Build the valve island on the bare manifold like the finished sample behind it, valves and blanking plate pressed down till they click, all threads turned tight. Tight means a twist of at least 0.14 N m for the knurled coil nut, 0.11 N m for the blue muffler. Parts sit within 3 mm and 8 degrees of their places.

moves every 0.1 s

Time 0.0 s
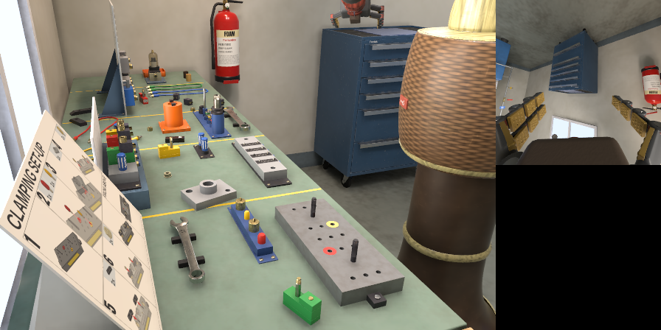C524 R597537632531543585405510530132e598406558

R501498499
R497496494499500502500
R490493487497501506500
R482489478495502510500
R475486470492503513500
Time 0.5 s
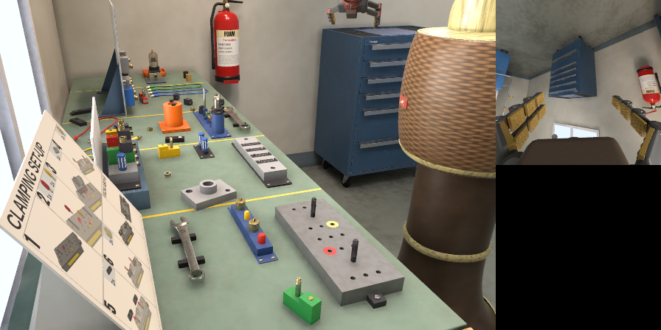C524 R591534625528550582405502531132e600401553

R469483464490504515500
R466482462489505516500
R466482462488506517500
R465482462488507517500
R465482462488507516500
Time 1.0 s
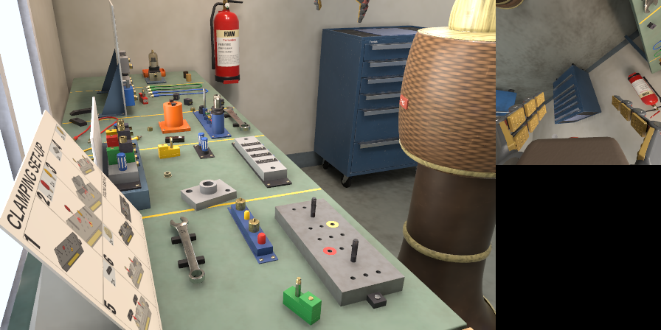C524 R573525605518572567412482543132e612387538

R465482461487507516500
R465481461487507516500
R465481462486507515500
R465481462486508515500
R465481462486508514500
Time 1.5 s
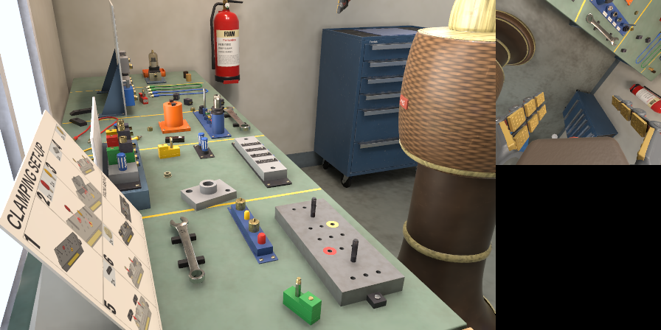C524 R554515584504588547426471560132e622380531

R465481462485508514500
R465481461485509513500
R465481462485509513500
R465481462484509512500
R465481462484509512500
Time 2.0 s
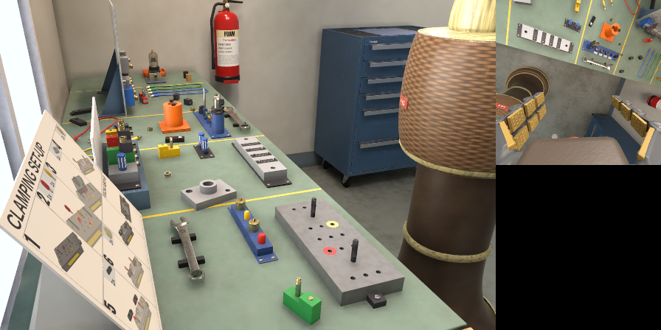C524 R537507565490596526442473577132e626377528

R465480461484509511500
R465480461483509511500
R465480462483509510500
R467482464483509509500
R469483466484508508500
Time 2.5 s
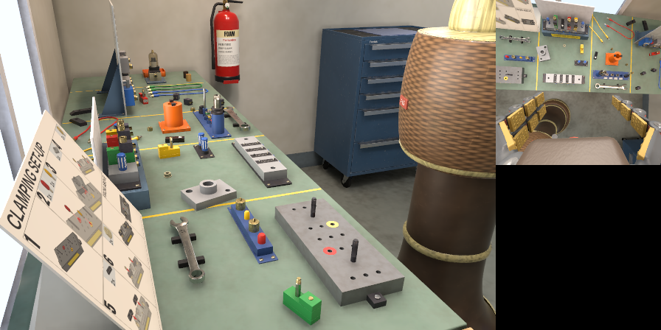C524 R518498545475597502461488591132e625377527

R475485473487506507500
R483488481490504505500
R491493489494503503500
hold
R501499500499500501500
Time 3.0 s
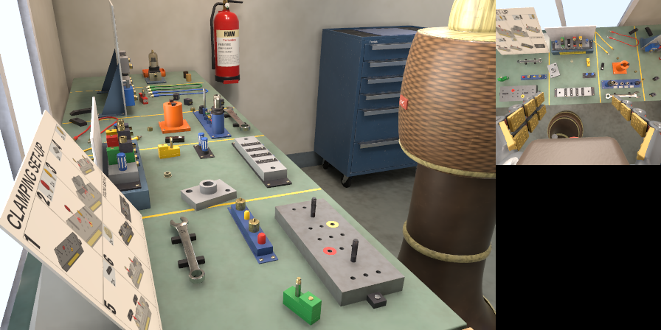C524 R509493535468594490469499595132e623377527

hold
R501498501
R501499501
R501502501e495504501
R501507501e495509501
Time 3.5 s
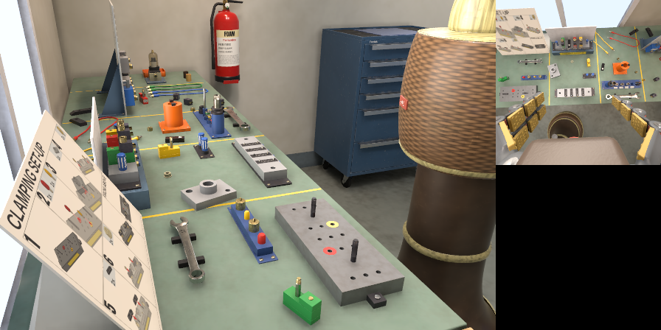C524 R509494535467594490469500595132e623378527

R501510501e496513501
R502513501e496516501
R502516501e496518501
R502520501e494520501
R501522500e493521501
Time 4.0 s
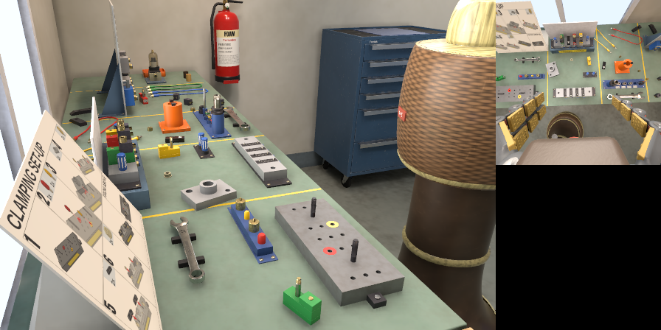C524 R509504535468594490469500595132e622386527

R501520500e495520501
R501517500e496520501
R502516501e497520501
R502517501e496520501
R502517501e496520501
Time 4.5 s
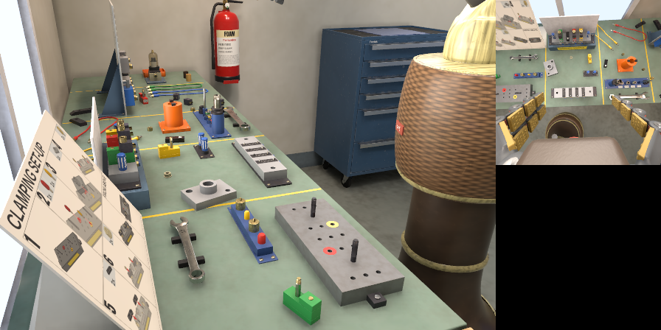C524 R509514535467594490469500595132e622396527

R501518501e495520501
R501517501e496520501
R501517500e496520501
R501517500e496520501
R502517500e496520501
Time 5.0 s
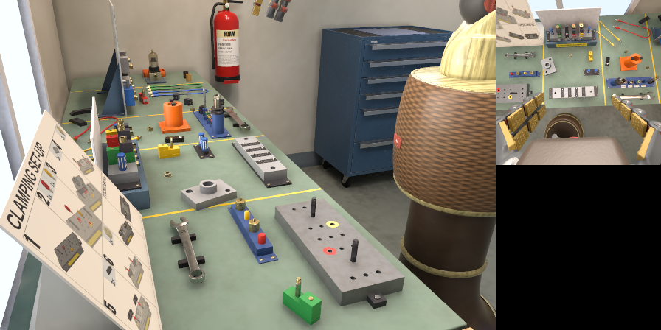C524 R509525535468594490468500595132e622406527

R502517501e496520501
R501516501e497519501
R501516501e496519501
R501515501e496519501
R501517500e496519501
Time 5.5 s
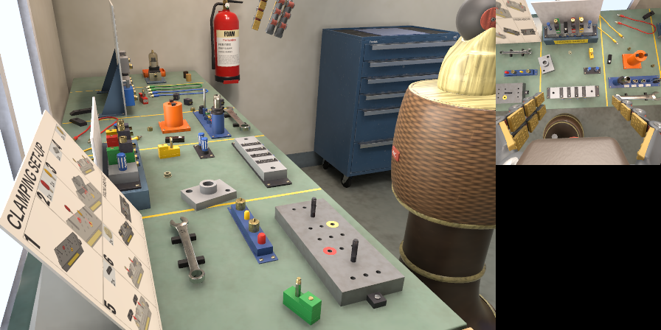C524 R509533535468594490468500595132e622416527

R501518500e496519501
R502517500e496519501
R502516501e497519501
R501515501e497519501
R501516501e496519501
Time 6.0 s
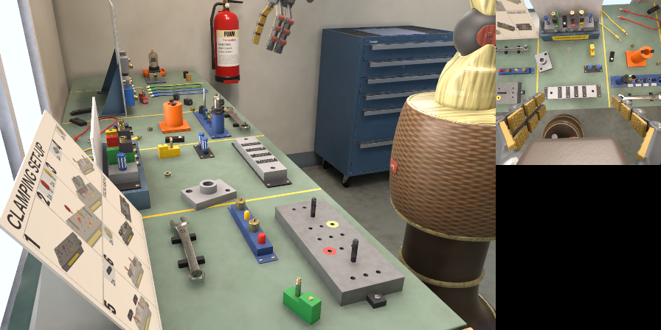C524 R509544535467594490469500595132e622426527

R501517501e496519501
R501516500e497519501
R501515500e497519501
R501515501e497519501
R502518501e496519501
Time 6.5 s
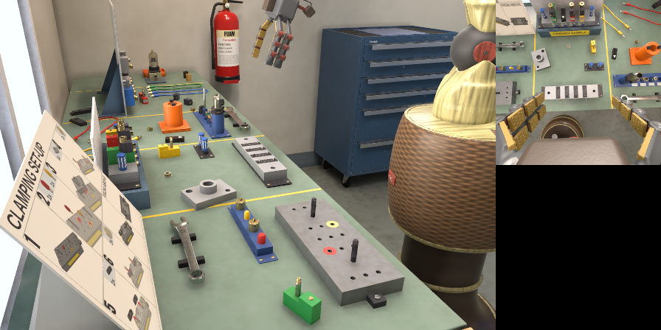C524 R509554535467594490468500595132e622436527

R501516501e496519501
R501516500e496519501
R501516500e497519501
R501517500e497519501
R501517501e496519501
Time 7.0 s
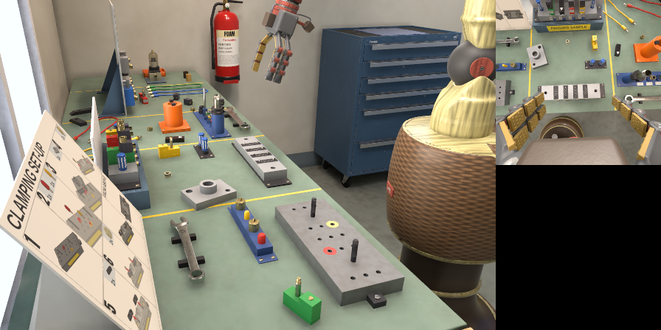C524 R509564535467594490468500595132e622445527

R501517501e496519501
R501516501e497519501
R501516500e497519501
R501516500e497519501
R502516500e497519501
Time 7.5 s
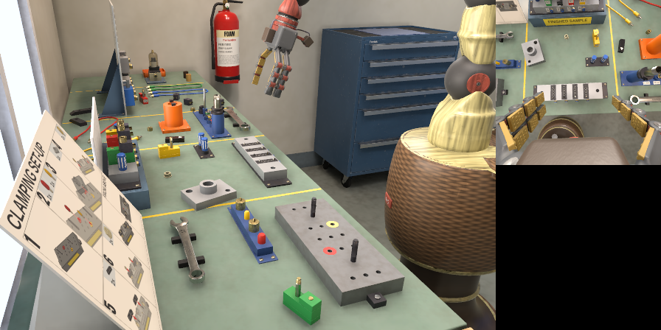C524 R509573535467594490468500595132e622455527

R501514501e498518501
R501511501e499517500
R501507501e499514500
R501503500
hold
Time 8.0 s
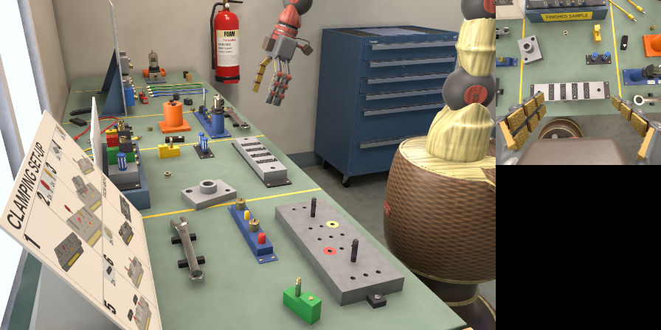C524 R509578535467594490468500595132e623462527

hold
R501500501
hold
hold
R497494501502495500500
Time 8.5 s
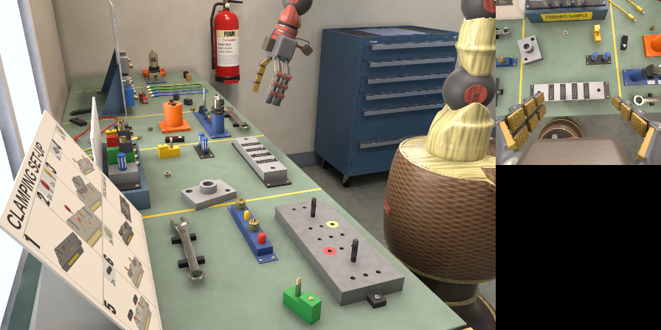C524 R509578535468594490468499595132e623462527

R491490501504490499460
R483490502506484498460
R478493503508478497460
R475496503509474497500
R474497503509473497460
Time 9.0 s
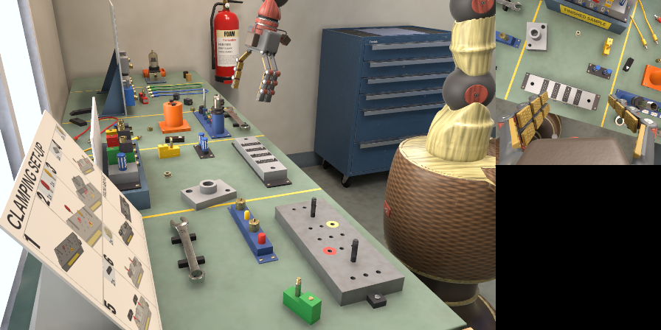C524 R498575536476597492434490575116e612465528

R474497503508473497460
R473498503508473497460
R473499503507472496460
R473499503507472496460
R473499503506472496460
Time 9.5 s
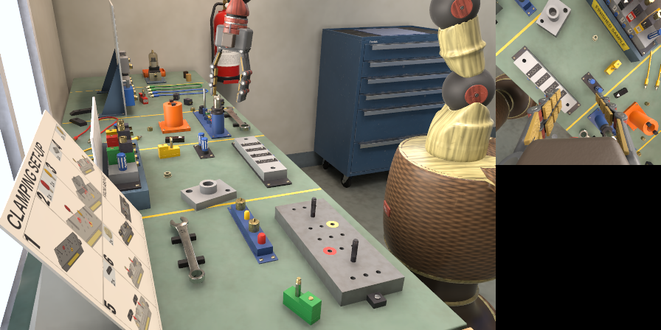C524 R484575538487599495407489535075e594473529

R473501503505472496460
R474505503504472496467
R474513503504472496500
R476525503503474496500
R479537502502478497500
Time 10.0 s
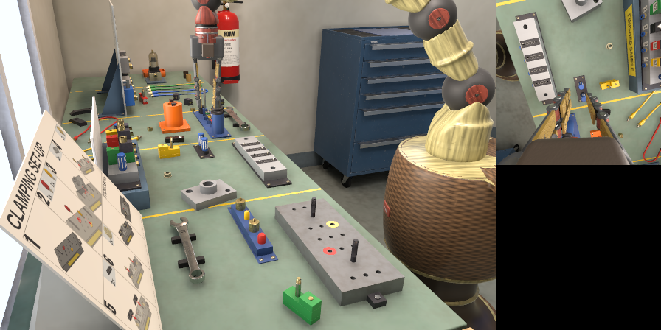C524 R468583539498600499402498479033e574487530

R486541502501485498500
R493538501501492499500
R499529501501497500500
R501520500500499501500
R501508500
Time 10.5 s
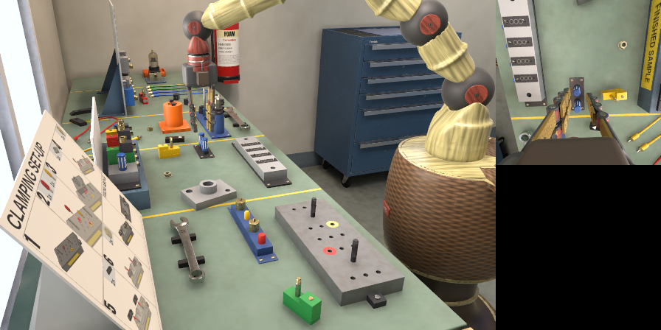C524 R465599539501600500405501468033e565496531

hold
R501498501
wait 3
R502498501
R502497501
hold
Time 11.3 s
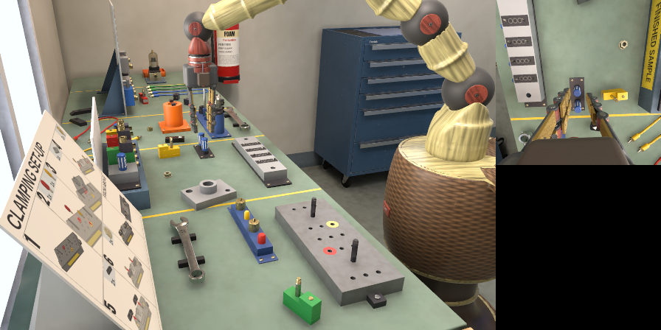C524 R465600539500600499405500468033e565496531

hold
hold
R502505500
R503512500
R503519501
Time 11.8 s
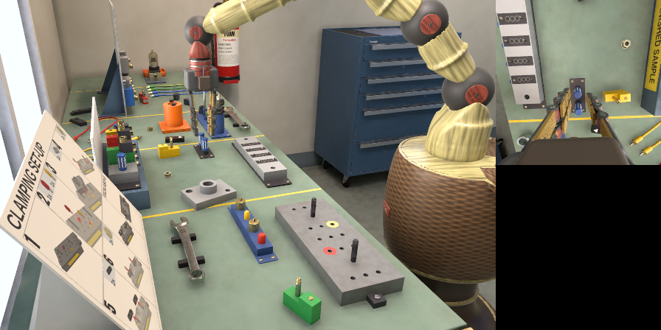C524 R466604539500600499405500468033e565497531

R502520501
R501517501
R501511500
R501505500
hold
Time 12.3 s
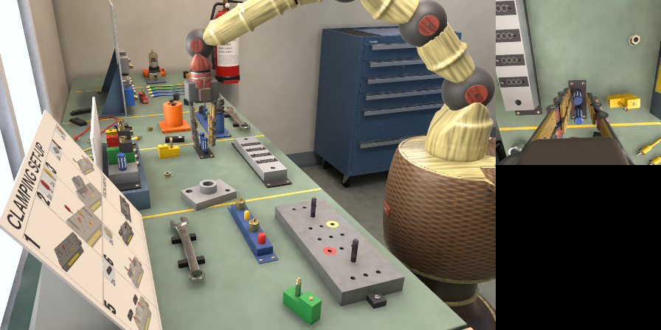C524 R466611539500600499405500468033e563500531

hold
R502499501501500500467
hold
R501498500
R501498500
hold
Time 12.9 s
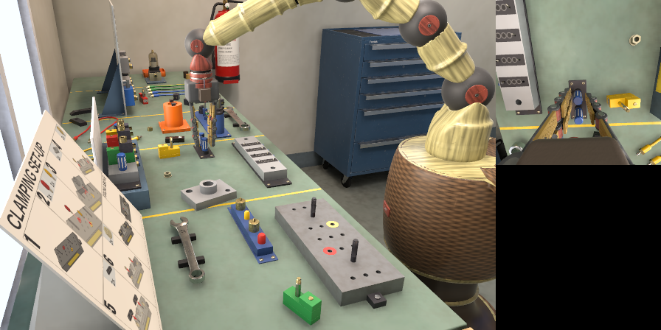C524 R466611539500600500405500468027e563499531

hold
hold
hold
hold
hold
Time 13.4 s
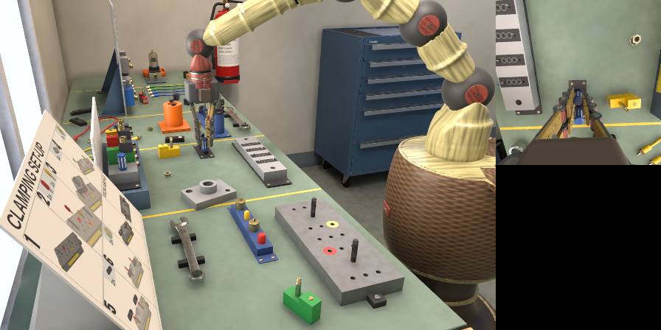C524 R466611539500600500405500468016e563499531

hold
hold
R501488500
R502477500
R506465496500504502500
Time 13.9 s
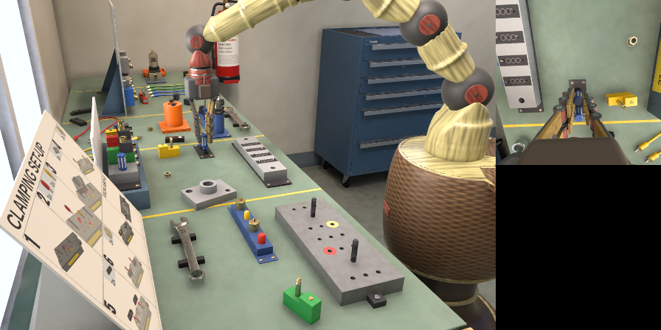C524 R466607539500600500405500468016e564498531

R513461491499509504500
R523467482499517507500
R531479474498523510500
R536491469497527509500
R538496468496528507500
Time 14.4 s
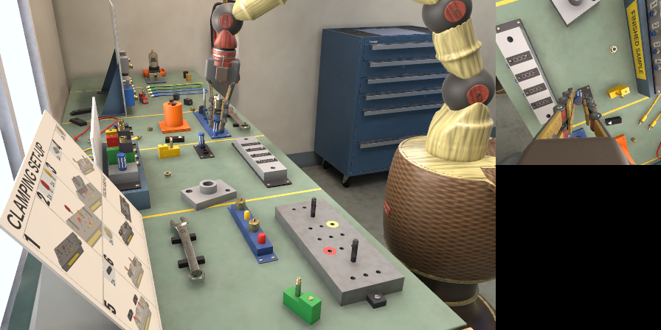C524 R479594529486599500401486502016e584480525

R539499468495529504500
R539499468494529501500
R539499468493529498500
R539499468494529495500
R540499469495529492500
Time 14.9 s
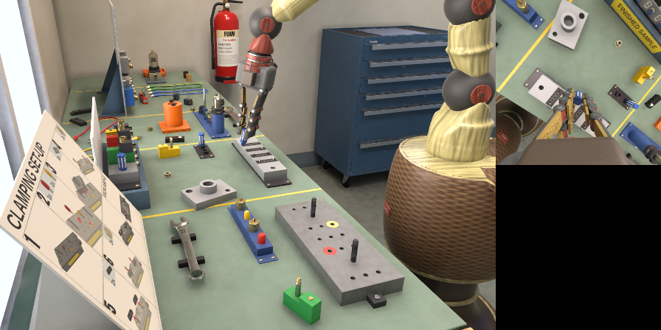C524 R499594511484599500417486554016e601471519

R538501470496528490500
R533509474498525489500
R528516479499520490500
R517519487499512494500
R508515495499505497500
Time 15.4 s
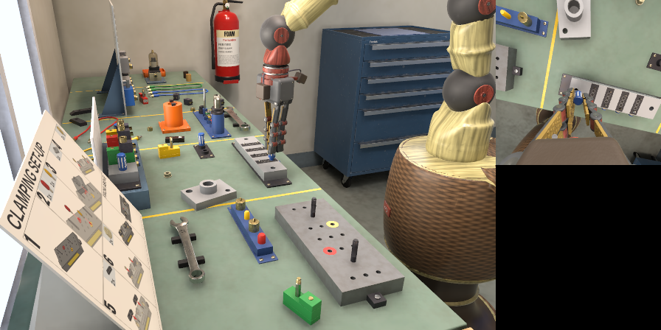C524 R515599498498600501443498582016e602471514

R503508500499502499500
hold
hold
R501498500
R501499500
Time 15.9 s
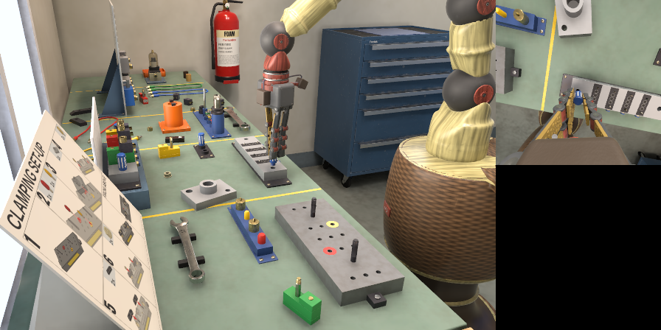C524 R516603498500600500445500584016e600472513

R500500500
R500501500
R500502500
R501503500
R501503500
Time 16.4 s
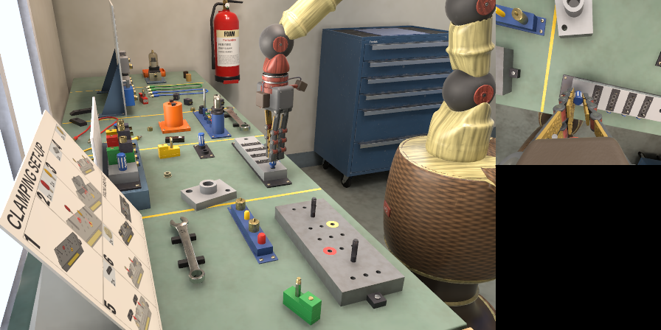C524 R515604497500600500445500583016e599473513

R501502501
R501502501
R501502500
R501503500
hold
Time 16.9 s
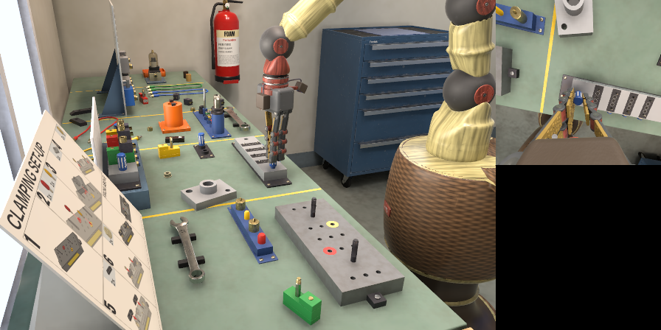C524 R515605497500600500445500583016e599473513

R501499501
hold
hold
hold
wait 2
R501499500500523500500
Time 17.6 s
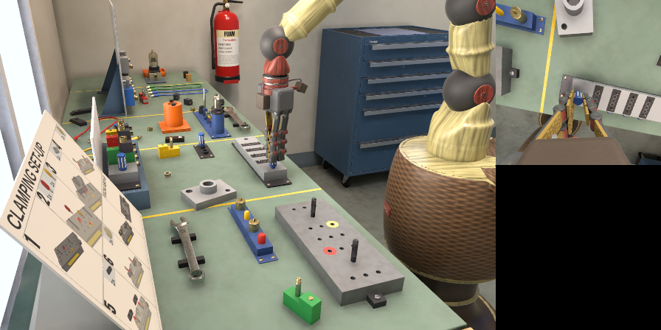C524 R515605497500600500445500583016e599473513

R501499500500547500500
R501499500500556500500
R501499500500556500500
R501499500500556500500
R501499500500557500500
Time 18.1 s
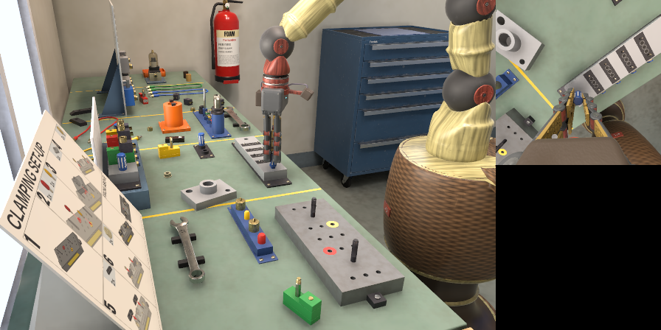C524 R516605497500600500537500593016e599473513

R501499500499557500500
R501499500499557500500
R501499500500557500500
R501499500499556500500
R501499500499556500500
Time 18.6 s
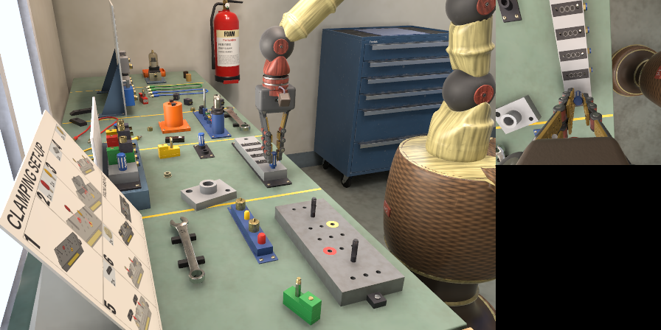C524 R516605497500600500599500514016e599473513

R501499500500557500500
R501499500500557500500
R501499500499557500500
R501499500499557501500
R501499500500553501500
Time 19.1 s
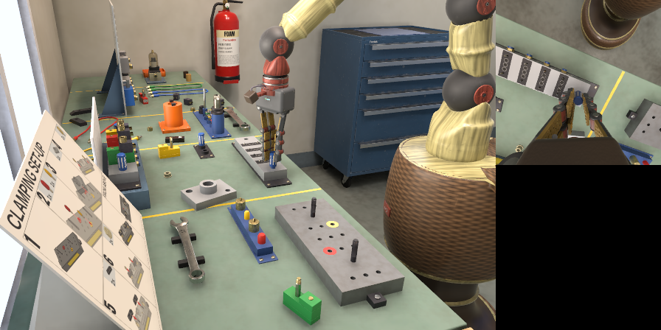C524 R516605497500600500569500428016e599473513

R501497500500533500500
R501496500500512500500
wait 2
R501498501
hold
R501498501500500500500
hold
R501498501500500500510
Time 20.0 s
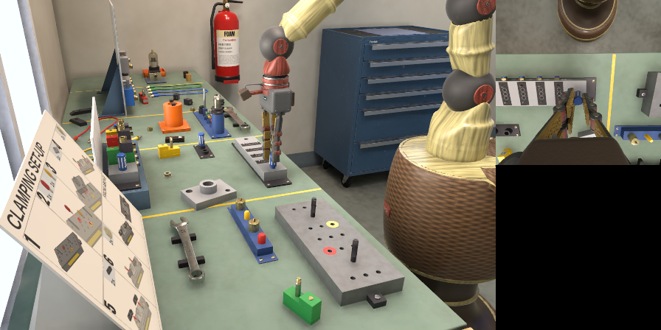C524 R515605497500600501535500406016e599473513

R501498501500500500508
hold
hold
hold
hold
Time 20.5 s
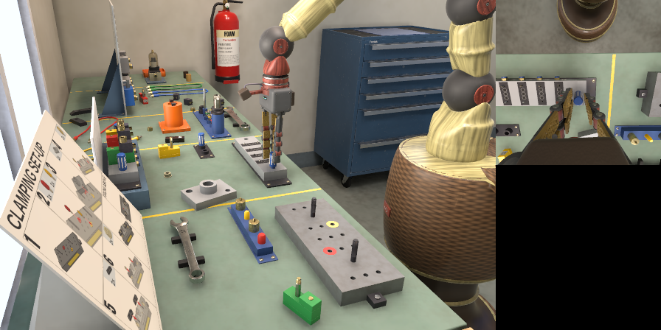C524 R516605497500600501535500406024e599473513

R501499500500498500500
R501498500500481500500
R501497501500459500500
R501496501499446500500
R501497501499443500500
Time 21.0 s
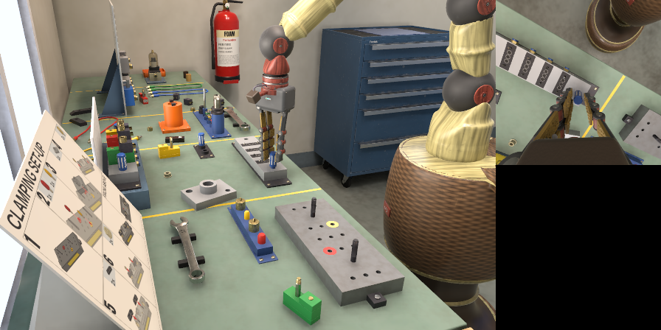C524 R515605497500600500582500443024e599473513

R501498501500443500500
R501499501500443501500
R501499501500443500500
R502499501500443500500
R501498501500443500500
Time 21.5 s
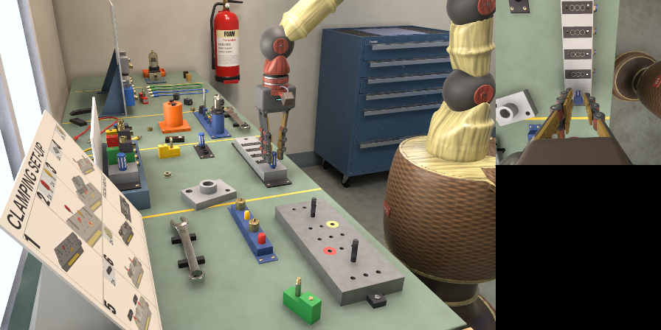C524 R516605497500600500590500544024e599473513

R501498501500443500500
R500498501500443500500
R501499501500443500500
R501499501500443500500
R501499501500443500500
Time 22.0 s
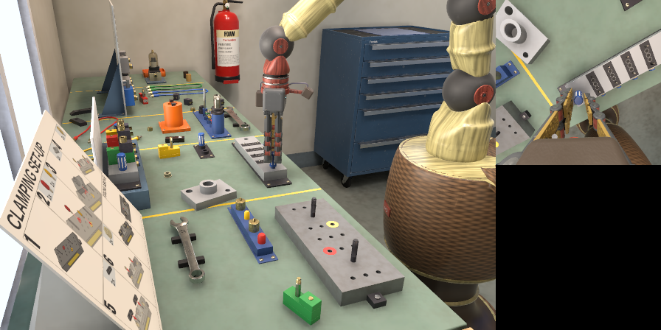C524 R516605497500600500505500600024e599473513

R501498501500443500500
R501498501500442500500
R500498501500442500500
R500499501500443500500
R501499501500443500500
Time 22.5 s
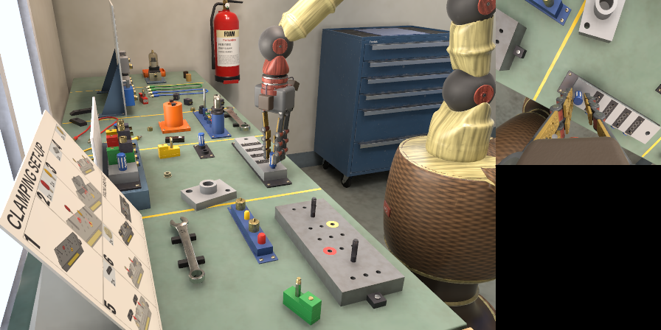C524 R515605497500600500415500553024e599473513

R501499500500443501500
R501498500500443501500
R501498501500443500500
R501499501500443500500
R501499501500443500500
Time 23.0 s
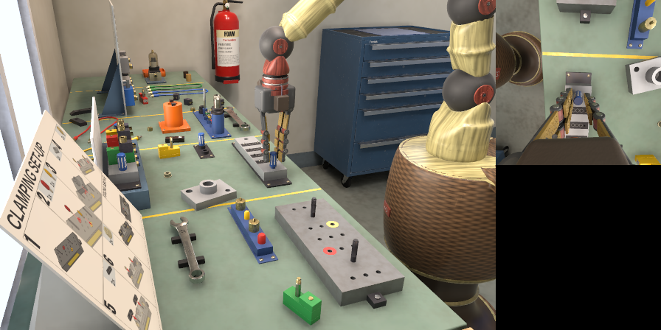C524 R515605497500600500413500451024e599473513

R501499500500443500500
R501498500500443500500
R501499500500443500500
R501498501500445500486
R501498501500462500500
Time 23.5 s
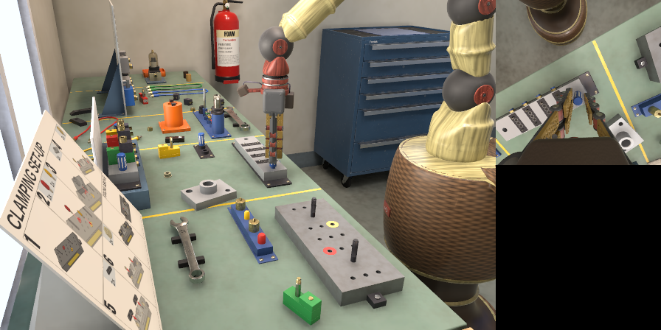C524 R515605497500600501495501400024e599474513

R501498501500484501500
hold
hold
hold
R501498500499502500500
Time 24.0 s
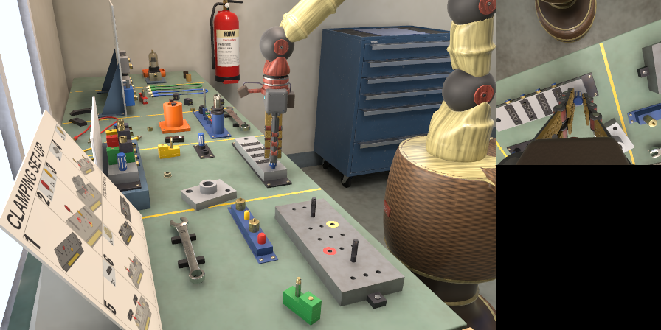C524 R515605497500600501502501400016e599474513

R501498500499519500500
R501498500500542500500
R501498500500554500500
R501498501499557500500
R501498501499557500500
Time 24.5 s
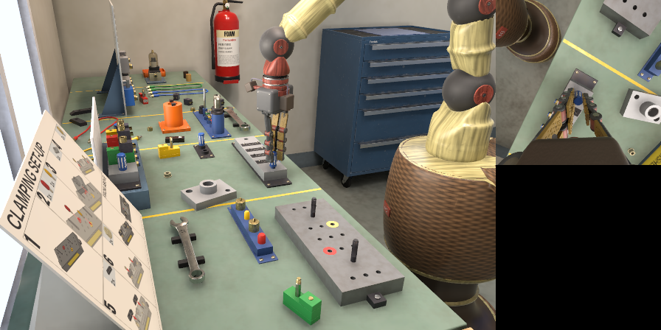C524 R515605497500600501428500430016e599474513

R501498500499558500500
R501498500499557500500
R501498500499557500500
R501498500499557500500
R501498500499557500500
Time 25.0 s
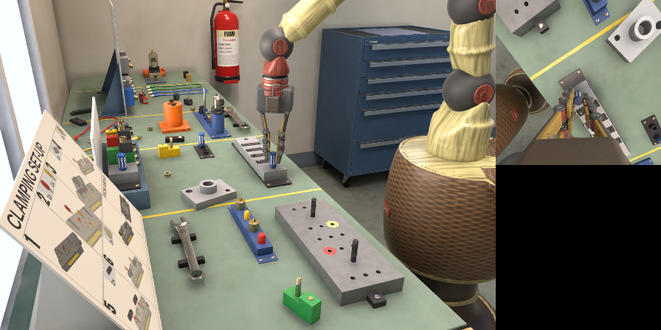C524 R515605497500600501404500529016e599474513

R501498500499557500500
R501498500499557500500
R501498500500557500500
R501498500500557501500
R501498500499557501500
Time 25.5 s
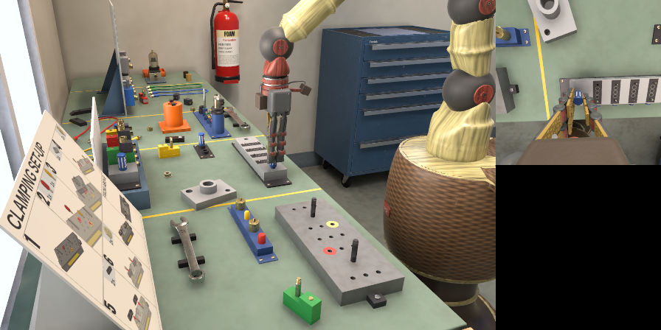C524 R516606497500600501478499598016e599474513

R501498500499557501500
R501498500499558500500
R501498500499558500500
R501498500499557500500
R501498500499557500500
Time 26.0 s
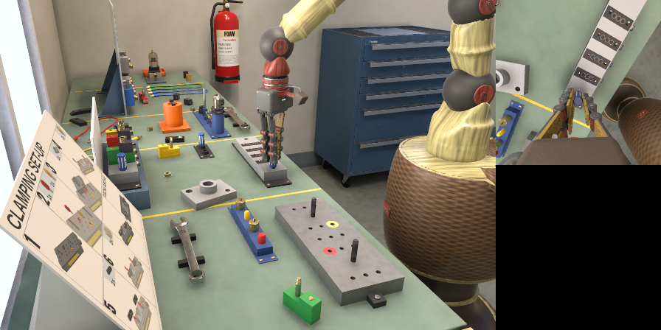C524 R516606497500600500575499567016e599474513

R501498501500557501500
R501498501500557501500
R501498501499557500500
R501498500499557500500
R501498500500557501500
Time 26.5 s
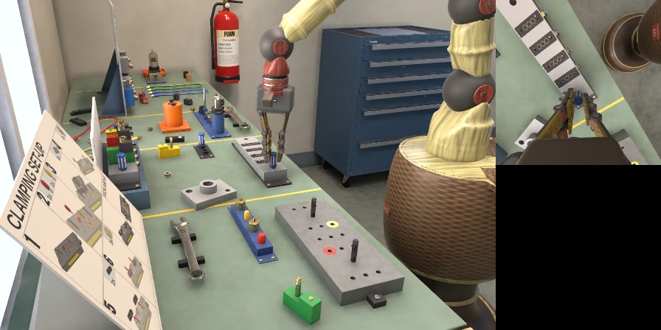C524 R516606497500600500597500478016e599474513

R501498500500557500500
R501498500500557500500
R501498501500556500500
R501498501500538500500
R501498501500516500500
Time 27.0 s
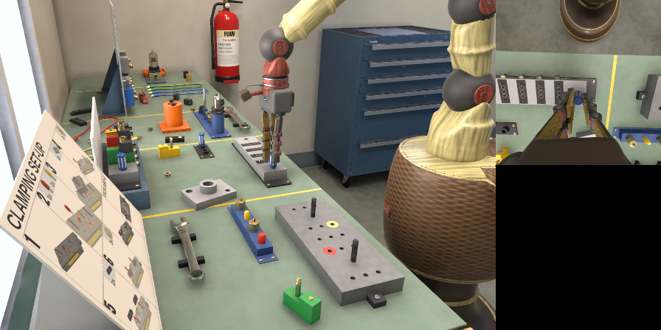C524 R515606497500600500537500407016e599474513

hold
hold
R501498500500499500510
R501498500500499500508
hold
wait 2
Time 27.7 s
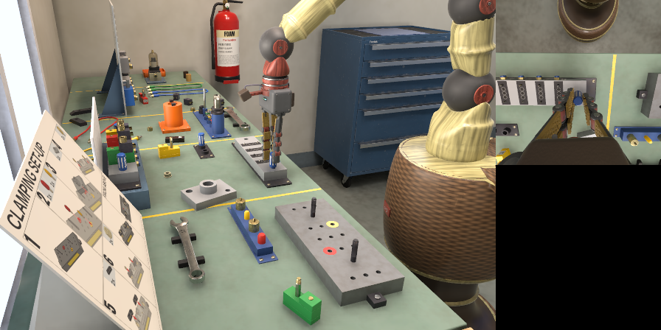C524 R515606497500600500536500407018e599474513

hold
R501499502500499500500
R501499502500481500500
R501498501500459500500
R501498501500447500500
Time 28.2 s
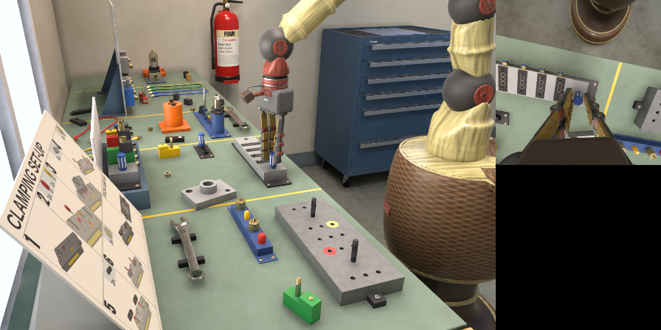C524 R515606497500600501562500421024e599474513

R502498501500443500500
R502499501500443500500
R501498501499443500500
R501498501499443500500
R501498501500443500500
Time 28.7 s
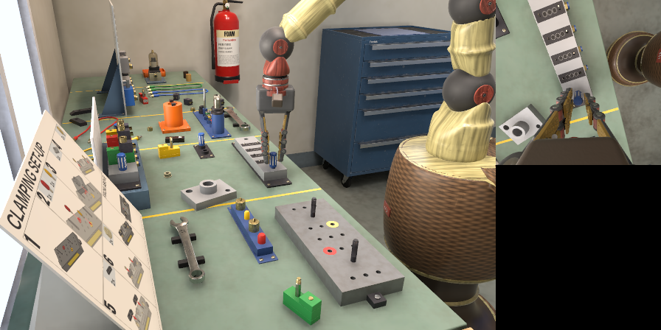C524 R516606497500600500599500515024e599474513

R501499501500443500500
R500499501500443500500
R501499501500443500500
R501498501500443501500
R501498501500443501500
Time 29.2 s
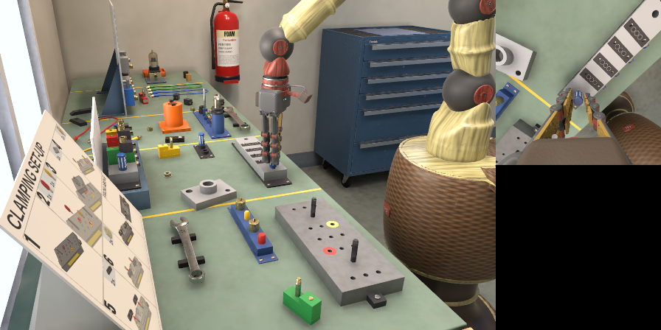C524 R516606497500600500535500594024e600474513

R501498501500443500500
R500498501500443500500
R500498501500443500500
R501498501500443500500
R501498500500443500500
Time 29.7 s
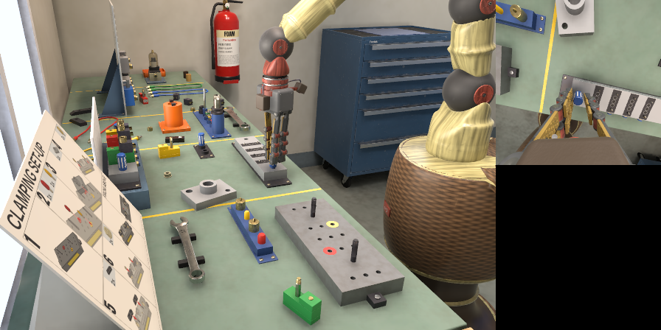C524 R515606497500600500436500576024e599474513

R501498500500443500500
R501499501500443501500
R501499501500443501500
R501498501500443500500
R500498500500443500500
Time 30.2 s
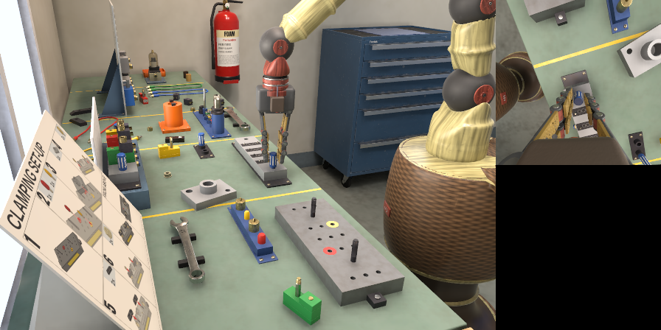C524 R515606497500600500402500481024e599474513

R501498500500443500500
R501498500500443501500
R501498501500443501500
R501499501500443500500
R501499501500445500486
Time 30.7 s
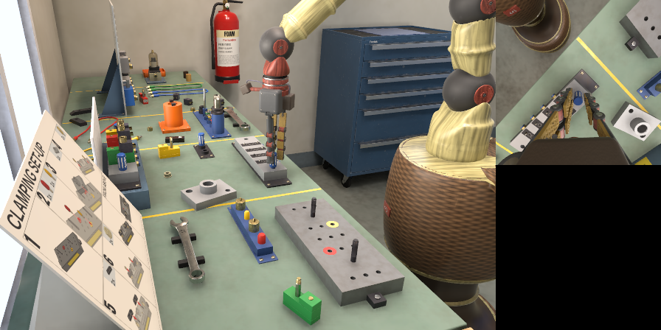C524 R515606497500600500469500405024e599474513

R501498501500463500500
R501498501500485500500
Re495497498
hold
R501498501500500500500
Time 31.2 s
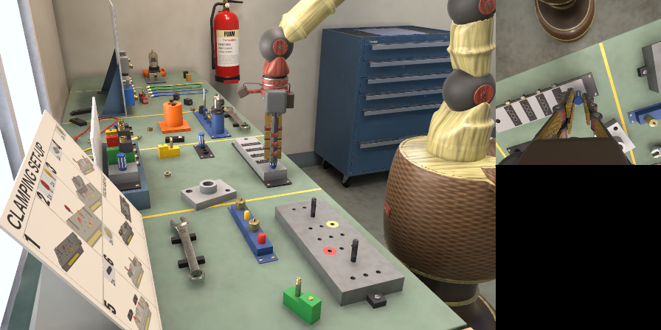C524 R515606497500600500502500400017e599474513

hold
hold
R502498500500501500500
R501498500500519500500
R501498500500542500500
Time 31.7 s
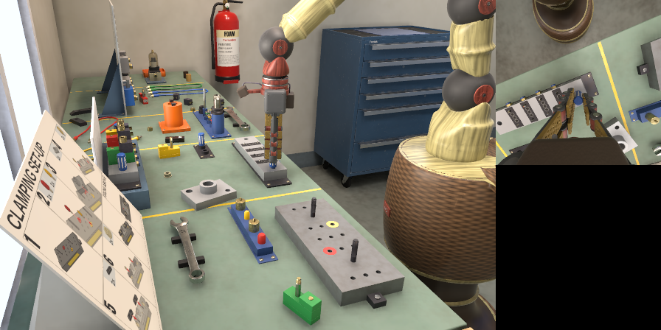C524 R515606497500600500491500400017e599474513

R501499500500554500500
R501499500500557500500
R501499500500558500500
R501499500500558500500
R501499500499557500500
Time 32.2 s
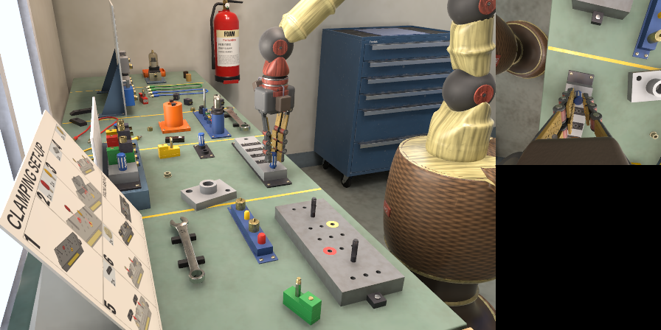C524 R515606497500600501410500457017e599474513

R501499500499557500500
R501499500500558500500
R501499500500558500500
R501499500499558501500
R500499500499557501500
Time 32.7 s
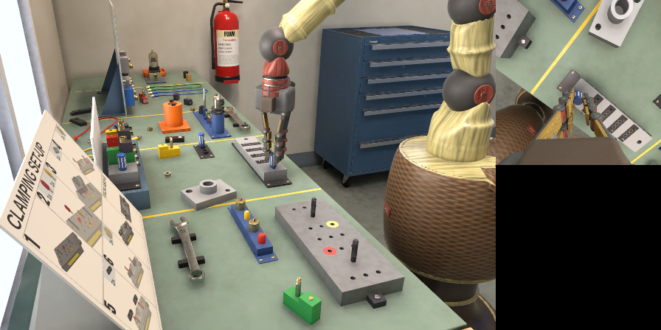C524 R516606497500600501418500557017e599474513

R500499500499557500500
R500499500500558500500
R500499500500558501500
R500499500499558501500
R500499501499558501500
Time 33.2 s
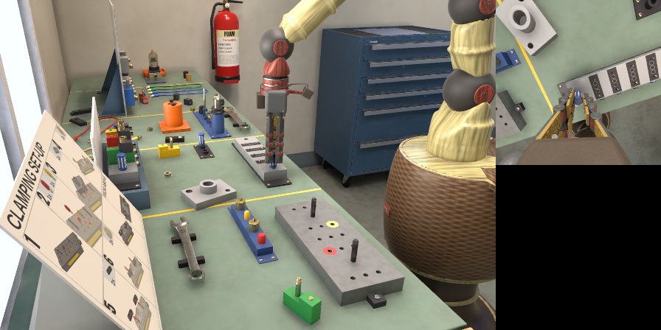C524 R516606497500600500510500600017e599474513

R500499501500557500500
R500499501500557500500
R500499501500558501500
R501499501500558501500
R501499501500558501500
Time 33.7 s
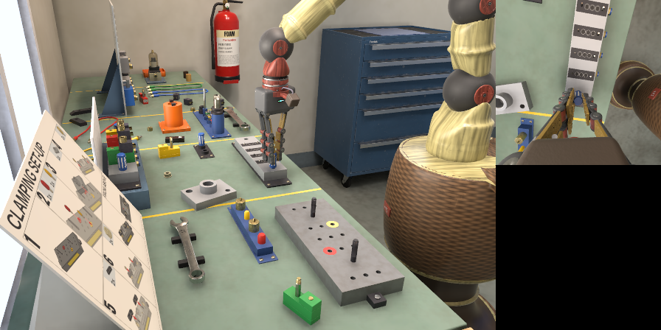C524 R516606497500600500592500540017e599474513

R501499501500557501500
R501499501500557501500
R501499501500557500500
R501499501500557500500
R501499501500557500500
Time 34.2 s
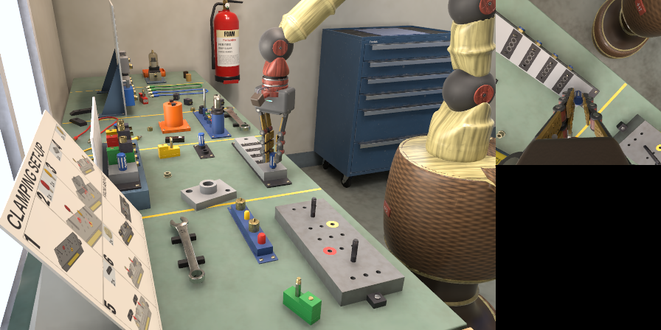C524 R515606497500600500580500439017e599474513

R501499501500555500500
R501499501500538500500
R501499501500516500500
Re495498498
hold
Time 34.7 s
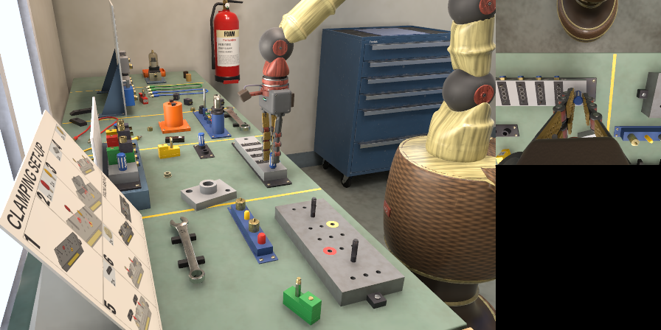C524 R515606497500600500536500407017e599474513

hold
R501499501500500500510
R501499501500500500508
hold
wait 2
R501498500
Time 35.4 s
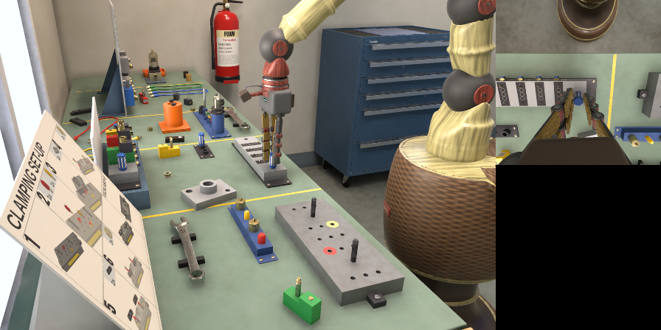C524 R515606497500600500536500407025e599474513

R501497500500498501500
R501497501500481501500
R501498501500459500500
R501499501500446500500
R501499501500443500500
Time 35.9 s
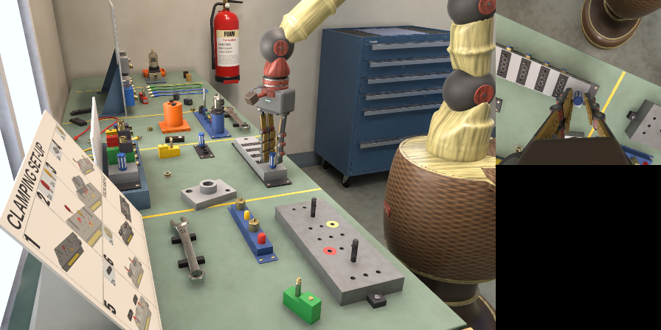C524 R516606497500600500577500436025e599474513

R501498501500443500500
R501497501500443500500
R501498501500443500500
R501498501500443500500
R501499501500443500500
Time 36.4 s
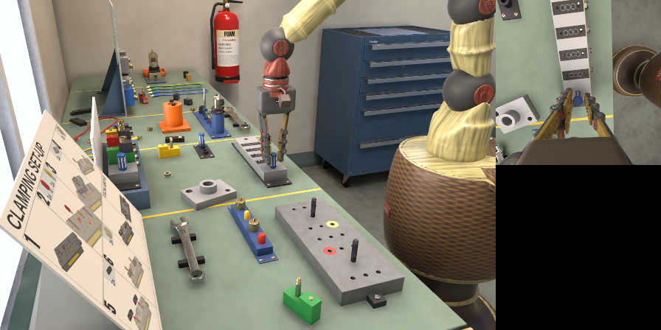C524 R516606497500600500597500525025e599474513

R500498501500443500500
R500498501500443500500
R501498501500444500500
R501499501500444500500
R501498501500443500500
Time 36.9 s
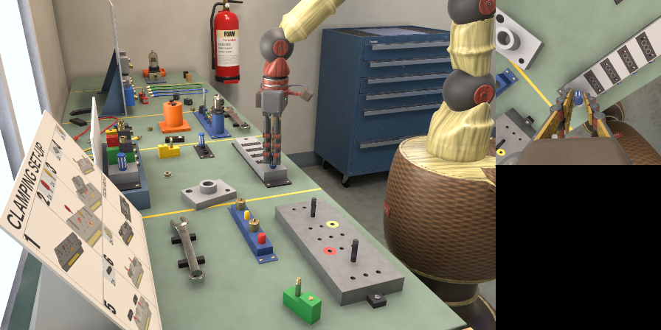C524 R516606497500600500516500599025e599474513

R501498501500443500500
R501498501500443500500
R501499501500443500500
R500499501500443500500
R500499500500443500500
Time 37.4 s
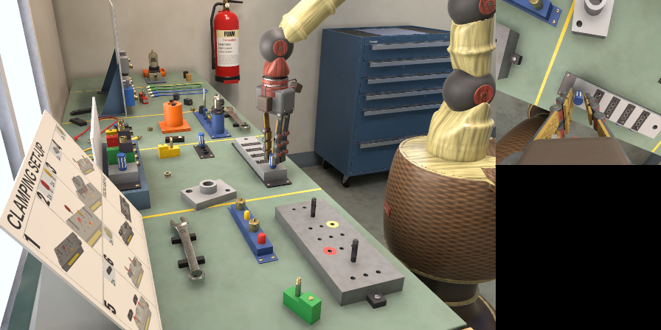C524 R515606497500600500421500562025e599474513

R501498500500443500500
R502498500500443500500
R501498501500443501500
R501499501500443501500
R501499501500443500500
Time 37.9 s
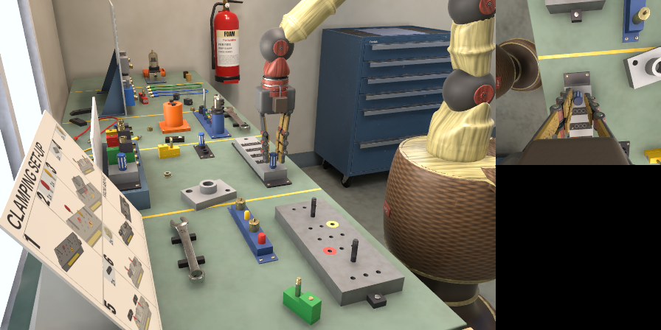C524 R515606497500600500408500462025e599474513

R501499500500443500500
R501498500500443500500
R501498501500443500500
R501498501500445500486
R501499501500463500500
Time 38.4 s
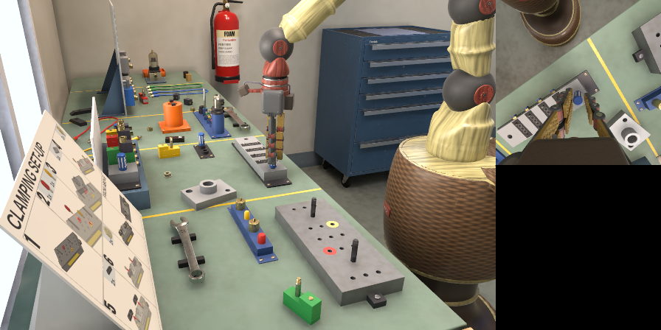C524 R515606497500600500478500403025e599474513

R501498501500485500500
hold
hold
hold
hold
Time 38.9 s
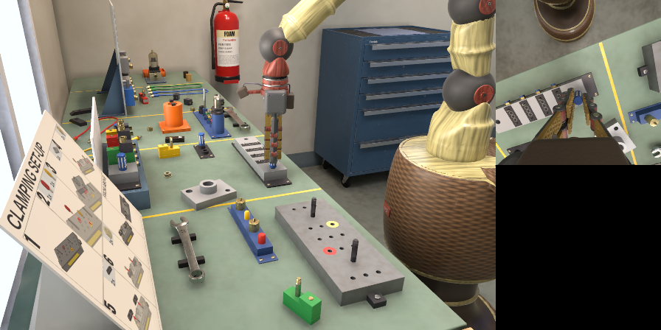C524 R515606497500600500501500400017e599474513

hold
R502499501500501500500
R502499501500519500500
R501499501500541500500
R501499500500554500500
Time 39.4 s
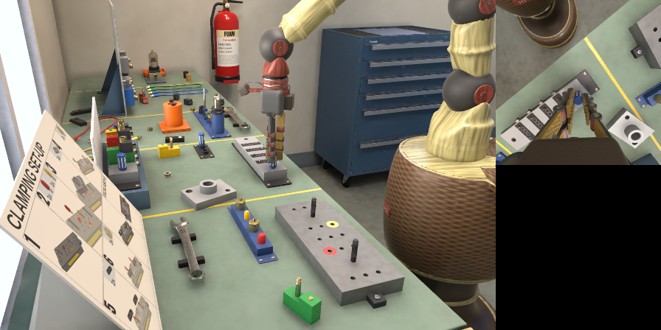C524 R515606497500600500462500407017e599474513

R501499500500557500500
R501499500499557500500
R501499500499557500500
R501499500500557500500
R501499500500557500500
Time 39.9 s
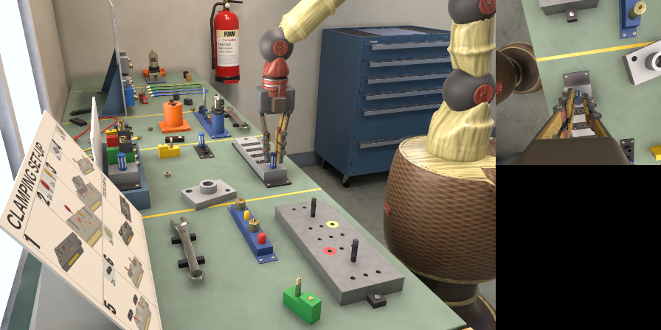C524 R515606497500600501401500488017e599474513

R501499500499557500500
R501499500499557500500
R501499500499557501500
R501499500500557501500
R500499500499557500500
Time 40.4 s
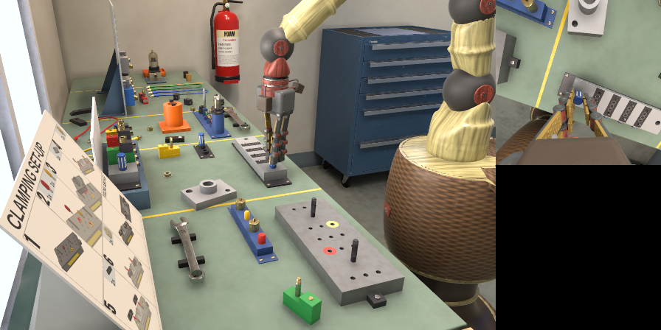C524 R516606497500600501441500581017e599474513

R500499500499557500500
R500499500500557500500
R500499500500557500500
R500499500500557501500
R500499501500557501500
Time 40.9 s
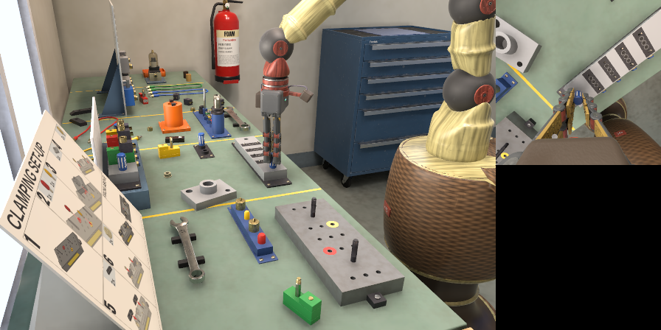C524 R516606497500600501541499591017e599474513

R500499501500557501500
R500499501500557501500
R500499501500557501500
R500499501499557501500
R501499501500557501500
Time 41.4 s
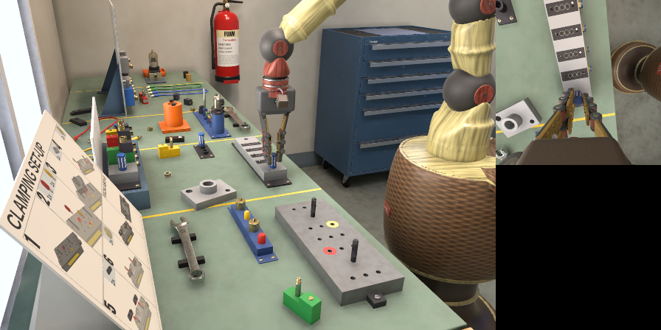C524 R516606497500600500600500509017e599474513

R501499501500557500500
R501499501500557500500
R501499501500557500500
R501499501500557500500
R501499501500556500500
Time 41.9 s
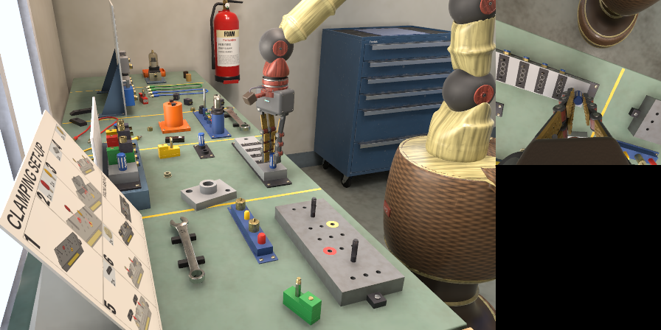C524 R515606497500600500565500424017e599475513

R501499501500538500500
R501499501500516500500
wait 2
R501499501500500500510
R501499501500500500508
hold
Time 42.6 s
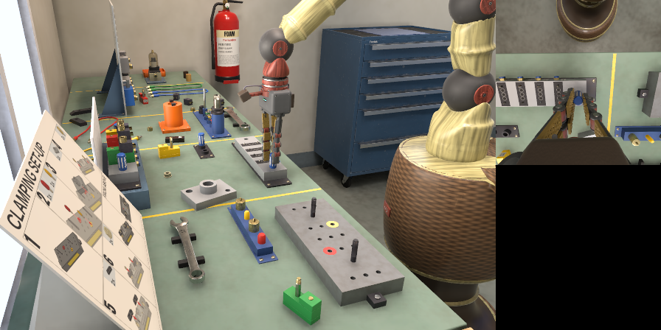C524 R515606497500600500535500406017e599475513

Re495497498
hold
hold
R501497500500498501500
R501497500500480500500
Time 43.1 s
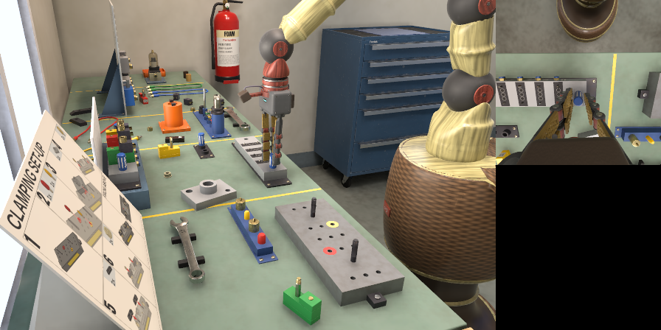C524 R515606497500600500536500407025e599474513

R501498501500457500500
R501499501500444500500
R501498501500441500500
R501498501500441500500
R501498501500441500500
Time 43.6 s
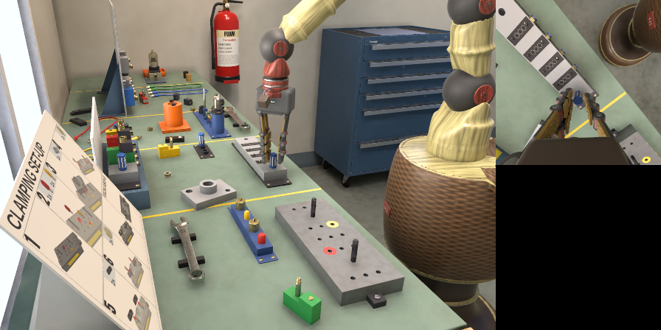C524 R516606497500600501597500476025e599474513

R501498501500441500500
R501498501500441500500
R501499501500441500500
R501499502500441500500
R501499502500442500500
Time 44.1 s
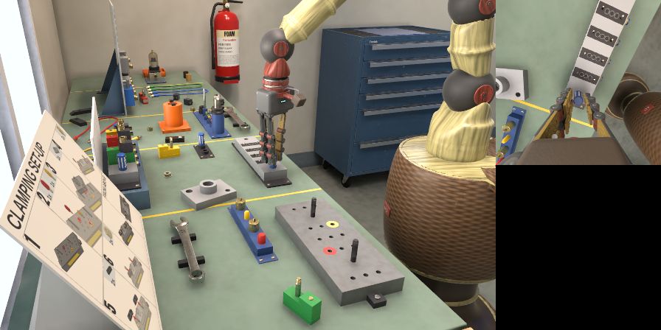C524 R516606497500600501574500568025e599474513

R501498501500442500500
R501498500500441500500
R500498500500441500500
R500499501500441500500
R501499501500441500500
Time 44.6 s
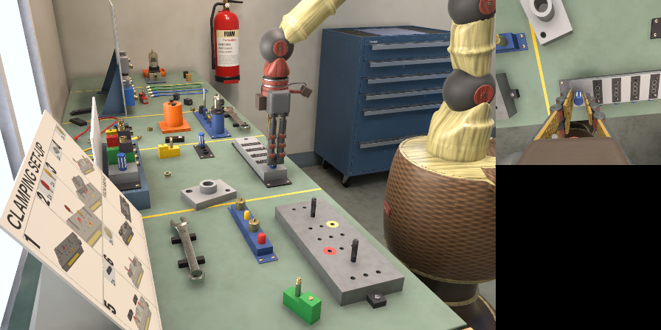C524 R515606497500600500464500593025e599474513

R501499501500441500500
R501498501500441500500
R501498501500441500500
R501498500500441500500
R501498500500441501500
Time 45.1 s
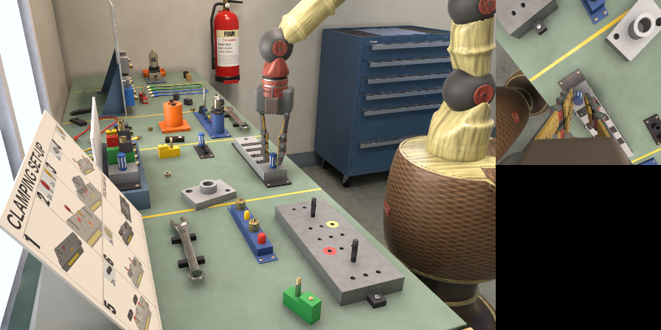C524 R515606497500600500402500521025e599474513

R501499501500441501500
R501499501500441500500
R501498501500441500500
R501498500500441500500e495499499
R501498500500443500475
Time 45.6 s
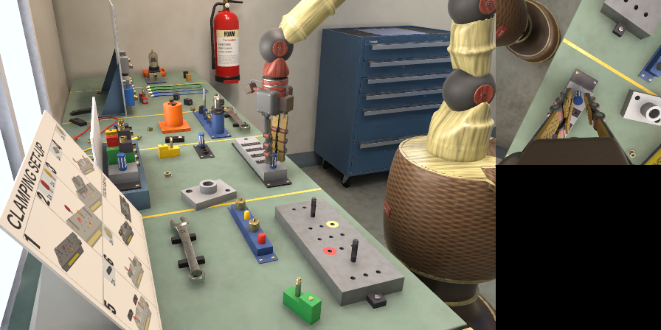C524 R515606497500600500445500416025e599474513

R501499501500461501500
R501499501500484501500
hold
hold
R501499501
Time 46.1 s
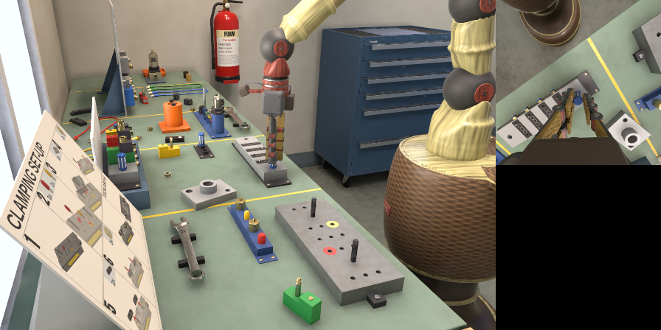C524 R515606497500600500478500403017e599474513

hold
hold
hold
hold
R501499501500501500500
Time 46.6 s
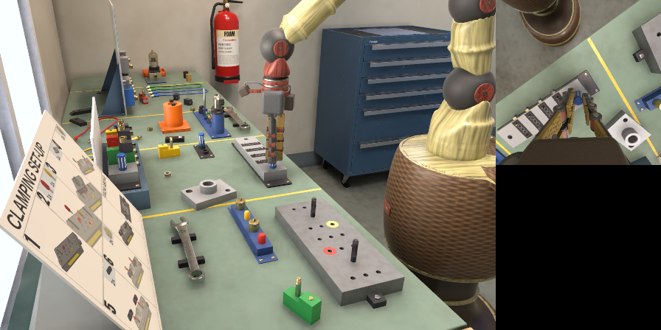C524 R515606497500600500477500403016e599474513

R501499501500519500500
R501499501500543500500
R501499501499556500500
R501499501499558500500
R501499500500559500500
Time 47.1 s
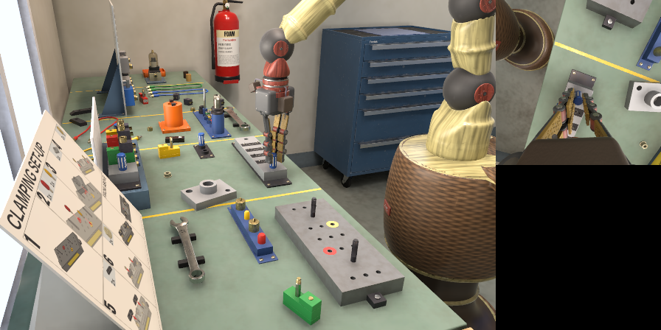C524 R515606497500600500418500443016e599474513

R501499500499559500500
R501499501499559500500
R501499501499559500500
R501499501499559500500
R501499500499559500500
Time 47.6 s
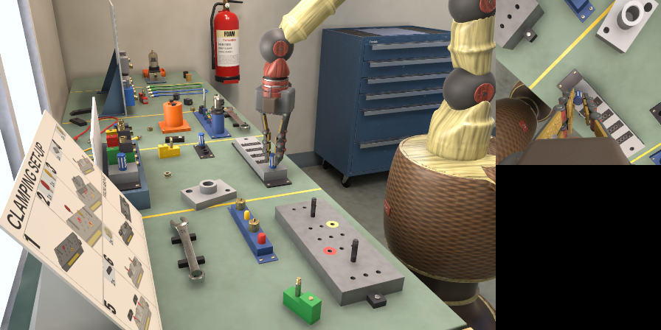C524 R515606497500600500412500547016e599474513

R501499500499559500500
R501499500499559500500
R501499501499559500500
R501499501500559500500
R501499501500559500500
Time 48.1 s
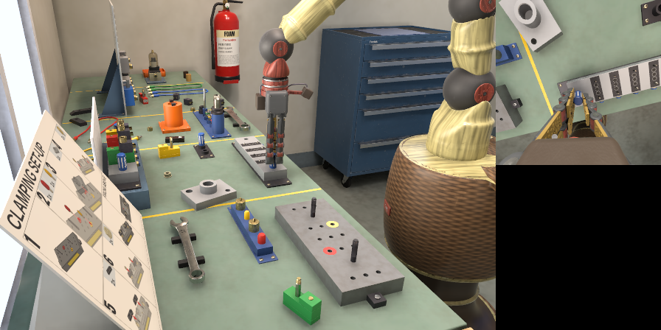C524 R516606497500600501501499600016e598474513

R501499501499559501500
R501499501500559501500
R501499501500559500500
R501499501500559500500
R501499501500558501500
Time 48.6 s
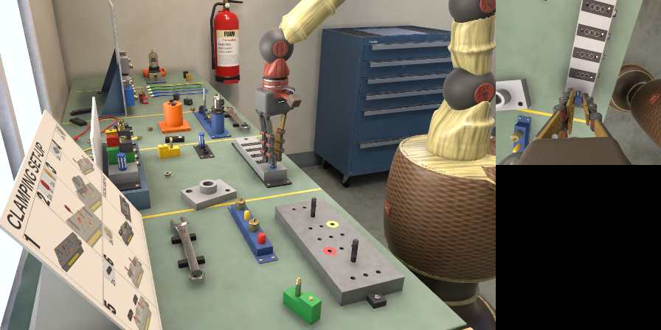C524 R516606497500600500589500545017e599474513

R501498501500495500500
hold
hold
hold
hold
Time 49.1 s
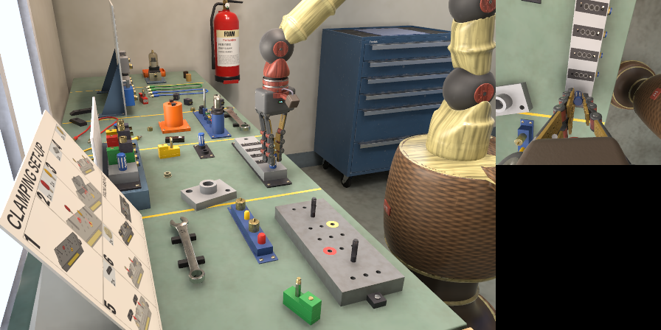C524 R516606497500600500587500549016e599474513

R501498501500520500500
R501498501500538500500
R501498501500540500500
R501498501500532500500
R501498501500519500500
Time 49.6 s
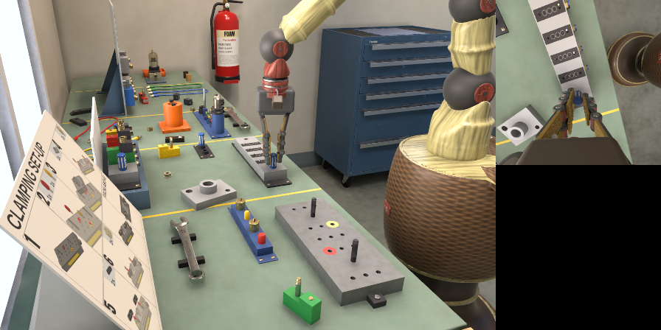C524 R516606497500600500600500500017e599474513

hold
R501498501500502500500
hold
R501498501500501500510
R501498501500501500509
hold
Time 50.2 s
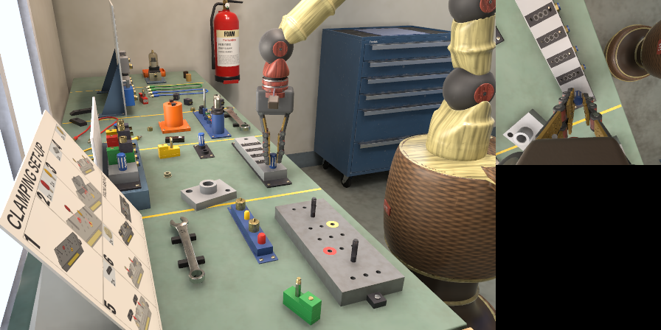C524 R516606497500600500600500494016e599474513

hold
R501498501
hold
hold
hold
R501488501e504503501
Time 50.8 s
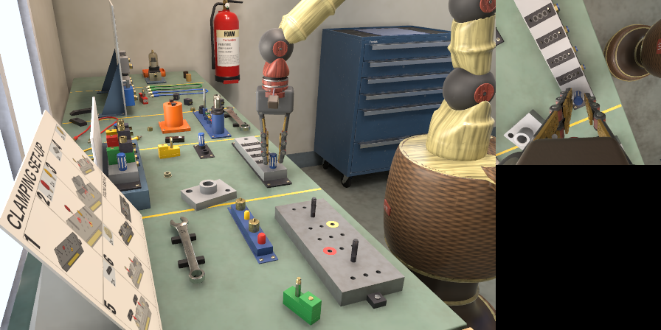C524 R516606497501600501600499494026e599474513

R499478503500500501507
R492471510500498504500
R481471520499496508500
R471482530499494512500
R464492536500493514500
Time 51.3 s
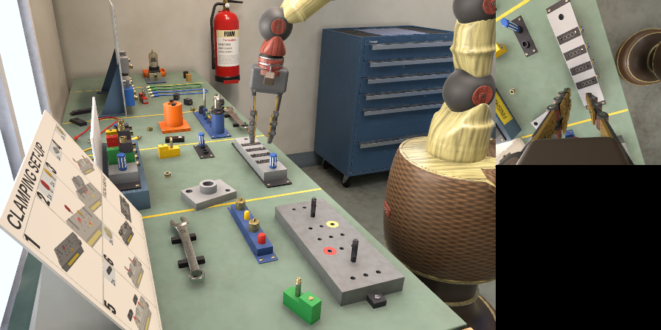C524 R506595507487599499599513500032e605472517

R462497538502492513500
R462499538503492510500
R462499539503493506500
R462499539503493503500
R463499539503492500500
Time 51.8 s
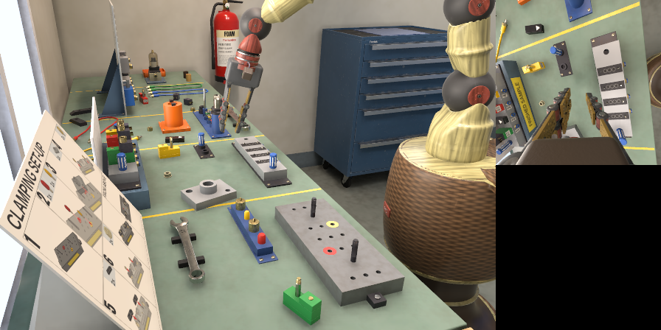C524 R485595527476597500596524515033e596476524

R463499539503492497500
R463499539503493493500
R464500538502493489500
R467502535500493487500
R472505530500493488500
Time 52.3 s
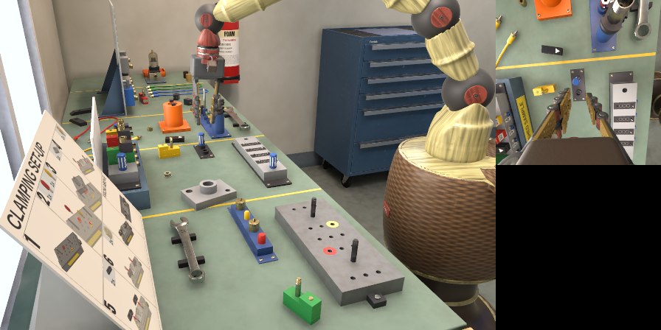C524 R465596547494600499596506529033e572492533

R482509521500496492500
R492511510500498496500
R499507503
hold
hold
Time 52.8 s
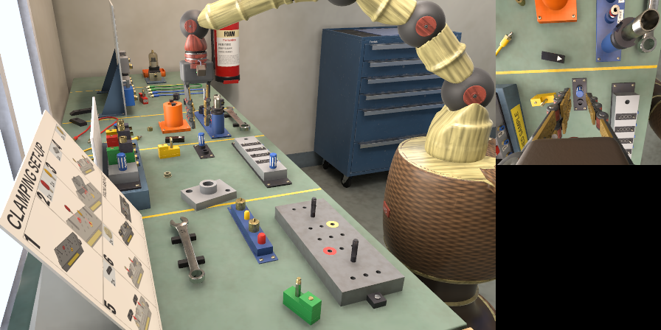C524 R462600551500600499595500532033e563502536

hold
hold
hold
hold
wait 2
R503505499
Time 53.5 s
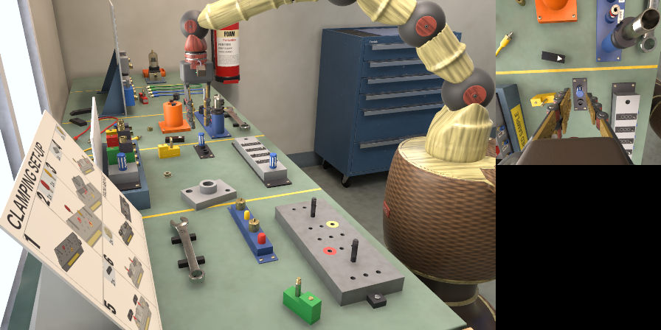C524 R461600551500600499595500532033e563502536

R504512498
R504518498
R503519499501500500500
R503517500
R502512500
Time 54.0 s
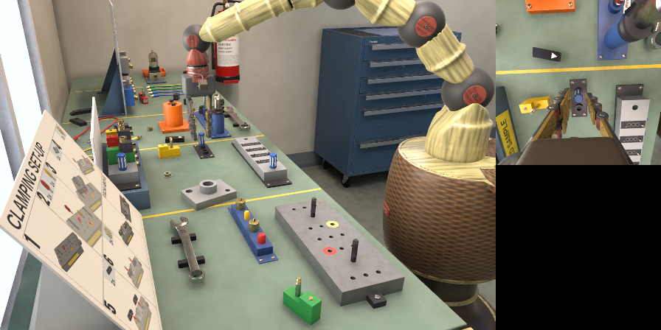C524 R463610550500600500595500532032e562504536

R501505500
hold
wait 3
R501498501
R501498501500500500467
R501498501
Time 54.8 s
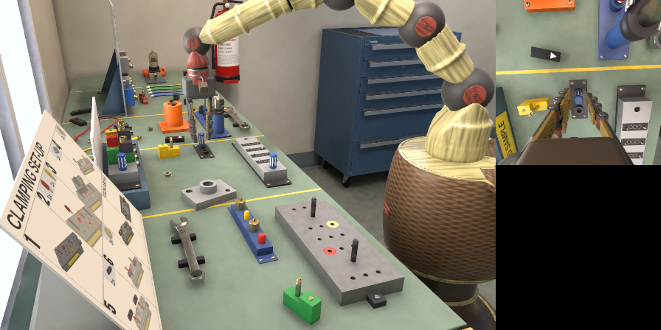C524 R463611550500600500595500532033e561505536

hold
hold
hold
hold
hold
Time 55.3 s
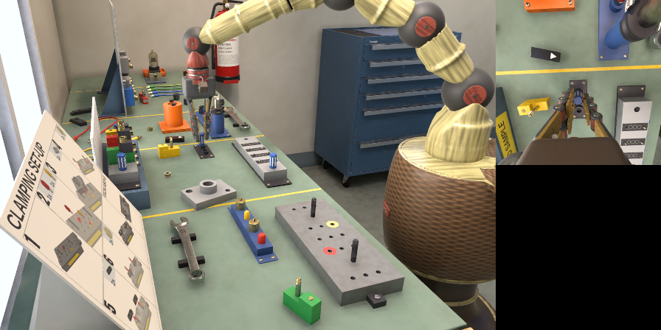C524 R463611550500600500595500532017e561505536

hold
hold
hold
hold
hold
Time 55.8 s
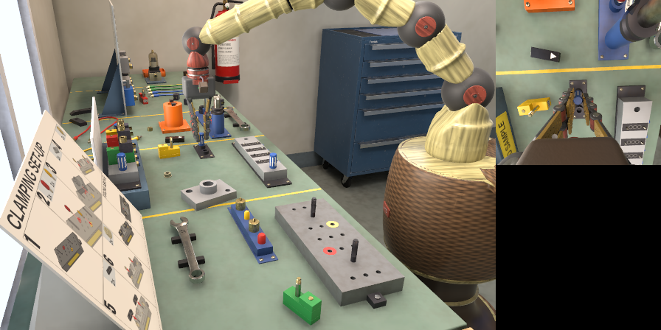C524 R463611550500600500595500532016e561505536

R501487500
R502475500500499500500
R506462500500492500500
R512458501500484500500
R517464501500476500500
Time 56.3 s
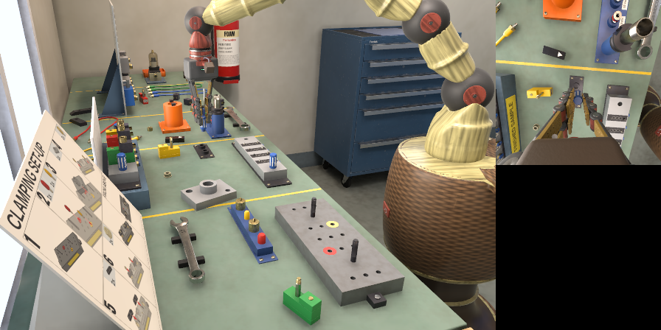C524 R466595550499600501588500547016e566498535

R521478501499470500500
R522490501500468499500
R522494502500468499500
R522497501500468500500
R522498501500468500500
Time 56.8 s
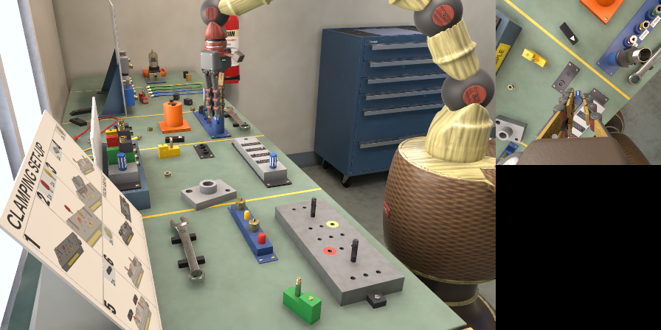C524 R477591551500600500547500588016e576489535

R523498501500467500500
R522499501500467500500
R522498501500468500500
R522499501500468499500
R522502501500468499500
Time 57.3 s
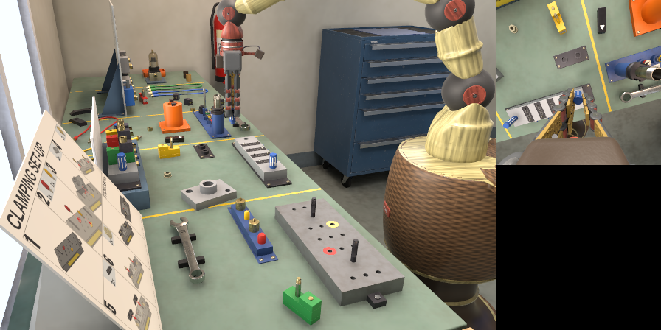C524 R488591551500600500488500599016e584482534

R522505501501468500500
R521512501501469500500
R519519501500473500500
R512521501500483500500
R506519500500492500500
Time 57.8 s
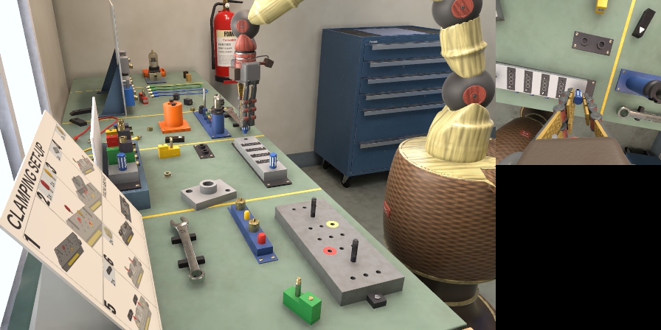C524 R497601552500600500446500584016e589480534

R502510500500497500500
R501502500
hold
hold
R501499500
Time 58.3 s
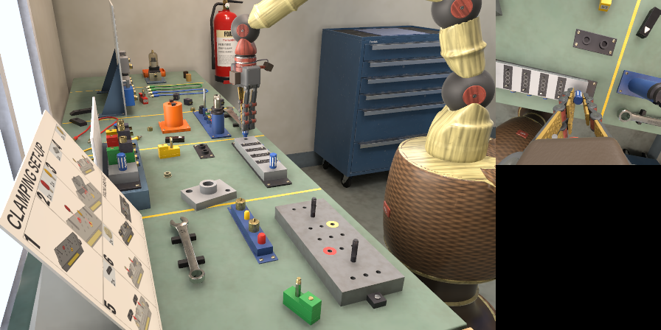C524 R497602552500600500445500583016e588481535

R501501500
R502503501
R502503501
R502503501
R501503500
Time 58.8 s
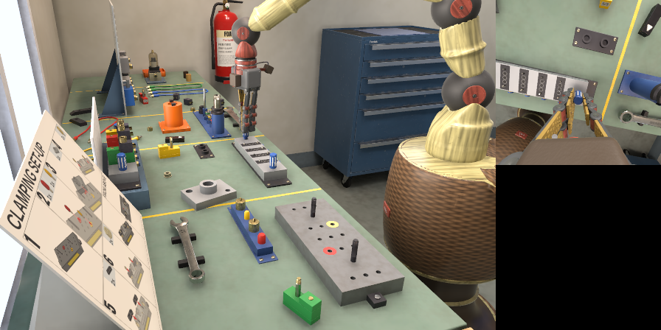C524 R498604552501600500445501583017e587482535

R501503500
R500503500
R500504500
R500499500500500500500
hold
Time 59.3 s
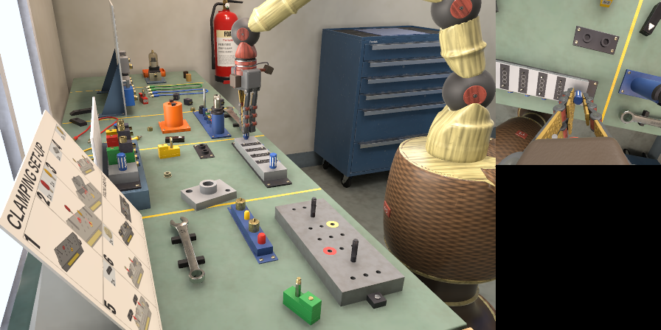C524 R498605552501600500445500583016e587482535

hold
hold
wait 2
R500499500500523501500
R500499500500546501500
R500499500500556501500
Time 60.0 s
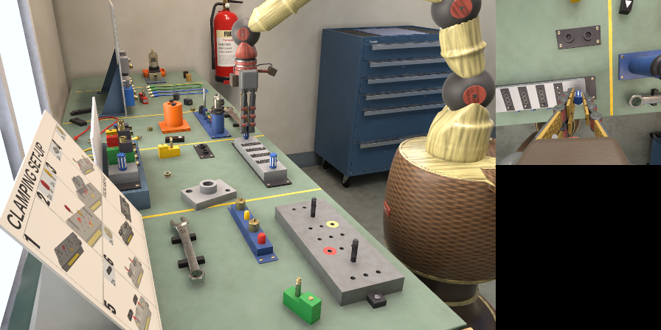C524 R498605552501600500484500599016e587482535

R500499500500557501500
R500499500500557500500
R500499500500557500500
R500499500500557501500
R500499500500556500500
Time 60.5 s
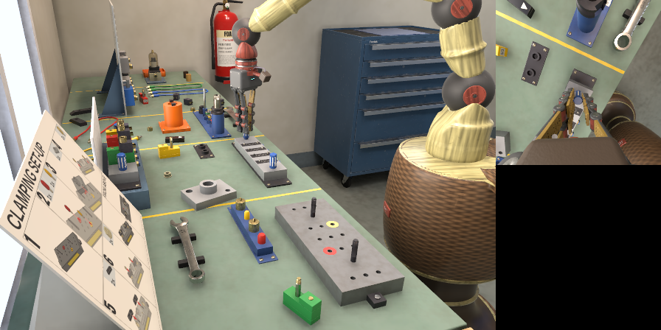C524 R498605552500600500578500563016e587482535

R500499500500556500500
R500499500500557500500
R500499500500557500500
R500499500500556500500
R500499500500556500500
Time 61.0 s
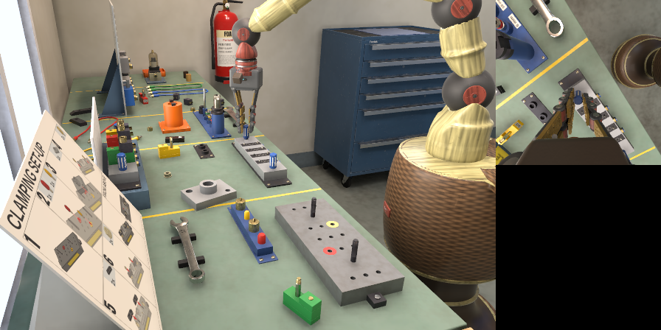C524 R498605552500600500594500465016e587482535

R500499500500557500500
R501499500500557500500
R501499500500557500500
R501499500500556500500
R501499500499552500500
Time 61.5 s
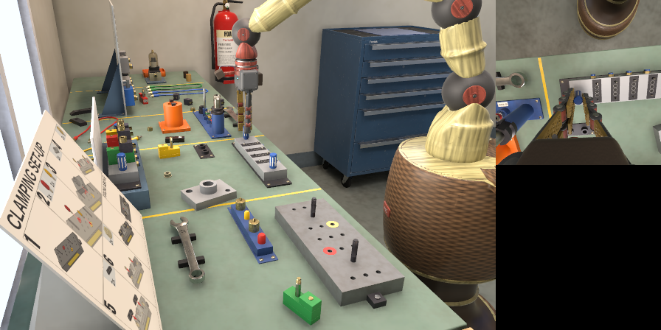C524 R498605552500600500518500402016e587482535

R501498500499533500500
R501496500500512500500
hold
hold
R501496500499500500510
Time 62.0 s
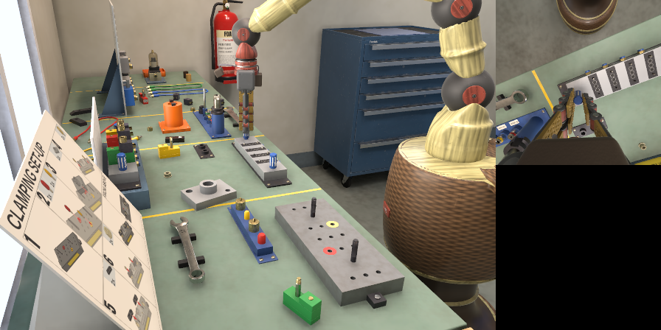C524 R498605552500600500498500400016e588482535

R501496500500500500508
R501496500500500500500
hold
hold
hold
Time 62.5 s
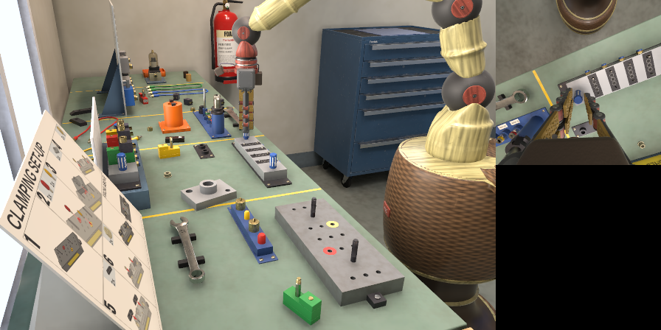C524 R498604552500600500498500400024e588482535

R501500500500496500500
R501500500500477500500
R501499500500455500500
R501498500500445500500
R501498500500443500500
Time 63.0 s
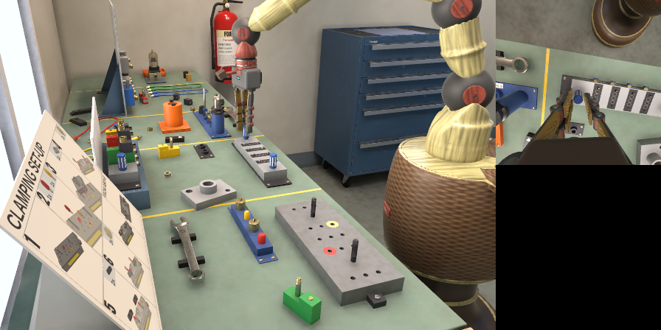C524 R498604552500600500559500419024e587482535

R501499501500443500500
R501499501500443501500
R501499500500443501500
R502498500500443500500
R502499500500443500500
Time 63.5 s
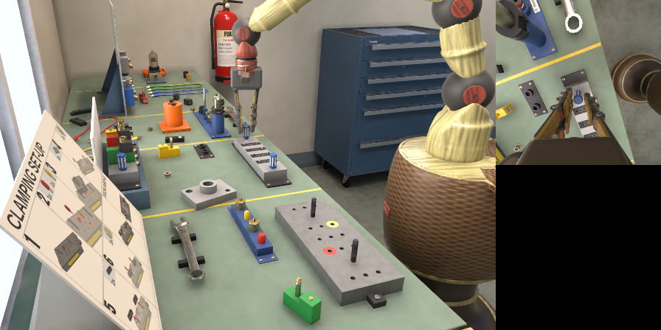C524 R498604552500600500599500512024e588482535

R501499501500443500500
R501499501500443500500
R500498500500443500500
R500498500500443501500
R501498500500443501500
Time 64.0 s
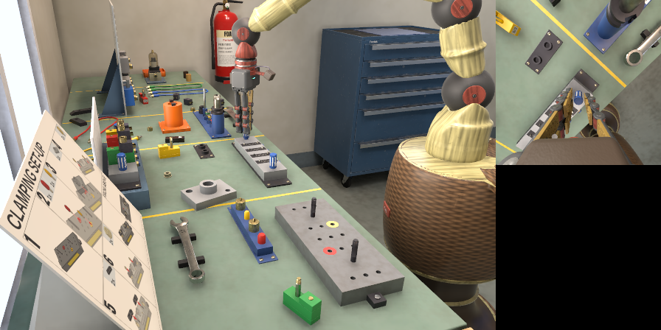C524 R497605552500600500538500593024e587482535

R501499501500443500500
R501499500501443500500
R500499500501443501500
R501498500500443501500
R501498500500443500500
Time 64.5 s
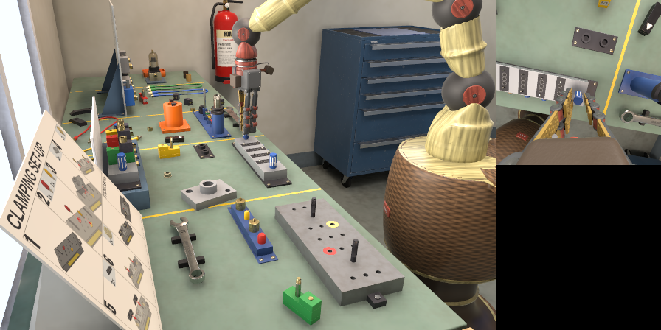C524 R498605552500600500438500578024e588482535

R501499500500443500500
R500499500500443500500
R501499500500443500500
R501498500500443501500
R501498500500443501500
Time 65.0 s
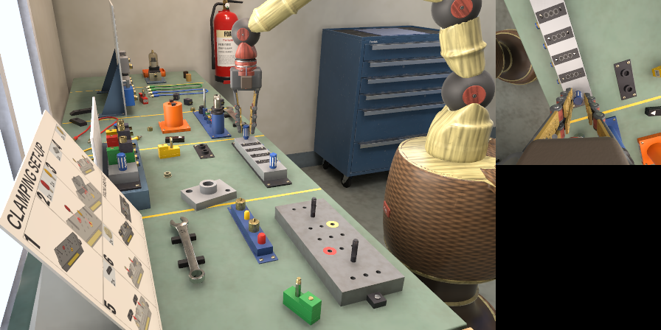C524 R497605552500600499401500484024e587482535

R501498500501443500500
R501499500501443500500
R501499499500443500500
R501499500500447500486
R501498500500467501500
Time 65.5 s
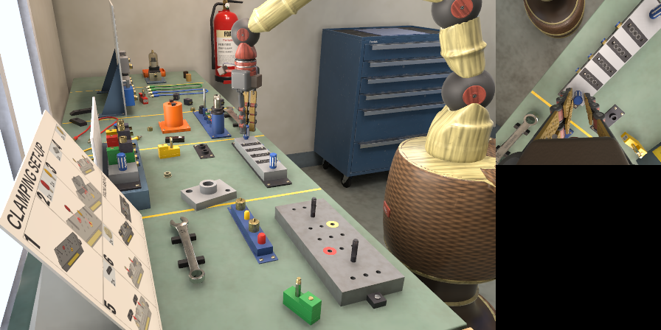C524 R497605552500600500460500408024e587482535

R501498500499488501500
hold
R501499501500500500500
hold
hold
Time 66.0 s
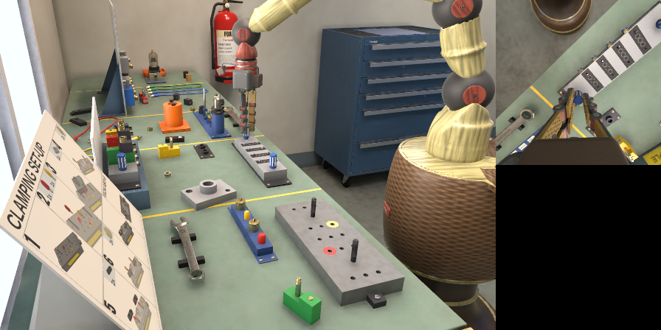C524 R497605552500600500464500407017e587482535

hold
R501499500500504500500
R501499500500524500500
R501499500500545499500
R501499500500555499500
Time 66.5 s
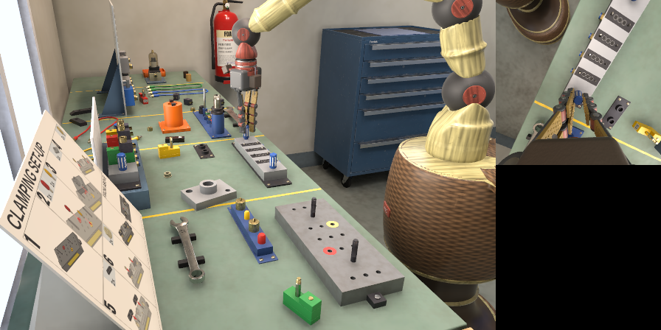C524 R497605552500600500435500424016e587482535

R501499500500556500500
R501499500500557500500
R500499500500557500500
R500499500500557500500
R500499500499557500500
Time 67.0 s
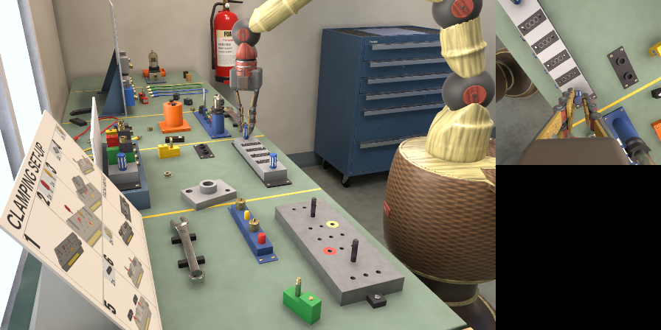C524 R498605552500600500402500519016e587482535

R500499500499557500500
R500499500499557500500
R500499500500557500500
R500499500500557500500
R500499500499557500500
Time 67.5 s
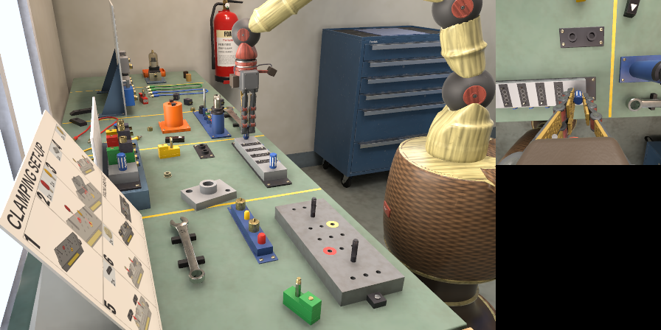C524 R498605552500600500468500595016e587482535

R500499500499557501500
R500499500500557501500
R500499500500558500500
R500499500499558500500
R500499501500557501500
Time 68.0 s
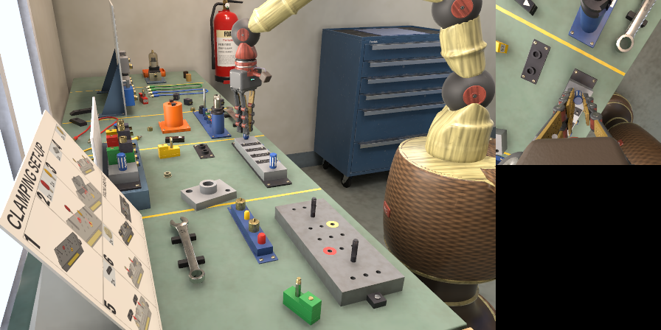C524 R498605552501600500568500574016e587483535

R500499501500557501500
R500499501500557501500
R500499501500557500500
R500499501500557500500
R501499501500557500500
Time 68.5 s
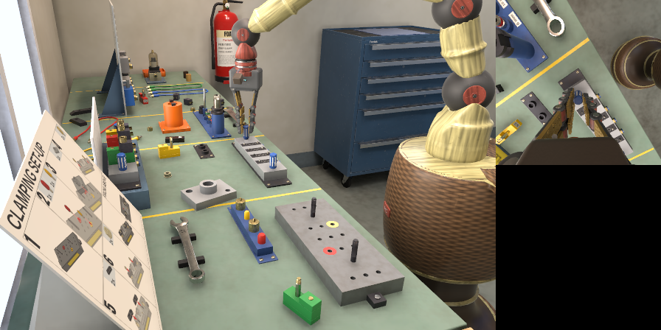C524 R498605552500600500594499467016e587483535

R501499501500557500500
R501499500500557500500
R501499500500557500500
R501499500500557500500
R501499500500553500500
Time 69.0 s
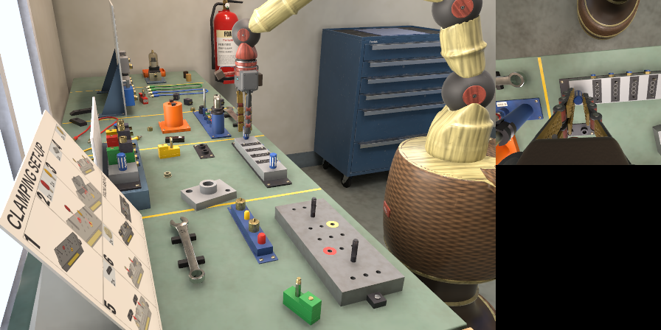C524 R498605552500600500528500404016e587482535

R501499500500534500500
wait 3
R501499500500500500510
R501499500500500500508
hold
hold
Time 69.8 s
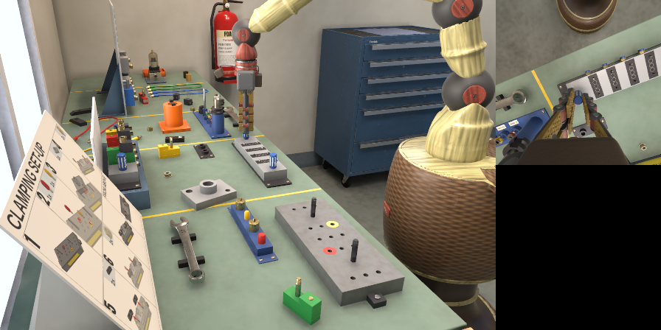C524 R497605552500600500498500400016e587482535

hold
hold
R501498500500487500500
R501498500500465500500
R501498500500449500500
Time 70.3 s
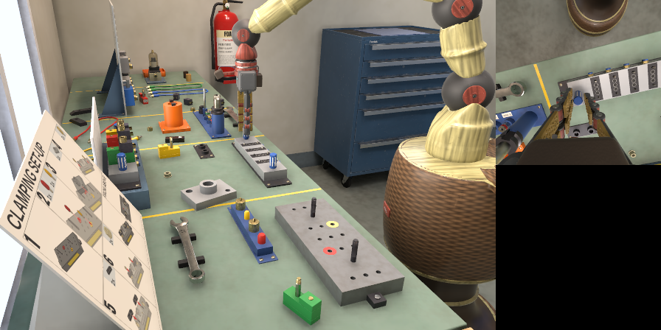C524 R498605552500600500512500401024e587483535

R501498501500444500500
R501498501500443500500
R501498500500443501500
R501498500500443501500
R502498500500443500500
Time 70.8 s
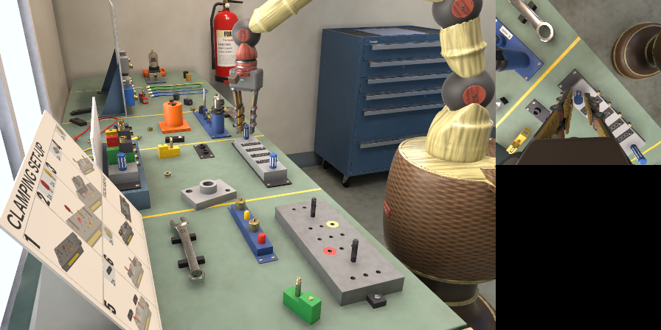C524 R498605552500600500596500470024e588482535

R501499501500443500500
R501499501500443500500
R501499501500443500500
R501498500500443500500
R501498500500443500500
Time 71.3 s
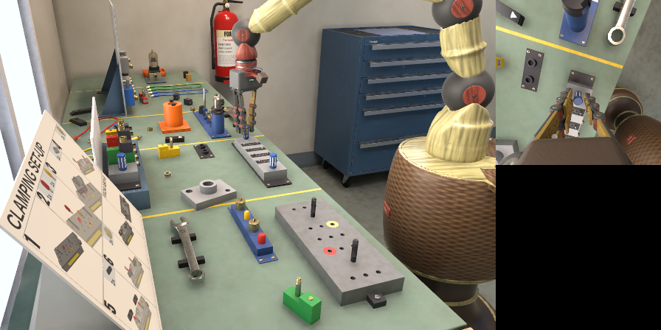C524 R498605552500600500579500561024e587483535

R501498500500443501500
R500499500500443501500
R501498500501443500500
R501498500501443500500
R500498500500443500500
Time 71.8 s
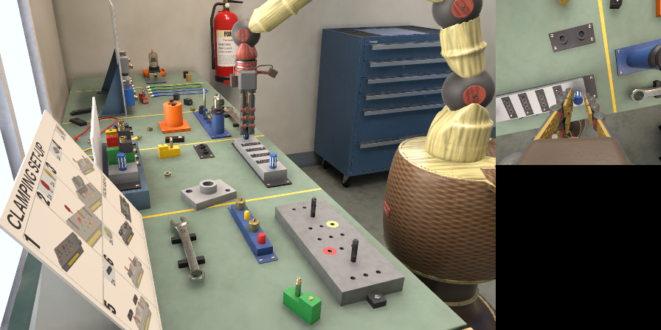C524 R498605552500600500475500597024e587482535

R501499500500443500500
R501499500500443500500
R501498500500443501500
R500498500500443501500
R501498500500443500500
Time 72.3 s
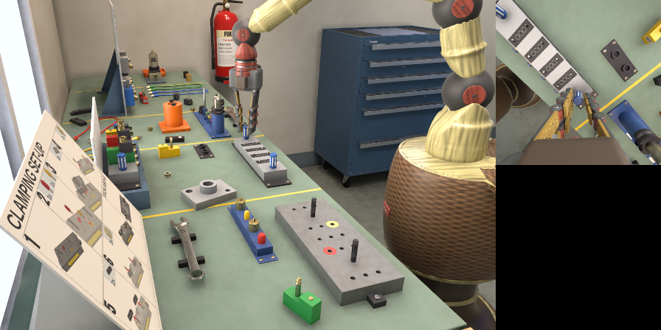C524 R497605552500600500403500526024e587483535

R501499500500443500500
R501499500500444500500
R501499500500444501500
R501498500500443501500
R501498500500443500500
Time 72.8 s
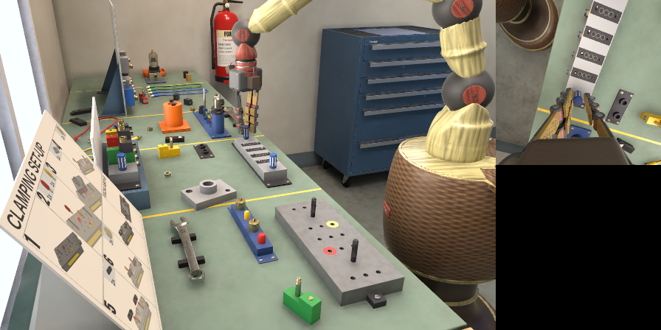C524 R497605552500600500430500429024e587483535

R501498500500455500486
R501499500500478501500
hold
R501498500500500500500
hold
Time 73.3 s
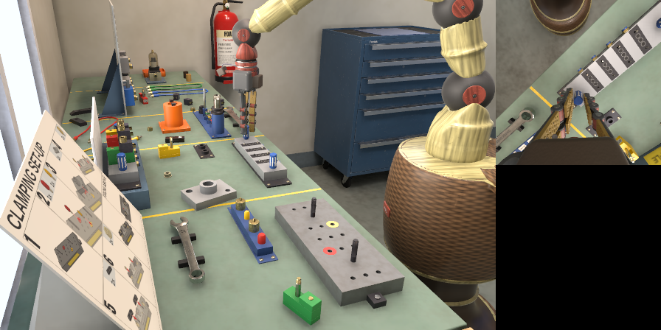C524 R498605552500600500464500407019e587483535

hold
hold
R501498500
R501498500500513500500
R501498500500535500500
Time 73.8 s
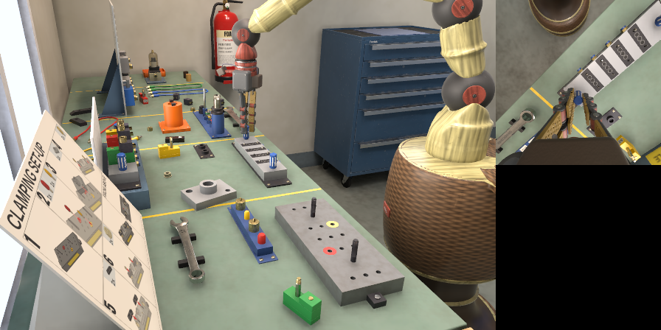C524 R497605552500600500457500410017e587483535

R501498500500551500500
R501498500500556500500
R501498500500557500500
R500498500500557500500
R500498500500557500500
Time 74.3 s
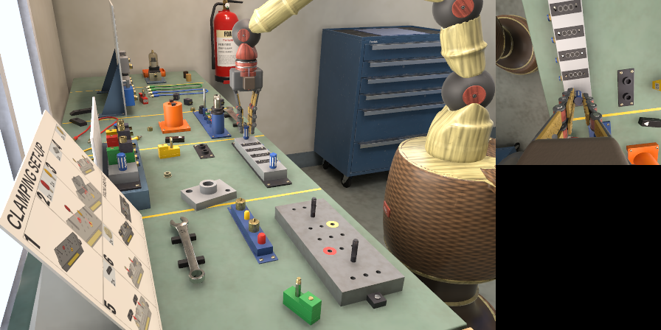C524 R498605552500600500401500488017e587483535

R500498500499557500500
R500498500499557500500
R500498500499557500500
R500498500499557500500
R500498500499557500500
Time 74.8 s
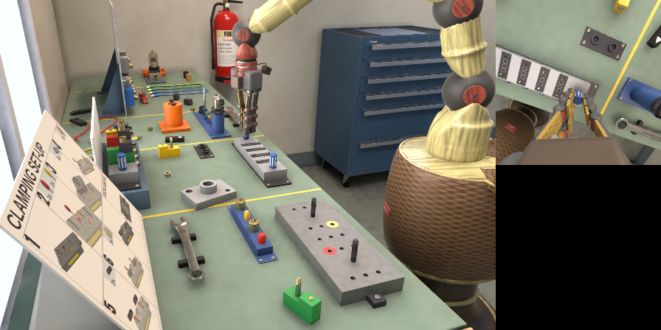C524 R498606552500600500441500580017e587483535

R500498500499557500500
R500498500499557500500
R500498500500557500500
R500498500500557500500
R500498500499557500500
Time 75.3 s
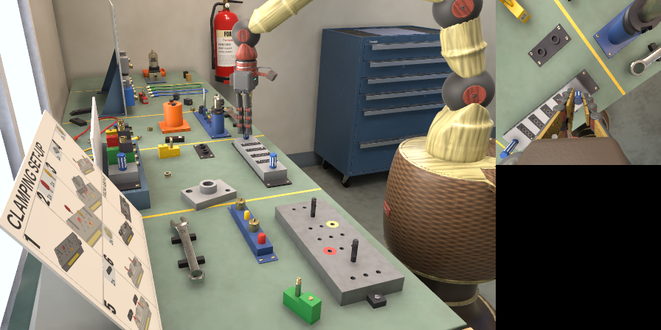C524 R498606552500600500541500591017e587483535

R500498501500558500500
R500498501500558501500
R500498501500557501500
R500499501500557500500
R500499501500557500500
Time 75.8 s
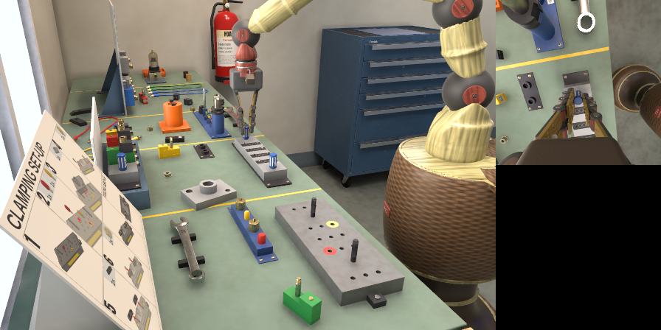C524 R498606552501600500600500508017e587483535

R500499501500557500500
R501499501500557500500
R501499500500557500500
R501499500500557500500
R501499500500557500500
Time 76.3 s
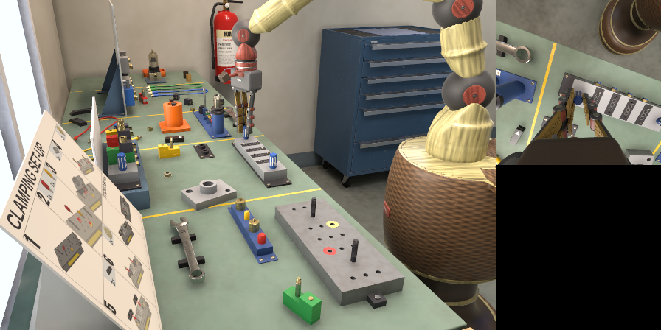C524 R498606552500600500556500417017e587483535

R501499500500557500500
R501499500500544500500
R501498500500522500500
hold
hold
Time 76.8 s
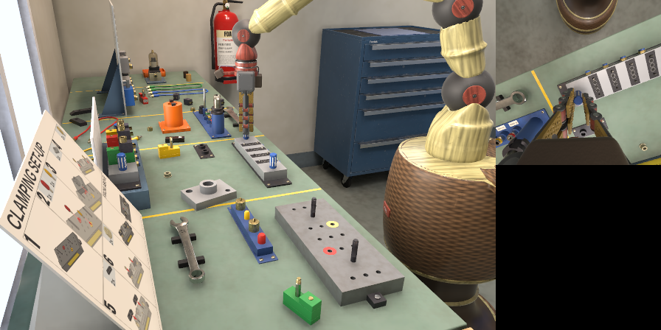C524 R498606552500600500498500400017e587483535

hold
hold
hold
hold
hold
R501498500500500500510
R501498500500500500508
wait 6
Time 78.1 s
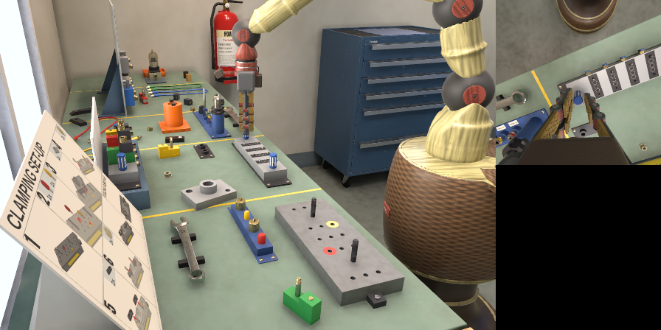C524 R498606552500600500498500400025e587483535

R501498501500488500500
R502498501500465500500
R502498500500449500500
R501499500500444500500
R501499500500443500500
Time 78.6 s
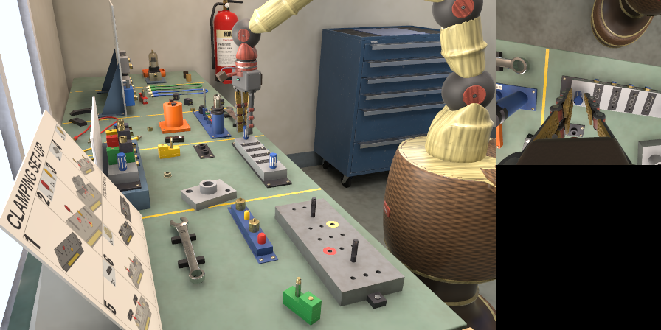C524 R498605552500600500550500413025e587483535

R501498500500443500500
R501498500500443500500
R501498500500443500500
R501499501500443500500
R501498501500443500500
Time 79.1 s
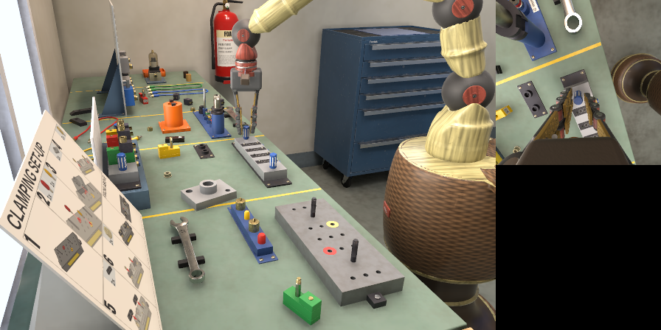C524 R498606552500600500599500512025e587483535

R501498500500443500500
R501498500500443501500
R501499500500443501500
R501499501500443500500
R501499501500443500500
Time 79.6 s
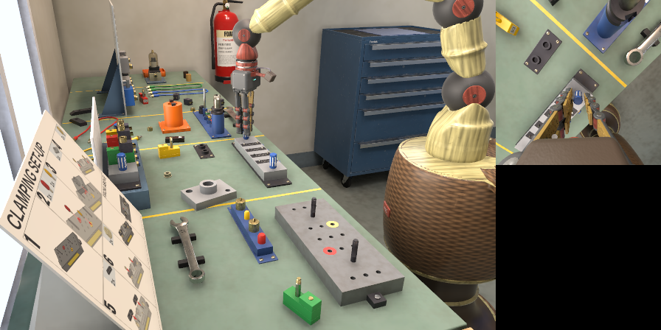C524 R498606552500600500538500592025e588483535

R500498500500443500500
R501498500500443500500
R501498500501443500500
R501499500500443501500
R500498500500443501500
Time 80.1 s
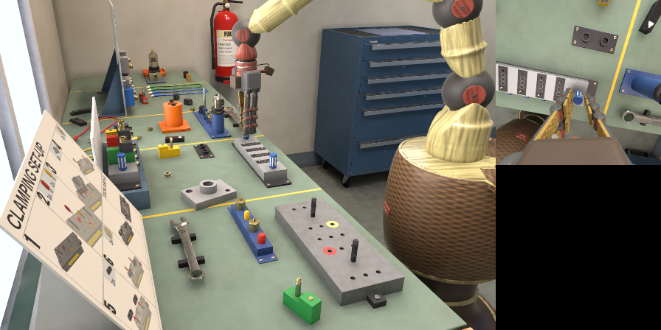C524 R498606552500600500438500578025e587483535

R501498500500443500500
R501498500501443500500
R501499500500443500500
R501498500500443500500
R501498500500443501500
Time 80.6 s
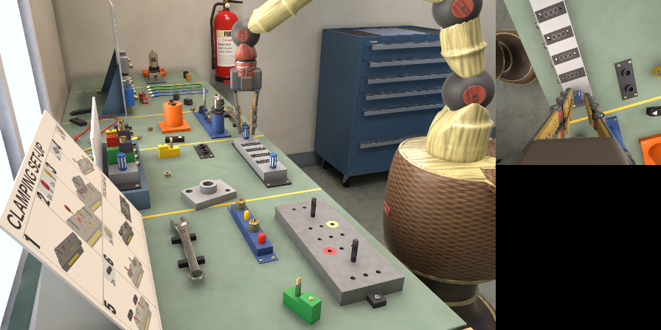C524 R498606552501600500401501484025e587483535

R501498499500443501500
R501499500500443500500
R501499500500443500500
R501499500500456500486
R501498500500478501500
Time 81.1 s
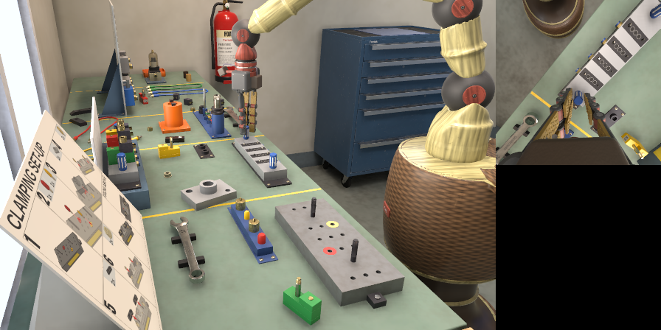C524 R498606552501600500459500409025e587483535

hold
hold
hold
hold
hold
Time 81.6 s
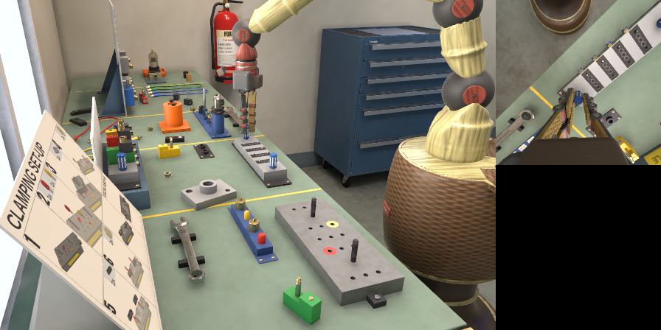C524 R498606552500600500464500407017e587483535

hold
R501498500500513500500
R501498500500535500500
R501498500500551500500
R501498500500556500500
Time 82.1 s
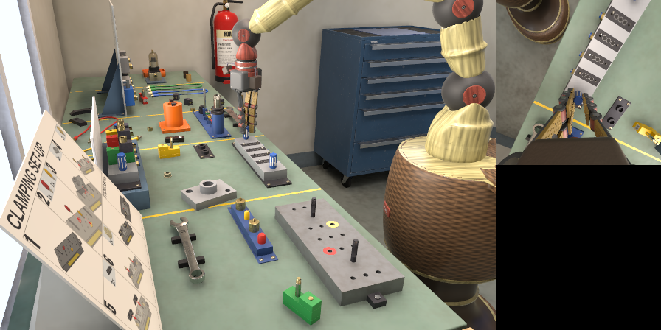C524 R498606552500600500427500431016e588483535

R501498500499557499500
R501498500499557500500
R501498500500557500500
R501498500500557500500
R501498500499557500500
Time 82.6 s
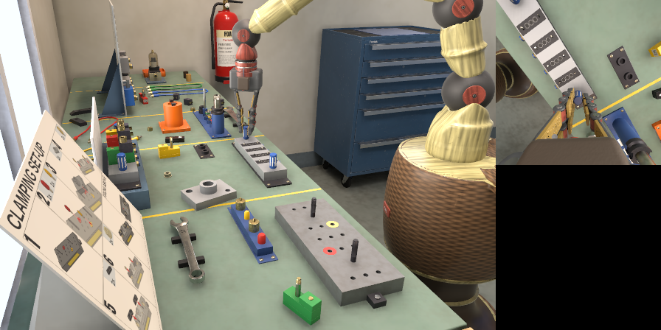C524 R498606552500600500404500530016e587483535

R501498500499557500500
R501498500499557500500
R501498500499557500500
R501498500499557500500
R501498500499557500500
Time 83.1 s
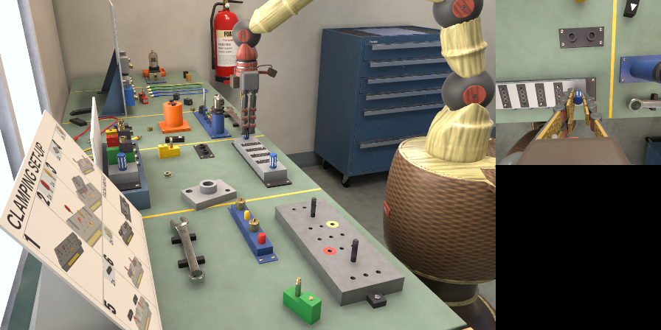C524 R498606552500600500469500595016e588483535

R501498500499557500500
R501499500499557500500
R501499500499557500500
R501499500499557500500
R501499501499557500500
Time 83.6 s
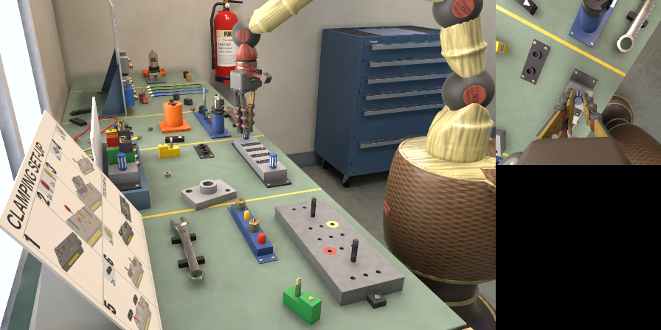C524 R498606552500600500575500566016e587483535

R501499501500557500500
R501499501500557500500
R501499500500557500500
R501499500500557500500
R501499501500557500500
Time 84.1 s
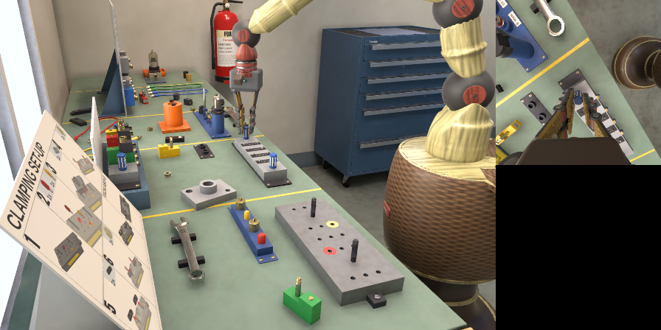C524 R498606552500600500597500477016e587483535

R501499501500557500500
R501499501500557500500
R501499501500557500500
R501499501500557500500
R501499501500545500500
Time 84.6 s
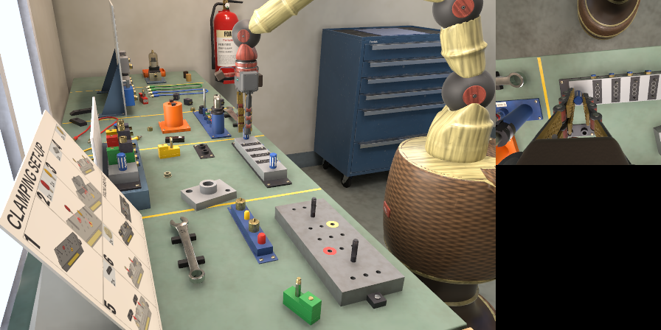C524 R498606552500600500518500402016e587483535

R501499500500522500500
R501498500500506500500
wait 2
R501498501500500500510
R501498501500500500508
hold
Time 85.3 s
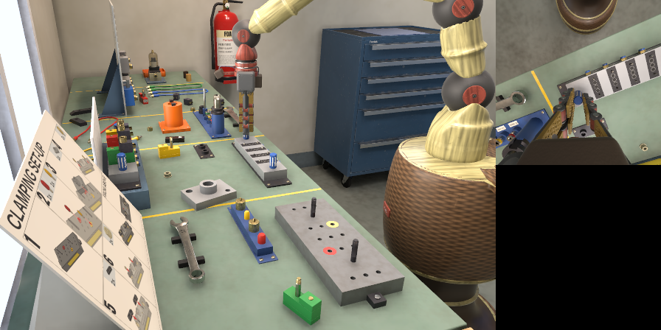C524 R498606552500600500498500400016e587483535

hold
hold
R501499500
R501499500500487500500
R501499500500463500500
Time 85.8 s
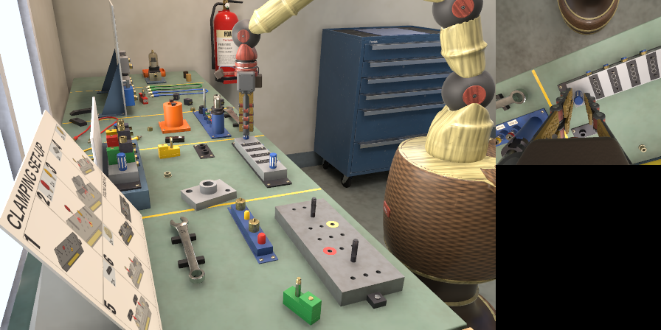C524 R498606552500600500505500400025e587483535

R501498500500446500500
R501498500500441500500
R501498500500440500500
R502498500500440500500
R502499500500441500500
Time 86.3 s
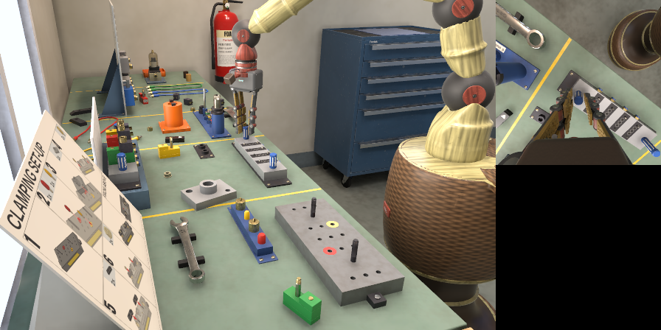C524 R498606552500600500590500455025e587483535

R501499500500441500500
R501498500500440500500
R501498501500440500500
R501498501500440500500
R501499500500441500500
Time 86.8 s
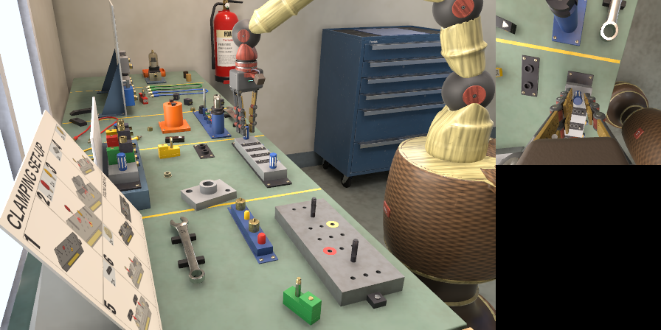C524 R498606552500600500580500560025e587483535

R500499500500441500500
R501498500500440500500
R501498501500440500500
R501498500500440501500
R500499500500441501500
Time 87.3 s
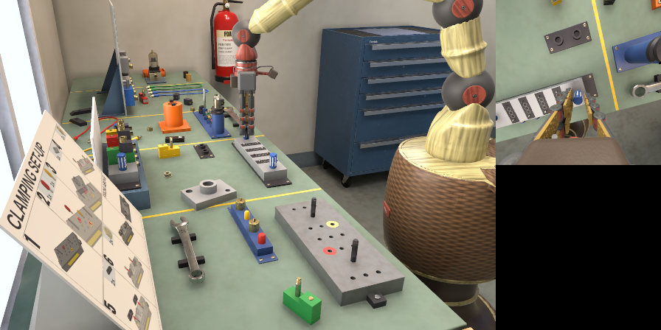C524 R498606552500600500482500598025e587483535

R501498500500441500500
R501499500500440500500
R500499500500440500500
R501498500501440500500
R501498500500440501500
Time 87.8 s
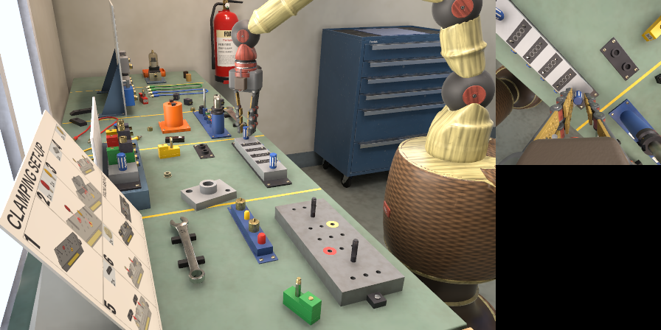C524 R497606552500600500404500528025e587483535

R501498500500441501500
R501499500500441500500
R501498500500454500475
R501498500500477500500
R501498500
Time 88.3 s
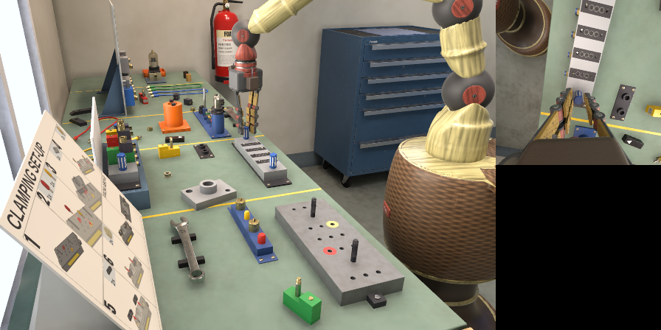C524 R497606552500600500416500446025e587483535

hold
hold
hold
hold
hold
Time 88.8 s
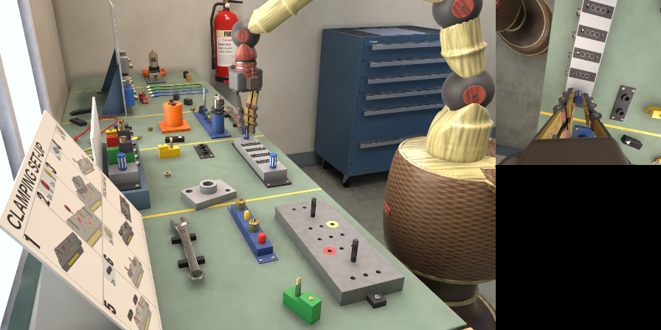C524 R497606552500600500417500445016e587483535

R501499500500513500500
R501499500500536500500
R501499500500553500500
R501499500500559500500
R501499500500560500500
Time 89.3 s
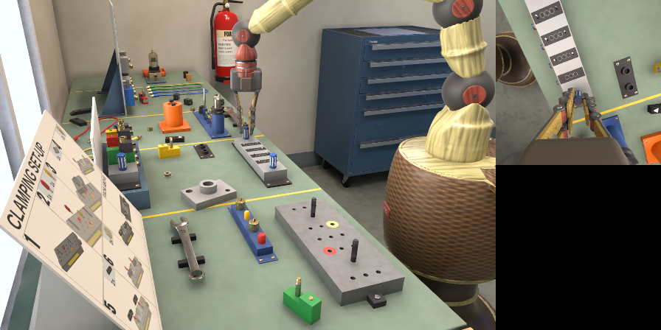C524 R498606552500600500400500498016e587483535

R501499500500560500500
R501499500500560500500
R501499500500559500500
R501499500499559500500
R501499500499560500500
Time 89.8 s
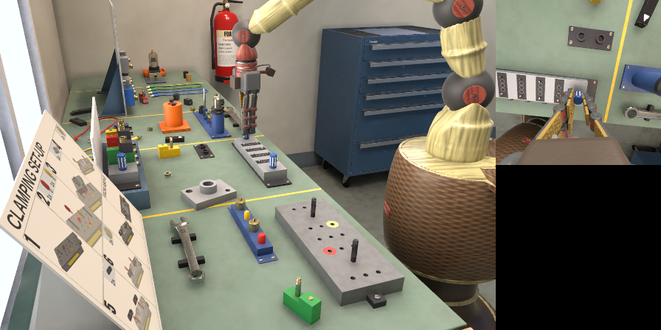C524 R498606552500600500464500593016e587483535

R501499500500560500500
R500499501499560500500
R501499501499560500500
R501499501500559500500
R501499501500559500500
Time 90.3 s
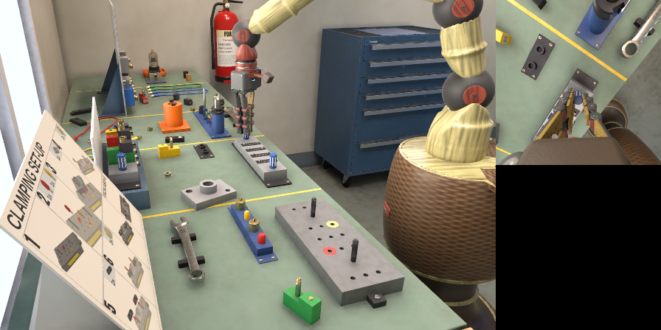C524 R498606552500600500559500581016e587483535

R501499501500560500500
R501499501500560500500
R501499501500560500500
R501499501500551500500
R501498501500480500500
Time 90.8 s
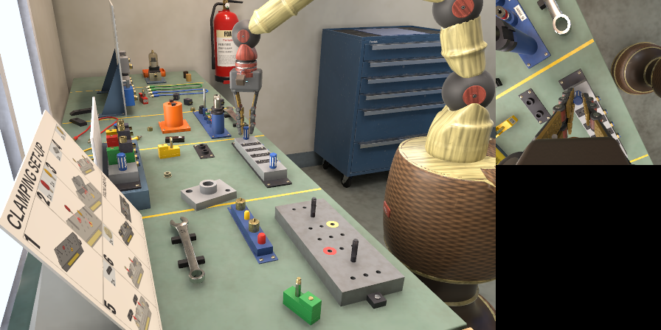C524 R498606552500600500598500478017e587483535

R501498500
hold
hold
hold
R501498500500520500500
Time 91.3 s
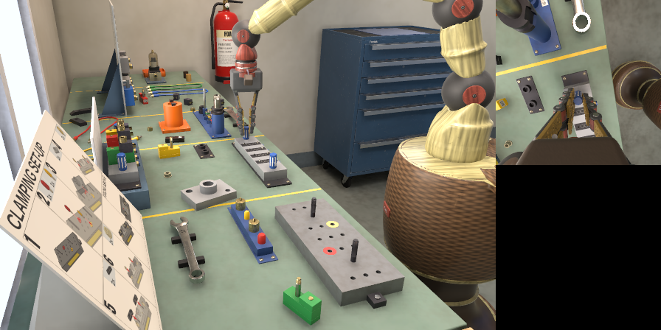C524 R498606552500600500599500513016e587483535

R501498500500538500500
R501498500500540500500
R501498500500532500500
R501498500500519500500
hold
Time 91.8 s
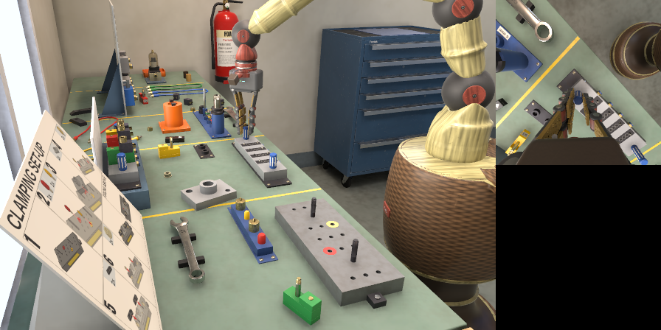C524 R498606552500600500591500458016e587483535

hold
R501498501500501500510
hold
hold
hold
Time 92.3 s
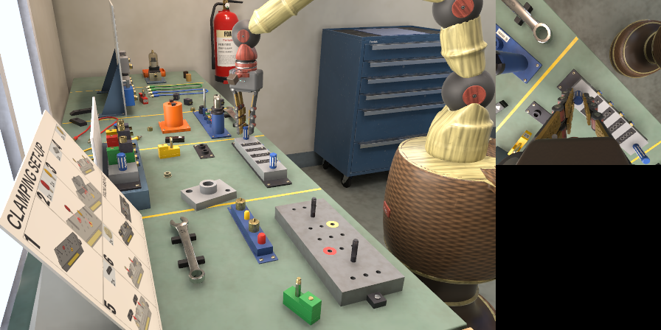C524 R498606552500600500590500457020e587483535

hold
hold
hold
hold
R501488500
R500477499500499501511
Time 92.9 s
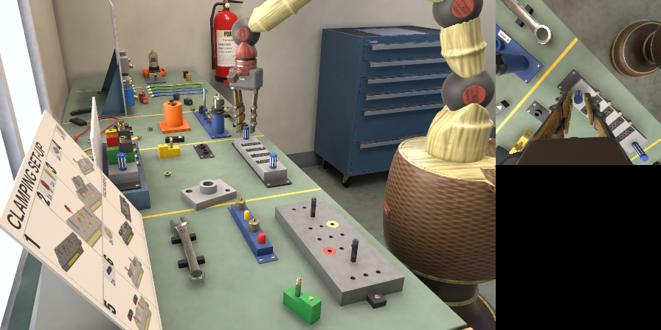C524 R498603552500600500590500457026e588482535

R494468498500492503500
R489469497500484505500
R482476496501477507500
R478486495502472508500
R476494494502470508500
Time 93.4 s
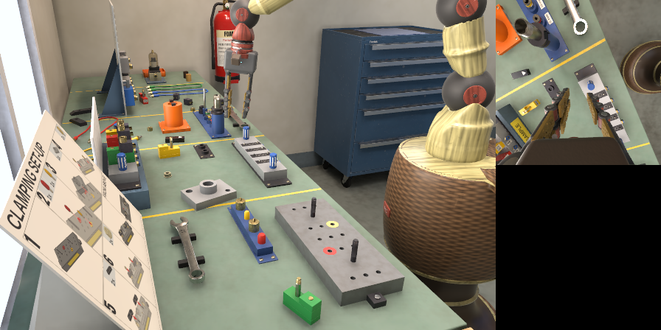C524 R490592550491600500599509488037e591479533

R476497494503471509500
R477498494504471509500
R477497494505470508500
R476497494505470508500
R476498494505471507500
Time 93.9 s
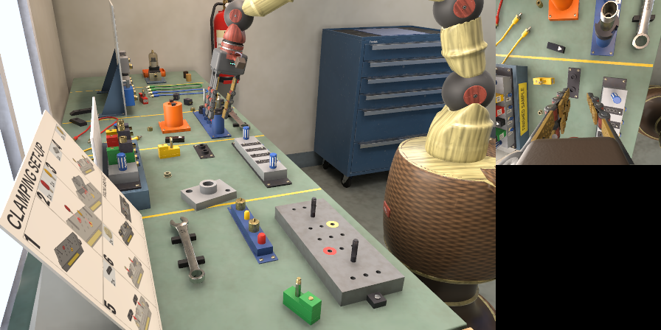C524 R475591546476597497585522548037e588481533

R476499494506471506500
R476498494507470506500
R477498494507470506500
R477497494507471506500
R476498494507471506500
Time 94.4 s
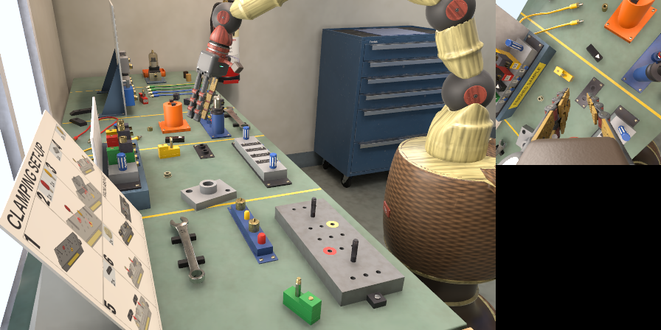C524 R462591543469595494545520587037e582486533

R476498494507471506500
R477499494507471507500
R477498494507471507500
R477498494507471507500
R476499494507471508500
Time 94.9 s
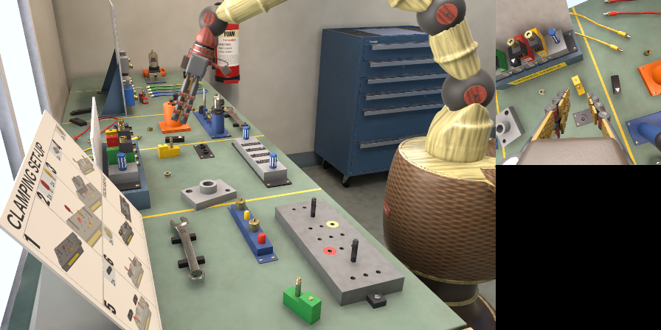C524 R449591539463592488491510599037e574492534

R478502495506473508500
R481504495506477507500
R487508497504484505500
R494510498502491503500
R499507500
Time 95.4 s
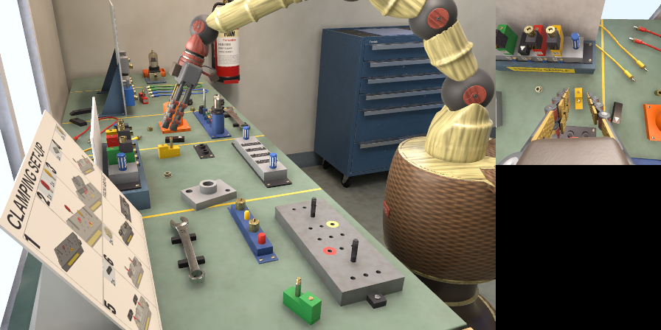C524 R441596537460590482460500592037e568499535

hold
R501498500500500501500
R501498500
hold
R501499501
R502506501500501500500
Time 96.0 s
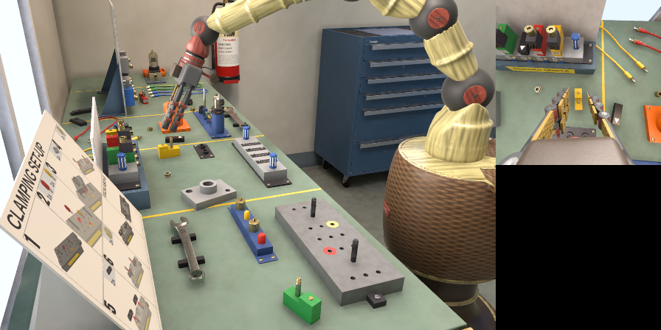C524 R441596537460590482460500591037e568499535

R503515501
R503522500500501500500
R502524500
R501525500
R501524501
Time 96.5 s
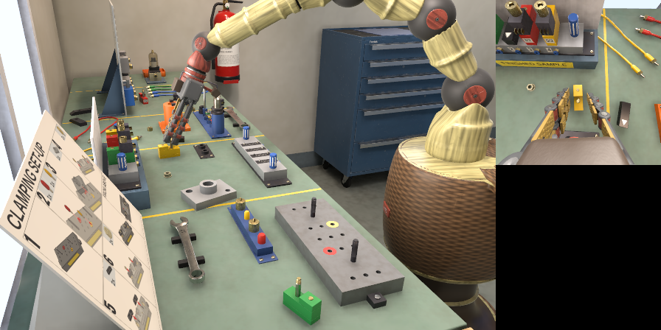C524 R441607537460590483461500592037e566503535

R501520501
R501514500
R501506500
R501501500
hold
hold
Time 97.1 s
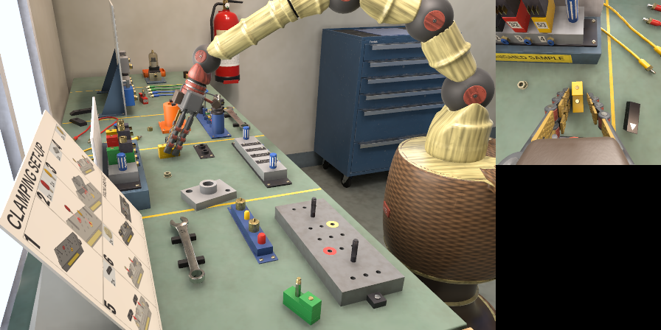C524 R441615537459590483461500592037e564506535

R501498500500500500462
hold
hold
hold
hold
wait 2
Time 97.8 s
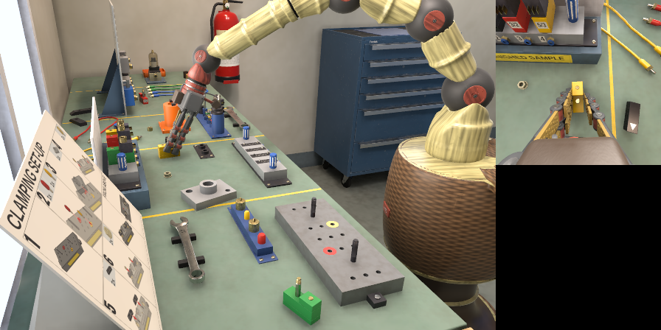C524 R441615537460590483461500592022e564507535

hold
hold
hold
hold
hold
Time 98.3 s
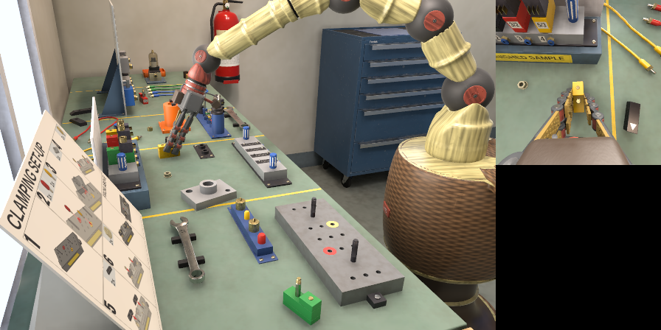C524 R441615537459590483461500592021e564507535

R502488501
R502476501
R505461501
R510455501501501500500
R521455501503502500500
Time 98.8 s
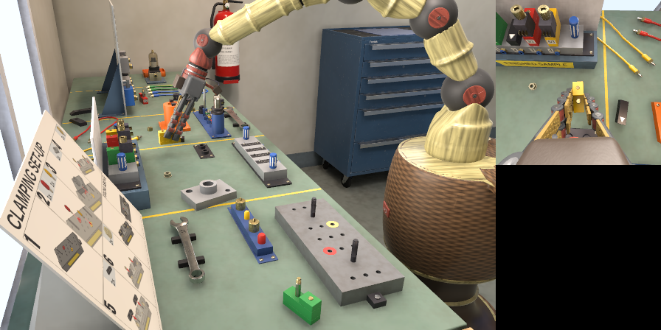C524 R442604537459590483461500592021e569499535

R533461502504502500500
R545476503504502500500
R552490504504502500500
R554498503503503499500
R554499503
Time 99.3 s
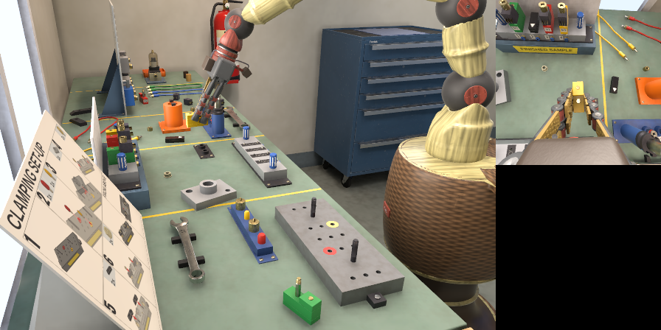C524 R466591539457590492466492594021e590482531

R555499504500502498500
R555500504498502499500
R554500504496501499500
R553505503495501499500
R544515503496500499500
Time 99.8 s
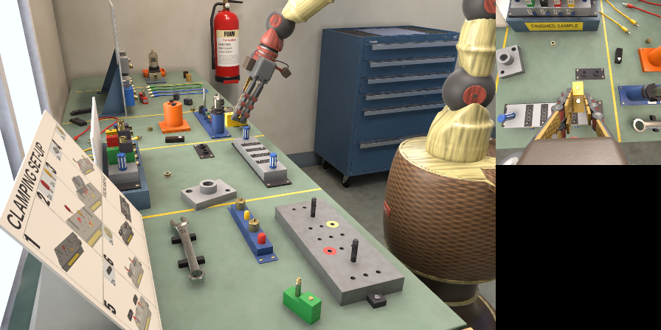C524 R495592541458590489469497595021e611473530

R532524502497500499500
R516525502
R506519501499500499500
R501509500
R501501500
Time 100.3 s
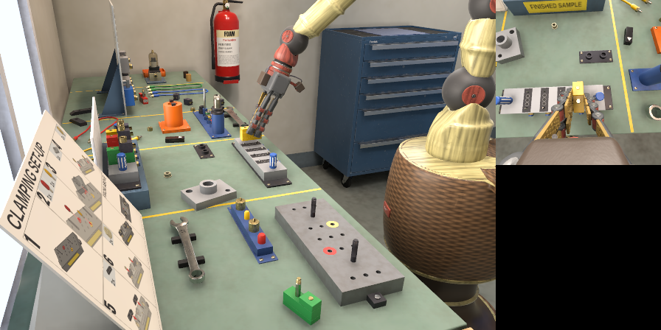C524 R503603541459590486468500595021e612475531

hold
hold
R501499500
R501501500
R501503500
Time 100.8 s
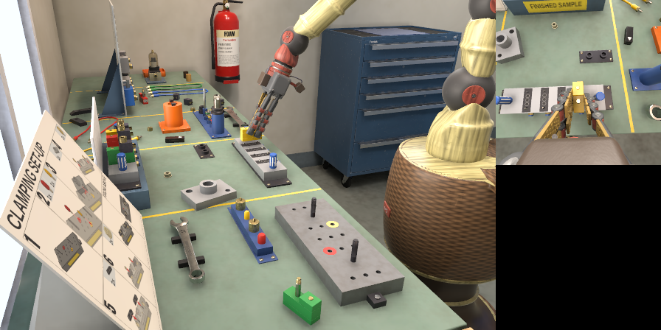C524 R503603541459590486468500595021e612475531

R501504500
R501504500
R501503501
R502503501
R502505501
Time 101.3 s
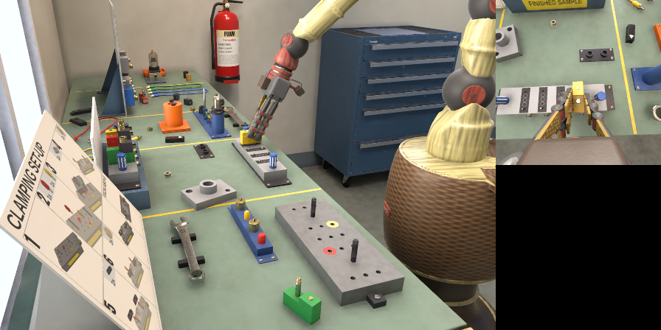C524 R503606541459590486468500595021e611476532

R502506500
R501508500
R501510500
R502511500
R502513500
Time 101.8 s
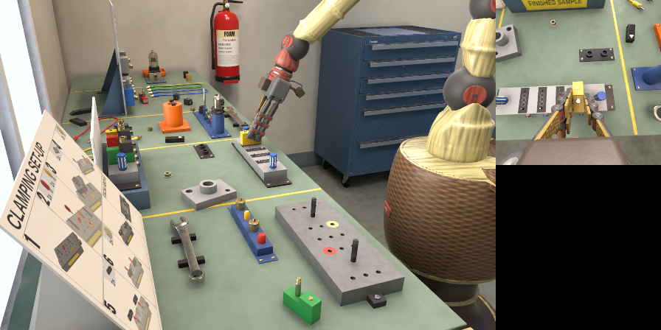C524 R503606541458590486468500595021e610477532

hold
R500499501500500500500
R501499500
hold
hold
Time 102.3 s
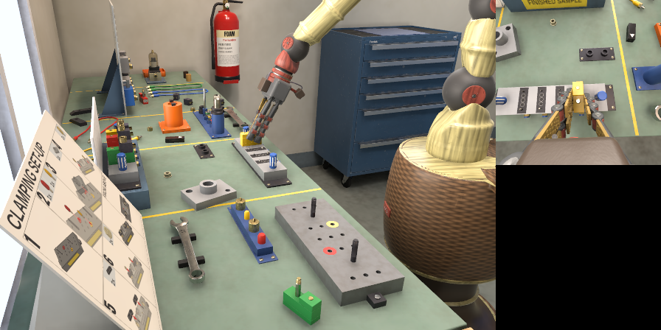C524 R503607541458590486468500595021e610477532

hold
hold
R501499500500500500510
R501499500500500499506
hold
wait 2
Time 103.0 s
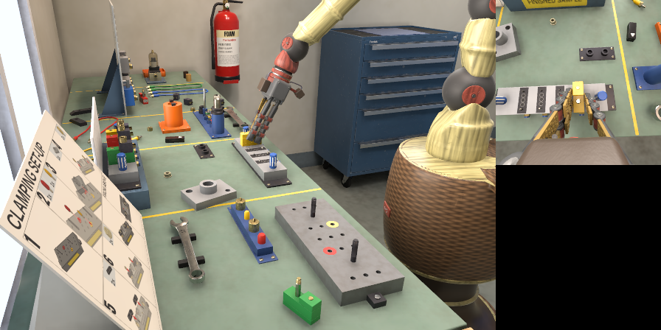C524 R503607541458590486468500595025e610477532

R501498500
hold
hold
R501497501
R501488501
R501476500
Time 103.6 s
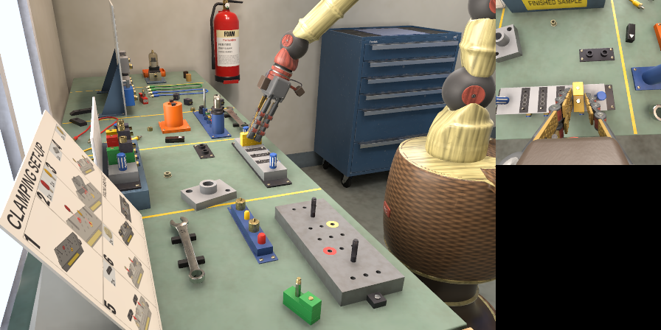C524 R503604541459590486468500595027e611476532

R501462500
R502453498
R502450489502497500500
R503454477504493501511
R504465463506488501500
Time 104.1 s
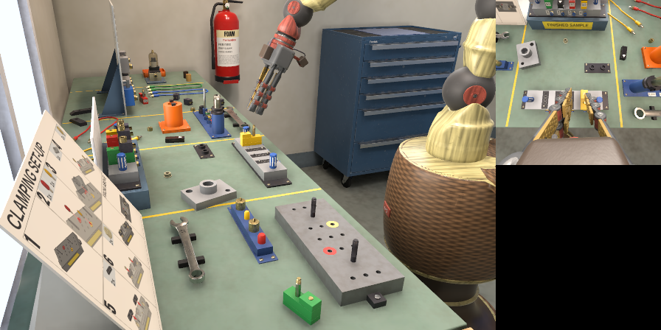C524 R504581534458590487462496592027e623469528

R504476453508485501500
R505486448508484501500
R505492446508484501500
R506497446508483501500
R506499446507482501500
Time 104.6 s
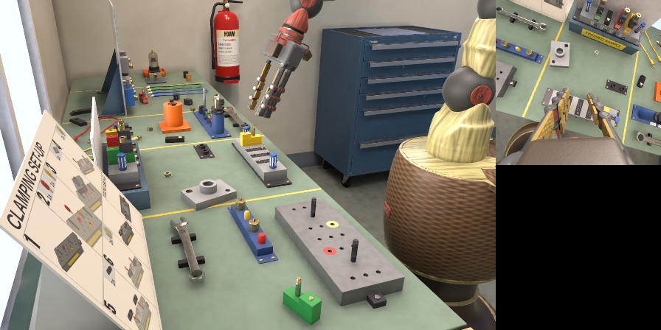C524 R507576506460591490437481575038e628466521

R506499446506482501500
R506498446506483501500
R506499446505483501500
R505499446505482501500
R505499447504481501500
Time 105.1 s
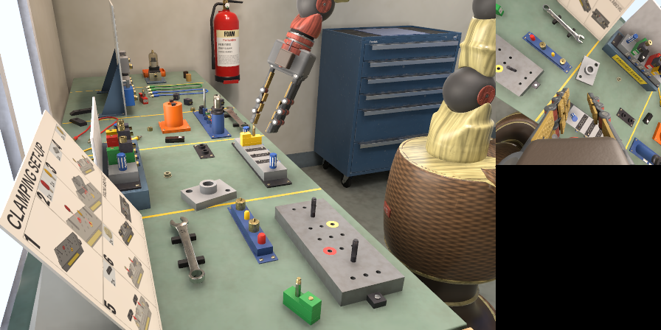C524 R509576476462592489417472548038e626467515

R506498446503482501500
R506498446502482502500
R506498446502481501500
R505498446502481500500
R505498446501481499500
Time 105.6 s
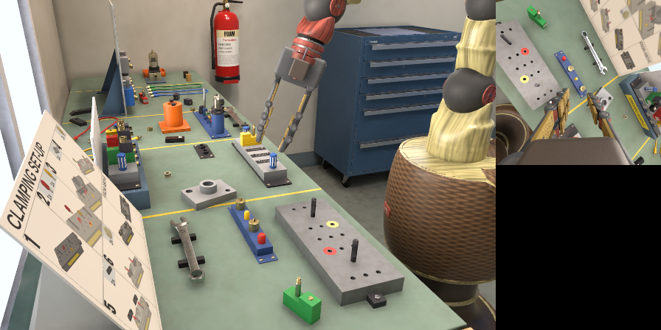C524 R512576446466592482406469516038e620469507

R506499446501481497500
R506499446500481495500
R506498446500481494500
R506498446499480492500
R506498446498479490500
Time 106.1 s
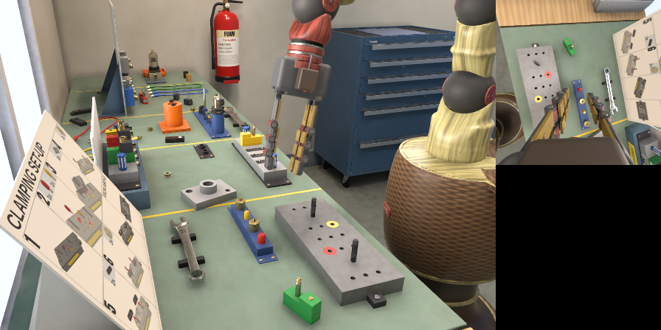C524 R515577417485596475404480481038e609474494

R506499446497479489500
R506501446495479488500
R506504447494480487500
R506512449493481488500
R506521453493482489500
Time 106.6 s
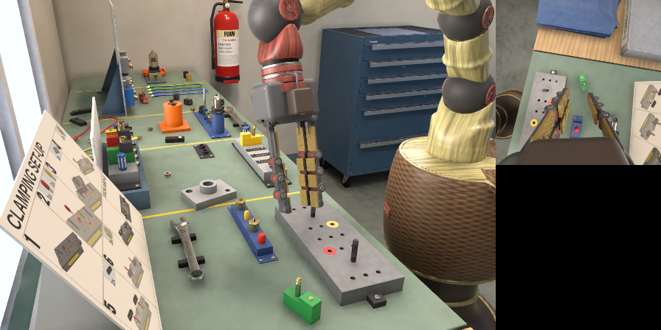C524 R518581388516593468415497447038e590490476

R505530466494486491500
R503535478495491494500
R501530490
R501520498
R501509502498500500500
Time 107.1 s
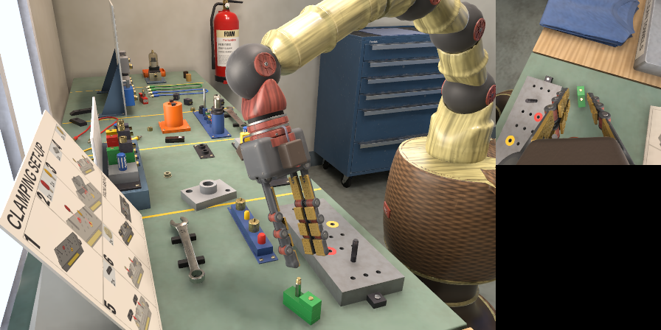C524 R519596379527590467422501438038e580505467

R501502502
hold
hold
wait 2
R501498502
hold
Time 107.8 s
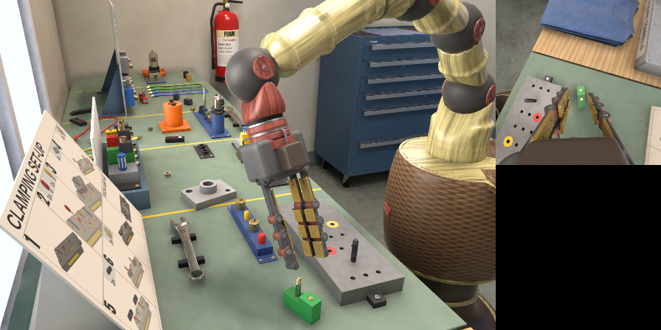C524 R519597379527590466422500438038e580505467

R501497502
hold
hold
hold
R500506497500499500500
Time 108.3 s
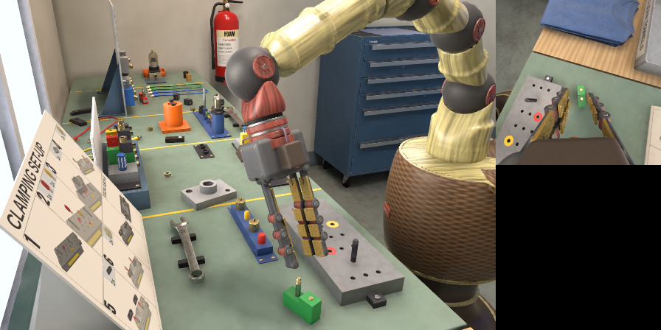C524 R519596379527590466422500438038e580505467

R499514494500498500500
R499521494
R500523497
R501525500
R501524501
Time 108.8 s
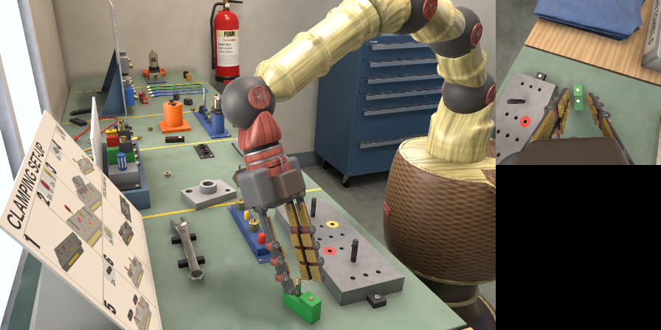C524 R518608377528590467423501436038e577512464

R501520501
R501515501
R501508501
R501501501
hold
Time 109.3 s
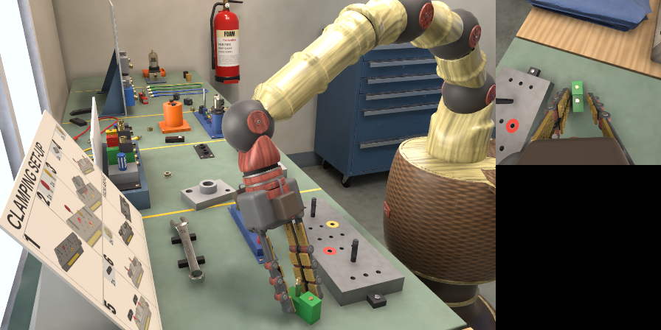C524 R518616377528590466423500436038e576515463

hold
R501498501500500501462
R501498501
hold
hold
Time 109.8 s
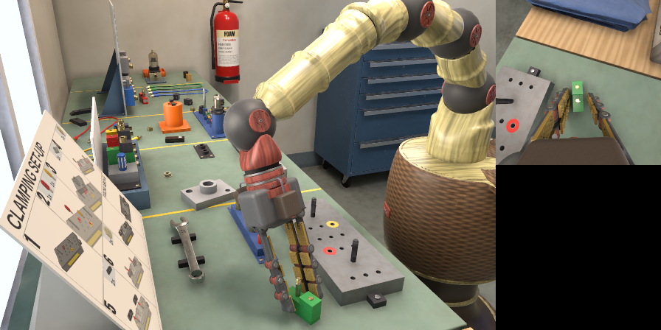C524 R518616377527590466423500436038e576515463

hold
hold
hold
hold
hold
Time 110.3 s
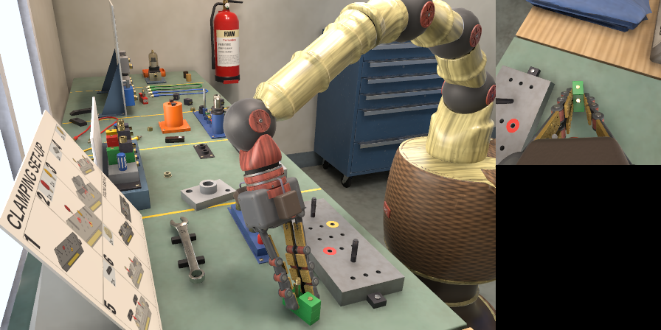C524 R518616377528590466423500436021e576515463

hold
hold
hold
R501487501
R501475501
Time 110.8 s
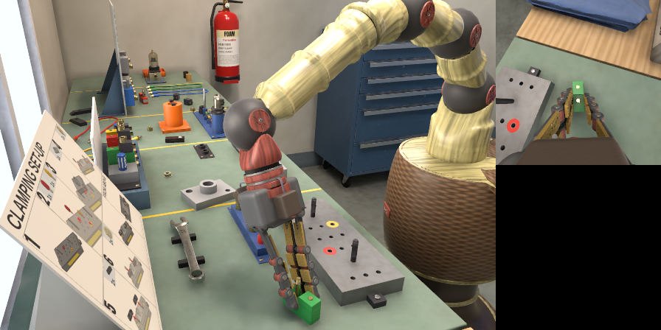C524 R518615377528590466423500436021e576514463

R501460503
R502452505501501501500
R501446509501503502500
R501445513502505503500
R500448522503509505500
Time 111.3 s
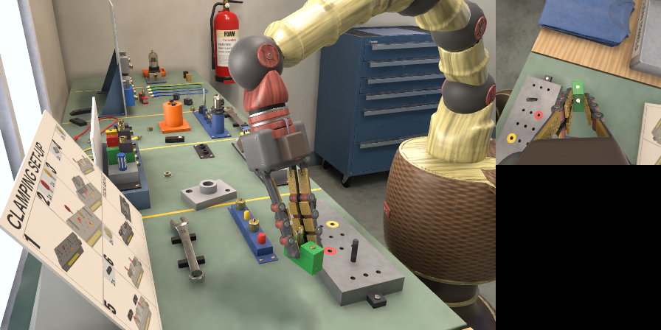C524 R518590380523591467420498440021e582501469

R500453529504513507500
R500463539505517510500
R499473547505521512500
R499485552503524513500
R499493554502525513500
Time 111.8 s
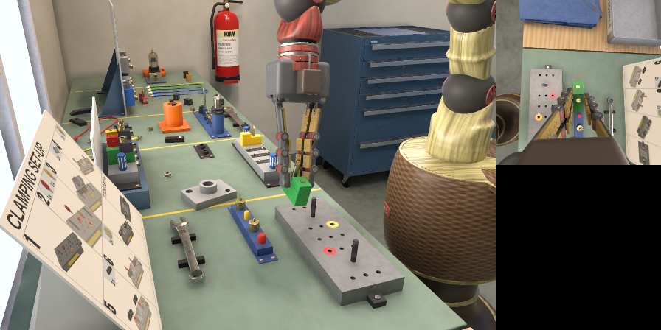C524 R517573401494595469406485470021e602479486

R499498555501524511500
R498499555500524509500
R498499556499524506500
R499499557498524504500
R500499557497523501500
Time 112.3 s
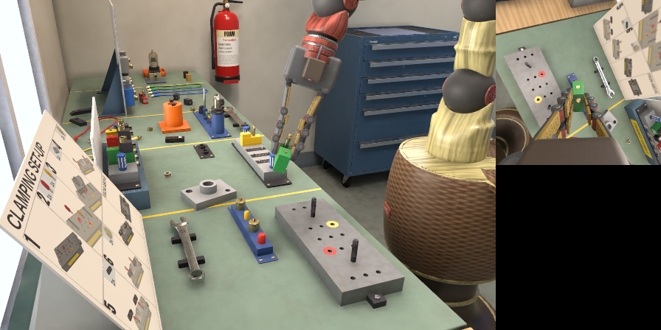C524 R516573431468592476405470513021e619469502

R500499556497523498500
R499499556496523497500
R499499556496522497500
R500499557495522497500
R500499557494523497500
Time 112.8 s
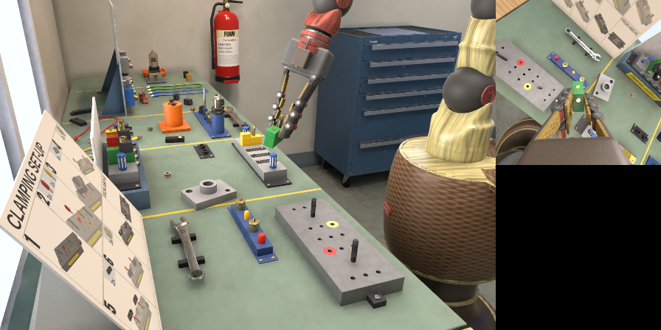C524 R516573460463591482418477552021e629466513

R500499556494523497500
R499499556494522498500
R499500556493522498500
R499503555492522498500
R500511553492521499500
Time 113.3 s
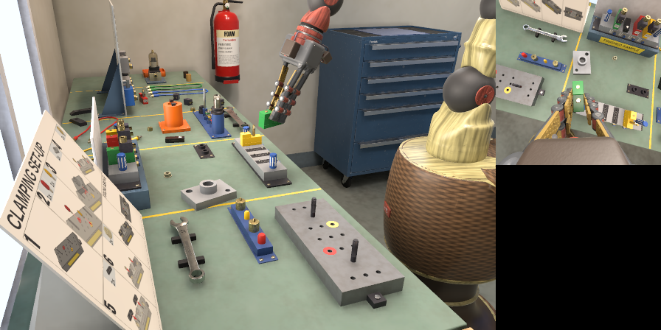C524 R515574490461591485445490583021e635465519

R500521549493519499500
R500533541495515499500
R499542530496511499500
R500546518498507500500
R500544510499504500500
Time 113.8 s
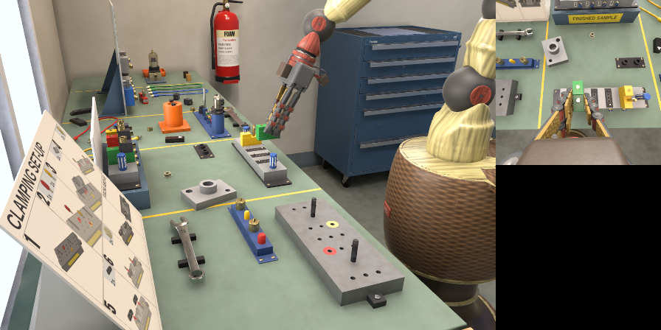C524 R514592508458590486467500594021e629469521

R501534505
R501522502
R501509501
hold
hold
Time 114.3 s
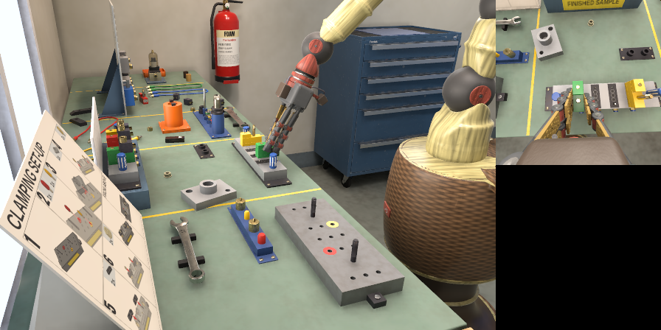C524 R514603509458590486469500595021e623472521

hold
R501499500
R501500500
R501500499
hold
hold
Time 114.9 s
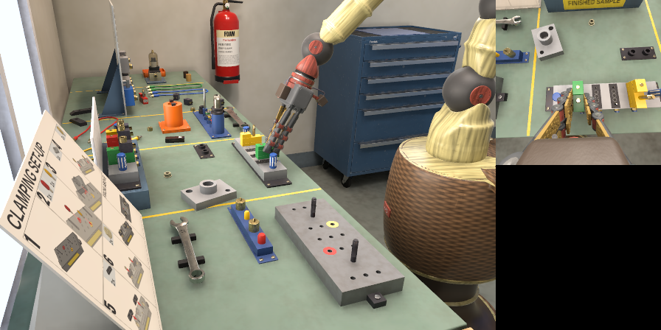C524 R514604509458590486469500595021e622472521

hold
R500499502
R499500502
R499502501
R500503500
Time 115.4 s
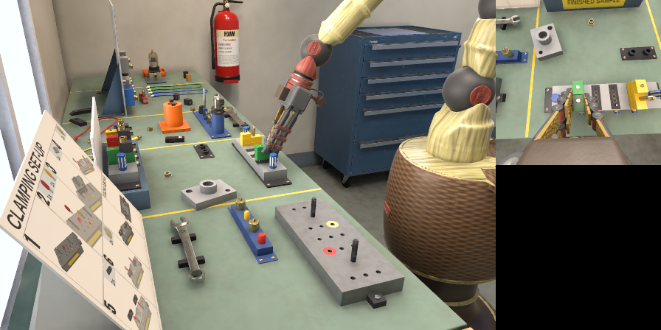C524 R514605509459590486469500595021e621473521

R501503500
R500503501
R500504501
R500505501
R500507500
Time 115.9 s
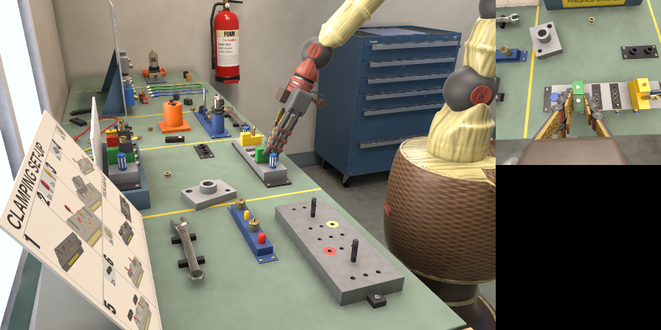C524 R514607509458590486468500595021e620473521

R500508500
R500509500
R500509500
R500510500
R500511500
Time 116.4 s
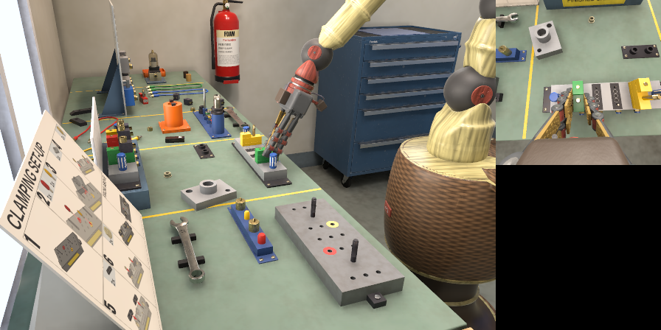C524 R514607509458590486468500595021e619474521

hold
R500499501500500500500
hold
hold
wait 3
R501498501
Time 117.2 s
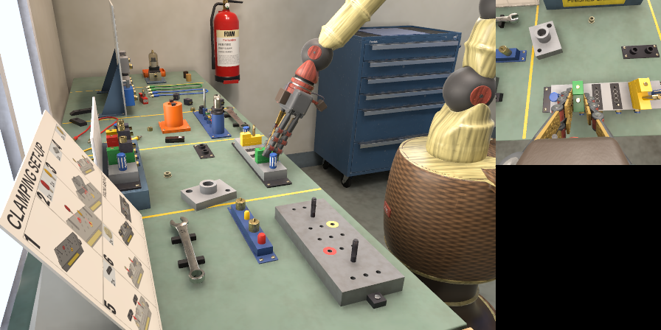C524 R514607509458590486468500595021e620474521

hold
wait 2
R501498501500500500510
R501498501500500500507
R500499500
hold
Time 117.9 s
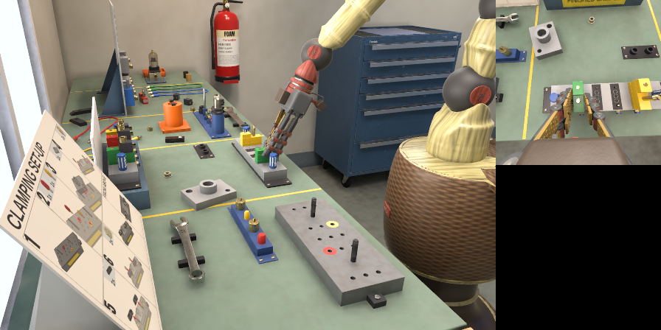C524 R514607509458590486468500595028e620474521

hold
hold
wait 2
R501498502
hold
hold
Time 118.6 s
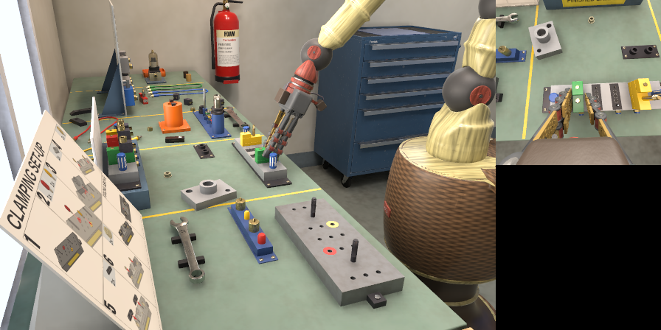C524 R514607509458590486468500595028e620474521

R501496501
R501487501
R502475501
R502461501
R501451501500502499500
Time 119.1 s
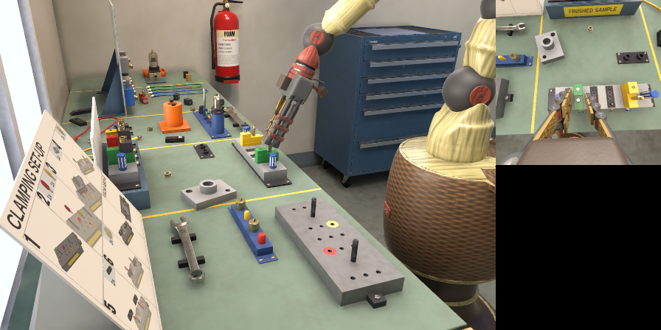C524 R514595509458590486469500595028e626470522

R500447501500509498500
R501451501501515496500
R501463501501515496500
R500476501500512497500
R500488501500507498500
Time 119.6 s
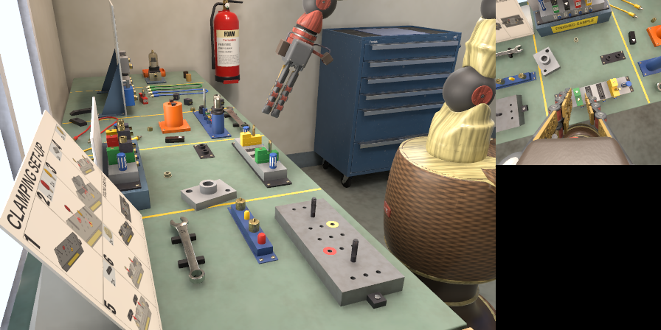C524 R514576510461592496490500600028e635465521

hold
hold
hold
B502496502
B504489505
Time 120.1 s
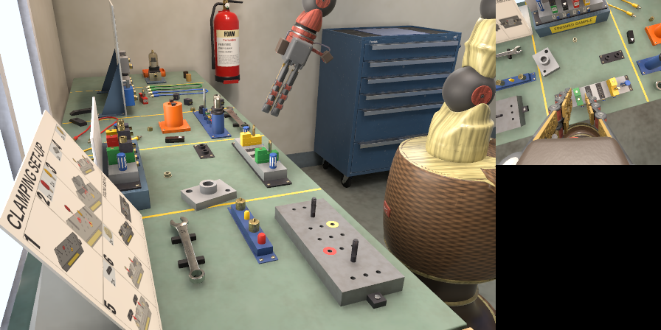C524 R514576510461592497490500600028e634464521

B507481509
B511473512
B514466515
B516460519
B519454522
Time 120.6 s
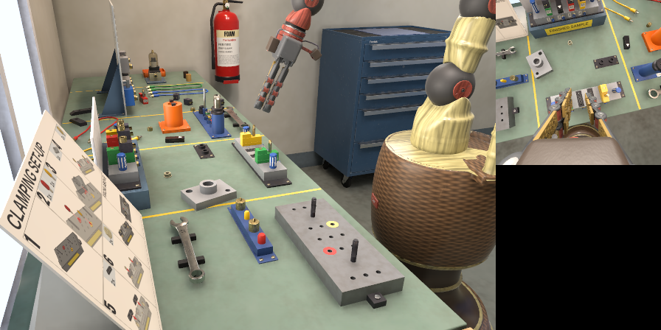C524 R508576520461592494485500599028e629464536

B521448524
B523443526
B525439527
B526437529
B527435530
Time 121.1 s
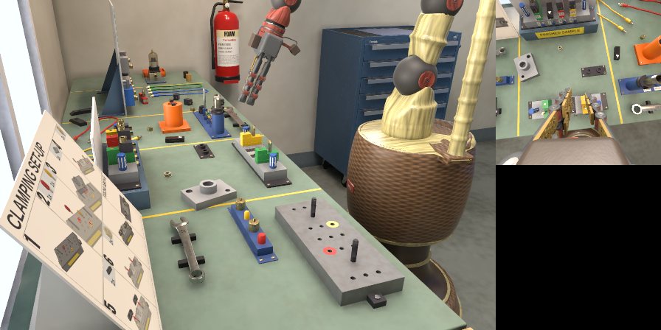C524 R497576537462592490475500597028e615464564

B527434530
B527434530
B527435530
B527437529
B525440528
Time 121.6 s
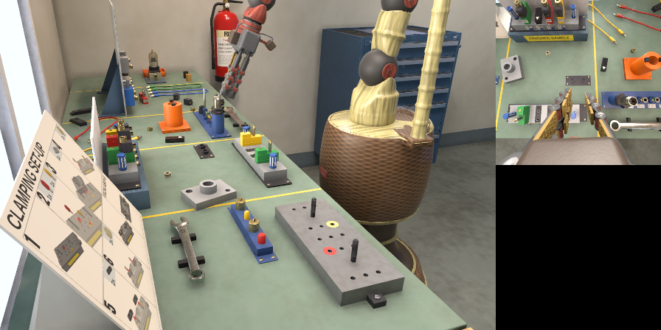C524 R484576552463592487465500594028e597464594

B523444526
B521449524
B519454521
B516460518
B513467515
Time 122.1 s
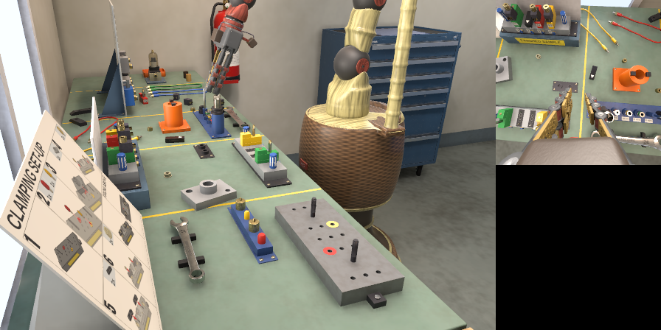C524 R470576565465592483457500590028e581464616

B510474512
B507481509
B504489505
hold
hold
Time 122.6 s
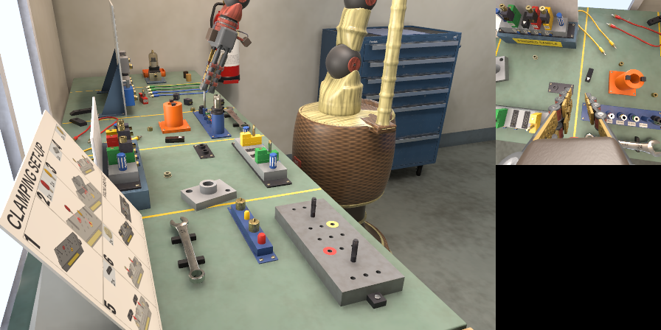C524 R467576568465592482455500589028e575464623

hold
hold
hold
hold
hold
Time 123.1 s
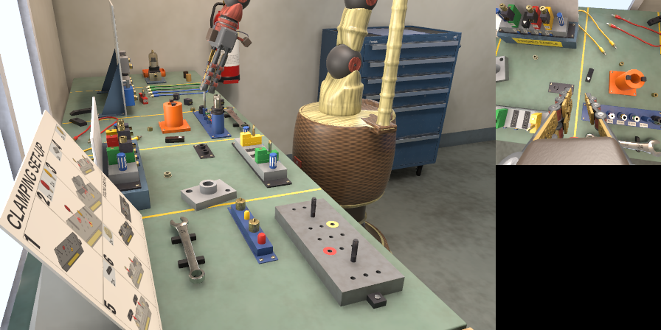C524 R467576568465592483455500589028e575464622

R493492501500503497510
R484487501501506493500
R468489501502511488500
R456496501503515483500
R450504501505517481500
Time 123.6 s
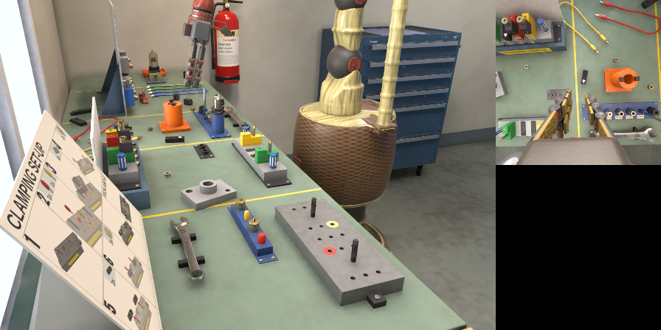C524 R452572568483598491472504596028e558467616

R452514501506517482500
R465529502505514487500
R479543502503509493500
R491548502502504497500
R497545502501502500500
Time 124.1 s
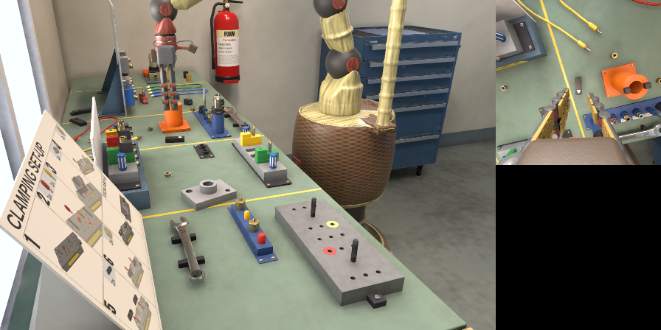C524 R438592568501600500491500600038e529482605

R499535501500501501500
R500522501
R501510501
hold
Re499513499
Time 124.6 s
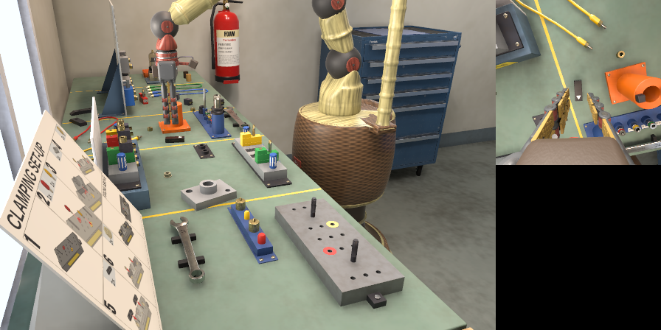C524 R438601568500600500491500600038e526485604

Re499514499
R500499501
R500500501
R501508501
R503518501
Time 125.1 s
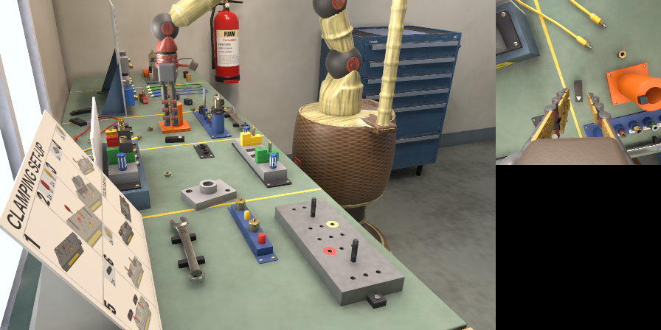C524 R438604568500600500491500600038e526486604

R504527502500499500500
R504530502
R503525501
R502517501
R501508501
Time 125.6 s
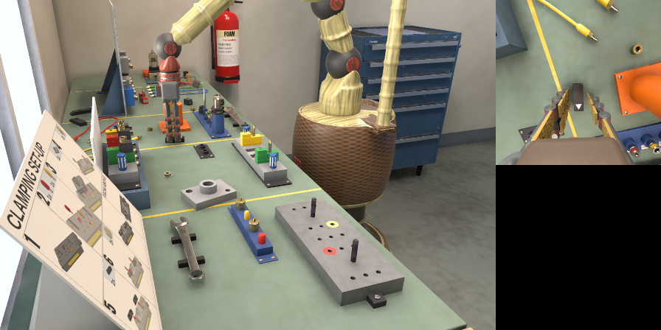C524 R439617568500600500490500600038e522491602

Re498514499
hold
R501498501
R501499501500500500462
hold
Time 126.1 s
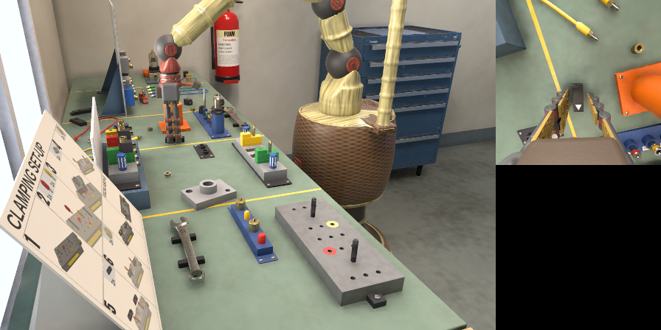C524 R439618568500600500490500600038e522492602

hold
hold
hold
hold
hold
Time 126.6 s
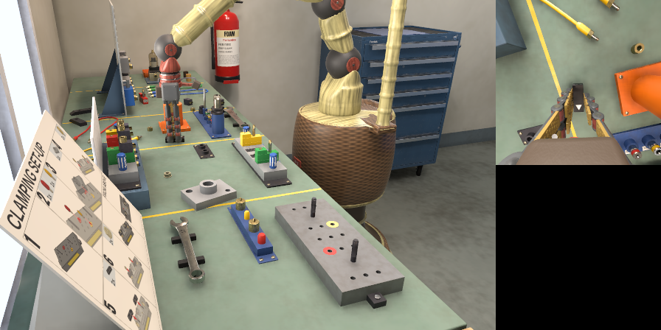C524 R439618568500600500490500600021e522492602

hold
hold
hold
hold
hold
R501487501
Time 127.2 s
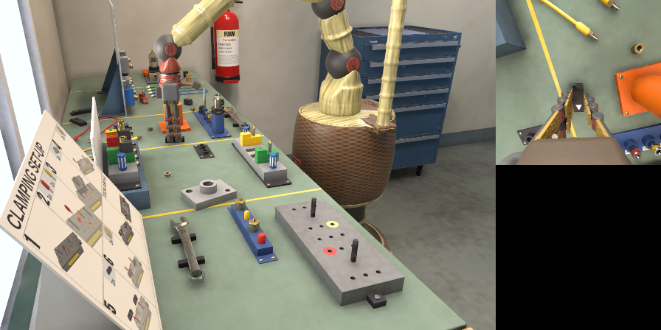C524 R439618568500600500490500600021e522492602

R501474501
R502460500
R504452499499499500500
R505445497498499502500
R509445495498499503500
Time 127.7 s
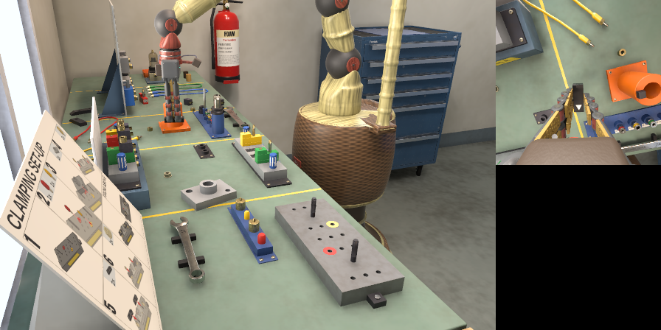C524 R440597567498600499490501599021e530483605

R517447490497499505500
R524453484496498507500
R533466478494497511500
R540480473493496512500
R544491471493496511500
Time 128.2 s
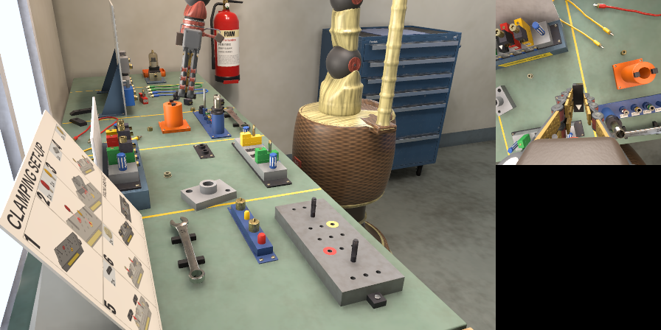C524 R455577557482598490484507598021e554470611

R545496469494496507500
R545499469495495503500
R546500469497495500500
R546499469499495498500
R547498469501495495500
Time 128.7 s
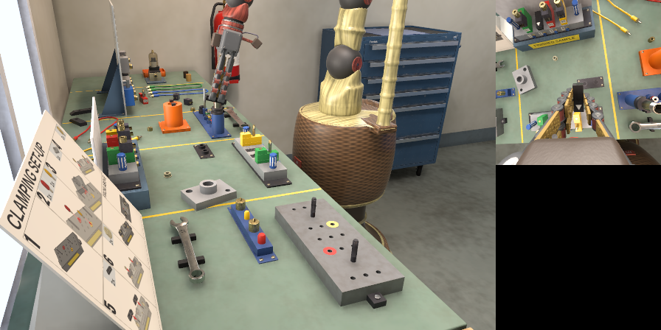C524 R479576539476595482476512596021e570467614

R547499470505495492500
R547501470508496490500
R545508470510496488500
R542516473510496488500
R532528479508497490500
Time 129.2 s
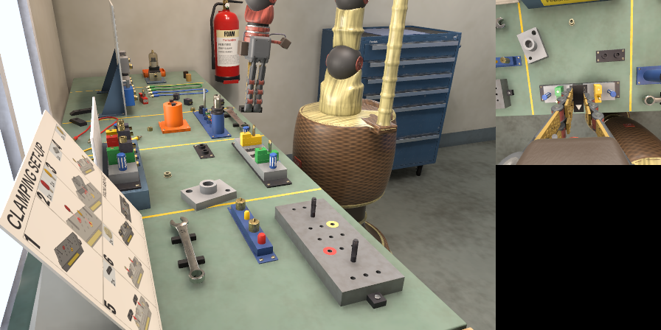C524 R501579525491599493470504595021e568469603

R522535487505498493500
R511532495502499496500
R504522500
R501510502499500499500
hold
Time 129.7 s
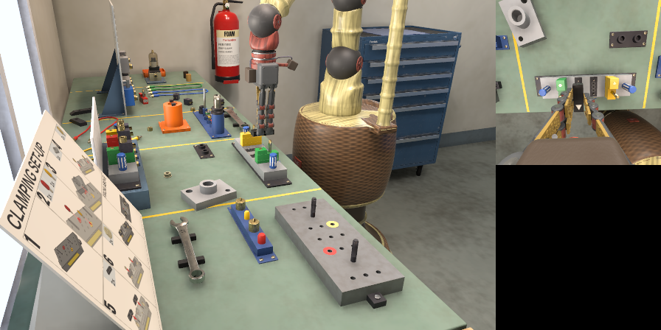C524 R510594519500600500468500595021e563473595

hold
hold
hold
R499505500
R497513500
R497519501
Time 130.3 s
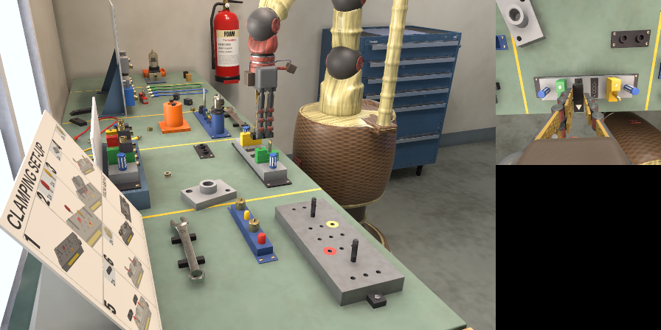C524 R509597519500600500468500595021e562474593

R499520501
R501517502
R501513502
R501506501
hold
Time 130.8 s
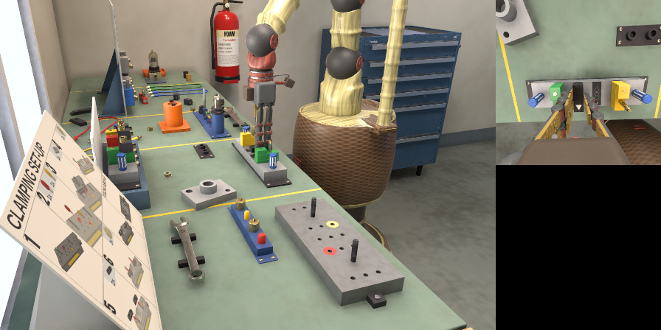C524 R508606519500600500468500595021e559477590

hold
hold
hold
R500500501
R500502501
R501503501
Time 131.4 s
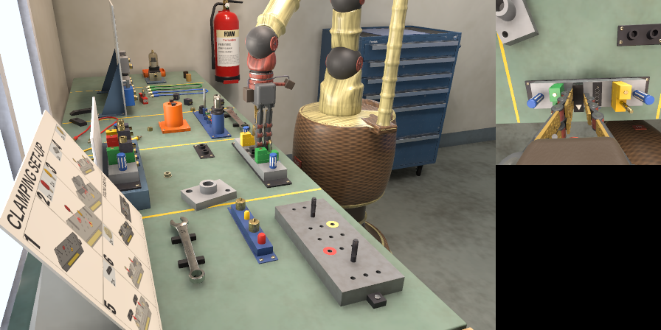C524 R508607519500600500468500595021e559477589

R501503501
R501503502
R501503502
R500504501
R500504501
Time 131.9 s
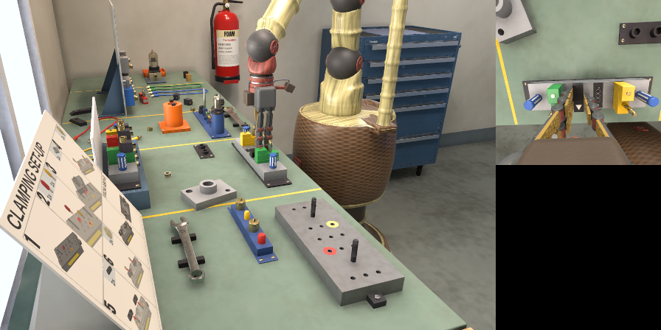C524 R509609519500600500468500595021e558478589

R500505501
R500507501
R500509501
R500511501
R500512501
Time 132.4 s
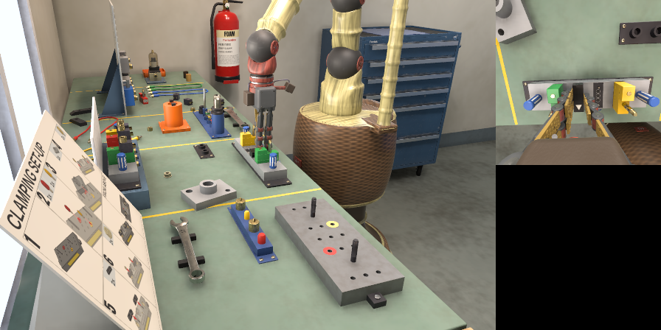C524 R509610519500600500468500595021e558478588

R500499500
hold
hold
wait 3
R501498501
hold
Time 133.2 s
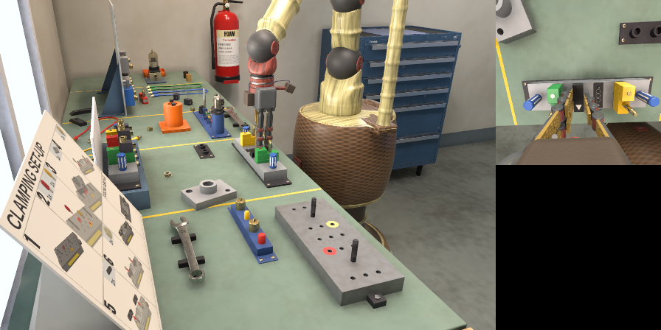C524 R509610519500600500468500595021e559478588

hold
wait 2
R500498501500500500510
R500498501500500500507
R499498501
hold
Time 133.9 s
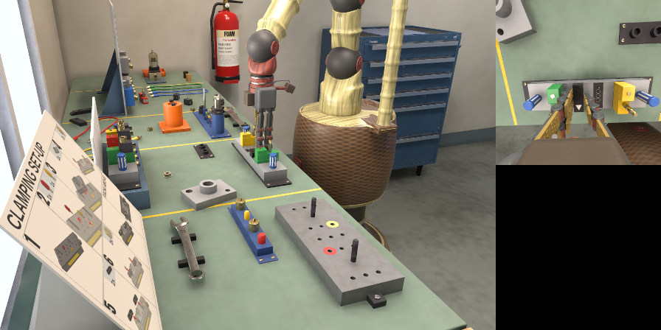C524 R509610519500600500468500595022e559478589

hold
hold
hold
hold
R501488501
R501476501
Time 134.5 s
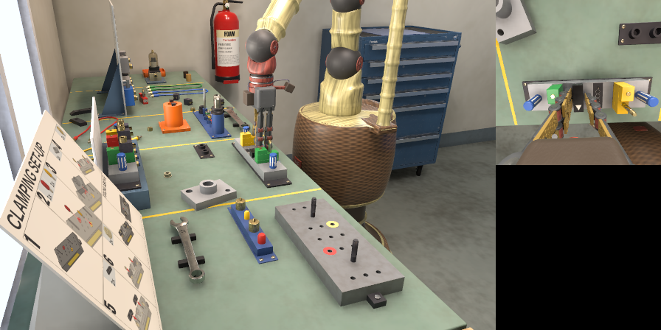C524 R508608519500600500468500595028e559478589

R501462501
R500453503
R495449508499502501500
R489451515499504503503
R482460527498506505500
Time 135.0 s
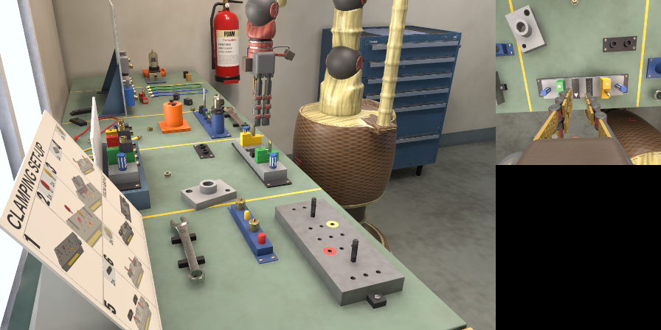C524 R506585522498600499470501596028e565470599

R475471536496509507500
R470482542495510507500
R468490543495511508500
R468495544495511508500
R468498544495511508500
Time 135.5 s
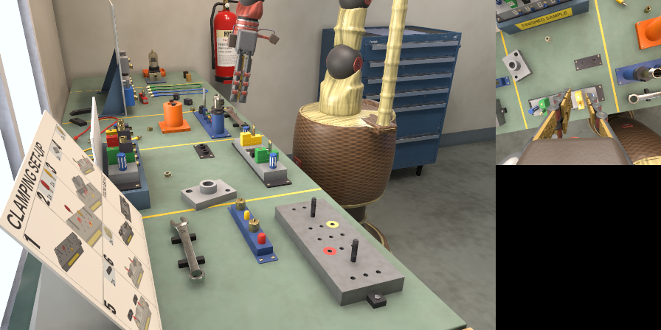C524 R490576543484598491488507599031e573466615

R468499545495512508500
R468499545495512507500
R467498545496511506500
R467498545497511506500
R467499545497511505500
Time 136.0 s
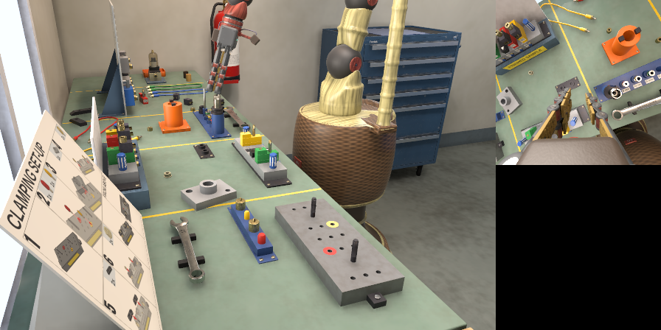C524 R473576567471595486507516598031e576465622

R468499545497511504500
R468499546498512503500
R468499546499512503500
R468499545499511503500
R468499545499511502500
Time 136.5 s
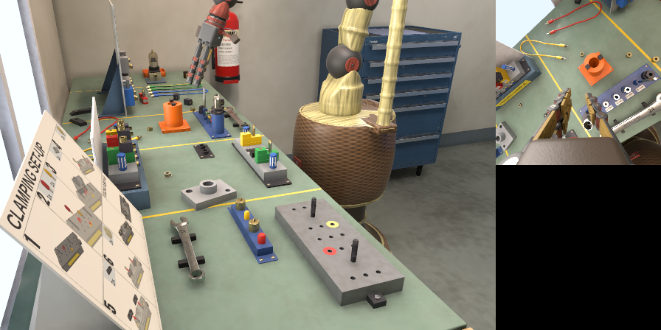C524 R455576591464592488526522594031e571466624

R468499546500512501500
R467499546501512501500
R468500545502512501500
R468500545503512500500
R468499546504512500500
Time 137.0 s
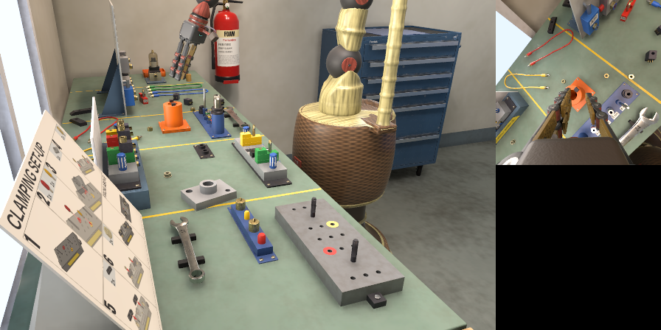C524 R440576612462592496544522587031e559468626

R467499546504513500500
R468499545505513500500
R468499545506513500500
R468499545507513500500
R468499545508513501500
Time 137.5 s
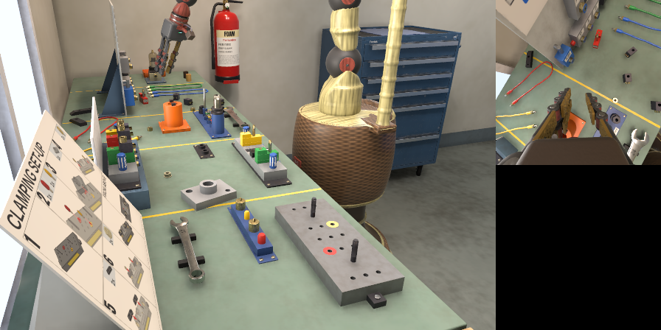C524 R420576639464592514565514575031e543473629

R468499545509513501500
R469500545509513500500
R469504544510513501500
R469510543510512502500
R472519539509511502500
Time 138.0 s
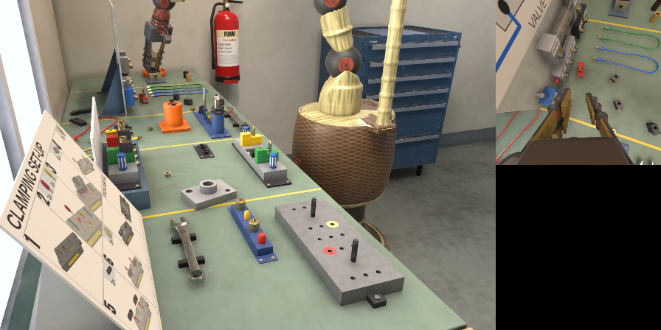C524 R403578663470588536581503559031e524484633

R476528534508510502500
R483537524507507502500
R490540513505504502500
R496533504
R499522500
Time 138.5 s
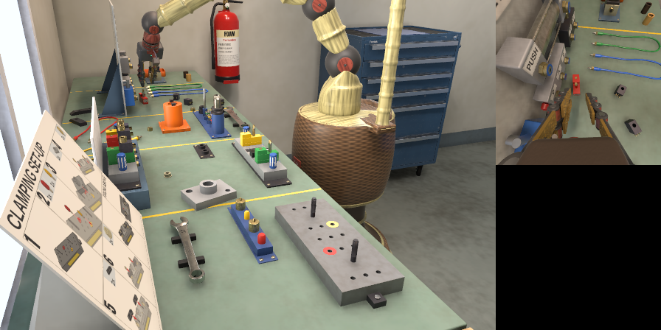C524 R395597675473584547587500549031e511497635

R501509499
hold
hold
hold
hold
R501499499
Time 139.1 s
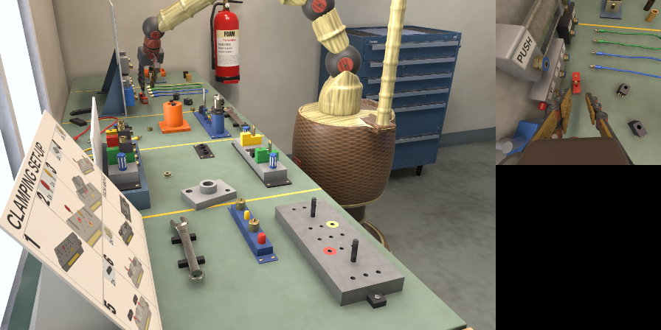C524 R395600675473584547587500550031e510498635

R501499497
hold
hold
hold
R500507502500499500500
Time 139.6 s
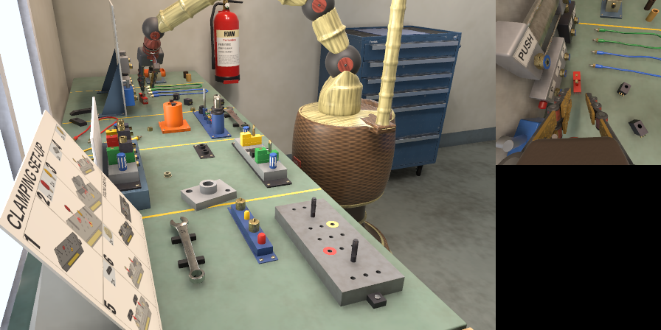C524 R395600674473584547587500550031e510498635

R499517503500498500500
R497523506500497500500
R495521508500497500500
R494516511
R493512513
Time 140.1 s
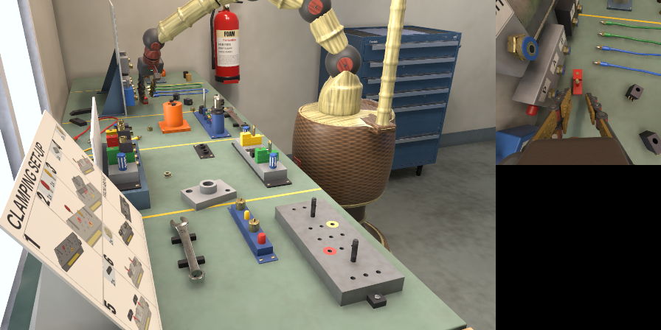C524 R393610677472584546585500553031e506504638

R492508515
R492506514
R493504513
R495501511
R498500506
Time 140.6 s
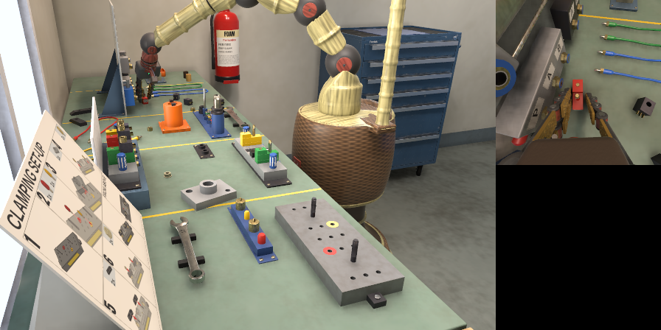C524 R388615685472584546585500553031e501509641

hold
R501497499
hold
hold
hold
R501498500500499500469
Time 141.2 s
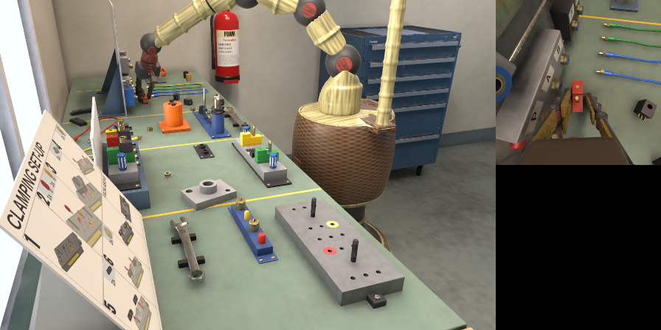C524 R387615686471584546585500553031e501509642

hold
hold
hold
hold
hold
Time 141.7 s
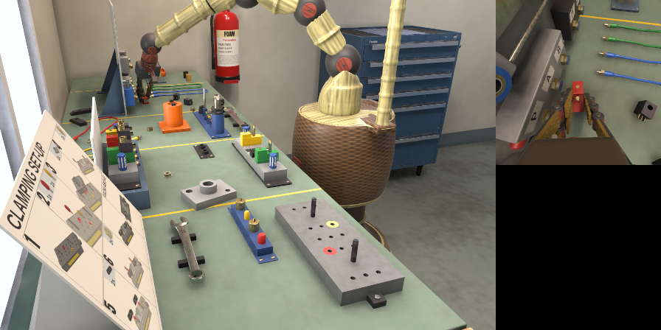C524 R387615686471584546584500554022e501509642

hold
hold
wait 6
R501497499
hold
hold
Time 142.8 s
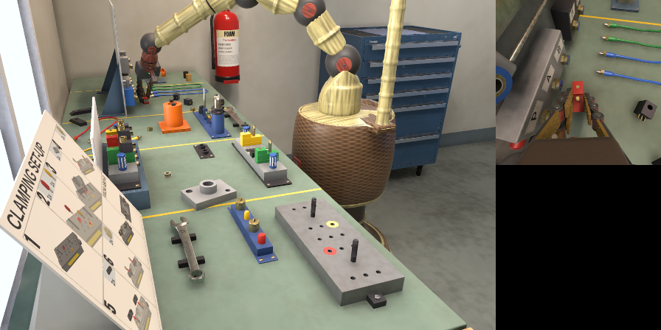C524 R387615686471584546584500554021e501509642

R507489501
R512480503
R516469504
R517463505500501500500
R519455505
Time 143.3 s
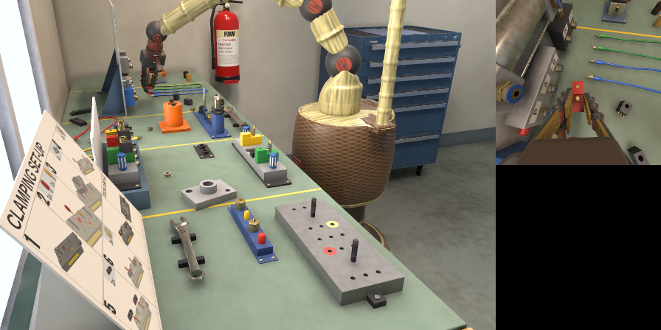C524 R394602688470584546584500554021e508501642

R521449504500500500500
R524447499499498499500
R526449491497497499500
R527457477496494498500
R528466465494491498500
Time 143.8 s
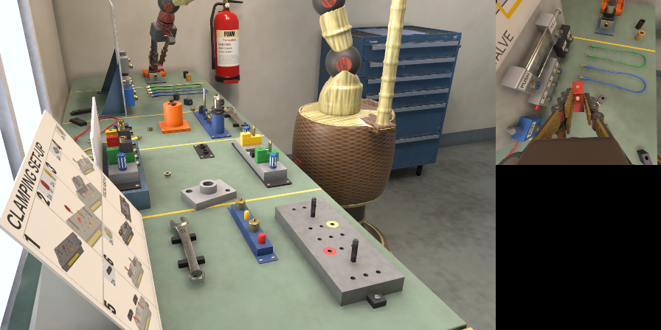C524 R407578683468586540580502560021e525484640

R527477455493489498500
R525485450492488498500
R524494447491487498500
R523498446491486499500
R524499446492486500500
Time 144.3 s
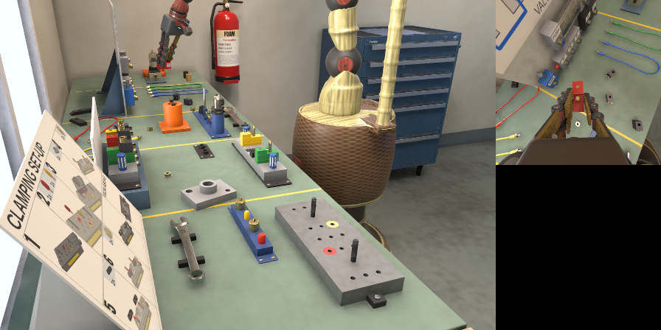C524 R419573656463591519565510576021e542473634

R525498446493487500500
R526498447494487500500
R527499448495487499500
R529500449496487499500
R531499449496487499500
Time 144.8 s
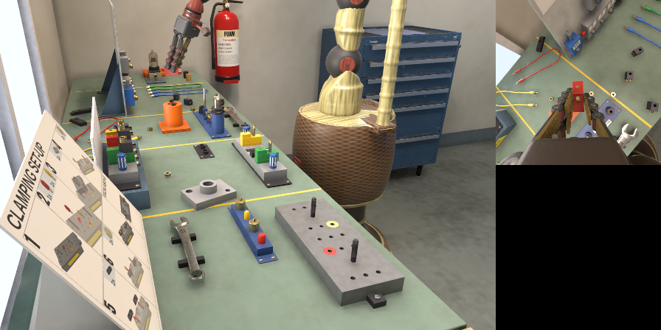C524 R432573631461592504547516586021e557468629

R532499450497488500500
R533499452498488499500
R535499453499488499500
R535499454499488499500
R536499454499488499500
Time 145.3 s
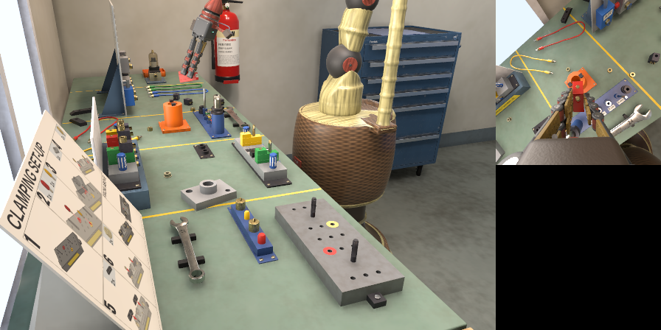C524 R452573603461592493526518595021e571465626

R536499454500489499500
R536499455501489500500
R536499455501489501500
R536499455500489502500
R536499455501488503500
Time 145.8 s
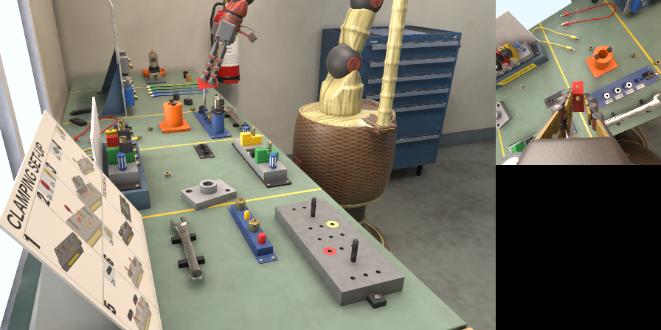C524 R471573579460591488506516599021e583464627

R536499455502488503500
R536499455502489503500
R536499455502490504500
R536499456502490505500
R536500456503489505500
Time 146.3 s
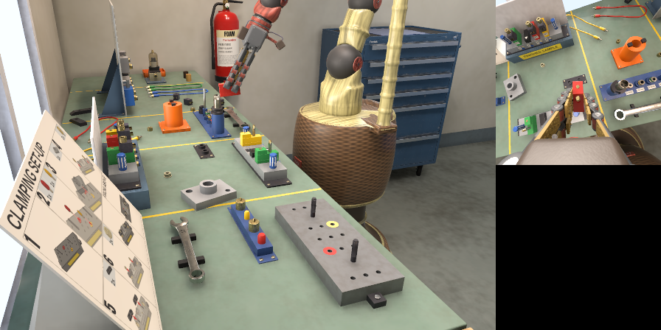C524 R488573558456588486489510599021e589465630

R535502456503489505500
R534510456503490505500
R532518459503491505500
R528531466503492505500
R522540473502494504500
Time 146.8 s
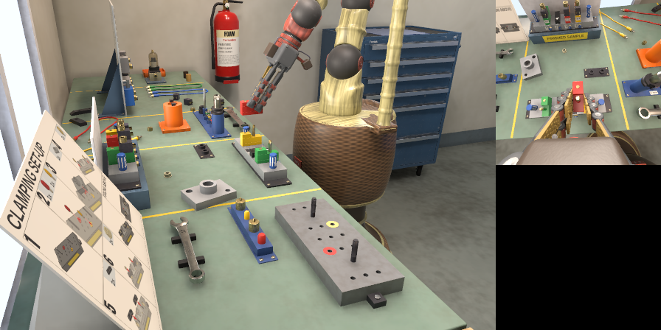C524 R504581536449585484472501596021e585468624

R514546484501496502500
R507546493
R503536498
R502524500499499500500
R502511501
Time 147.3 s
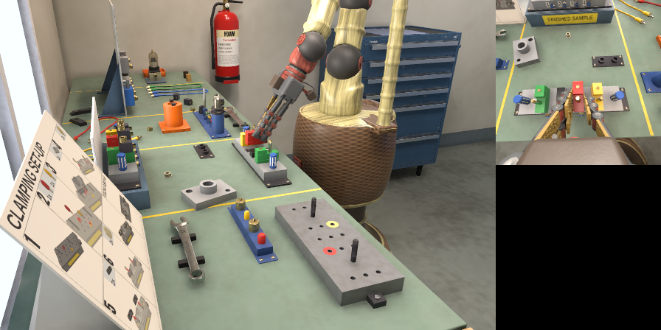C524 R508603531448584483468500595021e580475613

hold
hold
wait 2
R500498501
R499498502
hold
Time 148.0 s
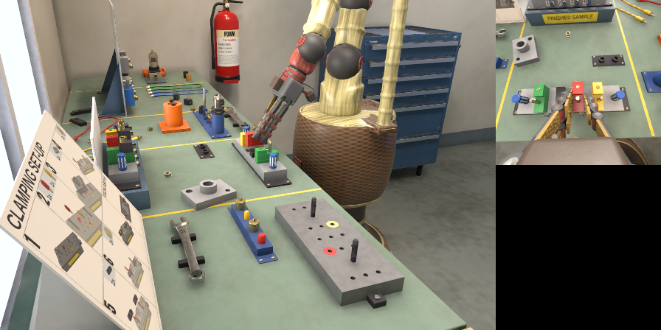C524 R508603531448584483468500595021e580475613

hold
hold
R500499501
R500501501
R500503500
R500504500
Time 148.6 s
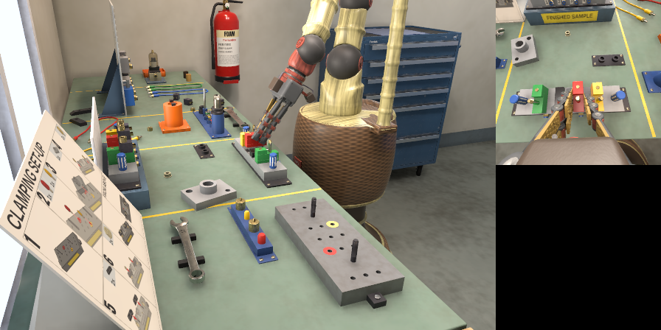C524 R508604531448584483468500595021e579476612

R500504501
R501504502
R500504502
R500505502
R500507502
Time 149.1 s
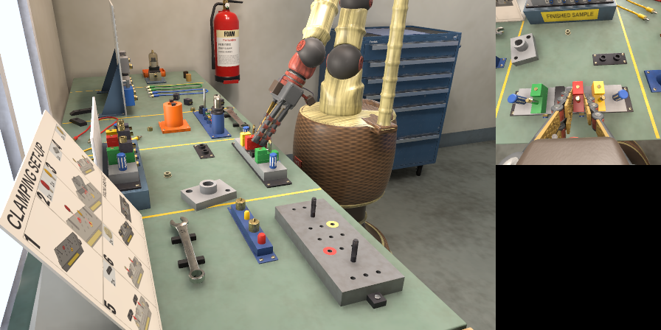C524 R508606531448584482468501595021e579477611

R500509502
R500509502
R500509502
R500511502
hold
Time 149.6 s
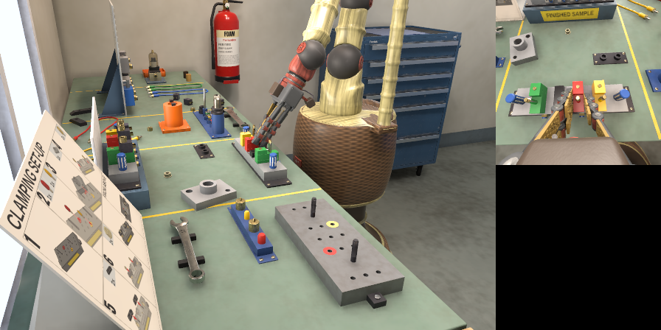C524 R508607531447583482468500595021e579478611

R500499500500500500500
R500499501
R500499501500500499500
hold
hold
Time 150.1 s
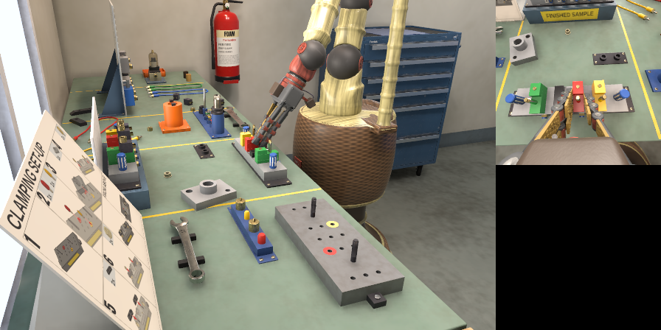C524 R508607531447583482468500595021e579478611

hold
R501498501500500500500
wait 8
R501498501500500500510
R500499502500500499506
hold
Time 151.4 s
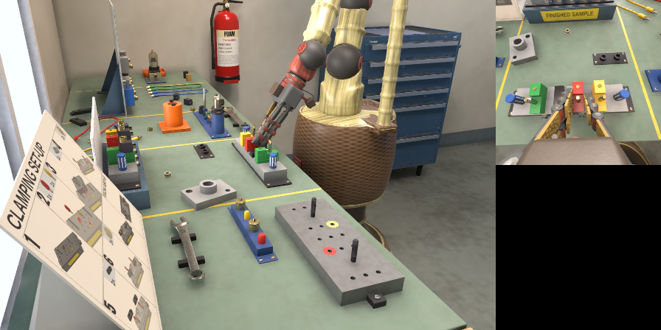C524 R508607531448583482468500595021e579478611

R500499502501500499500
hold
hold
hold
hold
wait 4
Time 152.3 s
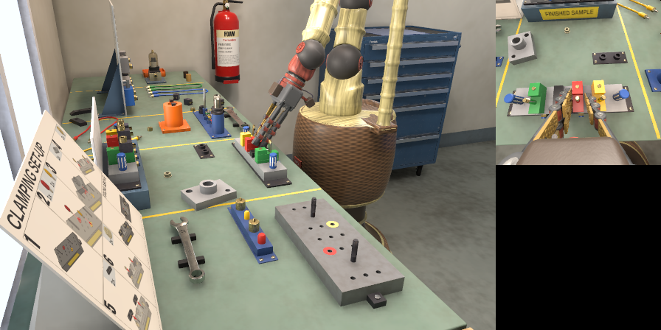C524 R508607531448584483468500595027e579477611

R501488501
R501476501
R501462501
R500454503
R495450510498503499500
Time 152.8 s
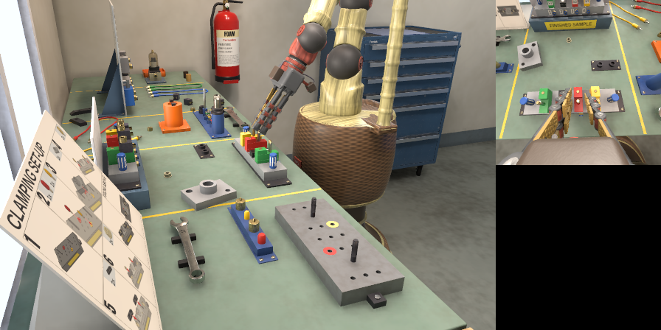C524 R508596531448584483468500595027e582472617

R490454521497506497511
R484464533495509495500
R479475542494512493500
R476486547494514493500
R475492548495515493500
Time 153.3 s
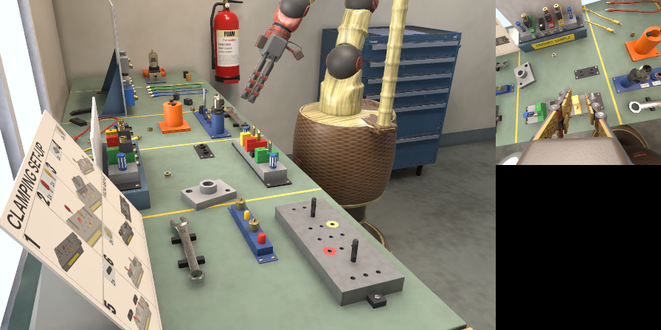C524 R498577549454587483485512598031e590466631

R475497550495515493500
R474498550495515493500
R475499550495516494500
R475499550496516495500
R475499550497516496500
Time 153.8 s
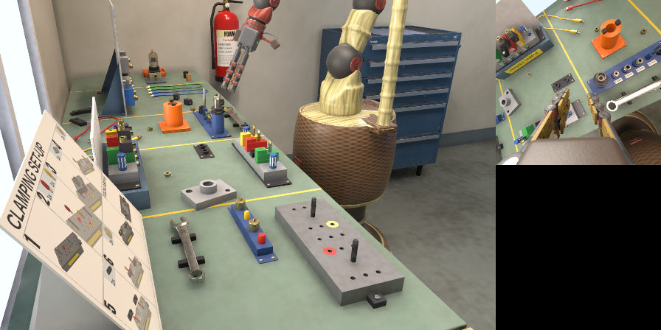C524 R485576574461591485515522596038e592465631

R474498550497516496500
R474499551497517496500
R474499551498517497500
R475499551499517498500
R475499550499517499500
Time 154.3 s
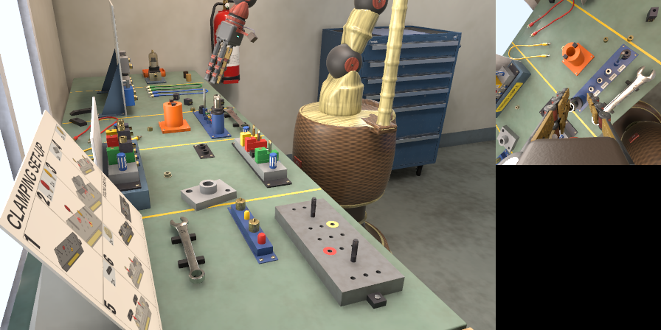C524 R472576598464593490541526588038e587464629

R474499550499517500500
R475500551499517500500
R475500551499517500500
R475499550500517500500
R474499550501517499500
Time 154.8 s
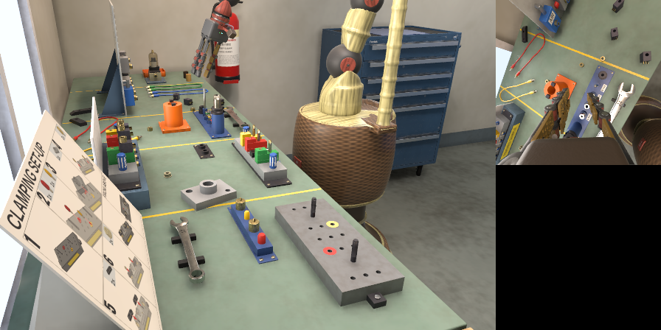C524 R457576627463593498568528568038e576465629

R474499550502517498500
R475499550502518497500
R475499550503518497500
R475499550504518496500
R475499550505518495500
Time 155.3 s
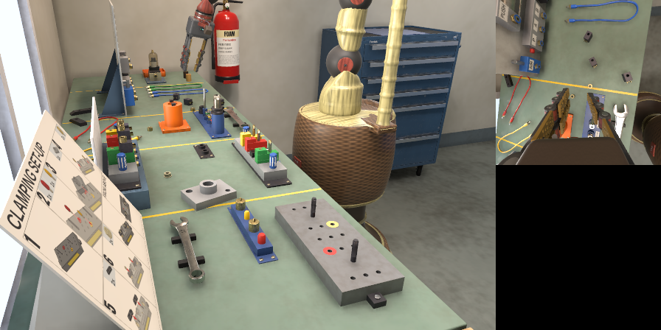C524 R443576653471595511587521544038e558468633

R475499550506518494500
R476500550507518494500
R476500550508519494500
R476502549509519494500
R476509547510518495500
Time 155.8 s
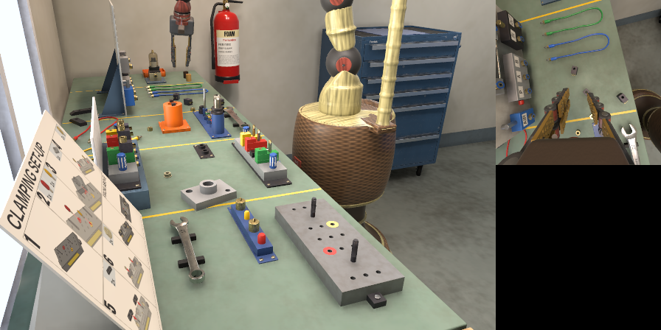C524 R431577677487596527598508517038e535477640

R478518544510516496500
R481529538509514497500
R485538531508511497500
R491543520506507498500
R495542510504504500500
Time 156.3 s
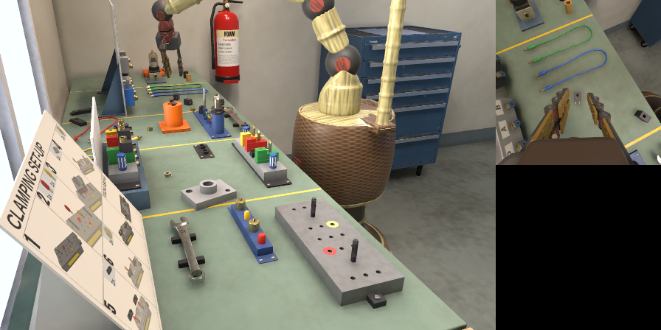C524 R420594698505591541600499491038e514493647

R499532504
R500522501
R501510499501500501500
hold
hold
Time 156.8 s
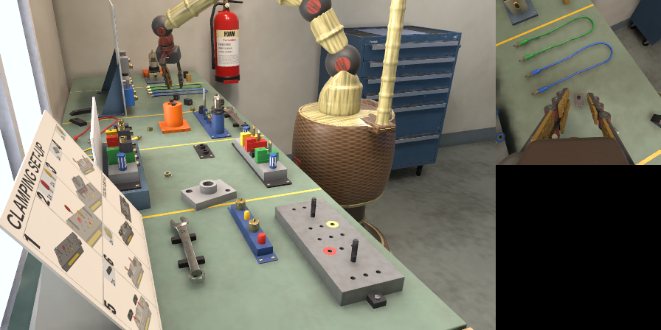C524 R419605699505590543599500489038e510498648

hold
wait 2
R501498499
R501498498
hold
hold
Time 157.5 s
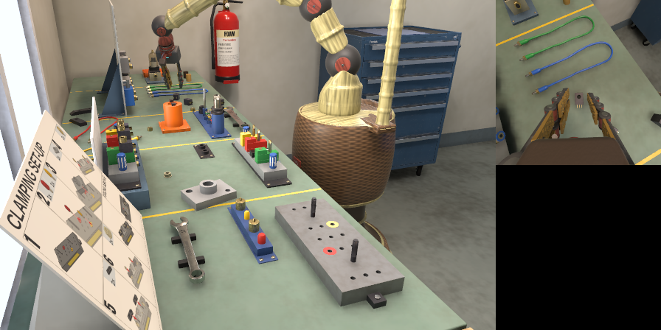C524 R419605699504590543599500490038e510498648

hold
R502504499
R502511498500501500500
R502517498
R501518499
R502516499
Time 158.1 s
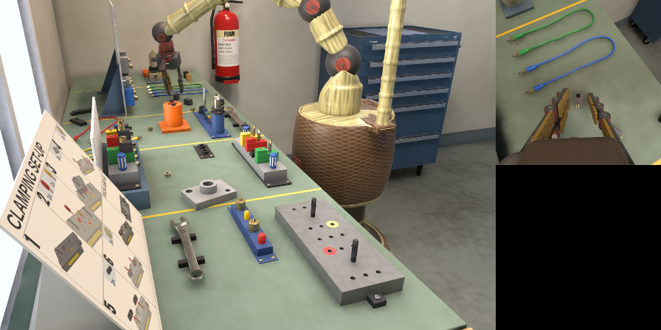C524 R420612699505590543599500489038e508501648

R501511499
R501504499
hold
hold
hold
hold
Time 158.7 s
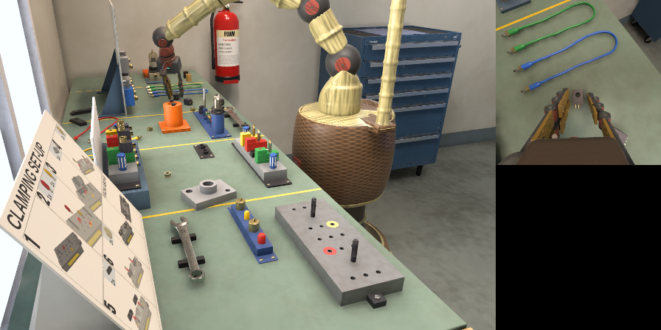C524 R420615698505590543599500489038e507502648

R501498500500501500461
hold
hold
R502498499
hold
hold
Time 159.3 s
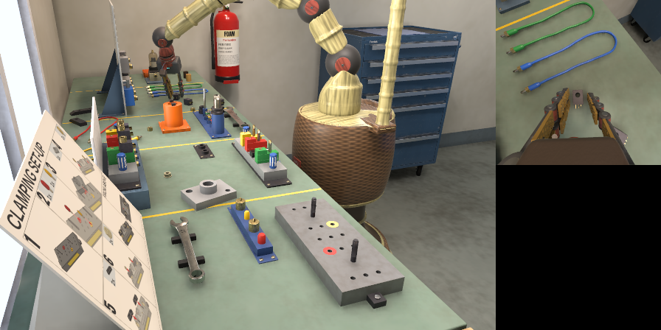C524 R420615698505590543599500488038e507503648

hold
hold
hold
hold
hold
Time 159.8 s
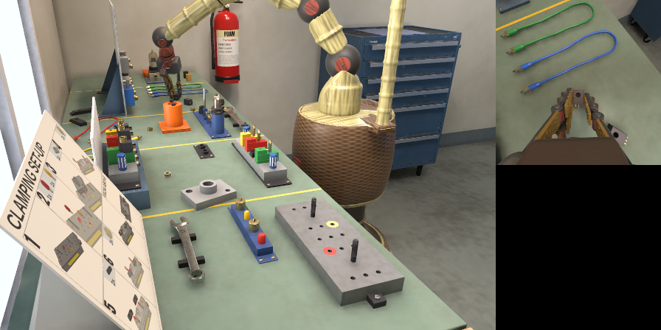C524 R420615698505590543599500488021e507503648

hold
hold
hold
hold
hold
R501487500
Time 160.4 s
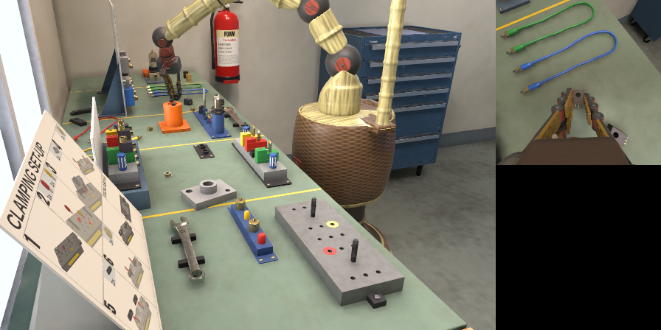C524 R420615698506590543599500488021e507503648

R501475499
R502459497500499501500
R504451494499498501500
R506444490498496501500
R510446485496494501500
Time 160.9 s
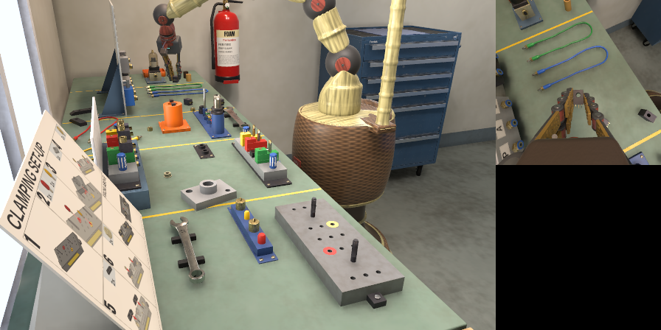C524 R421592695502591541600501493021e515492646

R514451476495491502500
R518457468493488503500
R522468460492485504500
R525479455491483505500
R527490451492481506500
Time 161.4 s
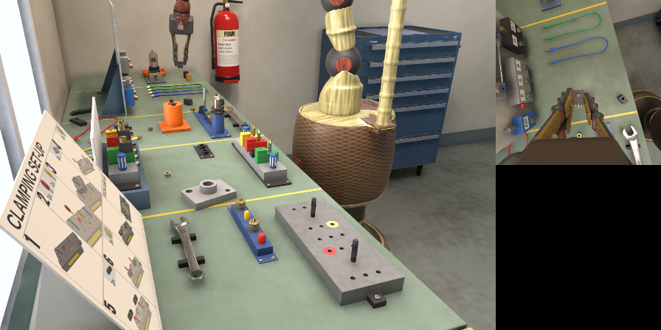C524 R432575676485595528598510518021e537475639

R528496450492480507500
R528499449493480506500
R528499449494481506500
R528500449496481505500
R529500449497481504500
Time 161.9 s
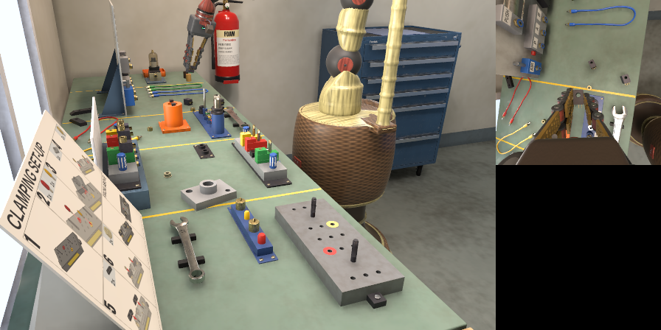C524 R445575652469594512585523547021e562467632

R528499450498481503500
R528499450498481503500
R528500450499481502500
R529500450500481500500
R529500450501481499500
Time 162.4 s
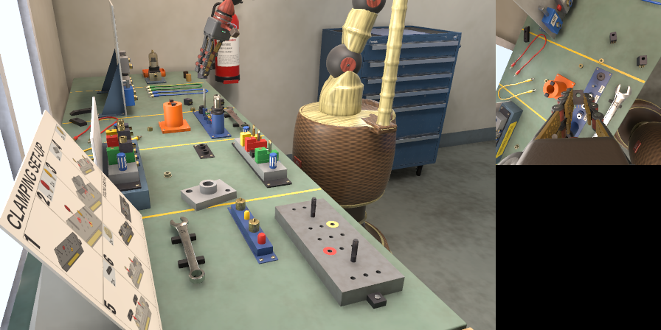C524 R461575622462593498561526575021e580464629

R528500450502482499500
R528499450502482500500
R529499450502482500500
R529500451502482500500
R529500451503482501500
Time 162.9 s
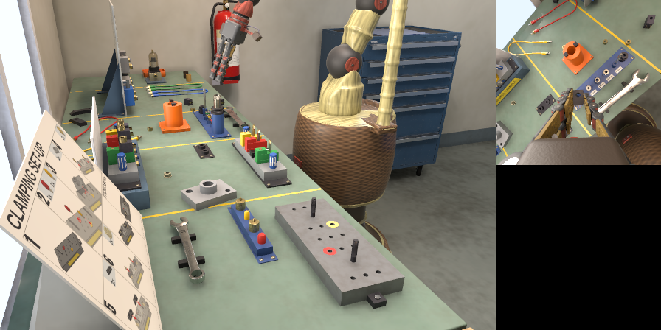C524 R476575595463593492533521592021e591464630

R528500451504482502500
R528499450504482502500
R529500451504482502500
R528499451504482502500
R528500451505482503500
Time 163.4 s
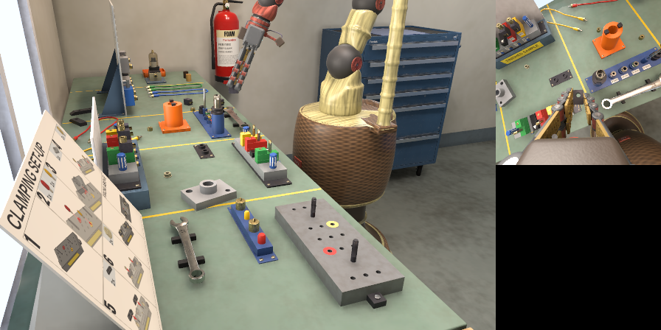C524 R491575569461592489501513599021e594464633

R528502451505483503500
R528506451505483503500
R527511453505483503500
R523521460505486503500
R518528470504489502500
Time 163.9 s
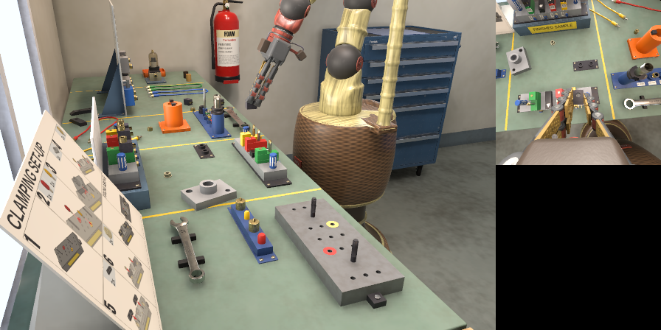C524 R505582545459590488473501596021e587465628

R511527483501493501500
R505521494
R502511500
R501503501500500500500
hold
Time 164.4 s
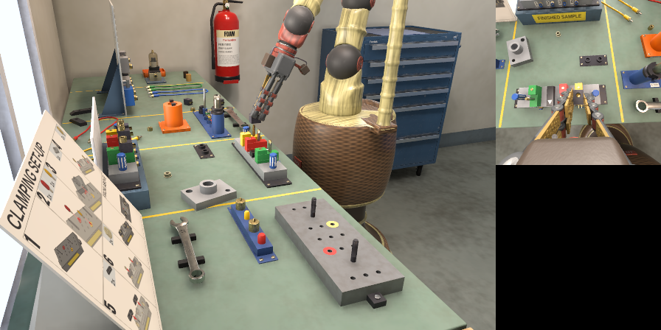C524 R507590542459590486469500595021e584467623

hold
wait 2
R500499502
R500499503
hold
hold
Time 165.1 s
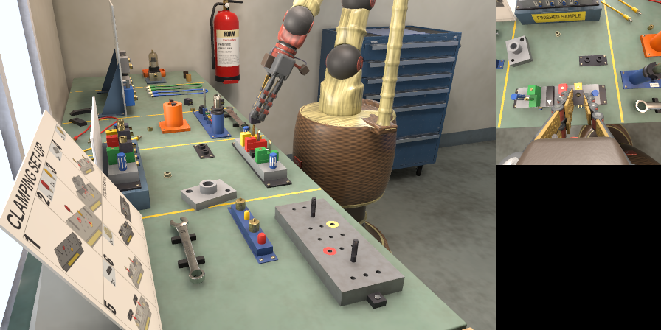C524 R506590542459590487469500595021e584467622

hold
R500499501
R500502501
R500503502
R501504502
R501504502
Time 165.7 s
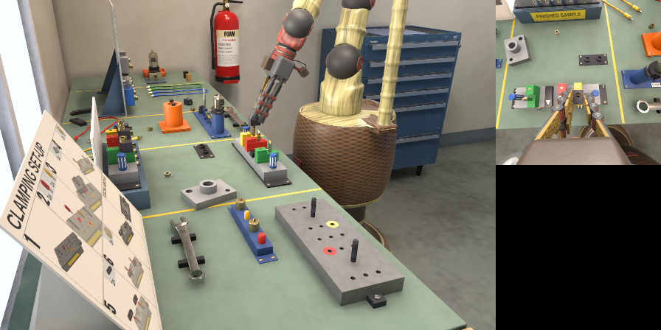C524 R506592542459590486469500595021e583467622

R501504501
R501506501
R501508501
R501510501
R501512501
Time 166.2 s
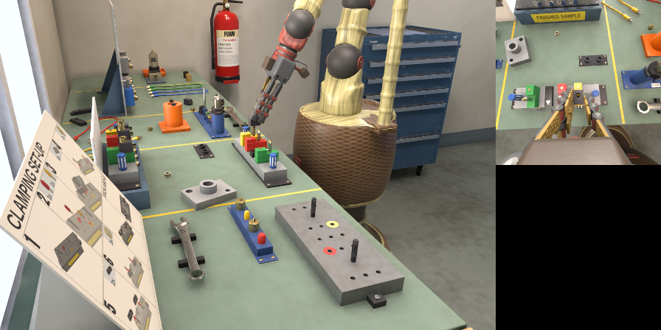C524 R506592542457589486469500595021e583468621

R500515501
R500499501500500499500
hold
hold
hold
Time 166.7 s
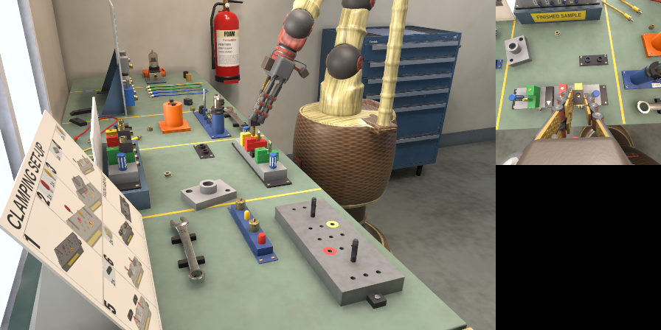C524 R506592542458590486469500595021e583468621

hold
hold
R502499503501500499500
R503498503
R503497503
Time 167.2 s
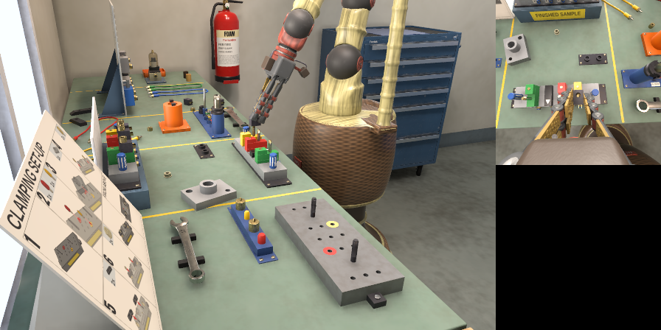C524 R507592543459590487469500595021e583468622

R503498502
R502500502
R500502501
R500504501
R500506501
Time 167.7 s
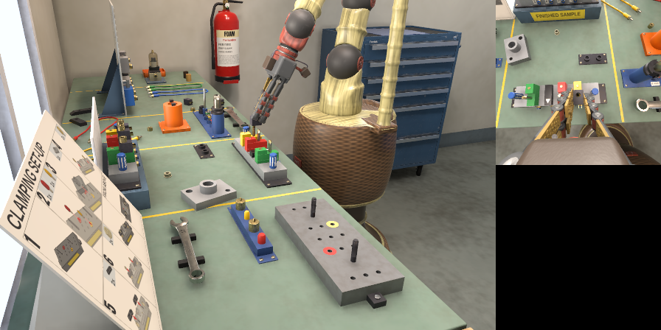C524 R507592543458590487469500595021e584468622

R500509501
R500511501
R500513501
R499499500500500500500
R499499501500500498500
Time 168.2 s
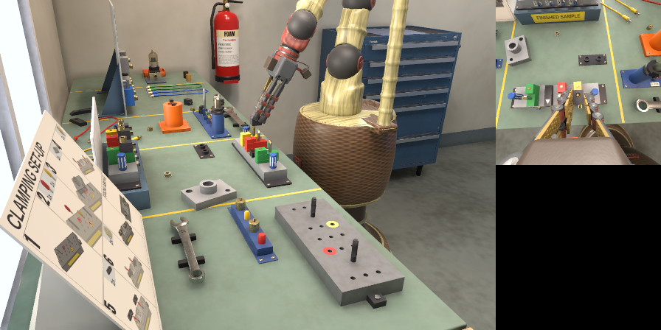C524 R507592543457589486469500595021e584468622

R499499501500500498500
hold
hold
hold
hold
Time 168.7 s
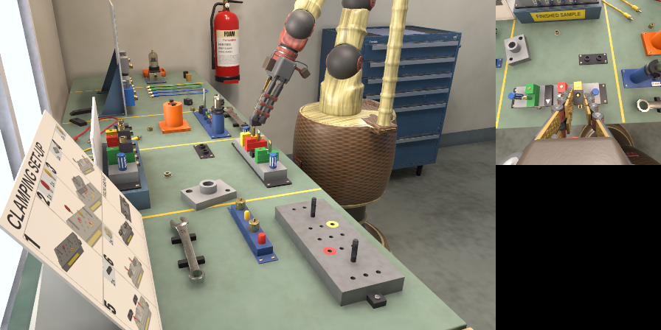C524 R507592543458590486469500595021e584468622

R500498501501500499500
R498497500
hold
R500499501
R501501501
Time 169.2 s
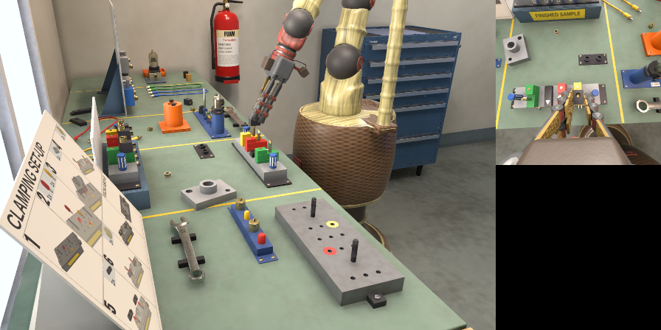C524 R506592542459590487469500595021e583467621

R501503501
R501505501
R500505501
R500503501
R500504502
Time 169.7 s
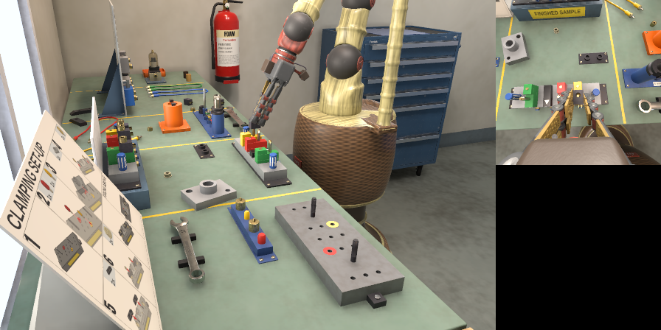C524 R507594542459590487469500595021e582468620

R500506502
R500509501
R500511501
R500513501
R500499500500500500500
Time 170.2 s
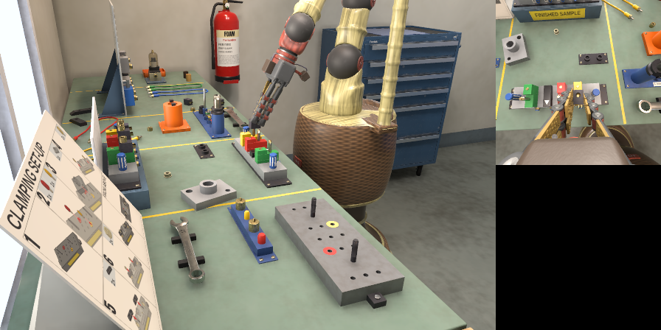C524 R507594542457589487469500595021e582468620

R500499501500500499500
hold
hold
hold
hold
hold
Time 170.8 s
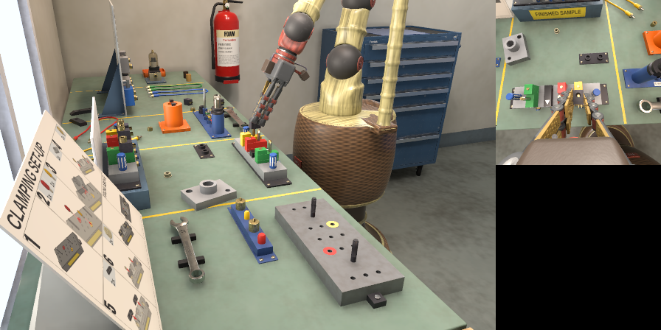C524 R507594542459590486469500595021e583468621

R500498503
R501497503
R501498502500499500500
R501499502
R501501502
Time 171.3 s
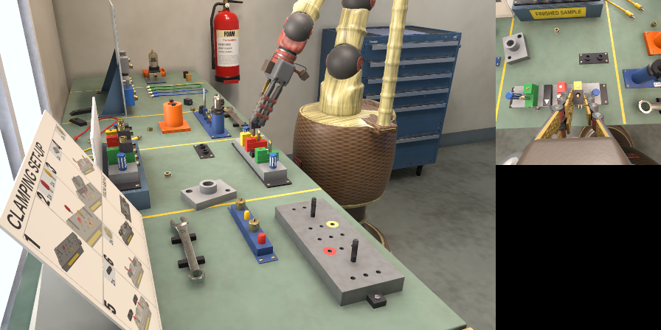C524 R507594543459590486468500595021e583468621

R501503501
R501506501
R501508502
R501510502
R500512502
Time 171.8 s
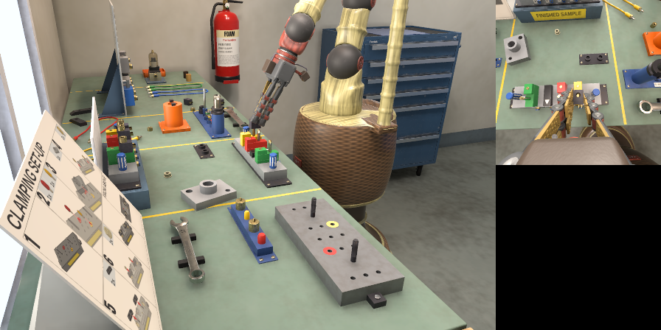C524 R507594543457589485468500595021e583468621

R500515502
R500499501500500499500
R500499501501500499500
hold
hold
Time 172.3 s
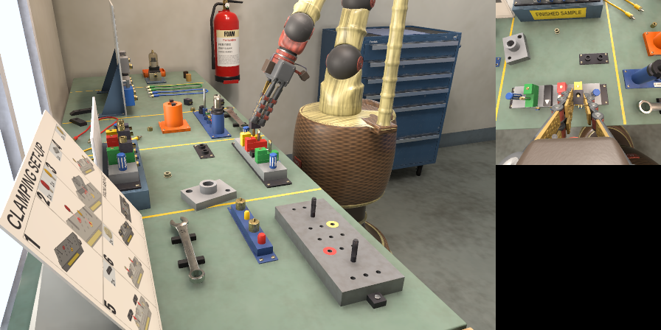C524 R507594542458590486468500595021e583468621

hold
hold
R501499502501500499500
R502498503
R502497502
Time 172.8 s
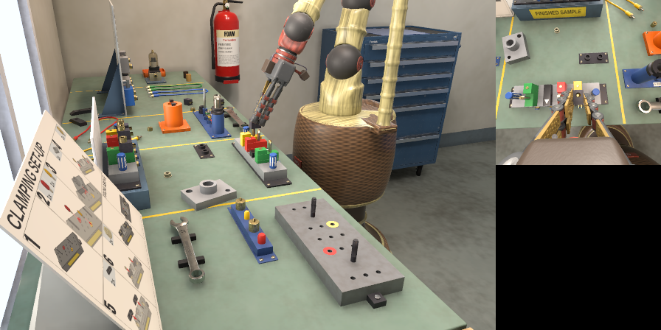C524 R507594543459590486468500595021e583468621

R502498502
R501500502
R501502502
R501504502
R501506501
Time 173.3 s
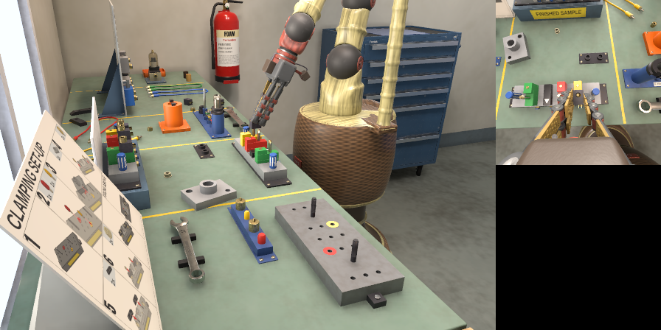C524 R507594543458590486468500595021e583468621

R500509501
R500511502
R500513502
R499499500500500500500
R500499501501500499500
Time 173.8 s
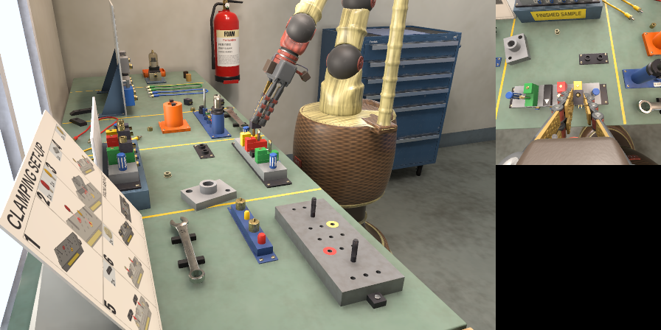C524 R507594543457589486468500595021e583469621

hold
hold
R501496502499500500500
R501497502
hold
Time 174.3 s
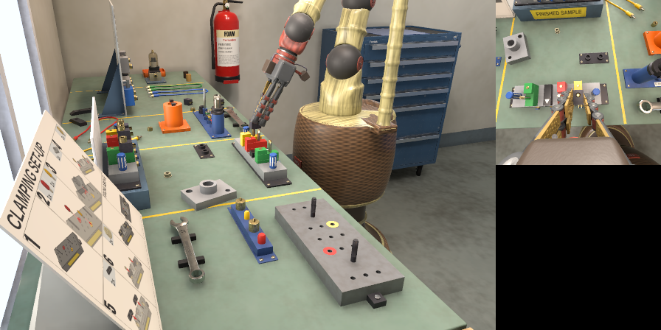C524 R507594543458590486468500595021e583468621

R501500502501501499500
R501502502
R501504502
R501504502
R501504502
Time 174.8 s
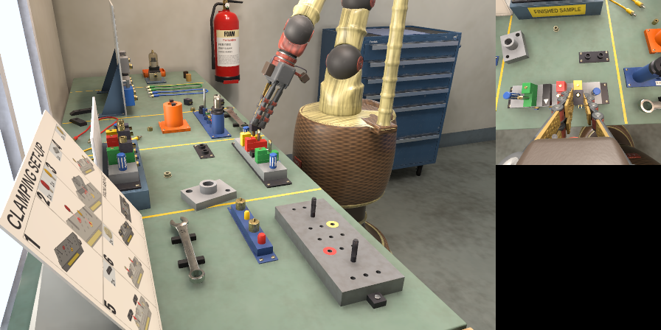C524 R507596543459590486469500595021e582469620

R501505502
R501505502
R501504502
R501504502
R501504502500500500500
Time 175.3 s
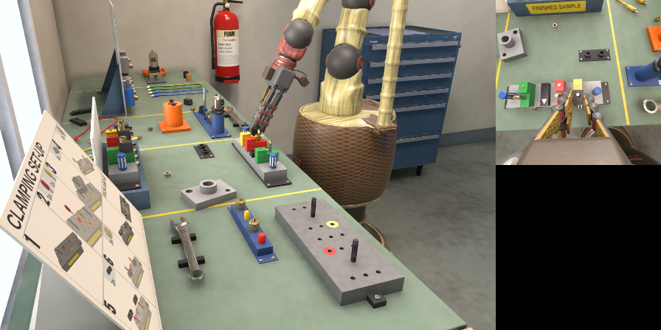C524 R507599543459590487469500595021e581469619

R501504502
R501504502
R501504502
R501504502
R501507502
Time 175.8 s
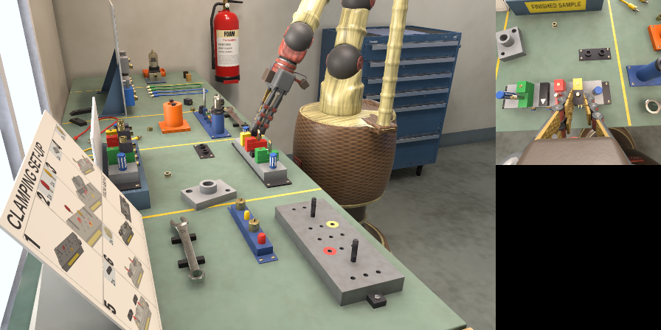C524 R507601543458590486469500595021e581470618

R501509502
R501510502
hold
hold
R501504503500500499510
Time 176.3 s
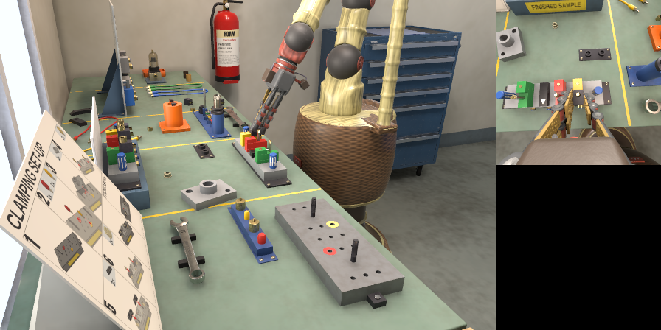C524 R507601542458590486469500595021e580470617

R501499503500500499507
R501498503
hold
hold
R501497501
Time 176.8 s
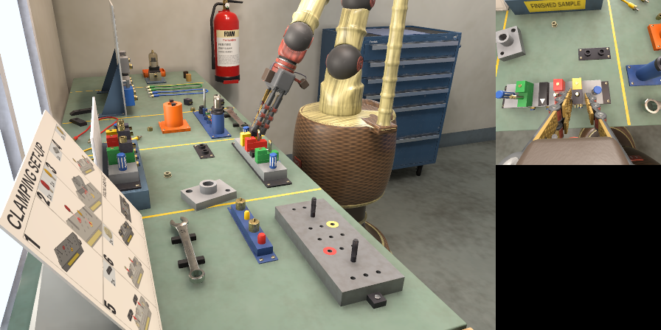C524 R507601543459590486469500595028e581470618

hold
hold
hold
R501488501
R500475502
R499462505
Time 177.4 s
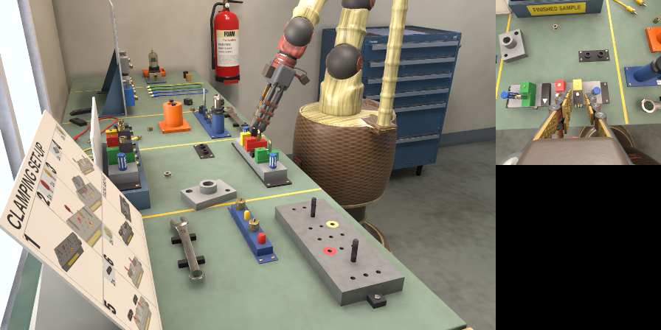C524 R507596543459590486469500595028e583468621

R496455510499502499510
R489457522498505498500
R482466536498507497500
R478479545497508497500
R475487548496509497500
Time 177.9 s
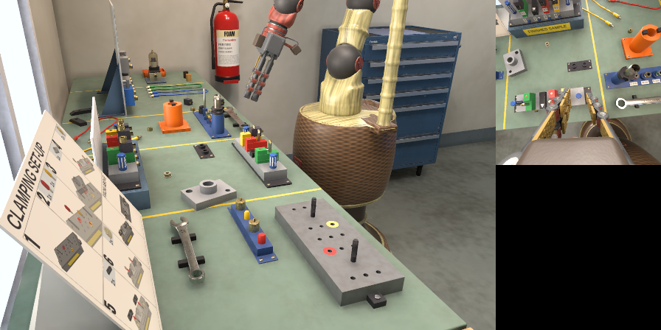C524 R500577557461591486477505597037e592465632

R475494550497510497500
R475497551497511497500
R474498551498511497500
R474499552499511498500
R474500552499511499500
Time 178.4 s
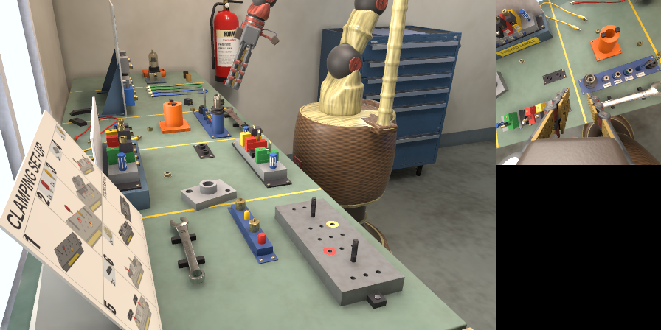C524 R486576583465593487496512599038e595464632

R475499552500511499500
R474498552501511499500
R474499551501511500500
R474500552501511501500
R475500552502512501500
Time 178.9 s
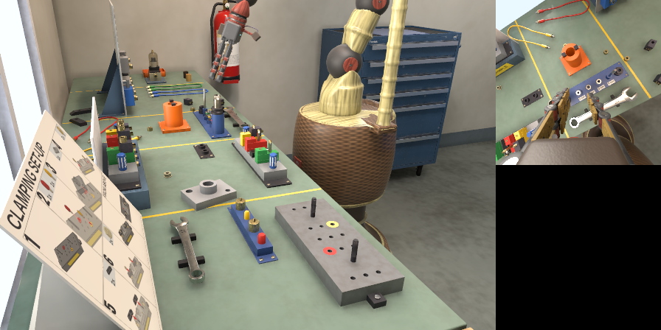C524 R472576610464593492515514598038e589464629

R475499552503512501500
R475499552503512501500
R475499552503512501500
R475499552503512500500
R474499552504512500500
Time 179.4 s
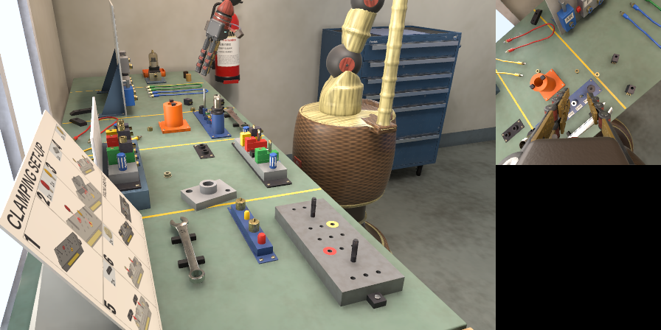C524 R459576637464593503535511593038e577464630

R474500552505512500500
R475500551505512501500
R475501551505512501500
R476507550505511500500
R477516547505511500500
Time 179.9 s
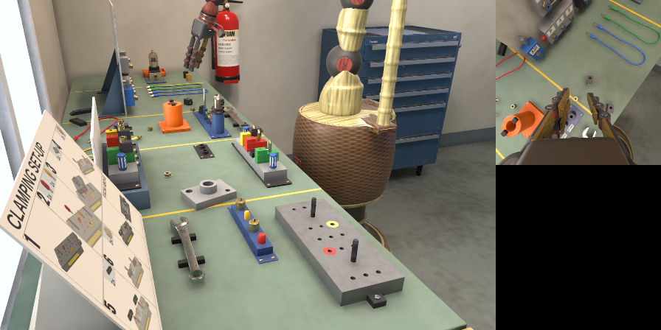C524 R445577664466593517554504584038e561467634

R480529540505510501500
R484539532504508502500
R491544521503505501500
R495543512503503501500
R499534505502501501500
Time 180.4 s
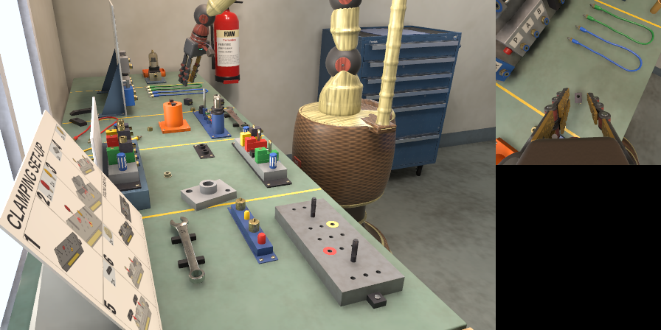C524 R437598679469591526564500577038e544475640

R500524500
R501511499
hold
hold
hold
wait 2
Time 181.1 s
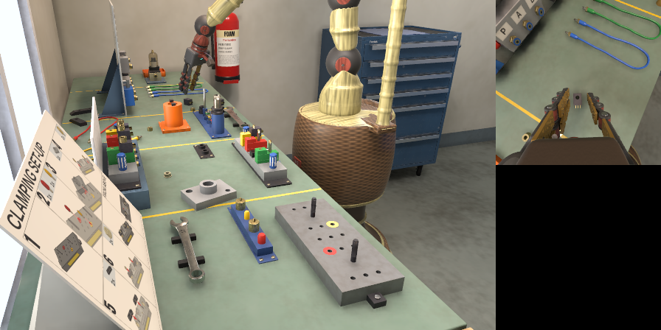C524 R437604679468591526564500577038e541478641

R502499499
R502499498
hold
hold
hold
R501505499
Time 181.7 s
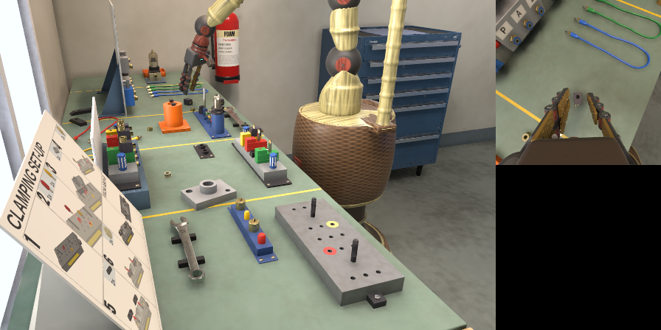C524 R437605679468591526564500577038e541478641

R501512498500499500500
R501517497500498500500
R501518498
R501516499
R501511499
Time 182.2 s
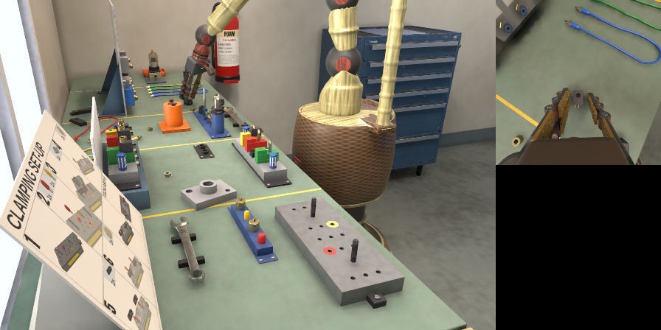C524 R437614678468591526562500578038e537482642

R501504500
hold
hold
R501498499
R501498499500500500462
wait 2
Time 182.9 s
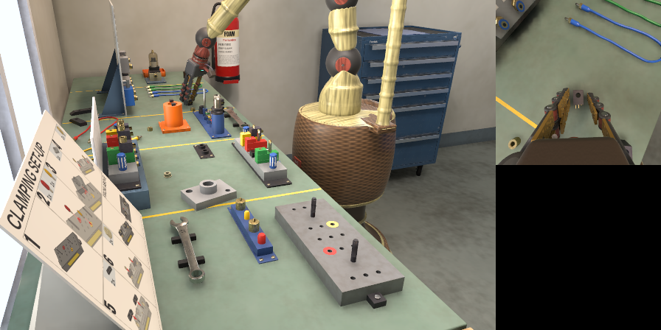C524 R437615678468591526562500578038e536482642

hold
hold
hold
hold
hold
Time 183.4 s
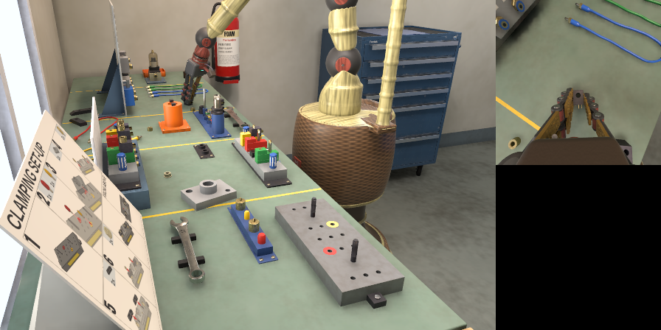C524 R437615678468591526562500578021e536482642

hold
hold
hold
hold
R501488500
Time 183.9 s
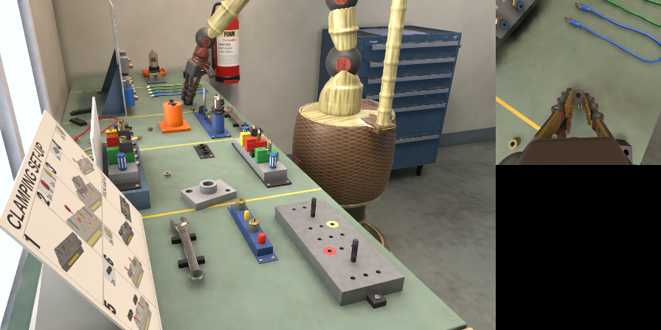C524 R437615678468591526562500578021e536482642

R501475499
R502460497
R504452495500499500500
R506447490499498500500
R509446485498497499500
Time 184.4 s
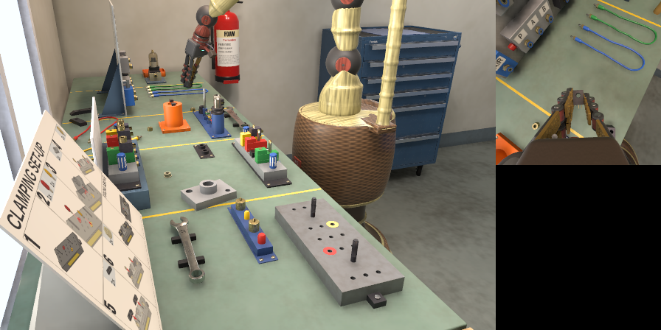C524 R439593675467591524561501579021e547474639

R512450476498495499500
R516457468497493499500
R520468460497492500500
R523478454496491500500
R525488451495490500500
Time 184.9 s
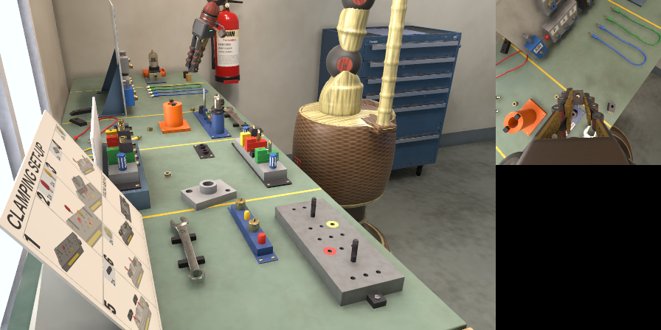C524 R448575655464592515549505587021e565466633

R525495450495489499500
R526499449495489499500
R526499449496489500500
R526499449496489500500
R526499449496489499500
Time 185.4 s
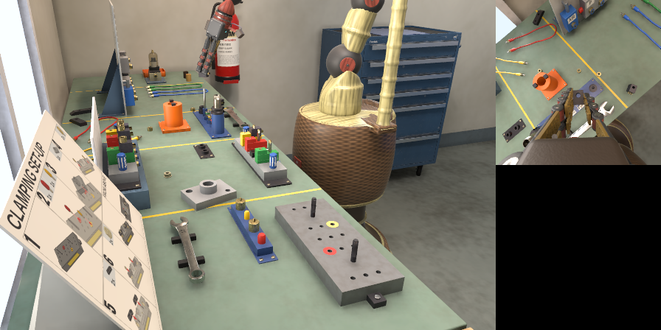C524 R462575628463593502531511594021e580464629

R526499449497489499500
R526499449497489499500
R526500449497490499500
R526500450497490499500
R526499450498489499500
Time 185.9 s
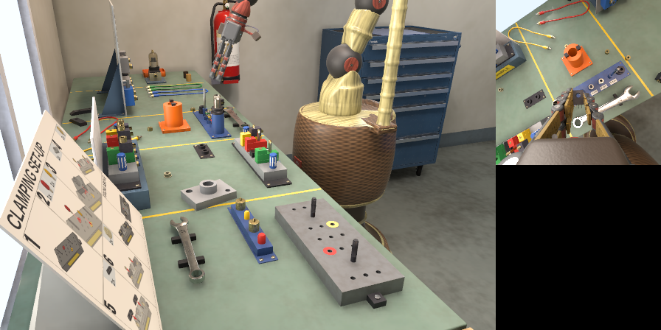C524 R475575601464593492513513598021e590463629

R526499450498489499500
R526499450499490500500
R526499450499490500500
R526499450500490501500
R526499451501490501500
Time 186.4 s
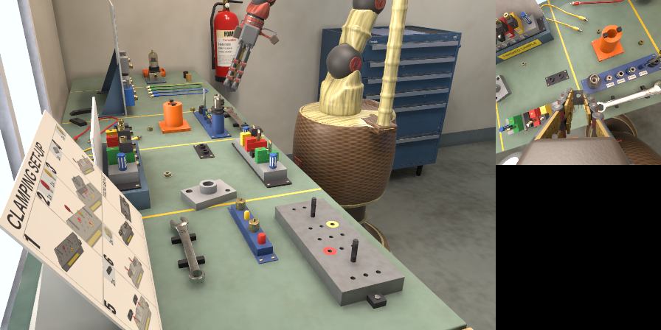C524 R487575577465593487497513599021e593463632

R526499451502490501500
R526499450502490502500
R526500450502490502500
R526501451503491502500
R525506452503491503500
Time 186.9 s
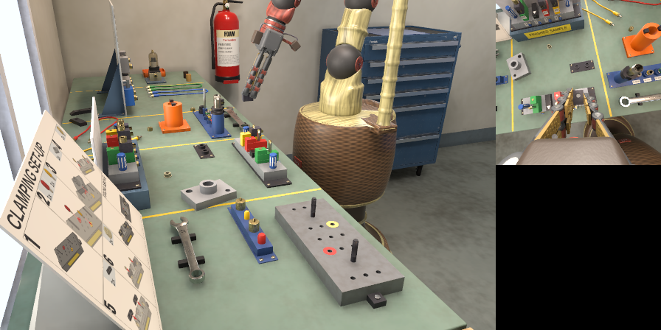C524 R501575550463592487480506598021e588464629

R524512453503491503500
R521522460503492502500
R516528470502494501500
R509527484500497501500
R504520494
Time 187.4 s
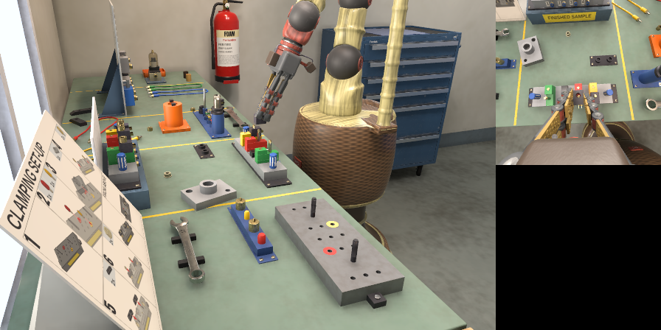C524 R510588531460591488469500595021e581466617

R502511500499499500500
hold
hold
hold
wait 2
R500498503
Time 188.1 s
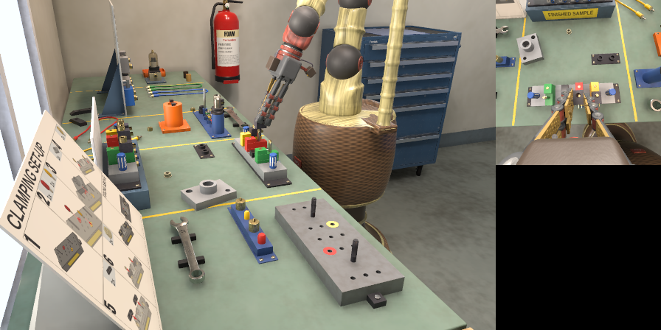C524 R510590531461591487468500595021e580467615

hold
hold
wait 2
R500500501
R500502502
R500503502
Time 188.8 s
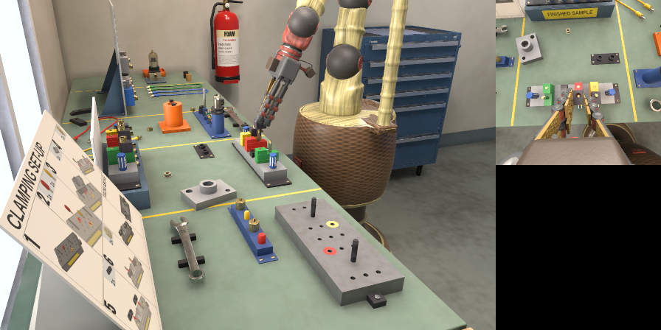C524 R510591532461591487468500595021e580467615

R500503502
R501503501
R501503501
R501503501
R500504501
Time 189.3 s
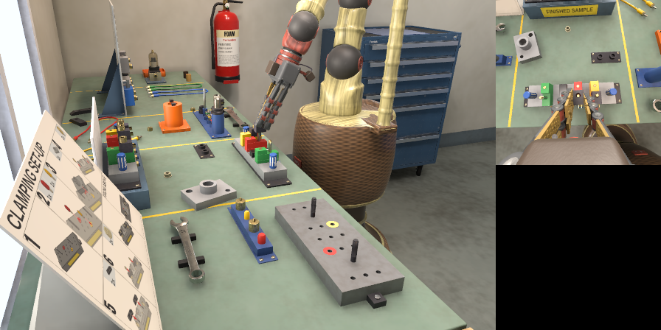C524 R510594532461591487468500595021e579468614

R500504501
R501504502
R500506502
R500509501
R500511501
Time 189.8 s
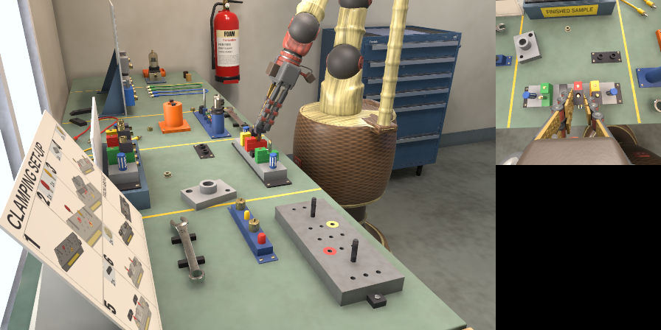C524 R510594532460591486468500595021e579468613

R500513501
R500499500500500500500
R500499501500500499500
hold
hold
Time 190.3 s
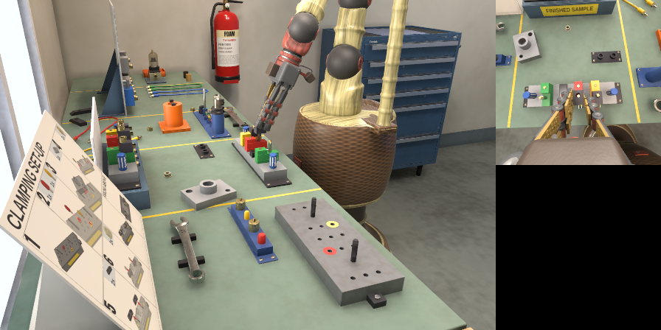C524 R510594531461591487468500595021e579468613

hold
hold
R500499502
R501498503501500500500
R501497503
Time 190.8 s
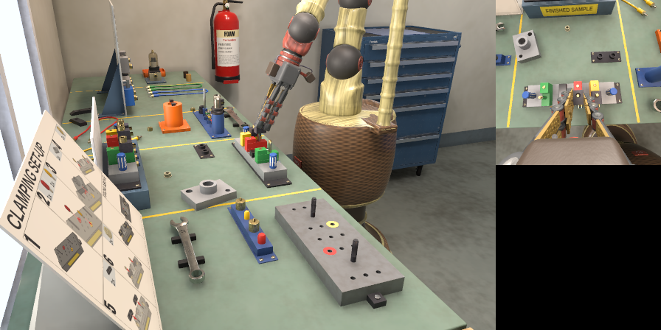C524 R510594532461591487468500595021e579468614

R501498502
R501499502
R501501502
R501503502
R501506502
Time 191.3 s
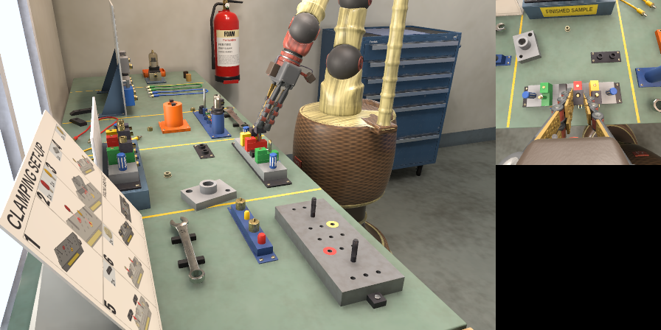C524 R510594532460591487468500595021e580468614

R501508502
R500510502
R500513502
R500515502
R500499501500500499500
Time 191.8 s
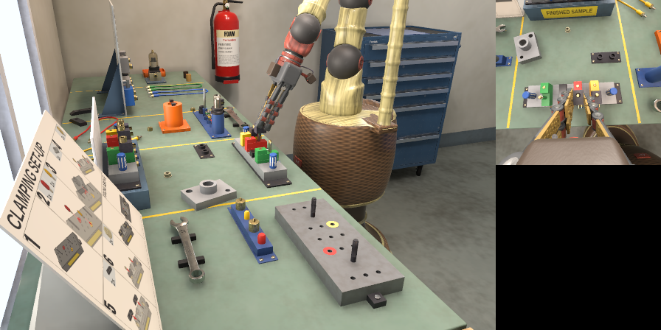C524 R510594532459590486469500595021e579468613

hold
R500499501501500499500
hold
R501499502
hold
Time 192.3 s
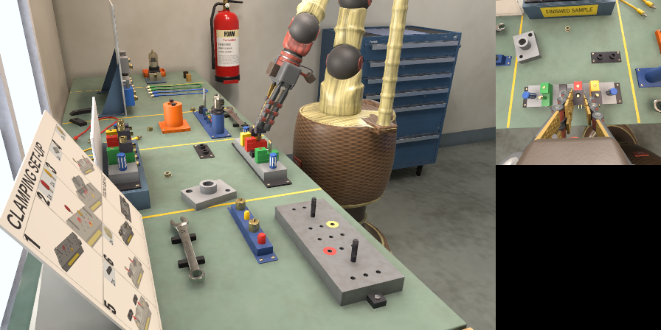C524 R510594532460591487468500595021e580468614

R501498502500500499500
R502497502
hold
R501498502
R501500502
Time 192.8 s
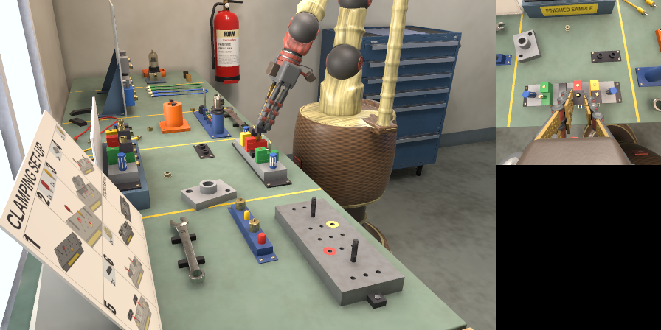C524 R510594532461591487468500595021e580468614

R500503502
R500504501501500500500
R500507501
R500509502
R500511502
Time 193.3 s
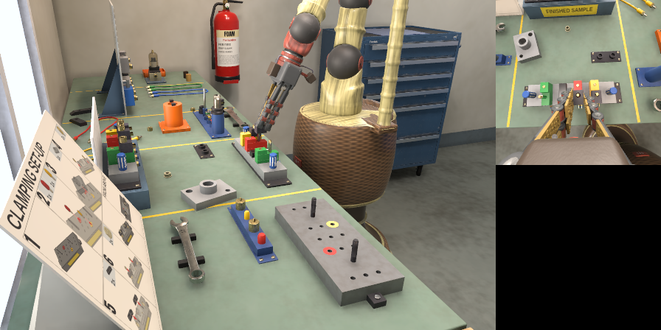C524 R510594532460591486468500595021e579468614

R500514502
R500499500500500500500
R500499501501500499500
hold
hold
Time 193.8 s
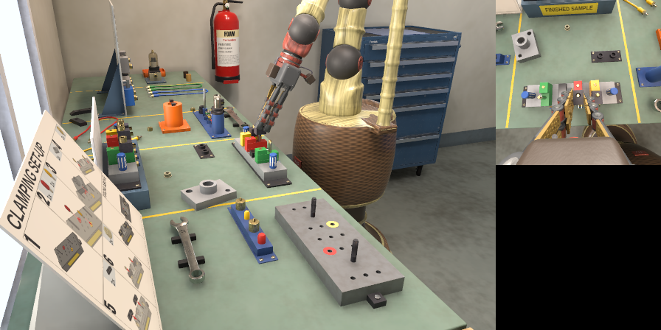C524 R510595532460591487469500595021e579468613

hold
hold
hold
R501500502500500499500
R501502502
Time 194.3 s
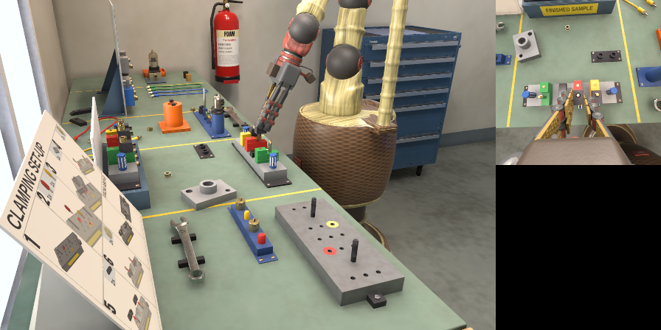C524 R510595532461591486468500595021e580468614

R501504502
R501504502
R501504502501500500500
R501504502
R501504502
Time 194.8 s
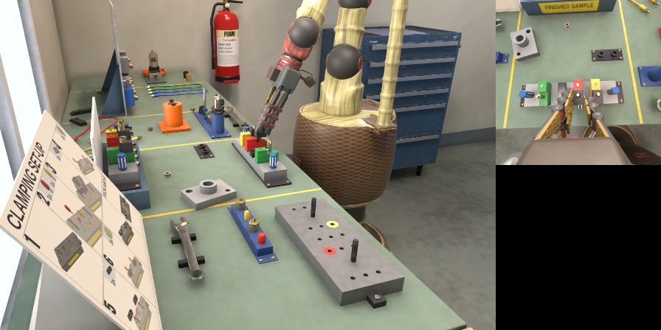C524 R510597532460591487468500595021e579469613

R501504502
R501505502
R501505502
R501504502
R501504502
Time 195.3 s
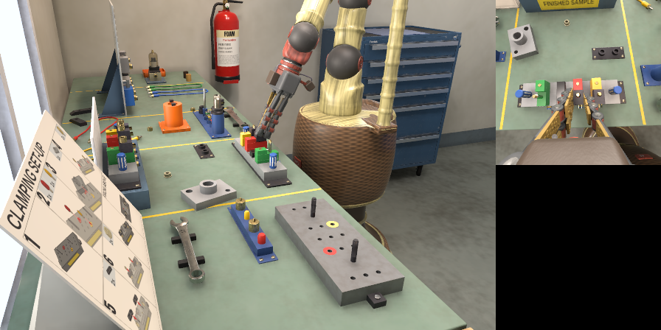C524 R510600532460591487468500595021e578470611

R501504502
R501504502
R501507502
R501509502
R501510502
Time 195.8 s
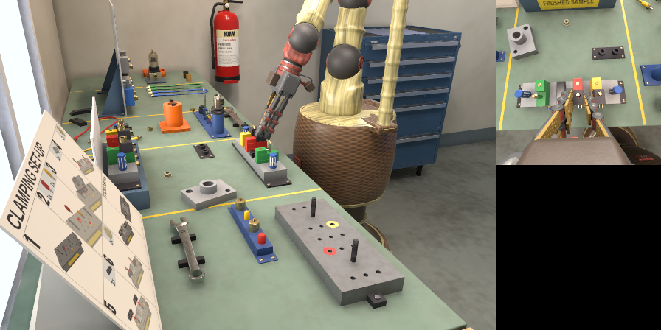C524 R510601532460591487468500595021e577470610

hold
hold
R501504503500500499510
R501499503500500499507
R501498503
hold
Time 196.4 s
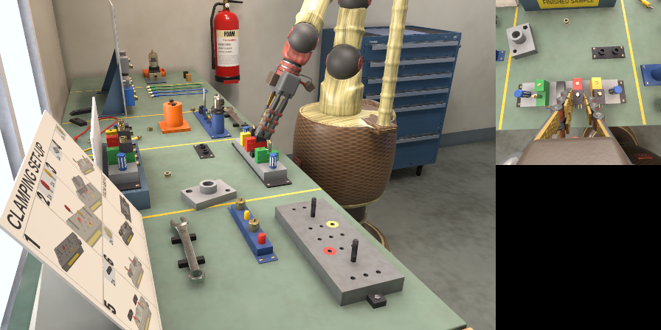C524 R510601532461591487468499595026e578470611

hold
hold
hold
hold
R500488501
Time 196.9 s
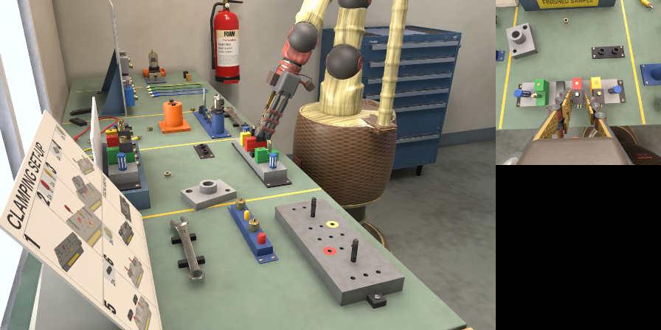C524 R510601532461591487468500595028e578470611

R500476501
R500463504499501500500
R498456510499502500510
R494457523498504498500
R491465536497507497500
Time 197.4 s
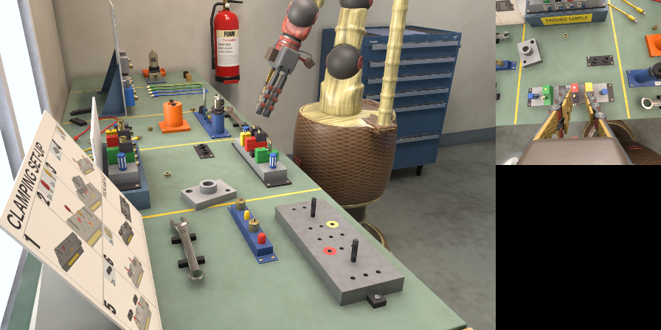C524 R509585535461591486470501595028e584465622

R488477546496509497500
R486486551495510496500
R485494553495510496500
R485497553496511497500
R486499554497511497500
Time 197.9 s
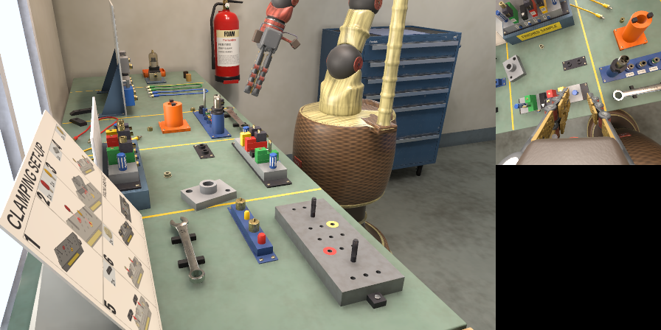C524 R501576563465592484489513598038e596464635

R486499554498511497500
R485499554499511497500
R485500554500512498500
R485500555501512499500
R485499555501512500500
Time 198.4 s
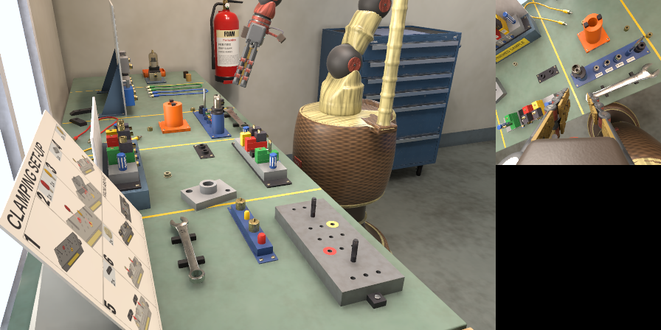C524 R494576588467593486507517598038e603464635

R485499555502512500500
R485499555503512500500
R485499555503512500500
R485499555503513501500
R486500555504513500500
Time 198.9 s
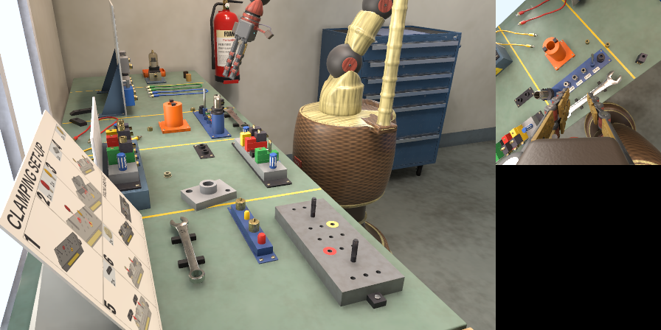C524 R485576619465594496530515594038e603464630

R486500555504513500500
R485499555504512500500
R485499555505512499500
R485500555506513499500
R486501555506513499500
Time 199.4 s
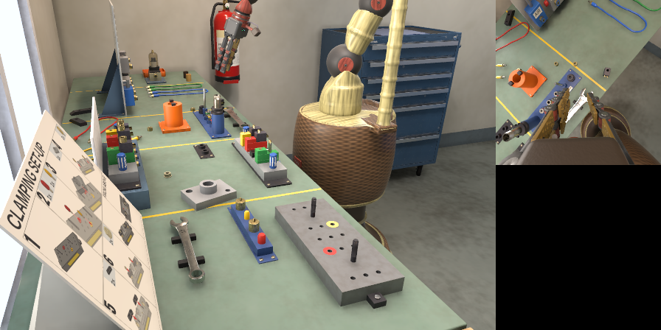C524 R477576648467594509550509586038e592463628

R486504554506513500500
R486509553506512500500
R487520548506511500500
R489529542506510500500
R493538529504507500500
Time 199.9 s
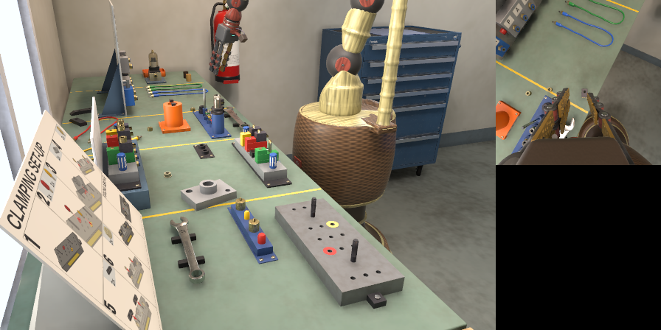C524 R470584674472593524567501574038e575465633

R496540518503504501500
R499533508502502501500
R501522502
R501510499
R501503499
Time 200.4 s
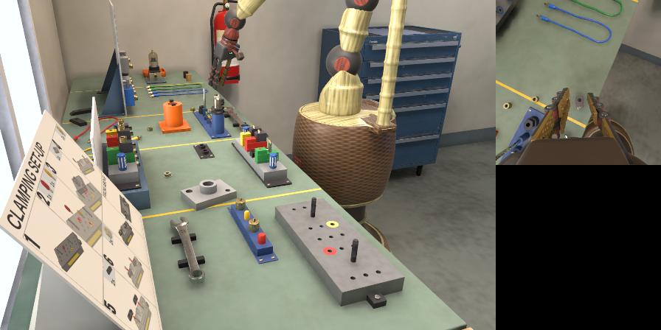C524 R468599679472592527570500571038e565469636

hold
hold
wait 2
R502498498
hold
hold
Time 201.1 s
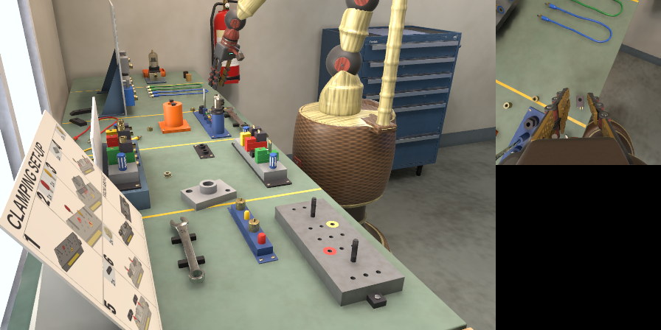C524 R468599679472592527570500572038e566469636

R501499500
hold
R501500500
R503508499500501500500
R506518497
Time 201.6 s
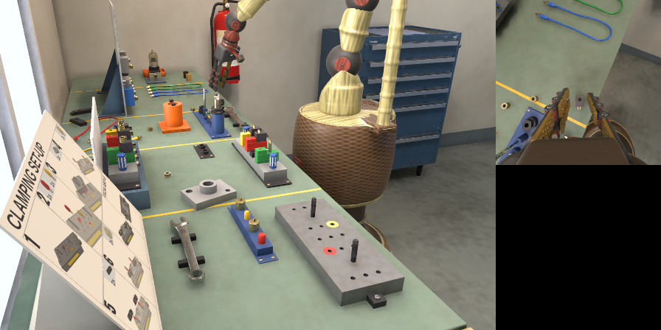C524 R469601679472592527570500571038e565469636

R507526497
R506528498500501500500
R505525499
R502519499
R501509499
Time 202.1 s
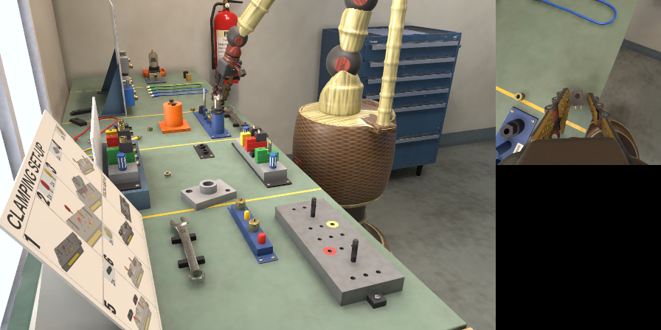C524 R471615678473592527571500570038e559474638

hold
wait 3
R501499500500500500462
hold
hold
hold
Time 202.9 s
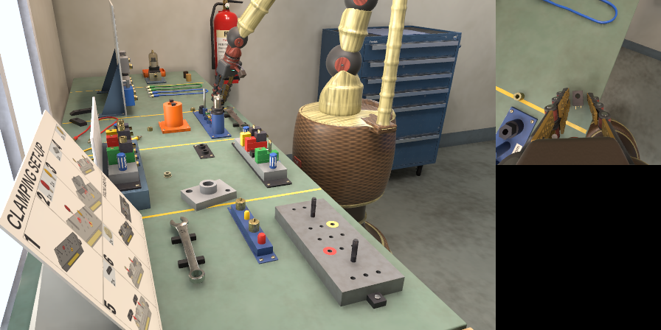C524 R471616678473592527571500570037e558475638

hold
hold
hold
hold
hold
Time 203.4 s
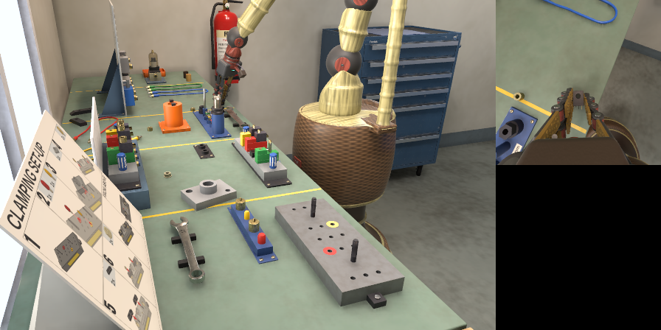C524 R471616678473592527571500570021e558475638

hold
hold
hold
R501488499
R501475499
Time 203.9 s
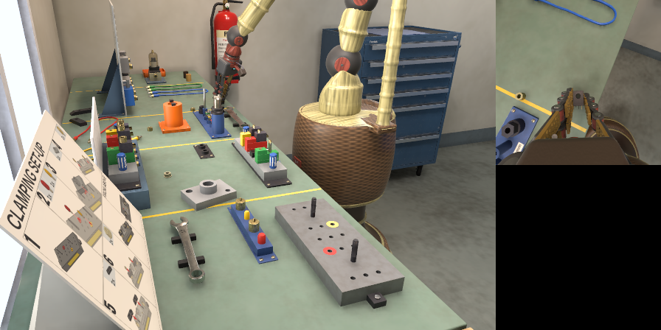C524 R471613678473592527571500570021e559474638

R502461497
R502452495500499500500
R503448490499498500500
R505448484498497499500
R508451475497495499500
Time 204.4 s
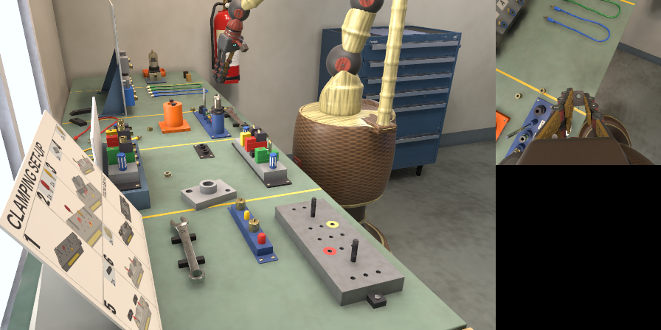C524 R473588672472593525569501573021e574466633

R509457467496493500500
R511467458496491500500
R513478452495490500500
R515489448494489500500
R515496446494489500500
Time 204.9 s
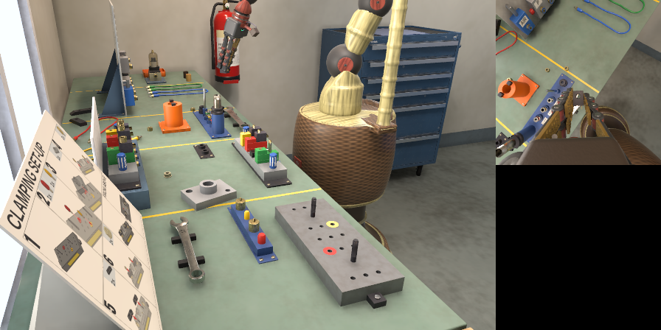C524 R478576651469594514557506582021e593463628

R515499446494489501500
R515499446494488501500
R516499446495488500500
R515499446495489500500
R515499446495489500500
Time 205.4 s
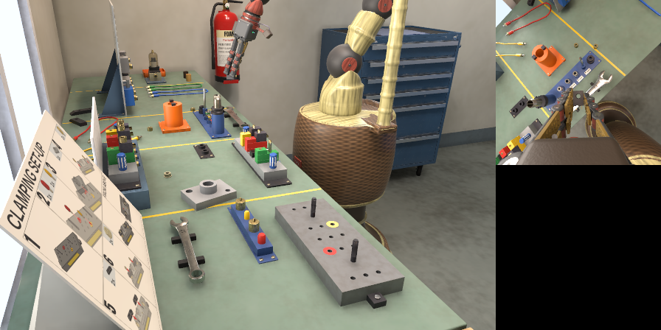C524 R486575622466594501539513591021e603464630

R515500446495488500500
R515500447496488500500
R515499447496489499500
R516499446497489499500
R516499446497489499500
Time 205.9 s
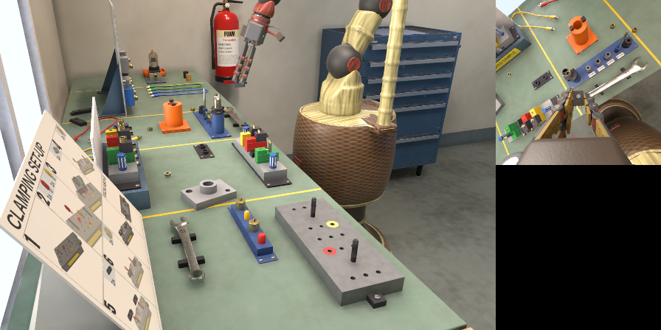C524 R495576590467594489518518597021e604464635

R516499446497489500500
R515499447498489500500
R515499447499489500500
R515499447500490501500
R515499447501490502500
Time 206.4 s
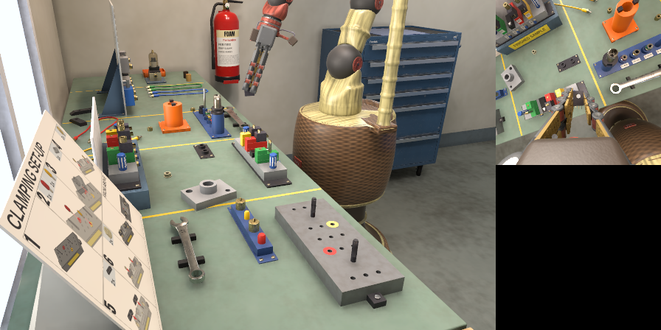C524 R502575564469593483502518598021e596463635

R516500447502490502500
R516499447503490502500
R515499447503490503500
R515500447504490503500
R515501447504491503500
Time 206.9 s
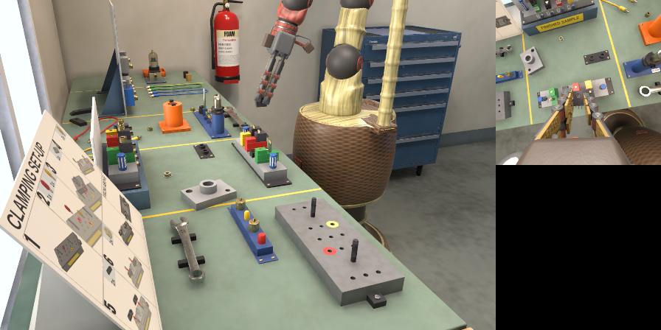C524 R510576533466593485482509598021e585463624

R515506448505491503500
R514512451505491503500
R512521459504492503500
R509527469502494503500
R505526484
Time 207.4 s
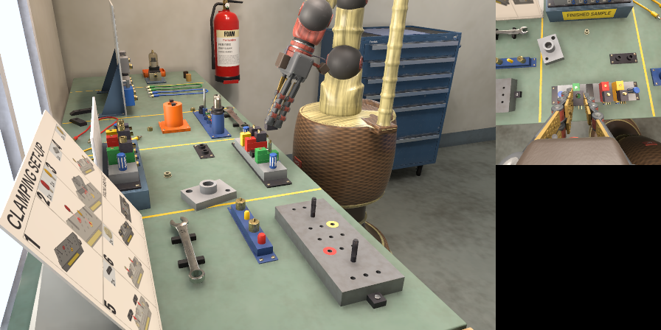C524 R516585511463592489470499595021e577468603

R502519495
R501509500499499500500
hold
hold
hold
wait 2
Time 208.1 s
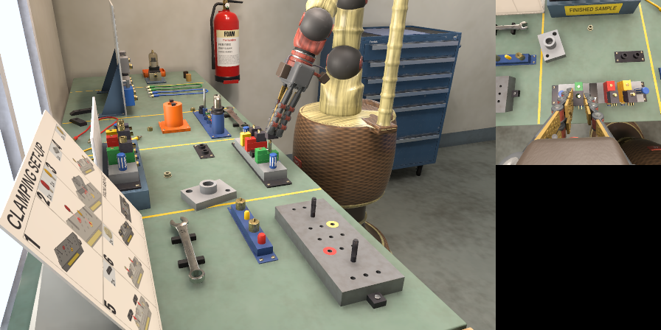C524 R517591510463592488468500595021e576469600

R500498503
hold
hold
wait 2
R501499501
R501501501
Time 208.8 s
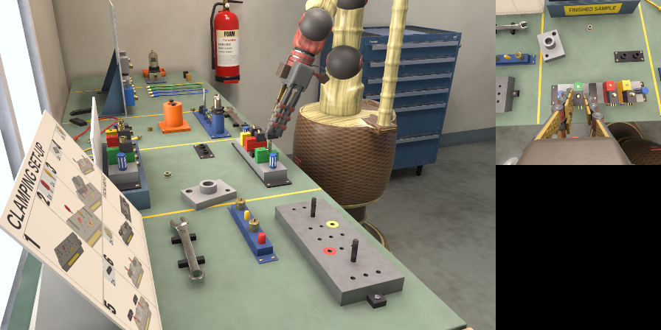C524 R517591510463592488468500595021e576469600

R500503501
R500503501
R500503502
R501503502
R501503501
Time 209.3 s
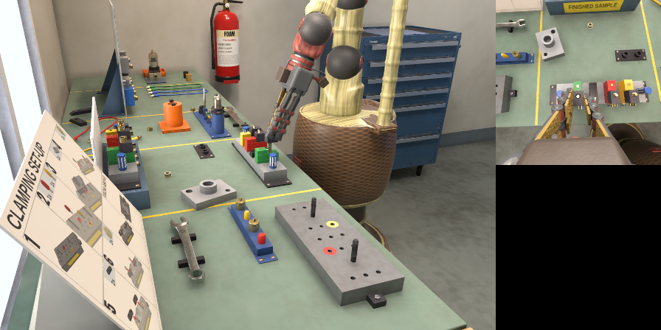C524 R516594510463592488468500595021e576470599

R501503501
R501504501
R501504502
R501506502
R501508502
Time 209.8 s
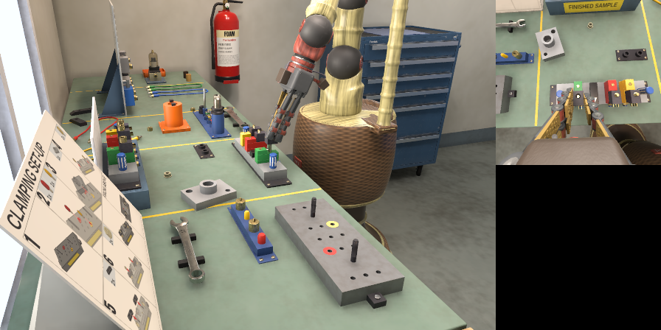C524 R517595510462592487468500595021e575470598

R501511502501500499500
R501513502
R501515502
R500499501500500499500
hold
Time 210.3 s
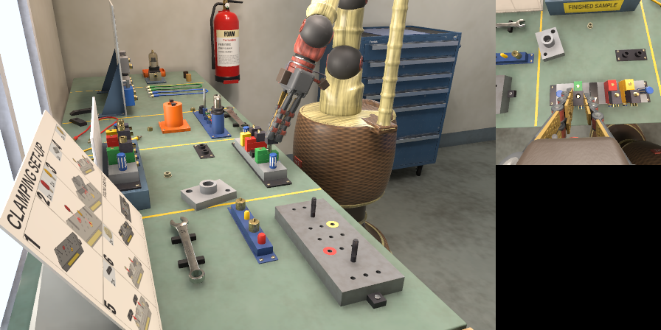C524 R517595510463592488468500595021e575471598

hold
hold
hold
hold
R501498503501500500500
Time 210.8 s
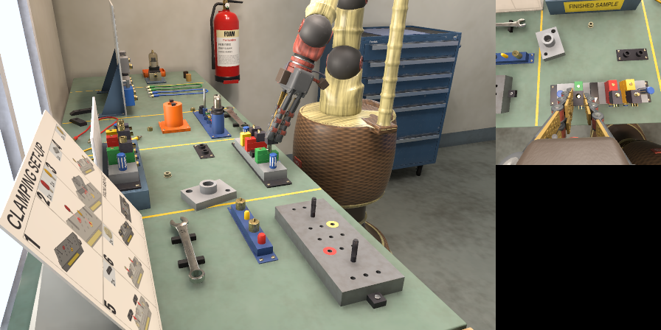C524 R517595510463592487468500595021e575470598

R501497503
R502497502
R501498502
R501500502
R501503502
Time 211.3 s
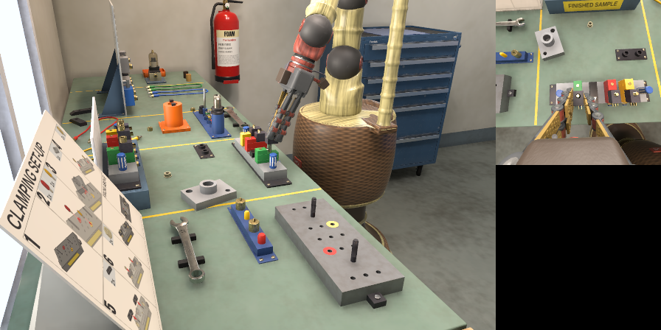C524 R517595510463592488468500595021e575470599

R501505502
R500507502
R500509502
R500511502
R500514502
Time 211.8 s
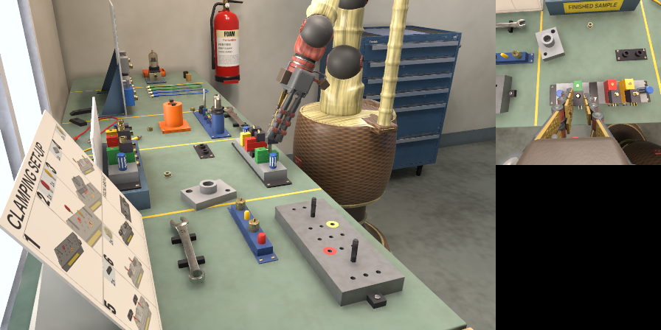C524 R517595510462592487468500595021e575470598

R500516502
R500499501501500499500
hold
hold
hold
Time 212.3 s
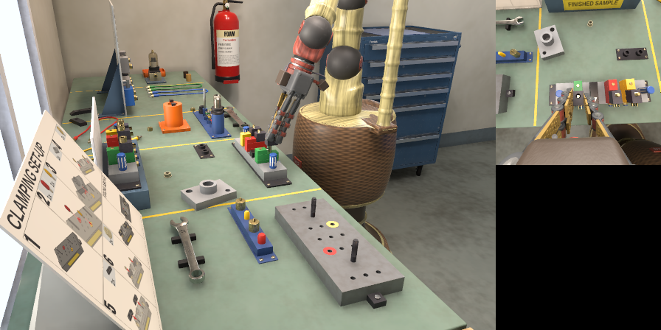C524 R517596510463592488468499595021e575471598

hold
hold
R501499502
R501501502
R501503502
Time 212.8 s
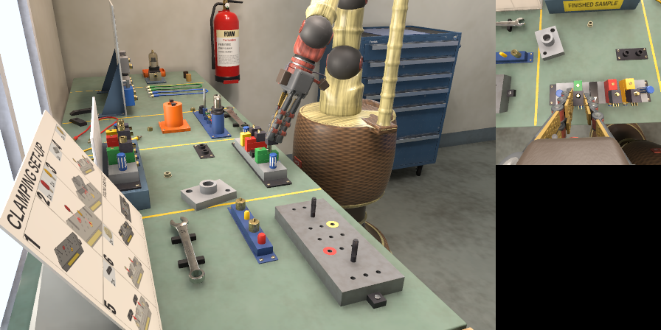C524 R517596510463592488468500595021e575470598

R500504502
R500504502
R500504502
R500504502
R500503502
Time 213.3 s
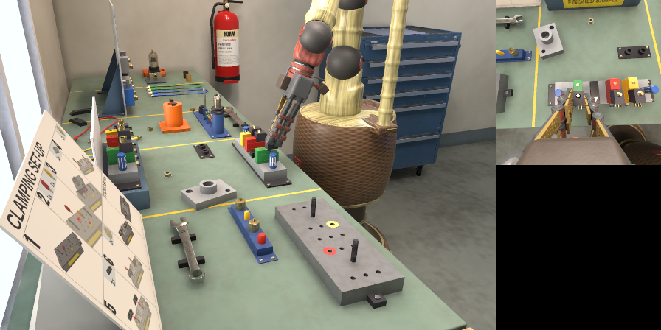C524 R517599510463592487468500595021e575471597

R500503502
R500504502
R500504502
R500504502
R501503502
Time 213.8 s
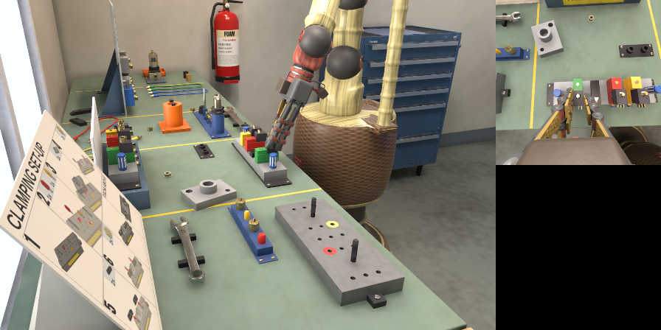C524 R517601510463592487468500595021e574472596

R501503502
R500505502501500499500
R500508502
R500509502
hold
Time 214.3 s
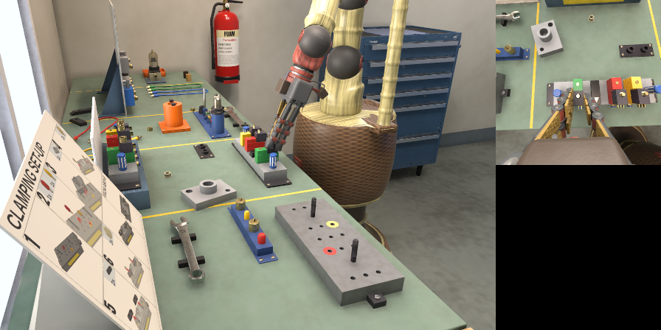C524 R517601510463592488468500595021e574472595

hold
R501503502500500500510
R501498503500500500507
R501497503
hold
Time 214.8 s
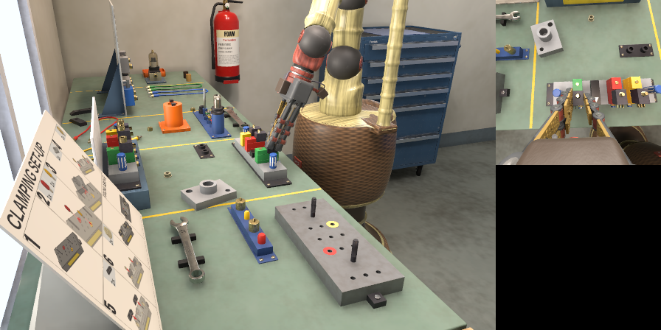C524 R517601510463592488468500595026e574472596

hold
hold
hold
hold
R500488501
R500476501
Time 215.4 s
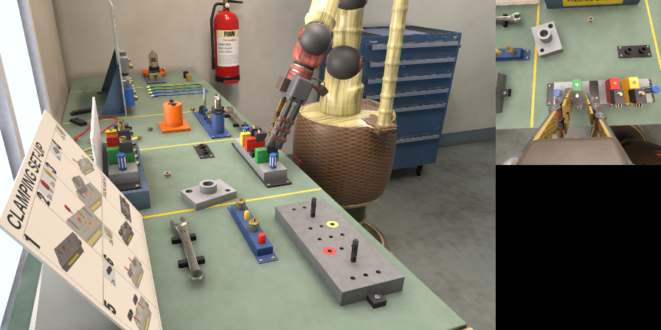C524 R517598510463592488468500595028e575472597

R498463502
R495456506500500499506
R485457514499499499500
R474463522498499499500
R465475529497498498500
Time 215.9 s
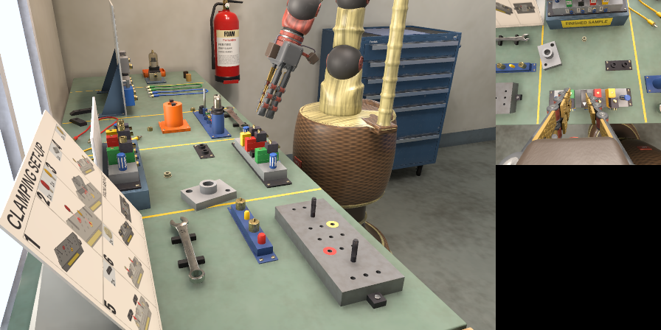C524 R508578517465592485467503594034e578466608

R461485533496498498500
R459493534496498499500
R459496534497498499500
R459499535498498500500
R459499535
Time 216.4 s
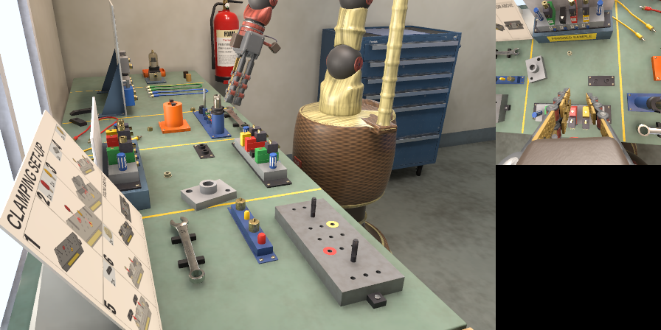C524 R486576535469592477463510592034e575464616

R460498535500499501500
R459497535501499502500
R459498535502499503500
R459499535503499503500
R459498535504500502500
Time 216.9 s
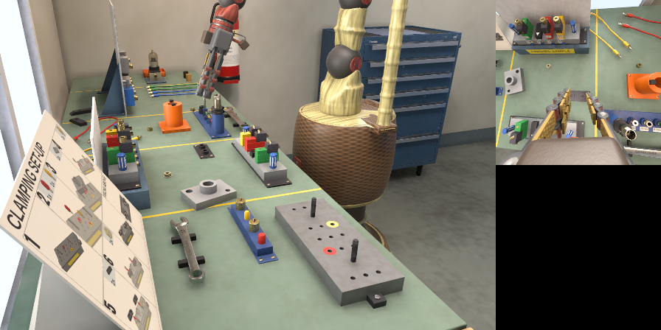C524 R463576553467592479461507592034e568465617

R459498535505500502500
R459499535505500501500
R459499535505499498500
R459499535506499496500
R459499535506499494500
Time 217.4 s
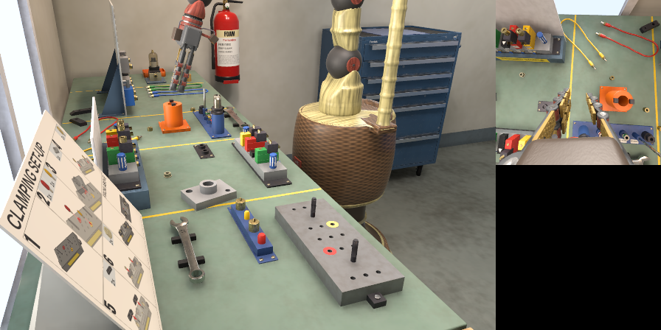C524 R441576572472595487459501591034e553468616

R460499535506499492500
R459499535506499490500
R461505535506499489500
R462512533506499488500
R467523529506499490500
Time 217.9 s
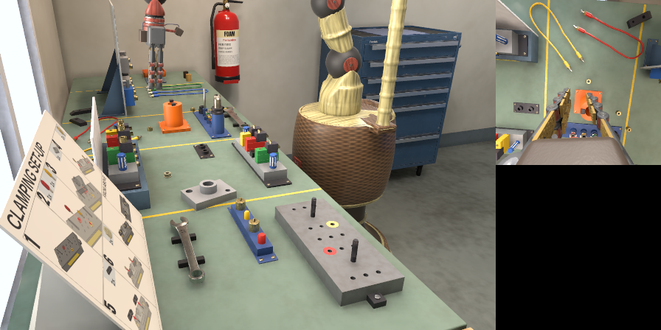C524 R419580590493600496457500590034e527480615

R473534524505499492500
R483540517503500495500
R491539510502500497500
R497531504
R500521501
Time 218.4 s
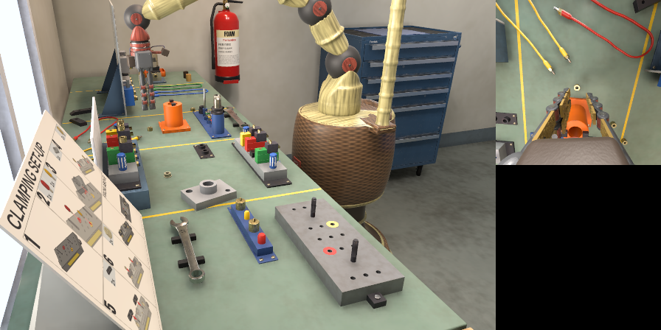C524 R412599596501600500456500590034e510494615

R501509500
hold
hold
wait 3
R502498500
R502498499
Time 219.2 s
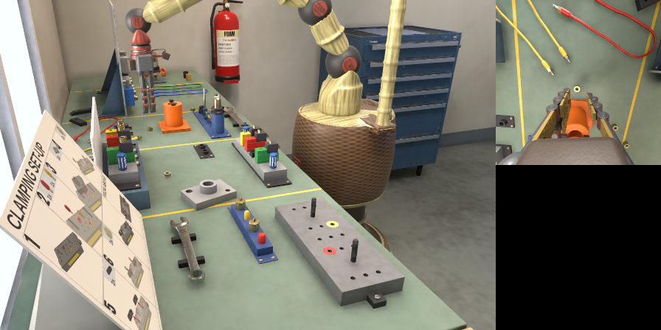C524 R412601596500600500456500590034e510495615

hold
hold
hold
R501508501
R502519500
R502529499
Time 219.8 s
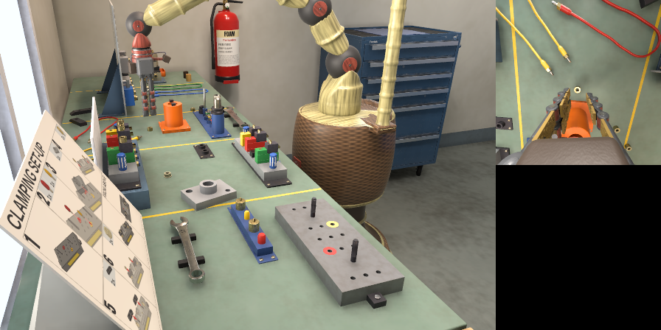C524 R412605596500600500456500590034e509496614

R501530499
R501526500
R502518500
R502508501
hold
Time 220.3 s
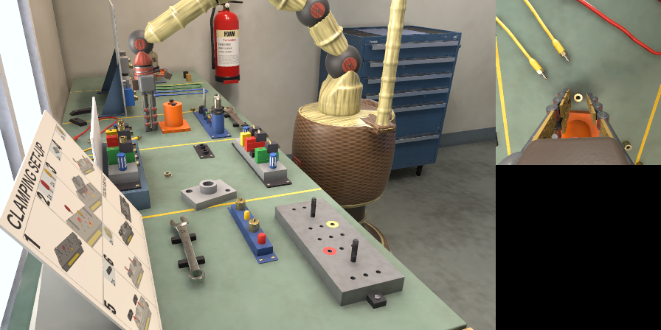C524 R413618595500600501456500590034e506501614

hold
hold
R501499500500500500466
hold
hold
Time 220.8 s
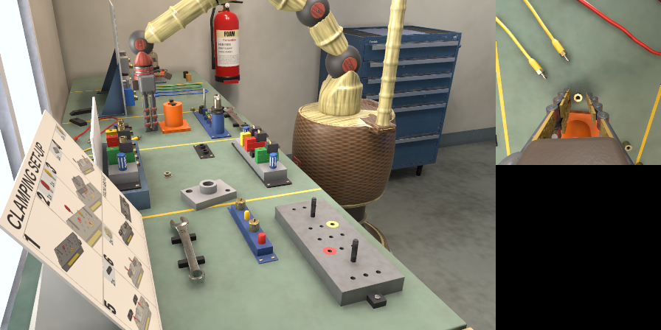C524 R412618595500600501456500590034e505501614

hold
hold
hold
hold
hold
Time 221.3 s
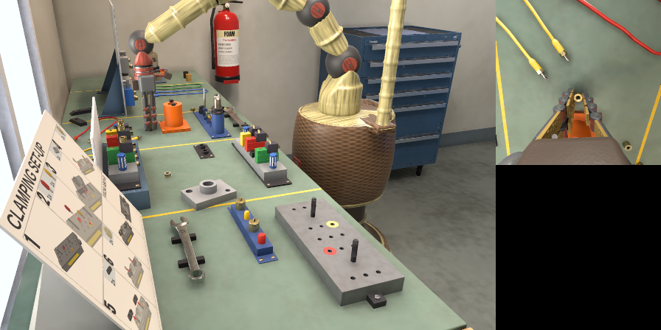C524 R412618595500600501456500590016e505501614

hold
hold
hold
hold
R501488500
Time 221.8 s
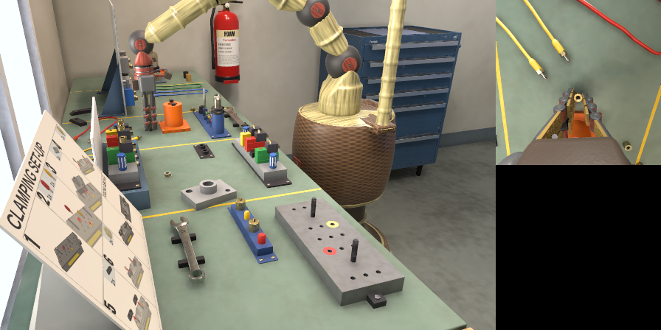C524 R413617595500600501456500590015e505501614

R501476500
R502462499499500501500
R504454499499500501500
R507448497499500502500
R510447494499499503500
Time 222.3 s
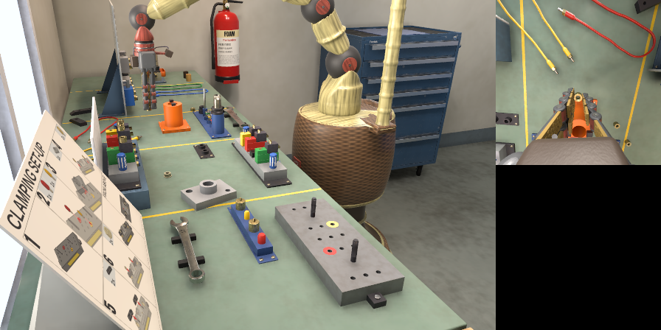C524 R414598595498600499456500590015e513492615

R516449491498499506500
R523454487497499508500
R533463481496499511500
R539474477495498514500
R544487475495498515500
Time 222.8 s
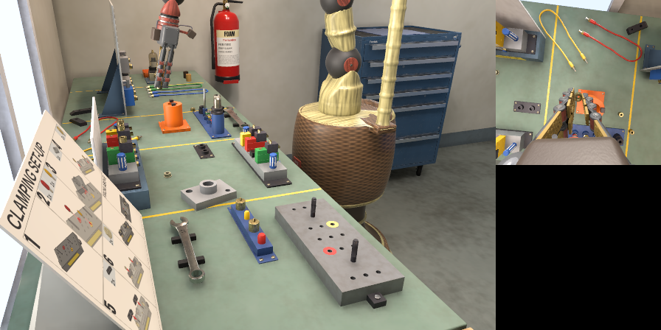C524 R430576585477597492454496589015e538474616

R545495473495498513500
R545499473495498509500
R545499473496498506500
R546498473497498503500
R547498474497497500500
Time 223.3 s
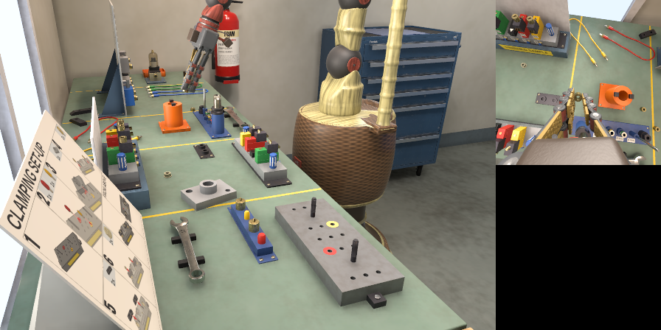C524 R452576571463592485452495588015e564466619

R547498474498497497500
R547499474499497495500
R547499473501498493500
R547499474503498490500
R547499474505498488500
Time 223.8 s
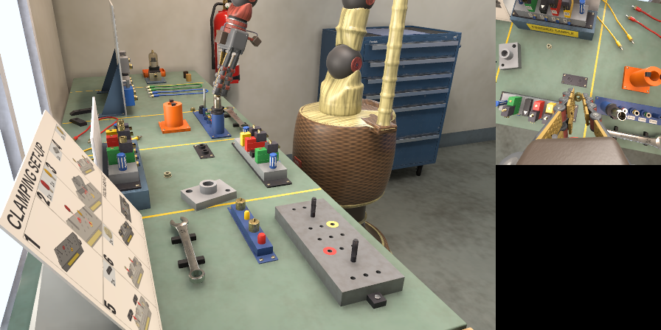C524 R480576555474595486448499586015e575464620

R547501474507498486500
R546506475508498485500
R544513476508498484500
R535523481506498487500
R524530487504499491500
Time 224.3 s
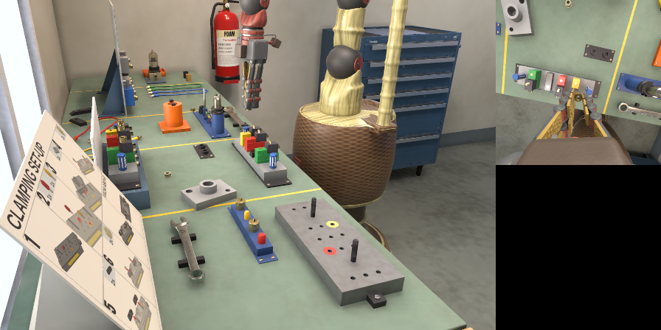C524 R501585543497600499445499584015e570465611

R514528494502499495500
R505519499
R502509501500500499500
hold
hold
hold
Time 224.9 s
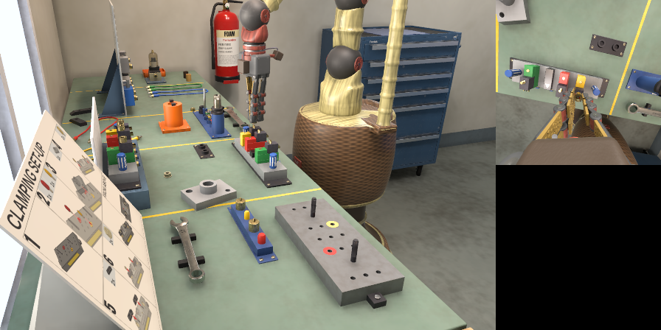C524 R504592541500600500445500583015e566468606

hold
hold
R500498502
hold
hold
R500498501
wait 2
R501501502
R501503502
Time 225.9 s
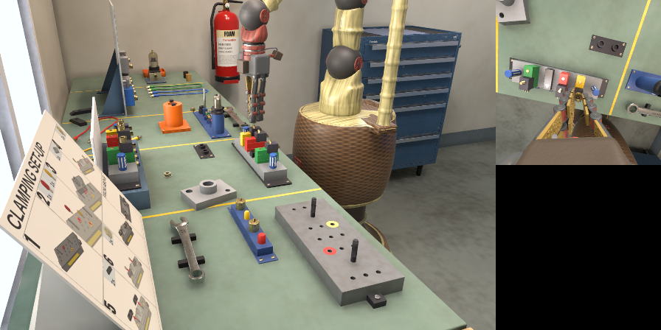C524 R503592541500600500445500583015e566468606

R500504502
R500504501
R501504501
R501504501
R501506501
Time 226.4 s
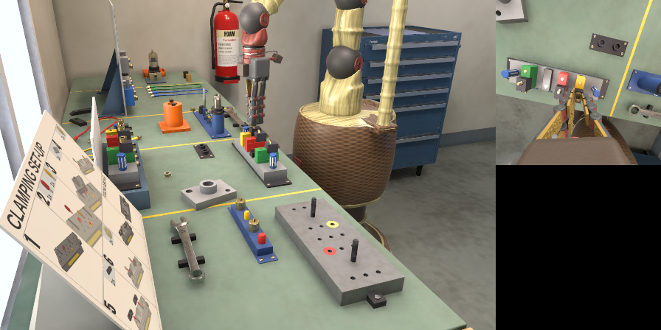C524 R504595542500600500445500583015e565468605

R500507501
hold
R500504502
hold
hold
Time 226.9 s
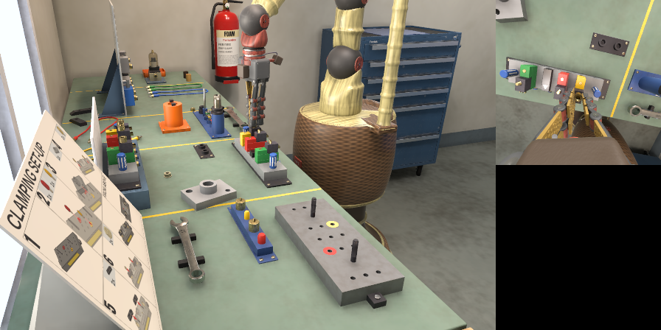C524 R504596542500600500445500583015e565469605

R500503501500522500500
R500503501500544500500
R500502502500552500500
R500502502500553500500
R500501502500554500500
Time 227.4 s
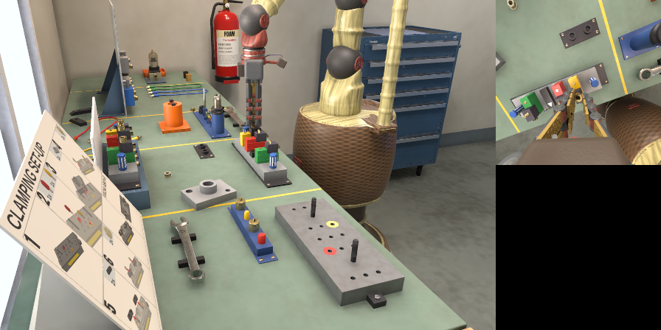C524 R504596542500600500511500599015e565469605

R500501501500554500500
R500501501500554500500
R500501501500553500500
R500501501500553500500
R500501502500554501500
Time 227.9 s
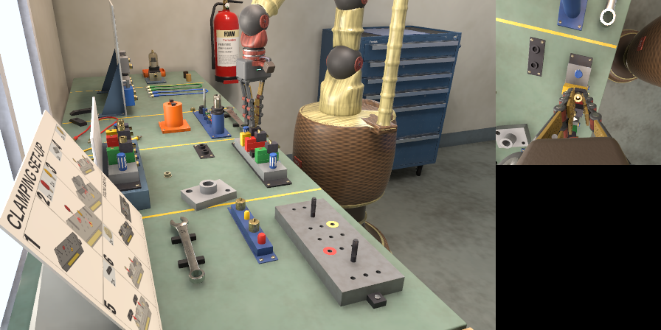C524 R504596542501600500589499546015e564469605

R500501502500554501500
R500501501500553500500
R500501501500553500500
R500501501500550501500
R500501501500532501500
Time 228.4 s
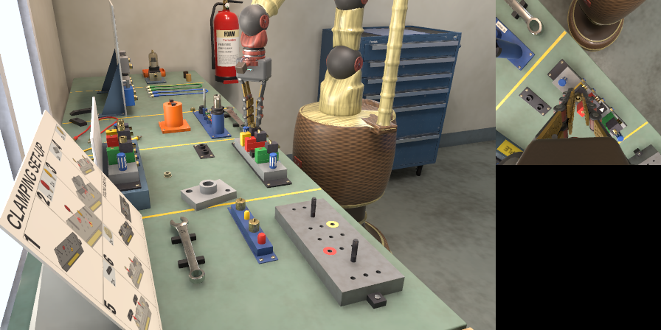C524 R504596541500600500592500461015e565469605

R500501502500512500500
hold
hold
R501498501
hold
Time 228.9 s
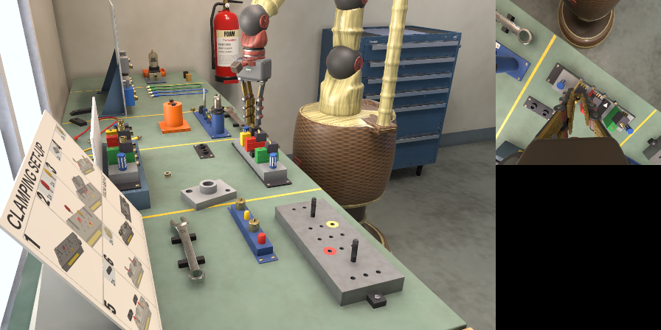C524 R504596541500600500583500444015e565469605

hold
hold
R500498501500500500510
R500498501500500500507
hold
hold
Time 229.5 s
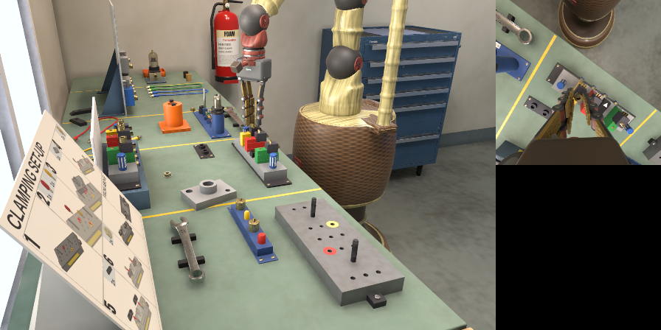C524 R504596541500600500583500444022e565468605

hold
hold
R501499502499492500500
R501500502499470500500
R501501502500451501500
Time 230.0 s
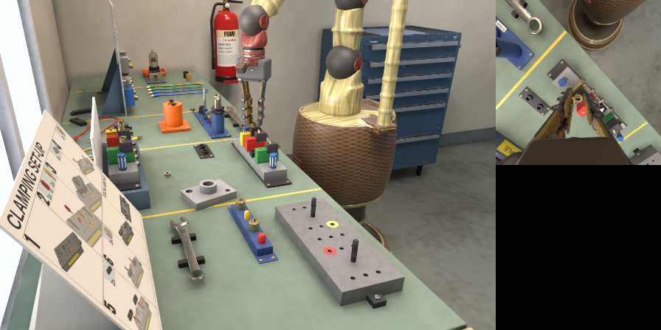C524 R504596542500600500595500470022e565468605

R501500501500444501500
R501499501500443500500
R501498502500443500500
R500498502500443500500
R500498502500443500500
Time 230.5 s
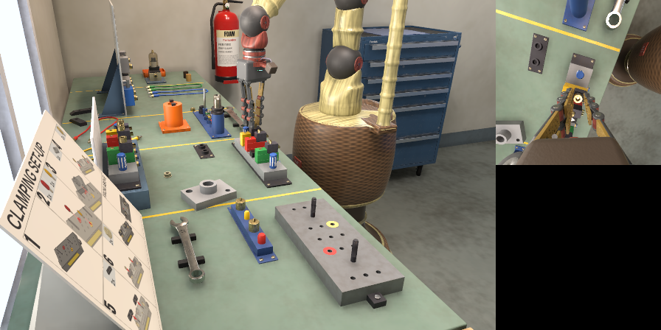C524 R504596542500600500573500569022e565469605

R500498501500444500500
R501498501500444500500
R501498501500443500500
R500498501500443500500
R500498501500443500500
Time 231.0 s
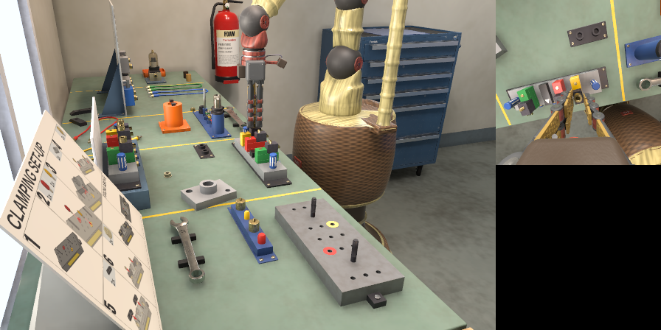C524 R504596542500600500476500597022e565469605

R500499501499443500500
R500499501499443500500
R501498502500443501500
R501498501500443501500
R501498501500443500500
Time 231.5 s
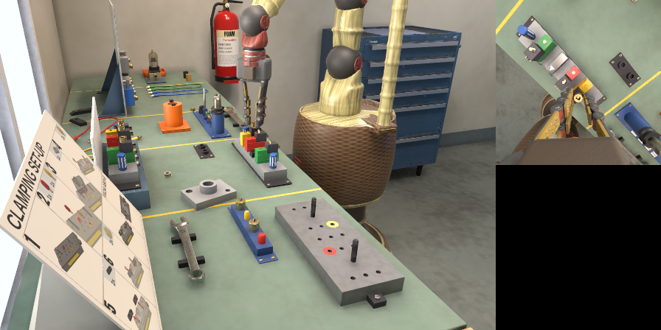C524 R504596542500600500404500527022e565468605

R500498501500443500500
R500498501500443500500
R500498501500443501500
R501498501500443501500
R501499501500443500500
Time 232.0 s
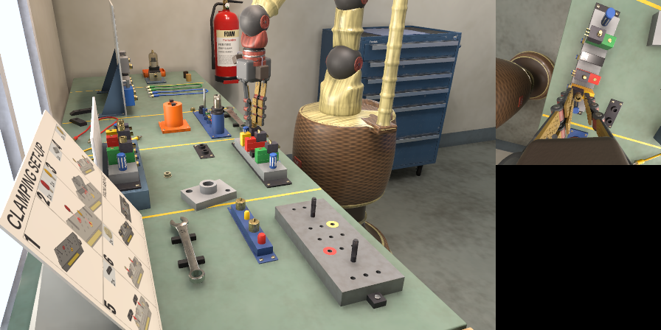C524 R503596542500600500422500437022e565468605

R501499501500443500500
R500498501500443500500
R501498501500443500500
R501498501499444500500
R501498501499444500500
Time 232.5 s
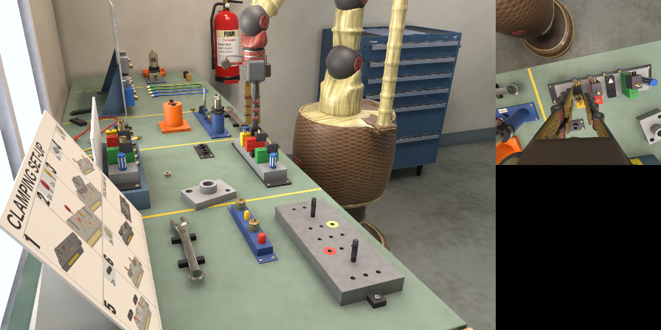C524 R504596542500600500517500401022e565469605

R501498501500452500487
R501498501500473501500
hold
R501499501500499500500
hold
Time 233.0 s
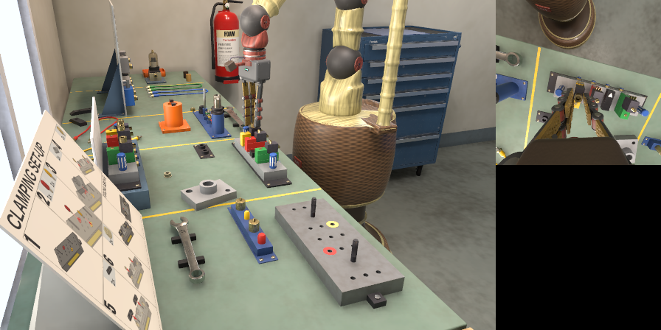C524 R504596541500600500558500419017e565469605

R500498501
hold
hold
R500498501500509500500
R500498501500531500500
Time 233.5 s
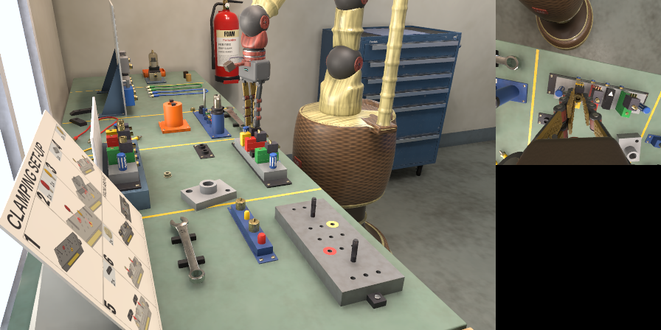C524 R504596541500600500549500413015e565469605

R500499501500549500500
R500499501500556500500
R500499501500557500500
R500500501500557500500
R500500502500557501500
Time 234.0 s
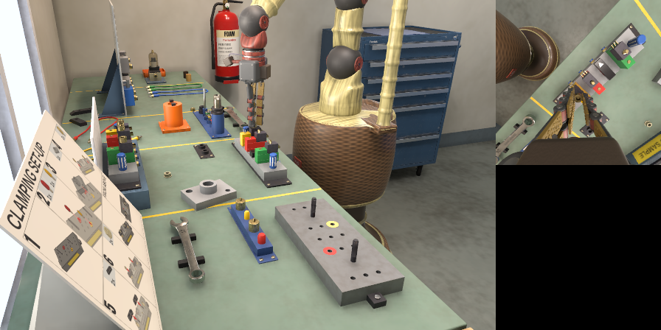C524 R504596541501600500450501414015e564469605

R500500502500557501500
R500500501500557500500
R500500501500557500500
R500500502500557500500
R500500502499557500500
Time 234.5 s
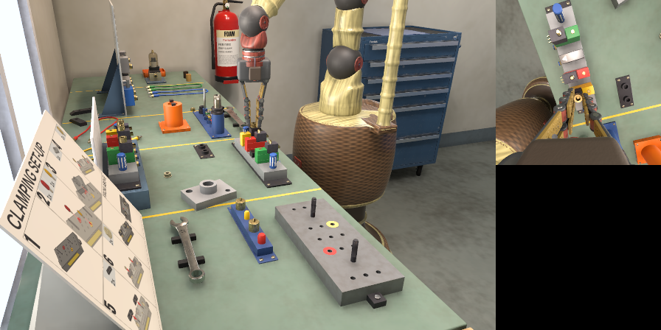C524 R504596542500600501400500491015e564469604

R500500502499557500500
R501500501500557500500
R501500501500557500500
R501500501500557500500
R500500502500557500500
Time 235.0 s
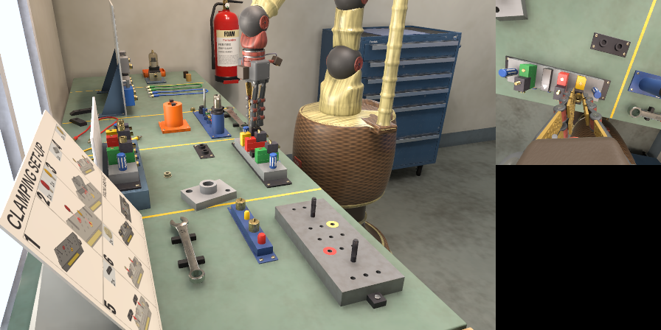C524 R504596542500600500453500588015e564469605

R500500502500557500500
R501500501500557500500
R501500501500557501500
R501500501500557501500
R500500501499557500500
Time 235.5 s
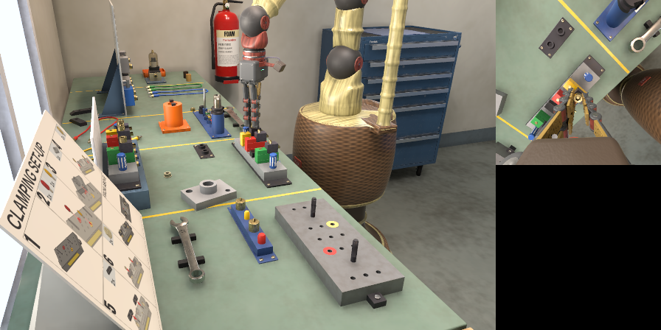C524 R504596542500600500553500584015e565469605

R500500501499557500500
R500500501500557500500
R500500501500557500500
R500500501500557501500
R500500501500557501500
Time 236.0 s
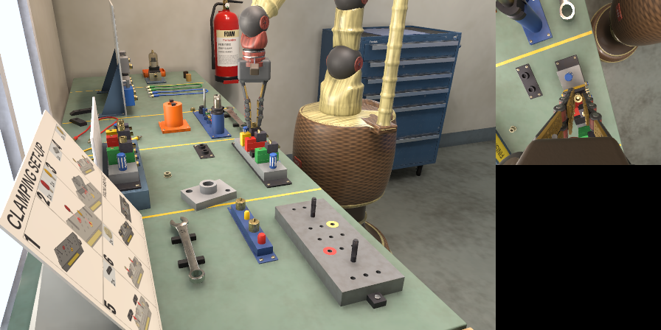C524 R504596542500600500600500495015e564469605

R500500501500557500500
R500500501500548500500
R500500501500527501500
hold
hold
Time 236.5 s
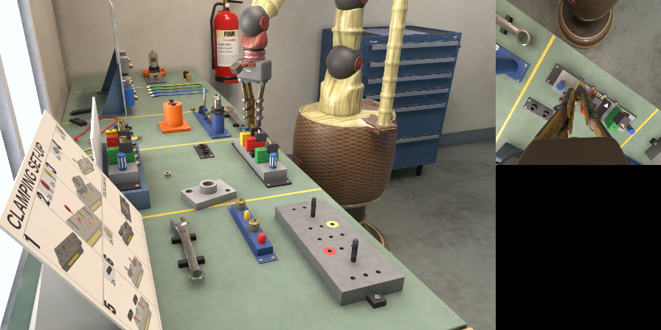C524 R504596541500600500582500443015e564469604

R500498501500500500500
hold
hold
hold
R501498501500500500500
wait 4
R501498501500500500510
R501498501500500500507
hold
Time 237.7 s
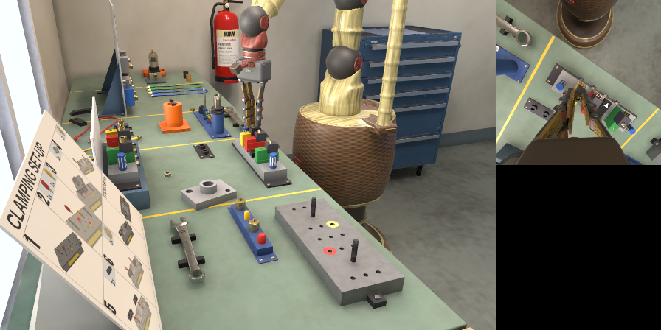C524 R504596541500600501581500442015e564469604

hold
hold
hold
R500499502
hold
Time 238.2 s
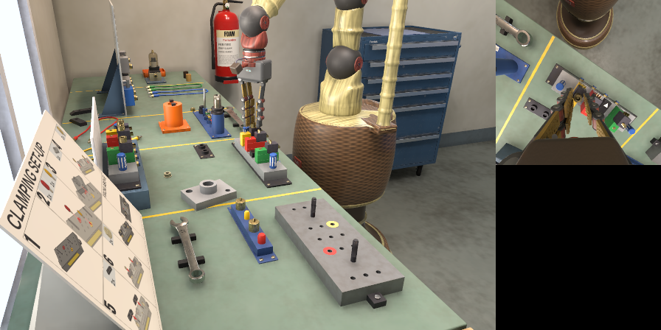C524 R504596541501600501581500442022e564469604

R500499501499489500500
R500499501499467501500
R501499502499451501500
R501499502500445500500
R500499501500443500500
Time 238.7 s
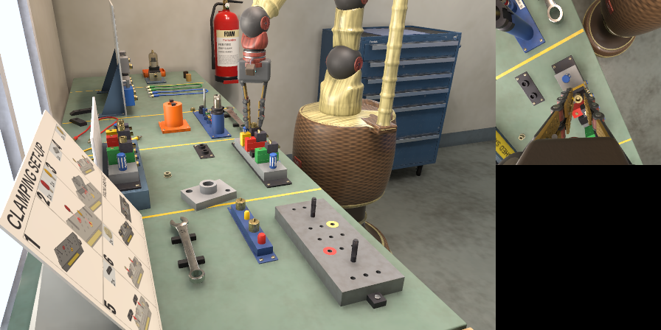C524 R504597542500600500600500501022e565469605

R500498501500443500500
R501498502500443500500
R501498502500443500500
R500498501500443500500
R500498501500443500500
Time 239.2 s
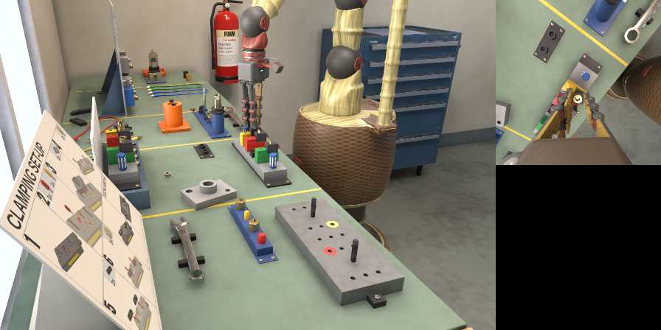C524 R504597542500600500548500588022e564469605

R500498501499443500500
R501499501499443500500
R501498502500443500500
R500498502500443501500
R500498501500443501500
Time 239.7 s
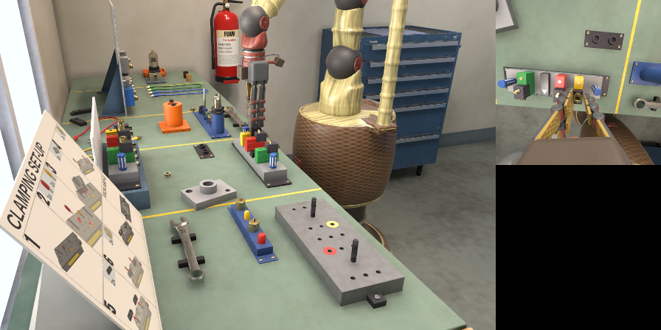C524 R504597542500600500447500585022e565469605

R500499501500442500500
R500498500500442500500
R500498501500443500500
R501498501500443500500
R501498501500443500500
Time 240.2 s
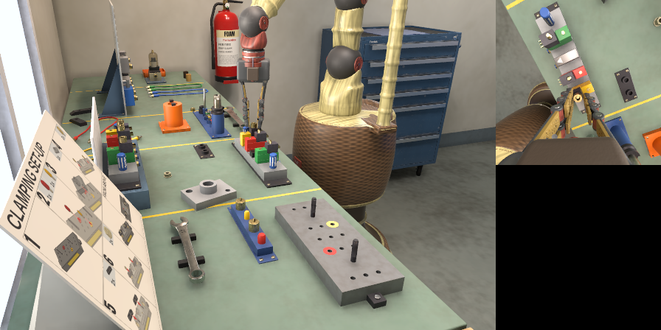C524 R503597542500600500400500495022e564469605

R501498501500443501500
R501499501499443501500
R501499501500443500500
R500498501500443500500
R500498501500443500500
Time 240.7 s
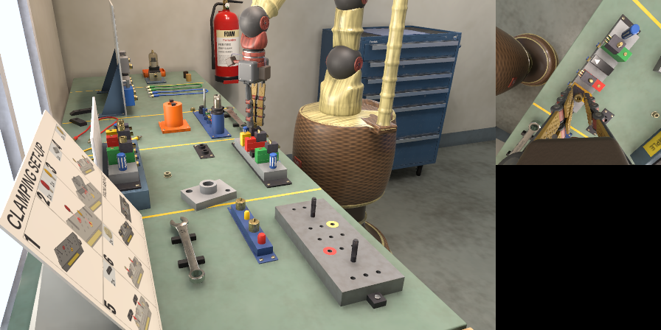C524 R503597542500600500456500410022e564469605

R501498501500443500500
R501498501500443500500
R501498501499443500500
R501498501499452500487
R501498501500473500500
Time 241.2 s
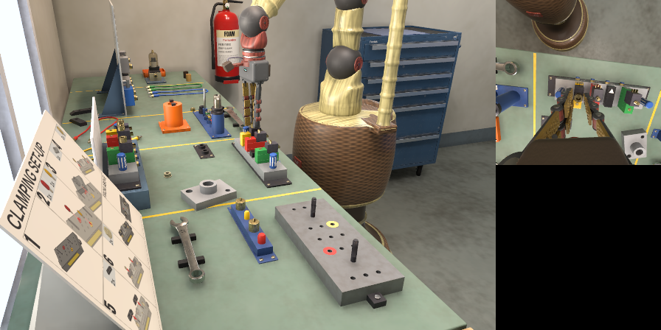C524 R504596542500600500553500415022e564469605

hold
hold
hold
hold
hold
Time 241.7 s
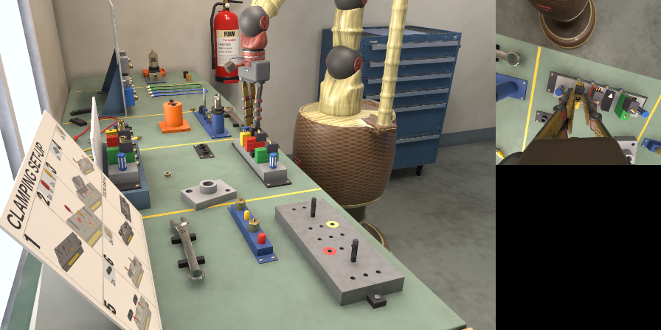C524 R504596541500600501559500419016e564469605

hold
R500499502499509501504
R500499502500530500500
R500500501500549500500
R500500501500556500500
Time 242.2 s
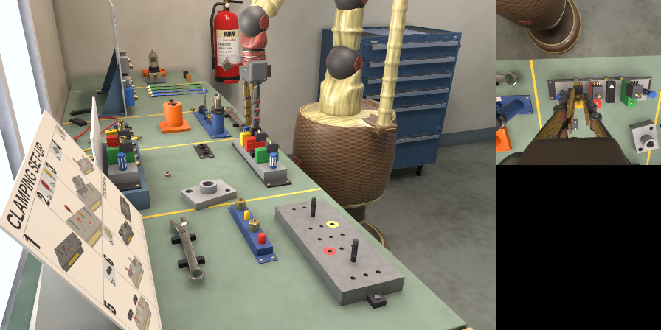C524 R504596541500600500522500403016e564469605

R500500501500557500500
R500501501500557500500
R500501501500557500500
R500501501500557500500
R500501501500557500500
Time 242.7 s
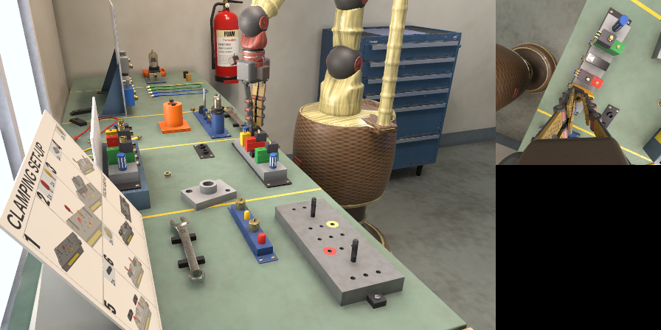C524 R504596542501600500426501433016e564469604

R500501501500557501500
R500501501500557501500
R500501501500557500500
R500501502499557500500
R500501502500557501500
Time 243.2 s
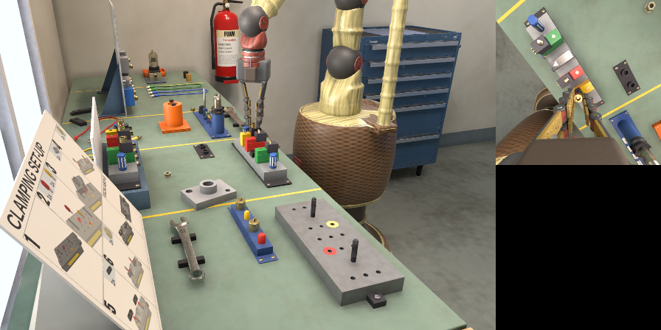C524 R504597542501600500405500531016e564469604

R500501501500557500500
R500501501500557500500
R500501501500557500500
R500501501500557500500
R500501501500557500500
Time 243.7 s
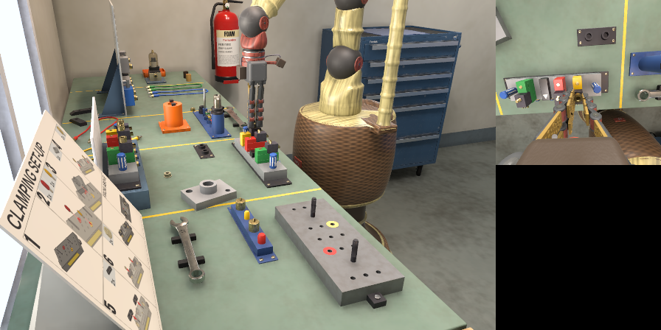C524 R504597542501600500481500598016e564469604

R500501501500557501500
R500501501500557501500
R500501501499557501500
R500501501499557500500
R500501501500557500500
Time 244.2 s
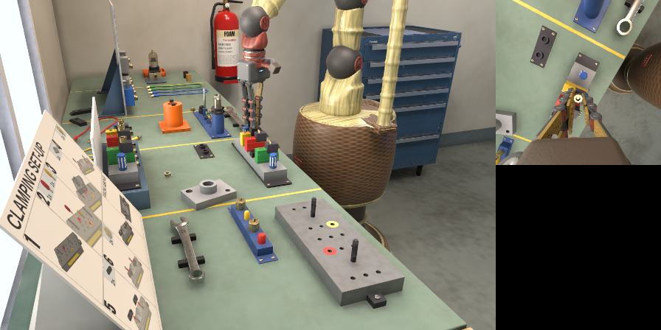C524 R504597542500600500576500565016e564469605

R500501501500557500500
R500501501500557501500
R500501501500557501500
R500501501500557500500
R500501501500549500500
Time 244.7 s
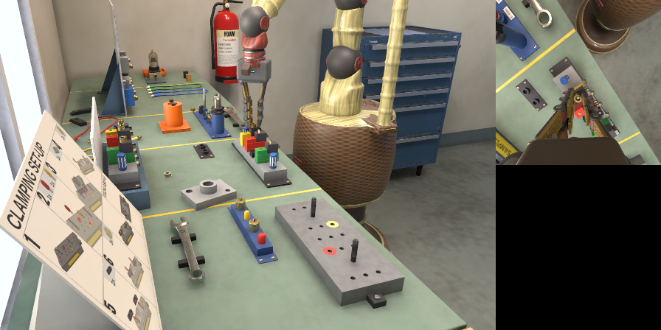C524 R504597542500600500594500465016e564469604

R500501501500527500500
hold
R500501501500501501500
hold
hold
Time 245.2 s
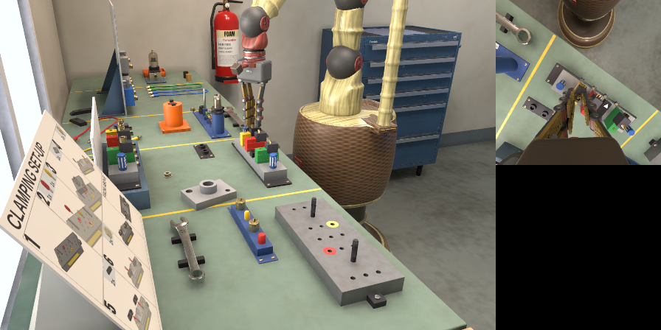C524 R504597541500600500583500444016e564469604

R500498501500500500500
hold
hold
hold
R501498501500500500500
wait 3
R501498502500500500510
R501498502500500500507
hold
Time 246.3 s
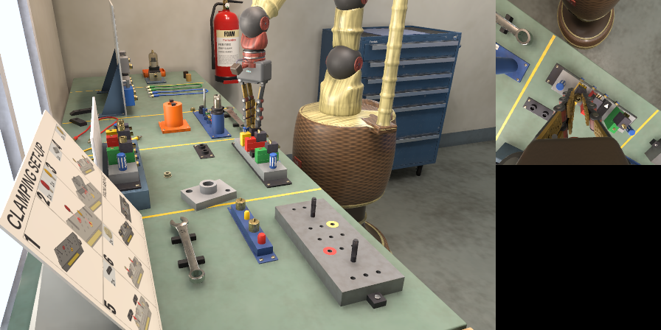C524 R504597541500600501582500443016e564469604

hold
hold
hold
R500499500499497500500
R500500500499479500500
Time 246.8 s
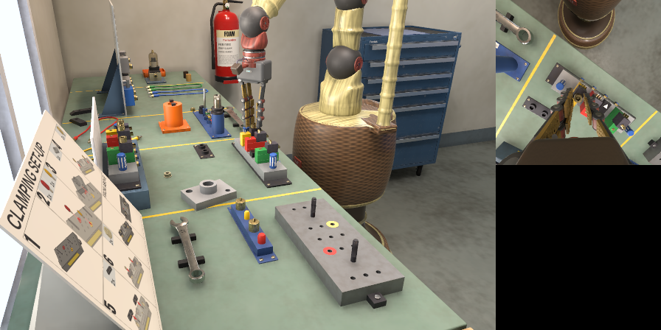C524 R504597541500600500585500447023e564469605

R500500502500460501500
R500500502500449501500
R501499501500445500500
R500498501500443500500
R500498501500443500500
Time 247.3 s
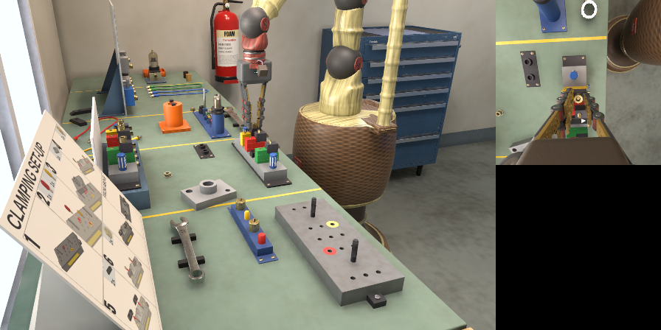C524 R504597542500600500591500541023e564469604

R501498502500443500500
R501498502500443500500
R500498501500443500500
R500498501500443500500
R500498501500443500500
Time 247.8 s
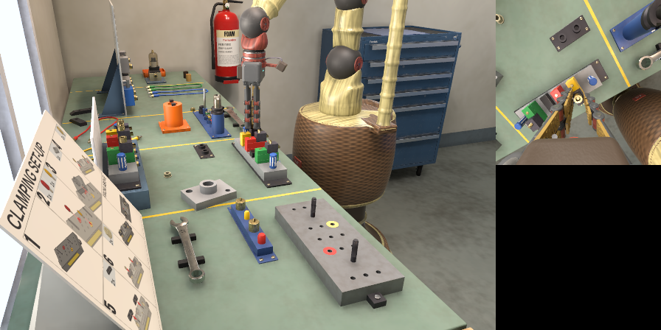C524 R504597542500600500509500600023e564469604

R500498501500443500500
R500498501500443500500
R501499501500443500500
R501499501500443500500
R501498501500443500500
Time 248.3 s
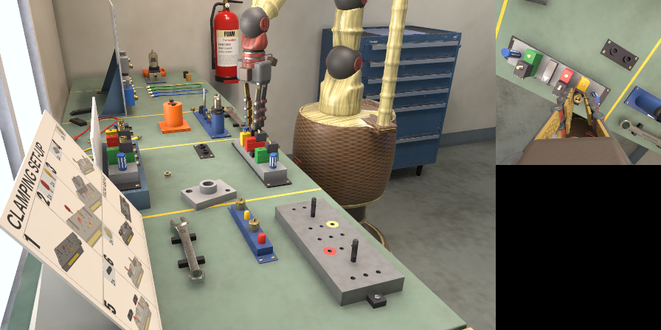C524 R504597542500600500424500565023e564469604

R500498501500443500500
R500498501500443500500
R500499501500443500500
R501498501500443500500
R501498501499443500500
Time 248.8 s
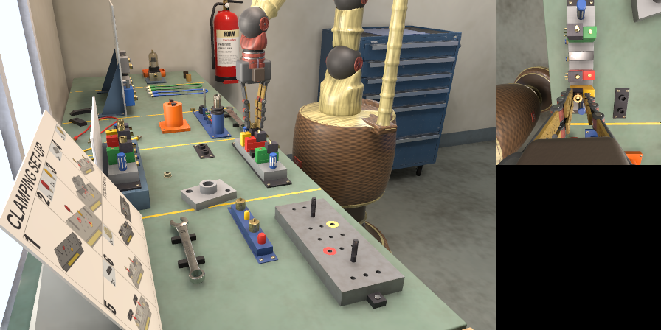C524 R503597542500600500410500455023e564469604

R501498501499443500500
R501499502500443501500
R501498501500443501500
R501498501500443500500
R500498501500443500500
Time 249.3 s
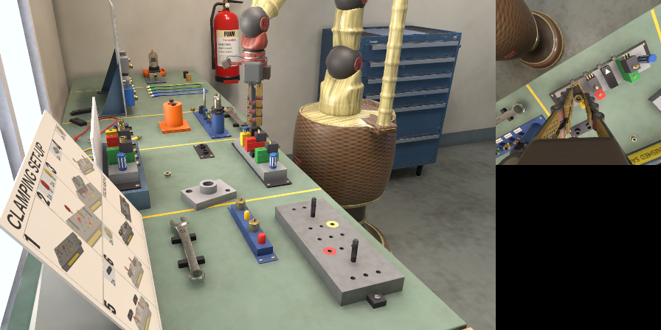C524 R504597542500600500495500400023e564469605

R500499501500443500500
R501498501500444500477
R501498501499460500500
R501498501499482500500
hold
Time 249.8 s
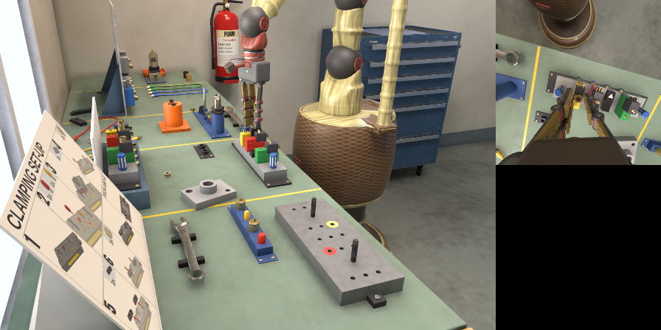C524 R504597542500600500559500420021e564469605

hold
hold
hold
hold
R500498502500501500500
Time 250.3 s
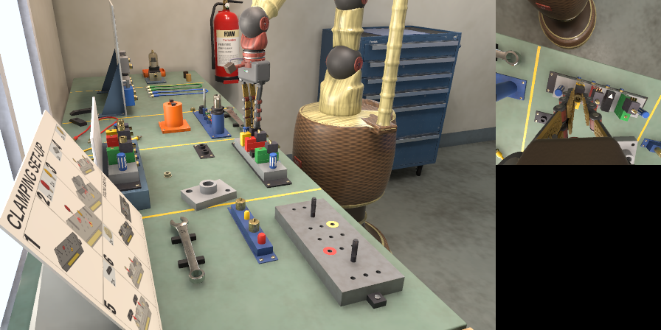C524 R504597541500600500559500419016e564469605

R500499502500517500500
R500499501500540500500
R500499501500553500500
R500500501500556500500
R500500501500557500500
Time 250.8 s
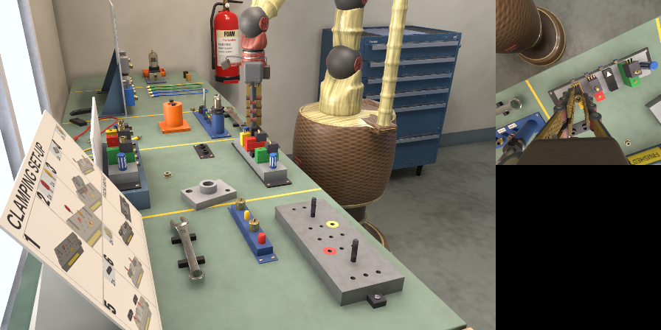C524 R504597542500600500483500401015e564469604

R500500501500557500500
R500500501500557500500
R500501501500557500500
R500501501500557501500
R500501501500557501500
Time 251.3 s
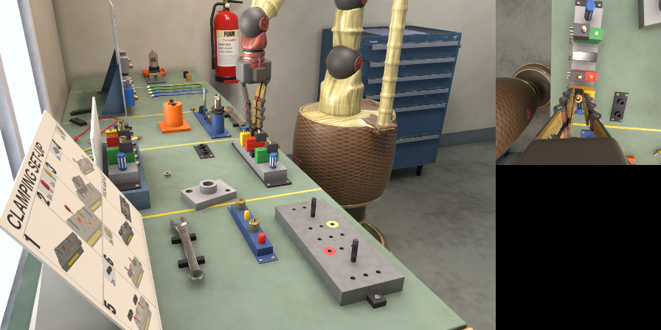C524 R504597542500600500410501457015e564469604

R500500501500557500500
R500500501500557500500
R500500501500557501500
R500500501499557501500
R500501502499557500500
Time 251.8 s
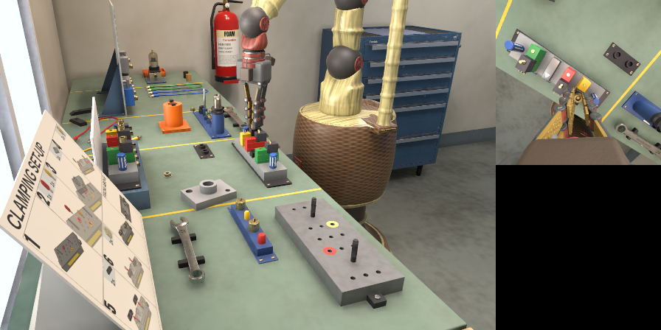C524 R504597542500600500425500566015e564469604

R500501501500557500500
R500500501500557500500
R500501501500557500500
R500501501500558500500
R500501501500558501500
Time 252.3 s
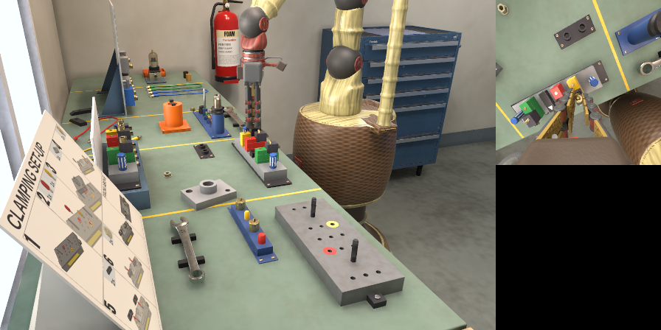C524 R504597542501600500510500599015e564469604

R500501501500557501500
R500501501500557501500
R500501501500557500500
R500498501500486500500
hold
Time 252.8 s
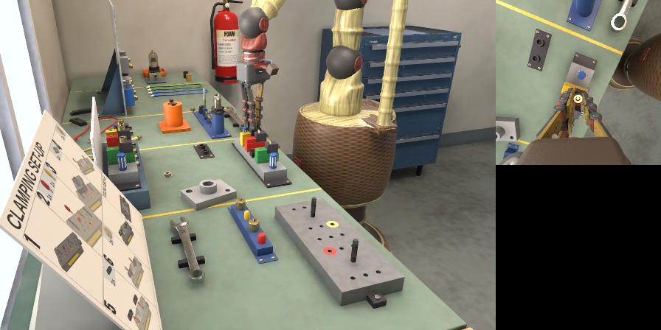C524 R504597542501600501567499574016e564469604

hold
R501498501
hold
R501498501499504500500
R501498501500522500500
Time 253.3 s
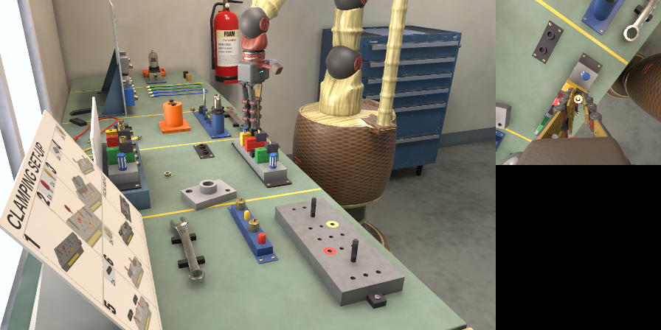C524 R504597542500600500560499580015e564469604

R501498501500538500500
R500498501500538500500
R500498501500529500500
R500498501500516500500
R500498501500506501500
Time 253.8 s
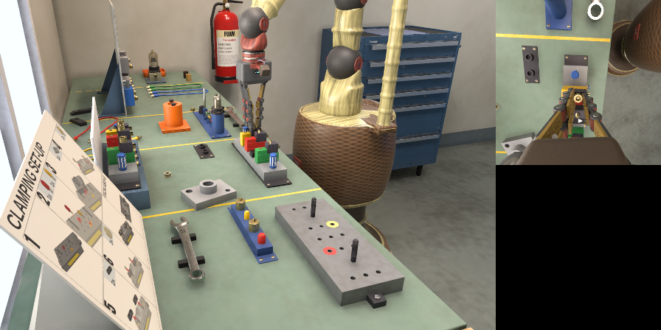C524 R504597542501600501592499539016e564469604

hold
hold
R500498502500501500510
R500498502500501500508
hold
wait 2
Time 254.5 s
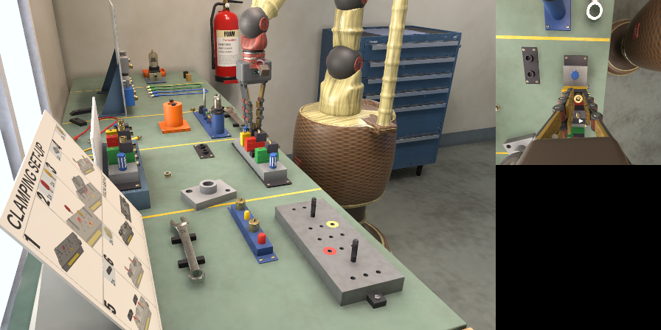C524 R504597542501600500593499538018e564469604

R501498501
hold
hold
hold
R501487502
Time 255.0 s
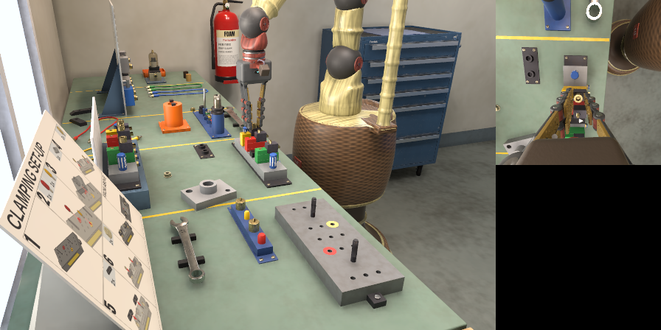C524 R504597542501600501593499538024e564469604

R500475503499499501500
R496463509498499503500
R491458519498500504510
R483463531496500508500
R477474542495499511500
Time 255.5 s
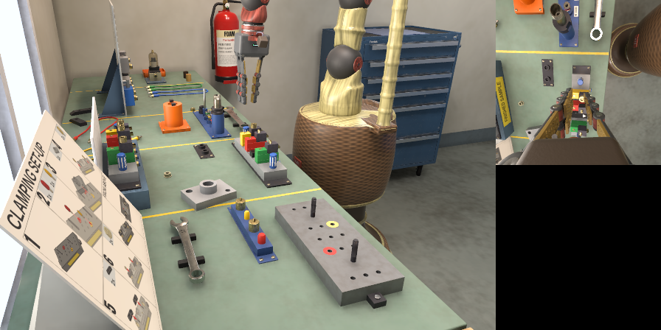C524 R498579551491600495592510538024e574464616

R475486548495499512500
R473493549495499513500
R473498549496499512500
R473499550497499511500
R473499551499499509500
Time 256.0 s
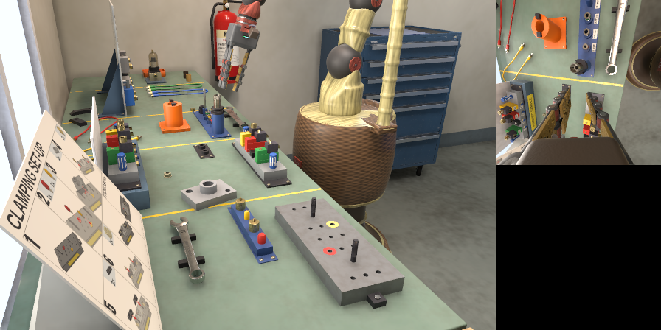C524 R484577577472595486587532539034e586463628

R473499551501499508500
R473499551503500506500
R473499552505500504500
R473500552506500503500
R473500552506500501500
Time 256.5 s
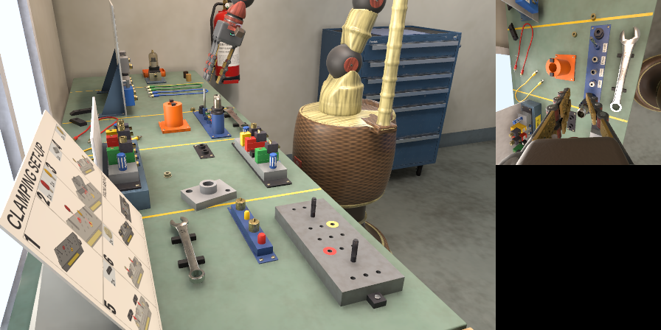C524 R469576604465593491584536541034e586463628

R473500551505500498500
R473500551505500496500
R474500551505499494500
R474500551504499492500
R474501551503499489500
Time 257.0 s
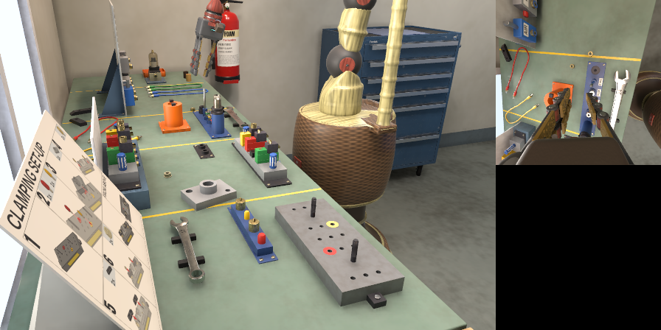C524 R455577631475597496586524545034e569464630

R474506550503499487500
R476516547503499487500
R479528542502499488500
R484539533502499491500
R489546523502499493500
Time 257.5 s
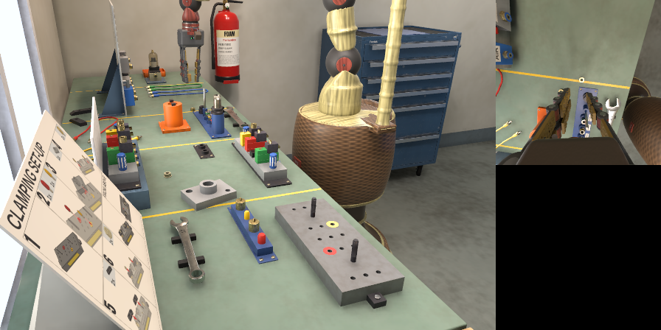C524 R443591653497600498588503547034e541473637

R494549513
R497546506501500499500
R500536502
R501524500
R501511499
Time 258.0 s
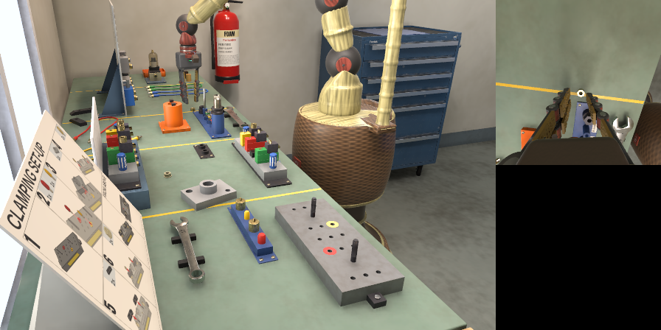C524 R442610656500600499588501547034e529481641

hold
hold
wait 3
R502498499
R502498498
hold
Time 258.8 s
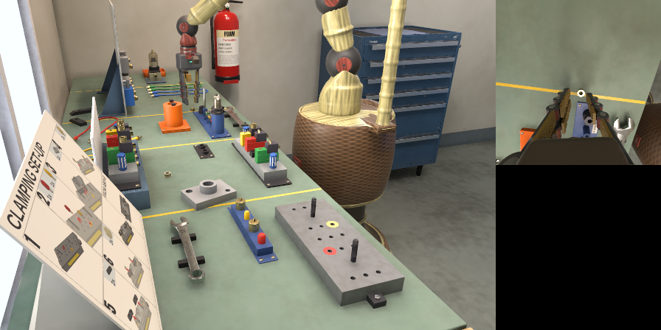C524 R442610655499600499588501548034e529482640

R501499499
hold
hold
R503506501500501499500
R505513502
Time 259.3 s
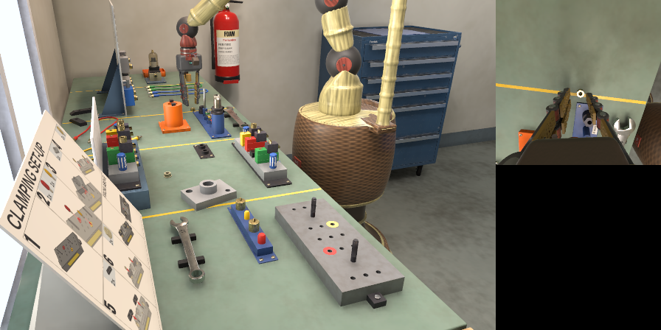C524 R442612655500600499588500547034e528482640

R505516502
R503512501
R502507500
hold
hold
hold
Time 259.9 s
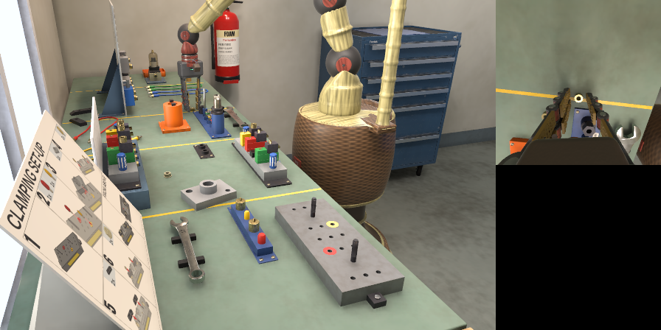C524 R443618656500600499588500547034e526485641

R501498499501500500466
hold
hold
hold
hold
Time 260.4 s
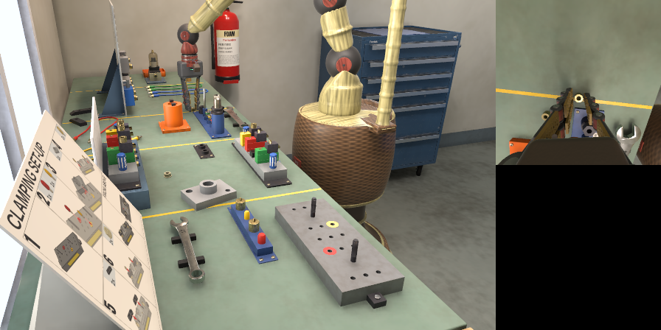C524 R443618656501600500588499547019e526484641

hold
hold
hold
hold
hold
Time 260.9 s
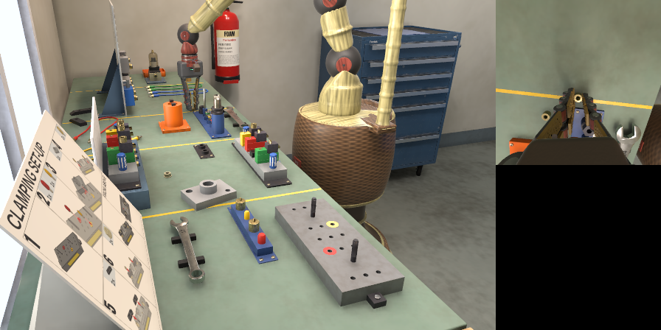C524 R443618656501600500588499547015e526485641

hold
hold
R502487500
R502475499
R502460498500500501500
R504451495500499501500
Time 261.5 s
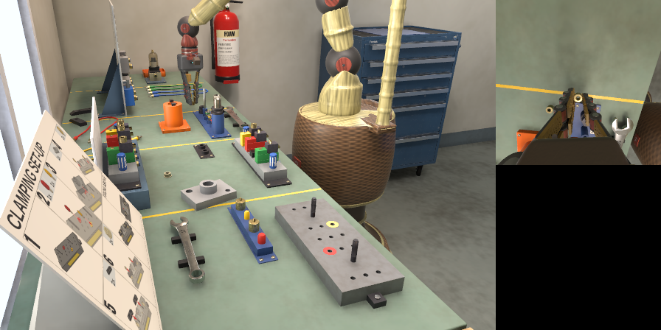C524 R444609656500600500588500547015e530481640

R505445491500497502500
R508445485499494503500
R511449477499491506500
R515455469500489508500
R520467461501486510500
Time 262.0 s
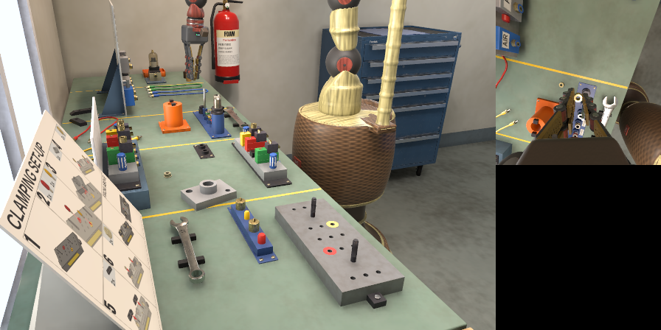C524 R448582646490600499581508557015e550469634

R523479454501483512500
R525490451501481512500
R525496450502481511500
R525499449502481510500
R526499449502481508500
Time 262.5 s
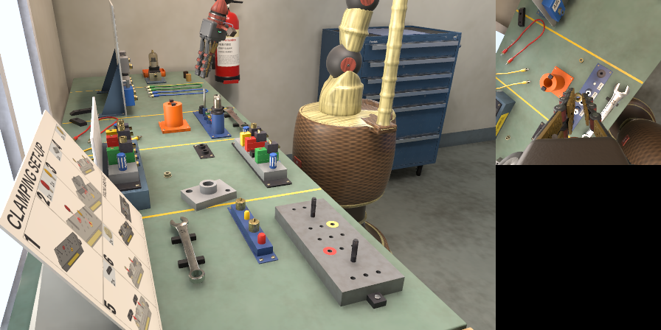C524 R461577620470595497555520581015e575464628

R526498450502481506500
R526499450502481504500
R526500450501480503500
R526499450501480501500
R526499450502481500500
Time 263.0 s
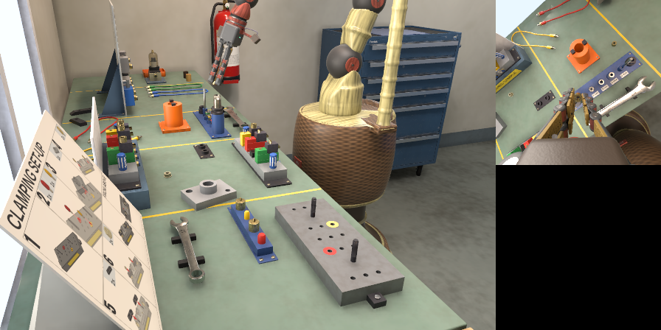C524 R475577593464593490521519596015e588463629

R526499449503481498500
R526500449503481497500
R526499450504480496500
R527499451506480495500
R527499450507481493500
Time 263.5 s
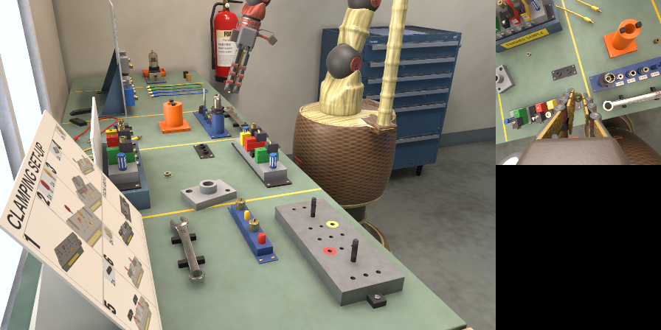C524 R487577568472595487491511599015e585463627

R526500450507481491500
R526501450508481490500
R526506451508481489500
R525513453507481489500
R521523462505484490500
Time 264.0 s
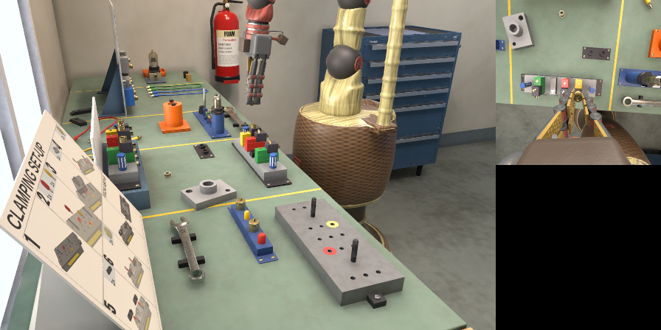C524 R503580539493600497455499589015e572465611

R516530472504489493500
R509529485501494496500
R503521495500497498500
R501510501
hold
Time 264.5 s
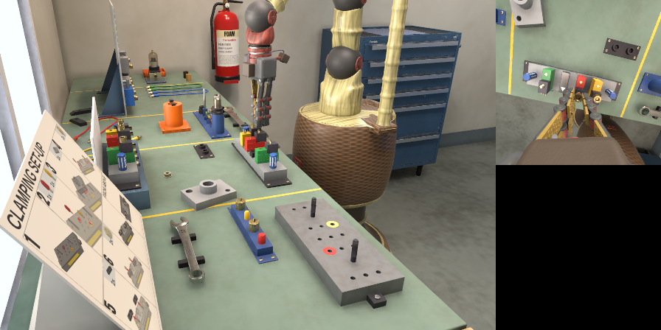C524 R507592530500600501444499583015e565469601

hold
R500499501
hold
hold
R500499502
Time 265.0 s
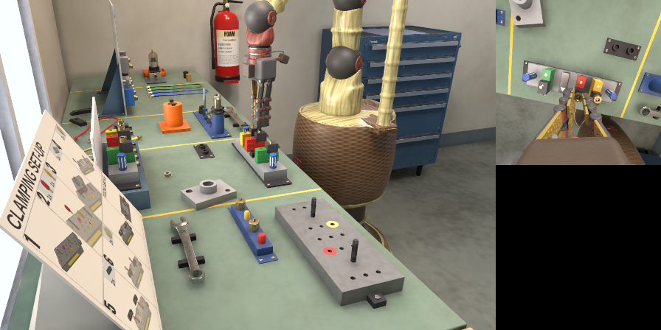C524 R507593530500600501445499583015e565469600

R500499503
hold
hold
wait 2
R501500501
R501502501
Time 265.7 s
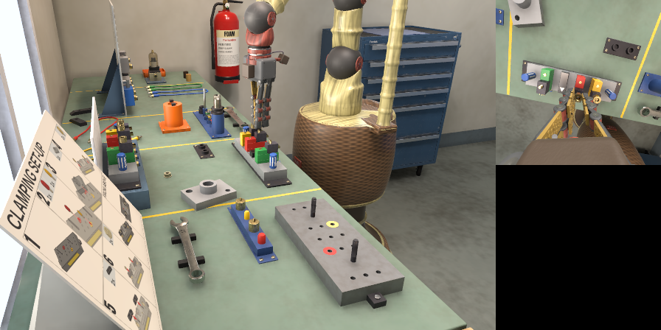C524 R507593531500600501445499583015e565469600

R501503501
R500503501
R500503501
R500503501
R500503501
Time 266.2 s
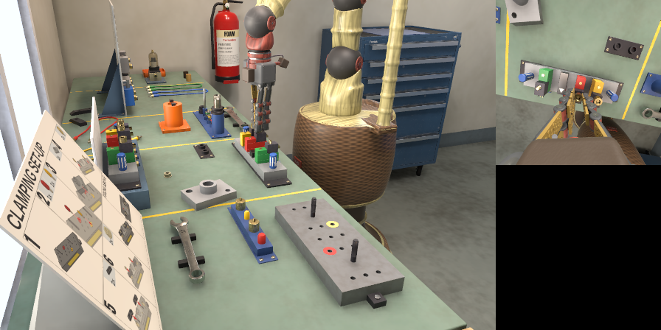C524 R507596531500600501445499583015e564470599

R500502501
hold
hold
R500502501500522500500
R500502501500543500500
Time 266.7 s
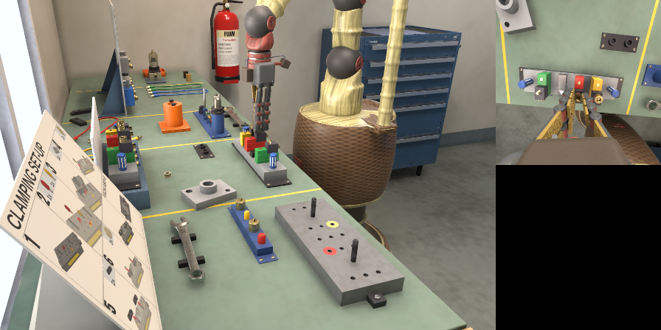C524 R507596531500600501464499593015e563470599

R500501501499551500500
R500501502499551501500
R501500501500552501500
R501500501500552500500
R500500501500552500500
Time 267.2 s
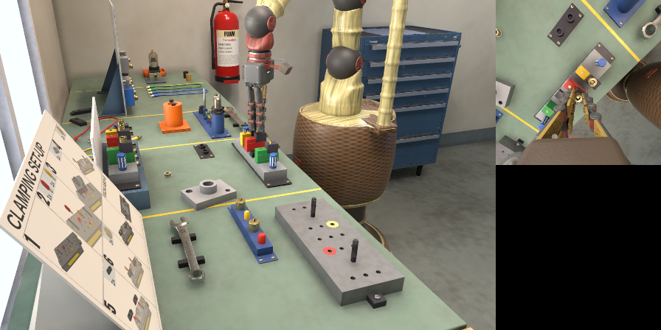C524 R507596531500600501554499584015e564470599

R500500501499552501500
R500500501500552501500
R500500501500552500500
R500500501500552500500
R500500501500552501500
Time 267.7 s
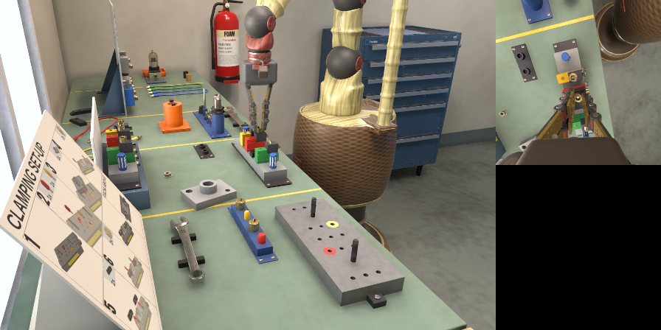C524 R507596531500600501600499504015e563470599

R500500501500552501500
R500500501499548501500
R500500502499531500500
R500500502500512500500
hold
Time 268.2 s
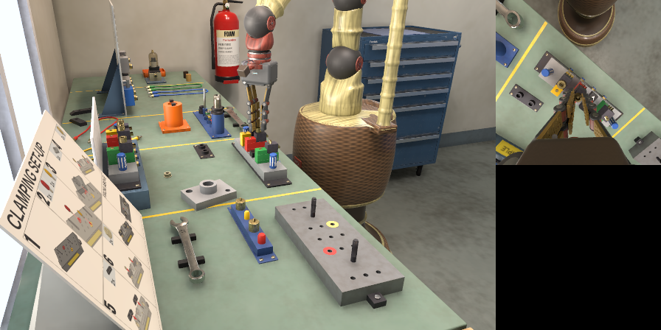C524 R507596531500600500587500451015e564470599

R501500501
R501498501
hold
hold
hold
R500498502499500500510
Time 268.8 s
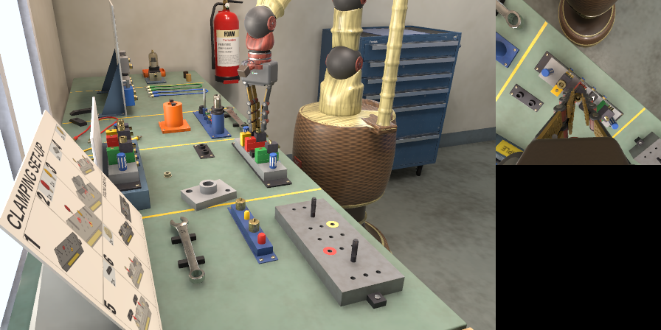C524 R507596531500600500587500451015e564470599

R500498502499500500508
R500498501500500500500
hold
hold
hold
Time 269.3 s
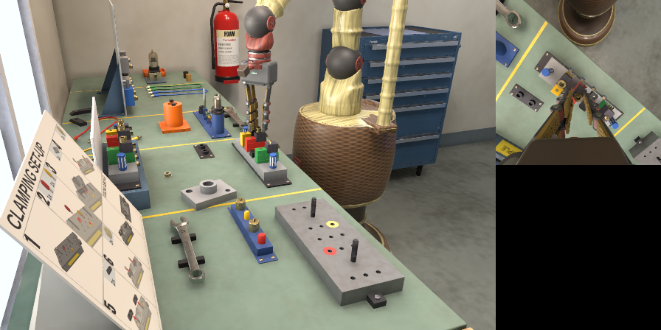C524 R507596531500600500587500451023e564470599

R501499502500499500500
R501499502500481500500
R501500501500459501500
R501499501500446501500
R501499501500443500500
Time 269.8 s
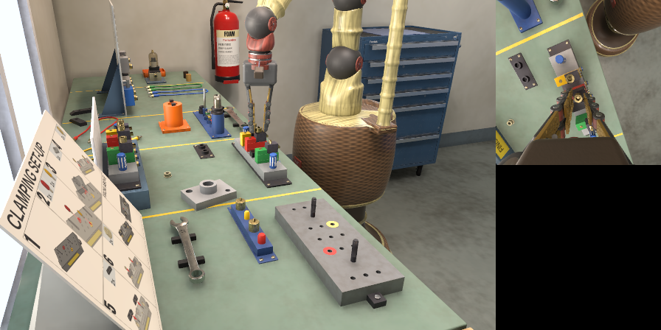C524 R507596531500600501600500510023e564470599

R500498501500443500500
R500498502500443500500
R501498502500443500500
R501498502500443500500
R500498501500443500500
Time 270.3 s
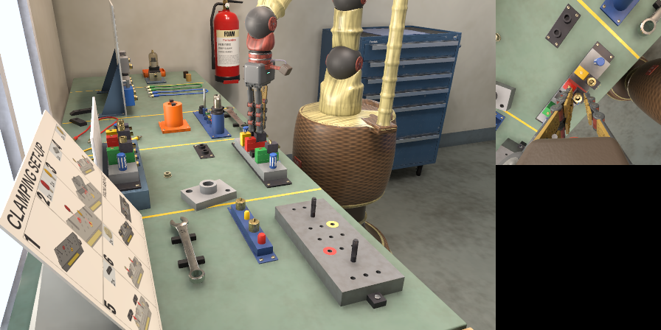C524 R507596531500600500540500592023e564470600

R500498501500443499500
R500499501500443499500
R500499501500443500500
R501498501500443500500
R501498501500443500500
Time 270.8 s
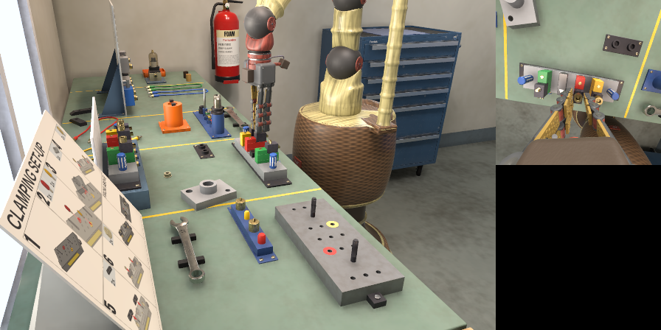C524 R507596531500600501440500580023e564470599

R500498501499444500500
R500498501499444500500
R500498501500443500500
R501498501500443501500
R501498501500443501500
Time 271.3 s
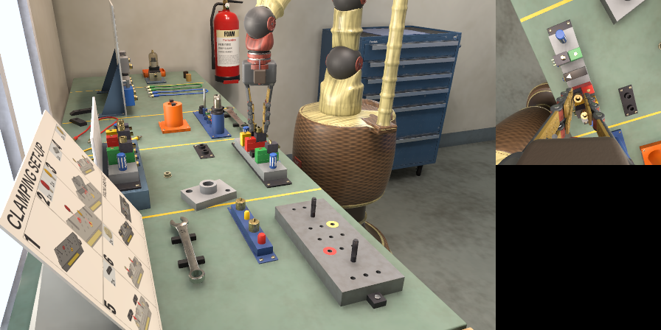C524 R507596531500600500401500487023e564470599

R501498501500443500500
R500498501500443500500
R500499501500443500500
R501498501500443500500
R501498501500443500500
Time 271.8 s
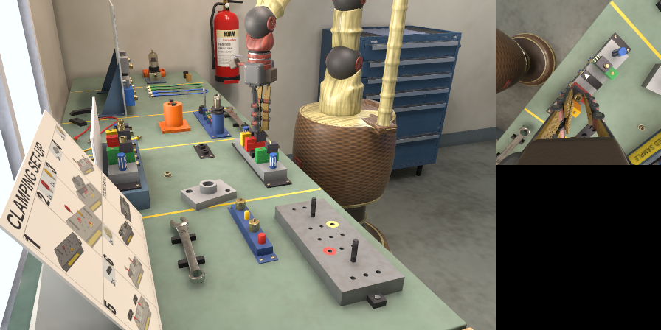C524 R507596531500600501453501412023e564470599

R501498501500443500500
R501498501500443500500
R501498501499443500500
R501498501499445500487
R501498502500462500500
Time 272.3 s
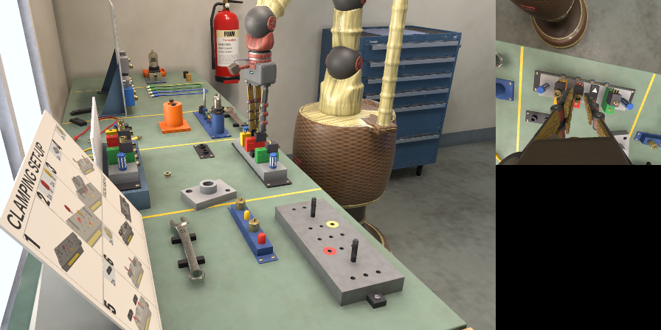C524 R507596531500600500559500419023e564470600

R501499502500484500500
R500499501
hold
hold
hold
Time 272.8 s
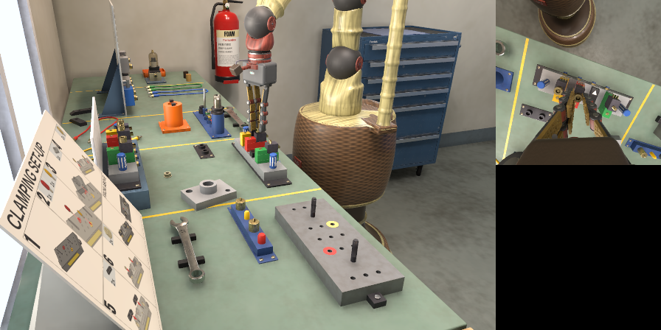C524 R507596531500600500565500424016e564470599

hold
R501498501500502500494
R501498501500519500500
R500498501500541500500
R500499501500554500500
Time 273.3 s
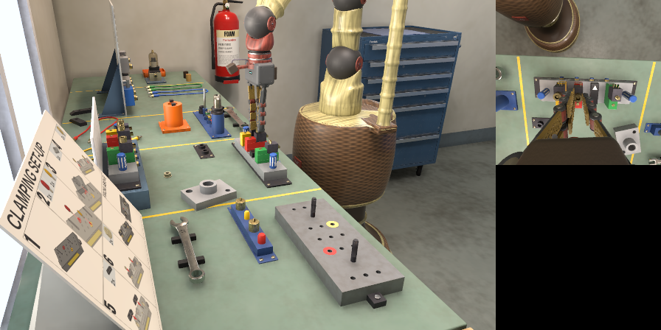C524 R507596531500600500539500408015e564470599

R500499501500557500500
R500500501500557500500
R500500501500557500500
R500500501500557500500
R500500501500557501500
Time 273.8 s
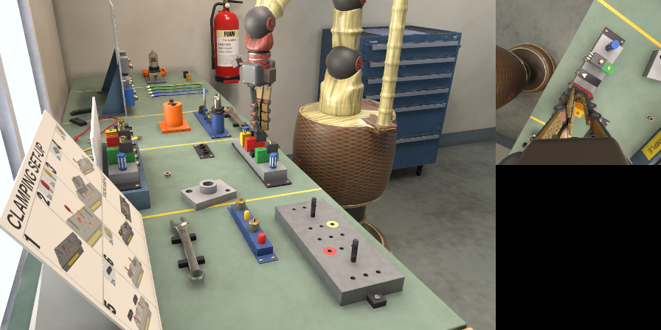C524 R507596531500600501431501428015e563470599

R501500501500557501500
R501500501500557500500
R500500502499557500500
R500500502499557500500
R500500502500557500500
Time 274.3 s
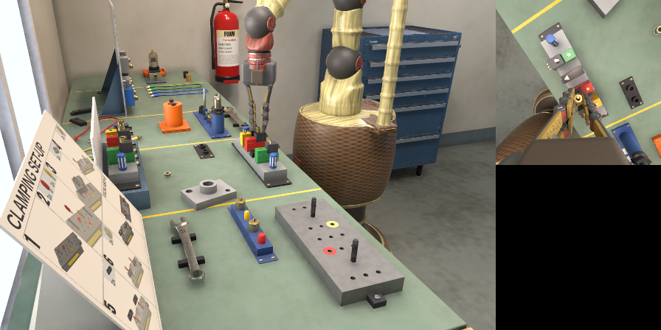C524 R507596531500600500401500514015e564470599

R501500501500557500500
R501500501500557500500
R501500501500557500500
R501500501500557500500
R501500501500557500500
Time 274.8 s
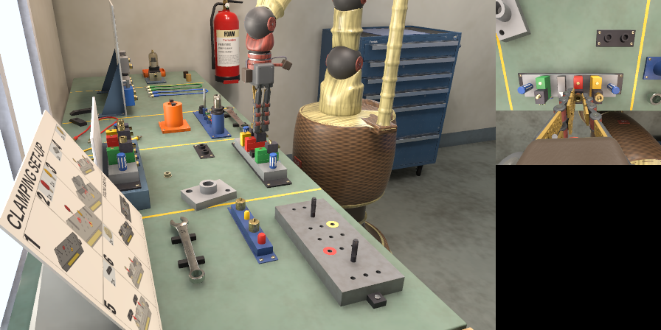C524 R507596531500600501464499593015e563470599

R500500501500557500500
R500500501499557500500
R500500501499557500500
R501500501500557501500
R501500501500557501500
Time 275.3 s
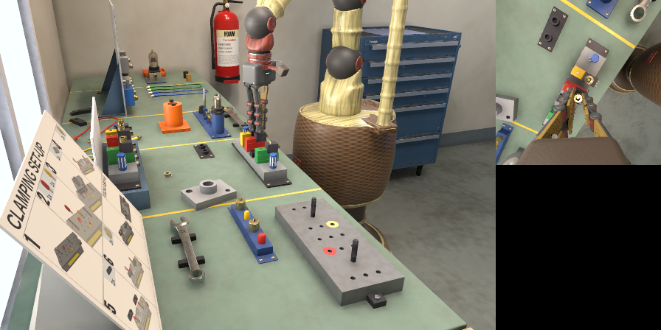C524 R507596531500600501572499570015e563470599

R500500501500557500500
R500500501499557500500
R500500501500557501500
R500500501500557501500
R500500501500556500500
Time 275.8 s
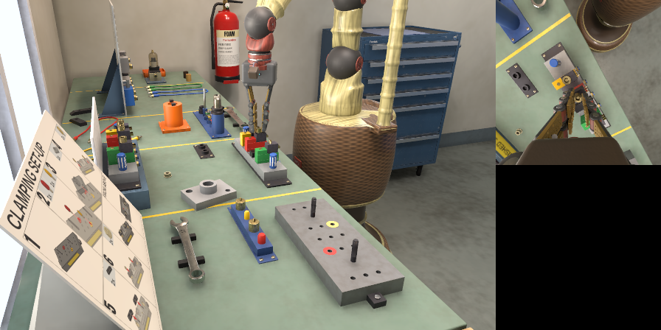C524 R507596531500600501596500472015e563470599

R500500501500538500500
R500500501500515501500
R500500501500503501500
hold
R500498501
hold
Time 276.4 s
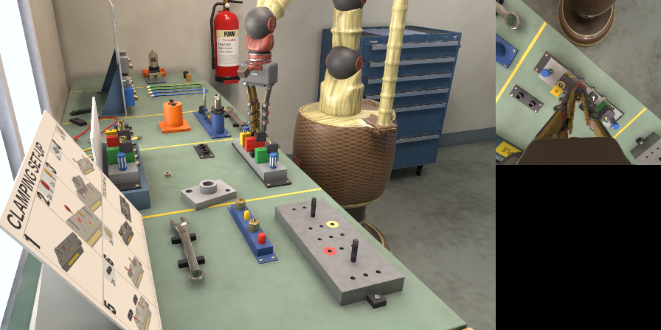C524 R507596531500600501586500450015e563470599

hold
hold
R501498501500500500500
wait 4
R501498501500500500510
R501498501500500500507
hold
hold
hold
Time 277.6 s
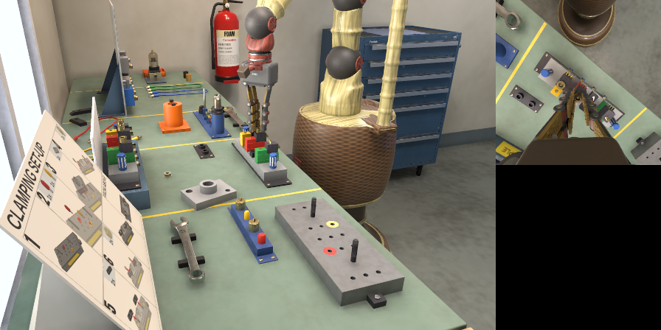C524 R507596531500600501586501449017e564470599

hold
hold
hold
R500499502499489500500
R500500502499468500500
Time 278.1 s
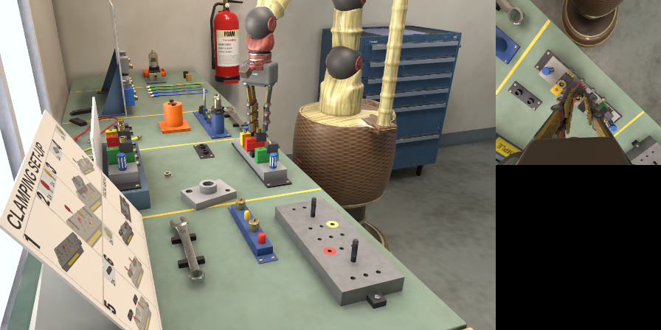C524 R507597531500600500592500461023e564470599

R500500502500452500500
R500499501500445500500
R501498501500443500500
R501498502499443500500
R501498502500443500500
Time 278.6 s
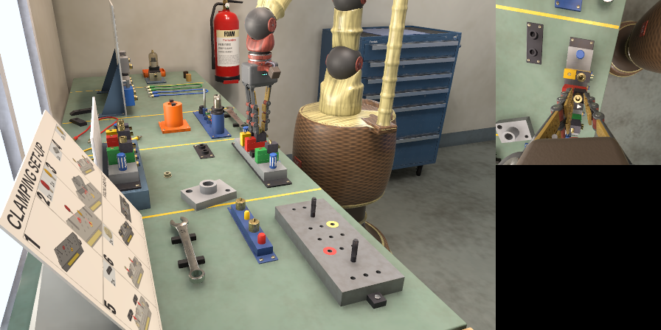C524 R507597531500600500587500549023e564470599

R500498501500443500500
R500498501500443500500
R500498501500443500500
R500498501500443500500
R500498501500443500500
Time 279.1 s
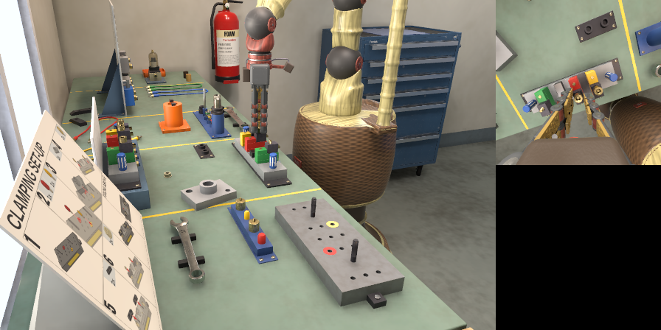C524 R507597531500600501489499599023e564470599

R500499502500443500500
R501498501500443500500
R501498501500443500500
R500498501500442500500
R500499501500442500500
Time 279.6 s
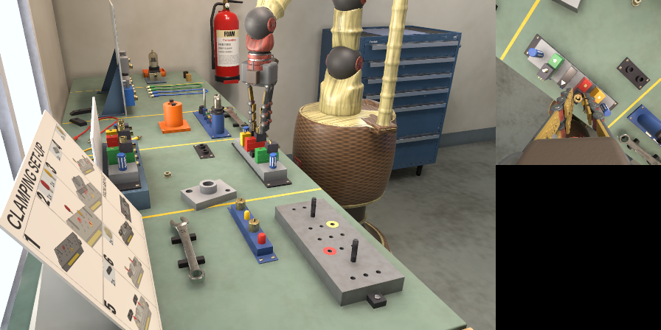C524 R507597531500600501412500548023e564470599

R500498501500443500500
R501498501500443500500
R501498501500443500500
R501498501500443500500
R500498501500443500500
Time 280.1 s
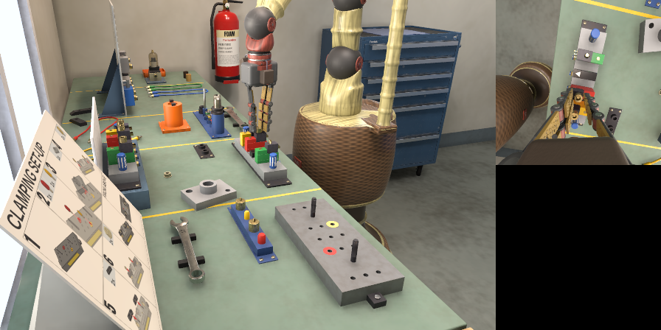C524 R507597531500600501421500438023e564470599

R501498501500443500500
R501498501500443500500
R501498501499443500500
R501498501499443500500
R501498501500443500500
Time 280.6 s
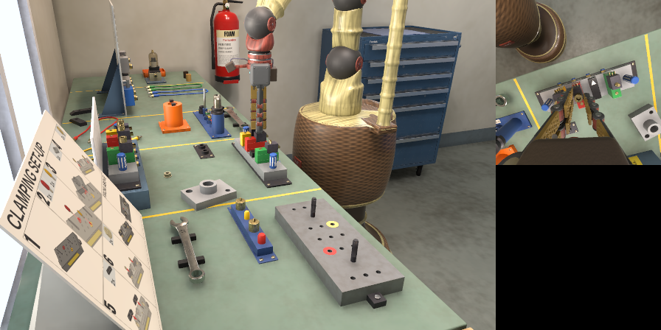C524 R507596531500600500516500401023e564470599

R501499501500443500500
R500499501500452500487
R500498502500473500500
hold
R501498501
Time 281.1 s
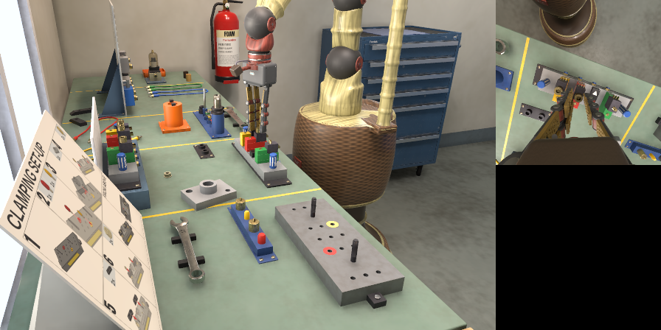C524 R507596531500600501566500425022e564470599

hold
hold
hold
hold
R500499501500509500500
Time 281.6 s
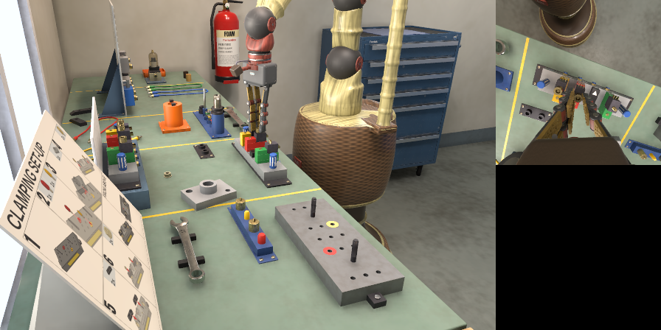C524 R507596531500600501564500423016e564470599

R500499501500530500500
R500499501500549500500
R500500501500556500500
R500500501500557501500
R500500501500557501500
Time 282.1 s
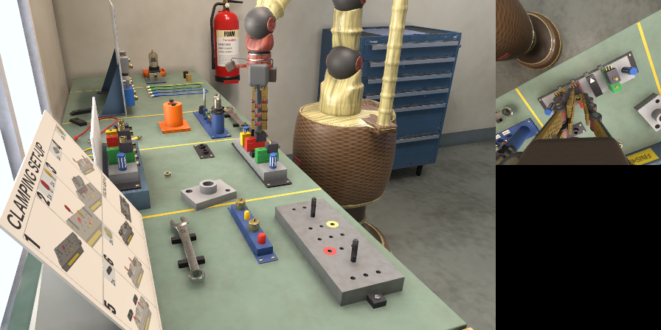C524 R507596531500600501478501402016e563470599

R500501501500557500500
R500501501499557500500
R500501501499557501500
R500501501500557501500
R500501501500557500500
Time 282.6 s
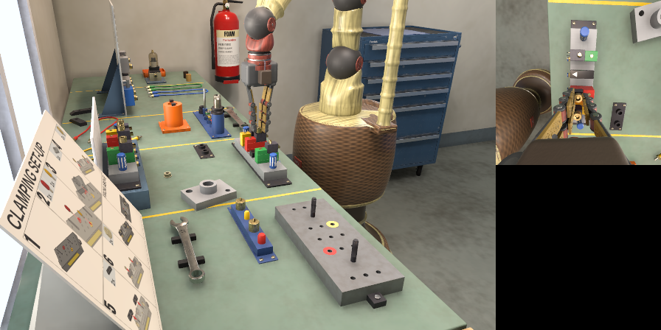C524 R507597531500600501404500471016e563470599

R500501502500557500500
R500501502500557500500
R500501502500557500500
R501501501500557500500
R501501501500557501500
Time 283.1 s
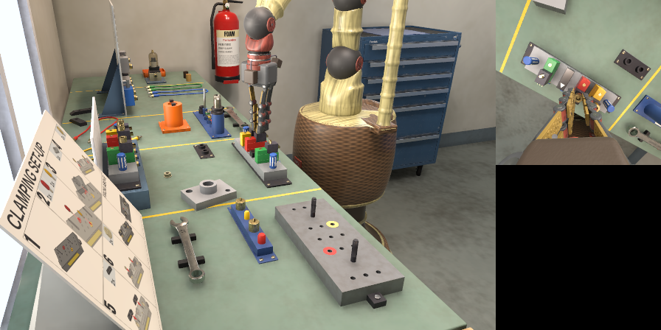C524 R507597531500600501421500561016e563470599

R501501501500557501500
R500501502499557500500
R500501502499557500500
R500501501500557500500
R501501501500557500500
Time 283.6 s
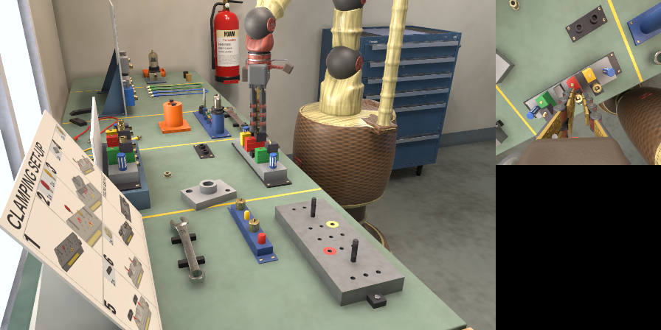C524 R507597531500600501525499597016e563470599

R501501501500557500500
R501501501500557501500
R500501501500557501500
R500501501500557500500
R500501501500557500500
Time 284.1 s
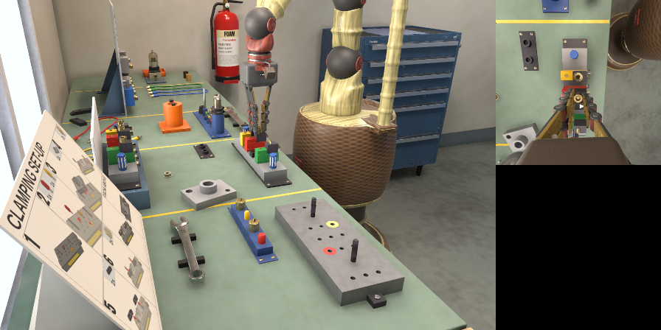C524 R507597531501600501597499525016e563470599

R500501501500557501500
R500501501500557501500
R500501501500548500500
R500501501500527500500
hold
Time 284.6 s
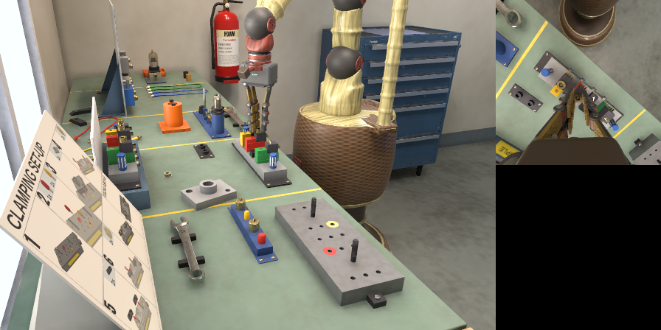C524 R507597531500600501587500451016e563470599

hold
R501498501500500500500
hold
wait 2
R500498501500500500510
R500498501500500500507
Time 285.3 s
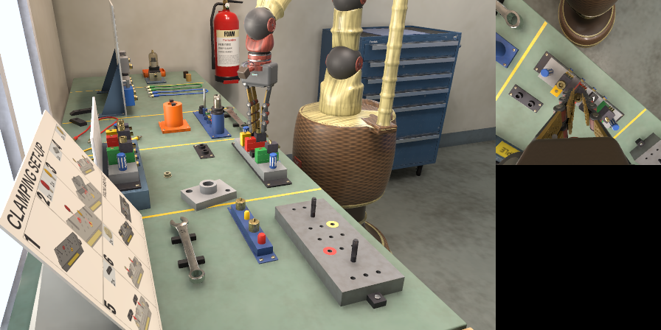C524 R507597531500600501587500450016e563470599

hold
hold
hold
R501499502499485500500
R501500502499462500500
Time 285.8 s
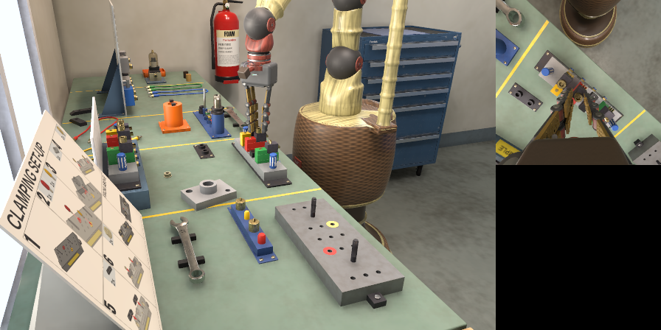C524 R507597531500600501591500458023e563470599

R501500502499447500500
R501500501500443501500
R501499501500443501500
R501498501500443500500
R500498502500443500500
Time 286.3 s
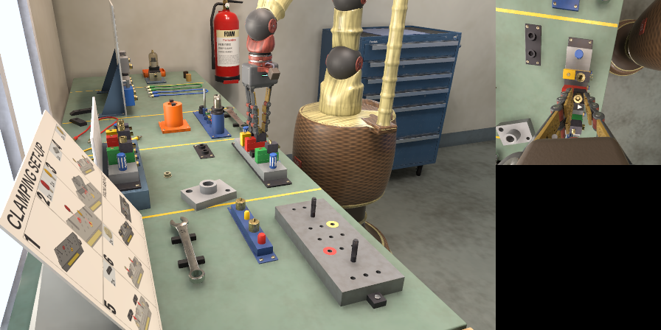C524 R508597531500600501583500556023e564470599

R500498502500443500500
R500498501500443500500
R500498501500443500500
R500498501500443500500
R500498501500443500500
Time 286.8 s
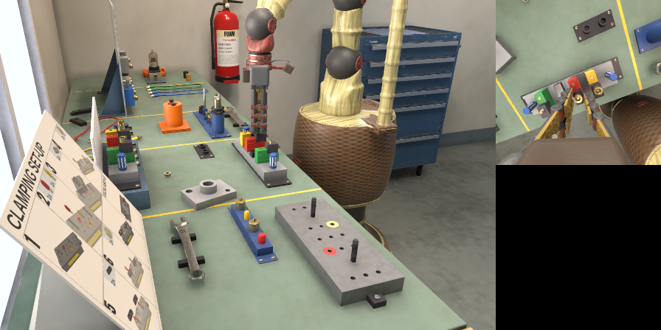C524 R507597531500600500492500600023e564470599

R500498501500443500500
R501499501500443500500
R501498501500443500500
R500498501500443500500
R500498501500443500500
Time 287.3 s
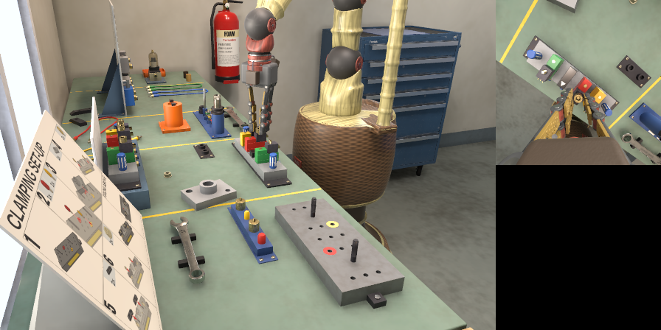C524 R507597531500600500409500542023e563470599

R501499501500443500500
R501498501500443500500
R501498501500443500500
R500498501500443500500
R500498501500443500500
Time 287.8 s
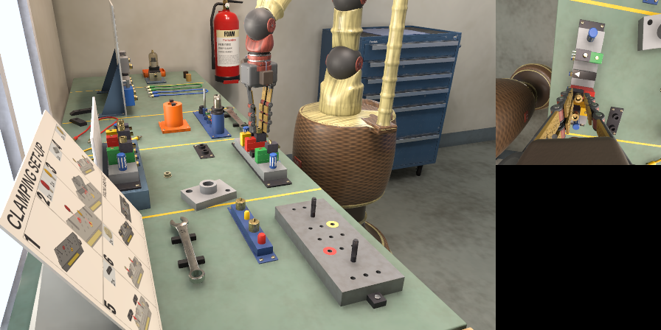C524 R507597531500600501419501441023e563470599

R501498501500443500500
R501498501499443500500
R501498501499443500500
R501498502500443500500
R501499501500443500500
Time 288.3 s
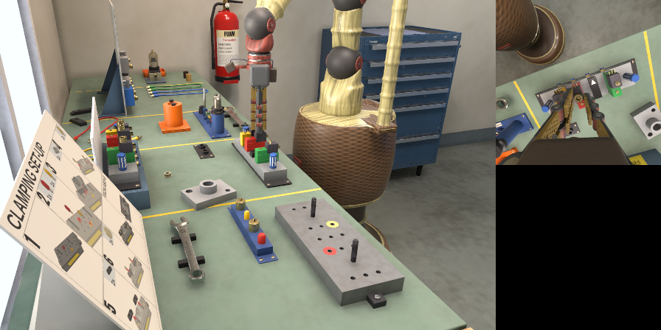C524 R507597531500600501512501401023e563470599

R501499501500444500477
R501498501499458500500
R501498502499480500500
R500498502
hold
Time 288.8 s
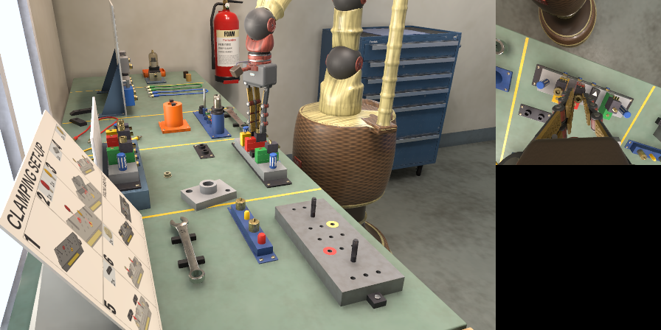C524 R507597531500600500566500425017e563470599

hold
hold
hold
hold
R501498501500515501500
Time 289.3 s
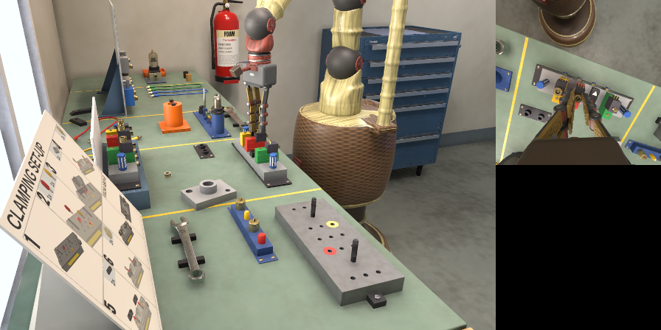C524 R507597531500600500565500424015e563470599

R500499501500538500500
R500499501500552500500
R500499501500556500500
R500500501500557500500
R500500501500557500500
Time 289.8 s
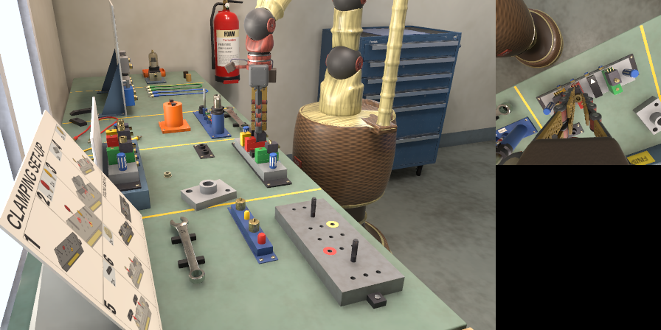C524 R507597531500600500483500402015e563470599

R500500501500557500500
R500500501500557500500
R500500501500557501500
R500500501500557501500
R500500501500557501500
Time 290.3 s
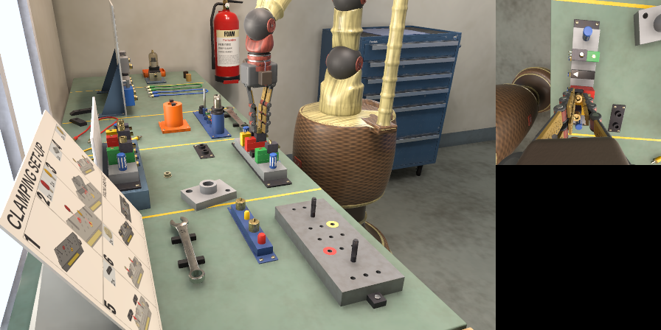C524 R507597531500600501406500467015e563470599

R500500501500557500500
R500500501499557500500
R500500502499557501500
R500500501500557501500
R500500501500557500500
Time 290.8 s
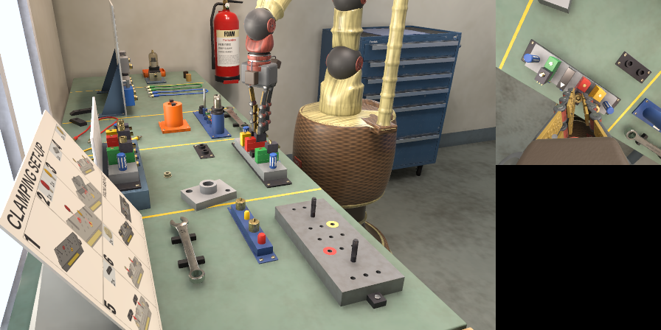C524 R507597531500600501425500566015e563470599

R500500501500557500500
R500500501500557500500
R500500501500557501500
R500500501500557501500
R500500501500557500500
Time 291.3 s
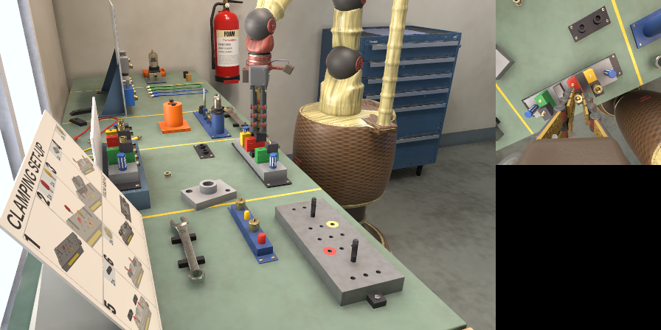C524 R507597531500600501521499598015e563471599

R500500501499558500500
R500500501500558501500
R500498501500490500500
R500498501
hold
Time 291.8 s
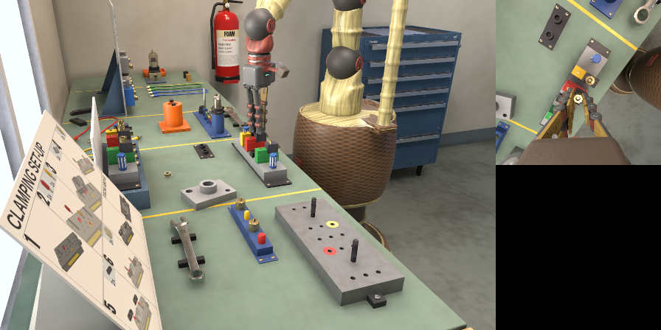C524 R507597531501600501560499580016e563471599

hold
hold
R500498501500519501500
R500498501500538501500
R500498501500540500500
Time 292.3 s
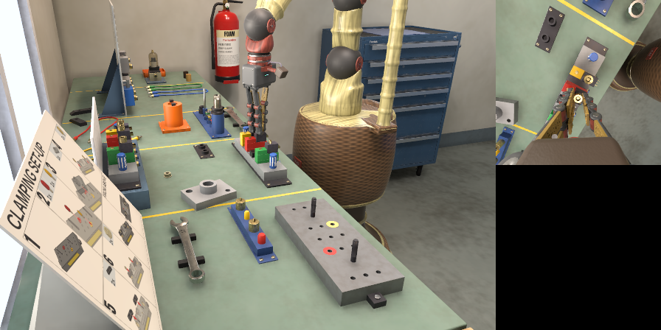C524 R507597531501600501573499569016e563470599

R500498502500532500500
R500498502500519500500
hold
hold
hold
hold
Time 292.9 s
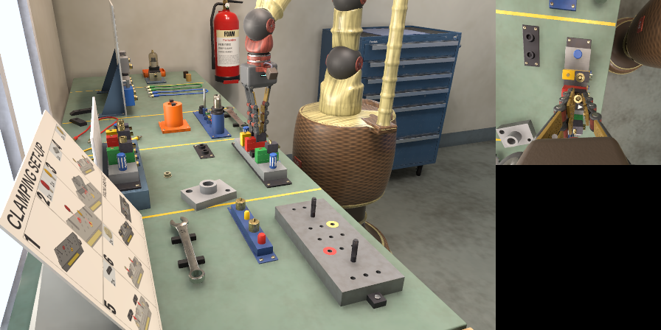C524 R507597531501600501590499544015e563470599

hold
R501497501
hold
hold
R501497501500501500510
R501497501500501500509
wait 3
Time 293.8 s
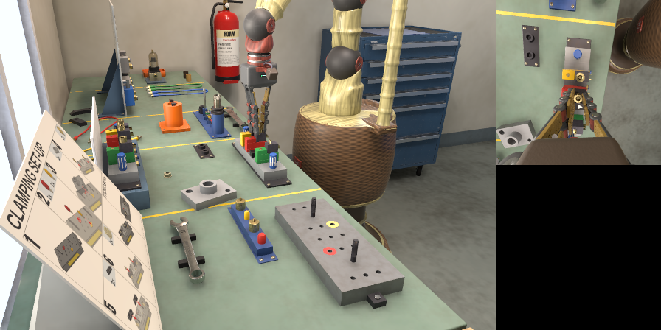C524 R507597531501600501590499544017e563470599

hold
hold
hold
hold
hold
R501487502
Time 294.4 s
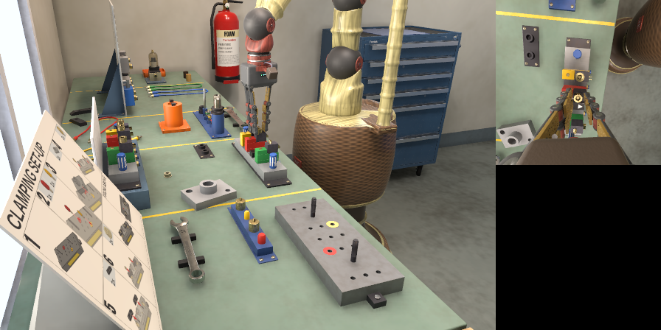C524 R507597531501600501590499543024e563470599

R500475503500499501500
R495462509498498503500
R489458518497496505510
R479463530496493508500
R472474539495491511500
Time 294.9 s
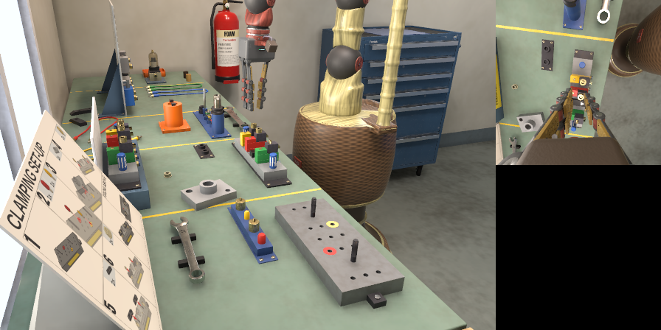C524 R502580538494600496587507549024e571465611

R468485544494490513500
R467492545495490514500
R467497546497490513500
R467499547499490512500
R467499548501490511500
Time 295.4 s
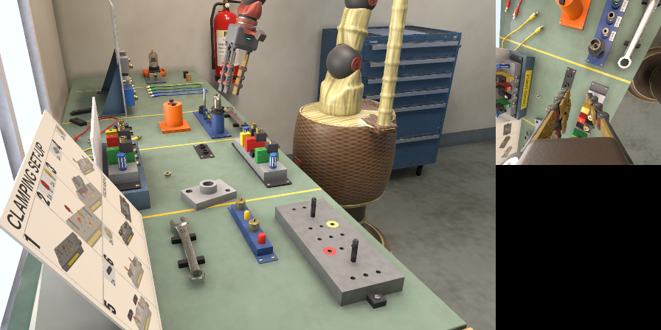C524 R485576562474595485572530562034e581463624

R467499548503491510500
R466499548505491508500
R466499548507491506500
R467500548508491504500
R467500548508491502500
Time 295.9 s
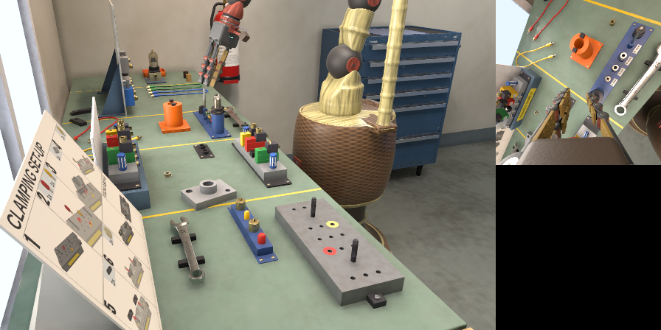C524 R468576584465593486557533575034e579463626

R467499548509491500500
R467499548509491498500
R467500548508491495500
R467500548507490492500
R468501548507490490500
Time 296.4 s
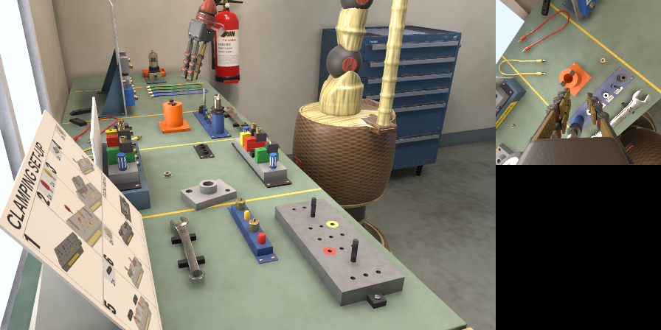C524 R449576612473596493543518589034e562465627

R469505547506490488500
R471515544505490487500
R473526540505491488500
R479539531504493491500
R486546522503495494500
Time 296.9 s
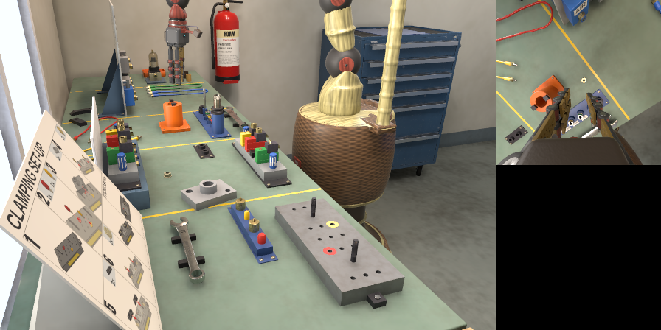C524 R433587634496600498529503596034e534476632

R492549513502497497500
R496547506501499499500
R499537502
R500524500
R501511499
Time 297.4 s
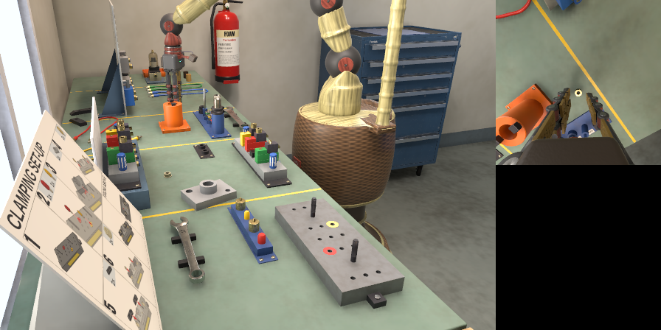C524 R431608638500600499526501596034e522485633

hold
hold
hold
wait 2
R502498499
R502498498
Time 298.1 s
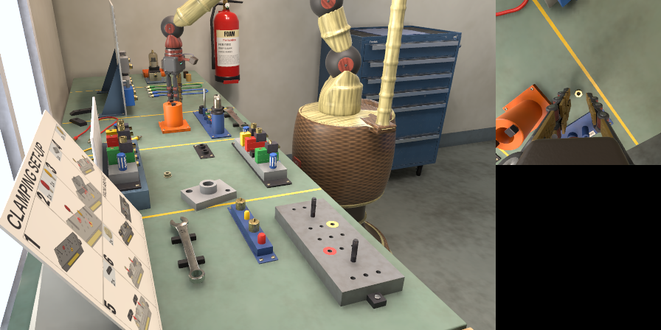C524 R431610638499600500526501596034e522485633

hold
hold
hold
R501507500
R502516500500500499500
R502519500
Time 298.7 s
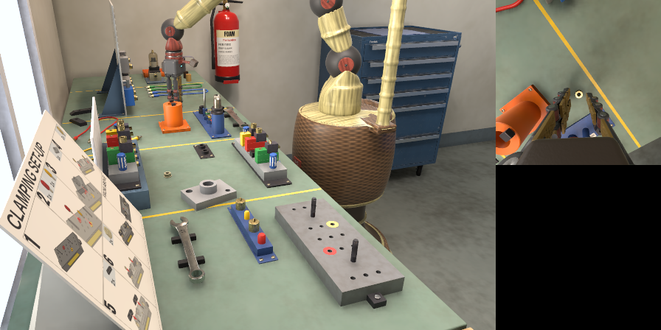C524 R431613637500600500526500596034e520487633

R501515500
R501507500
R502501500
hold
hold
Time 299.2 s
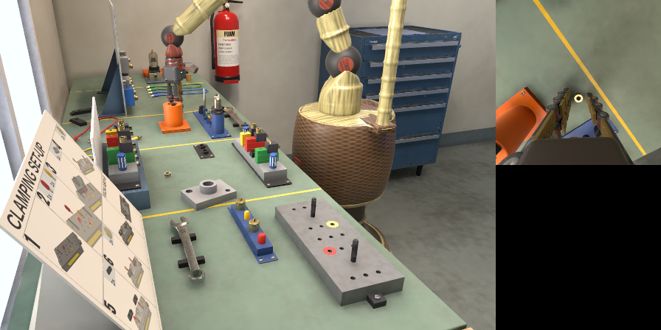C524 R431618638500600500526500596034e518489633

hold
R502498500501500500466
hold
hold
hold
hold
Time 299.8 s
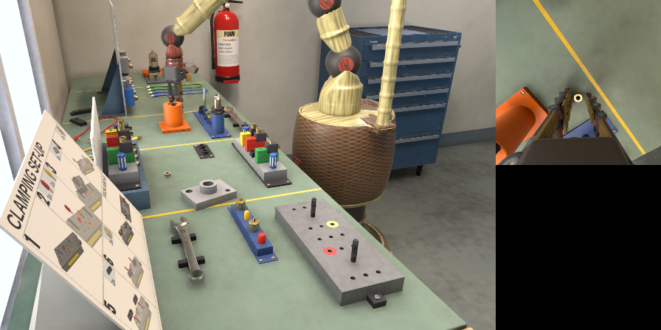C524 R431618638500600500526499596026e518489633

hold
hold
hold
hold
hold
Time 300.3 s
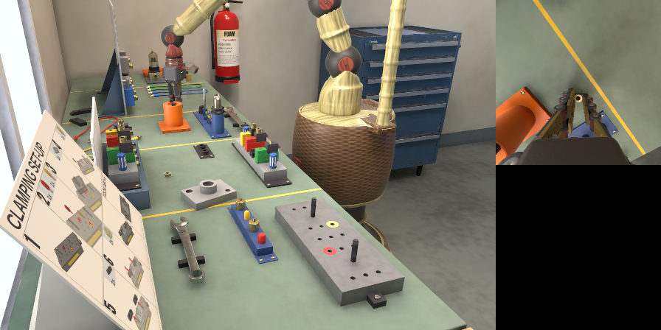C524 R431618638500600500526499596015e518489633

hold
hold
R501487500
R502475499
R503460498499499501500
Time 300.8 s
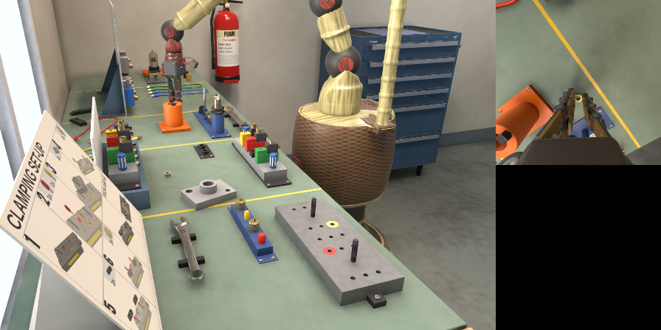C524 R431613638500600500526500596015e521487633

R504451495499499501500
R506445491500499502500
R510446486500498503500
R514450478499496505500
R519455471498494507500
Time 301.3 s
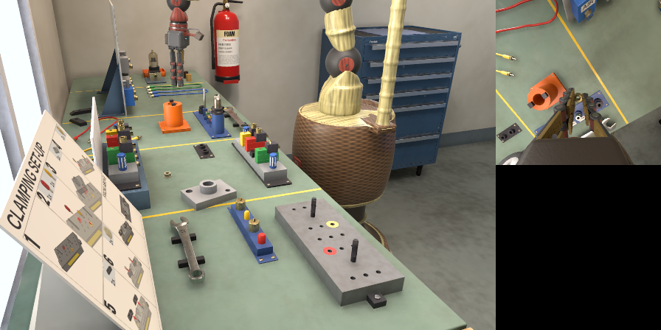C524 R436584630493600499521503598015e536475630

R525467463498493509500
R528478457498492511500
R529489454498491511500
R530495453498491511500
R530499452498491510500
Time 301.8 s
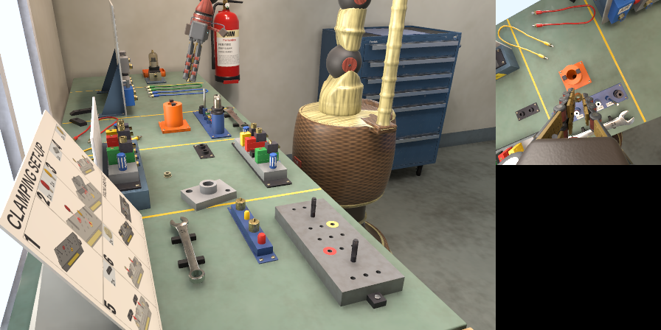C524 R451576606473596494505508600015e562466626

R530499453498491508500
R531499453498491506500
R531499453498491505500
R531499453498490503500
R531499453498490501500
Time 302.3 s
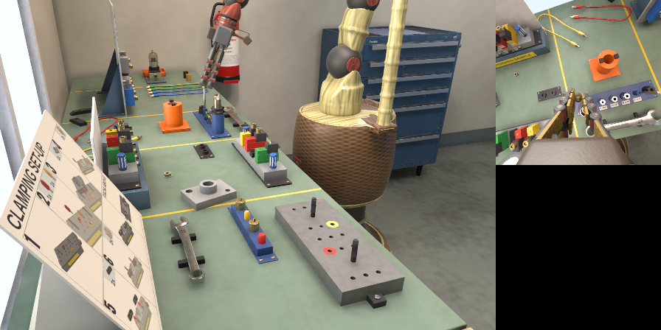C524 R468576580465593487487509599015e578464625

R531499453498490499500
R531499453499490498500
R531499453500491498500
R531499453500491497500
R531499453502490495500
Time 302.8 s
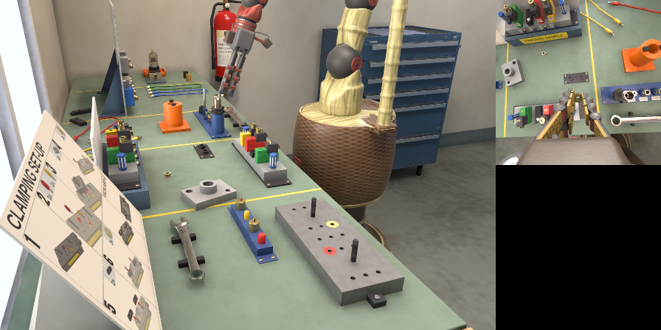C524 R485576555470594482471509595015e581464624

R531499454503490494500
R531500453504491494500
R532500454506491493500
R531499453507491491500
R531501453507491490500
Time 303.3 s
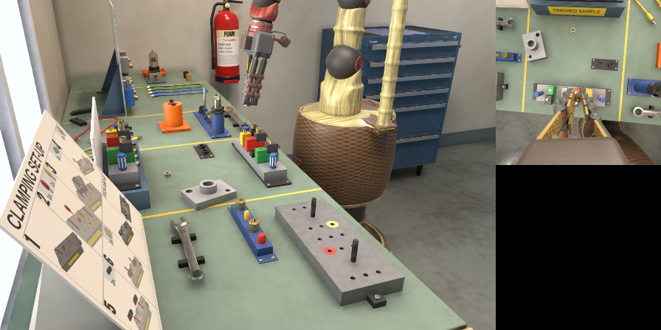C524 R501577529484598490456503590015e574464613

R531506454508491490500
R530512457507491490500
R525523464506493492500
R518530473504495494500
R510528485502497496500
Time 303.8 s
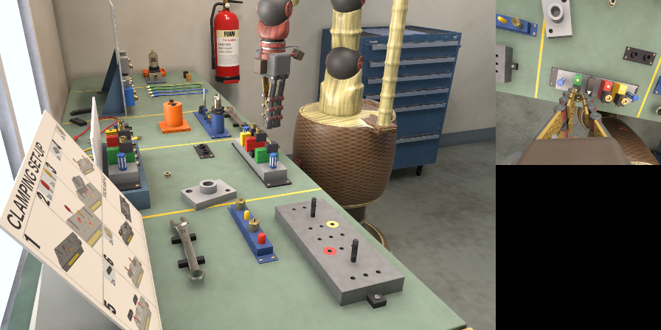C524 R514586511498600500446499584015e565471592

R504521496
R501511501499499499500
hold
hold
hold
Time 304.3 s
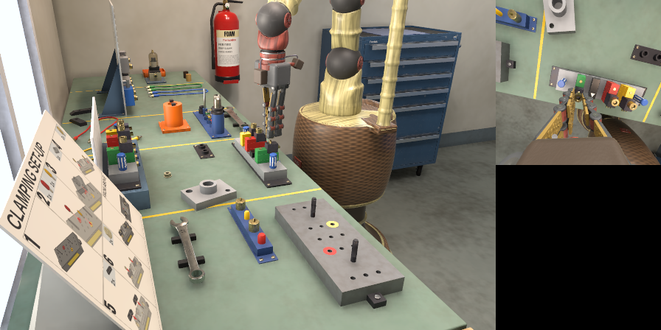C524 R515593509500600500444500583015e563473589

hold
R500498502
hold
hold
hold
R500499501
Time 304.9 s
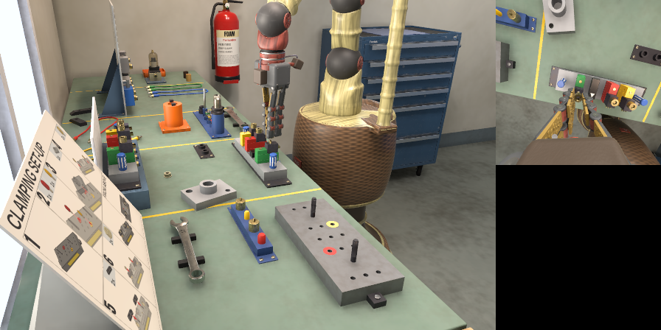C524 R515593510500600500444500583015e563473589

R499501501
R499503501
R500503501
R500503501
R500503501
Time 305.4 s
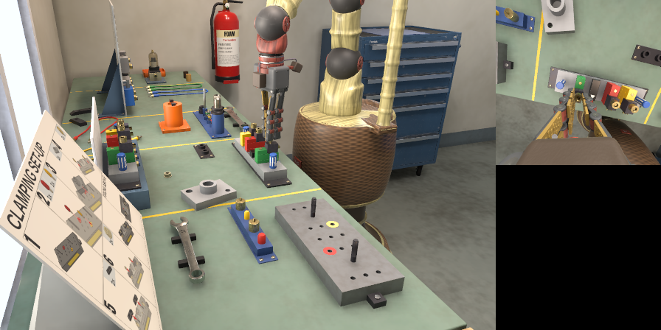C524 R514595510500600500444500583015e563474588

R501503501
R500504502
R500502502
hold
hold
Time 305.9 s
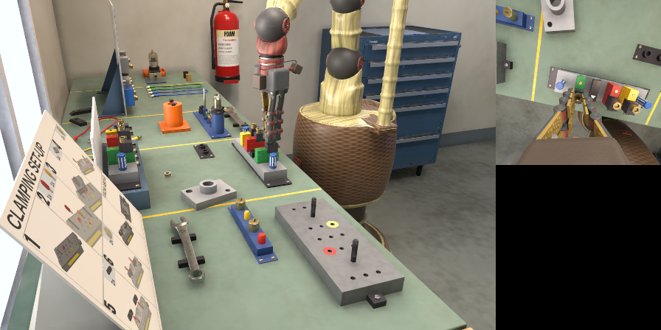C524 R514596510500600500444500583015e562474588

R500502501500524500500
R500502501500548500500
R500502502500557500500
R500501502500557501500
R500501501500557501500
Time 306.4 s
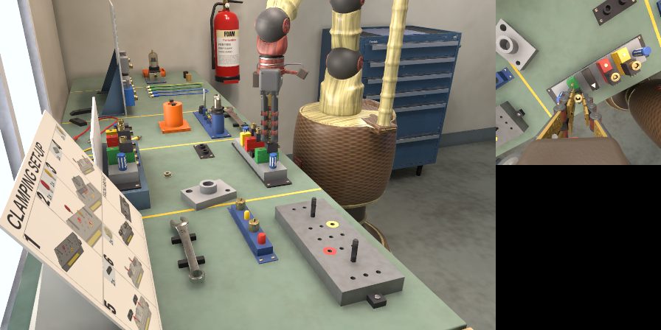C524 R514596510500600500517500599015e562474588

R500501501500558500500
R500501501500558500500
R500501501500558500500
R500501501500558501500
R500501501500558501500
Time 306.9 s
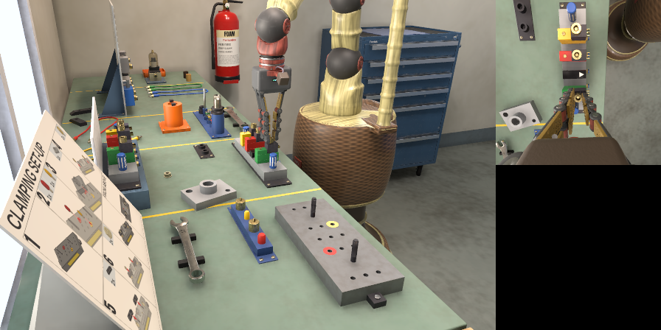C524 R514596509500600500594500533015e562474587

R500501501500558500500
R500501502500554500500
R500501502500534501500
R500501502500513501500
hold
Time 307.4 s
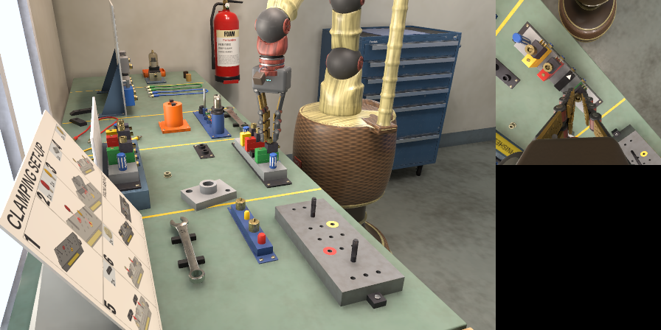C524 R514596509500600500593500462015e562474587

hold
R501498501500500500500
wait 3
R500498501500500500510
R500498501500500500508
hold
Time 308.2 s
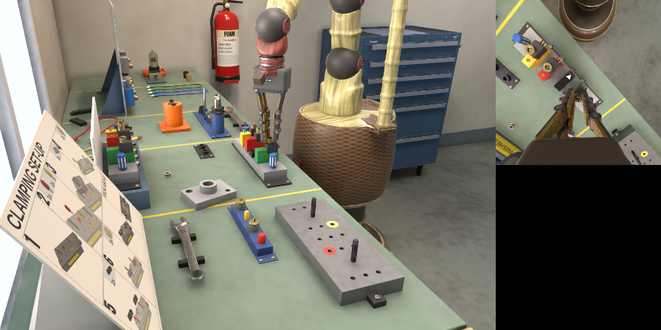C524 R514596509500600501593500462015e562474587

hold
hold
hold
R501498502500498500500
R501499502500481501500
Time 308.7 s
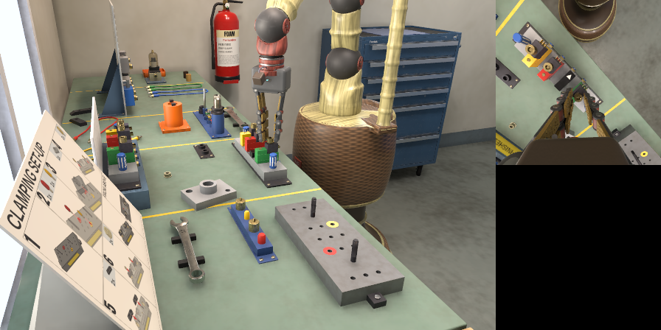C524 R514596509500600501593500463023e562474587

R500501502500459501500
R500501501500446500500
R501499502500443499500
R501498502500443500500
R501498502499443500500
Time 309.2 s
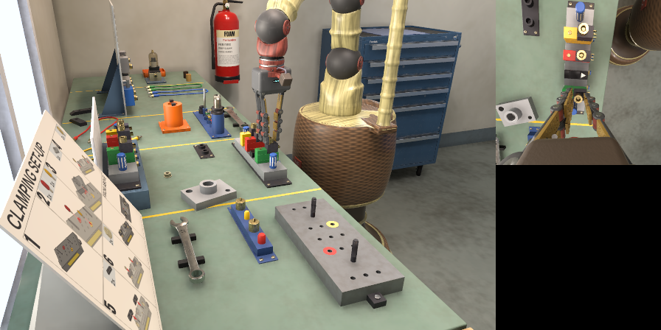C524 R514596510500600501586500552023e562474588

R501498501500443500500
R500498501500443500500
R500498501500443500500
R500498502500443500500
R500498502500443500500
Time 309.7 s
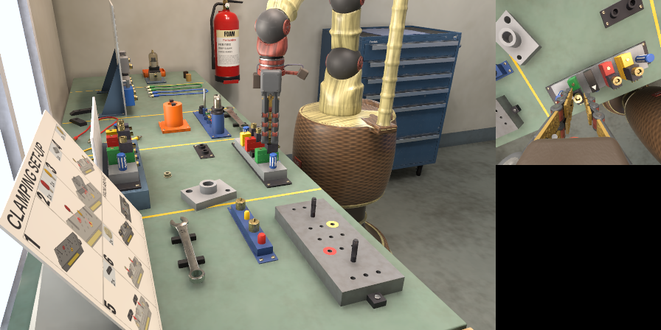C524 R514596510500600500497500600023e562474588

R500498501500443500500
R500499501500443500500
R501499501500443500500
R501498501500443500500
R500498501500443500500
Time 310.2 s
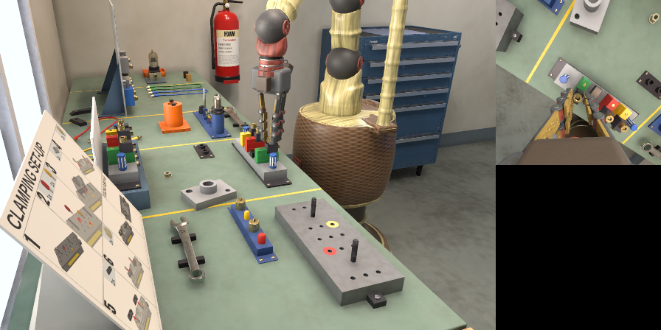C524 R514596510500600500411500546023e562474587

R500498501500443500500
R500498501500443500500
R501498500499443500500
R501498501499443500500
R501498501500443501500
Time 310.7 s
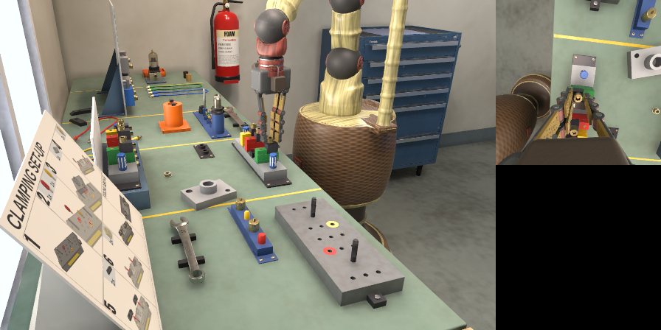C524 R514596510500600500416500445023e562474587

R500498501500443501500
R501498501500443500500
R501498501500443500500
R501498501500443500500
R501498501500443500500
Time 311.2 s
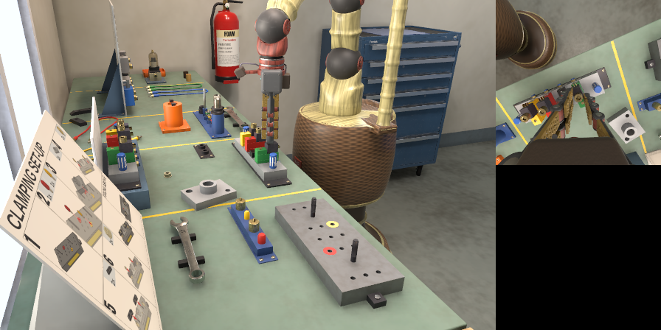C524 R514596509500600501507501400023e562474587

R501498501500443500500
R501498501500445500487
R501498501500462500500
R500498501499484500500
hold
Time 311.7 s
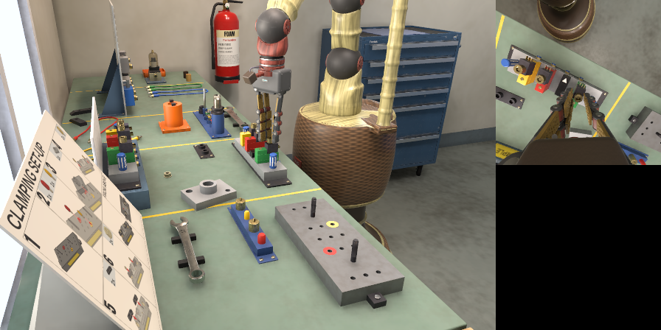C524 R514596509500600500574500433023e562474587

hold
hold
hold
hold
R501498502500502500494
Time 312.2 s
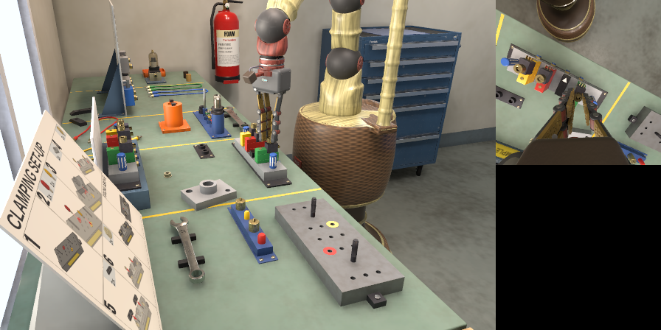C524 R514596509500600500574500433016e562474588

R501499502500519500500
R501499502500541500500
R501499502500554500500
R501500501500557500500
R501500501500557500500
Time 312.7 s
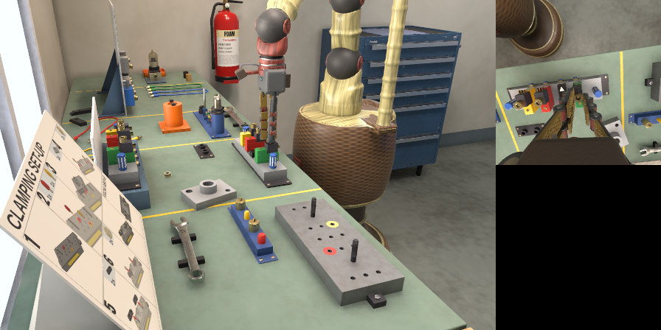C524 R514596509499600500512500401016e562474588

R501501501500557499500
R501501501500557499500
R500501501500557500500
R500500501500557500500
R500500501500557500500
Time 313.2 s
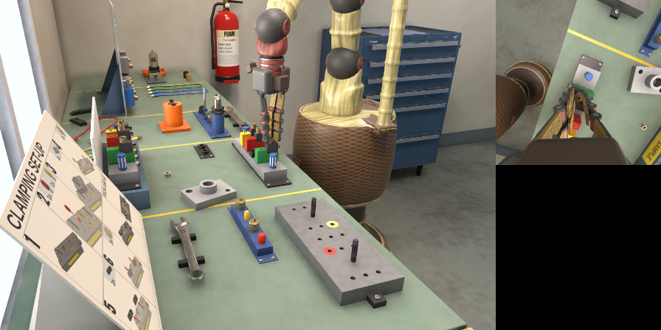C524 R514596509500600500426500433016e562474587

R500501501500557500500
R500501501500557500500
R500500501500557500500
R500500501500557500500
R499500501500557501500
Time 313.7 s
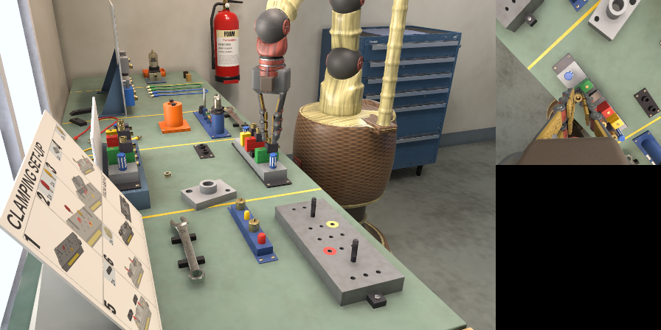C524 R514596510500600501409500541016e562474587

R499501501500557501500
R499500501500557501500
R499500501499557500500
R499500501499557501500
R499500502500557501500
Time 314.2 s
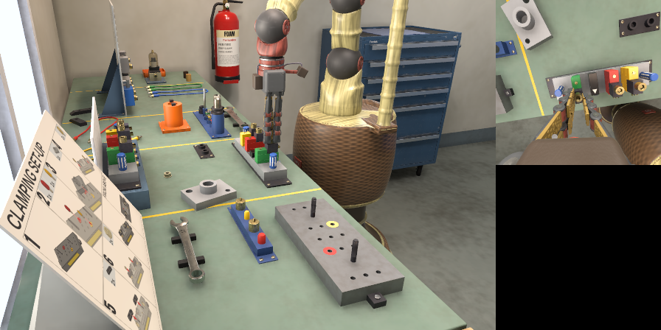C524 R515596510500600500492500600016e562474587

R499500502500557500500
R499500502500557500500
R499500502500557501500
R499500501501557501500
R500500501500557500500
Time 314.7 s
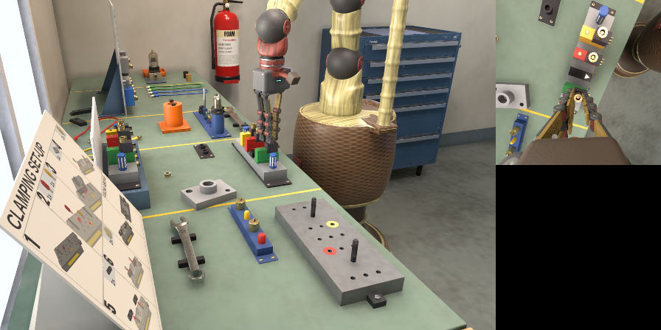C524 R514596510500600500583500556016e562474587

R500500501500557500500
R500500502500558501500
R500500502500556501500
R500500502500538500500
R500500502500516500500
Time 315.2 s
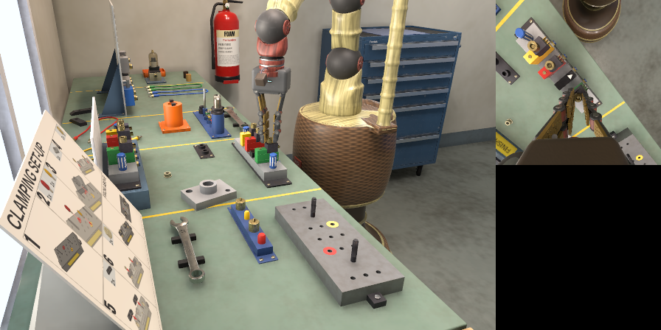C524 R514597509500600500594500465016e562474587

hold
hold
R501498501500500500500
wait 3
R501498501500500500510
R500498501500500500507
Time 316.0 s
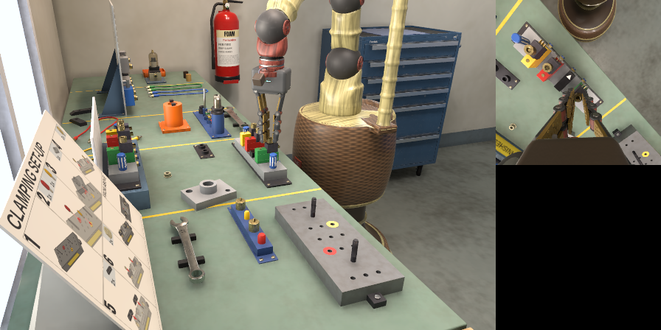C524 R514597509500600500592500461016e562474587

hold
hold
hold
R501499502500484500500
R501500502500461500500
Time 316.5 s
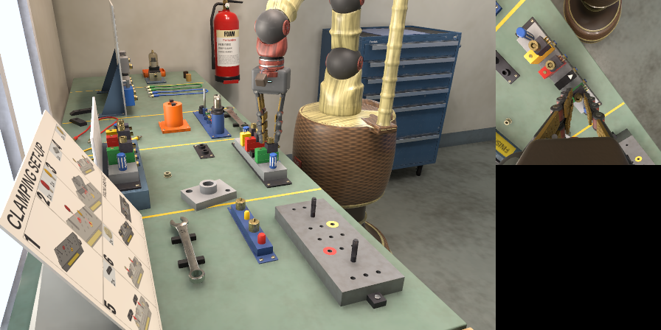C524 R514597510500600501597500478023e562474587

R501500501500447500500
R500499501500444500500
R500498501499443500500
R501498502499443500500
R501498502500443500500
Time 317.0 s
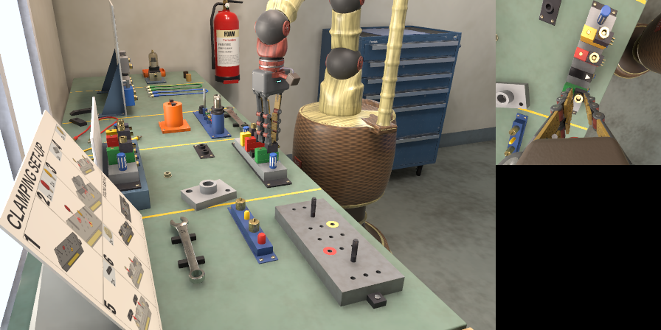C524 R514597510500600500575500566023e562474587

R500498502500443500500
R500498501500443500500
R500498501500443500500
R501498501500443500500
R501498501500443500500
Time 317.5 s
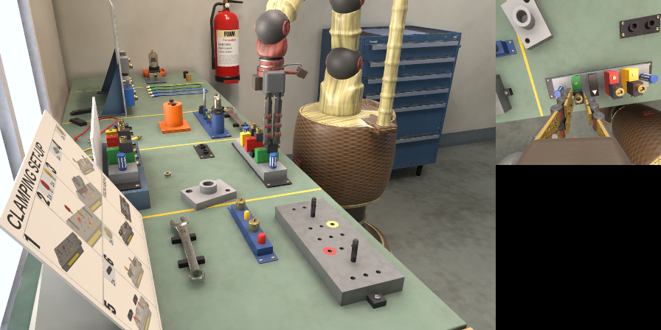C524 R514597510500600501469499595023e562474587

R500498501500443500500
R500498501500443500500
R500498501499443500500
R500498501499443500500
R500498502500443500500
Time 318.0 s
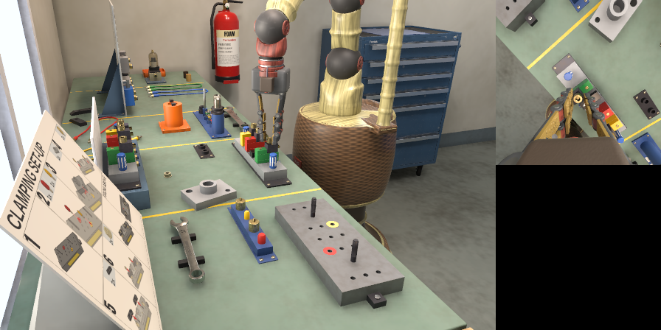C524 R514597510500600500405500530023e562474587

R501499501500443500500
R501499500500443500500
R501498501500443501500
R501497501500443501500
R501497501500443500500
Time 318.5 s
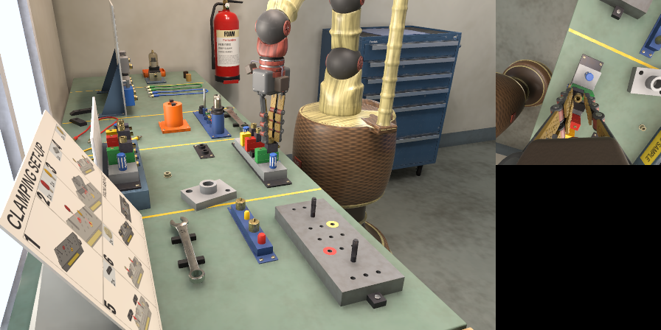C524 R514597509500600501435500424023e562474587

R500498501500443500500
R500499501500443500500
R501499501500443500500
R501498501500443500500
R501498501499443500500
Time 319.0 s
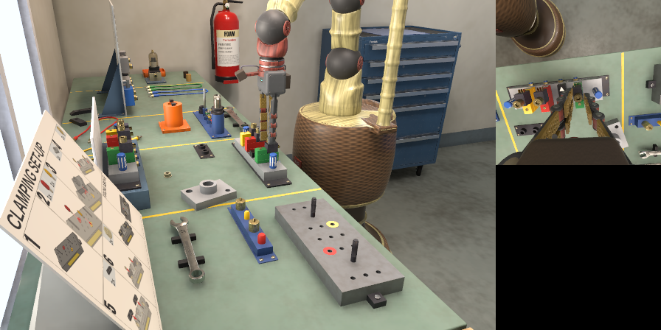C524 R514597509500600501534501406023e562475587

R501498502499443500487
R501498502500457500500
R501498501500480500500
hold
hold
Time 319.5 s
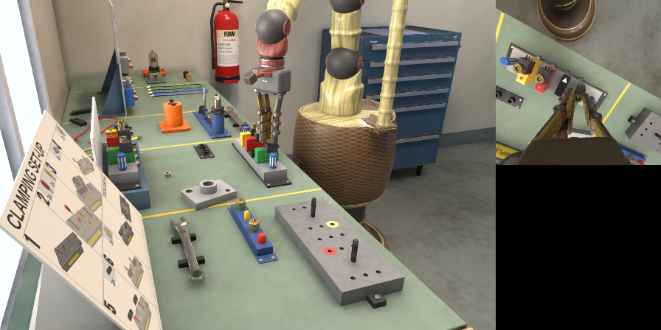C524 R514597509500600500575500434016e562474587

hold
hold
R500498502500515500494
R500499502500538500500
R500499501500552500500
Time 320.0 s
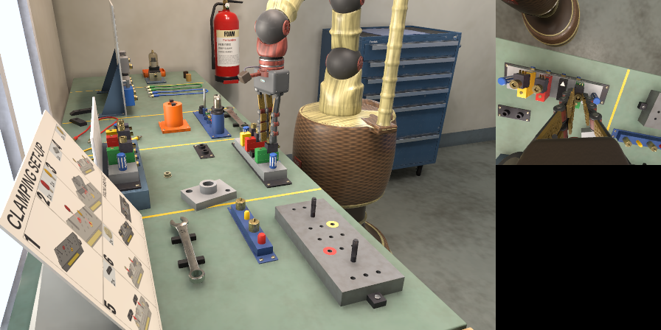C524 R514597509500600500546500411016e562474588

R501499501501556500500
R501500501500557500500
R501500501500557500500
R500500502500557500500
R500500501500557500500
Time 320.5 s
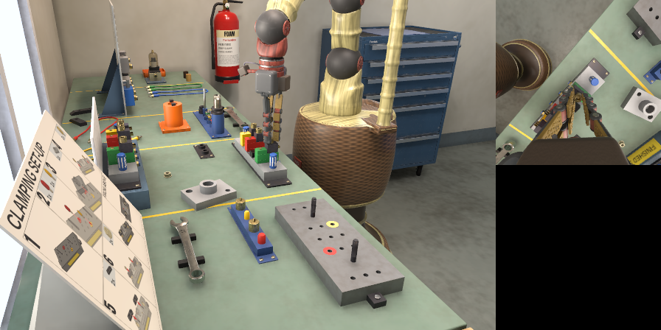C524 R514597509500600500446500416016e562475587

R500500501500557500500
R500500501500557500500
R500500501500557500500
R500500501500557500500
R500500501499557500500
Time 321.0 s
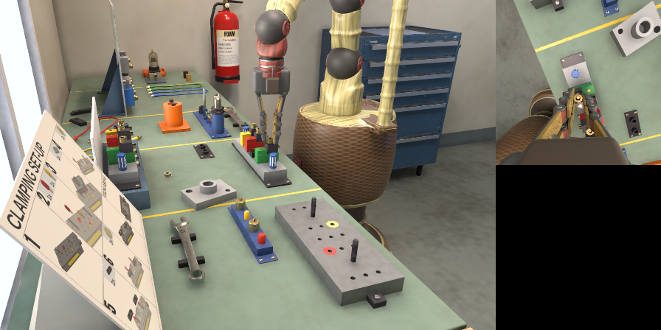C524 R514597510500600501400500506016e562475587

R500500501499557501500
R500500501500557501500
R500500501500557500500
R499500502500558500500
R499500502500558500500
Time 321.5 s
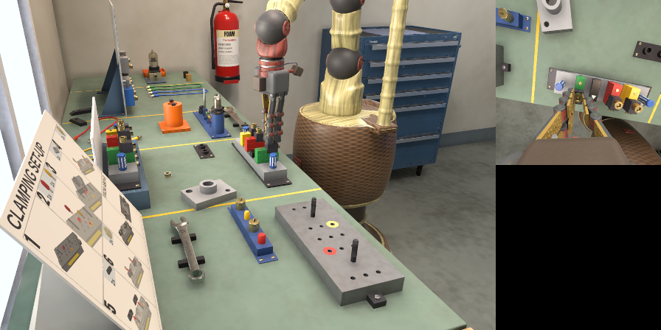C524 R514597510500600500447500585016e562475587

R500500502500557500500
R500500501500557501500
R500500501500557501500
R500500502500557500500
R500500502500557500500
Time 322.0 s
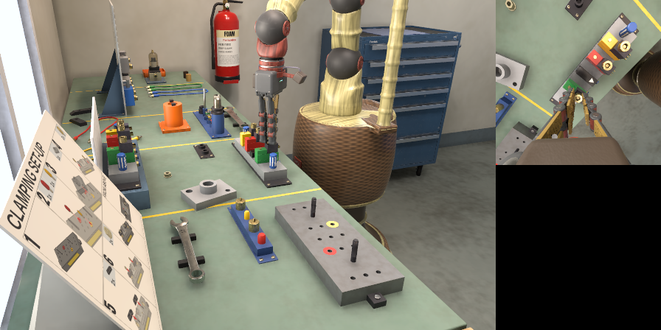C524 R514597510501600500557500582015e562475587

R500500502500557501500
R500500501500557501500
R500500501500557500500
R500500501500557500500
R500500501500557500500
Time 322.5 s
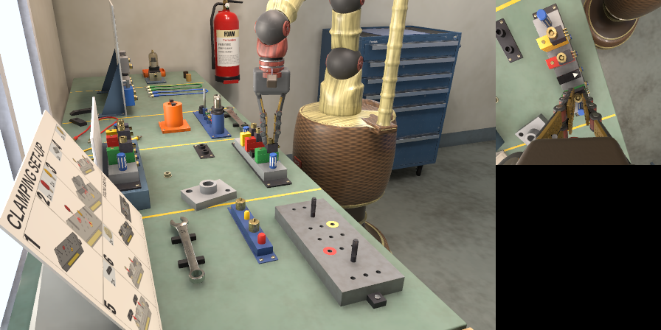C524 R514597509500600500600500490015e562475587

R500500501500542501500
R500500502500520501500
hold
hold
R500498501500500500500
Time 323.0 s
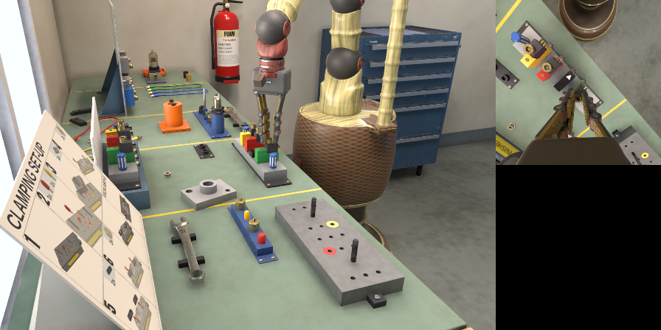C524 R514597509500600500593500462015e562475587

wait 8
R501498501500500500510
R501498501500500500507
hold
hold
hold
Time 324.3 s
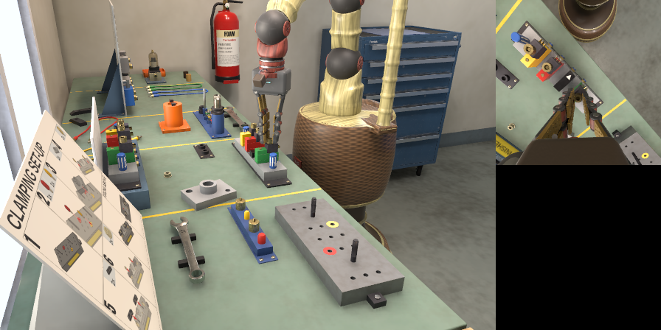C524 R514597509500600501593500462019e562475587

hold
R500499502500493500500
R500500502500471500500
R500500502500452500500
R500499501499444500500
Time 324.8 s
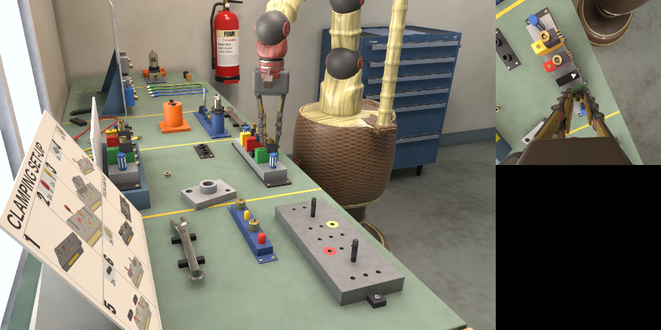C524 R514598510500600501600500500023e562475587

R501498501499443500500
R501498502500443500500
R500498502500443500500
R500498501500443500500
R500498501500443500500
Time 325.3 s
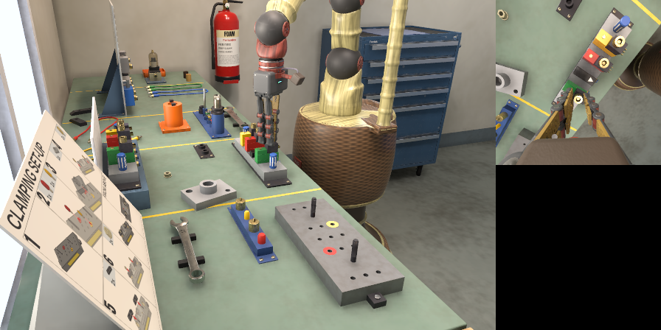C524 R514597510500600500549500587023e562475587

R501498502500443500500
R501498502500443500500
R500498501499443500500
R500498501500443500500
R500498501500443500500
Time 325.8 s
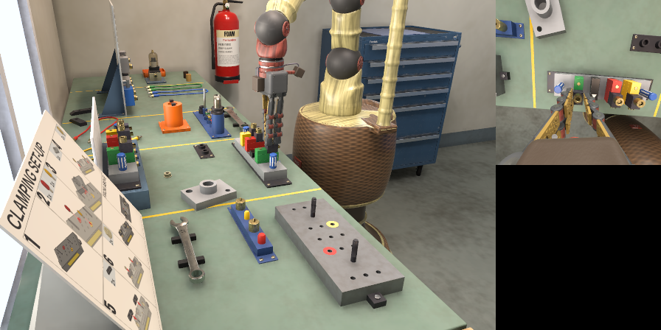C524 R514597510500600500448500585023e562475587

R501498501500443500500
R500498501500443500500
R500498501500443500500
R500498501500443500500
R501498501499443500500
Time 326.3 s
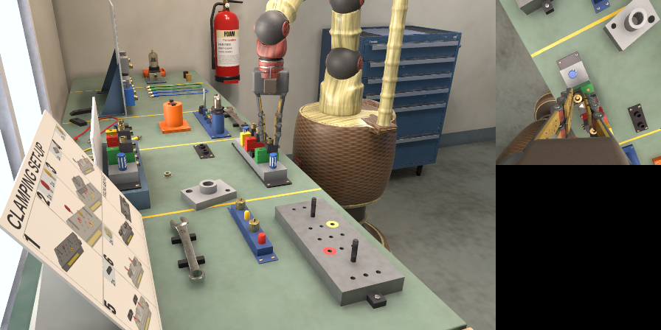C524 R514597510500600501400500507023e562475587

R501498501499443500500
R501498501500443500500
R500499501500443501500
R500499501500443500500
R501498501500443500500
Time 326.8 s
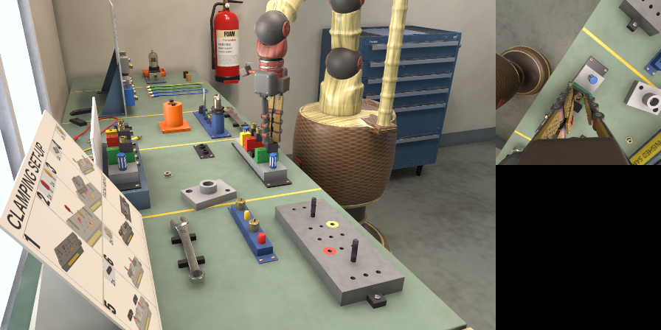C524 R514597510500600501455501411023e562475587

R501498501500443500500
R501498501499443500500
R501498501499443500500
R501498501500443500500
R501498501500450500477
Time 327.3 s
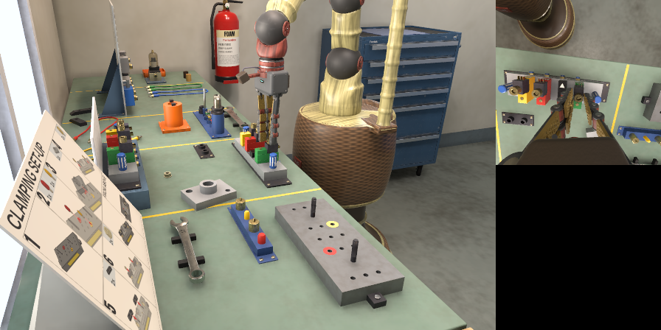C524 R514597509500600500547500411023e562475587

R501498501500471500500
hold
hold
hold
hold
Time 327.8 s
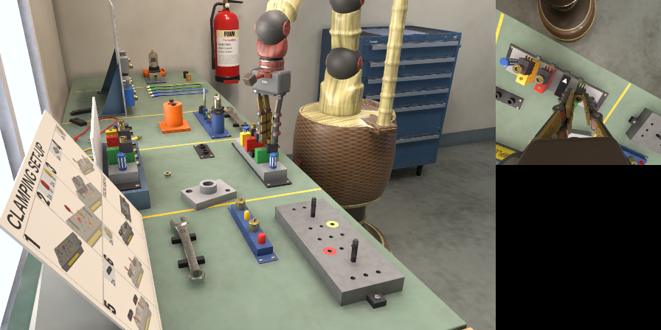C524 R514597509500600501575500434016e562475587

hold
hold
hold
hold
R500498501500507500500
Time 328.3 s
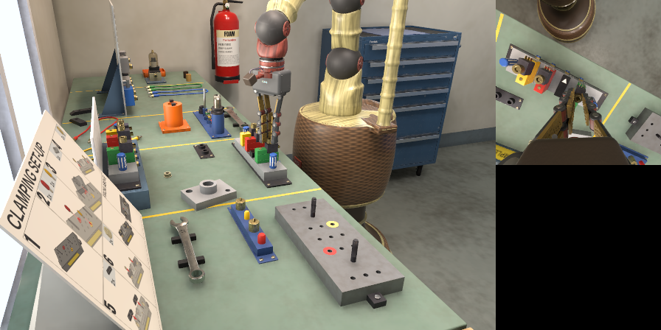C524 R514597509500600501575500433015e562475587

R500499501500528500500
R500499501500547501500
R500499501500555501500
R500500501500557500500
R500500502500557500500
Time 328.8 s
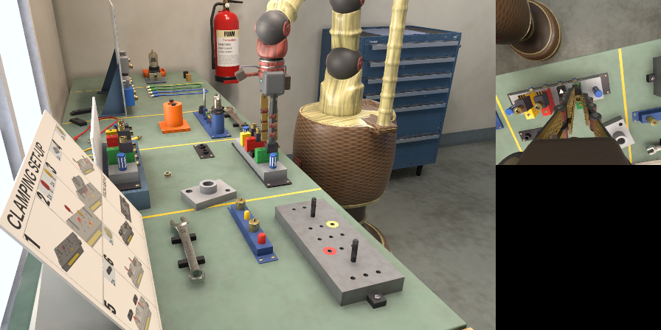C524 R514597509500600500504500400015e562475587

R500500502500557500500
R500500501500557501500
R500500501500557501500
R500500501500557500500
R500500502500557500500
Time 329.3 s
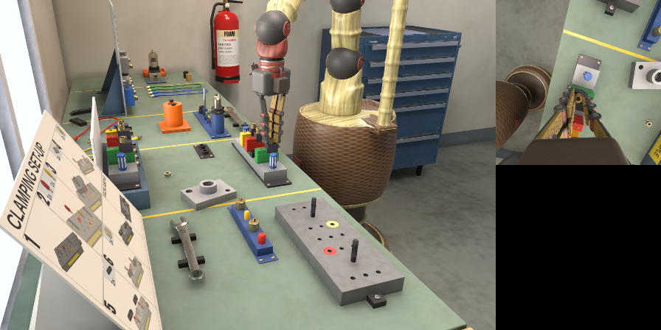C524 R514597509500600500415500447015e562475587

R500500502500557500500
R500500502500557500500
R500500502500557501500
R500500501500557501500
R500500501500557501500
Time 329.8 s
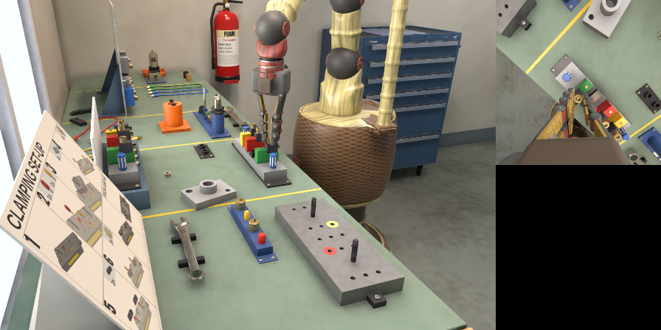C524 R514597510500600500412500548015e562475587

R500500502500557500500
R500500502500557500500
R500500502500557501500
R500500501500557501500
R500500501500557501500
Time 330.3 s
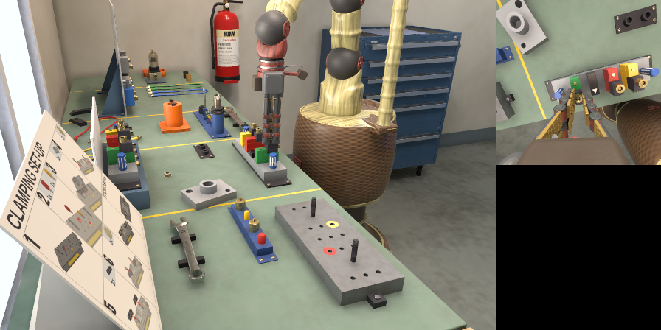C524 R514597510500600500499500600015e562475587

R500500501500557500500
R500500501500557500500
R500500501500557501500
R501498501500498500500
hold
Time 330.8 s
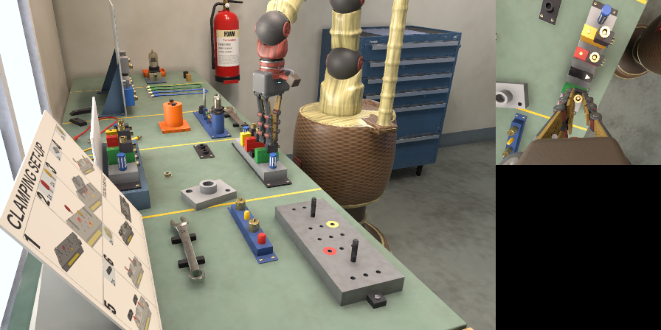C524 R514598509500600501567499574016e562475587

hold
hold
hold
R500498501500519500500
R500498501500538500500
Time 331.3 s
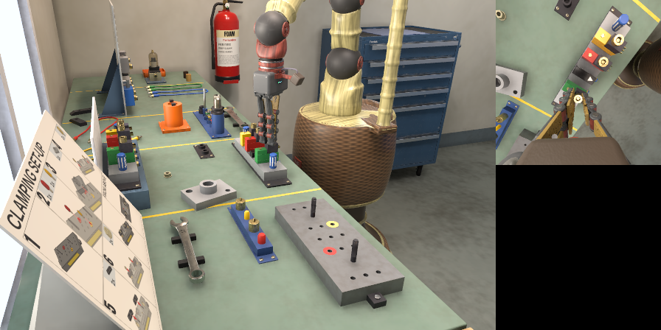C524 R514598509501600501565499576015e562475587

R500498502500540500500
R500498502500532501500
R500498502500519501500
hold
hold
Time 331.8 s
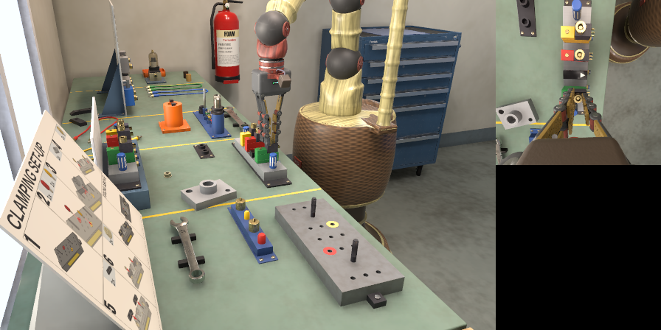C524 R514598510500600500592500539015e562475587

R500498501500501500510
R500498501500501500509
hold
R500497501500500500500
hold
hold
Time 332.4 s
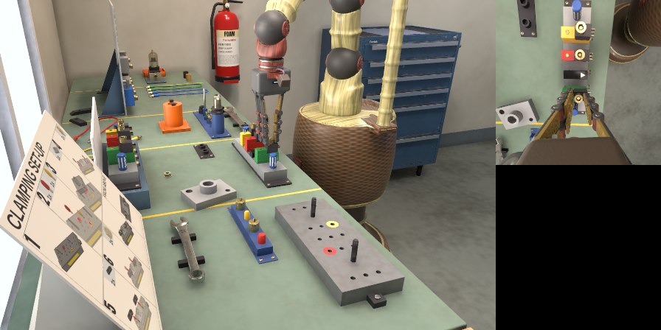C524 R514597510501600500592499539024e562475587

hold
hold
hold
R501489501
R501479502500499500540
R503471505497492502540
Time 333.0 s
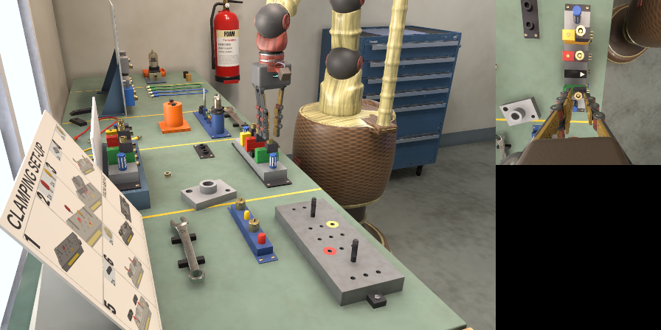C524 R514592510500600500592500540024e563473589

R505470509495483504540
R507473511494477505540
R508479511494474506540
R507484511494473507540
R507485512494472509540
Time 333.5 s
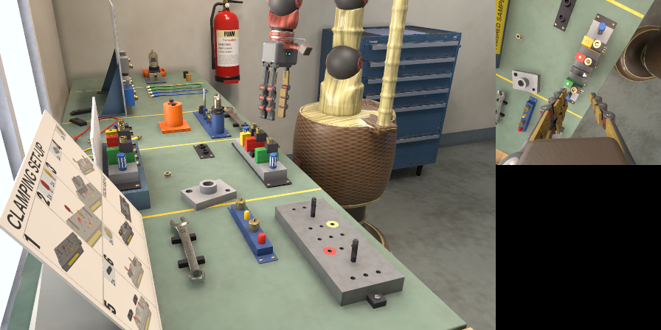C524 R517581514493599488568513572049e572467604

R507485513495473510540
R508485513496473510532
R508486512496473510500
R507486512497474511500
R506486511497476511500
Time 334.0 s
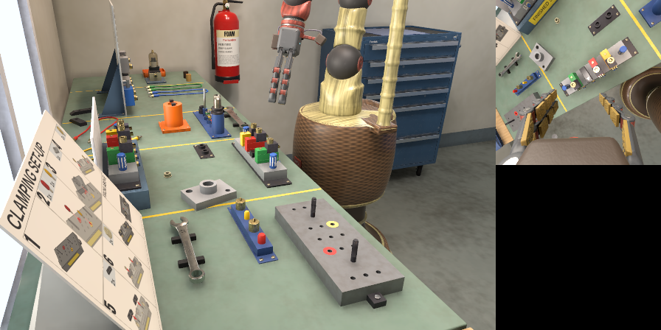C524 R521574521483595473516530594090e583463620

R506488510498479510500
R505491508499485508500
R503494506499490506500
R502496503500495503500
hold
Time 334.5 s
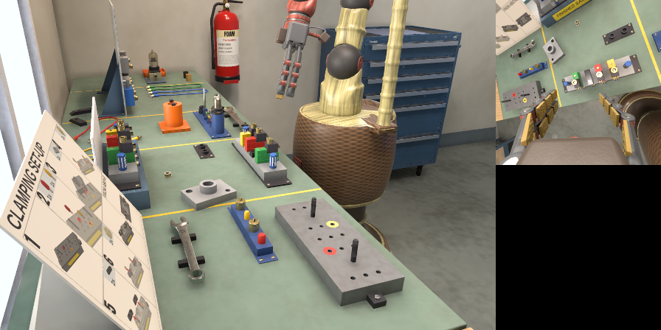C524 R523571524479592467492532594090e588463628

hold
hold
hold
hold
R501498502
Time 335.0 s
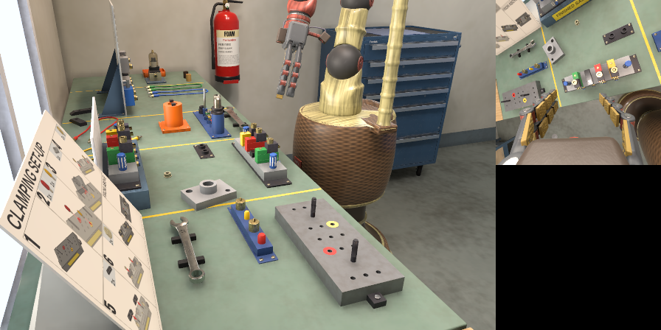C524 R523571524479592467492532594090e588463628

hold
R501498502
hold
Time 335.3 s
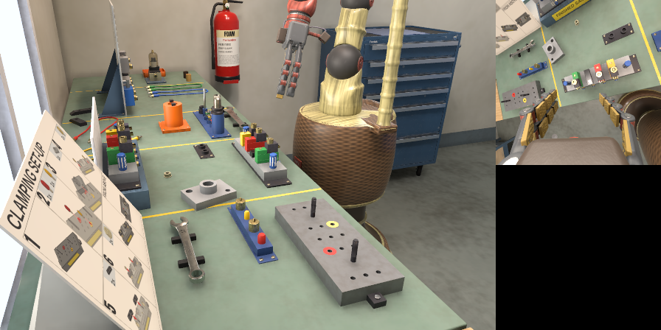C524 R523571524479592467492532594090e588463628

hold
hold
hold
hold
hold
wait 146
done
